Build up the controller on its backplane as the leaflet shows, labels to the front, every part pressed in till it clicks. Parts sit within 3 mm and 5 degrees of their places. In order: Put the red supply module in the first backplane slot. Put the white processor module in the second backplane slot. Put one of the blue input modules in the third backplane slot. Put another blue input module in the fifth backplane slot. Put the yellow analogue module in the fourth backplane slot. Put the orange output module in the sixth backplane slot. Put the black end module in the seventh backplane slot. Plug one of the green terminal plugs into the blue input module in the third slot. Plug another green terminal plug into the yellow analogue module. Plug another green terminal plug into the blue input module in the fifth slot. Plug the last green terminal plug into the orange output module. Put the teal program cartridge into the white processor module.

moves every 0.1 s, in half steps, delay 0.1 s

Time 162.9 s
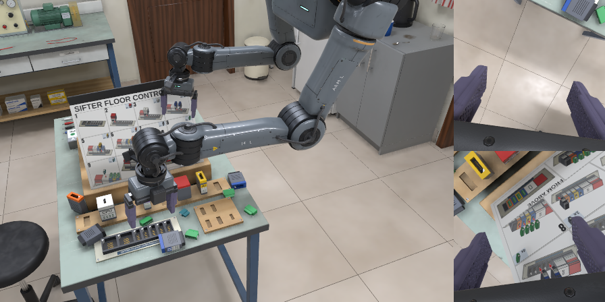C536 R451679549490599491401491510094e544632570 L447675420487599503583510555094e540627448

hold
R515506494506496498500
R537516486515492494500
R562528488522490490500
R583538496523488488500
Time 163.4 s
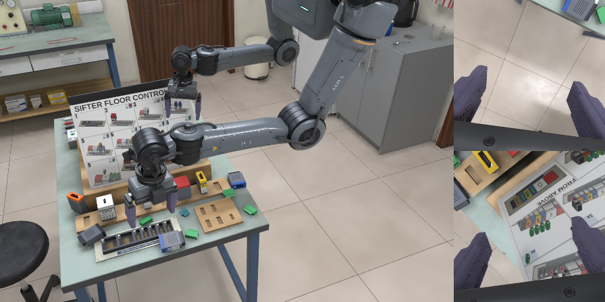C536 R459682547494600501400494504094e543631584 L447675420487599503583510555094e540627448

R598542510524488485500
R601542521525490487500
R599538533523490488500
R602534543523492488500
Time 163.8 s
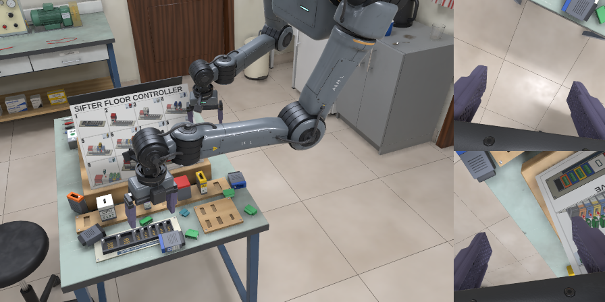C536 R481692551503598520400504495094e541625603 L447675420487599503583510555094e540627448

R596528550521494489500
R589524555521494489500
R577518552518494490500
R561512545515496494500
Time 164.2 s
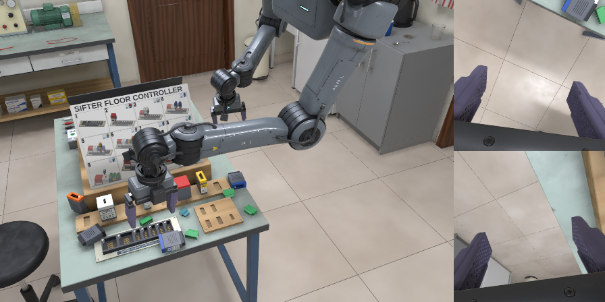C536 R501697563509593535401513492094e539618616 L447675420487599503583510555094e540627448

R540506531509498496500
R516502513
R503500501501500497500
hold
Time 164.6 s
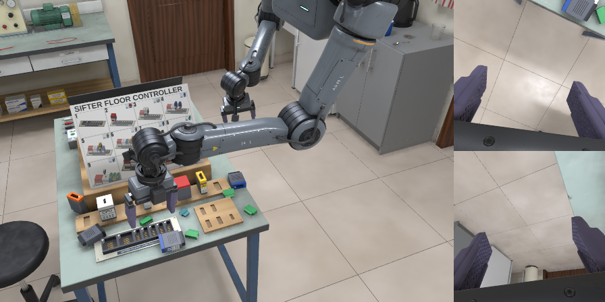C536 R506698567511591540401515492094e539616619 L447675420487599503583510555094e540627448

hold
L514506492493498499500
L537516480481494497500
L561526480472492497500
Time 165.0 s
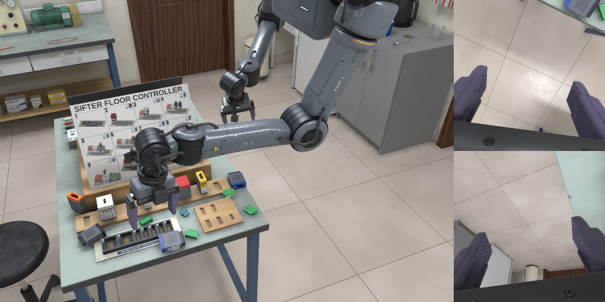C536 R506698567511591540402515492094e539616619 L451676418488599496582513556094e545629444

L578534488471492498500
L589540503473496499500
L593542514477498497500
L595542522483500496500
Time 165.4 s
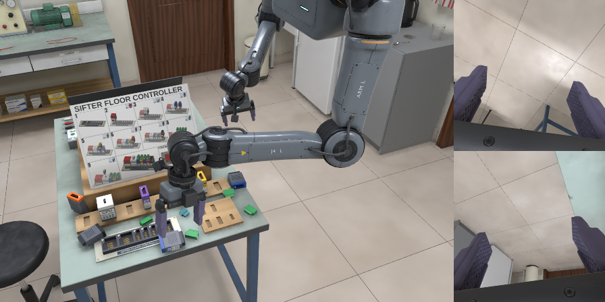C536 R506698567511591540402515492094e539616618 L470685418490596475580523556094e565631431

L594540525488502497500
L594538526489504496500
L596534526491504495500
L597532528496502495500
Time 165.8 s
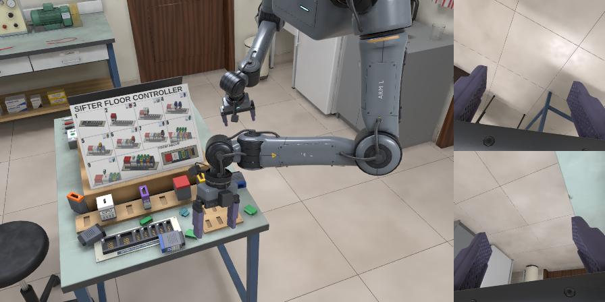C536 R506698567511591540402515492094e539616618 L491693423492594466582526552094e581627420

L599530527498502494500
L598524525499502492500
L595520522499502492500
L585516520499502494500
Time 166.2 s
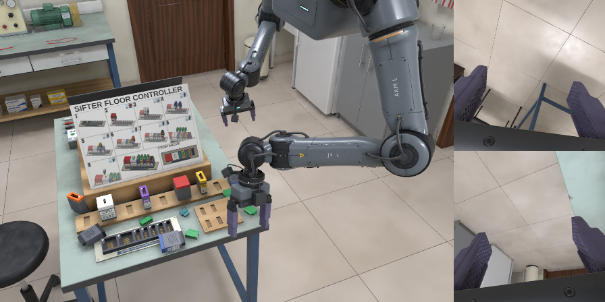C536 R506698567511591540402515492094e539616618 L513699429496594465584523550094e592621412

L572512515500502496500
L545508509
L519502503
L503500501499500498500
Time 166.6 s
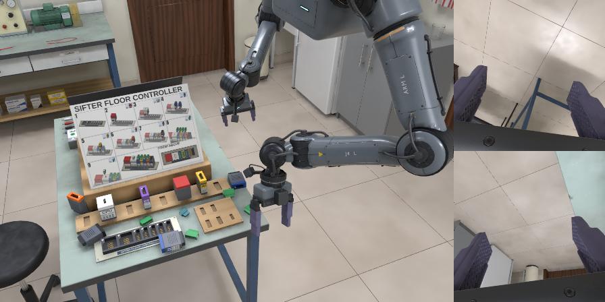C536 R506698567511591540402515492094e539616618 L524700431497594465584521549094e597617408

hold
hold
B500500498
B500500492
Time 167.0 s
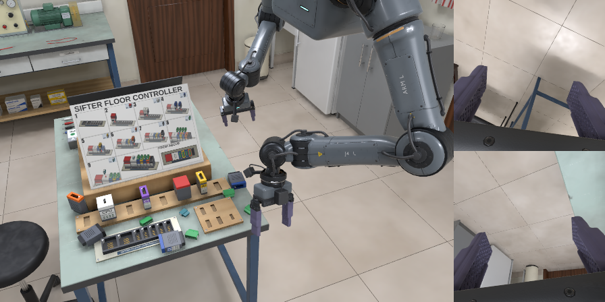C536 R506698567511591540402515492094e539616619 L524700431498594465585521549094e596617408

B500500484
B500500477
B500500469
B500500462
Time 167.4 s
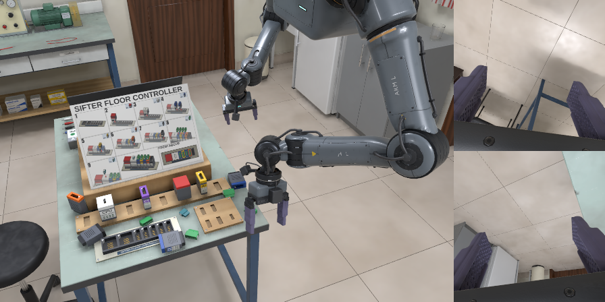C536 R510698570514591539401515499094e546616620 L518700434495594465588521543094e588617406

B500500455
B500500449
B500500443
B500500438
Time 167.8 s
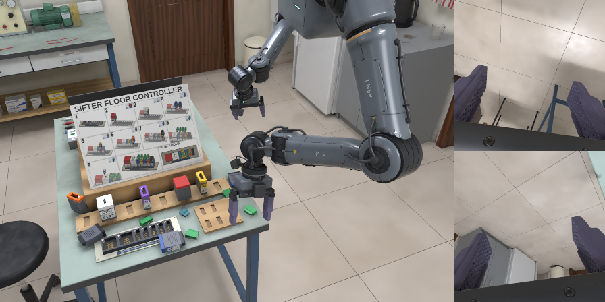C536 R519698577520591536402515514094e563616620 L506700441490593466593521529094e571617403

B500500433
B500500429
B500500425
B500500422
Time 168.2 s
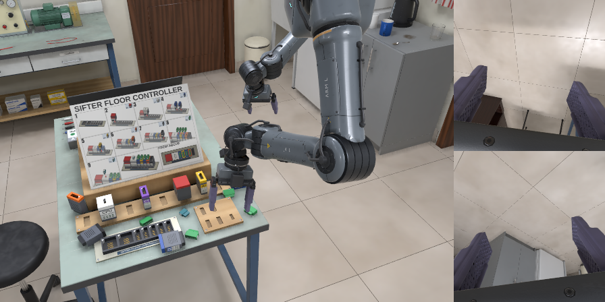C536 R534698585527591531408515535094e586616617 L491700455483593469598521508094e546617403

B500500421
B500500420
B500500419
B500500419
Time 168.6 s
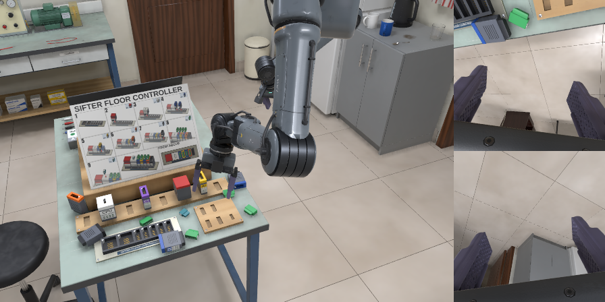C536 R552698589534591523419515557094e611616607 L479700473475593474596521483094e519617410

B500500420
B500500422
B500500425
B500500428
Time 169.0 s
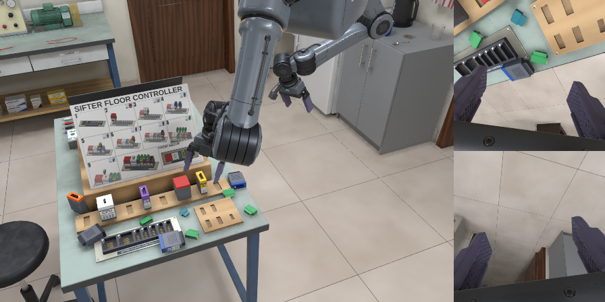C536 R571698588538591514435515575094e632616592 L471700494470593481590521461094e495617422

B500500431
B500500436
B500500441
B500500447
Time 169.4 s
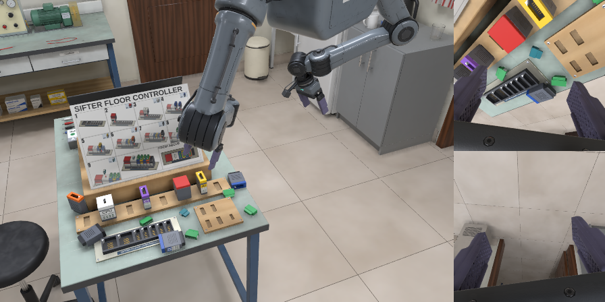C536 R586698585541591506452515586094e646616576 L469700512467593487580521443094e478617437

B500500453
B500500460
B500500467
B500500474
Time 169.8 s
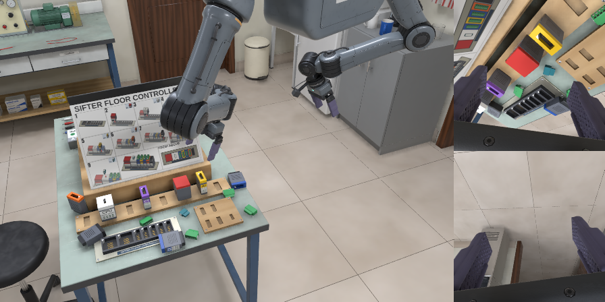C536 R594698581541591501463515592094e654616564 L470700524465593492572521434094e469617448

B500500481
B500500489
hold
hold
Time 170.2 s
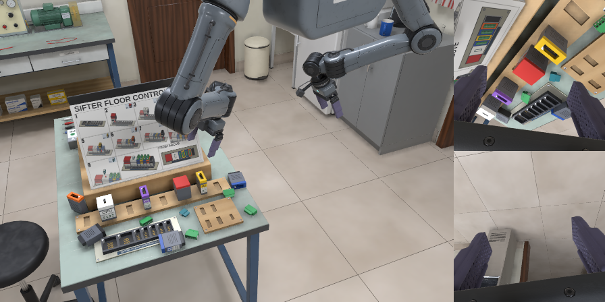C536 R597698579541591500467515593094e656616561 L470700527465594493569521431094e467617452

L493474494
L484448487
L466434478500498500500
L457432471
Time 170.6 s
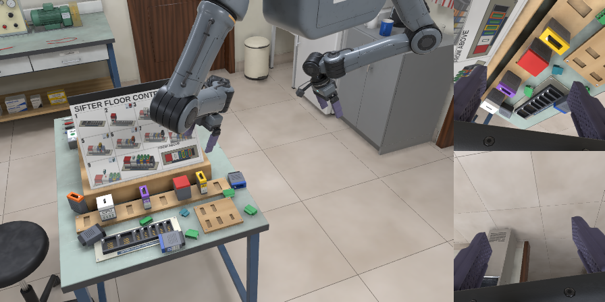C536 R597698579541591500467515593094e655616561 L466690525465594493570521431094e464613447

L454436470
L458446473
L473470483
hold
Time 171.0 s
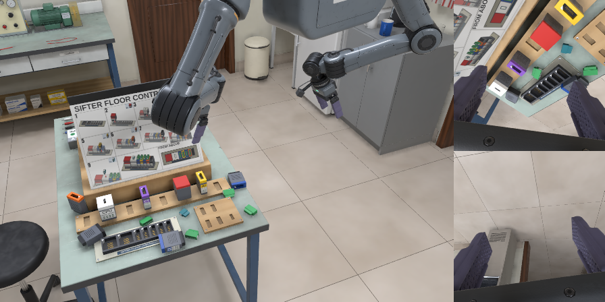C536 R597698579541591500467515593094e655616561 L458679519466594493570520431094e468609438

hold
hold
hold
R500508500e500508500 L500508500e502508499
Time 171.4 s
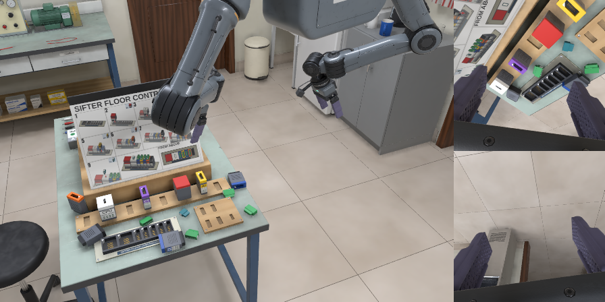C536 R597698579541591500467515593094e655616561 L458679519465594493570521432094e468609438

R500522500e500522500 L500520500e504522498
R500534500e500534500 L502534499e502534499
R500544500e499540498 L500546500e503542501
R500552500e496544495 L500552500e505544502
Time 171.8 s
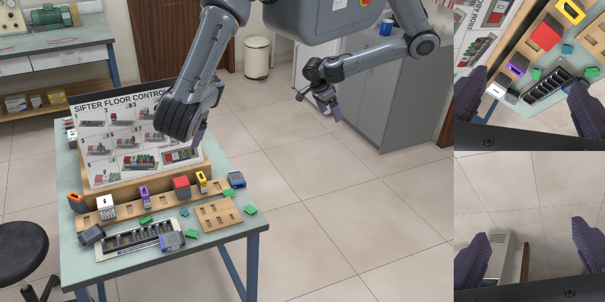C536 R597705579541591500467515593094e655623561 L458687519465594493570521432094e468615438

R500546500e497542497 L500544500e503542501
R500538500e500538500 L500538500e500540500
R500536500e501538502 L500538500e500540500
R500540500e500540500 L500540500e500540500
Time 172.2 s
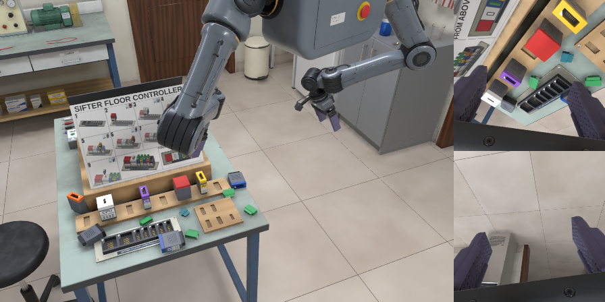C536 R597715579541591500467515593094e655632560 L458696519465594493570521432094e469625438

R500540500e500540500 L500538500e500540500
R500540500e500540500 L500538500e500540500
R500538500e501540502 L500540500e500540500
R500536500e503540501 L500538500e498540501
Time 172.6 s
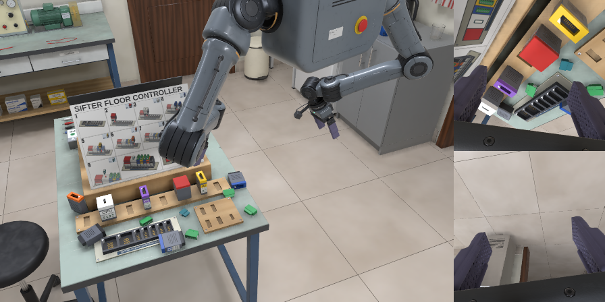C536 R597724579541591500467515593094e655641560 L458705519465594493570521432094e469634438

R500528500e504536505 L500528500e493536499
R500516500e504522505 L500514500e496522500
hold
hold
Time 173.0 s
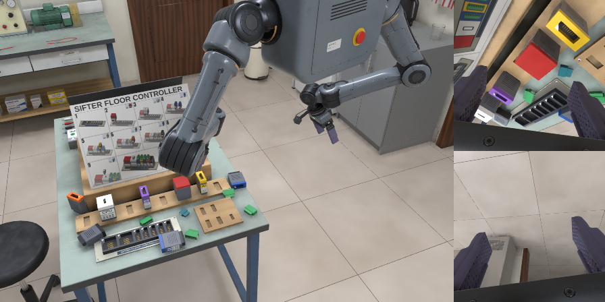C536 R597728579541591500467515593094e656646561 L458709519465594493570521432094e468638438

L500502500
hold
R500500500
L495494498498508496500
L487482490496520491500
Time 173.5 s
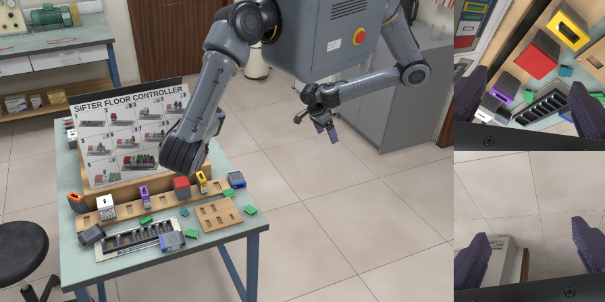C536 R597728579541591500467515593094e655646561 L457708519466594493568520430094e470639437

L487480484494526485500
L487486486492530486500
L490492491492530486500
L491498493492530486478
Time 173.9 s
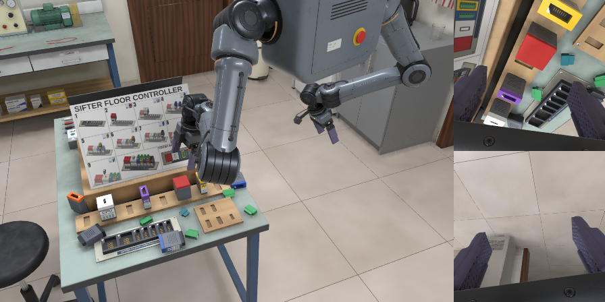C536 R597728579541591500467515593094e655646561 L454705516476597494553508416094e495646436

L496510495494528487500
L498520496494528487500
L499518498494520492500
L499508498497508497500
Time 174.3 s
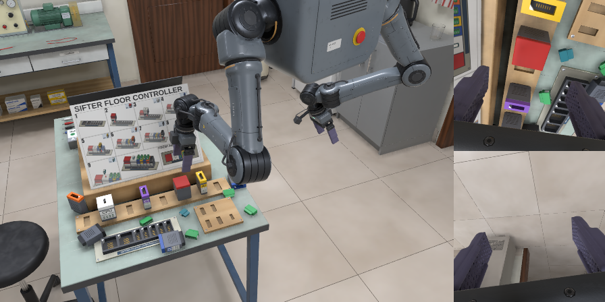C536 R597728579541591500467515593094e655646561 L454708516484598494536500407075e509651443

hold
hold
hold
hold
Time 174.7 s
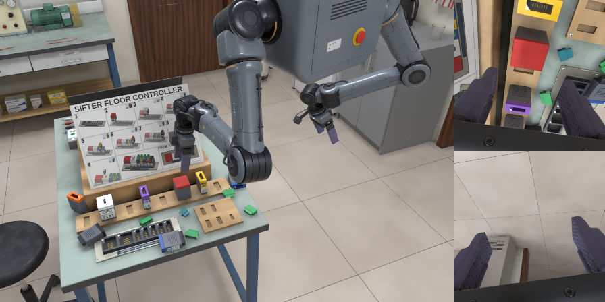C536 R597728579541591500467515593094e655646561 L454708515484598494535500406072e509651443

L498504501
L498524501
L496546500
L493562499502502499500
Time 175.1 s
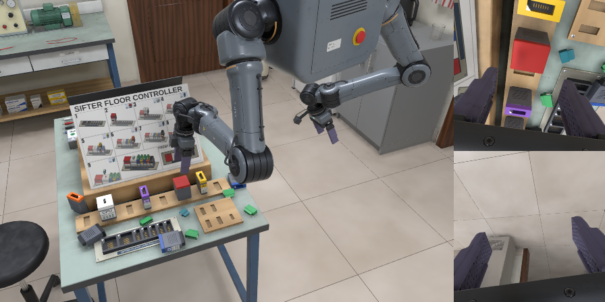C536 R597728579541591500467515593094e655646561 L453714515484598493535500407072e511652445

L491570500
L493568499
L492560497
L495546498
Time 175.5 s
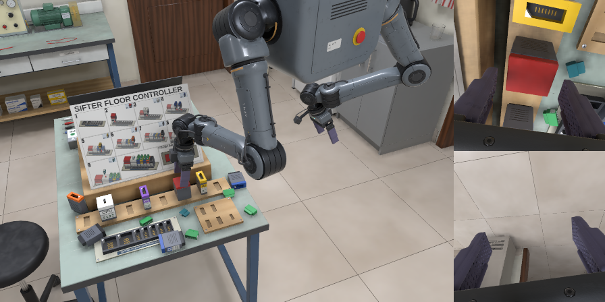C536 R597728579541591500467515593094e655646561 L451728515484599494535500406072e520656454

L497532499
L497516499
hold
L500500500
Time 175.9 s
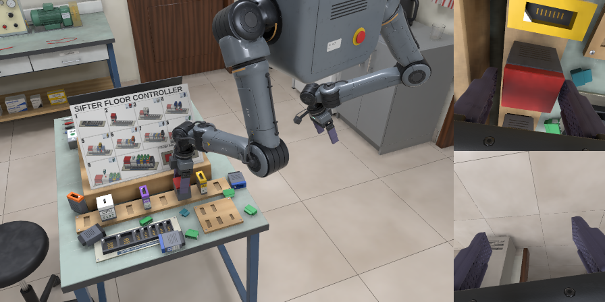C536 R597728579541591500467515593094e655646561 L451733515484599494535500406072e521656456

L500500500500500500460
L500500500500500500460
L500500500500500500460
hold
L500500500500500500460
L500500500500500500460
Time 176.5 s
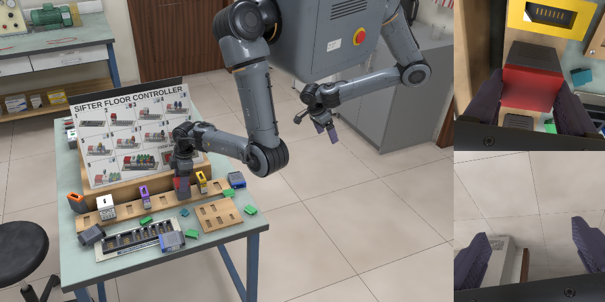C536 R597728579541591500467515593094e655646561 L451733515484599494534500406056e521656456

L500500500500500500490
L500500500500500500490
L500500500500500500490
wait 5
L500480500500496500500
L499460498502490499500
L496452495504480500500
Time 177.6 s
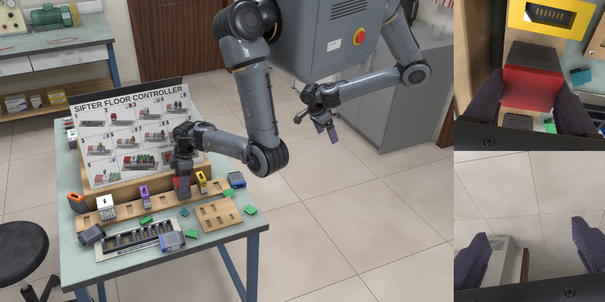C536 R597728579541591500467515593094e655646561 L451730515484599494537501407056e521656455

L494454492506470499500
L491460489506464498500
L485466487506464498500
L482470484506464499500
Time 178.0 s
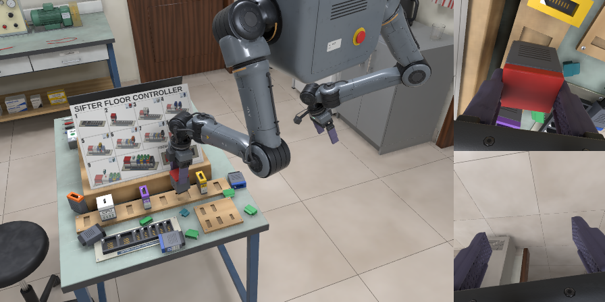C536 R597728579541591500467515593094e655646561 L449720513486599495557504418056e522656456

L483474481506464499500
L482476479506464498500
L478478479506464498500
L477480477504464498500
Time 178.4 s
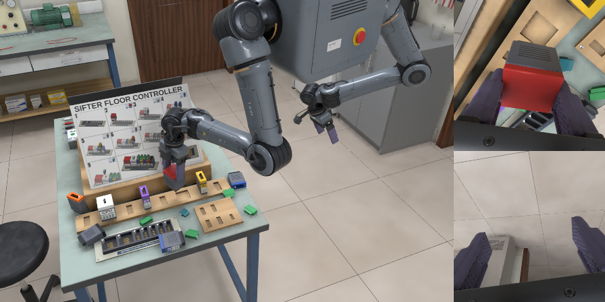C536 R597728579541591500467515593094e655646561 L445715509489599497578507438056e523657460

L478482475504464498500
L475484474504464498500
L476486475506464498500
L475486474503464497500
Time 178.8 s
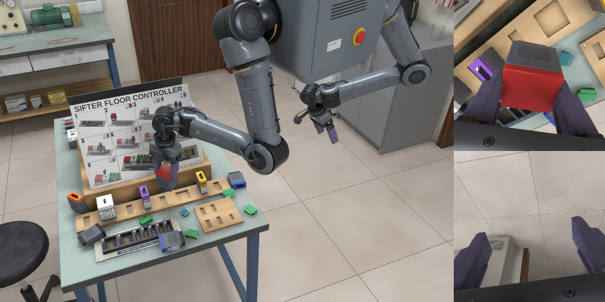C536 R597728579541591500467515593094e655646561 L440711503491600497592507462056e521659463

L475488474503464497500
L473488473504464498500
L475490474504464498500
L475492472503464497500
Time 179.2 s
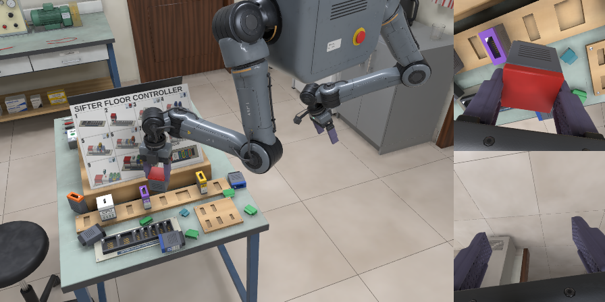C536 R597728579541591500467515593094e655646561 L435709497494600499599506490056e517660465

L473492473503464497500
L473492473501464497500
L473494473501464497500
L474496470501464497500
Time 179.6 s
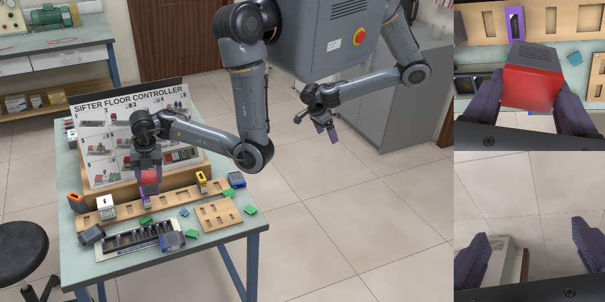C536 R597728579541591500467515593094e655646561 L429707491497600499598503518056e510661466

L472496471501464497500
L473496473503464497500
L475498472501464497500
L475500472500464496500
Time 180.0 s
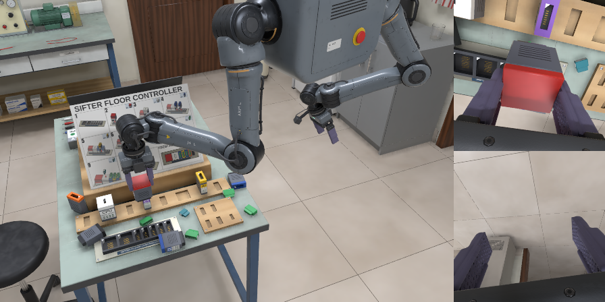C536 R597728579541591500467515593094e655646561 L423707485500600500589500545056e504661466

L475500472500464496500
L473500473501464497500
L473502473501464497500
L475504472500464496500
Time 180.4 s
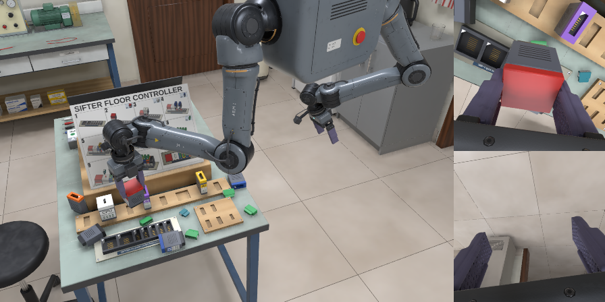C536 R597728579541591500467515593094e655646561 L417707478503600501573497568056e497661467

L475504472498464496500
L475506474498464496500
L475508474498464496500
L475508474498464496500
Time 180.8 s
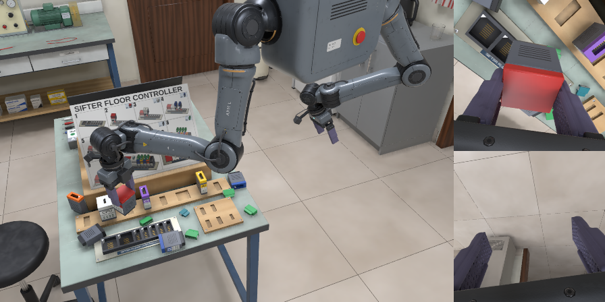C536 R597728579541591500467515593094e655646561 L411709472506600502551496586056e490660467

L476510475498464496500
L476512475498464496500
L477512477498466496500
L479514476498464494500
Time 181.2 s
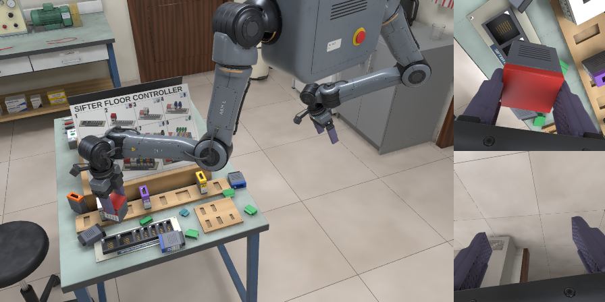C536 R597728579541591500467515593094e655646561 L406712467508600503525495597056e482659469

L480518478498464494500
L480520480498464496500
L483524481498464494500
L484526483496464495500
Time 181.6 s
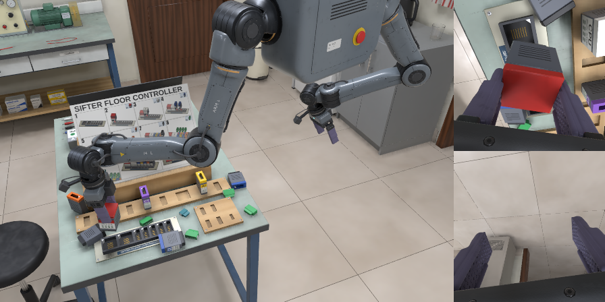C536 R597728579541591500467515593094e655646561 L402716462511599504497496600056e474657473

L485530485496466495500
L491536489496466495500
L495536493496468495500
L497522499497482497500
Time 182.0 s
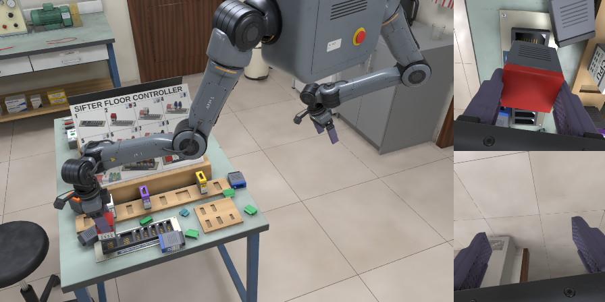C536 R597728579541591500467515593094e655646561 L399724459514599505470499595056e466655480

hold
hold
L498506496502500499500
L497514497504498498500
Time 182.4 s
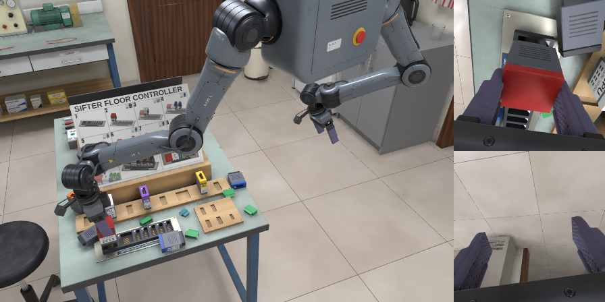C536 R597728579541591500467515593094e655646561 L399726459515599505465501594056e465654482

L496514500
L498512501
L500510500
L500510500
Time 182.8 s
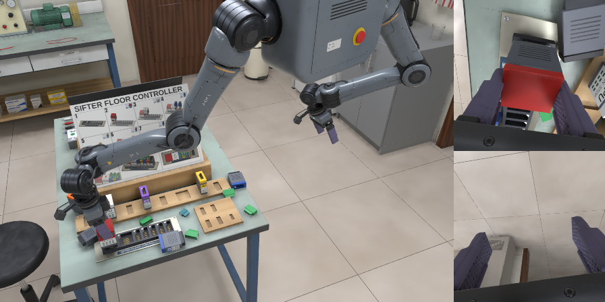C536 R597728579541591500467515593094e655646561 L399729459516599507464499593056e463653484

hold
L498502501500500500500
hold
hold
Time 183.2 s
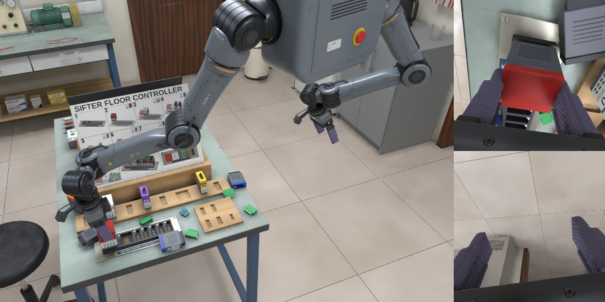C536 R597728579541591500467515593094e655646561 L399731459516599506465500594056e462653484

L500504500
L500510500
L500514500
L500516500
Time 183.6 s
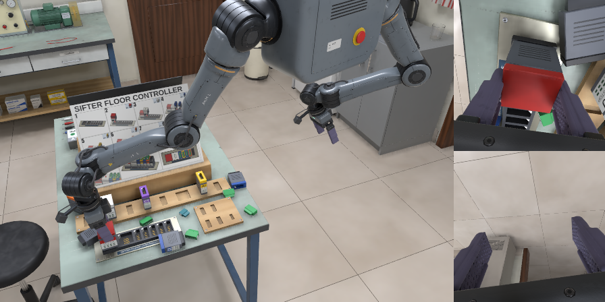C536 R597728579541591500467515593094e655646561 L399732459516598506465500594056e461652485

hold
hold
hold
hold
L499504498
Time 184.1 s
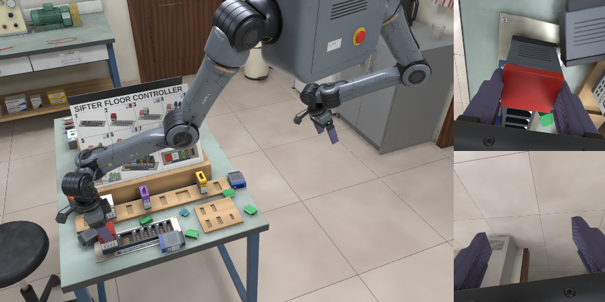C536 R597728579541591500467515593094e655646561 L399732459517598506465500594056e461652485

L499496498
L499494498
hold
L497492499
hold
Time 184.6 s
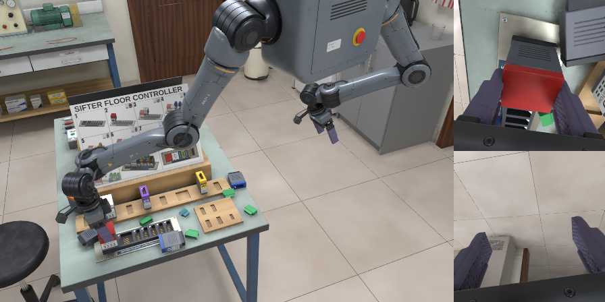C536 R597728579541591500467515593094e655646561 L399732459516598506465500594056e462653485

hold
L497496499
L499500498501500502514
hold
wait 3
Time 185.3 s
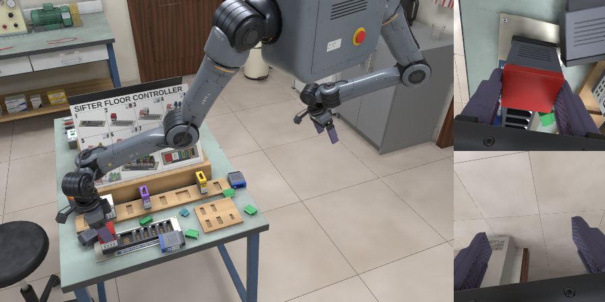C536 R597728579541591500467515593094e655646561 L399732459516598506465500593070e462652485

hold
hold
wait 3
L499500503
hold
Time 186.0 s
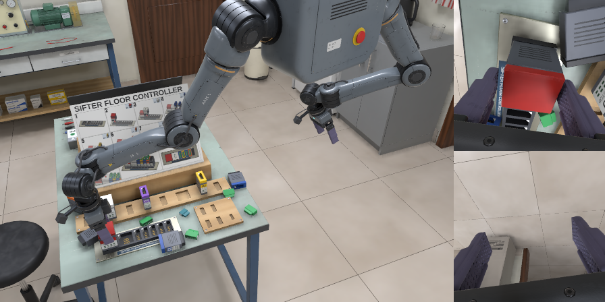C536 R597728579541591500467515593094e655646561 L399732459516599507465499594070e462653485

hold
hold
L499480498500506500500
L497462499500514504503
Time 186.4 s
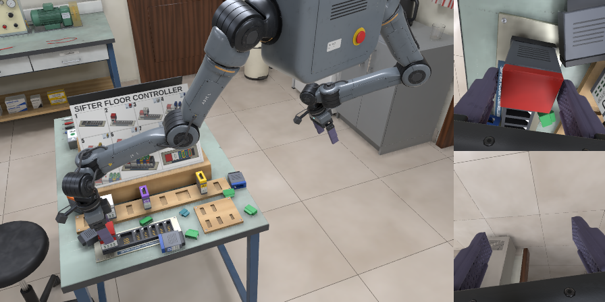C536 R597728579541591500467515593094e655646561 L398730459516599506466499594070e462653484

L498464501501524508500
L501476506501532508500
L500480509501536508500
L498482512502536510500
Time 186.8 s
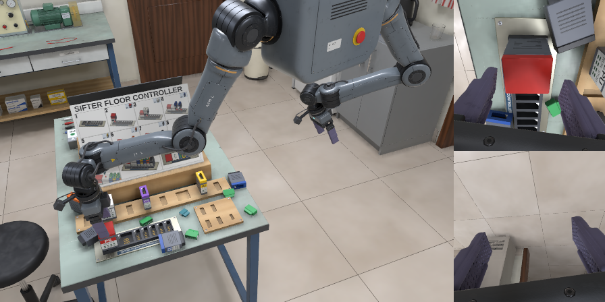C536 R597728579541591500467515593094e655646561 L398723460510599504489497599073e469656481

L498482512502536510500
L498484512500536509500
L498486512498536510500
L498486512498536510500
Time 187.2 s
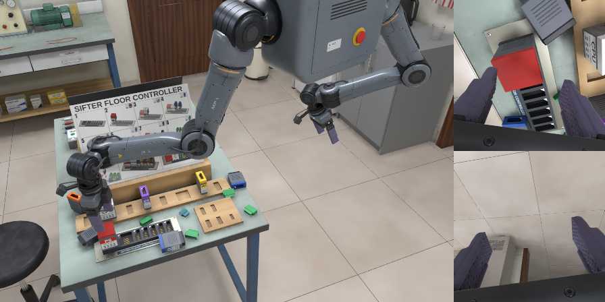C536 R597728579541591500467515593094e655646561 L398720463504600502517498599073e475659481

L497486514497536508500
L497488514497534508500
L498488516497534508500
L498488516497536508500
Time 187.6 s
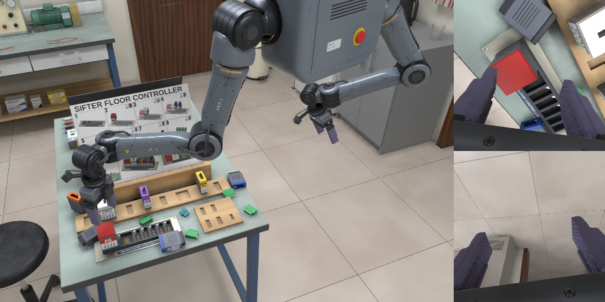C536 R597728579541591500467515593094e655646561 L397717466497600499543502590073e481660481

L498490516497536508500
L497490514495536509500
L498492516494536507500
L498492516494536507500
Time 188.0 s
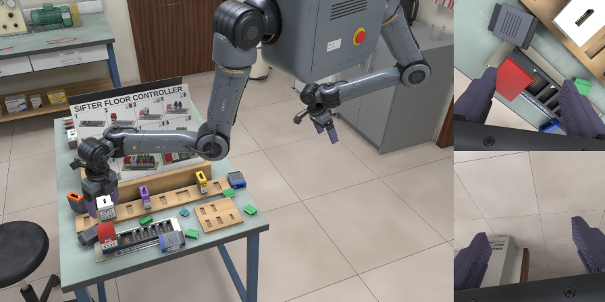C536 R597728579541591500467515593094e655646561 L397714470491600497566508574073e486662483

L498492516492536508500
L498492516492534508500
L496492517492534506500
L497492519492536506500
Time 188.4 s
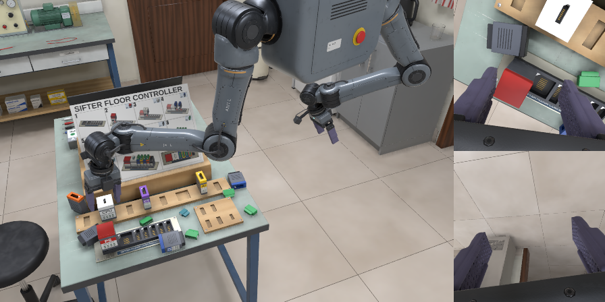C536 R597728579541591500467515593094e655646561 L396713473485599495583516553073e490663483

L498494516490536507500
L498496516490534507500
L497494519490534507500
L496494517489536505500
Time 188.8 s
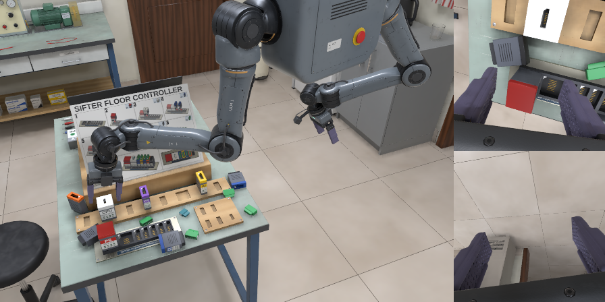C536 R597728579541591500467515593094e655646561 L396711477478597492593524527073e495663483

L498496516489536505500
L498498516489534505500
L499498518487534506500e521500482
L496496517487534506500e518500477
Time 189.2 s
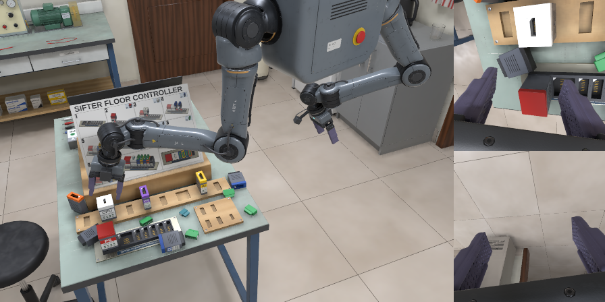C536 R597728579541591500467515593094e655646561 L395711481472595490596528498073e499663480

L497498514486534504500e514500481
L496498515486534504500
L496498517486534504500
L498500516485532505500
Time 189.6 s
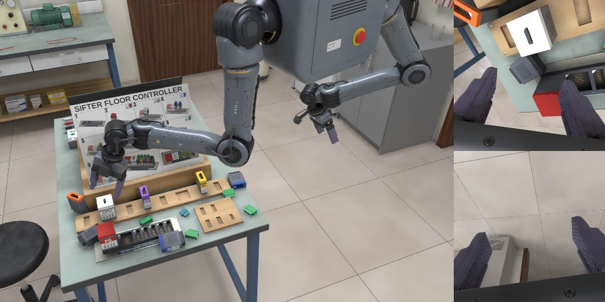C536 R597728579541591500467515593094e655646561 L395710485466593488591529470073e501663476

L497502514485532505500
L496500515485534505500
L496500515484532503500
L497504514482532504500
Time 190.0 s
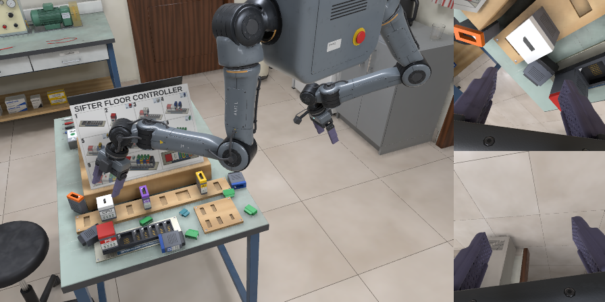C536 R597728579541591500467515593094e655646561 L394710488460590485579526445073e501662469

L497506512482532504500
L497506512481532502500
L496506511481532502500
L495508509481532502500
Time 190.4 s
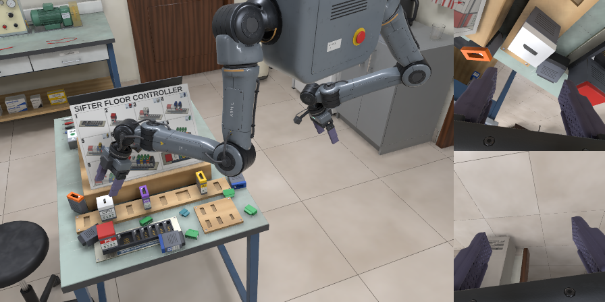C536 R597728579541591500467515593094e655646561 L393712491454587483562518423073e499659460

L497512508479530502500
L495514509479530502500
L493518505478530501500e473480464
L494518502480528500500e473482468
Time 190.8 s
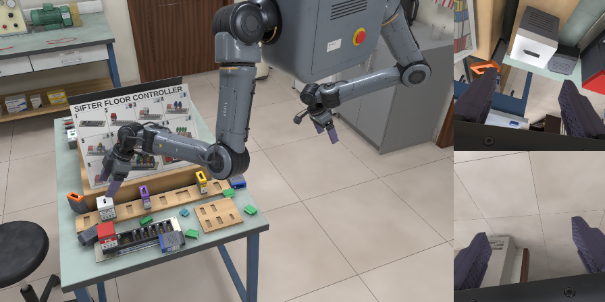C536 R597728579541591500467515593094e655646561 L392715492448583481542505409073e493655452

L496512500489518500500
hold
L501500502500500500500
hold
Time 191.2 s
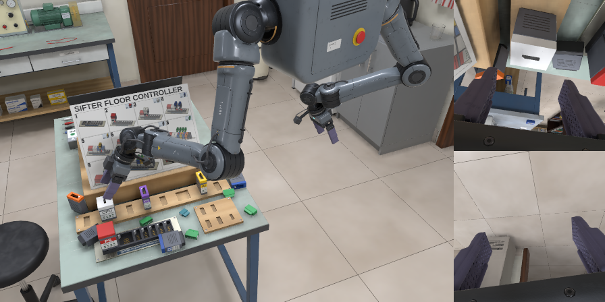C536 R597728579541591500467515593094e655646561 L392716492446582481534500406073e491654449

hold
L493520499
L488542497501500502500
L483548496
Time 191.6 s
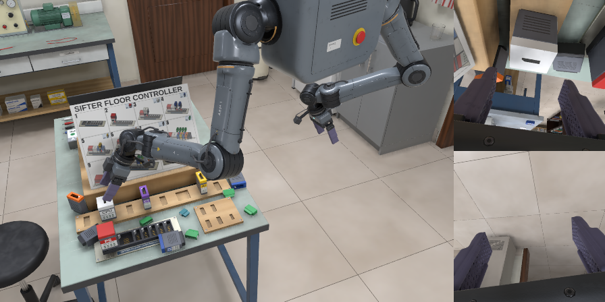C536 R597728579541591500467515593094e655646561 L390721492446582481534500406073e490655451

L484548494
L484540494
L489528496
L495514498
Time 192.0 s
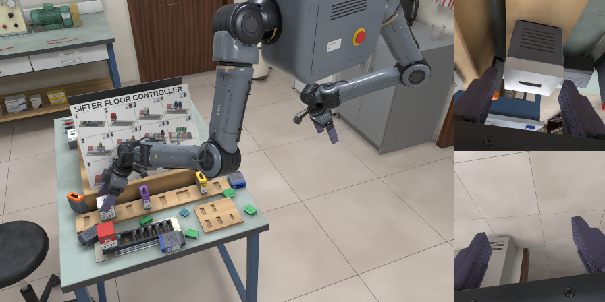C536 R597728579541591500467515593094e655646561 L387730491446582481534501406073e489657456

hold
hold
L500500500500498500460
L500500500500498500460
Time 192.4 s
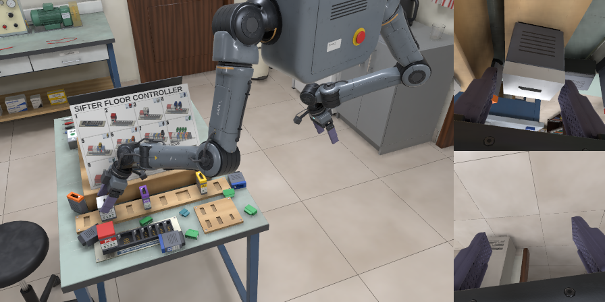C536 R597728579541591500467515593094e655646561 L387730491446582480535501406073e488657456

L500500500500500500460
hold
L499500498500500500460
L500500500500500500490
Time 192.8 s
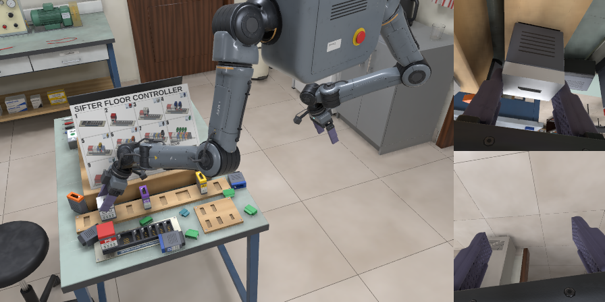C536 R597728579541591500467515593094e655646561 L387730491446582480535501406055e488657456

L500500500500500500490
L500500500500500500490
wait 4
L500478500
L500456500
L500438496
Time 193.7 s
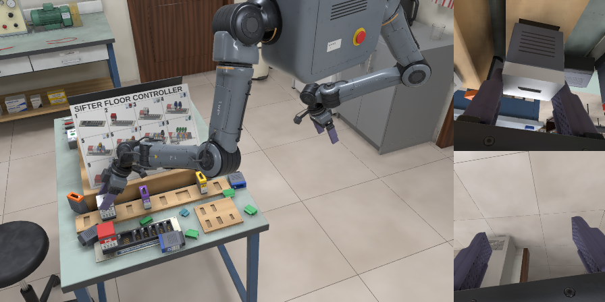C536 R597728579541591500467515593094e655646561 L387726491446582480535501406055e489656455

L508430488e512486467
L526436465
L545448439
L558462427
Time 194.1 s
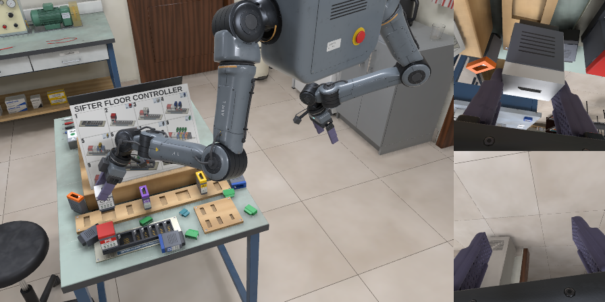C536 R597728579541591500467515593094e655646561 L392712483446582481535501406055e497653446

L557470425
L552478429
L546486436
L538500451
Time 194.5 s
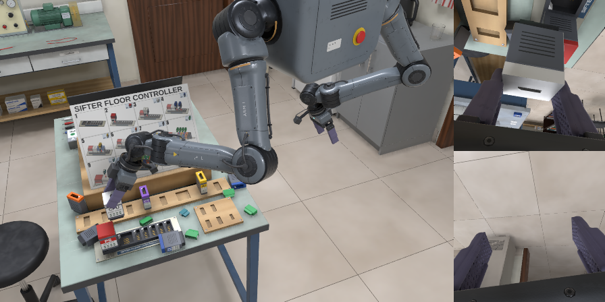C536 R597728579541591500467515593094e655646561 L404707467446582481535501406055e516650442

L526510465e533488490
L514508481e514492492
hold
hold
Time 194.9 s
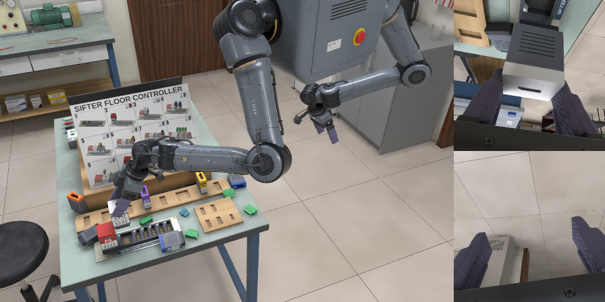C536 R597728579541591500467515593094e655646561 L408708462446582480535501406055e521649441

hold
L501526502
L503550503500498500500
L501560502
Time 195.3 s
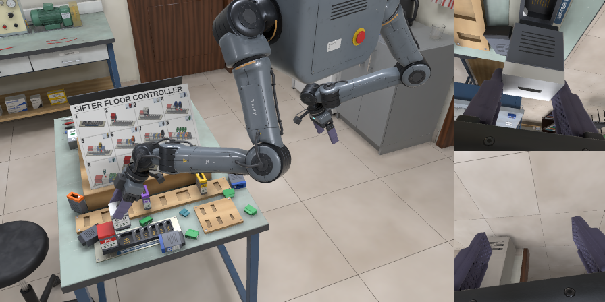C536 R597728579541591500467515593094e655646561 L408714463446582480536501407055e520649441

L497560499
L497548499
L500532500
L500520500
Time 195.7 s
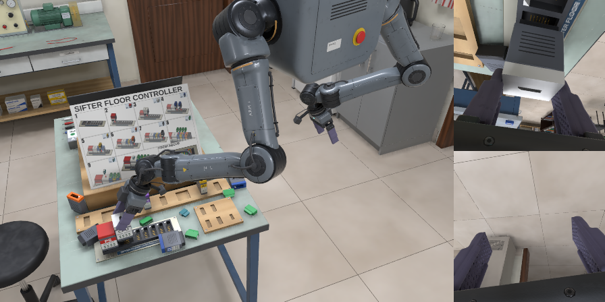C536 R597728579541591500467515593094e655646561 L408725463446582480536501407055e517651443

L500514500
L500512500
L500510500
hold
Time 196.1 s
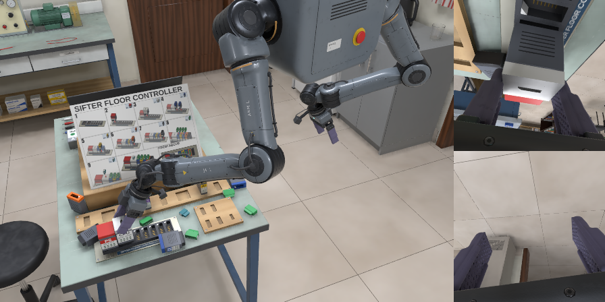C536 R597728579541591500467515593094e655646561 L408728463446582480536500407055e517651444

hold
hold
L500506500
L497512499
L497514499
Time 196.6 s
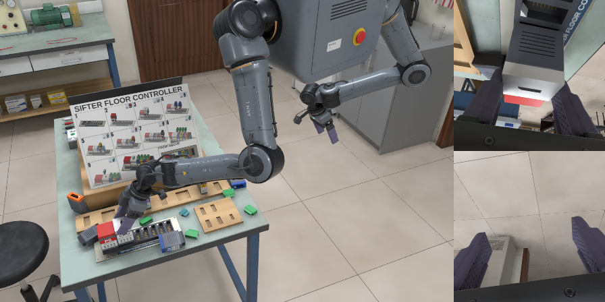C536 R597728579541591500467515593094e655646561 L408729462446582480536501407055e516652444

L497516499
L497516499
hold
hold
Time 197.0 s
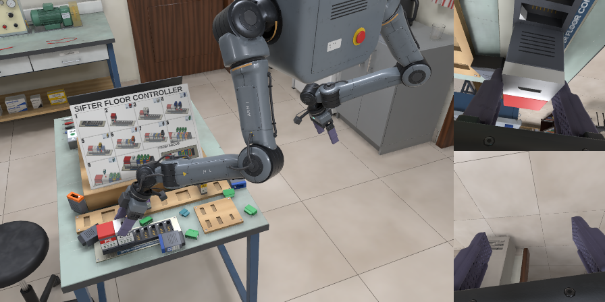C536 R597728579541591500467515593094e655646561 L408729463446582480536501407055e516652444

L497506499
L500498500
L500496500
hold
hold
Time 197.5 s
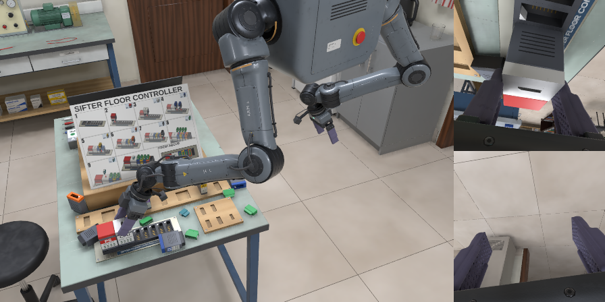C536 R597728579541591500467515593094e655646561 L408729462446582480536501407055e516652444

L498498501
L498500501500500500514e496496495
hold
hold
hold
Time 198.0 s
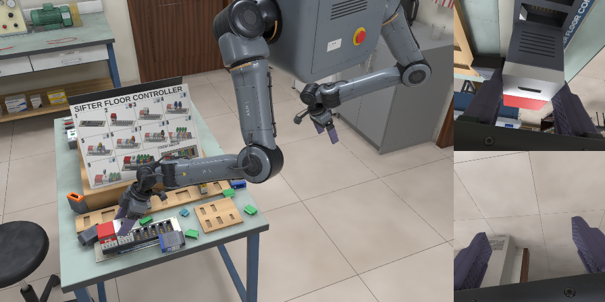C536 R597728579541591500467515593094e655646561 L408729462446582480536501407055e516651444

hold
hold
L502502499
hold
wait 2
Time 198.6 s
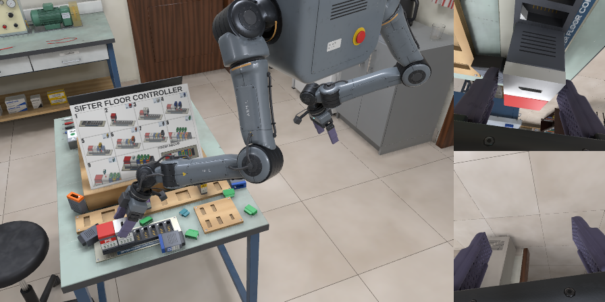C536 R597728579541591500467515593094e655646561 L408729463446582480536501407069e516651444

L500478500
L500454500
L500436500
L500430500
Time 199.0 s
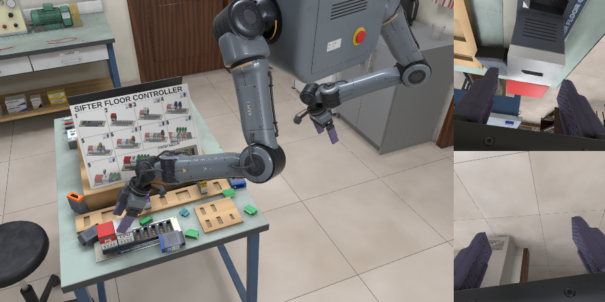C536 R597728579541591500467515593094e655646561 L408720463446582480536501407069e518650442

L500432500
L499440498e510494493
L499466498e505496496
L500490500e502500499
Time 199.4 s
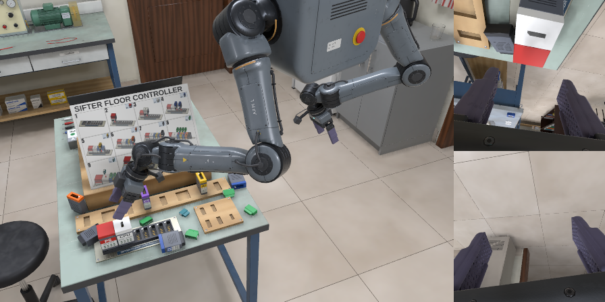C536 R597728579541591500467515593094e655646561 L408708462446582480536500407069e521648441

Le500502500
hold
hold
B505497507
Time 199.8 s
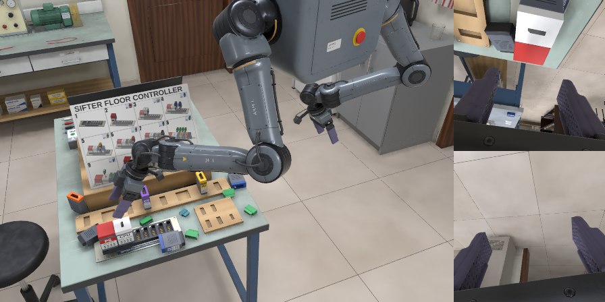C536 R597728579541591500467515593094e655646561 L408708463446582480536501407069e521649441

B515491520
B526486535
B535481547
B542478557
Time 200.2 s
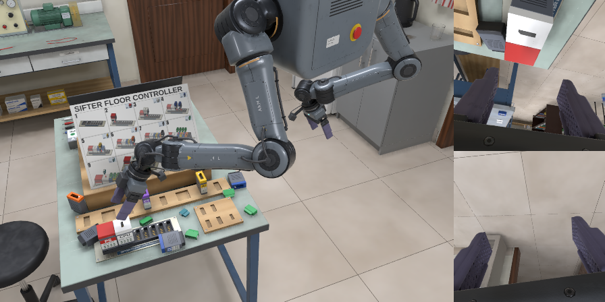C536 R589728594541591504458515589094e649646582 L412708459448582475545501411069e527649449

B547475565
B550474570
B552473571
B551474568
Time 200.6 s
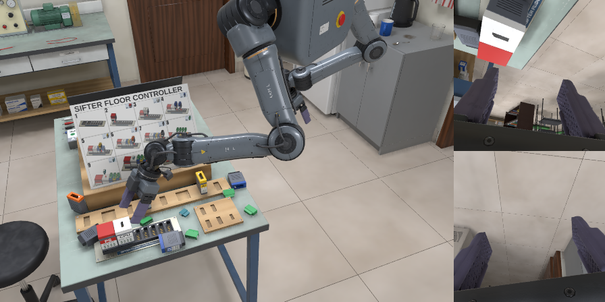C536 R567728623539591512440515578094e628646624 L423708454455582465562501422069e536649468

B547476564
B541479557
B533482546
B524487534
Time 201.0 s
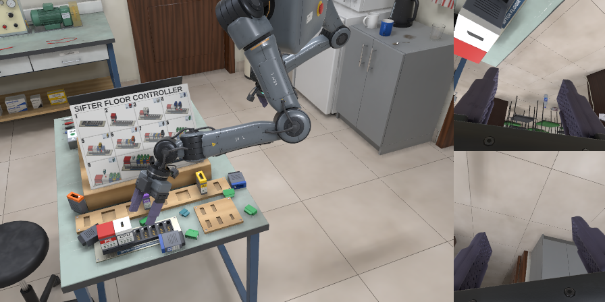C536 R544728644537591519427515567094e604646655 L431708452462582457575501434069e541649486

B514492520
hold
hold
hold
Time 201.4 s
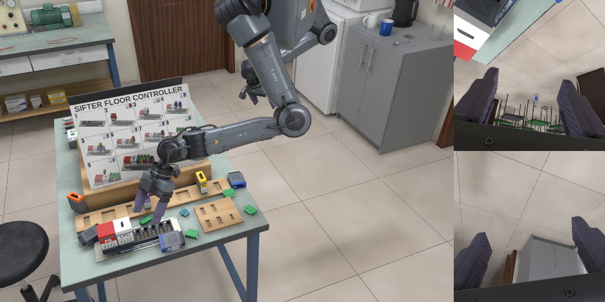C536 R539728647536591520425516564094e599646660 L433708451463582456578501437069e542649489

hold
L498500501
hold
hold
hold
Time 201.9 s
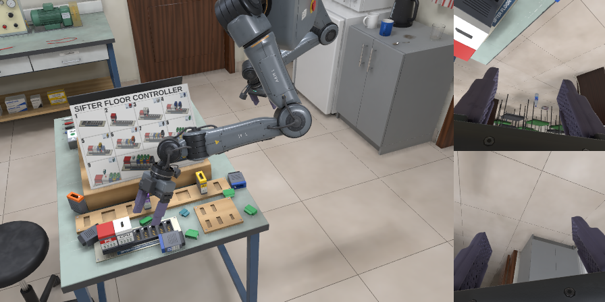C536 R539728647536591520425515564094e599646660 L433708451463582456578501437069e542649489

L507498512499516498500
L517498525498532494503
L523500538493534494500
L520498546487532495500
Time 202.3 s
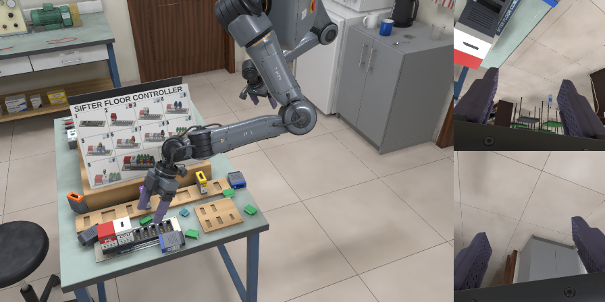C536 R539728647536591520425515564094e599646660 L436708456458582461565496424069e548645489

L514498548481524495500e521472473
L512500547476516495500e497484469
L512500554474514491500
L516502552474512490500
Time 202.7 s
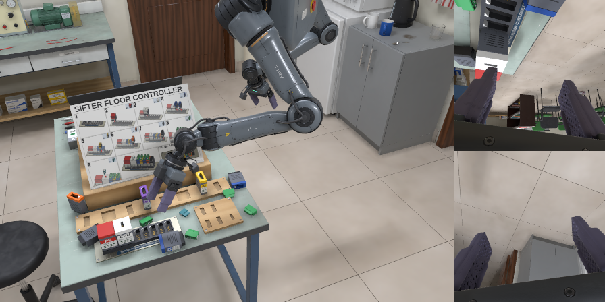C536 R539728647536591520425515564094e599646660 L439707468455577454551480417072e548641481

L521504554475512487500
L532510563477518482500
L540512568482524479500
L543514564491528480500
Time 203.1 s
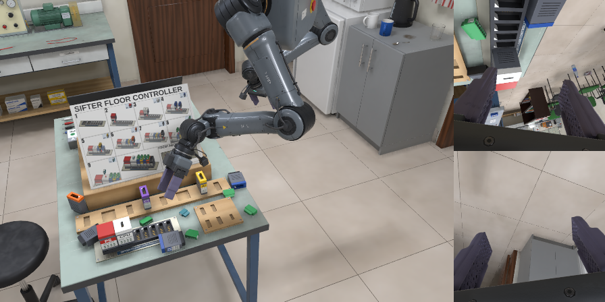C536 R539728647536591520425515564094e599646660 L446709481457574448535461415072e542645483

L543516560498530481500
L545516554501532482500
L545516553504532485500e522466466
L545516548507532486500
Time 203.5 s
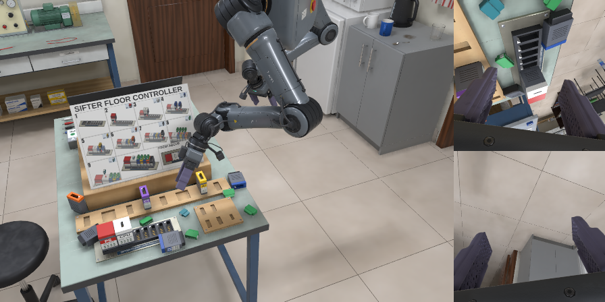C536 R539728647536591520425515564094e599646660 L457713494456580459508458410072e548640480

L543514544509534485500
L543514544509534485500
L544514542510534487500
L544514542512534488500
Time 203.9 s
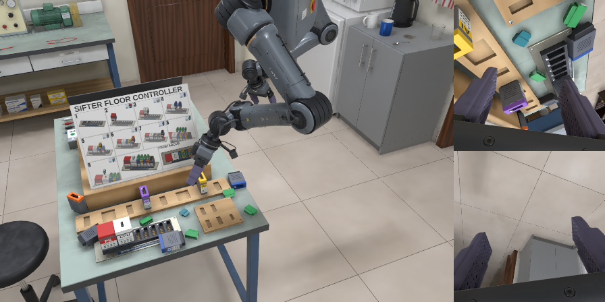C536 R539728647536591520425515564094e599646660 L467716503456586475480464409072e550631470

L544514540512534488500
L543514538512534488500
L543514538513534490500
L545512537511534491500
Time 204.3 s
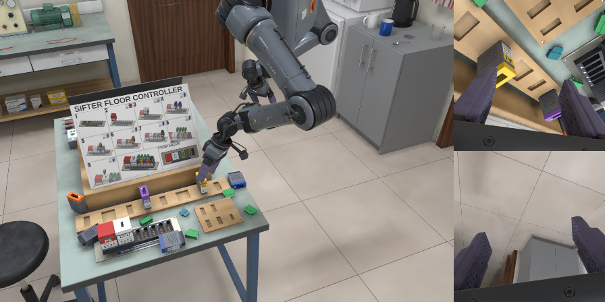C536 R539728647536591520425515564094e599646660 L476719512460591494454475415072e547621460

L545512537511534491500
L542514536511536491500
L541514534511536491500
L543512534511534491500e445486463
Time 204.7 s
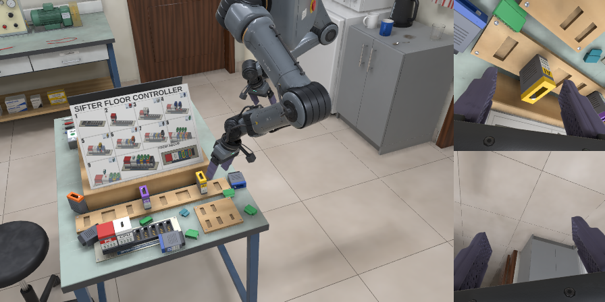C536 R539728647536591520425515564094e599646660 L486722520467594512432485429072e541616453

L543512534511534491500e421492458
L538512532510536493500e410498463
L537514530510536493500e409502472
L537514530508536492500e417508484
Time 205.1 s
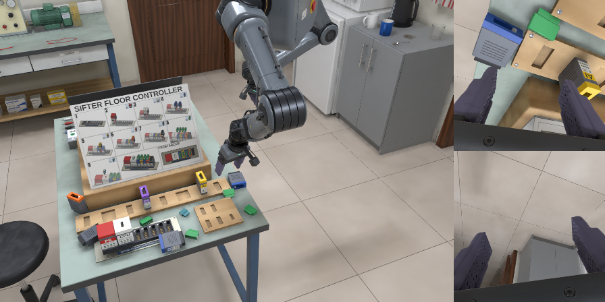C536 R539728647536591520425515564094e599647660 L496725527478594526414494449072e523615445

L534514529506536493500e438510492
L527516523504536494500
L520516515501532493500
L508508509500518496500
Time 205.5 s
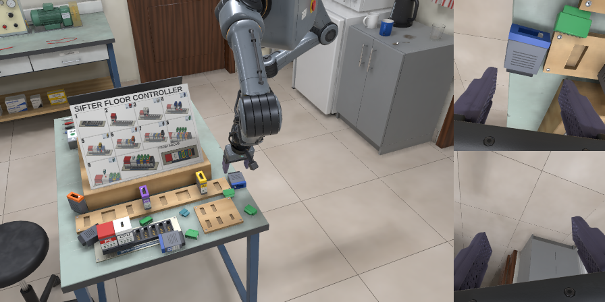C536 R539728647536591520425515564094e599646660 L502728532491594533404500473072e513618445

hold
hold
hold
hold
hold
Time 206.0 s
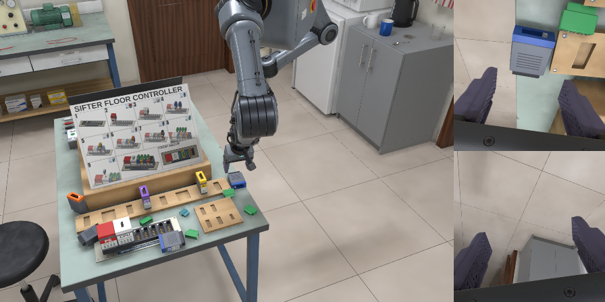C536 R539728647536591520425515564094e599646660 L502728532492594533403500476072e512619445

hold
L502500499
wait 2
L502522495486500497500
L504544489473500494500
L504552498478500494500
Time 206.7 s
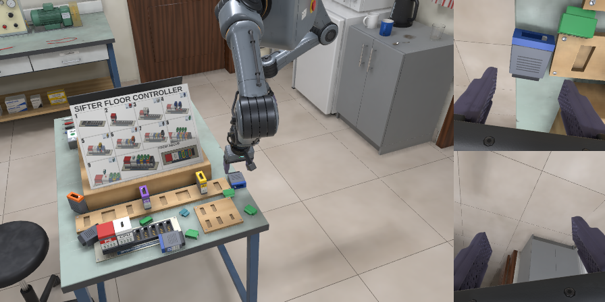C536 R539728647536591520425515564094e599646660 L502732531493596526403500476072e515623448

L501550502485500496500
L499542503490500498500
L500532504
L502518504
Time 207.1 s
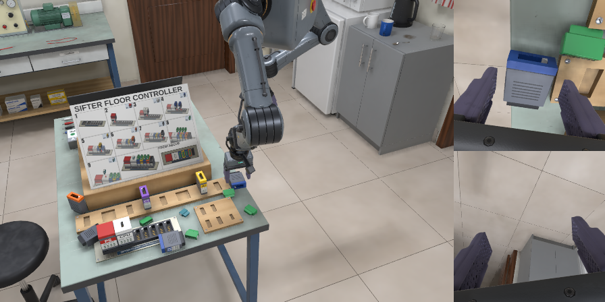C536 R539728647536591520425515564094e599646660 L503742532495599516403500476072e517631454

hold
hold
L497500499500500500460
L497500499500500500460
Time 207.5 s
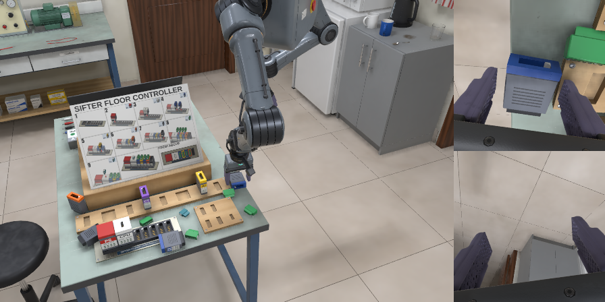C536 R539728647536591520425515564094e599646660 L503743532496599516403500476072e518632454

L500500500500500500460
hold
hold
L500500500500500500460
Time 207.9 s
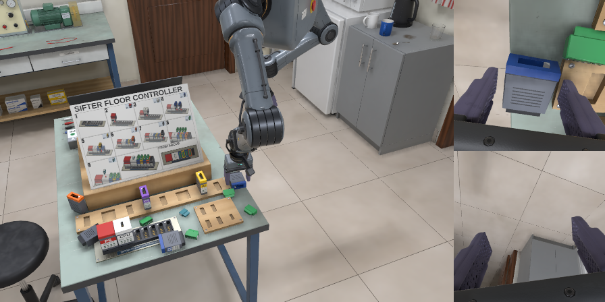C536 R539728647536591520425515564094e599646660 L503744532496599516403500476057e518632454

L500500500500500500490
L500500500500500500490
L500500500500500500490
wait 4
L499480498498502501500
L497460493493506503500
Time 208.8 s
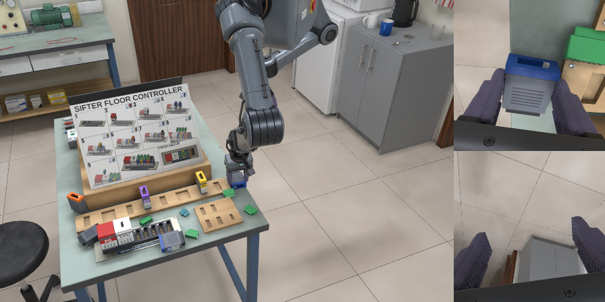C536 R539728647536591520425515564094e599646660 L503743532495599516403499476055e517631454

L492456471483512507500
L487460449477518512500
L479464433473520514500
L473466422473520514500
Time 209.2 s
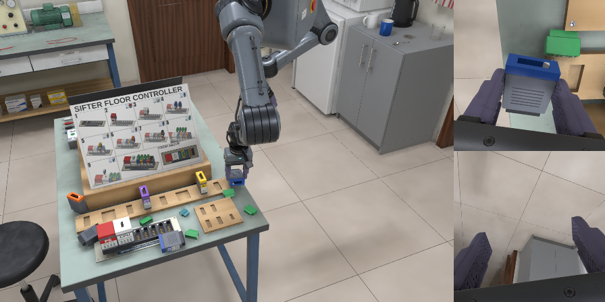C536 R539728647536591520425515564094e599646660 L500733524490599504401490487055e512625449

L466468417473520514500
L462470414471520515500
L457470416472520516500
L455472417472520516500
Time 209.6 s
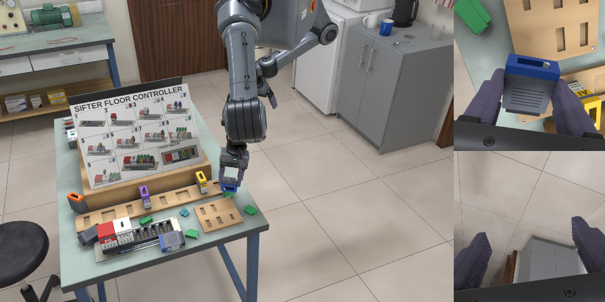C536 R539728647536591520425515564094e599646660 L493726506479597486402479506055e504620445

L450474419470520515500
L446474421470522515500
L444476426471522515500
L440476432471520515500e504500498
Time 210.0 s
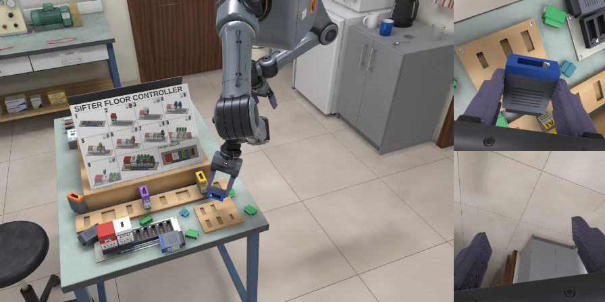C536 R539728647536591520425515564094e599646660 L482720489464589471408472527055e500618444

L438476438472520516500e522502501
L438478444472520516500e530502500
L434480448471520515500e534506503
L432480453471520515500e535508505
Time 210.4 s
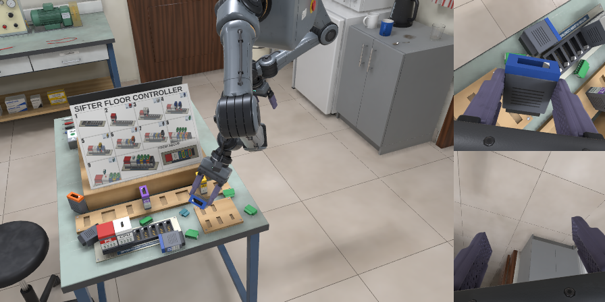C536 R539728647536591520425515564094e599647660 L468715476450577460417470546055e505618444

L430480460472522516500e534510507
L431480467472522516500e535514511
L430484474471520515500e534520513
L429486478473520514500e534524518
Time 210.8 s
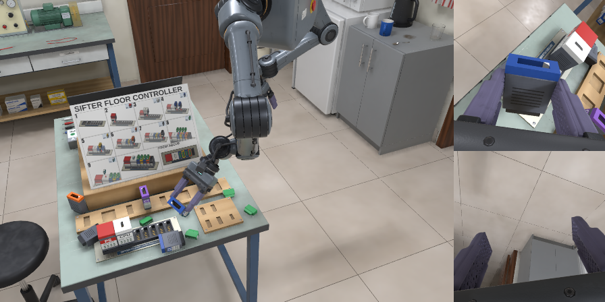C536 R539728647536591520425515564094e599646660 L453711467435561454429473565055e512621446

L428486485474522516500e531528521
L431488491473522514500e529534527
L432492499473520514500e524540531
L434496505474520516500e520544535
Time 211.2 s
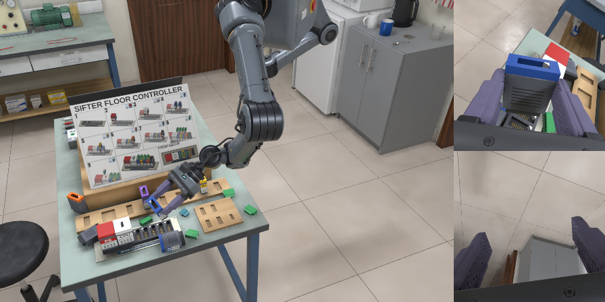C536 R539728647536591520425515564094e599646660 L437708464422544455443482580055e518628452

L438500507474522516500e510544537
L444506511473522514500
L454514514473522514500
L466520513475520513500
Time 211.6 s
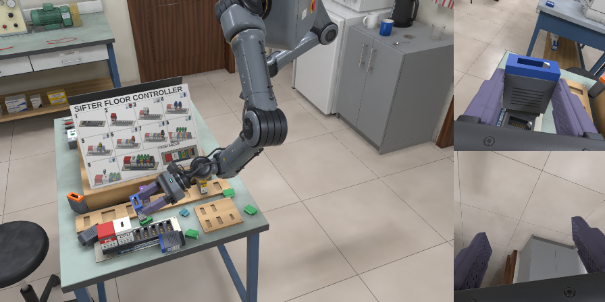C536 R539728647536591520425515564094e599646660 L424709466411525461458494591055e517637459

L484514509485512506500
hold
L500500500500500500500
hold
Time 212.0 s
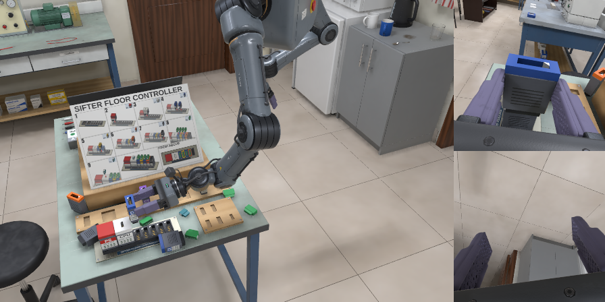C536 R539728647536591520425515564094e599646660 L421711467408518466465501594055e515640462

L500504500
L502526499
L503550501
L501562502501500502500
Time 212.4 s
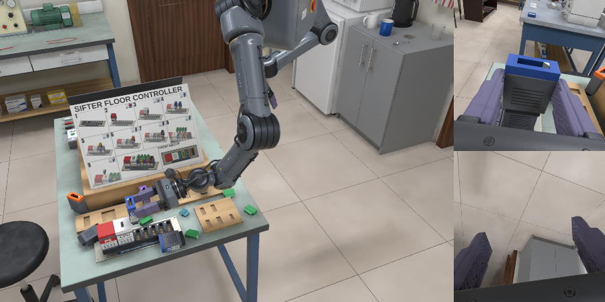C536 R539728647536591520425515564094e599646660 L421715467408517466465501594055e515644466

L497564499
L497552497
L499536498
L502522499
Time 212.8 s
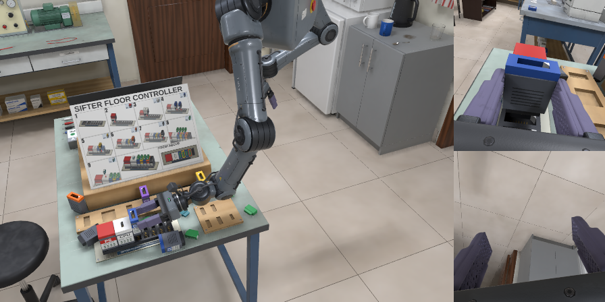C536 R539728647536591520425515564094e599646660 L420727467408517466465500594055e513651476

L500514500
L500512500
L500510500
hold
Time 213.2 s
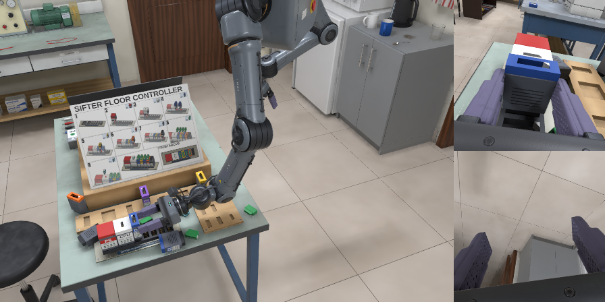C536 R539728647536591520425515564094e599646660 L421731467408517466465500594055e512653478

hold
L498510501
L497518499
L497516499
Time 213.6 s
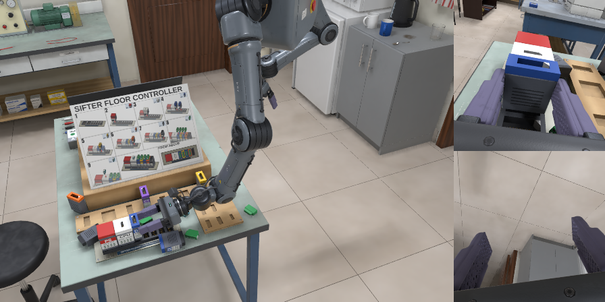C536 R539728647536591520425515564094e599646660 L421732467408516466465500594055e512654480

L497516499
L497514499
L497510499
hold
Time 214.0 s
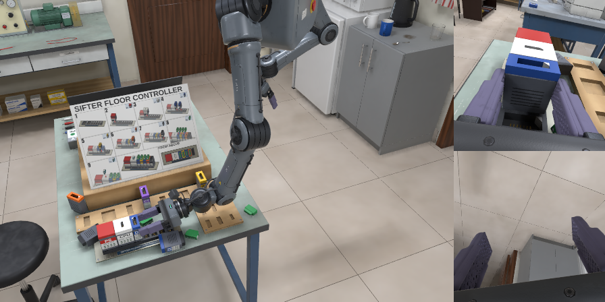C536 R539728647536591520425515564094e599646660 L421733467407516466465500594055e511654482

hold
L497504499
L498498501
hold
L500498500
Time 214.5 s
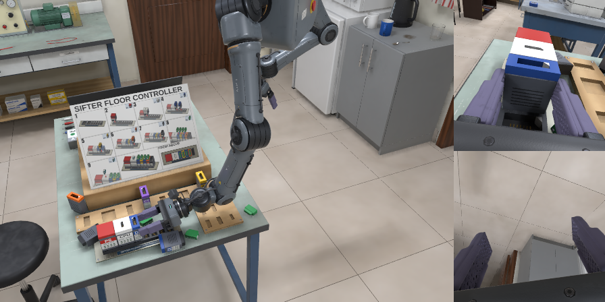C536 R539728647536591520425515564094e599647660 L420733467408517466465500594055e511654480

hold
hold
hold
L500500500500500500515
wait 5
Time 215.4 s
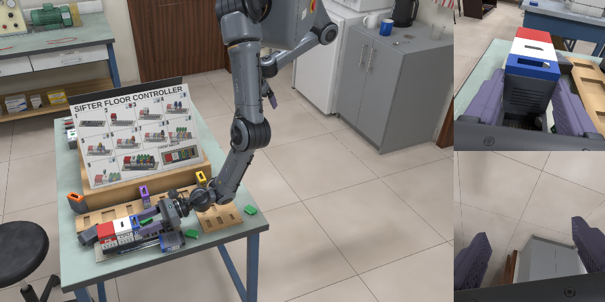C536 R539728647536591520425515564094e599646660 L420733467408517466465500594055e511654480

hold
hold
hold
hold
L500474500
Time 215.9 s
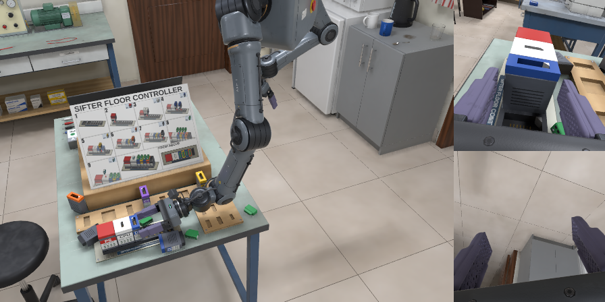C536 R539728647536591520425515564094e599646660 L420733467408517466465500594070e511654480

L500450500
L500446496503502492500
L501456497506502484500
L505472496509502476500
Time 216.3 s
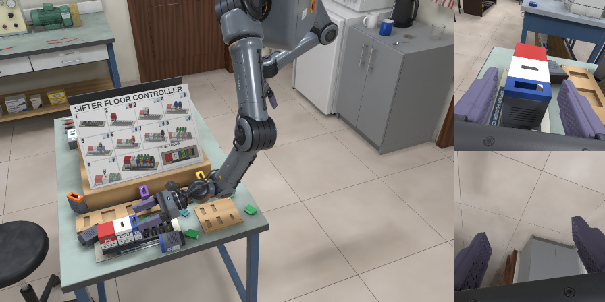C536 R539728647536591520425515564094e599646660 L421722467409524466466500594070e515644466

L509490496513504470500
L513498494514504468500
L513500494514504468500
L515502494514504468500
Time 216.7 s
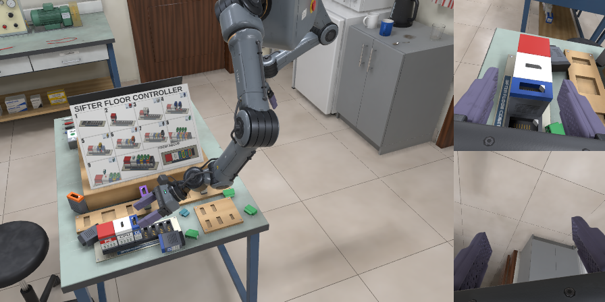C536 R539728647536591520425515564094e599646660 L423721466417548472468499595070e512629451

L517502493514504468500
L518502492513502466500
L518504492513502466500
L518504492514504468500
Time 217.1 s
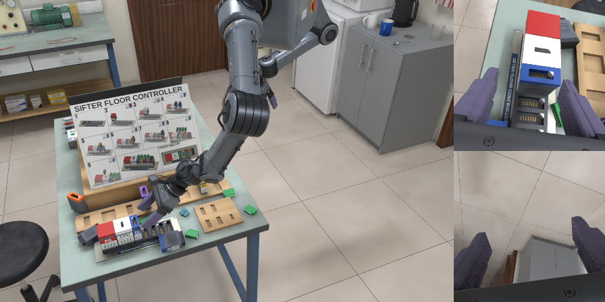C536 R539728647536591520425515564094e599646660 L427722464431570480469497595070e504611441

L520504491512504468500
L517504493510502474500
L513506499510502478500e447456495
L511508506509502481500e396444506
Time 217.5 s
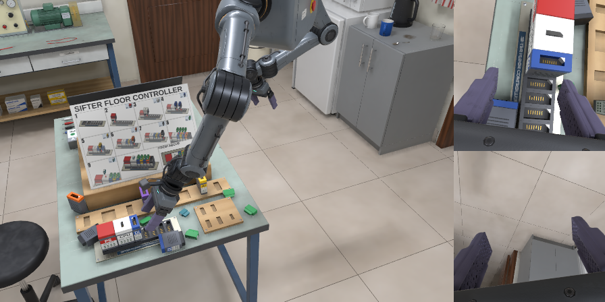C536 R539728647536591520425515564094e599646660 L431723463447584488471495595070e493598438

L510504498507502482500e350432526
L511500486509502476500e356430539
L520502485512502468500e393442540
L526506489513502466500e435462531
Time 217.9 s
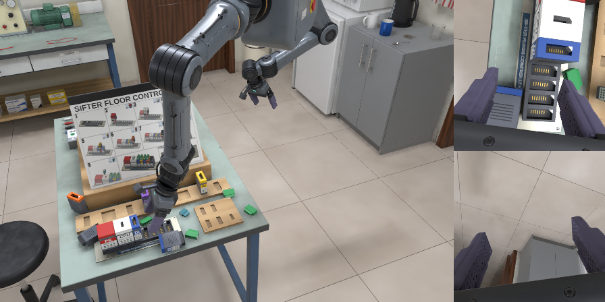C536 R539728647536591520425515564094e599647660 L434723461463593496471493596070e464584445

L523506492513504466500e469476514
L523506492513504466500e491488504
L520506491514502468500e507500495
L521508493513504466500e520512491
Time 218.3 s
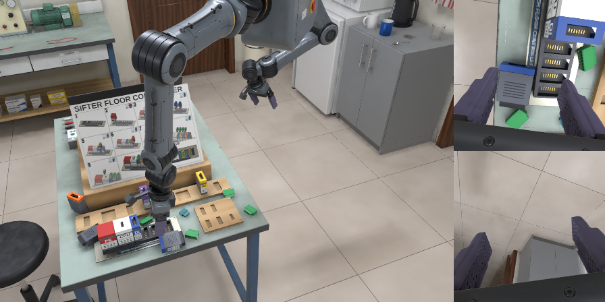C536 R539728647536591520425515564094e599646660 L439725459488599506471490595070e461581447

L524508494513504466500e534530483
L521508493512502467500e552550479
L518508492512502468500e554572483
L516512497514504468500e543592499
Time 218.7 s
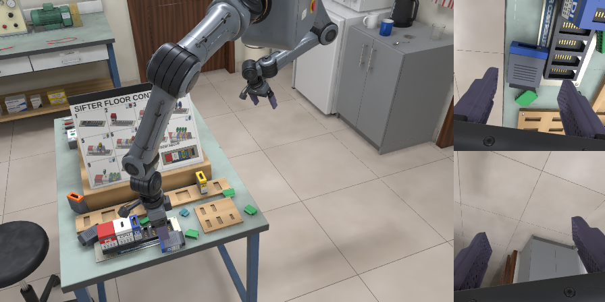C536 R539728647536591520425515564094e599647660 L444727457513598516471489595070e471592443

L515512504512504468500e526598515
L509508511509502481500
hold
hold
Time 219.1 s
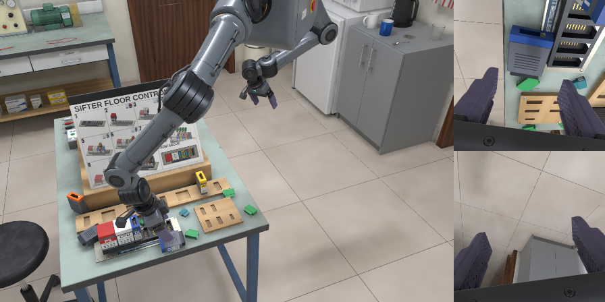C536 R539728647536591520425515564094e599646660 L446728459527594522470486595070e474605445

hold
L505520502
L508542503
L511554506
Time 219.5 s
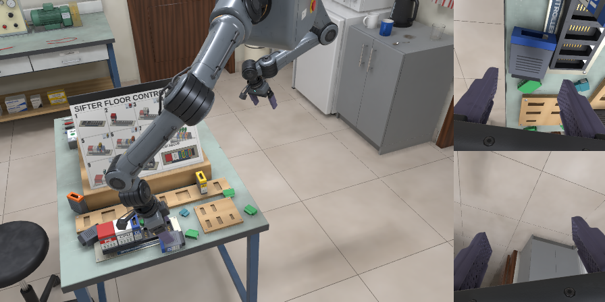C536 R539728647536591520425515564094e599646660 L447733459528594522470487595070e474610446

L509552507502500499500
L507542506
L504530505
L503516503
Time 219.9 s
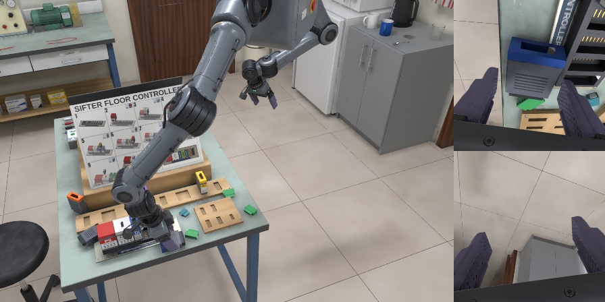C536 R539728647536591520425515564094e599646660 L449742460528593523470486594070e475619451

hold
hold
L499500498498500501460
L500500500500500500460
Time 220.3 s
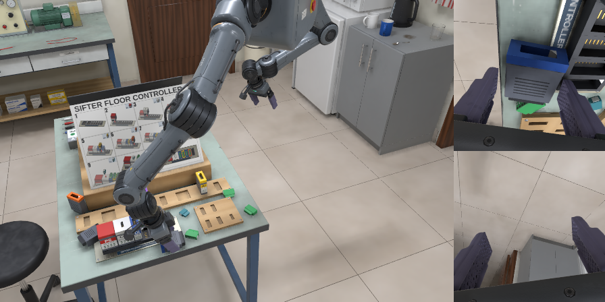C536 R539728647536591520425515564094e599646660 L449743460528593522470486595070e475619451

L500500500500500500460
hold
L500500500500500500460
L500500500500500500490
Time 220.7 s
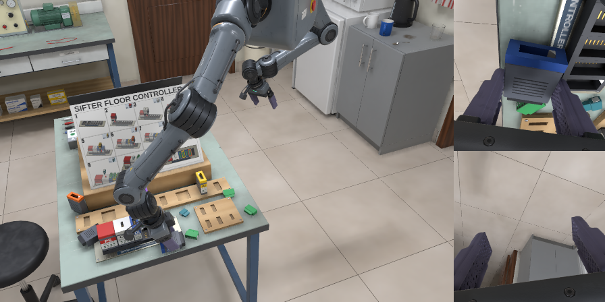C536 R539728647536591520425515564094e599646660 L449743460528593522470486595055e475619451

L500500500500500500490
L500500500500500500490
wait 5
L499478498497500503500
L497460497495498509500
L491456495491498519500e506414458
L490462502489498529500e493396464
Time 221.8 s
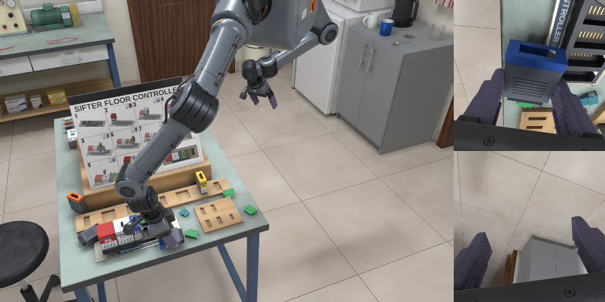C536 R539728647536591520425515564094e599647660 L448736459520596518471488595055e476608445

L487468510488496532500
L486474513488496533500
L484478513487496534500
L486480513487496534500
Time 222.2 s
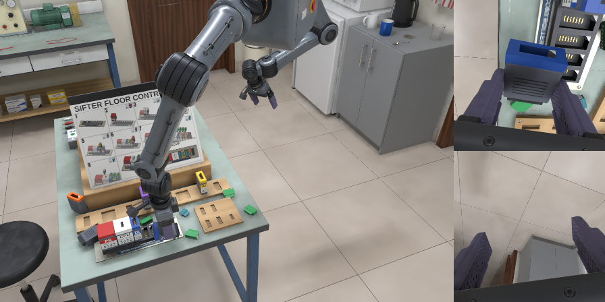C536 R539728647536591520425515564094e599646660 L445730462495600508471490595055e470589443

L485484511487496534500
L484486509487496534500
L485488511486498532500
L483490512486498532500e531526491
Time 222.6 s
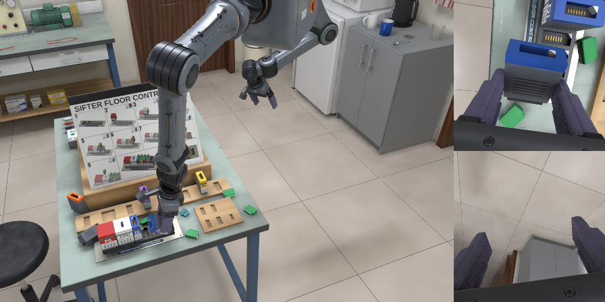C536 R539728647536591520425515564094e599646660 L441727465470595498471493595055e469587443

L485494511485496535500e541540489
L483494512485496535500e554552488
L484496513487496534500e568564490
L485498511487496534500
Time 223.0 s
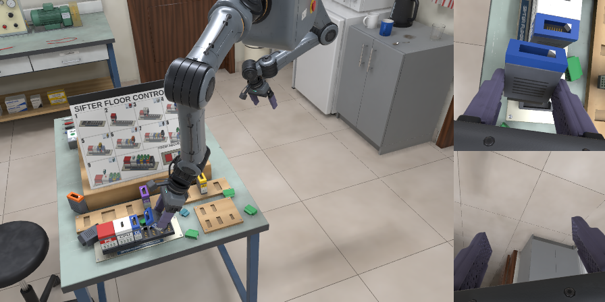C536 R539728647536591520425515564094e599647660 L438725467447584487469495595055e480598441

L485500511485498535500
L488502512484498533500
L488504512485496535500e582598532
L485508511485496535500e576600545
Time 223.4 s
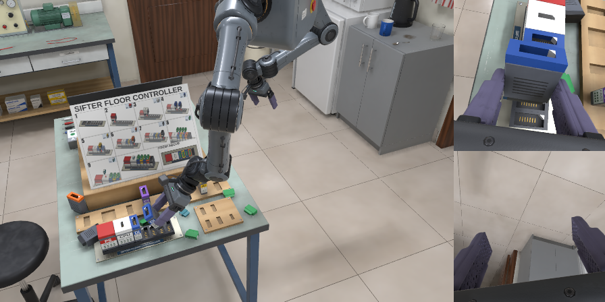C536 R539728647536591520425515564094e599646660 L435725469428565477467498594055e497617444

L489512509485498535500
L489514509485498535500
L491522508486496532500
L494528507487496530500
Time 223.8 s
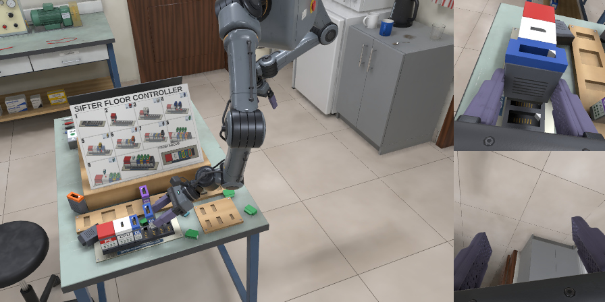C536 R539728647536591520425515564094e599646660 L433729471415542468465499594055e508637458

L498518505493498518500
L499506503498500505500
hold
hold
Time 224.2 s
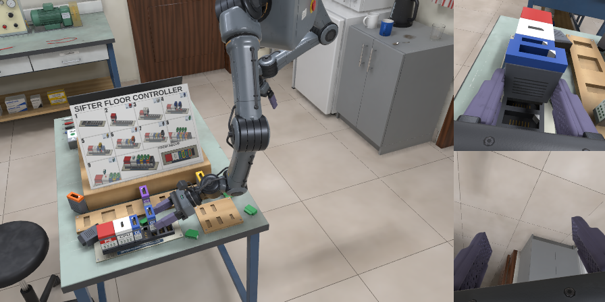C536 R539728647536591520425515564094e599646660 L432731471412534466464500593055e510644465

L501506502
L500512500500502500500
L499514498
L499512498
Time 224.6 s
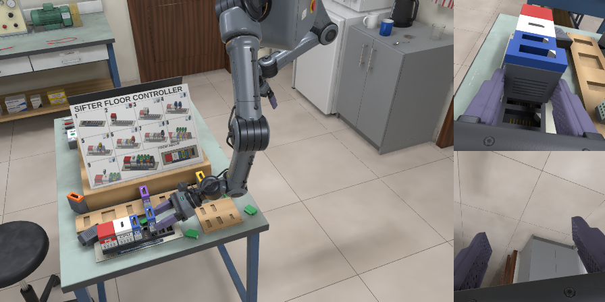C536 R539728647536591520425515564094e599646660 L432734471412534467465500594055e510645466

L500512500
L500510500
L500506500
hold
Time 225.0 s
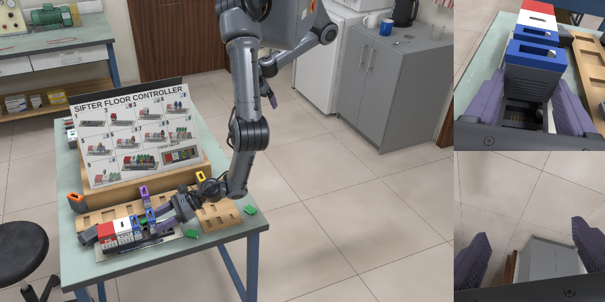C536 R539728647536591520425515564094e599646660 L433735472412534467465500594055e510646468

hold
L499510498
L497516499
L497518497
L497518497
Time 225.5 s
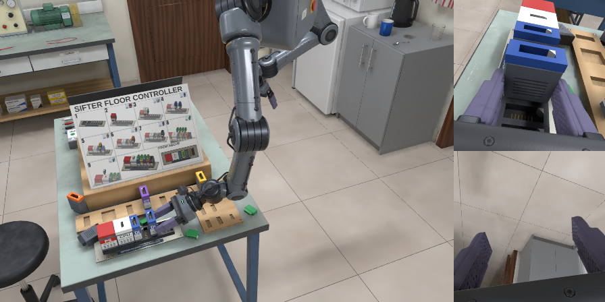C536 R539728647536591520425515564094e599646660 L433736472411533467465499594055e510647470

hold
hold
L497504497
L499498498
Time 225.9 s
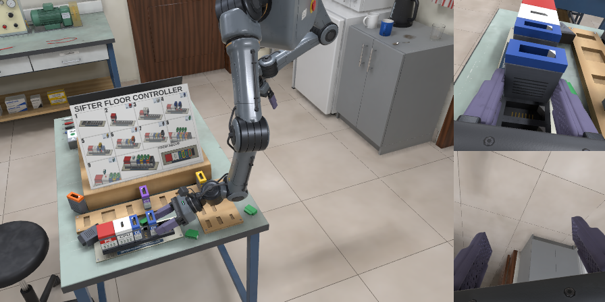C536 R539728647536591520425515564094e599647660 L433737472411533467465500594055e510647470

L499496498
hold
hold
L499498498
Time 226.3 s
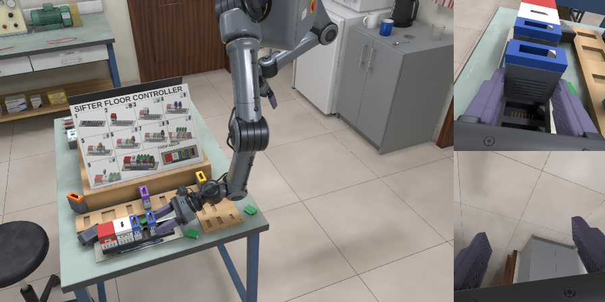C536 R539728647536591520425515564094e599647660 L432737472412535467465500594055e510647469

L499500498498500501515
hold
hold
hold
hold
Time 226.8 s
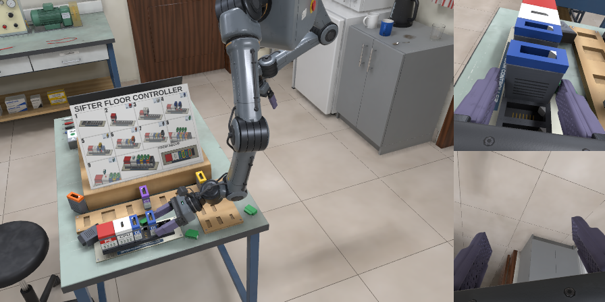C536 R539728647536591520425515564094e599646660 L432737471412534467465500594070e510647469

hold
hold
hold
L500474500
L502448504502500499503
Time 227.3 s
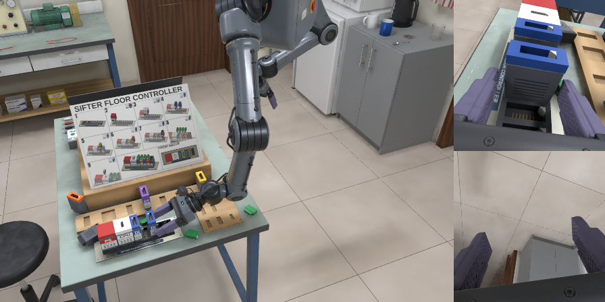C536 R539728647536591520425515564094e599646660 L432735472412534467465500594070e510646468

L511436510e517462458
L523434527501500497500e538466468
L541448554504500485500e557466475
L553462571509500474500e556468482
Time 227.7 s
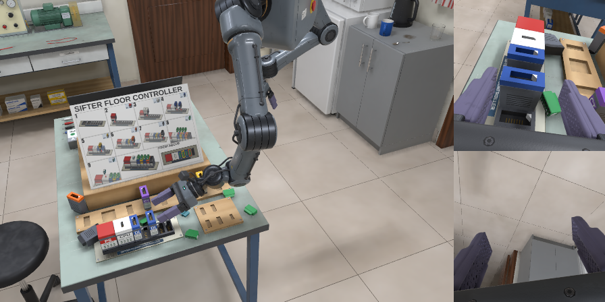C536 R539728647536591520425515564094e599647660 L438722478414540468465500594073e517637459

L560472577513500470500e539472485
L561478580512500468500
L562480582512502468500
L565484583514502468500
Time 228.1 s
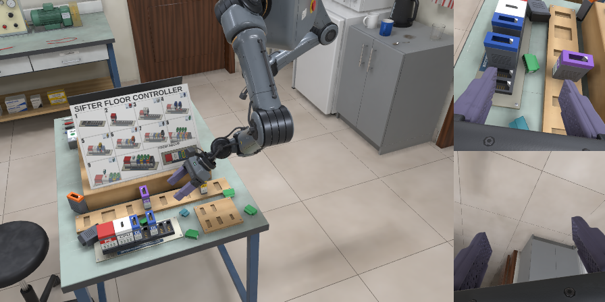C536 R539728647536591520425515564094e599646660 L452716496427562473465500594073e525633457

L566486580513500466500
L564486581512500468500
L559490579513500470500
L555496570511500471500e552520549
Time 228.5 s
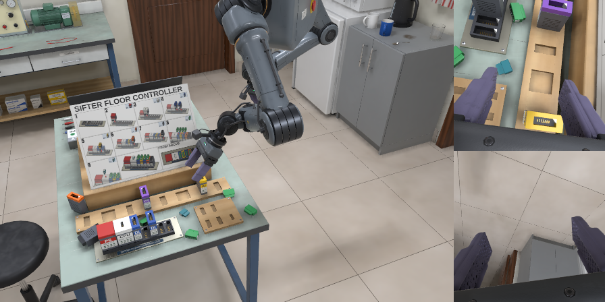C536 R539728647536591520425515564094e599646660 L466713514445581480465500594073e532635462

L541504554507500482500e554520553
L529510542503500492500e533518540
L514508522
L502502506
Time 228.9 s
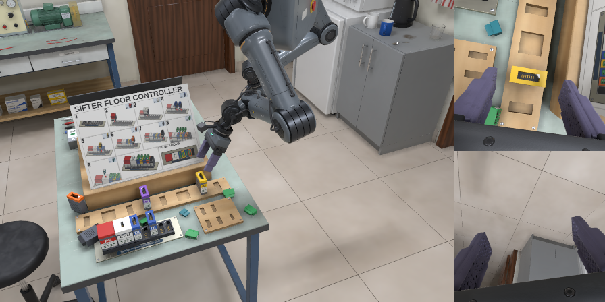C536 R539728647536591520425515564094e599646660 L473714523452586483465500594073e540639471

hold
hold
L492520497
L486540493501500497500
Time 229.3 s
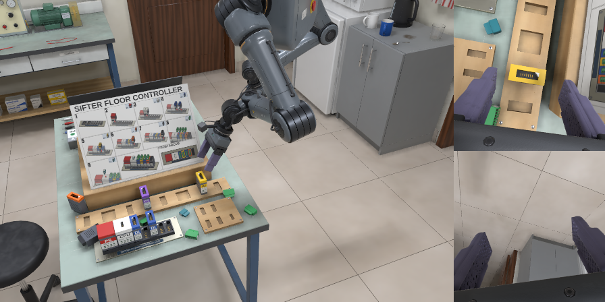C536 R539728647536591520425515564094e599646660 L472716523452586482465500594073e539639471

L482548493
L483548492
L487542495
L489530496
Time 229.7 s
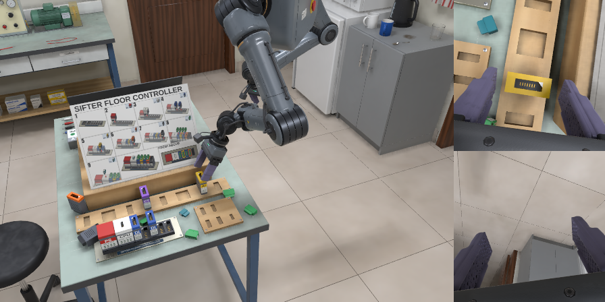C536 R539728647536591520425515564094e599646660 L469727521453587483465500594073e534641470

L495514498
hold
L500500500500502500500
L500500500500502500460
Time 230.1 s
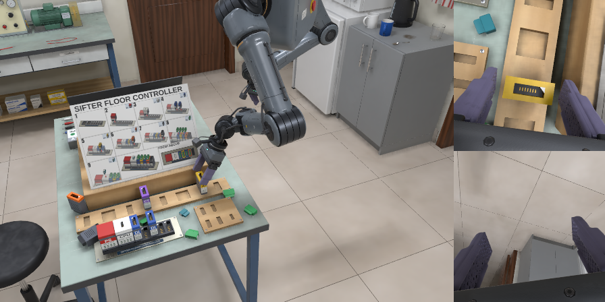C536 R539728647536591520425515564094e599646660 L468728521453587483466500594073e533641470

L500500500500500500460
L501500502500500500460
hold
L500500500500500500460
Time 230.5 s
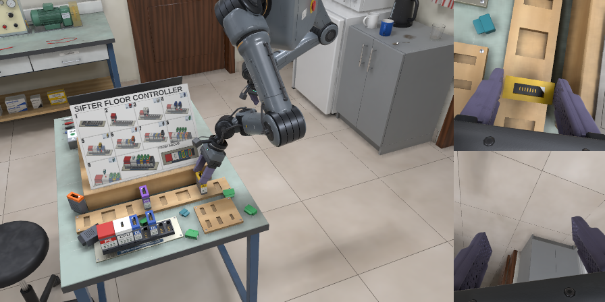C536 R539728647536591520425515564094e599646660 L468728521453587483466500594055e533641470

L500500500500500500490
L500500500500500500490
L500500500500500500490
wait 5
L498480496
L493460490
L476454471
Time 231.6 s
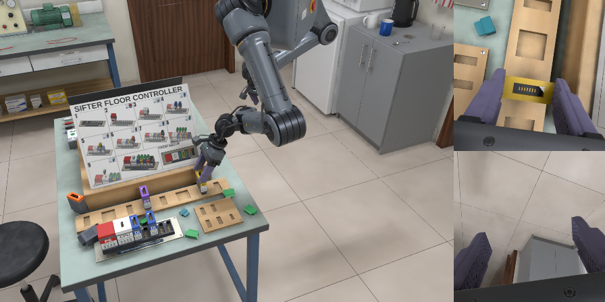C536 R539728647536591520425515564094e599646660 L467724520453587483466500594055e533640468

L460458452
L445462434
L439464426
L436466423e460420428
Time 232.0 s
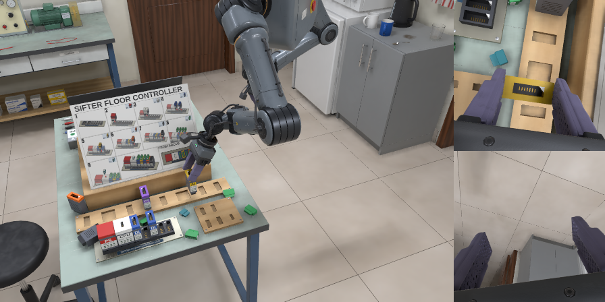C536 R539728647536591520425515564094e599646660 L456715507453587483466500594055e525629454

L434468424e480422443
L437470425e497436462
L437472425
L436476423e512478493
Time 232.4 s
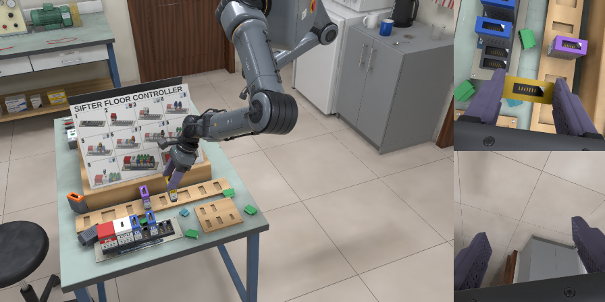C536 R539728647536591520425515564094e599647660 L441709490453587483466500594055e523615445

L436478423e531512515
L441482425e539544535
L447488434e527558543
L458498449500498500500e503542527
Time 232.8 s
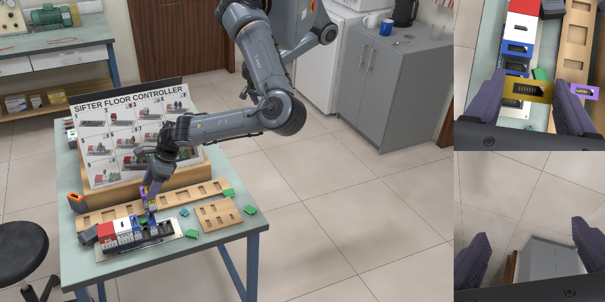C536 R539728647536591520425515564094e599646660 L428705474453587483466500594055e529622451

L468506462e485518506
L482504479
L495500493
hold
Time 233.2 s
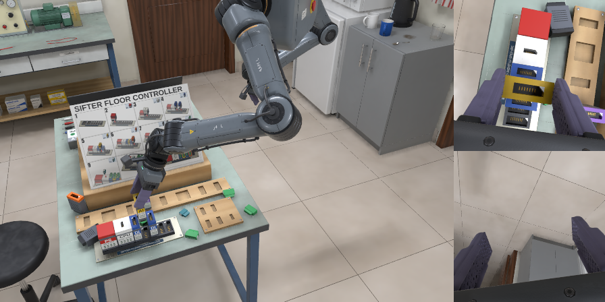C536 R539728647536591520425515564094e599646660 L424706468453587483465500594055e527624451

hold
L500510500
L500520500
L499518503500502500500
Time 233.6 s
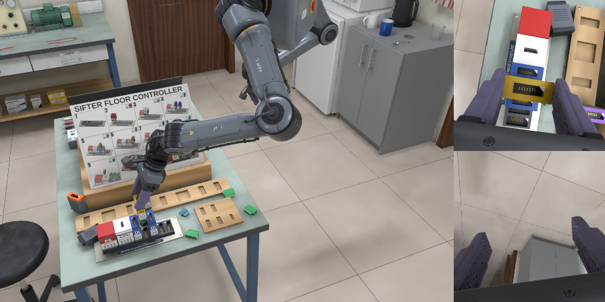C536 R539728647536591520425515564094e599646660 L424708468453587483465500594055e526625452

L499514503
L500512500
L500512500
L500512500
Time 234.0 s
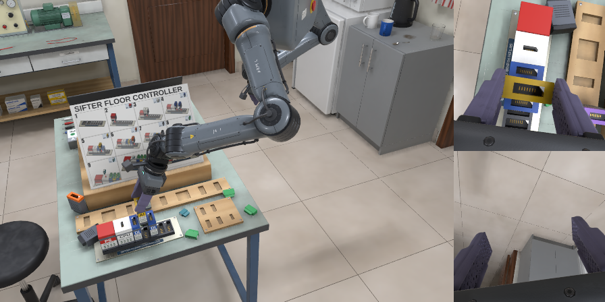C536 R539728647536591520425515564094e599646660 L423711469453587483466500594055e526625452

L500510500
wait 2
L500500500
hold
L500502500
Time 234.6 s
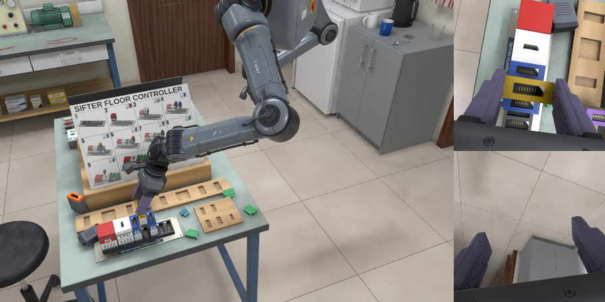C536 R539728647536591520425515564094e599646660 L423712469453587483466500594055e525626452

L500518500
L500534500
L500538500
L502536499
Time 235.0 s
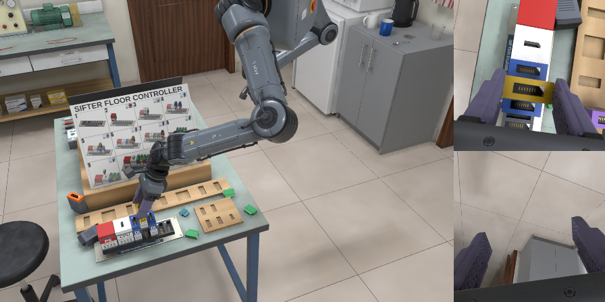C536 R539728647536591520425515564094e599646660 L423719469453587483466500594055e524628453

L502530499
L500522500
L500516500
L500512500
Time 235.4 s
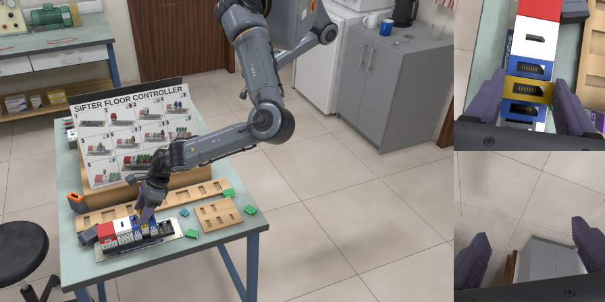C536 R539728647536591520425515564094e599646660 L424724469453587483466500594055e522629454

L500510500
L500510500
L500508500
hold
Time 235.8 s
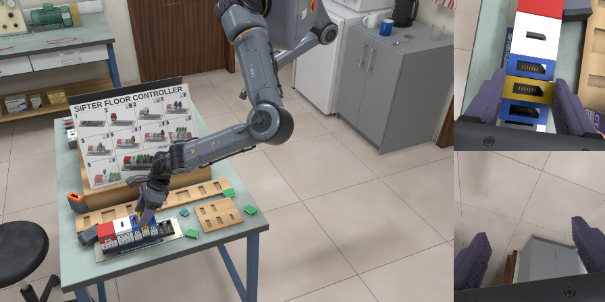C536 R539728647536591520425515564094e599646660 L424726468453587483466500594055e522630454

hold
L500510500
L500516500
L498520501
L497522499
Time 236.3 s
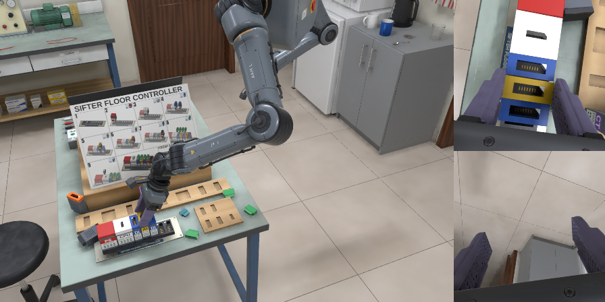C536 R539728647536591520425515564094e599646660 L423727468454587483466500594055e521631455

L497516499
hold
hold
L500506500e502506506
L502498499e506502504
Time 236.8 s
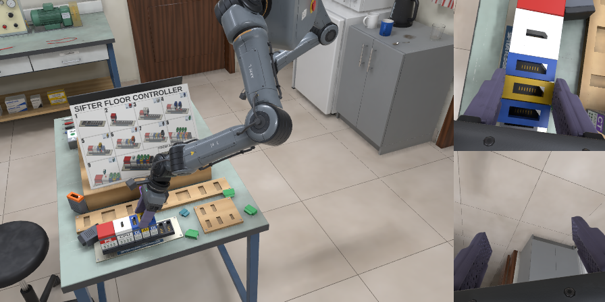C536 R539728647536591520425515564094e599647660 L423727468453587483466500594055e522631455

L502496499
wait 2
L500498500
L500500500499500498515
hold
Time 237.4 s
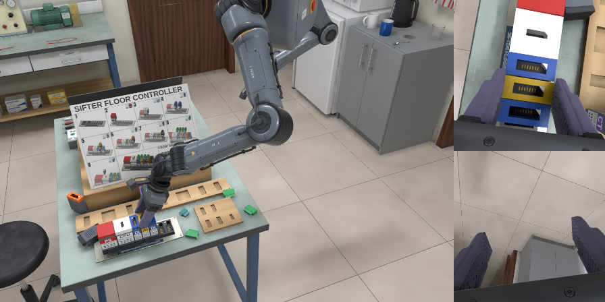C536 R539728647536591520425515564094e599646660 L423727468453587483466500594055e522631455

hold
hold
hold
hold
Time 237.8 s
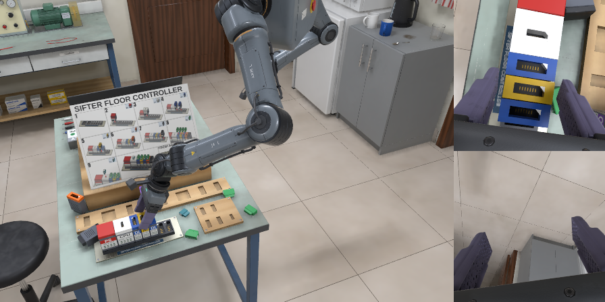C536 R539728647536591520425515564094e599646660 L424727468454587483466500594070e522631455

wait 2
L500476500
L500450500
L502430499
L500420500e521476489
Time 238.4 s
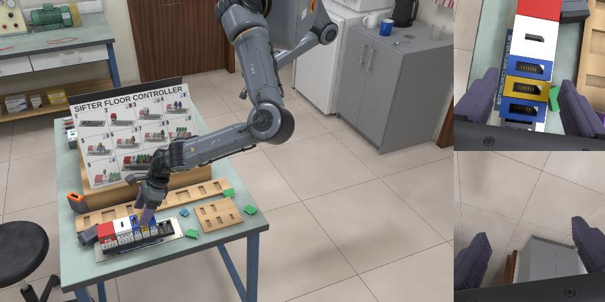C536 R539728647536591520425515564094e599646660 L424720468454587483466500594070e524627453

L500412500
L500410500
L500418500e517504508
L499434498e514520518
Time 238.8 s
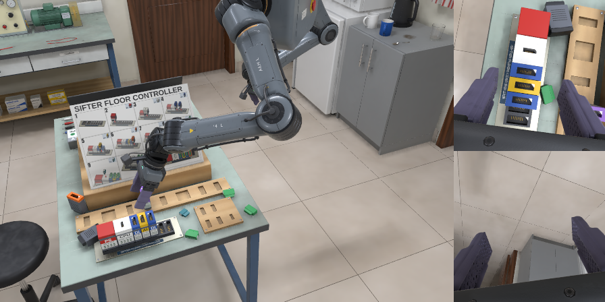C536 R539728647536591520425515564094e599646660 L424700468453587483466501594070e528624452

L501466502
L498490501
L499500498
hold
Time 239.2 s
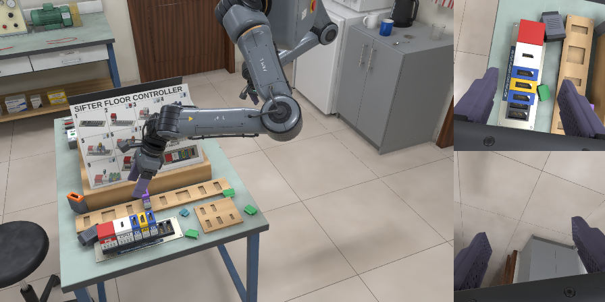C536 R539728647536591520425515564094e599646660 L424693468454587483466500594070e529625453

L500500500
hold
R500504500 L500504500
R500518500e500518500 L500518500e501518502
R500534500e500536500 L500536500e500536500
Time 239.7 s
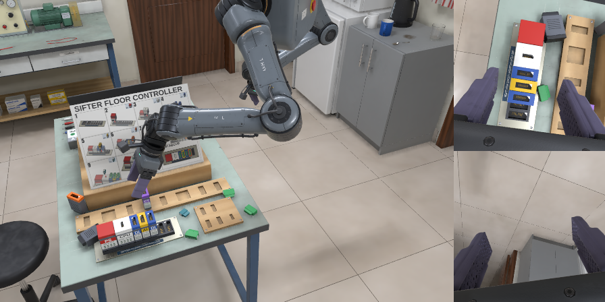C536 R539729647536591520425515564094e599648660 L424694468454587483466501594070e529627453

R500544500e500544500 L500546500e502544499
R500548500e498544496 L500548500e503542501
R500548500e498542496 L500546500e503542501
R500538500e501538502 L500536500e500538500
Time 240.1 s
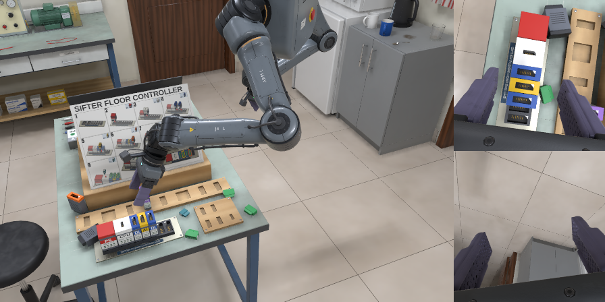C536 R539739647536591520425515564094e599658659 L424705468454587483466500594070e529636453

R500520500e503530507 L500522500e499532498
Le499516498
R500500500
L500498500
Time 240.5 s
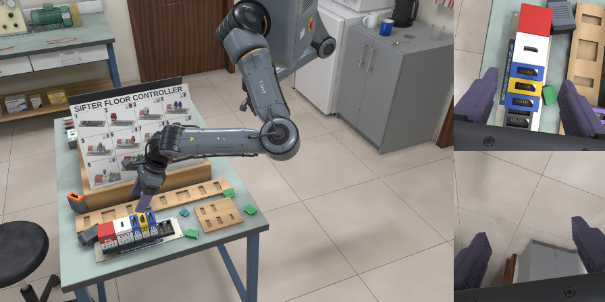C536 R539743647536591520425515564094e599661660 L424709468454587483466500594070e529641453

hold
hold
L483498486
L462494468500500500503
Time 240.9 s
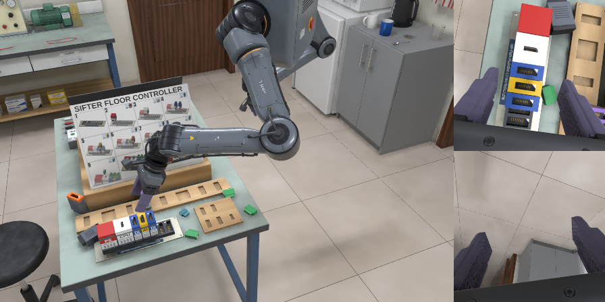C536 R539743647536591520425515564094e599661660 L423708468454587483466500594070e527640452

L442496462
L428502466500498500500
L417508484504494498500
L408510505505488496500
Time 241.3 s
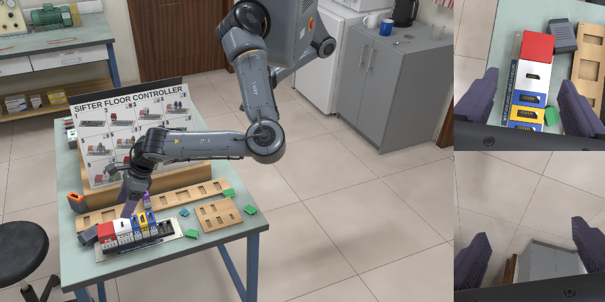C536 R539743647536591520425515564094e599661660 L410708461454587482465500594073e512642450

L409512522506478493500e378528520
L415512535509472490500e375534539
L420512548510470489500e375534552
L423510553509468490500e380530565
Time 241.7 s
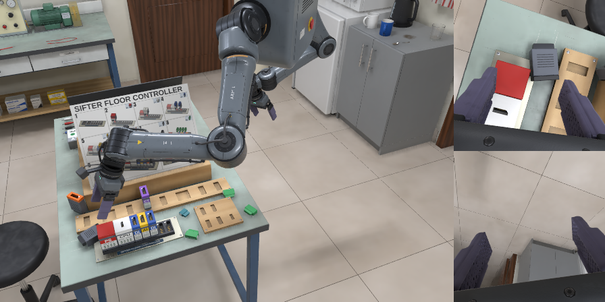C536 R539743647536591520425515564094e599661660 L390711467463591481449498586073e485648458

L427510558509468490500e386526578
L428512566510470489500e394518588
L432512569510470489500e399508590
L434512570509470490500e409496587
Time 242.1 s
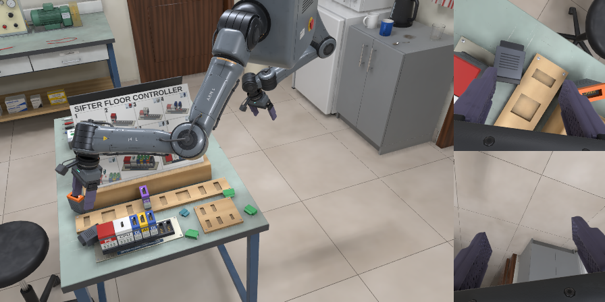C536 R539743647536591520425515564094e599661660 L374714480476595480429497571073e461652476

L442512567509472492500
L452514560509472492500
L464516546508474492500
L472514536508476492500
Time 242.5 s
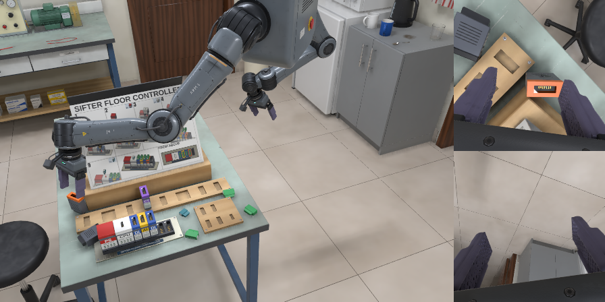C536 R539743647536591520425515564094e599661660 L362717494488598483415499553073e446648492

L487510521505486496500
L496502506502496499500
hold
hold
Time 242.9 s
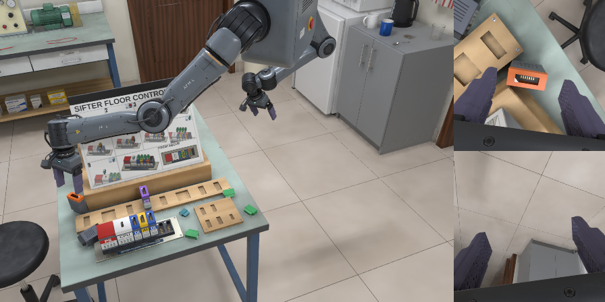C536 R539743647536591520425515564094e599661660 L360719498492599485411500546073e443646495

L501522502506500498500
L503546501513498494500
L502554499511500495500
L497552499507500497500
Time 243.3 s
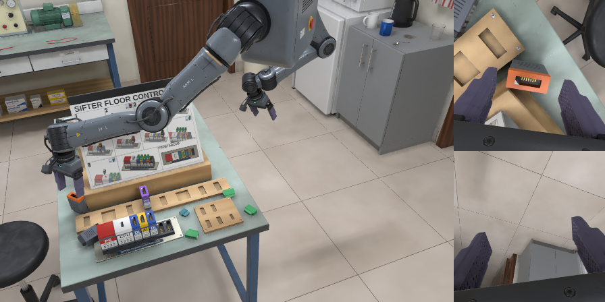C536 R539743647536591520425515564094e599661660 L360726498495599490411500545073e441645496

L499544498
L498530496
L498516496
hold
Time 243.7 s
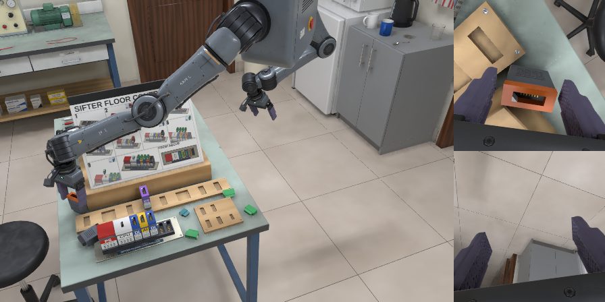C536 R539743647536591520425515564094e599661660 L360734497496600493411500545073e439643499

hold
L500500500498500501460
L502500499500500500460
L500500500500500500460
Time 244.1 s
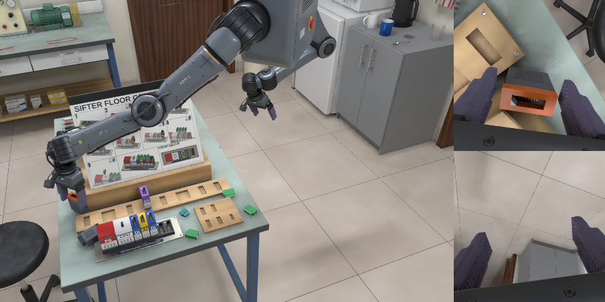C536 R539743647536591520425515564094e599661660 L360734497496600492411500545073e439643499

L500500500500500500460
L501500502500500500460
L500500500500500500490
L500500500500500500490
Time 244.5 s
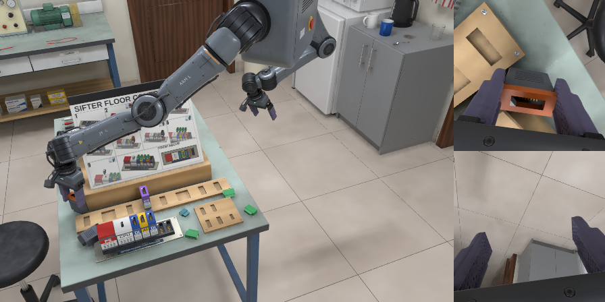C536 R539743647536591520425515564094e599661660 L360734497496600492411500545055e439643499

L500500500500500500490
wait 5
L500478500
L497452499501502502500
L489434490499508507500
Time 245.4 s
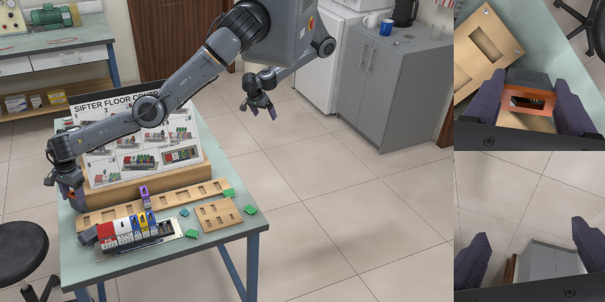C536 R539743647536591520425515564094e599661660 L359729497495600492411499546055e440644497

L482428484496516515500
L475426474495518524500e535518454
L477432462498514529500
L491446445501504532500
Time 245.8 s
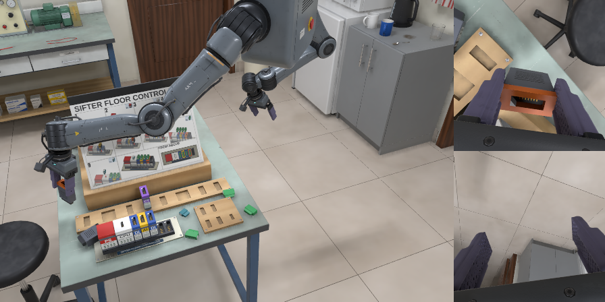C536 R539743647536591520425515564094e599662660 L355713491477597491418486556055e447647487

L507462431505492533500
L527476423510484528500
L544480420513478525500
L552484425514472518500e587520455
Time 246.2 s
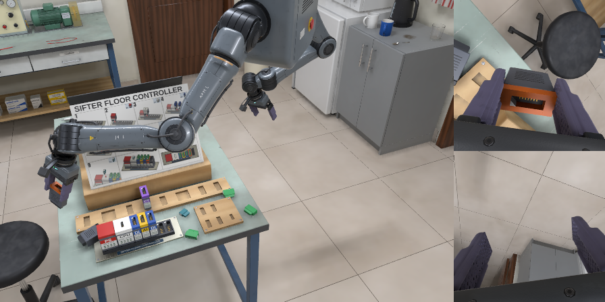C536 R539743647536591520425515564094e599662660 L360707475457590493418464545055e465651470

L558490433516470511500
L560494448518468505500
L560496457516466502500
L558498464516466497500
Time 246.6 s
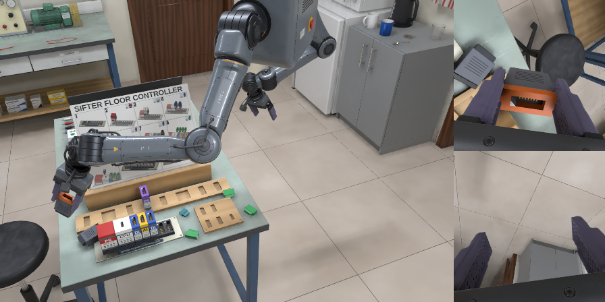C536 R539743647536591520425515564094e599661660 L373704462454588493412455518055e480655466

L557500471515468495500
L554500479515468494500
L554500483515466494500
L551500487514466492500e520494487
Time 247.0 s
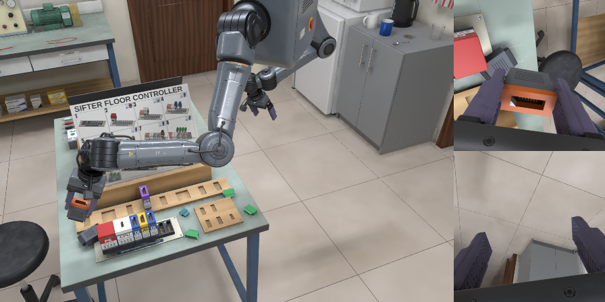C536 R539743647536591520425515564094e599661660 L386704457459591493410458490055e487658467

L550502489513466490500e521476467
L549500492511468491500e519472463
L549502496511468491500e520472465
L548504499511466491500e517466464
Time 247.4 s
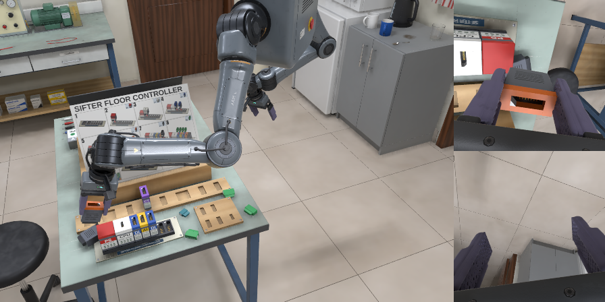C536 R539743647536591520425515564094e599662660 L397704455467594491413466464055e492653460

L546502502511466491500e517458458
L545502504511466491500e513450455
L545502504510466489500e510448458
L544502507510466489500e506448465
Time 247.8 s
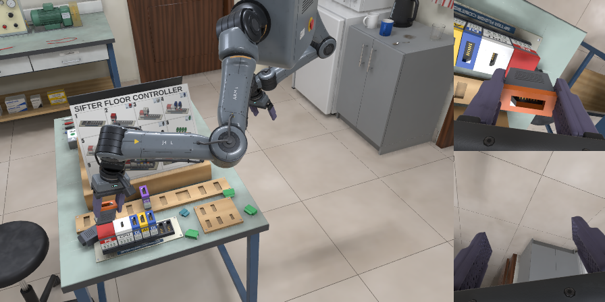C536 R539743647536591520425515564094e599662660 L407705455476597491424476440055e495643451

L543502508510466489500e506452469
L542502510509466490500e503456472
L542504512509464490500e501460478
L541504515509464490500e500462480
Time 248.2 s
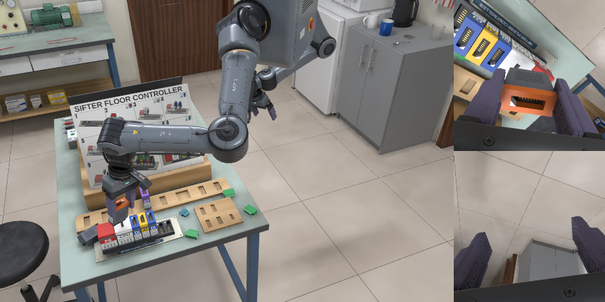C536 R539743647536591520425515564094e599662660 L417706458486599493442486420055e496633445

L539502516507466491500e499464483
L538502516507466491500e496468486
L537504519507464491500e495472489
L535504520505464491500e493466488
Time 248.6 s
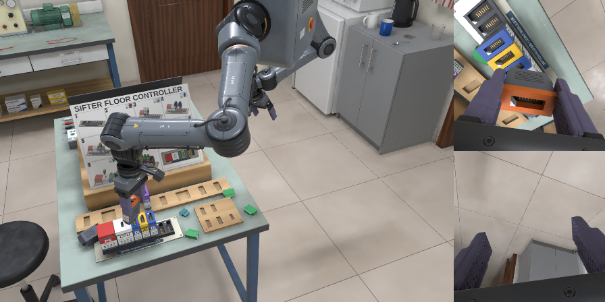C536 R539743647536591520425515564094e599662660 L425707461495600495465494406055e496626441

L533504521504466489500e490462487
L532504523505466491500e486460489
L531504526505464491500e489464490
L529504527503464492500e496484495
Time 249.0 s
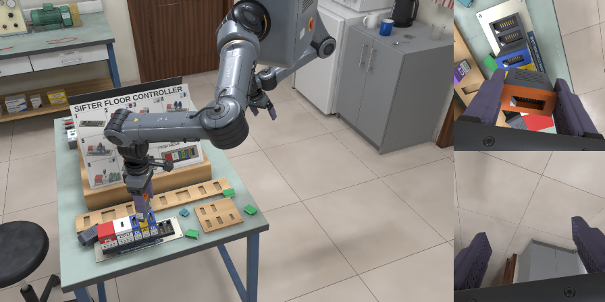C536 R539743647536591520425515564094e599662660 L433708467503600498491498400055e493617439

L526504526503464492500
L524506525504464494500
L521508524502464495500
L516510521501464497500e501504502
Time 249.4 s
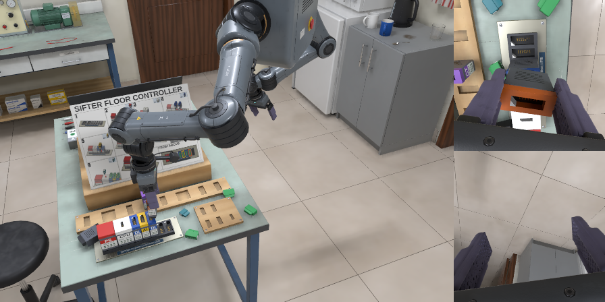C536 R539743647536591520425515564094e599661660 L438709472508600501519500402055e494619439

L510510518502466499500e499494498
L504506509500480500500e501494497
L501500502500494500500e498500501
Le498498501
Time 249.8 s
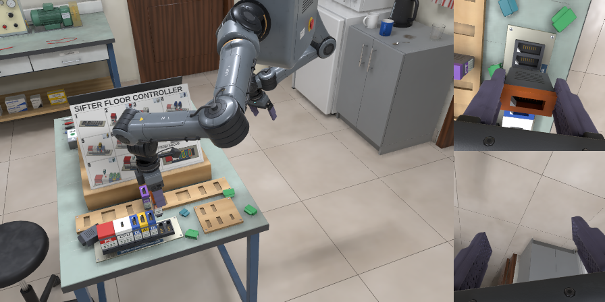C536 R539743647536591520425515564094e599661660 L440710474508600503535500406055e494618439

hold
L500504500
L503526501
L505550502
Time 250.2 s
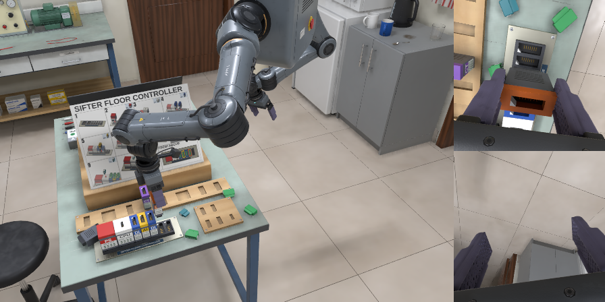C536 R539743647536591520425515564094e599661660 L440713475508600503535500406055e493618439

L503562501
L497562499498500501500
L495548498
L497534499e488506503
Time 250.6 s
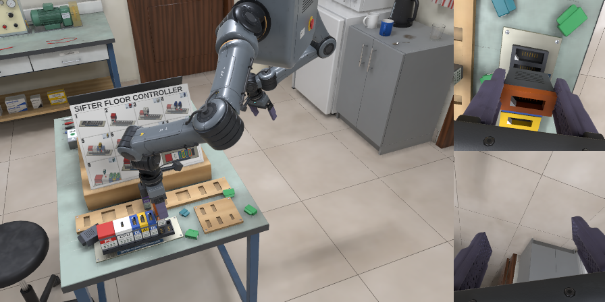C536 R539743647536591520425515564094e599661660 L440726475508600502535499406055e490621441

L500522500
L500514500
L500512500
L500512500
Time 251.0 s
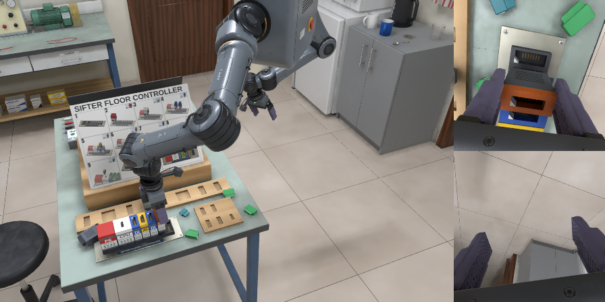C536 R539743647536591520425515564094e599662660 L440730475508600502535499406055e488622441

hold
hold
hold
L500508500
L502514499
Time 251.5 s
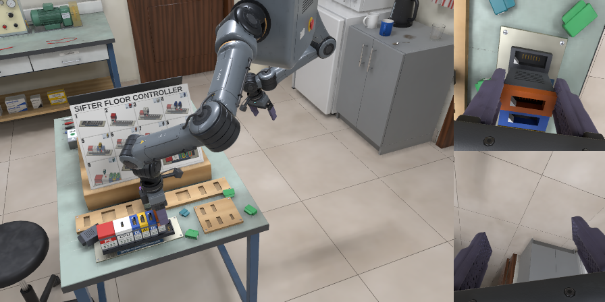C536 R539743647536591520425515564094e599662660 L440731475508600502535499406055e488623442

L502518499
L503522501
L503518501
hold
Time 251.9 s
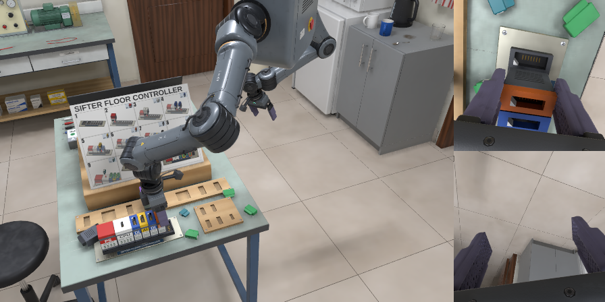C536 R539743646536591520425515564094e599662660 L440732474508600503535500406055e488624442

hold
L503506501
L501496502
L501494502
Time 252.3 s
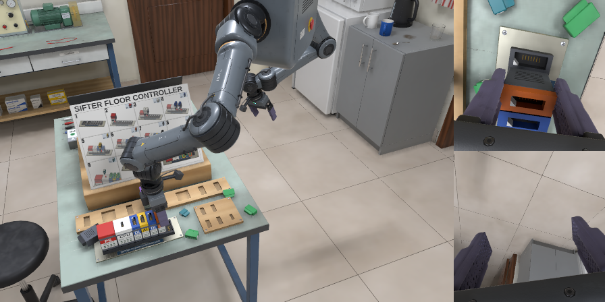C536 R539743647536591520425515564094e599662660 L440732474508600503535500406055e488623442

hold
hold
L500498500
L500500500502500499515
hold
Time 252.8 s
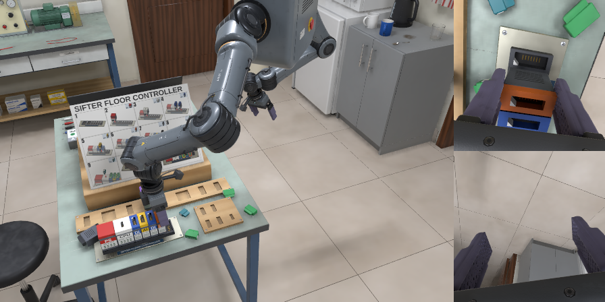C536 R539743647536591520425515564094e599662660 L440732474508600503535500406055e488623442

hold
hold
hold
hold
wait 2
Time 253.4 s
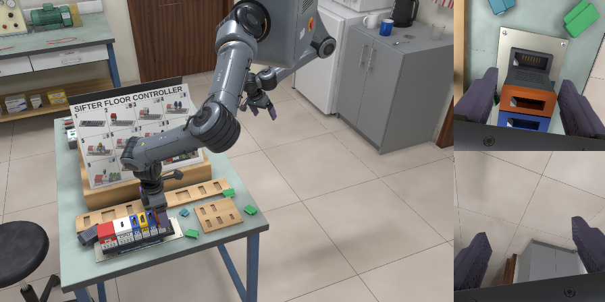C536 R539743647536591520425515564094e599662660 L440732475508600503535500406070e488623442

L497478499
L491454500498498501492
L465448495496496502500
L438452492493494505500e457472501
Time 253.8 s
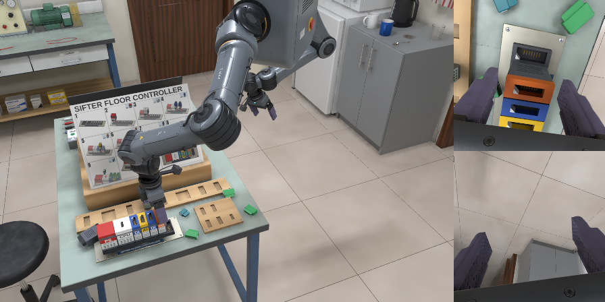C536 R539743647536591520425515564094e599662660 L437724474507600502536499407070e487620441

L415464491491490508500e440470507
L408476490487486510500
L415486489487486510500e432478519
L425492489489488509500e451490517
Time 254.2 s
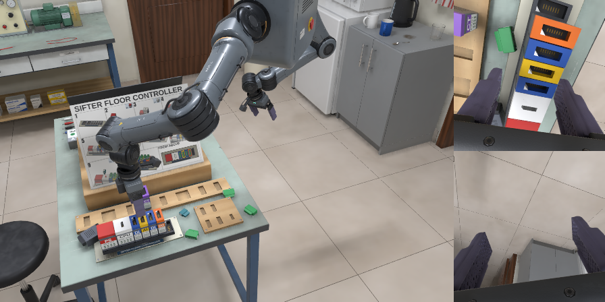C536 R539743647536591520425515564094e599661660 L418718472501600493545494411062e473614444

L431496486489490509500
L423500488487488510500
L412506488486486513500
L406510489484486513500
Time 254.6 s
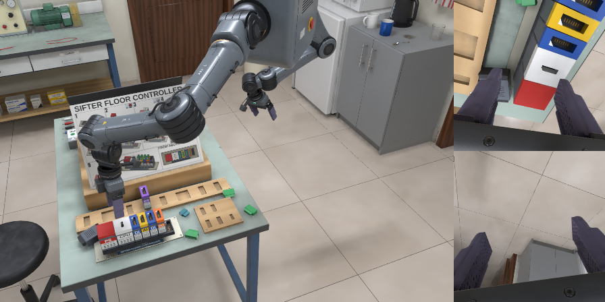C536 R539743647536591520425515564094e599661660 L400718469494599484554490417062e466624450

L405516487484486513500
L412524488488488512500
L425532487489490509500
L445538489492494506500
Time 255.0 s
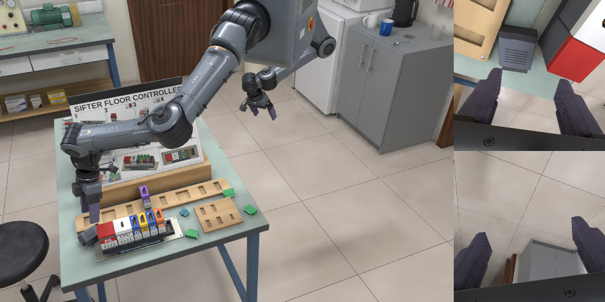C536 R539743647536591520425515564094e599661660 L381723466488596474563487423062e456635463

L466540493
L485528496
hold
hold
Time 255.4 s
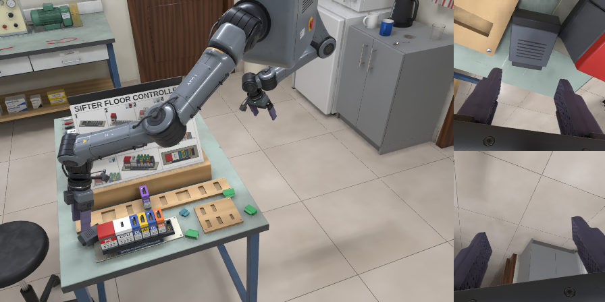C536 R539743647536591520425515564094e599661660 L376729465488595472564486424062e454638468

hold
L498524494504496494500
L495548489506494489500
L494558492504496489500
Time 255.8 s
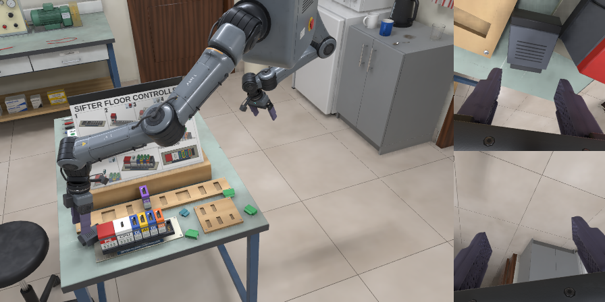C536 R539743647536591520425515564094e599661660 L376734464492596474565485425062e450639473

L496556491
L498546490501500497500
L499534492
L497518497
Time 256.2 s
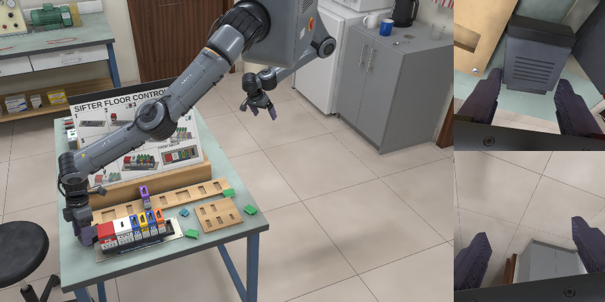C536 R539743647536591520425515564094e599661660 L375745462496597475565484426062e445641482

hold
hold
L501500497498500501460
L500500500500500500460
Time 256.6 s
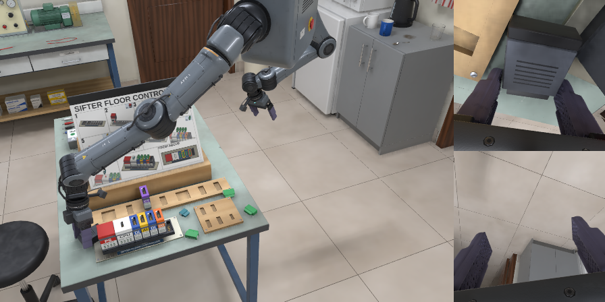C536 R539743647536591520425515564094e599661660 L375745462495597475565484426062e445642483

L500500500500500500460
hold
L500500500500500500460
L500500500500500500490
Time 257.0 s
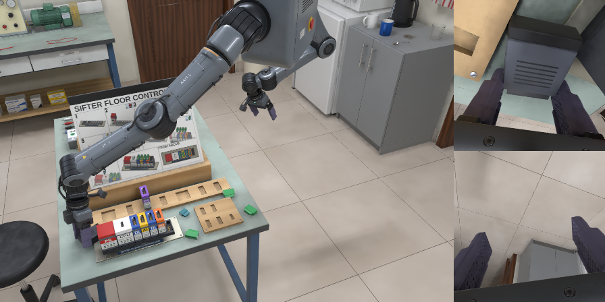C536 R539743647536591520425515564094e599661660 L375745462495597475565484426055e445642483

L500500500500500500490
L500500500500500500490
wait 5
L498478501501502502500
L496458506501506502500
L483454521504516505500
L468462542510526509500
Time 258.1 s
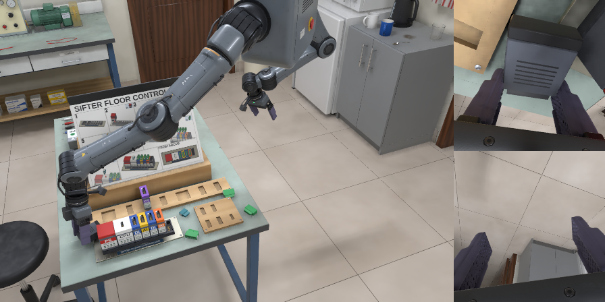C536 R539743647536591520425515564094e599661660 L374739463493597475562485423055e448640476

L459476557511530510500
L458490558510530513500
L464508548509528511500
L475520533508524509500
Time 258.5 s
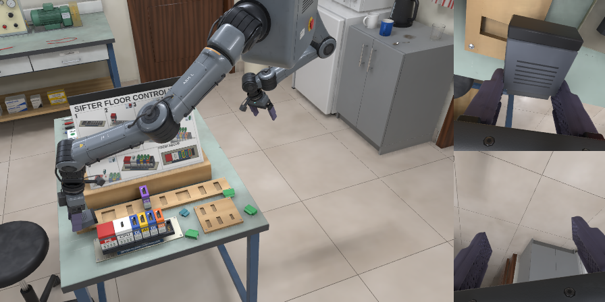C536 R539743647536591520425515564094e599661660 L365735475480597486544496410055e448640476

L486514519505514507500
L496504506
hold
hold
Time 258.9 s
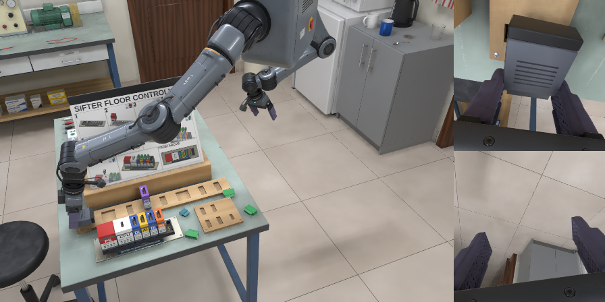C536 R539743647536591520425515564094e599661660 L363738478476597491536500407055e448641476

L500512500
L502524499
L501524502497500499500
L500518500
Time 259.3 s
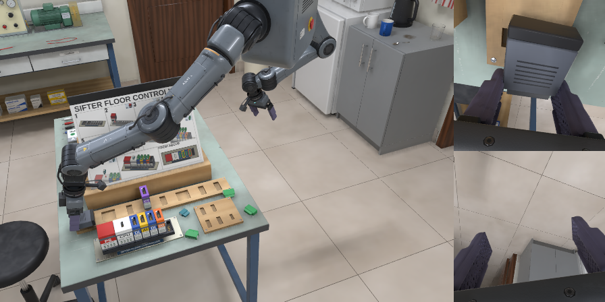C536 R539743647536591520425515564094e599661660 L363742478476597490536499407055e448642479

L500510500
hold
hold
hold
L500500500500500500515
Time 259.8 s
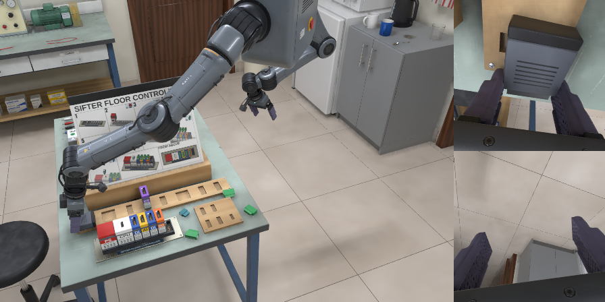C536 R539743647536591520425515564094e599661660 L363743479476597490536499407055e447643480

hold
hold
hold
hold
L500500500
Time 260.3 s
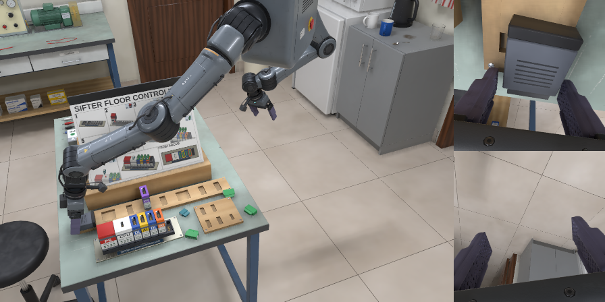C536 R539743647536591520425515564094e599661660 L363743479476597490536499407070e447643480

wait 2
L504498500497500512500
L510496502491500526500
L517496504489500531500
L514496507489502531500
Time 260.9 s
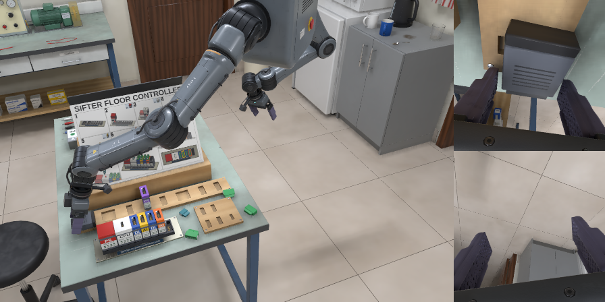C536 R539743647536591520425516564094e599662660 L365742479462591485536499407070e457644470

L512494508489502531500e538490457
L511494506489502531500
L513494505489500531500
L513496505489500531500
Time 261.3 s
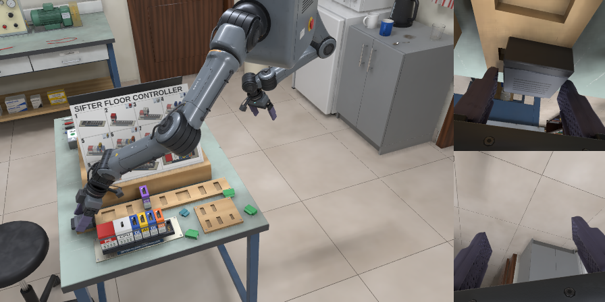C536 R539743647536591520425515564094e599662660 L368741480442578478535500406070e464642463

L513496505489502531500
L513494505490502528500
L508496503495500518500
hold
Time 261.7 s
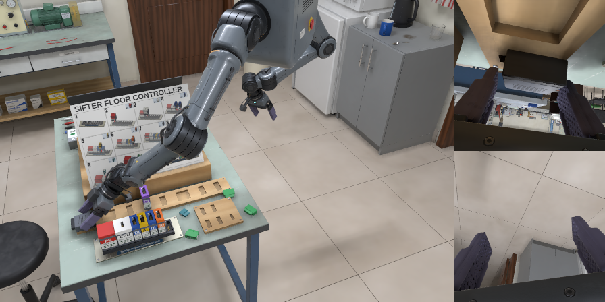C536 R539743647536591520425515564094e599662660 L371740481428565474535501406070e468644462

L497500499498500501500
L497500499498500501460
L500500500500500500460
L500500500500500500460
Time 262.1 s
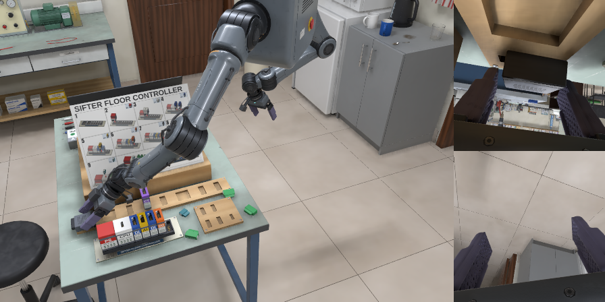C536 R539743647536591520425515564094e599662660 L370740481428564474535500406070e468644462

hold
L500500500500500500460
L500500500500500500490
L500500500500500500490
L500500500500500500490
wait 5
L500476500
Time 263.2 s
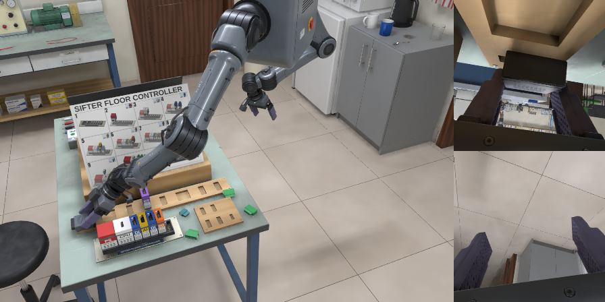C536 R539743647536591520425515564094e599662660 L370740481428564474535500406055e468644462

L500452500500502500500
L499442498497506497500
L502442499491510495500
L507456501484516494500
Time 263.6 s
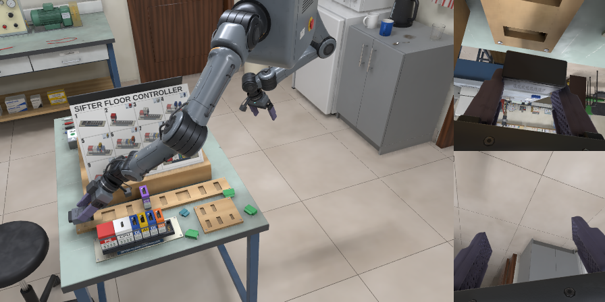C536 R539743647536591520425515564094e599662660 L371728481428565475530496405055e468635455

L512470502477524493500
L518478501474526491500
L522478499476526491500
L525480498476528491500
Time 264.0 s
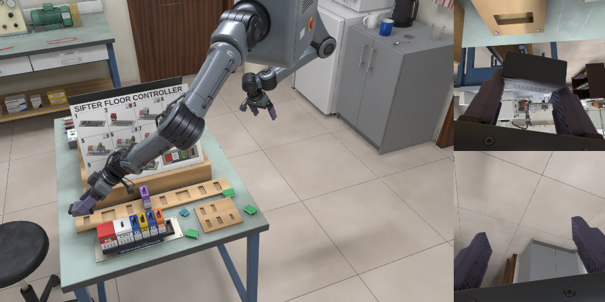C536 R539743647536591520425515564094e599662660 L374722481427565477511478403055e467627451

L528482499474528491500
L529484501474526491500
L530484500476526491500
L531484497476526491500
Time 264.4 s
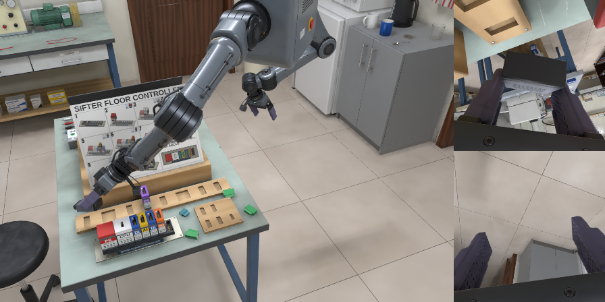C536 R539743647536591520425515564094e599662660 L381718481427565480489459409055e466618448

L533486496474526490500
L534486498474526491500
L535486500476526491500
L535488500476526491500
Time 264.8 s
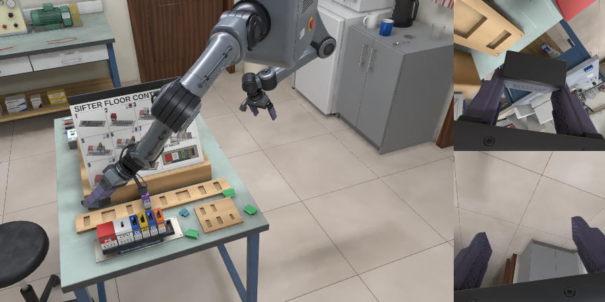C536 R539743647536591520425515564094e599662660 L389715481428567482468444423055e466610446

L536490497476526489500
L536490497476526491500
L537490499474526491500
L539490498474528491500
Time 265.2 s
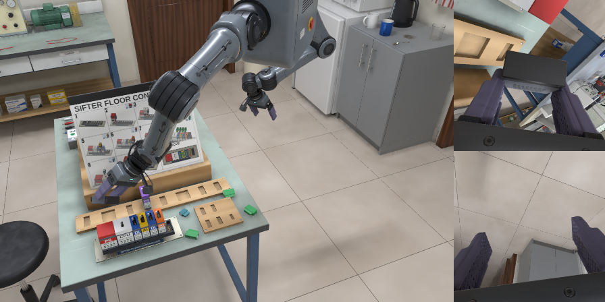C536 R539743647536591520425515564094e599662660 L397713480429569483450434444055e466603445

L539490498476528491500
L538492497476526491500
L539492498474526491500
L539494498474526491500
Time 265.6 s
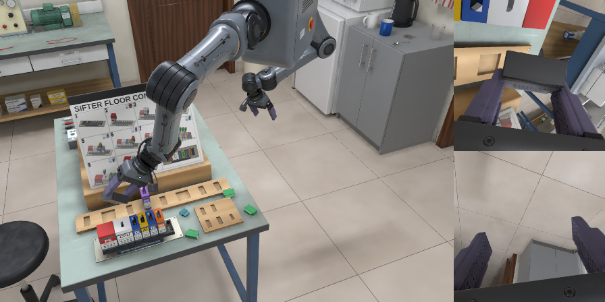C536 R539743647536591520425515564094e599662660 L406711480431571484436430469055e466597444

L538494497476526491500
L538494497476526491500
L539494498474526491500
L539496498474526491500
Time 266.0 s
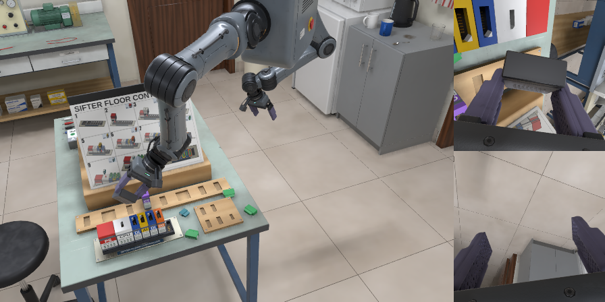C536 R539743647536591520425515564094e599662660 L414709479433572485427432497055e465593444

L539496498476526491500
L538496497476526491500
L538498497474526491500
L539498498474526491500
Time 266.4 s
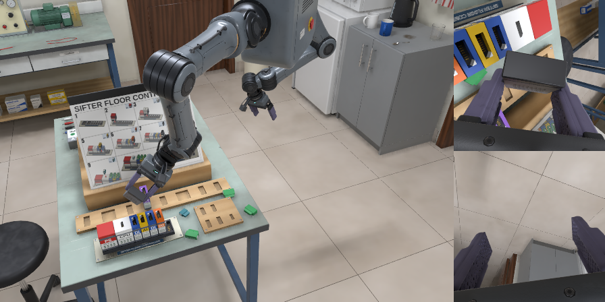C536 R539743647536591520425515564094e599662660 L423708478435574484425439525055e465591445

L536500497476526491500
L534500498476528491500
L536500497474528490500
L536502497474526491500
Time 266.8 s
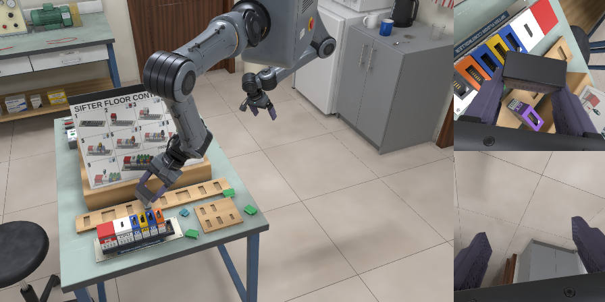C536 R539743647536591520425515564094e599662660 L431708478437576483429452551055e465592444

L534504498476526491500
L531504497476526491500
L529506496474526491500
L528508499474526491500
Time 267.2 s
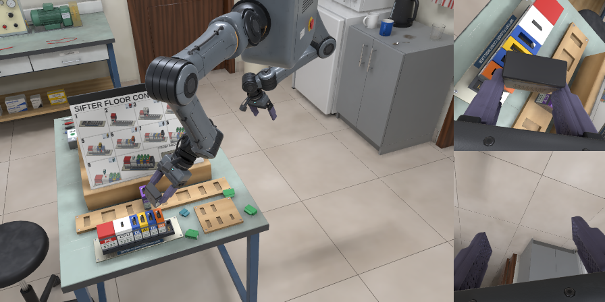C536 R539743647536591520425515564094e599662660 L438709477439577481438468572055e467595444

L528510499474526491500
L524512496476528491500
L521514498476528491500
L514518498474526491500
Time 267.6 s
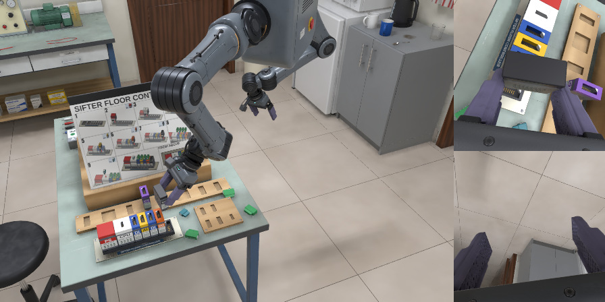C536 R539743647536591520425515564094e599661660 L444712477440577480454487588055e469600443

L511520500476524491500
L504514500487514495500
L500504500496504500500
hold
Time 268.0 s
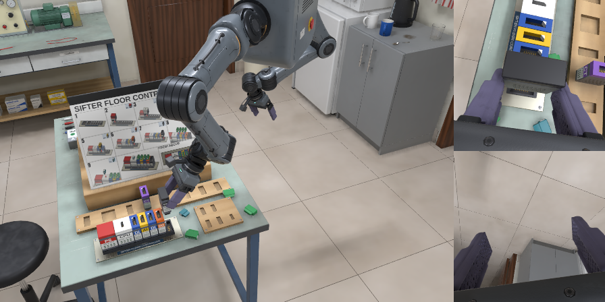C536 R539743647536591520425515564094e599662660 L445715477440577477464499593055e471605442

hold
L502526499500502500500
L504552500
L503562501
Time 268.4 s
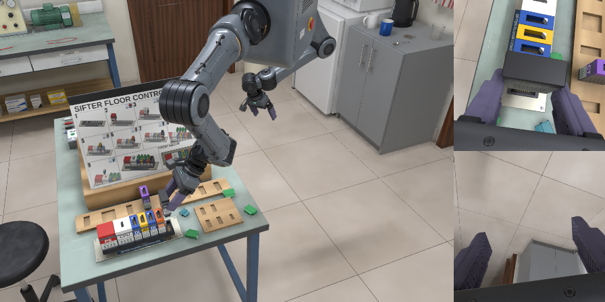C536 R539743647536591520425515564094e599662660 L446721476440577478465500594055e473610442

L498560501
L496550500
L497536499
L500522500
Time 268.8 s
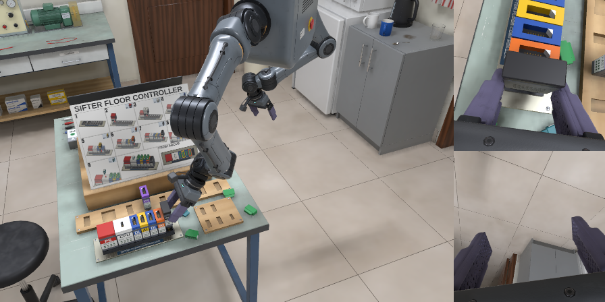C536 R539743647536591520425515564094e599661660 L445732476440577478465500594055e477619443

L500514500
L500510500
L500510500
hold
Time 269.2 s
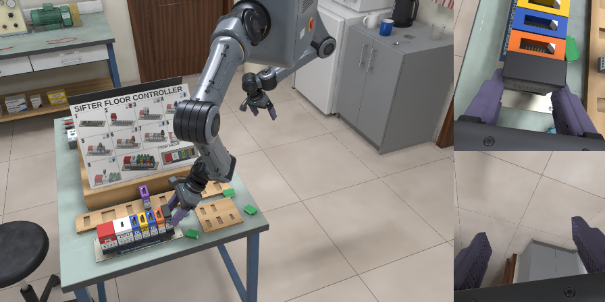C536 R539743647536591520425515564094e599661660 L445734476440577478465499594055e478621444

hold
hold
L499510498
L497516499
L497516499499500498500
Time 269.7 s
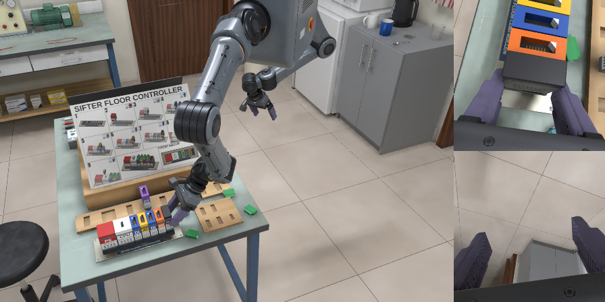C536 R539743647536591520425515564094e599661660 L445735476440577478465499594055e478622444

L495520498
hold
hold
hold
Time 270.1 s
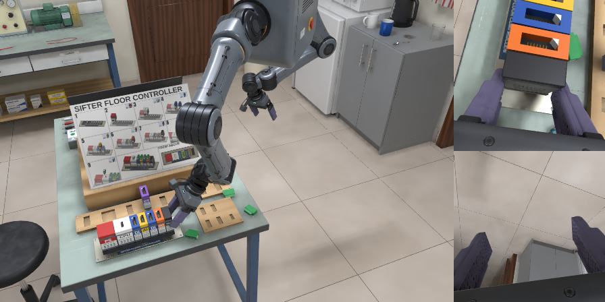C536 R539743647536591520425515564094e599661660 L445737476440577478465500594055e479623444

L497504499
L500498500
L500496500
hold
hold
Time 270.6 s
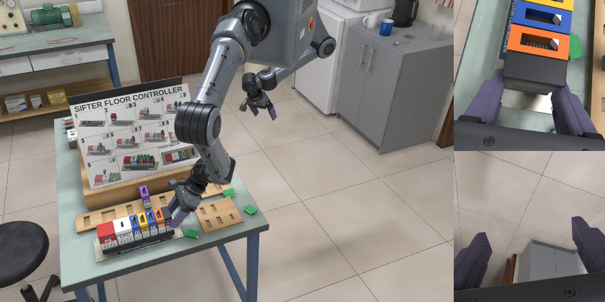C536 R539743647536591520425515564094e599662660 L445736476441577478465500594055e478622444

L500498500
L500500500500500500515
hold
hold
hold
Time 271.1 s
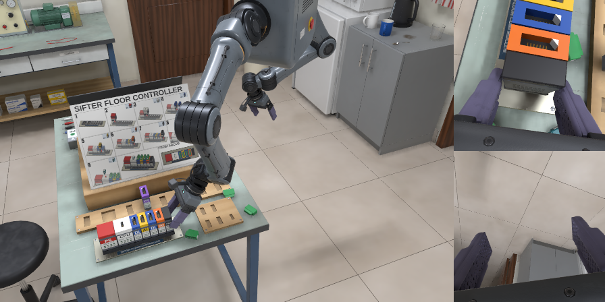C536 R539743647536591520425515564094e599661660 L445736476441577478465500594070e478622444

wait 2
R500496500 L500498500
R500486500e500486500 L500488500e494486502
R500474500e499470498 L500472500e494472502
R500462500e500460500 L500460500e498460501
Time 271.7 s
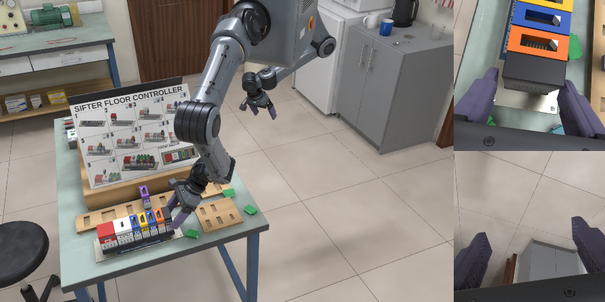C536 R539740647536591520425515564094e599658660 L445734476441577478465500594070e477618444

R500450500e502458504 L502452499e499454498
R500450500e502458504 L502452499e499454498
R500460500e500460500 L500458500e500460500
R500460500e500460500 L498460501e498460501
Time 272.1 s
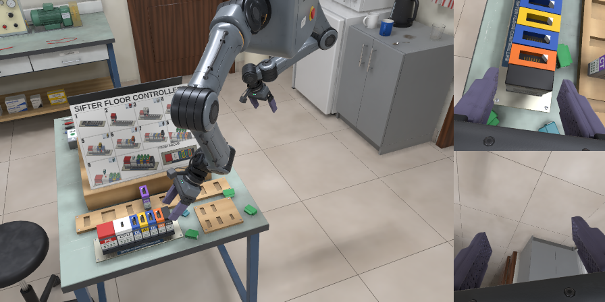C536 R539730647536591520425515564094e599649661 L445724476441577478465500594070e477608444

R500460500e500460500 L498460501e500460500
R500460500e500460500 L500460500e500460500
R500462500e500462500 L502464499e500464500
R500464500e500462500 L500464500e500464500
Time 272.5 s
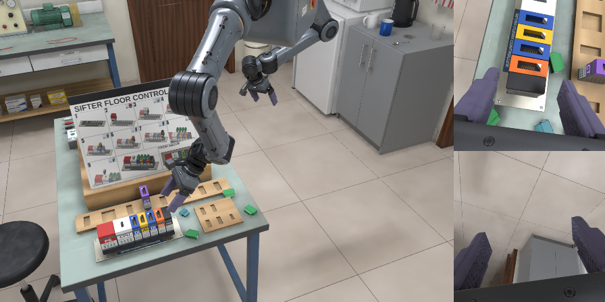C536 R539721647536591520425515564094e599640661 L445715476441577478465500594070e477599444

R500462500e500462500 L500462500e500462500
R500466500e499462498 L500464500e503464501
R500476500e499466494 L500476500e505474502
Re499482494 L500490500
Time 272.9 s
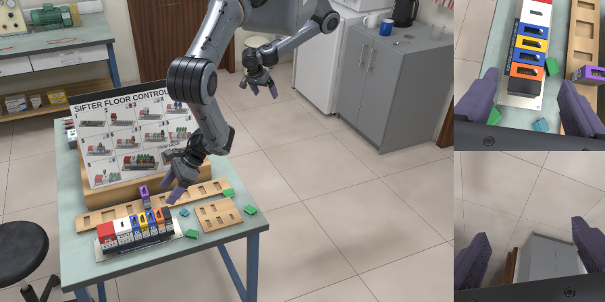C536 R539713647536591520425515564094e599632660 L445707476441577478465500594070e478592444

hold
hold
hold
hold
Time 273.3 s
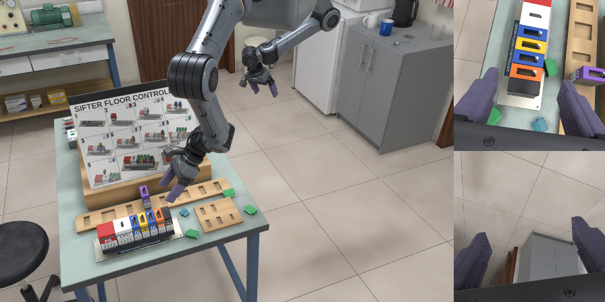C536 R539713647536591520425515564094e599631660 L445706476441577478465500594070e478592444

L494500501506486499500
L486500502511472500500
L480500504513466501500
L483504505514464498500
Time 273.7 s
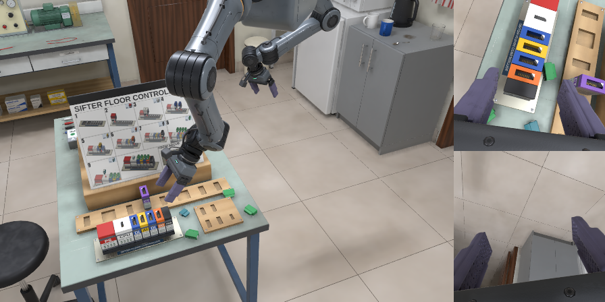C536 R539713647536591520425515564094e599631660 L442707477445579473449493586070e476591444

L485508505514466498500
L482510504514466498484
L485512505514466498500
L483512505514466498500
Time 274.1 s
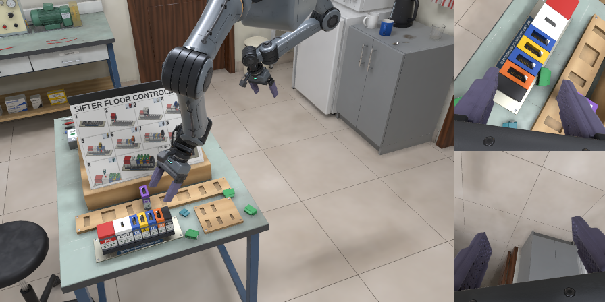C536 R539713647536591520425515564094e599631660 L439709478453583469428485568070e475589445

L485514505514464498500
L485514505513464499500
L485516505514466498500
L485516506514466498500
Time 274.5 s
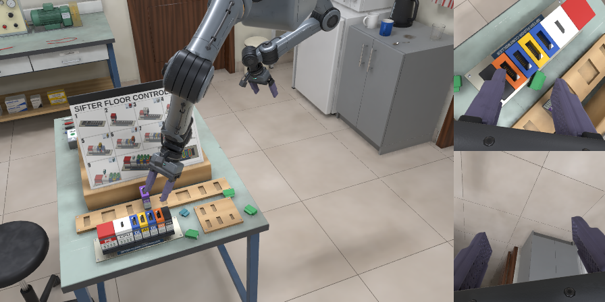C536 R539713647536591520425515564094e599631660 L435712479463587467413480545054e476593446

L485516505514466498500
L485518506514466498500
L485518506514464498500
L485518506513464499500
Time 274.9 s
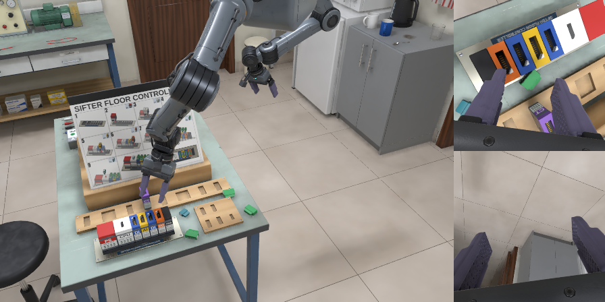C536 R539713647536591520425515564094e599631660 L431716480473591468404477518054e479601448

L483518507513466499500
L483518507514466498500
L485518506514466498500
L485520506513466499500
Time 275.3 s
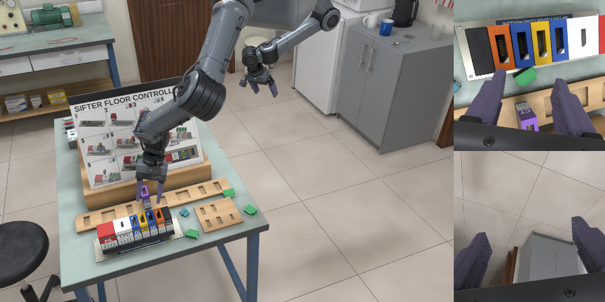C536 R539713647536591520425515564094e599631660 L428720482482594472403478489054e481609452

L486520508513466499500
L488520507514466498500
L487518506514466498500
L487518506513466499500
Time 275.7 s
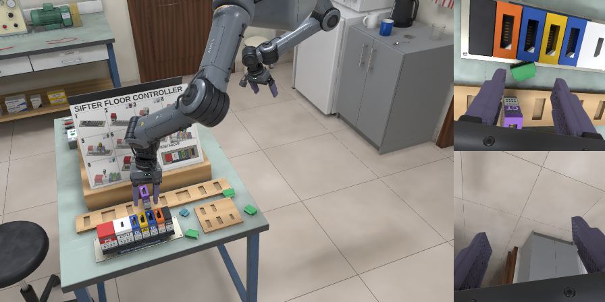C536 R539713647536591520425515564094e599631660 L425725483490597478409482462054e482616457

L488520507513466501500
L490520507513466501500
L493520503513466499500
L495518504513468499500
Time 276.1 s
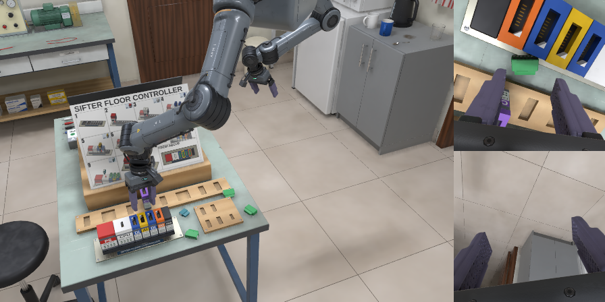C536 R539713647536591520425515564094e599631660 L423729485495599486423488437054e483621461

L497512503508482499500
hold
hold
hold
L501520497497498499494
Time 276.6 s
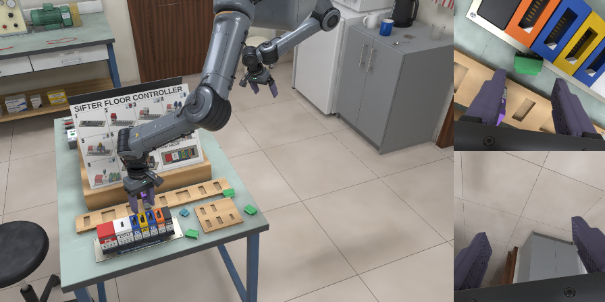C536 R539713647536591520425515564094e599631660 L422731485497599489428490431054e483623463

L501542497494496496500
L501552497
L498550496497500497500
L499542494497500499500
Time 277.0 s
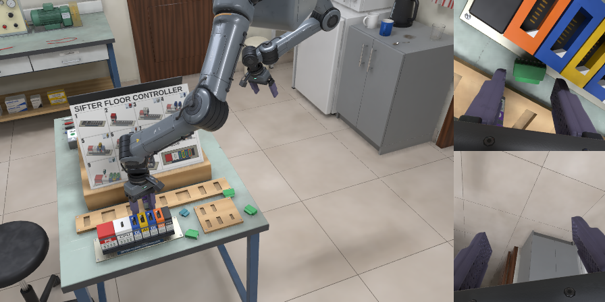C536 R539713647536591520425515564094e599631660 L423740484500599486429490430048e480628469

L499530498
L502516499
L500504500
hold
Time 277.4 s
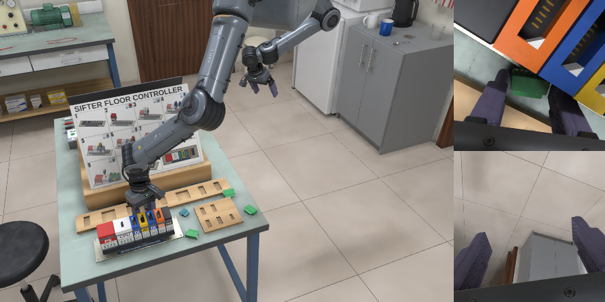C536 R539713647536591520425515564094e599631660 L423745484500599486429490430048e479629472

L498498501500500500460
L500500500500500500460
L500500500500500500460
L500500500500500500460
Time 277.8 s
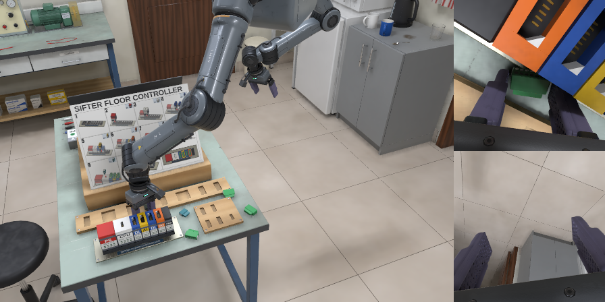C536 R539713647536591520425515564094e599631660 L422745484500599486429490430042e479629472

L500500500500500500490
L500500500500500500490
L500500500500500500490
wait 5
L500478500
L500454500
L501434497
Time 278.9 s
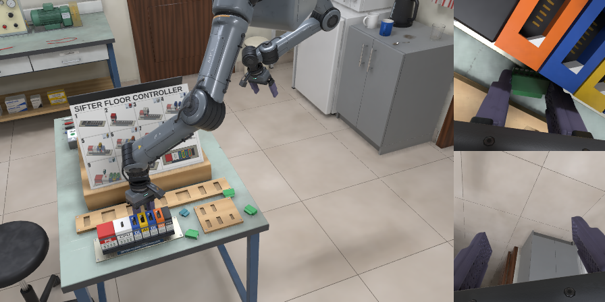C536 R539713647536591520425515564094e599631660 L422742484500599486429490430041e481627469

L502422499
L512414497
L530416494
L560442493504498500500
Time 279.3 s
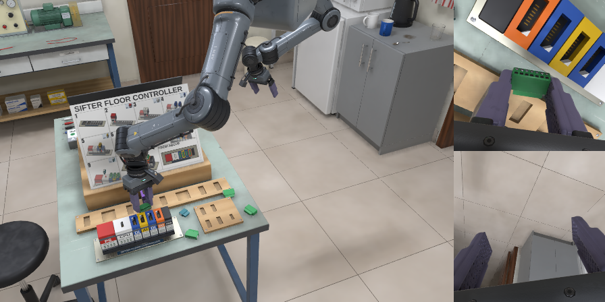C536 R539713647536591520425515564094e599631660 L424724484499599486429489430041e485620459

L589474498507498501500
L601494513508496503500
L600502529511496504500
L595508542511496506500
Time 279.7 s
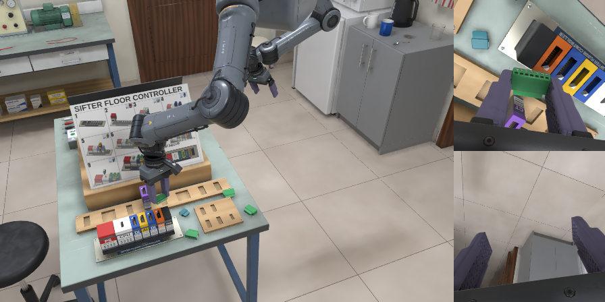C536 R539713647536591520425515564094e599631660 L444718485498600490431491428041e500612450

L589512553511496506500
L583514564511498504500
L575516572509498505500
L567520578509496505500
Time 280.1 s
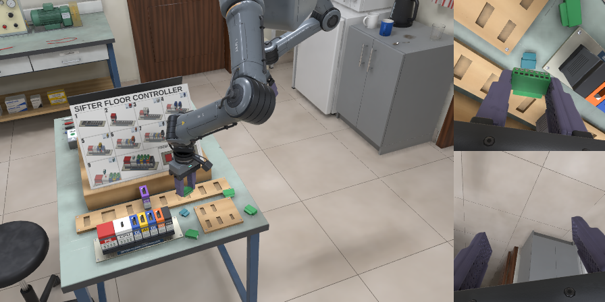C536 R539713647536591520425515564094e599631660 L463721497494600498433495426041e513611450

L562522582509496505500
L555522585509498505500
L550522590509498505500
L544524592509498505500
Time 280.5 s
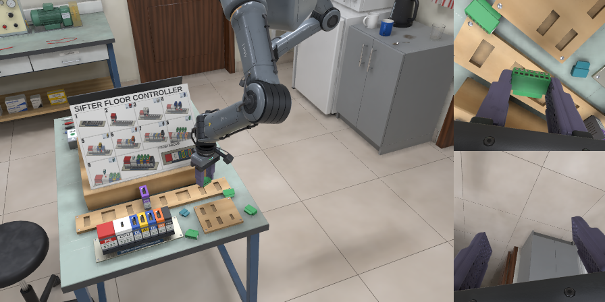C536 R539713647536591520425515564094e599631660 L476726516491599504435497424041e521617455

L539526594509498505500
L535526596506498504500
L531528596506498504500
L523532588
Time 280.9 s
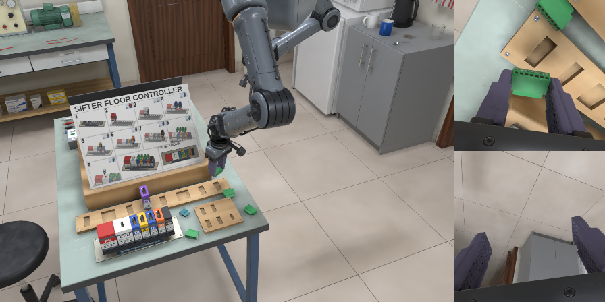C536 R539713647536591520425515564094e599631660 L485732537487599510436499423041e524627466

L518534577
L512534558
L509532540
L504518518
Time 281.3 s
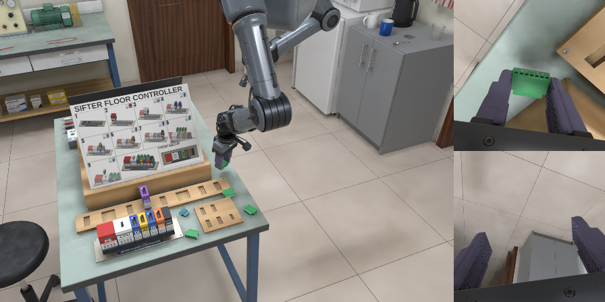C536 R539713647536591520425515564094e599631660 L489739552486598511436500423041e524635478

L500504504
hold
hold
hold
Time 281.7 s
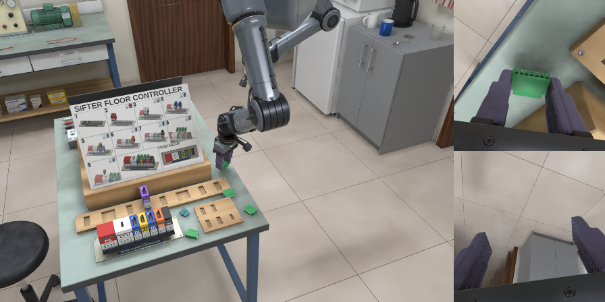C536 R539713647536591520425515564094e599631660 L489741554487599511436500423041e524636479

hold
hold
L501502497
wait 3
L499510503499500498500
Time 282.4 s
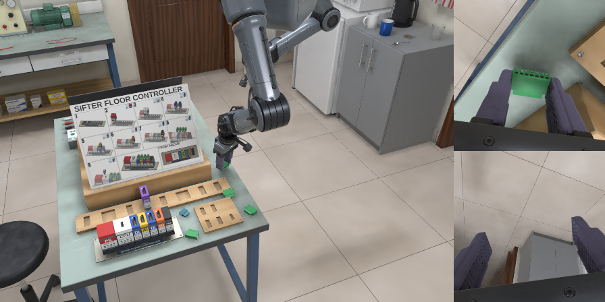C536 R539713647536591520425515564094e599631660 L489741553487599511436500423041e524635478

L499522503498500496500
L499522503498500494500
L498518501
L500510500
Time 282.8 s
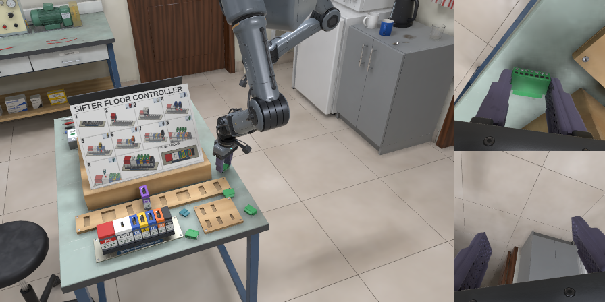C536 R539713647536591520425515564094e599631660 L489745554489599509437501423041e524637482

hold
hold
L500500500499500498515
hold
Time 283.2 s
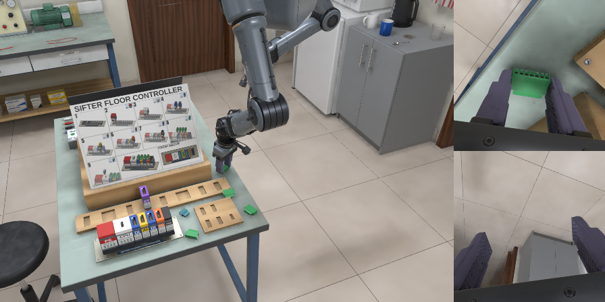C536 R539713647536591520425515564094e599631660 L489746554490599509436501423041e524638482

hold
hold
hold
hold
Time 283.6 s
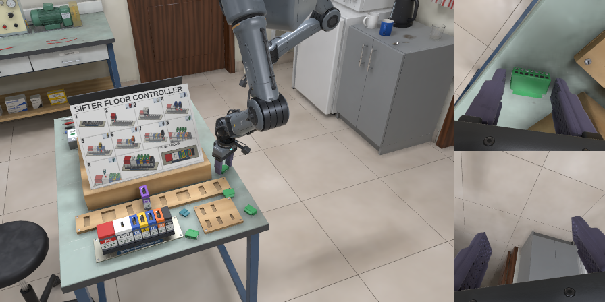C536 R539713647536591520425515564094e599631660 L489746554490599509437501423056e524638482

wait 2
L501502497507500510500
L505502496512500519500
L508502494516500521500
L505500496516500521500
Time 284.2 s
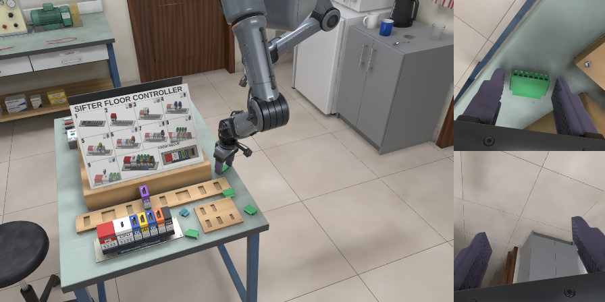C536 R539713647536591520425515564094e599631660 L490746553482597515436500423056e525636479

L505500496516500521500
L506500498515498520500
L504500498510498513500
L500498500504500505500
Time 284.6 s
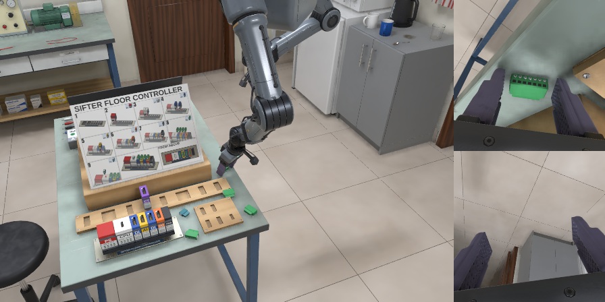C536 R539713647536591520425515564094e599631660 L491746552468591526437500422056e527634477

L498500501
L499500498500500500460
L500500500500500500460
L500500500500500500460
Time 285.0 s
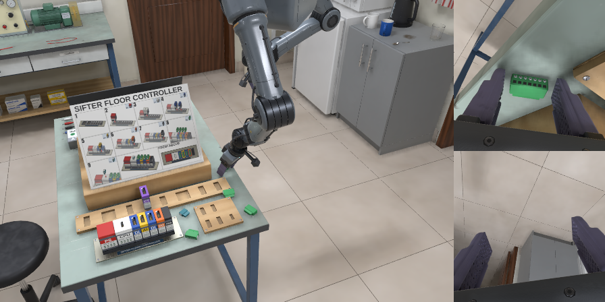C536 R539713647536591520425515564094e599631660 L491746552467590527437500422056e527633477

hold
hold
L500500500500500500460
L500500500500500500490
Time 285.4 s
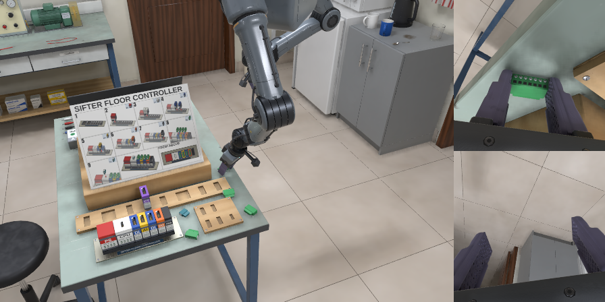C536 R539713647536591520425515564094e599631660 L491746552467590527437500422041e527634477

L500500500500500500490
L500500500500500500490
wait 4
L499478498497502499500
L500452496494504501500
L498434481488510503500
L496426467480518504500e486470452
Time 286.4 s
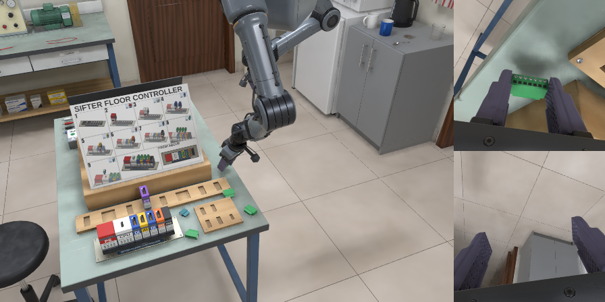C536 R539713647536591520425515564094e599631660 L491737551467591524434496425041e527630471

L490424448474522505500
L485428435471524504500
L482434425471526504500
L480440419471526504500
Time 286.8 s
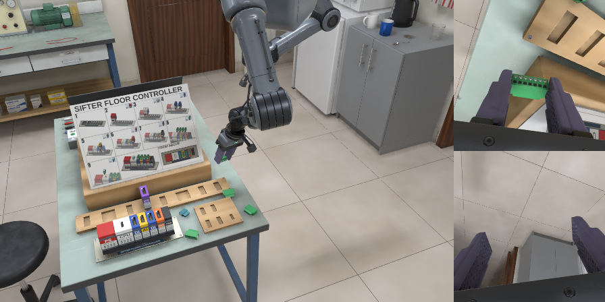C536 R539713647536591520425515564094e599631660 L488721537467594511422480441041e521621460

L476448415472524506500
L471454414472524506500
L470458415469524505500
L467460419469524505500
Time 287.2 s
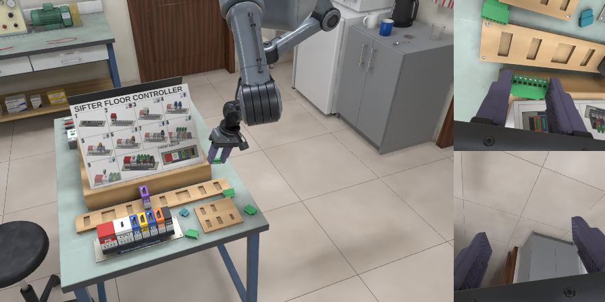C536 R539713647536591520425515564094e599631660 L482710518465594497413466463041e513612450

L465464419472524506500
L463468420472524506500
L459470422471526504500
L457472427471526504500
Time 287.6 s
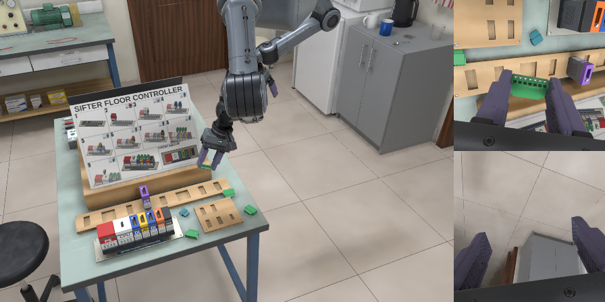C536 R539713647536591520425515564094e599631660 L474702501460590484410458489041e503602444

L454476430472524506500
L454480435472524506500
L454482439472524506500
L451484443471524504500
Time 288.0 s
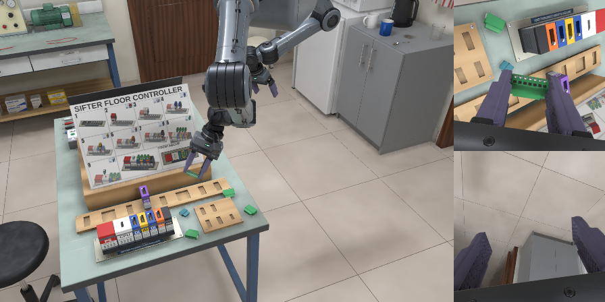C536 R539713647536591520425515564094e599631660 L463697486452584474412455515041e495595441

L450486445469524505500
L448490451472524506500
L449494457472524506500
L446496460472524506500
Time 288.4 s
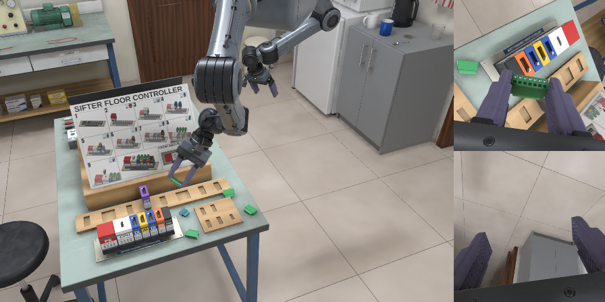C536 R539713647536591520425515564094e599631660 L452695475443575466419458542041e491593441

L446500467471524504500
L445502469471524504500
L446508476474524505500
L447512479474524505500
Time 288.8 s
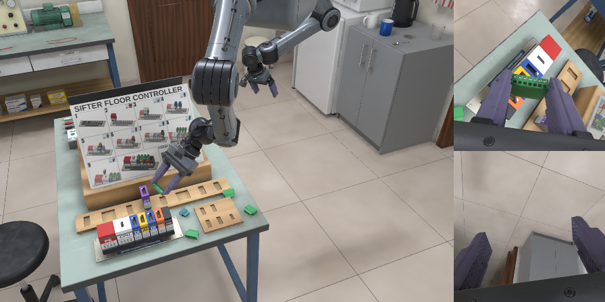C536 R539713647536591520425515564094e599631660 L439696468434565462431467564041e490596442

L447518484471524504500
L448524490471526504500
L450532496474526505500
L455538496474524505500
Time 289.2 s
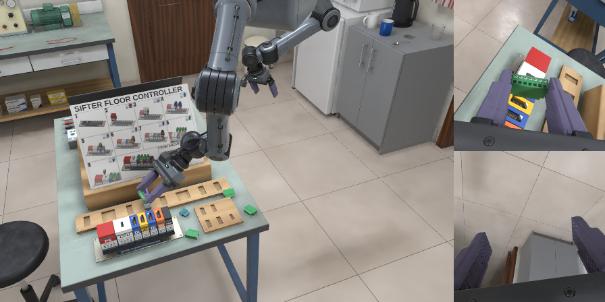C536 R539713647536591520425515564094e599631660 L427701466425554463446481582041e491605446

L459550501474524505500
L465558504473524503500
L478558505477520503500
L489552505484514503500
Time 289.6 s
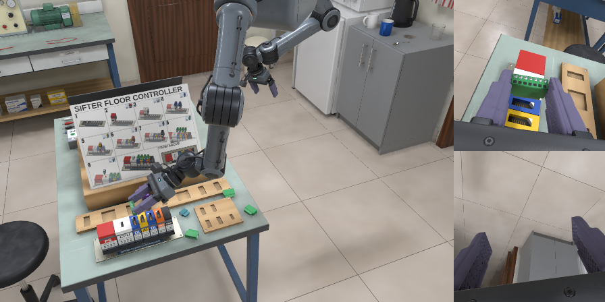C536 R539713647536591520425515564094e599631660 L420713466417544467462497592041e493618455

L497530503
L500510500497502499500
L499500498
hold
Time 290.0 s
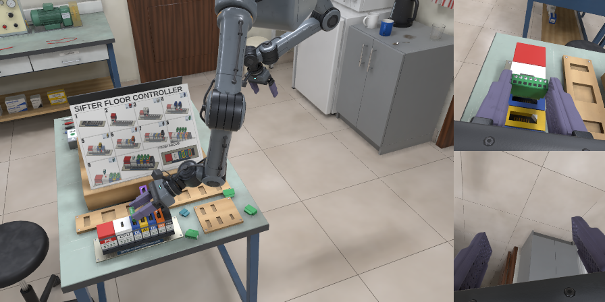C536 R539713647536591520425515564094e599631660 L419717467416543468465500594041e494622458

hold
hold
L500508500
L500514500
L500516500
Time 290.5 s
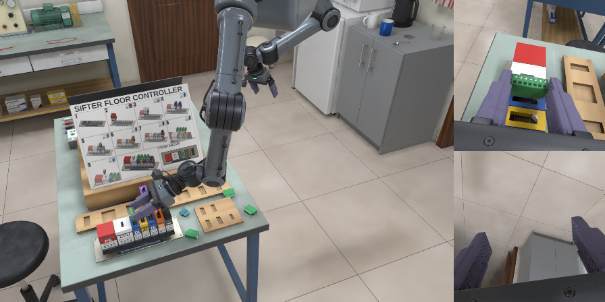C536 R539713647536591520425515564094e599631660 L419718467416543468465500594041e494623459

L500514500
L500510500
L500510500
hold
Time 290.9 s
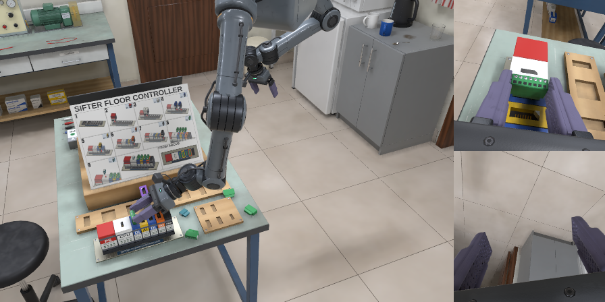C536 R539713647536591520425515564094e599631660 L419721467415543468465500594041e495625461

hold
hold
L500508500
L498512501
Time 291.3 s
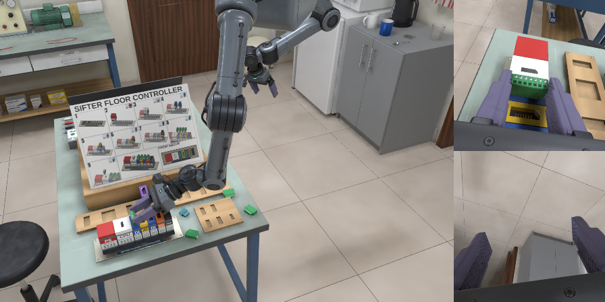C536 R539713647536591520425515564094e599631660 L419721467415542468465500594041e495625462

L498516501
L497518499
hold
hold
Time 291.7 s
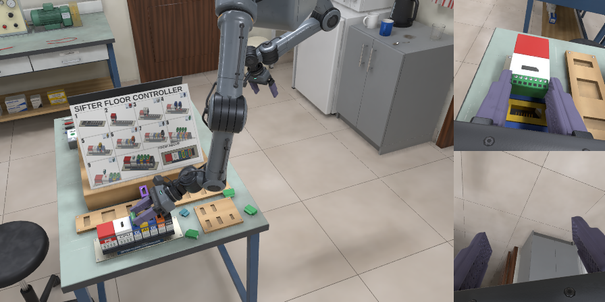C536 R539713647536591520425515564094e599631660 L419723466415542468465500594041e495626463

L500504500
L501500502
L501498502
hold
hold
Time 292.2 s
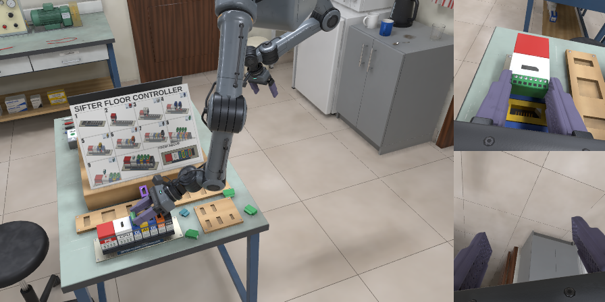C536 R539713647536591520425515564094e599631660 L419723467416543468465500594041e495626462

L500500500
L500500500501500502515
hold
hold
R500500500
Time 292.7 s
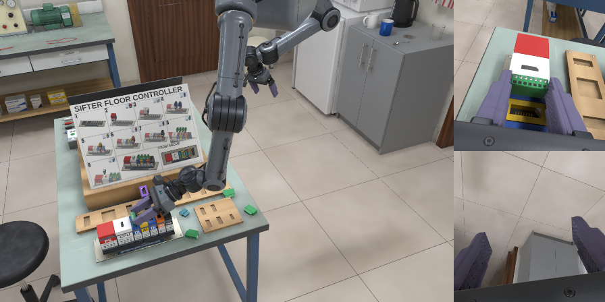C536 R539713647536591520425515564094e599631660 L419723467415543468465500594042e495626462

hold
hold
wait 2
L503484503498504496500
L507470506496510491500
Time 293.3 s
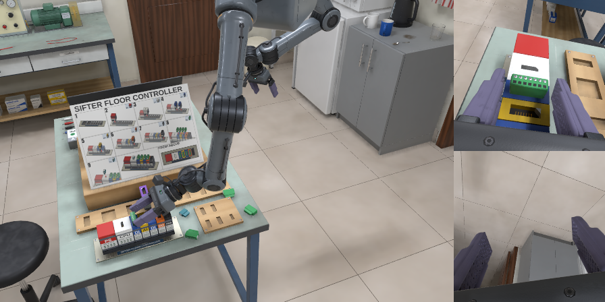C536 R539713647536591520425515564094e599631660 L419722467415543468465500594056e495624461

L513474510492520486500
L524488520489526481503e478454464
L535496531490528478500
L540498533490528478500
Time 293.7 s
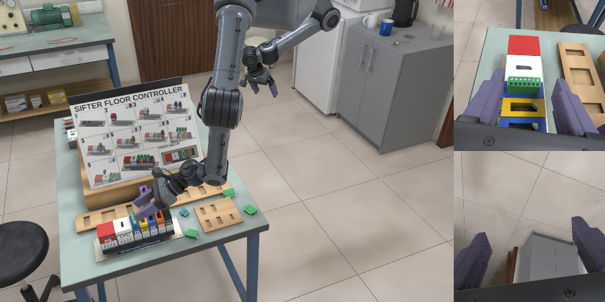C536 R539713647536591520425515564094e599631660 L423718470417551478481510598056e491614453

L546502536489528479500
L550502539489528481500
L553504542490528478500
L555504541489528479500
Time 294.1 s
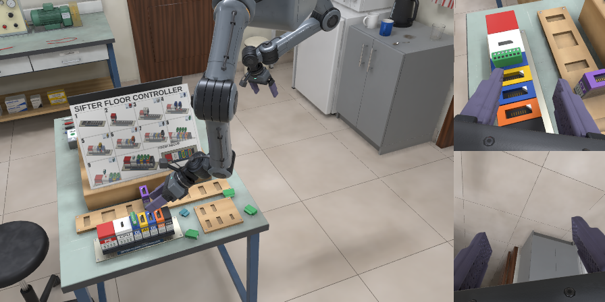C536 R539713647536591520425515564094e599631660 L434718479423563491504519598059e488607449

L556506543489528479500
L559508544490528478500
L558506542491528480500
L560506544489530479500
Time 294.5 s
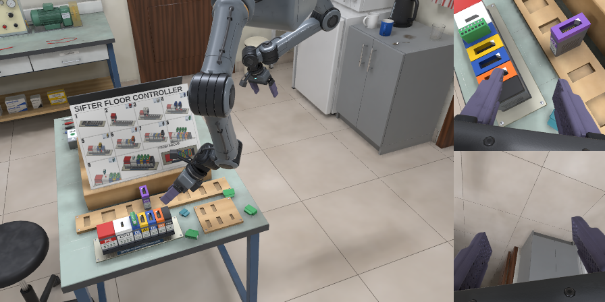C536 R539713647536591520425515564094e599631660 L447719488434575501529525593059e487604447

L561508545489528479500
L560510544490528478500
L560510542490528478500
L560508542489528479500
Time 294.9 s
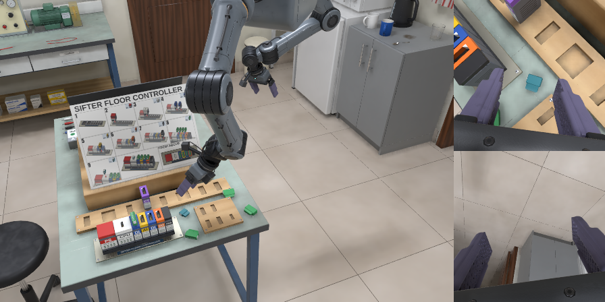C536 R539713647536591520425515564094e599631660 L461721498448585507552526581059e485602447

L562510543490528478500
L561510541490528478500
L558510538489528479500
L558512538489528479500
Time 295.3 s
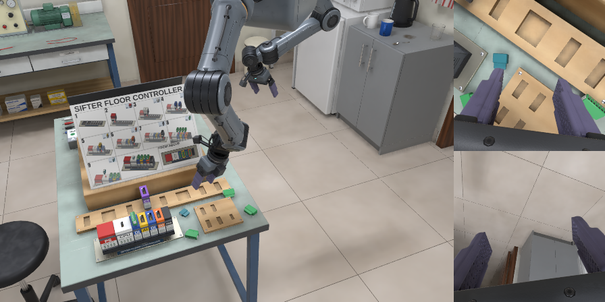C536 R539713647536591520425515564094e599631660 L475723507464593509572522565059e485604448

L555512537490528478500
L552512534490526476500
L547512528488528477500
L542514525489528479500
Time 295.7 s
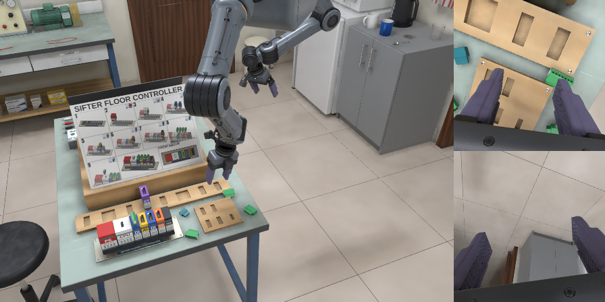C536 R539713647536591520425515564094e599631660 L487726515482598506587513547059e484608450

L535516520490528478500
L527516512490526478500
L513508505493514488500
L503502501498504496500
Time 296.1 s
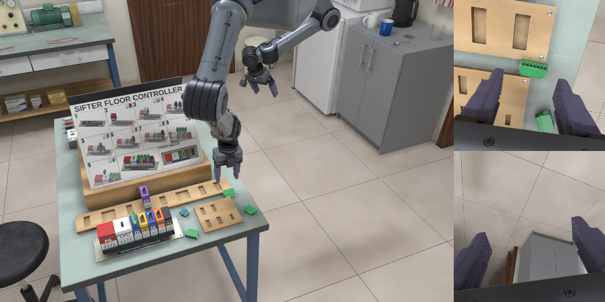C536 R539713647536591520425515564094e599631660 L494729518497600501596502527059e483612453

hold
hold
hold
hold
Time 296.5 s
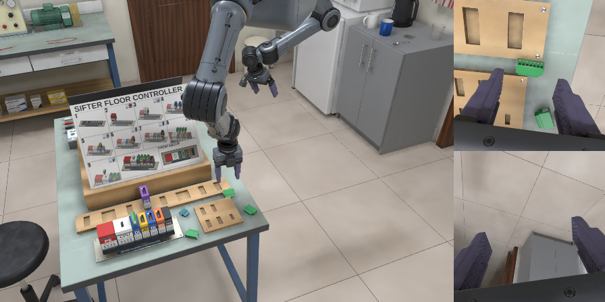C536 R539713647536591520425515564094e599631660 L494729518498600501596502527059e482612453

L501522502497498503500
L501544502494498507500
L503554503496498506500
L501554502
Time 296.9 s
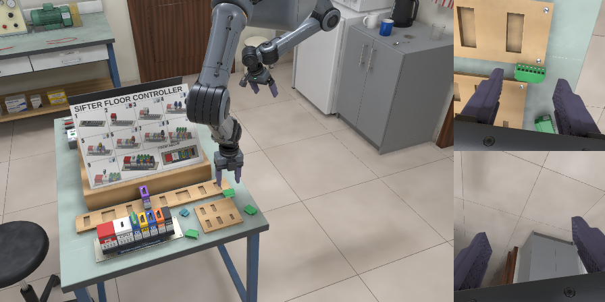C536 R539713647536591520425515564094e599631660 L494737519495600498596506528059e485618457

L498544501499500503500
L498530501
L500516500
hold
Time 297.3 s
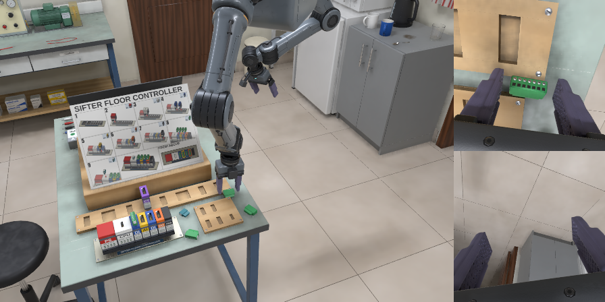C536 R539713647536591520425515564094e599631660 L494744519493600498596507528059e487622460

hold
L499500498500500500460
L502500499500500500460
L500500500500500500460
L500500500500500500460
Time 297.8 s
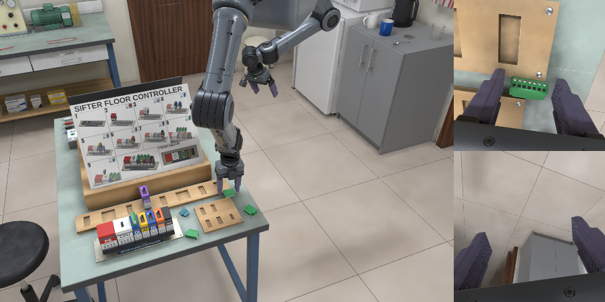C536 R539713647536591520425515564094e599631660 L494744519493600498596507528042e487622460

L500500500500500500460
L500500500500500500490
L500500500500500500490
L500500500500500500490
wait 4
L498480501501496502500
L496460500502492506500
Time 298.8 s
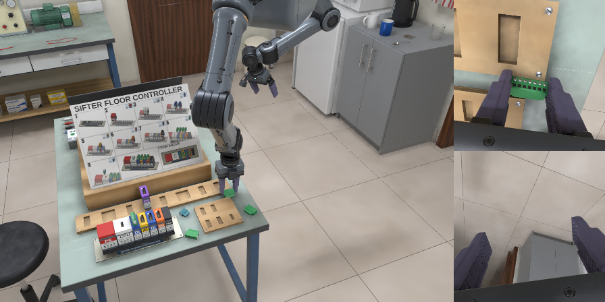C536 R539713647536591520425515564094e599631660 L494744519493600498596507528041e486621460

L487456490507484510500
L476458484509476516500
L464462478511472519500
L458466475511472519500
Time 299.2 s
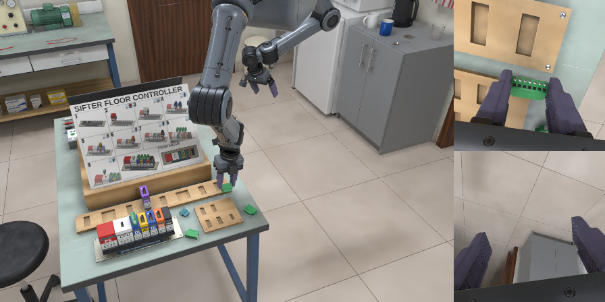C536 R539713647536591520425515564094e599631660 L490734516484599501590513542041e485614454

L454468470511472519500
L451468467511472521500
L447470464511472521500
L446472462511472519500
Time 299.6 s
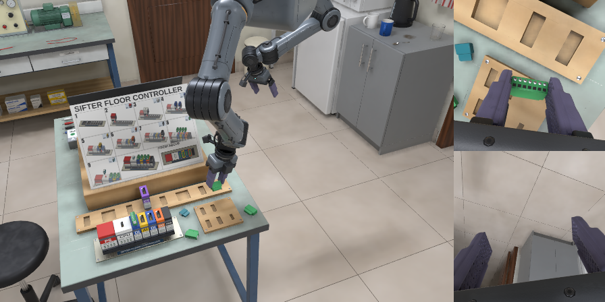C536 R539713647536591520425515564094e599631660 L479727510469595505575521562041e485607449

L444474461511472519500
L444476461511472519500
L443478459511472519500
L440478458511470519500
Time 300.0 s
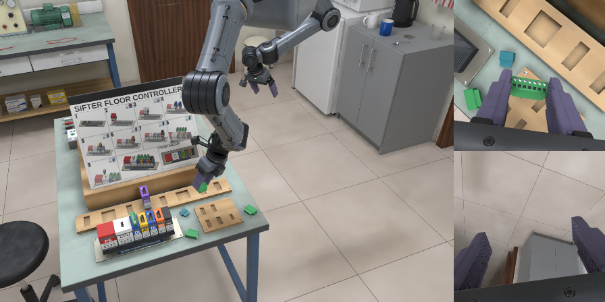C536 R539713647536591520425515564094e599631660 L467721501455589504556525579041e484602447

L440480458511470519500
L442482458509472520500
L444482457509472520500
L444484457511472519500
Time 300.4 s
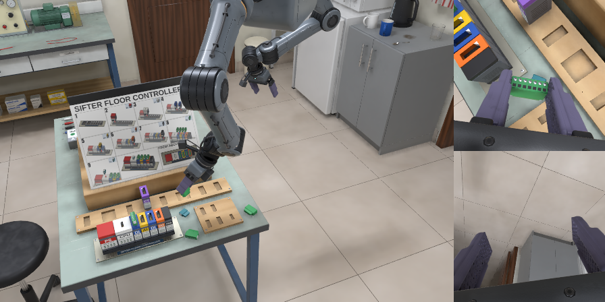C536 R539713647536591520425515564094e599631660 L454717492442581500534525591041e483600446

L443486459511472519500
L445488459511472519500
L448490460511472519500
L449494459511472519500
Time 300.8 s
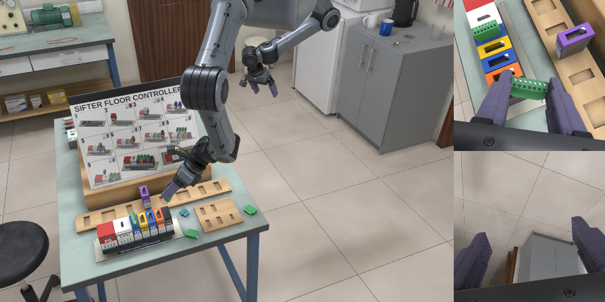C536 R539713647536591520425515564094e599631660 L441714482431572492510519598041e484601446

L452496460511470519500
L455498463511470519500
L459504466511472519500
L463510470511472519500
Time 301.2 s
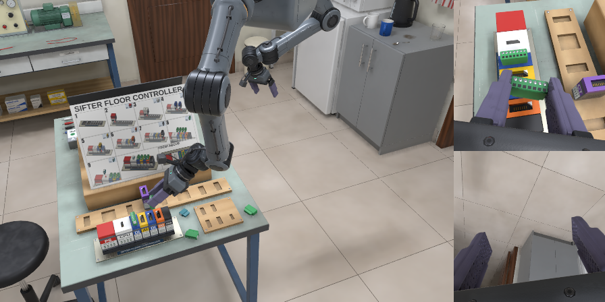C536 R539713647536591520425515564094e599631660 L430713474424562482485510598041e486606448

L471518478510472518500
L481522482509474516500
L492516491505484511500
hold
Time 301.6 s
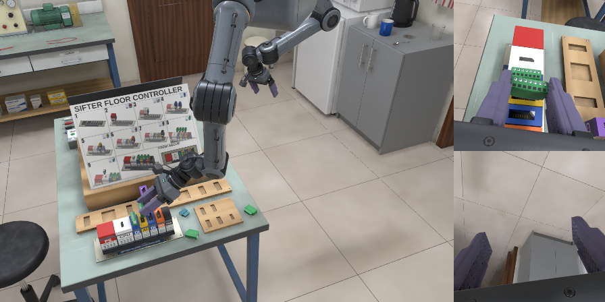C536 R539713647536591520425515564094e599631660 L425717469421554471465500594041e490615453

hold
hold
L499506498
L499512498
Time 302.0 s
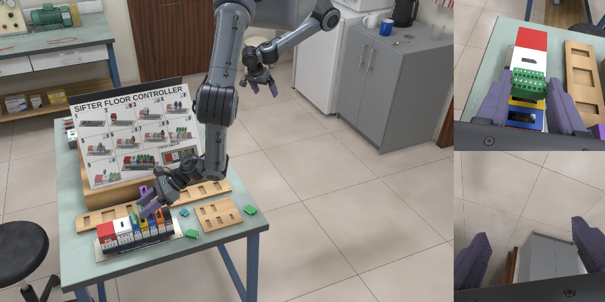C536 R539713647536591520425515564094e599631660 L425717469421553470465500594041e490615454

L499514498
L500512500
L500512500
L500510500
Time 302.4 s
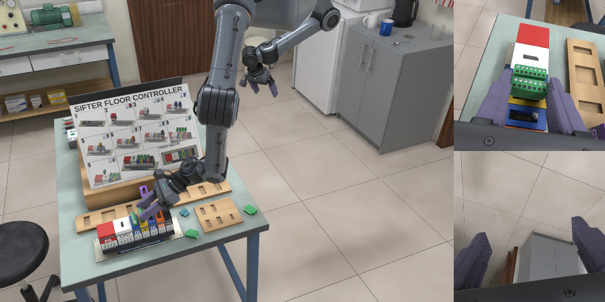C536 R539713647536591520425515564094e599631660 L424720469421553470465500594041e490617455

L500506500
hold
L500504500
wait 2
L500508500
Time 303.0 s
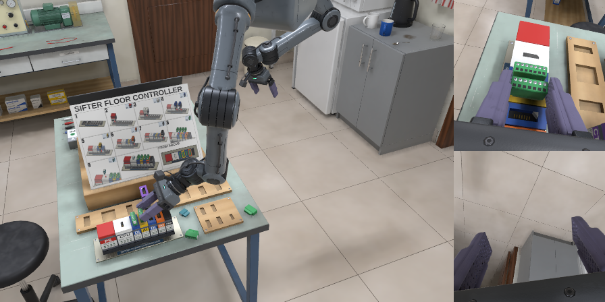C536 R539713647536591520425515564094e599631660 L424721469421553470465500594041e491618456

L497512499
L497514499
L497516499
L497512499
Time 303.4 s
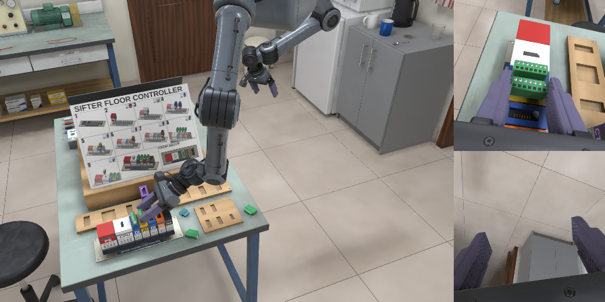C536 R539713647536591520425515564094e599631660 L424722469421553470465499594041e491619457

hold
hold
L500504500
L500498500
hold
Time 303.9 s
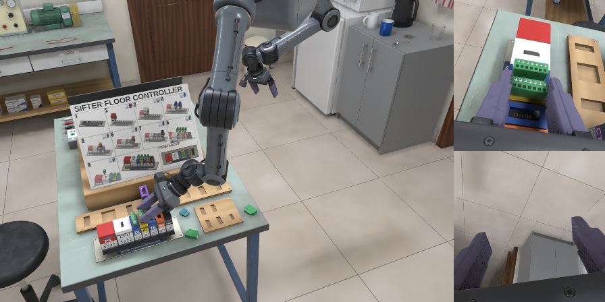C536 R539713647536591520425515564094e599632660 L424722469421553470465500594041e491619456

L500498500
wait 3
L500500500500498500515
hold
hold
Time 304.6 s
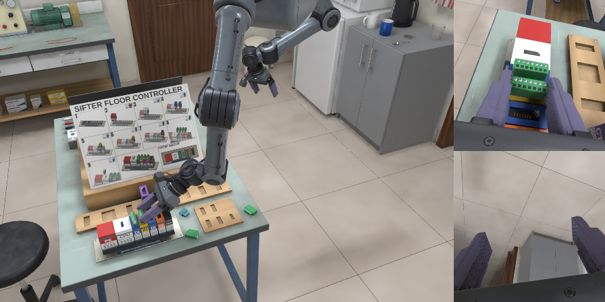C536 R539713647536591520425515564094e599631660 L424722469421554470464500593041e491619456

hold
hold
hold
hold
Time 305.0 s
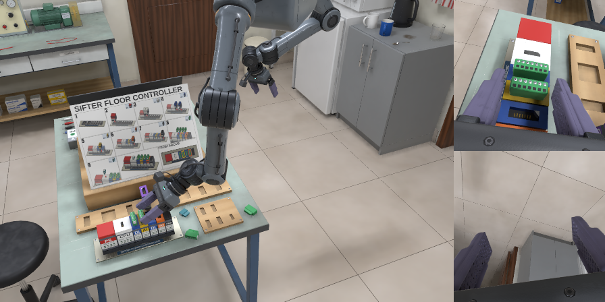C536 R539713647536591520425515564094e599631660 L424722469421554470464500593056e491619456

hold
L502478499503498497500
L506458498508494494500
L512460493512486488500
L520472496519482483500
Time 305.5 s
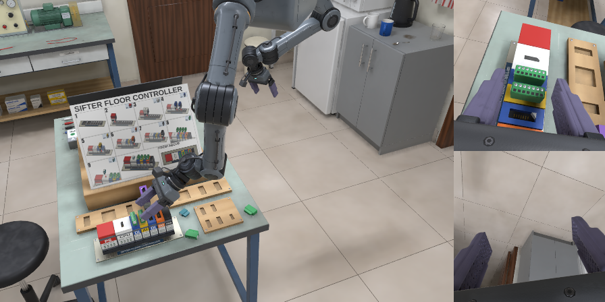C536 R539713647536591520425515564094e599631660 L426716468426559468459497591056e488610451

L527482497522480481500
L533488495522480480500
L535494496520480480500
L538500497520480480500
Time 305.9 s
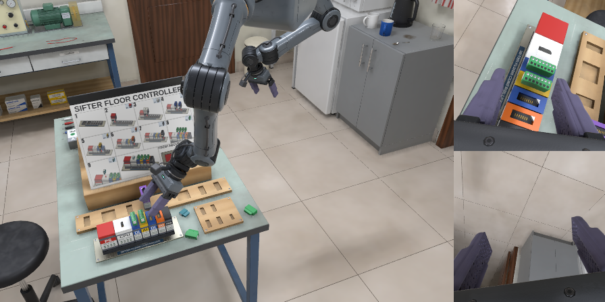C536 R539713647536591520425515564094e599631660 L433713467441574469444490582056e483596444

L540504496522480480500
L539506494522480480500
L540510496522478480500
L542512497522478480500
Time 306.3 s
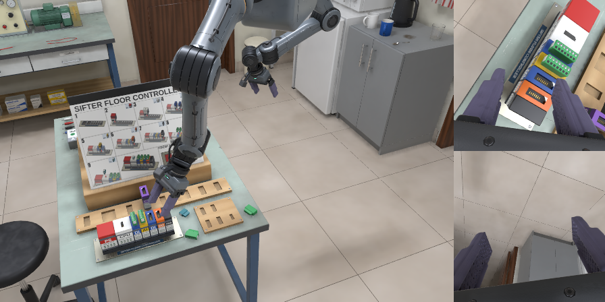C536 R539713647536591520425515564094e599631660 L441714466457586474430487570056e478586442

L542514497522480480500
L540516496522480480500
L540520496522478480500
L538520497522478480500
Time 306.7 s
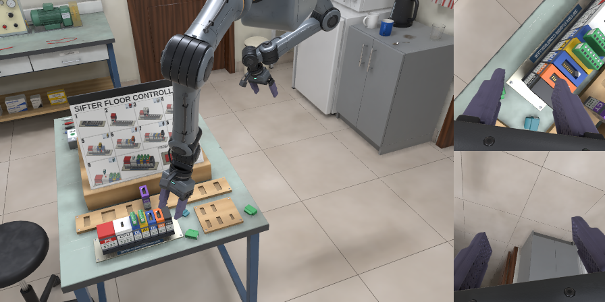C536 R539713647536591520425515564094e599631660 L451718465474595483418488556056e475581442

L539524498522480480500
L537526499522480480500
L535530500522480480500
L530534500520480480500
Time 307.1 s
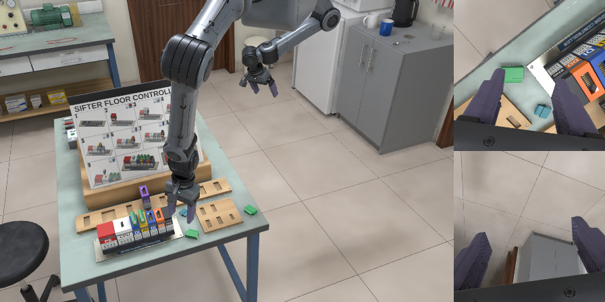C536 R539713647536591520425515564094e599631660 L459724465491600497409493540056e476583442

L522538501520480480500
L515538504517484484500
L508524503509490492500
hold
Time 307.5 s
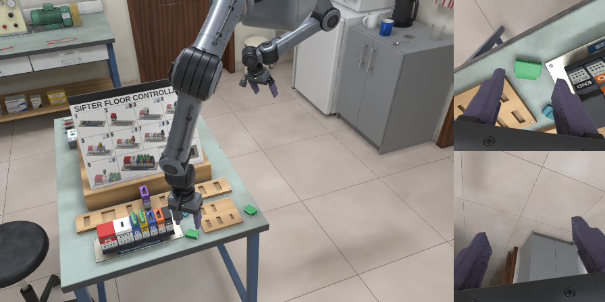C536 R539713647536591520425515564094e599631660 L463731465502600508404500528056e481590443

hold
hold
hold
hold
L500522500494500501500
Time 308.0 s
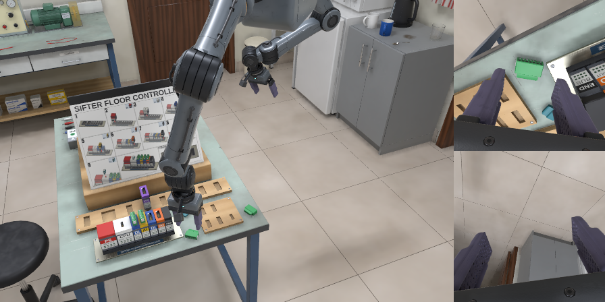C536 R539713647536591520425515564094e599631660 L463731465502600508404500528056e481590443

L501544502488500503500
L502554506488500503500
L501554502492502501500
L498544501496502502500
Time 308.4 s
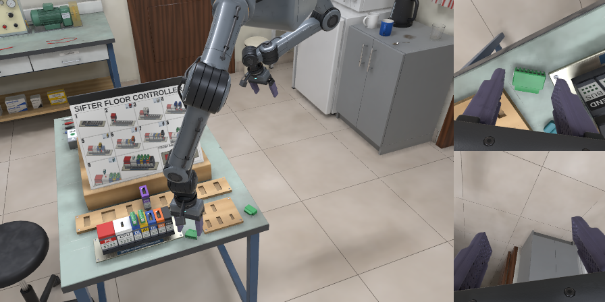C536 R539713647536591520425515564094e599631660 L463742466501600501404501529056e485602447

L501530502
L501516502
hold
hold
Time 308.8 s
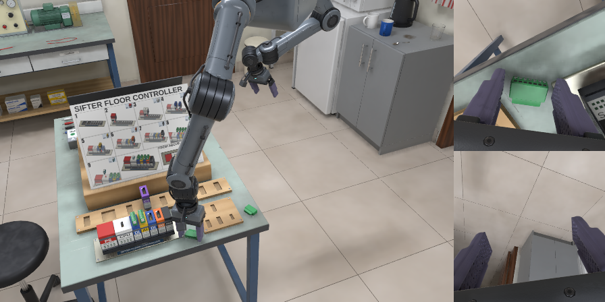C536 R539713647536591520425515564094e599631660 L463746466500600500404500529056e487607449

L502500499500500500460
L502500499500500500460
L500500500500500500460
hold
hold
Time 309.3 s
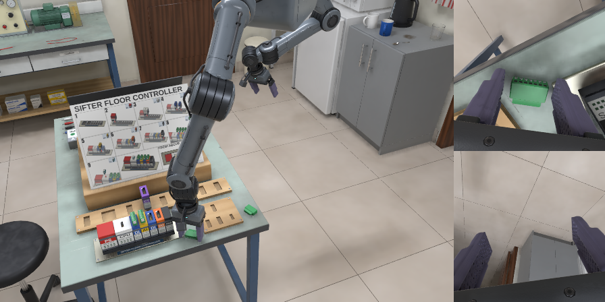C536 R539713647536591520425515564094e599631660 L463746466500600500404500529053e487607449

L500500500500500500460
L500500500500500500490
L500500500500500500490
L500500500500500500490
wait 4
L499480494495502504500
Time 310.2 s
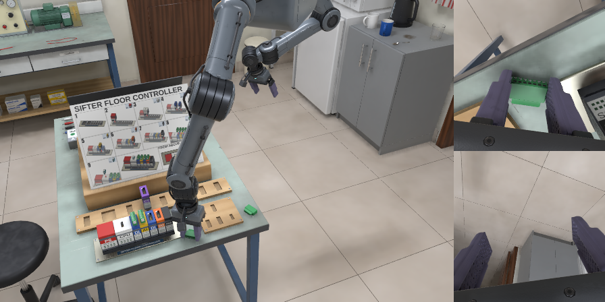C536 R539713647536591520425515564094e599631660 L463746466500600500404500529041e487607449

L499462487489506509500
L498462475483508516500
L500466465479508522500
L504460463477504523500
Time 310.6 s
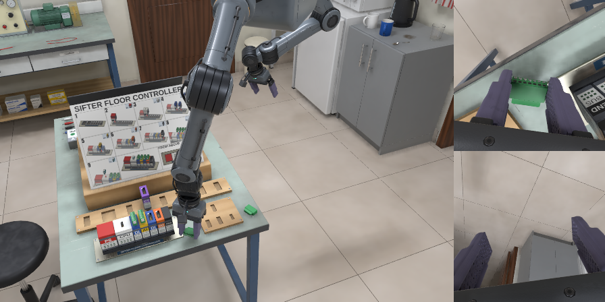C536 R539713647536591520425515564094e599631660 L462738461488599489406493535041e486598444

L503450468476496526500
L502444480478486525500
L506440493481478521500
L503436507483472516500
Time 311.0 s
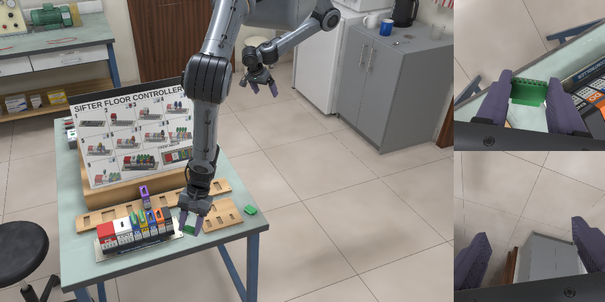C536 R539713647536591520425515564094e599631660 L463726456474592471406482528041e485590441

L502436519484470513500
L500438526483470512500
L500442530482470508500
L490444533477476508500
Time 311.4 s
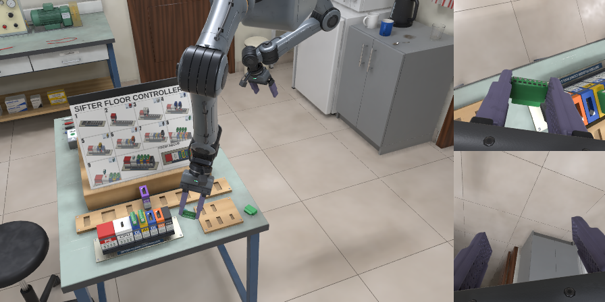C536 R539713647536591520425515564094e599631660 L464712462474585454403476509041e484587441

L481450532471486508500
L474468526467498505500
L471484519469510505500
L467494510471518504500
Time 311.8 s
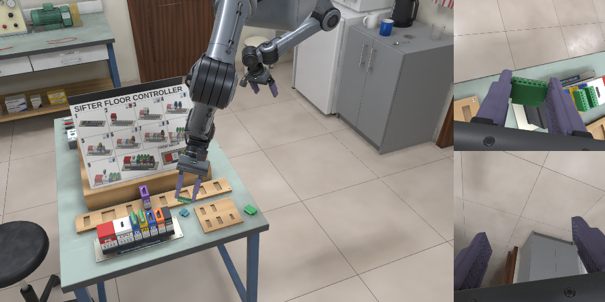C536 R539713647536591520425515564094e599631660 L460704467472571436405473512041e485597444

L468500501474520505500
L476508500477522503500
L476510500477524503500
L473512499477526503500
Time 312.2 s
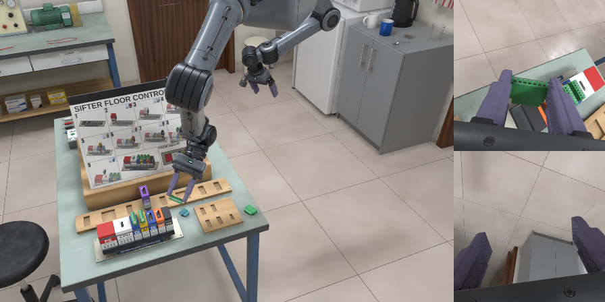C536 R539713647536591520425515564094e599631660 L453705467457557430410474534041e472603452

L472514497477528503500
L472514497478528505500
L472516497478528505500
L475516498478528505500
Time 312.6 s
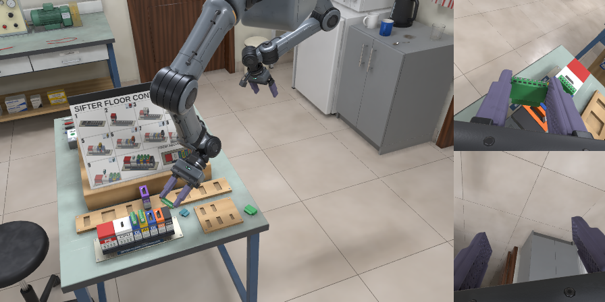C536 R539713647536591520425515564094e599631660 L446708467440543433421478557041e462610462

L475516498479528507500
L473516499479528507500
L473518499479528507500
L474518500480528509500
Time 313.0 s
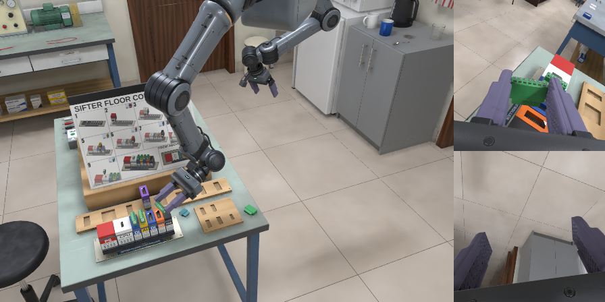C536 R539713647536591520425515564094e599631660 L440712466424529442437485576041e458617473

L475516502480528509500
L476516504480528509500
L476516506481526511500
L476512515480524513500e526546550
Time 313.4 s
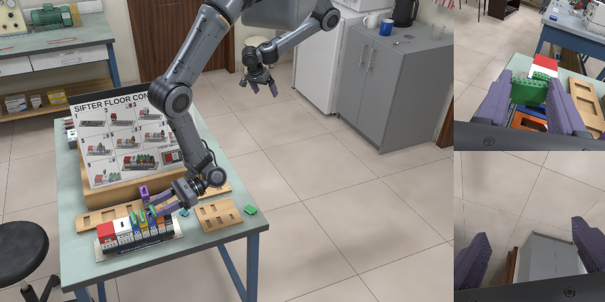C536 R539713647536591520425515564094e599631660 L434715467411514457456493589041e458626485

L478508525477520517500e536546548
L488506523482512514500
L496502511
hold
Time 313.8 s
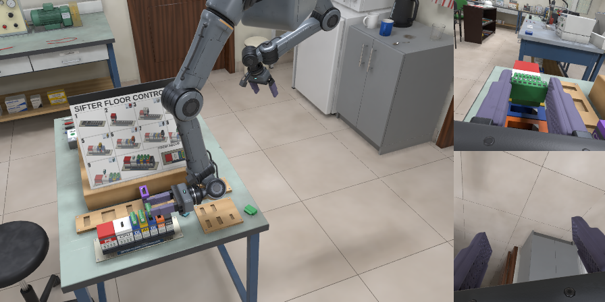C536 R539713647536591520425515564094e599631660 L431717471406501465465501594041e464633492

hold
L502502499
L502508499
L500512500501500502500
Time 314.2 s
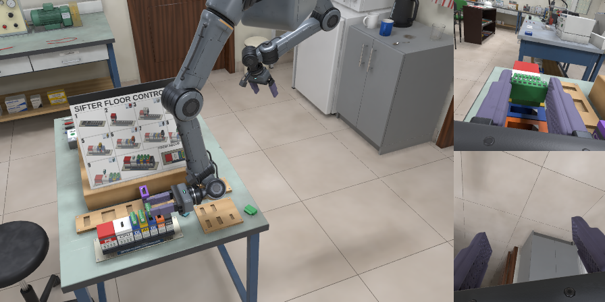C536 R539713647536591520425515564094e599631660 L431717471406501465465501594041e464633493

L500512500
L500512500
L500512500
L500510500
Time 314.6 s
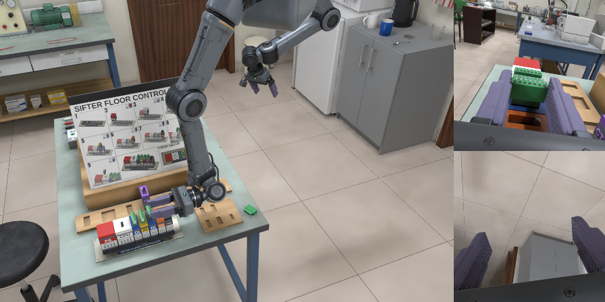C536 R539713647536591520425515564094e599631660 L431720471406500465465500594041e466636496

hold
hold
L500508500
L500512500
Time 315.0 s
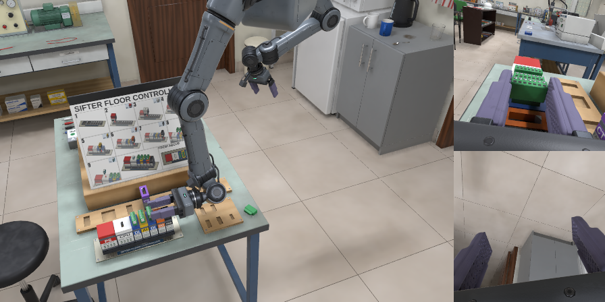C536 R539713647536591520425515564094e599631660 L431721471406500465465500594041e467637497

L500514500
L500514500
L500510500
hold
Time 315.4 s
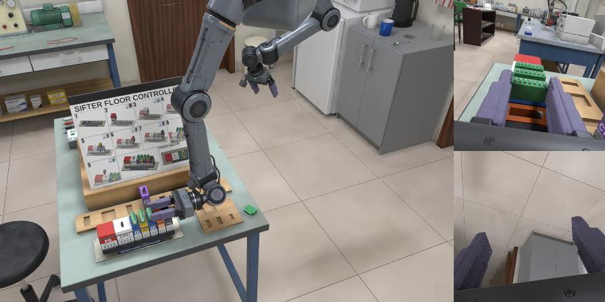C536 R539713647536591520425515564094e599631660 L431722471406499465465500594041e469638498

hold
L500504500
L500500500
hold
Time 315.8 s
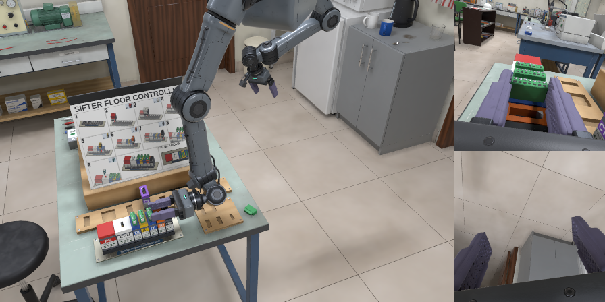C536 R539713647536591520425515564094e599631660 L431722471406500465465500594041e468637498

hold
hold
L502502499500500500515
hold
hold
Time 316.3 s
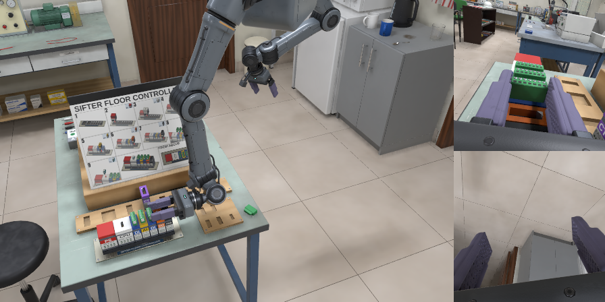C536 R539713647536591520425515564094e599631660 L431722471406500465465500594041e468637498

hold
hold
L500500500
hold
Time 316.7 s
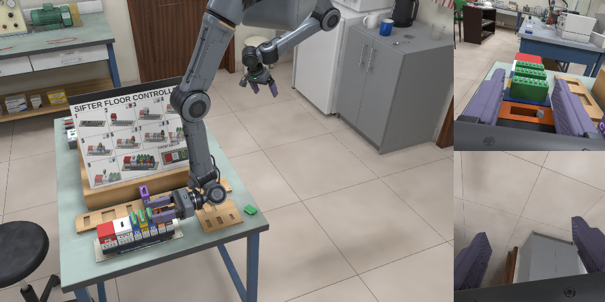C536 R539713647536591520425515564094e599631660 L432722471406500465465500594056e468637498

hold
hold
L513482494
L528466488501500497503
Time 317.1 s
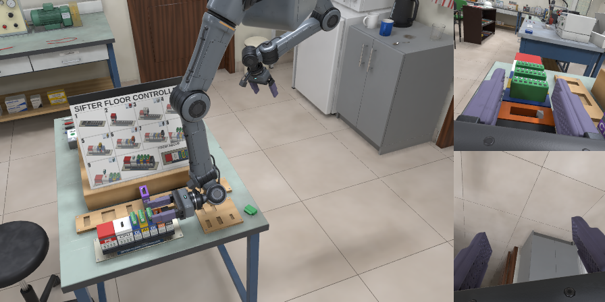C536 R539713647536591520425515564094e599631660 L433721471406500465465500594056e467636496

L549472487509498492500
L572488495520494485500
L588500501524492479500
L589506505524492474500
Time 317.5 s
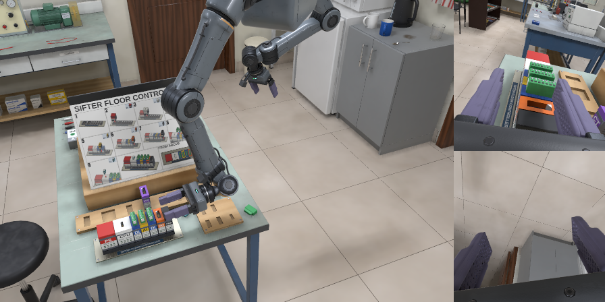C536 R539713647536591520425515564094e599631660 L447717469409516462461493592059e465630484

L592508506523490473500
L599510507523488473500
L607512510521488473500
L611514515517488473500
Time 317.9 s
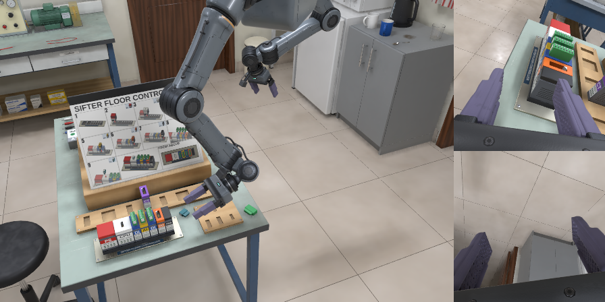C536 R539713647536591520425515564094e599631660 L469719471418541460451487586059e466627479

L612516521512488473500
L610518526511488476500
L607520534507488477500
L602522543506488478500
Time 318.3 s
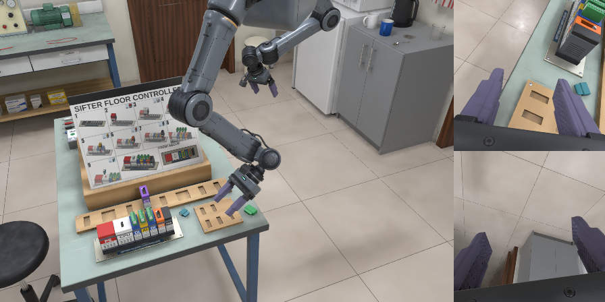C536 R539713647536591520425515564094e599631660 L494723476432559457441491580059e473631478

L594524555504488479500
L585524565503488481500
L572524571502488484500
L557522571503492486500
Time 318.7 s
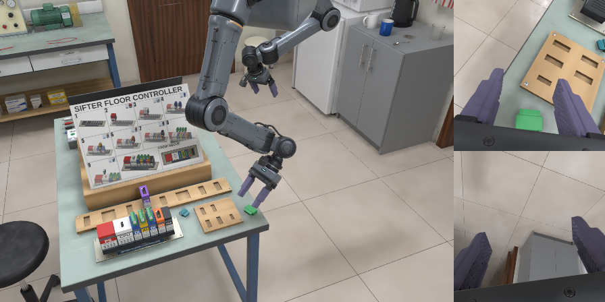C536 R539713647536591520425515564094e599631660 L513728490445569452433498574059e484637482

L538522562501496493500
L522520550
L510512528
hold
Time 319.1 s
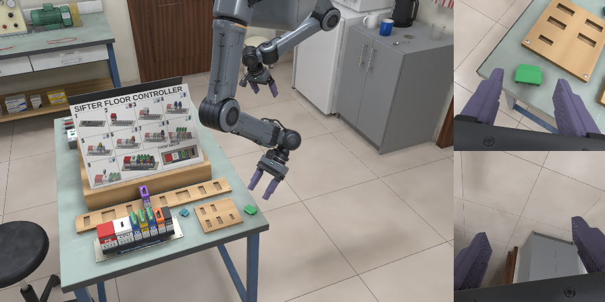C536 R539713647536591520425515564094e599631660 L520732501448571452432500573059e490641488

L499500498
hold
L498504501
L491518493
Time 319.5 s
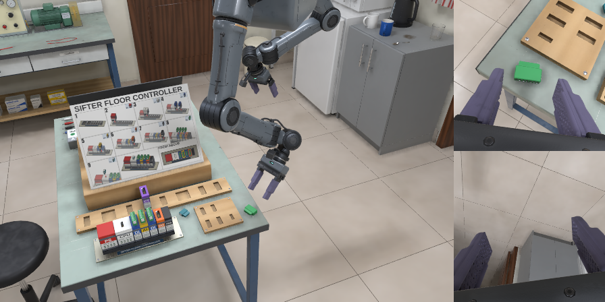C536 R539713647536591520425515564094e599631660 L519732501448571452432500573059e490641488

L485536485500498500500
L481544482
L481544482
L485538485
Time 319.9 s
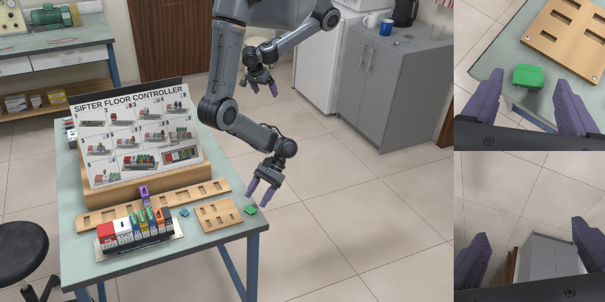C536 R539713647536591520425515564094e599631660 L515741497448571451431500573059e488643494

L488528488
L493514494
hold
hold
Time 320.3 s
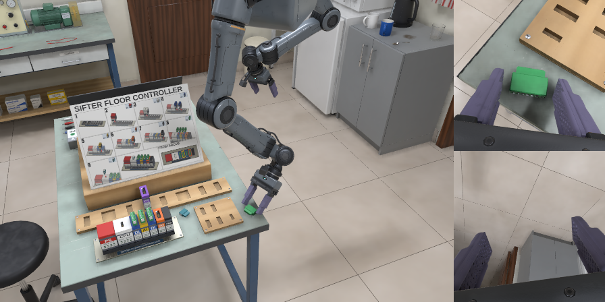C536 R539713647536591520425515564094e599631660 L514745496449571451431500572059e487643496

L502500499502500499460
L500500500502500499460
L500500500500500500460
hold
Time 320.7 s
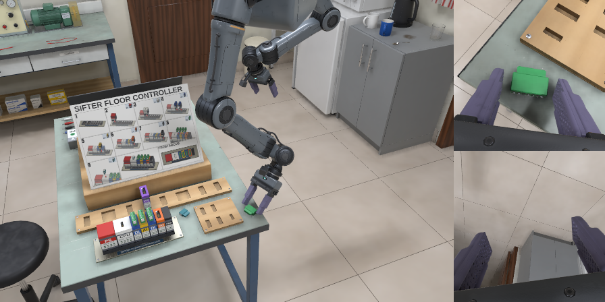C536 R539713647536591520425515564094e599631660 L514745496449571452431500572053e487643496

L500500500500500500460
L500500500500500500460
hold
hold
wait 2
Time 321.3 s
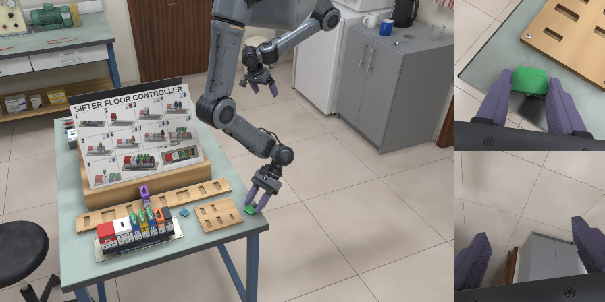C536 R539713647536591520425515564094e599631660 L514745496449571452431500572041e487643496

hold
L497480499503494503500
L494460496509488505500
L484462483512478502500
L473474473514470498500
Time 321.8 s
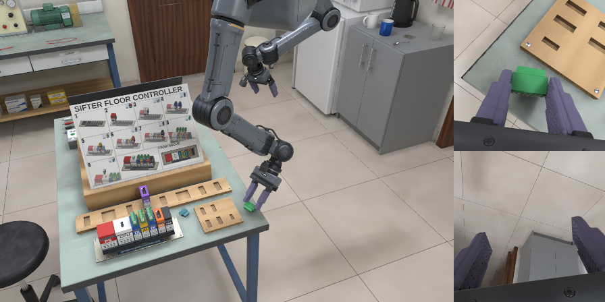C536 R539713647536591520425515564094e599631660 L512739494453573451424495565041e483640488

L464482468514466498500
L460484467514466496500
L458484468512466497500
L455484467512464502500
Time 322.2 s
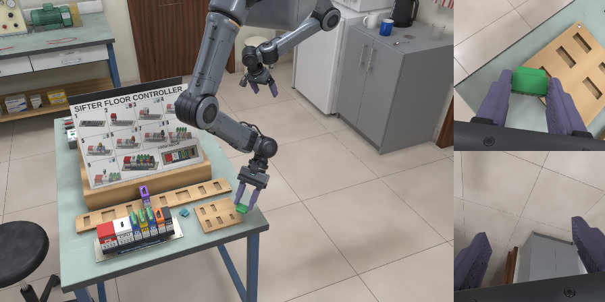C536 R539713647536591520425515564094e599631660 L504735487468579448410491542041e473630476

L456484469512464503500e472452456
L455484472511466504500e474454461
L454484474509466507500
L456484473511466510500
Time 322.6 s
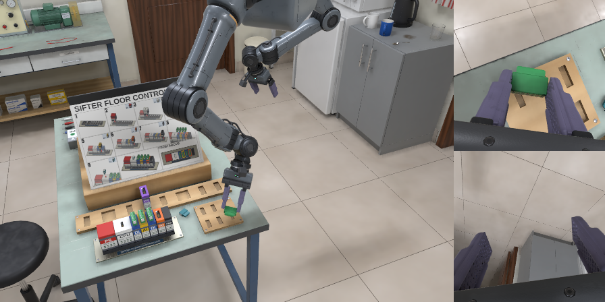C536 R539713647536591520425515564094e599631660 L493731481479583448402485515041e468619467

L457482477512466512500
L455484482511468515500
L456484484512470517500
L459484485512470517500
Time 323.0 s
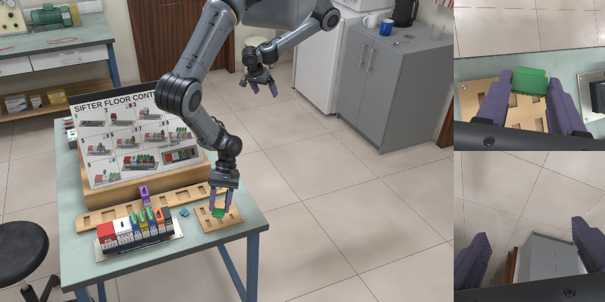C536 R539713647536591520425515564094e599631660 L484728477482585451404474489041e466609459

L458484488511470519500
L459484492511472521500
L462486493513472520500
L462486493514474522500
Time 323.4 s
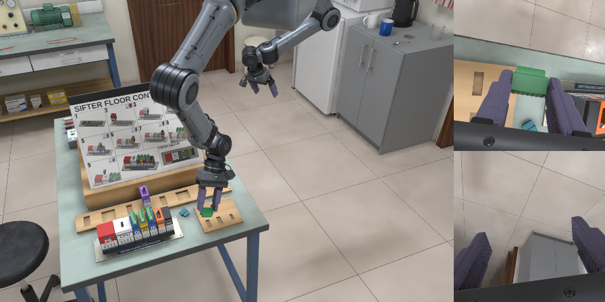C536 R539713647536591520425515564094e599631660 L475724474480587454414462465041e465602455

L463484496513474525500
L466486497512474523500
L466486497515476524500
L467486499515476524500
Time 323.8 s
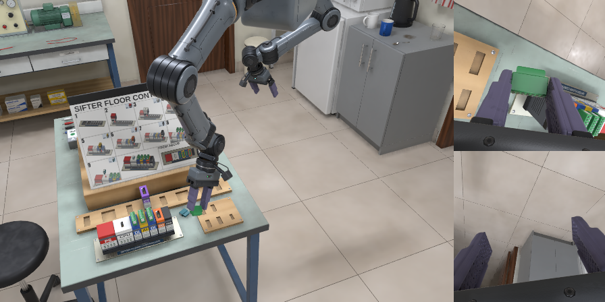C536 R539713647536591520425515564094e599631660 L467721474473587459432453445041e465596452

L467488499515476524500
L466488502516478526500
L468488501517478525500
L470488500517478525500
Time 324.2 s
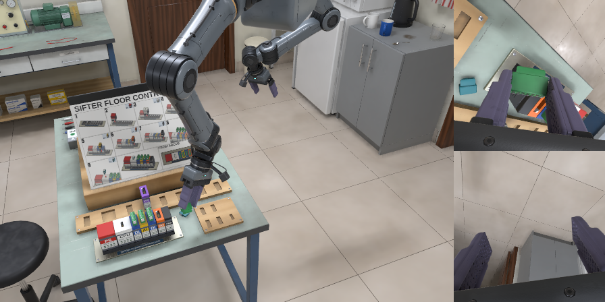C536 R539713647536591520425515564094e599631660 L459718474464586464453450428041e465593450

L470490500517478525500
L470490502517478525500
L472492501517480523500
L472492501519480522500
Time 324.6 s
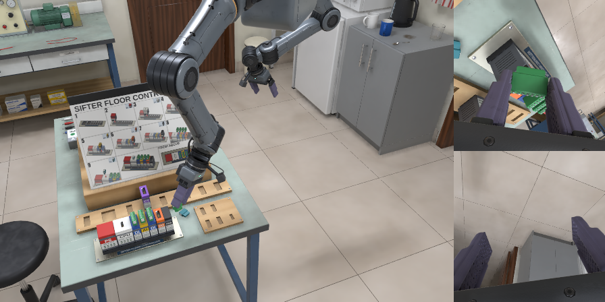C536 R539713647536591520425515564094e599631660 L453716474454583468475454415041e466593450

L473494503521478524500
L472494501521478524500
L472496501520478522500
L474498500520478522500e497514508
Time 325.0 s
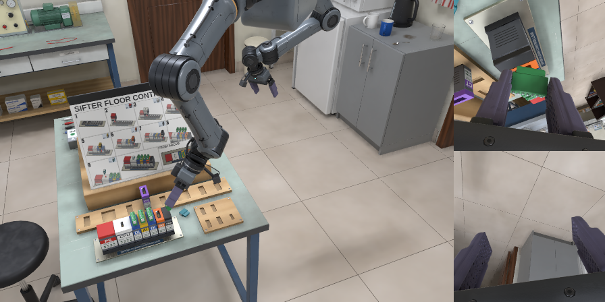C536 R539713647536591520425515564094e599631660 L447715474445579473498466406041e467595450

L477500501520478522500
L477502501522478521500
L480506498521478519500
L481508497521476517500
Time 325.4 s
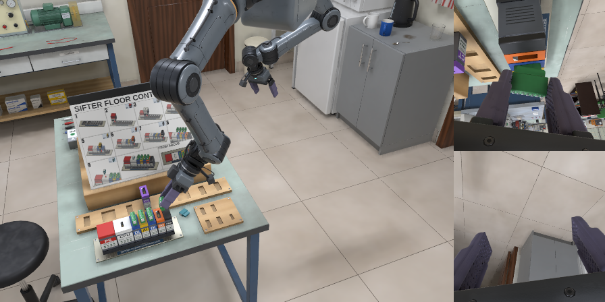C536 R539713647536591520425515564094e599631660 L441715474437574475519484403041e467599452

L484514498522474516500
L486518497522476515500
L493512499512486508500
hold
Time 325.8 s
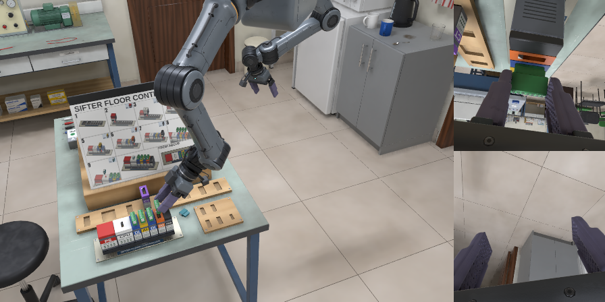C536 R539713647536591520425515564094e599631660 L439718474434571475535500406041e469603453

hold
L502508499
L502516499499500498500
L500516500
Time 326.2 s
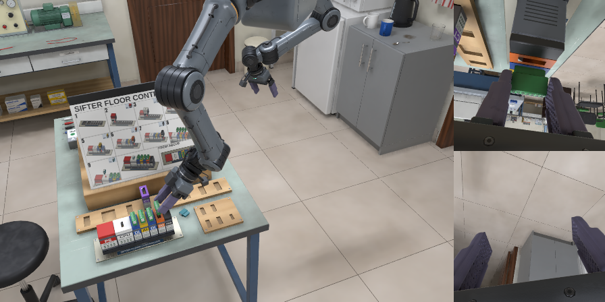C536 R539713647536591520425515564094e599631660 L439720474435571475535499406041e469604454

L500514500
L500512500
L500510500
hold
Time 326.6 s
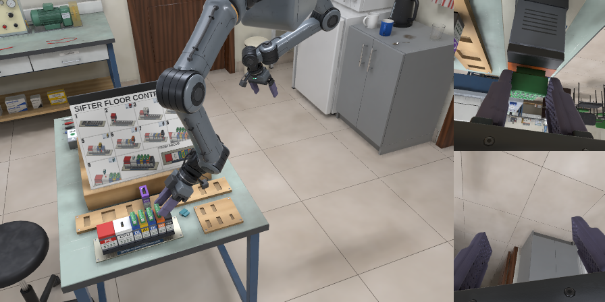C536 R539713647536591520425515564094e599631660 L438722474434571475535499406041e469606455

hold
L503504501
hold
L503506501
L503508501
L501512502
L500516500
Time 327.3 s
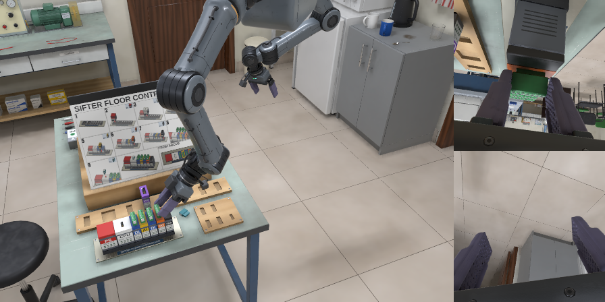C536 R539713647536591520425515564094e599631660 L438723474434571475535499406041e469606455

L500518500
L498512501
L500512500
hold
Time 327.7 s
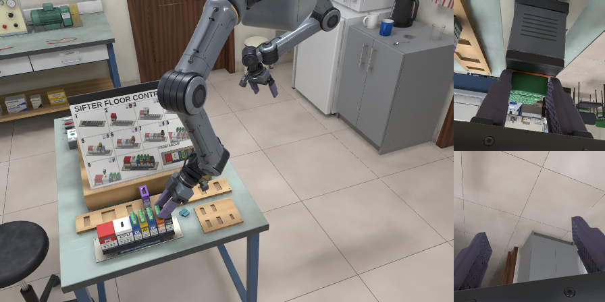C536 R539713647536591520425515564094e599631660 L438724474434571475535499406041e470607456

hold
L501506502
L503500501
L503498501
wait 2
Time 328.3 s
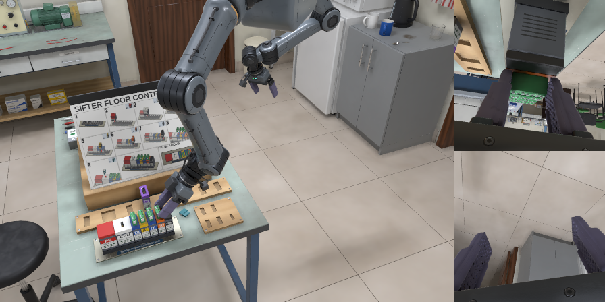C536 R539713647536591520425515564094e599631660 L438724474435571475535499406041e469607455

L503500501
L503500501500500500515
L503502501
hold
hold
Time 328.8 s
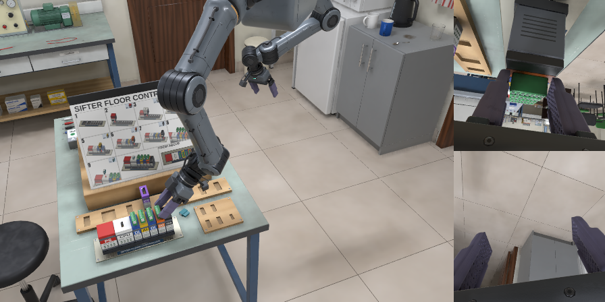C536 R539713647536591520425515564094e599631660 L439724474435571475535499406056e470607455

hold
hold
hold
L501478502500504496500
L502458504499506487478
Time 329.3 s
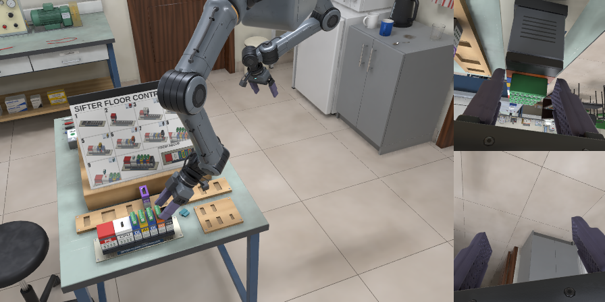C536 R539713647536591520425515564094e599631660 L439722474435572476534499406056e469605454

L500462504496510480500
L503476512495516474500
L506484519497518469500
L506488519496518467500
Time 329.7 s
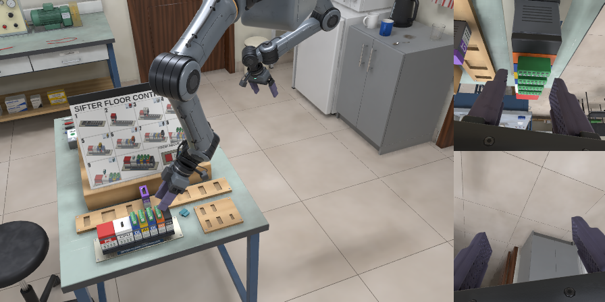C536 R539713647536591520425515564094e599631660 L440716477448583479523490403036e466591449

L506494519496516467500
L508498523496516467500
L508500523495518467500
L508504523495518467500
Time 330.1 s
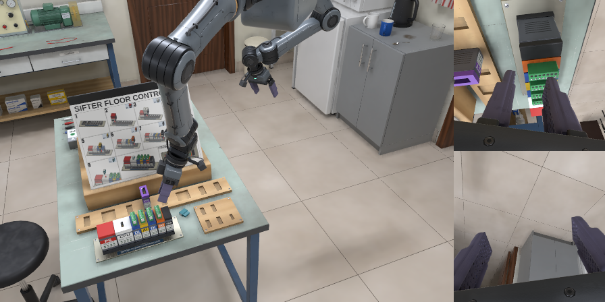C536 R539713647536591520425515564094e599631660 L441715481466592482506483402034e464585448

L510506522496516467500
L508508523496516467500
L508510523495516467500e472524525
L509510525495516467500
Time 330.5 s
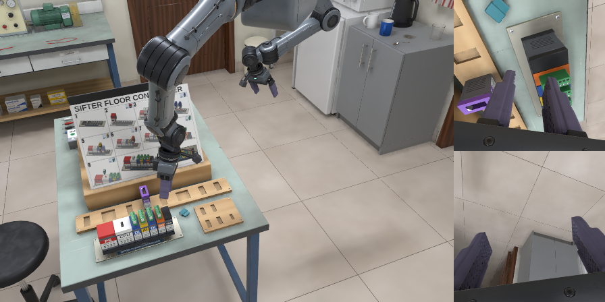C536 R539713647536591520425515564094e599631660 L443716486488597481489480403034e460588451

L508512523495516467500
L510514522494516466500
L508516523495518467500
L508516523496518467500
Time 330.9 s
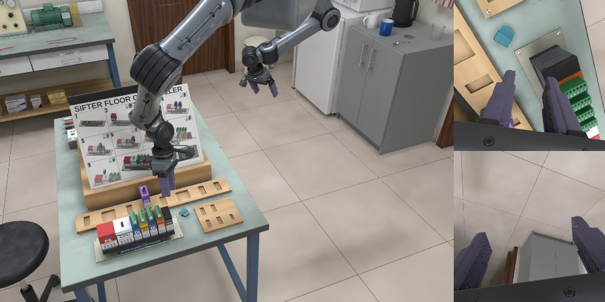C536 R539713647536591520425515564094e599631660 L445719491509597477471481406034e454595459

L509516520495516467500
L509518520495516469500
L511522519495518467500
L511524515495518467500
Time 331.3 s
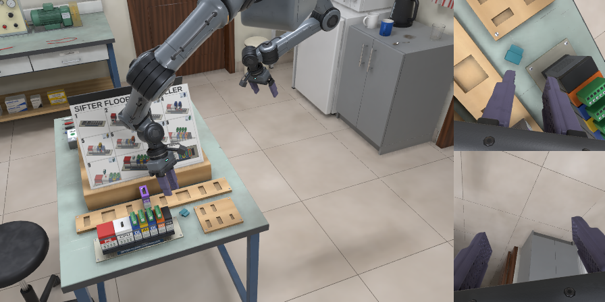C536 R539713647536591520425515564094e599631660 L447723495529591471455487412034e448605471

L508524514495516469500
L510528509495516469500
L511532506495518469500
L512532502494516472500
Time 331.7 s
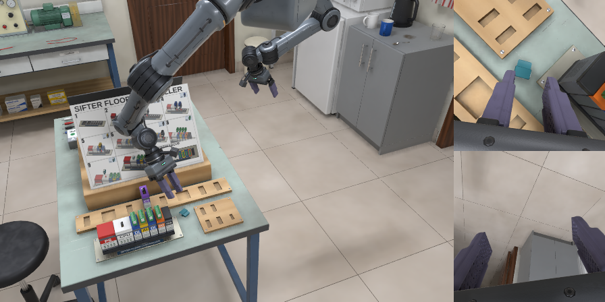C536 R539713647536591520425515564094e599631660 L450729497546581464441497419034e445615489

L506520499497510484500
hold
hold
hold
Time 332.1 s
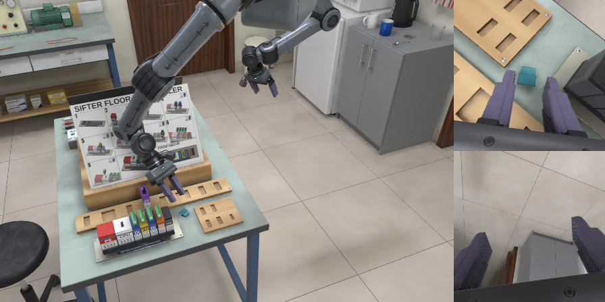C536 R539713647536591520425515564094e599631660 L451732497550577460438500422034e445619496

hold
hold
L507520495
L516540491497502499500
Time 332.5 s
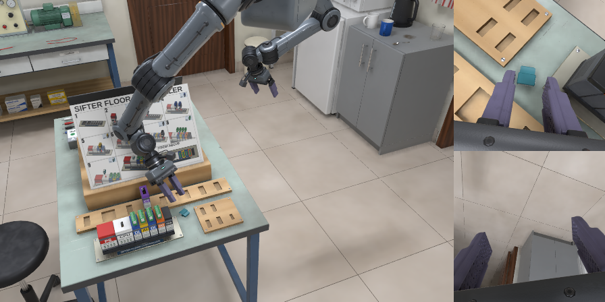C536 R539713647536591520425515564094e599631660 L451734497550577460438500422034e445620497

L521548489
L519548488
L514538487
L511528491
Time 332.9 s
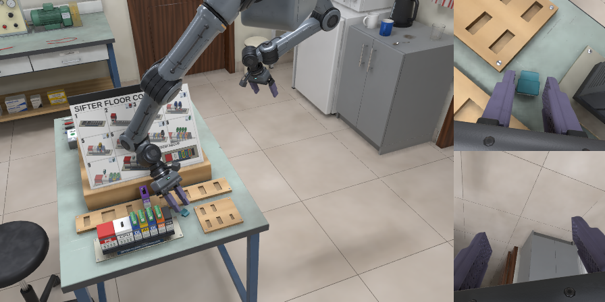C536 R539713647536591520425515564094e599631660 L455743494550576459437500422034e449627504

L505516496
hold
hold
L500500500500500500466
hold
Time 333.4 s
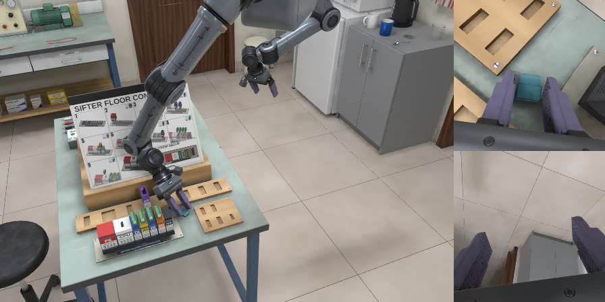C536 R539713647536591520425515564094e599631660 L456745494550576459437500422034e451628506

hold
hold
hold
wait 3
L500482500502500504500
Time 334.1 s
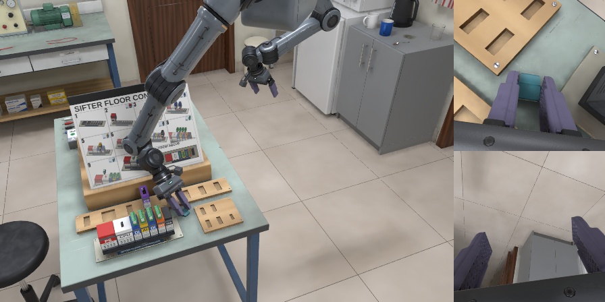C536 R539713647536591520425515564094e599631660 L456746494550576459437500422027e451628506

L499468498504498509500
L498472490509494520500
L502486490514492527500e505448395
L506492489516490532500
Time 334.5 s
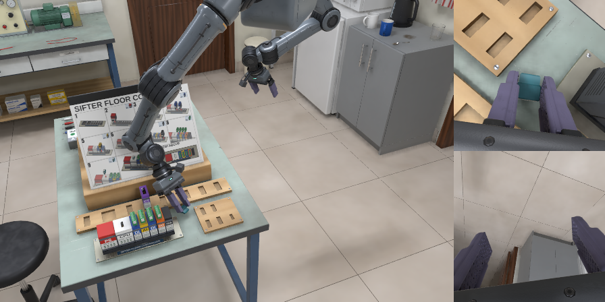C536 R539713647536591520425515564094e599631660 L456740493542583464439496421027e449618485

L506494484517490534500
L508494479514490533500
L508496479514490533500
L508498479517490534500
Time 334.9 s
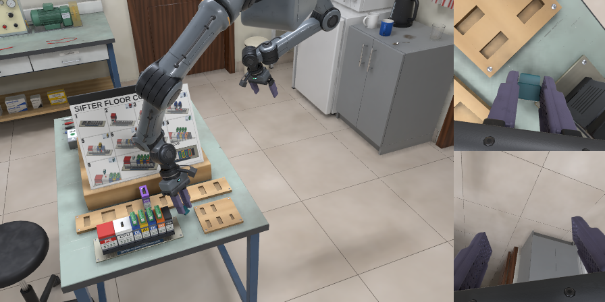C536 R539713647536591520425515564094e599631660 L457739489522595477447491416027e455608466

L509498474517490534500
L508498473515492535500
L509498474515492535500
L510500474517492534500
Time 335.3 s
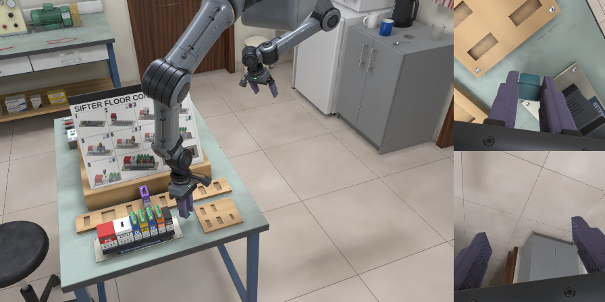C536 R539713647536591520425515564094e599631660 L459738484498599489456489411027e463600455

L510500472515492535500
L509500470515490535500
L508502473515490535500
L508502473515492535500
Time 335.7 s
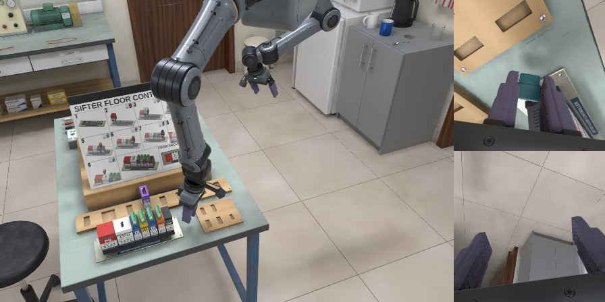C536 R539713647536591520425515564094e599631660 L461738478473596500466490407027e470600451

L510502474514492533500
L509502474513492536500e536548513
L509504476513492536500
L508506479515492535500
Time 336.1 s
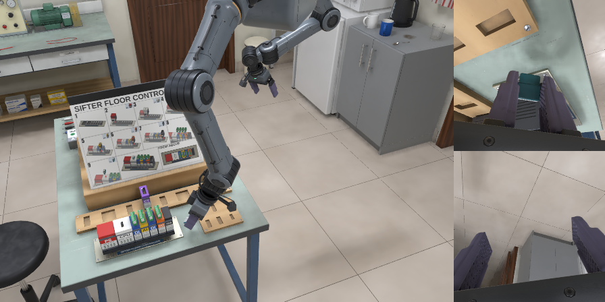C536 R539713647536591520425515564094e599631660 L462738472449586507475493403027e478609453

L506508480515492535500
L504510485513492536500
L502510490512492532500
L503508497509496520500
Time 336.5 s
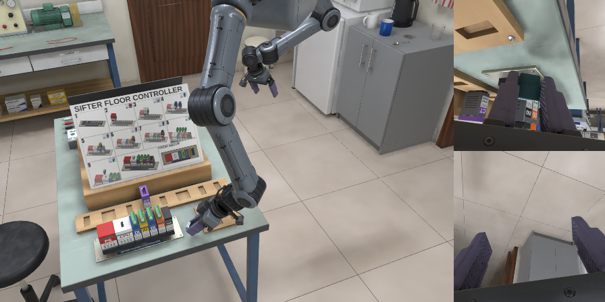C536 R539713647536591520425515564094e599631660 L463739468429569512482499402027e492623460

L502502499503498507500
hold
hold
L501502502
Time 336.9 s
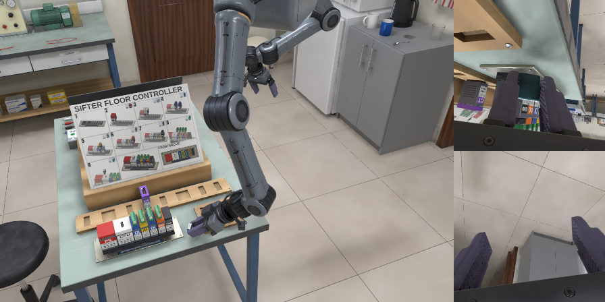C536 R539713647536591520425515564094e599631660 L463740467425564512484501401027e495625462

hold
L499502503
hold
hold
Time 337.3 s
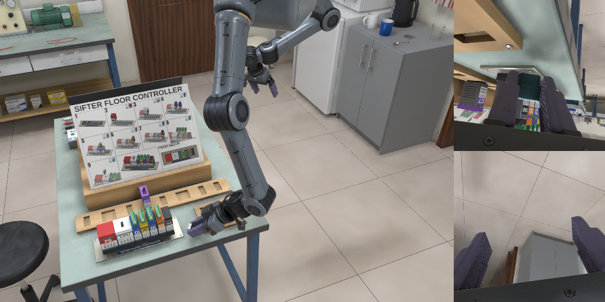C536 R539713647536591520425515564094e599631660 L463740468425565513484501401027e495625462

hold
L500512500
L502522499498500501500
L502524499
L501518497
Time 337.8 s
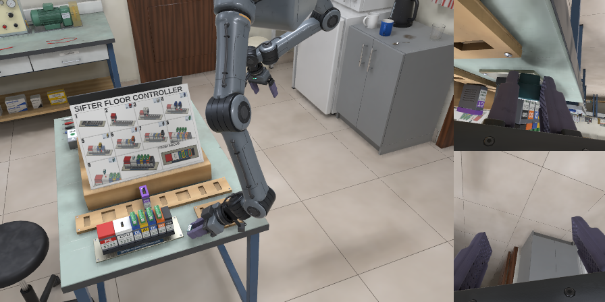C536 R539713647536591520425515564094e599631660 L464743468424564512484500401027e498629465

L501508497
L502502499
hold
hold
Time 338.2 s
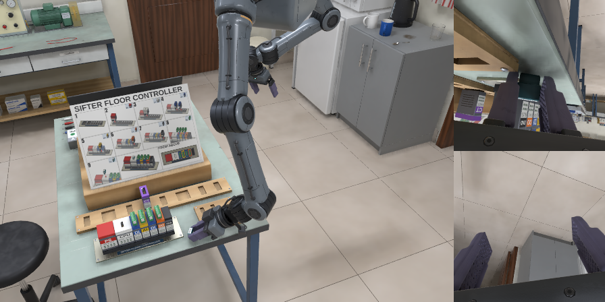C536 R539713647536591520425515564094e599631660 L464745468424564512484500401027e499629466

L500500500500502500515
hold
hold
hold
hold
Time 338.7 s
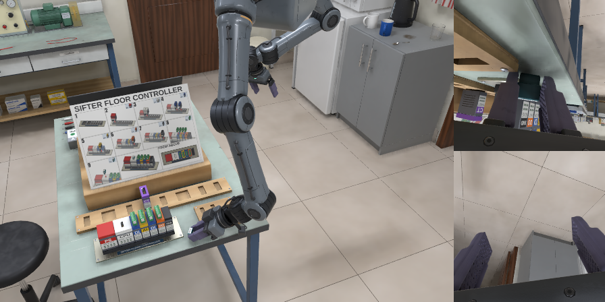C536 R539713647536591520425515564094e599631660 L464745468425564513483500401029e499629466

hold
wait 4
L499500498
hold
hold
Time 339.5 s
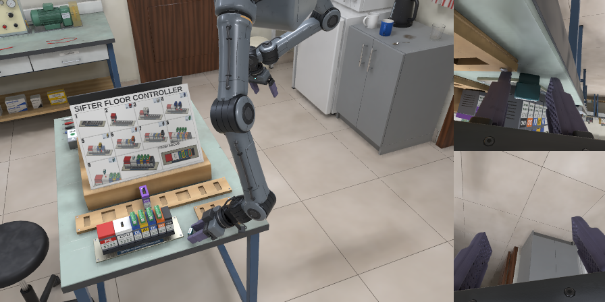C536 R539713647536591520425515564094e599631660 L463745467425564513483500401042e499629466

hold
L496500500498498486500
L492498501496498471500
L485492500495498467500e416434453
L490494502496498467500
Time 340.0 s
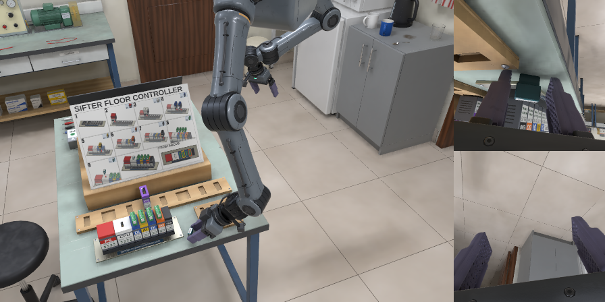C536 R539713647536591520425515564094e599631660 L462745467434574510484500401042e487620459

L493496505496500465500
L493496503496500465500
L490494502496498465500
L492496501496498467500
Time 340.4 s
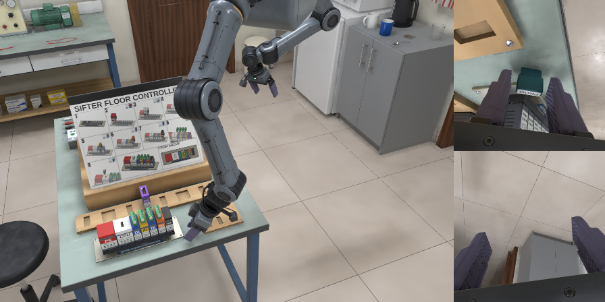C536 R539713647536591520425515564094e599631660 L461744468455589506485500401042e475607453

L494496501498500479500
L498498501
hold
L498500501500500500460
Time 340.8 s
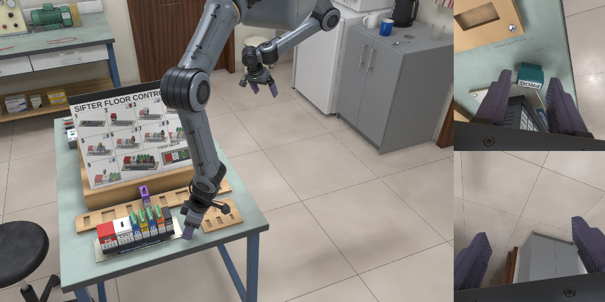C536 R539713647536591520425515564094e599631660 L460743468466594505486500401042e472603452

L497500499500500500460
L500500500500500500460
hold
hold
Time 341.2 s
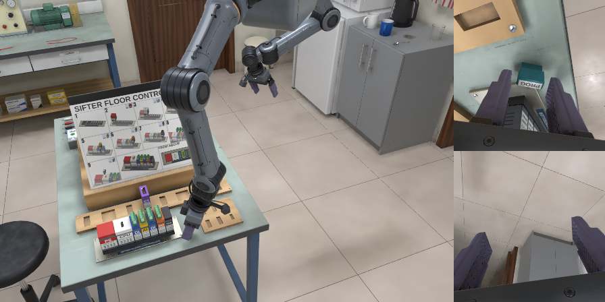C536 R539713647536591520425515564094e599631660 L460743468466594505486500401040e472603452

L500500500500500500467
hold
hold
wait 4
L497476499
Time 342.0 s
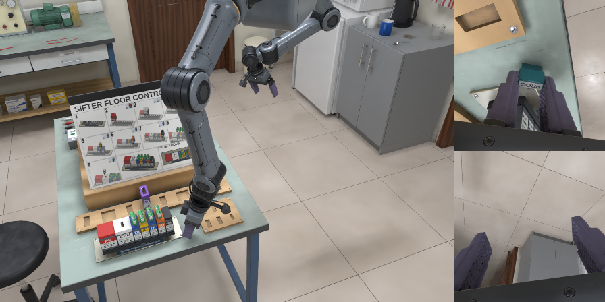C536 R539713647536591520425515564094e599631660 L460743468466594505486500401027e472603452

L497452499500498500500
L487432495501492502500
L475422498501488502500
L456416495500486500500
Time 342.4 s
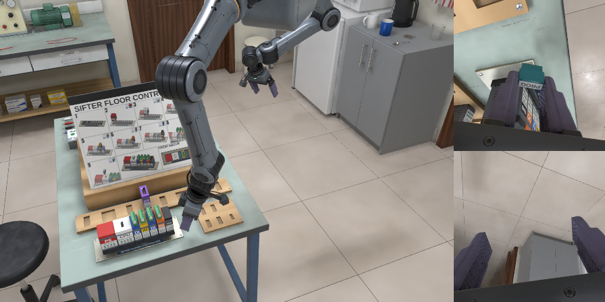C536 R539713647536591520425515564094e599631660 L457729468465594503491500400027e470590447

L439416494500484500500
L424424492500480500500
L415434491502478499500
L408446490503478501500
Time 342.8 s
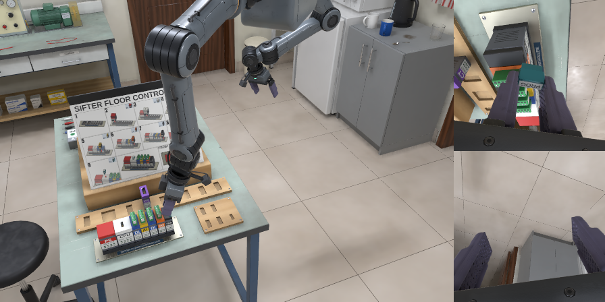C536 R539713647536591520425515564094e599631660 L441712466465594498506500400027e468573444

L401458489501478502500
L397474488500476500500
L397492488500476500500
L410522489498476501500
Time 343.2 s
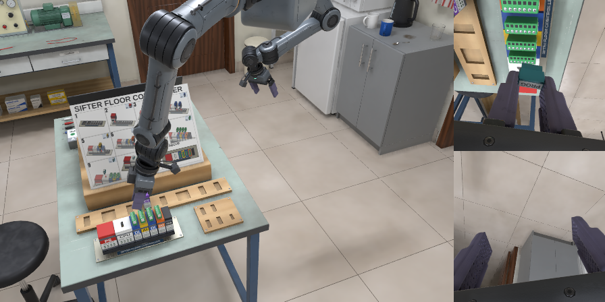C536 R539713647536591520425515564094e599631660 L418706464466594492524501403027e466572445

L431546493498478501500
L457554497500484500500
L481550497500490500500
L495530498
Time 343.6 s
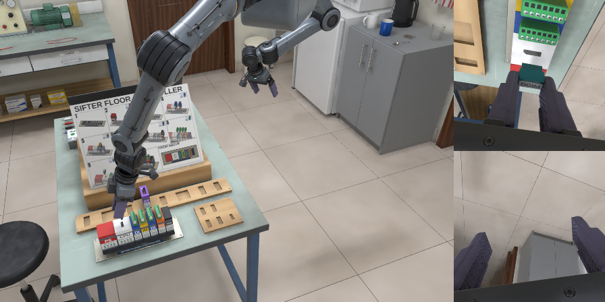C536 R539713647536591520425515564094e599631660 L408717463467594488536500407027e462585449

L500510500
hold
hold
L501508502e493502505
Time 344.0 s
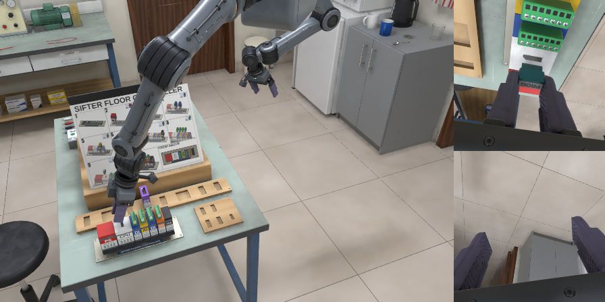C536 R539713647536591520425515564094e599631660 L408718462467594487536500407027e462586450

L500516500
L500516500
L502514499
L500512500
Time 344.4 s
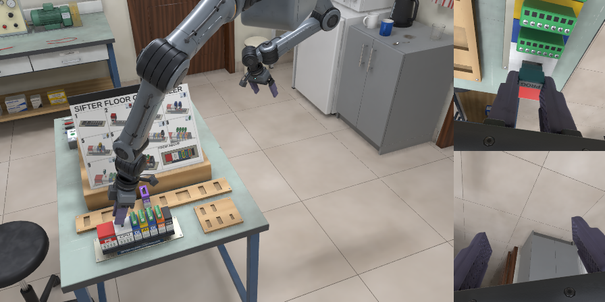C536 R539713647536591520425515564094e599631660 L408721463467594488536500407027e461589451

L500510500
L502508499
hold
hold
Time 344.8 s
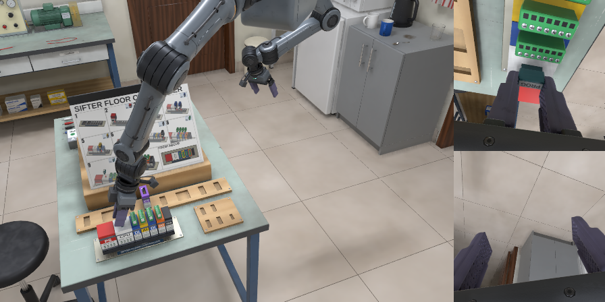C536 R539713647536591520425515564094e599631660 L408722462467593488536500407027e461590452

L503508501
L501516502
L500520500
L500520500
L500514500
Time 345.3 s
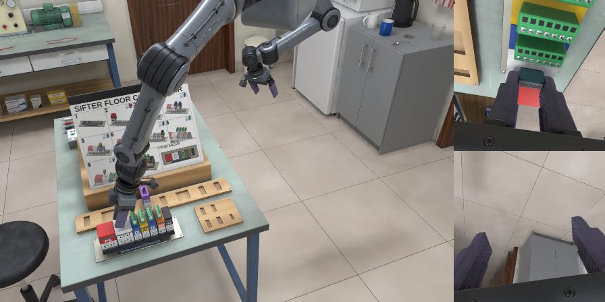C536 R539713647536591520425515564094e599631660 L408725462467594488536500407027e461592453

hold
hold
L501506502
L503498501
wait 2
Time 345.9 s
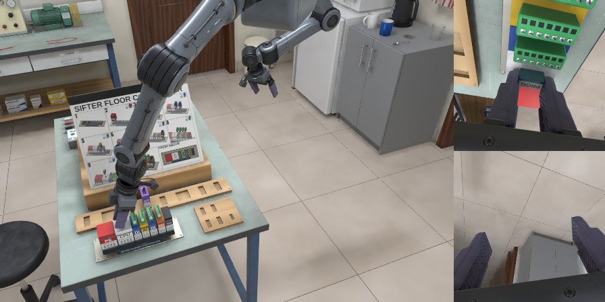C536 R539713647536591520425515564094e599631660 L408724462467593487536500407027e461591453

hold
hold
L503500501500500500515
L503502501
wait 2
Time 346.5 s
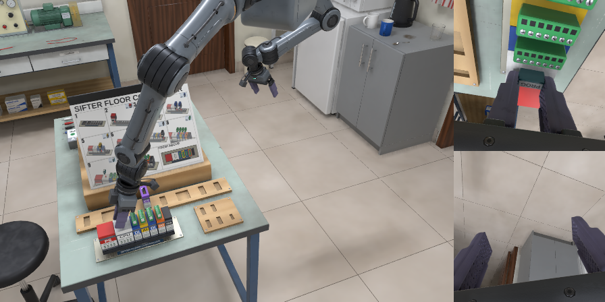C536 R539713647536591520425515564094e599631660 L408724462466593487536500407028e461592453

hold
hold
hold
hold
L498472501
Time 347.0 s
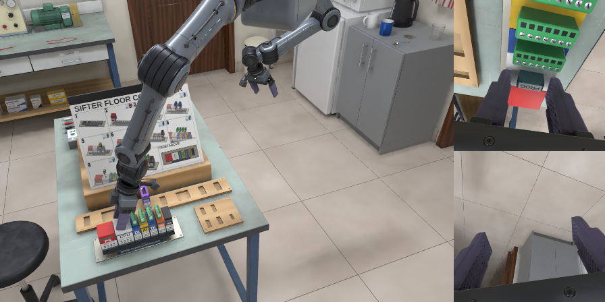C536 R539713647536591520425515564094e599631660 L408725462467593487536500407042e461592453

L503444501500500500540
L516428506500500500540
L533424521502500499540
L549420531500500500540
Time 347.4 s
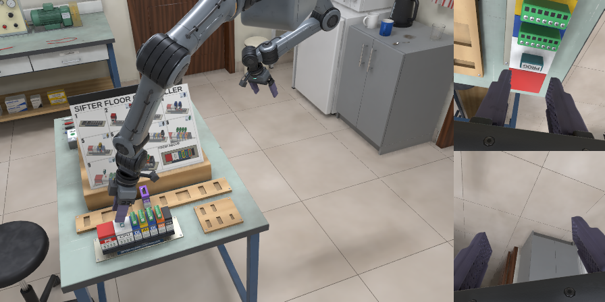C536 R539713647536591520425515564094e599631660 L411712464466593488536500407042e463578447

L556422534500500500540
L556428532500500500532
L550434529
L539444524
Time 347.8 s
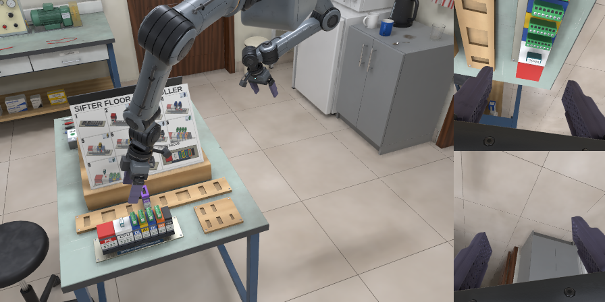C536 R539713647536591520425515564094e599631660 L422695471466593487536500407087e468563443

L527456517
L513476510
hold
L500500500
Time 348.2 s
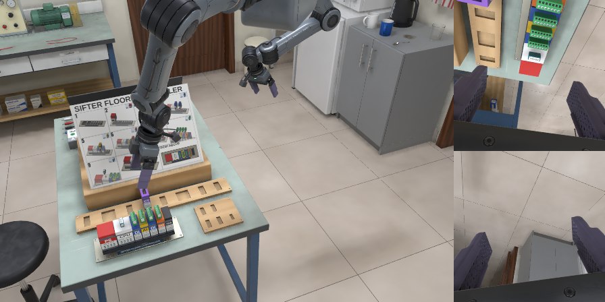C536 R539713647536591520425515564094e599631660 L427687474466593487536500407094e469558443

hold
hold
hold
hold
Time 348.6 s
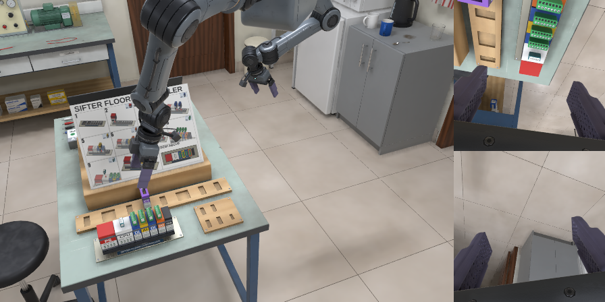C536 R539713647536591520425515564094e599631660 L427687474466593487536500407094e469558443

hold
hold
hold
hold
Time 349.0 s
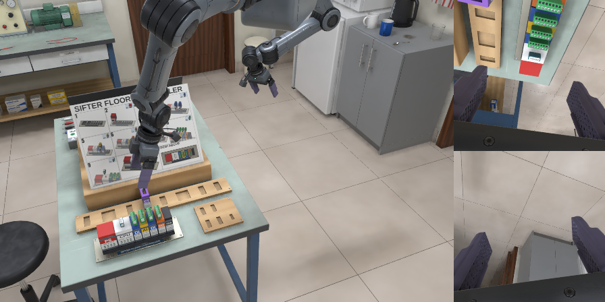C536 R539713647536591520425515564094e599631660 L427687474466593487536500407094e469558443

done
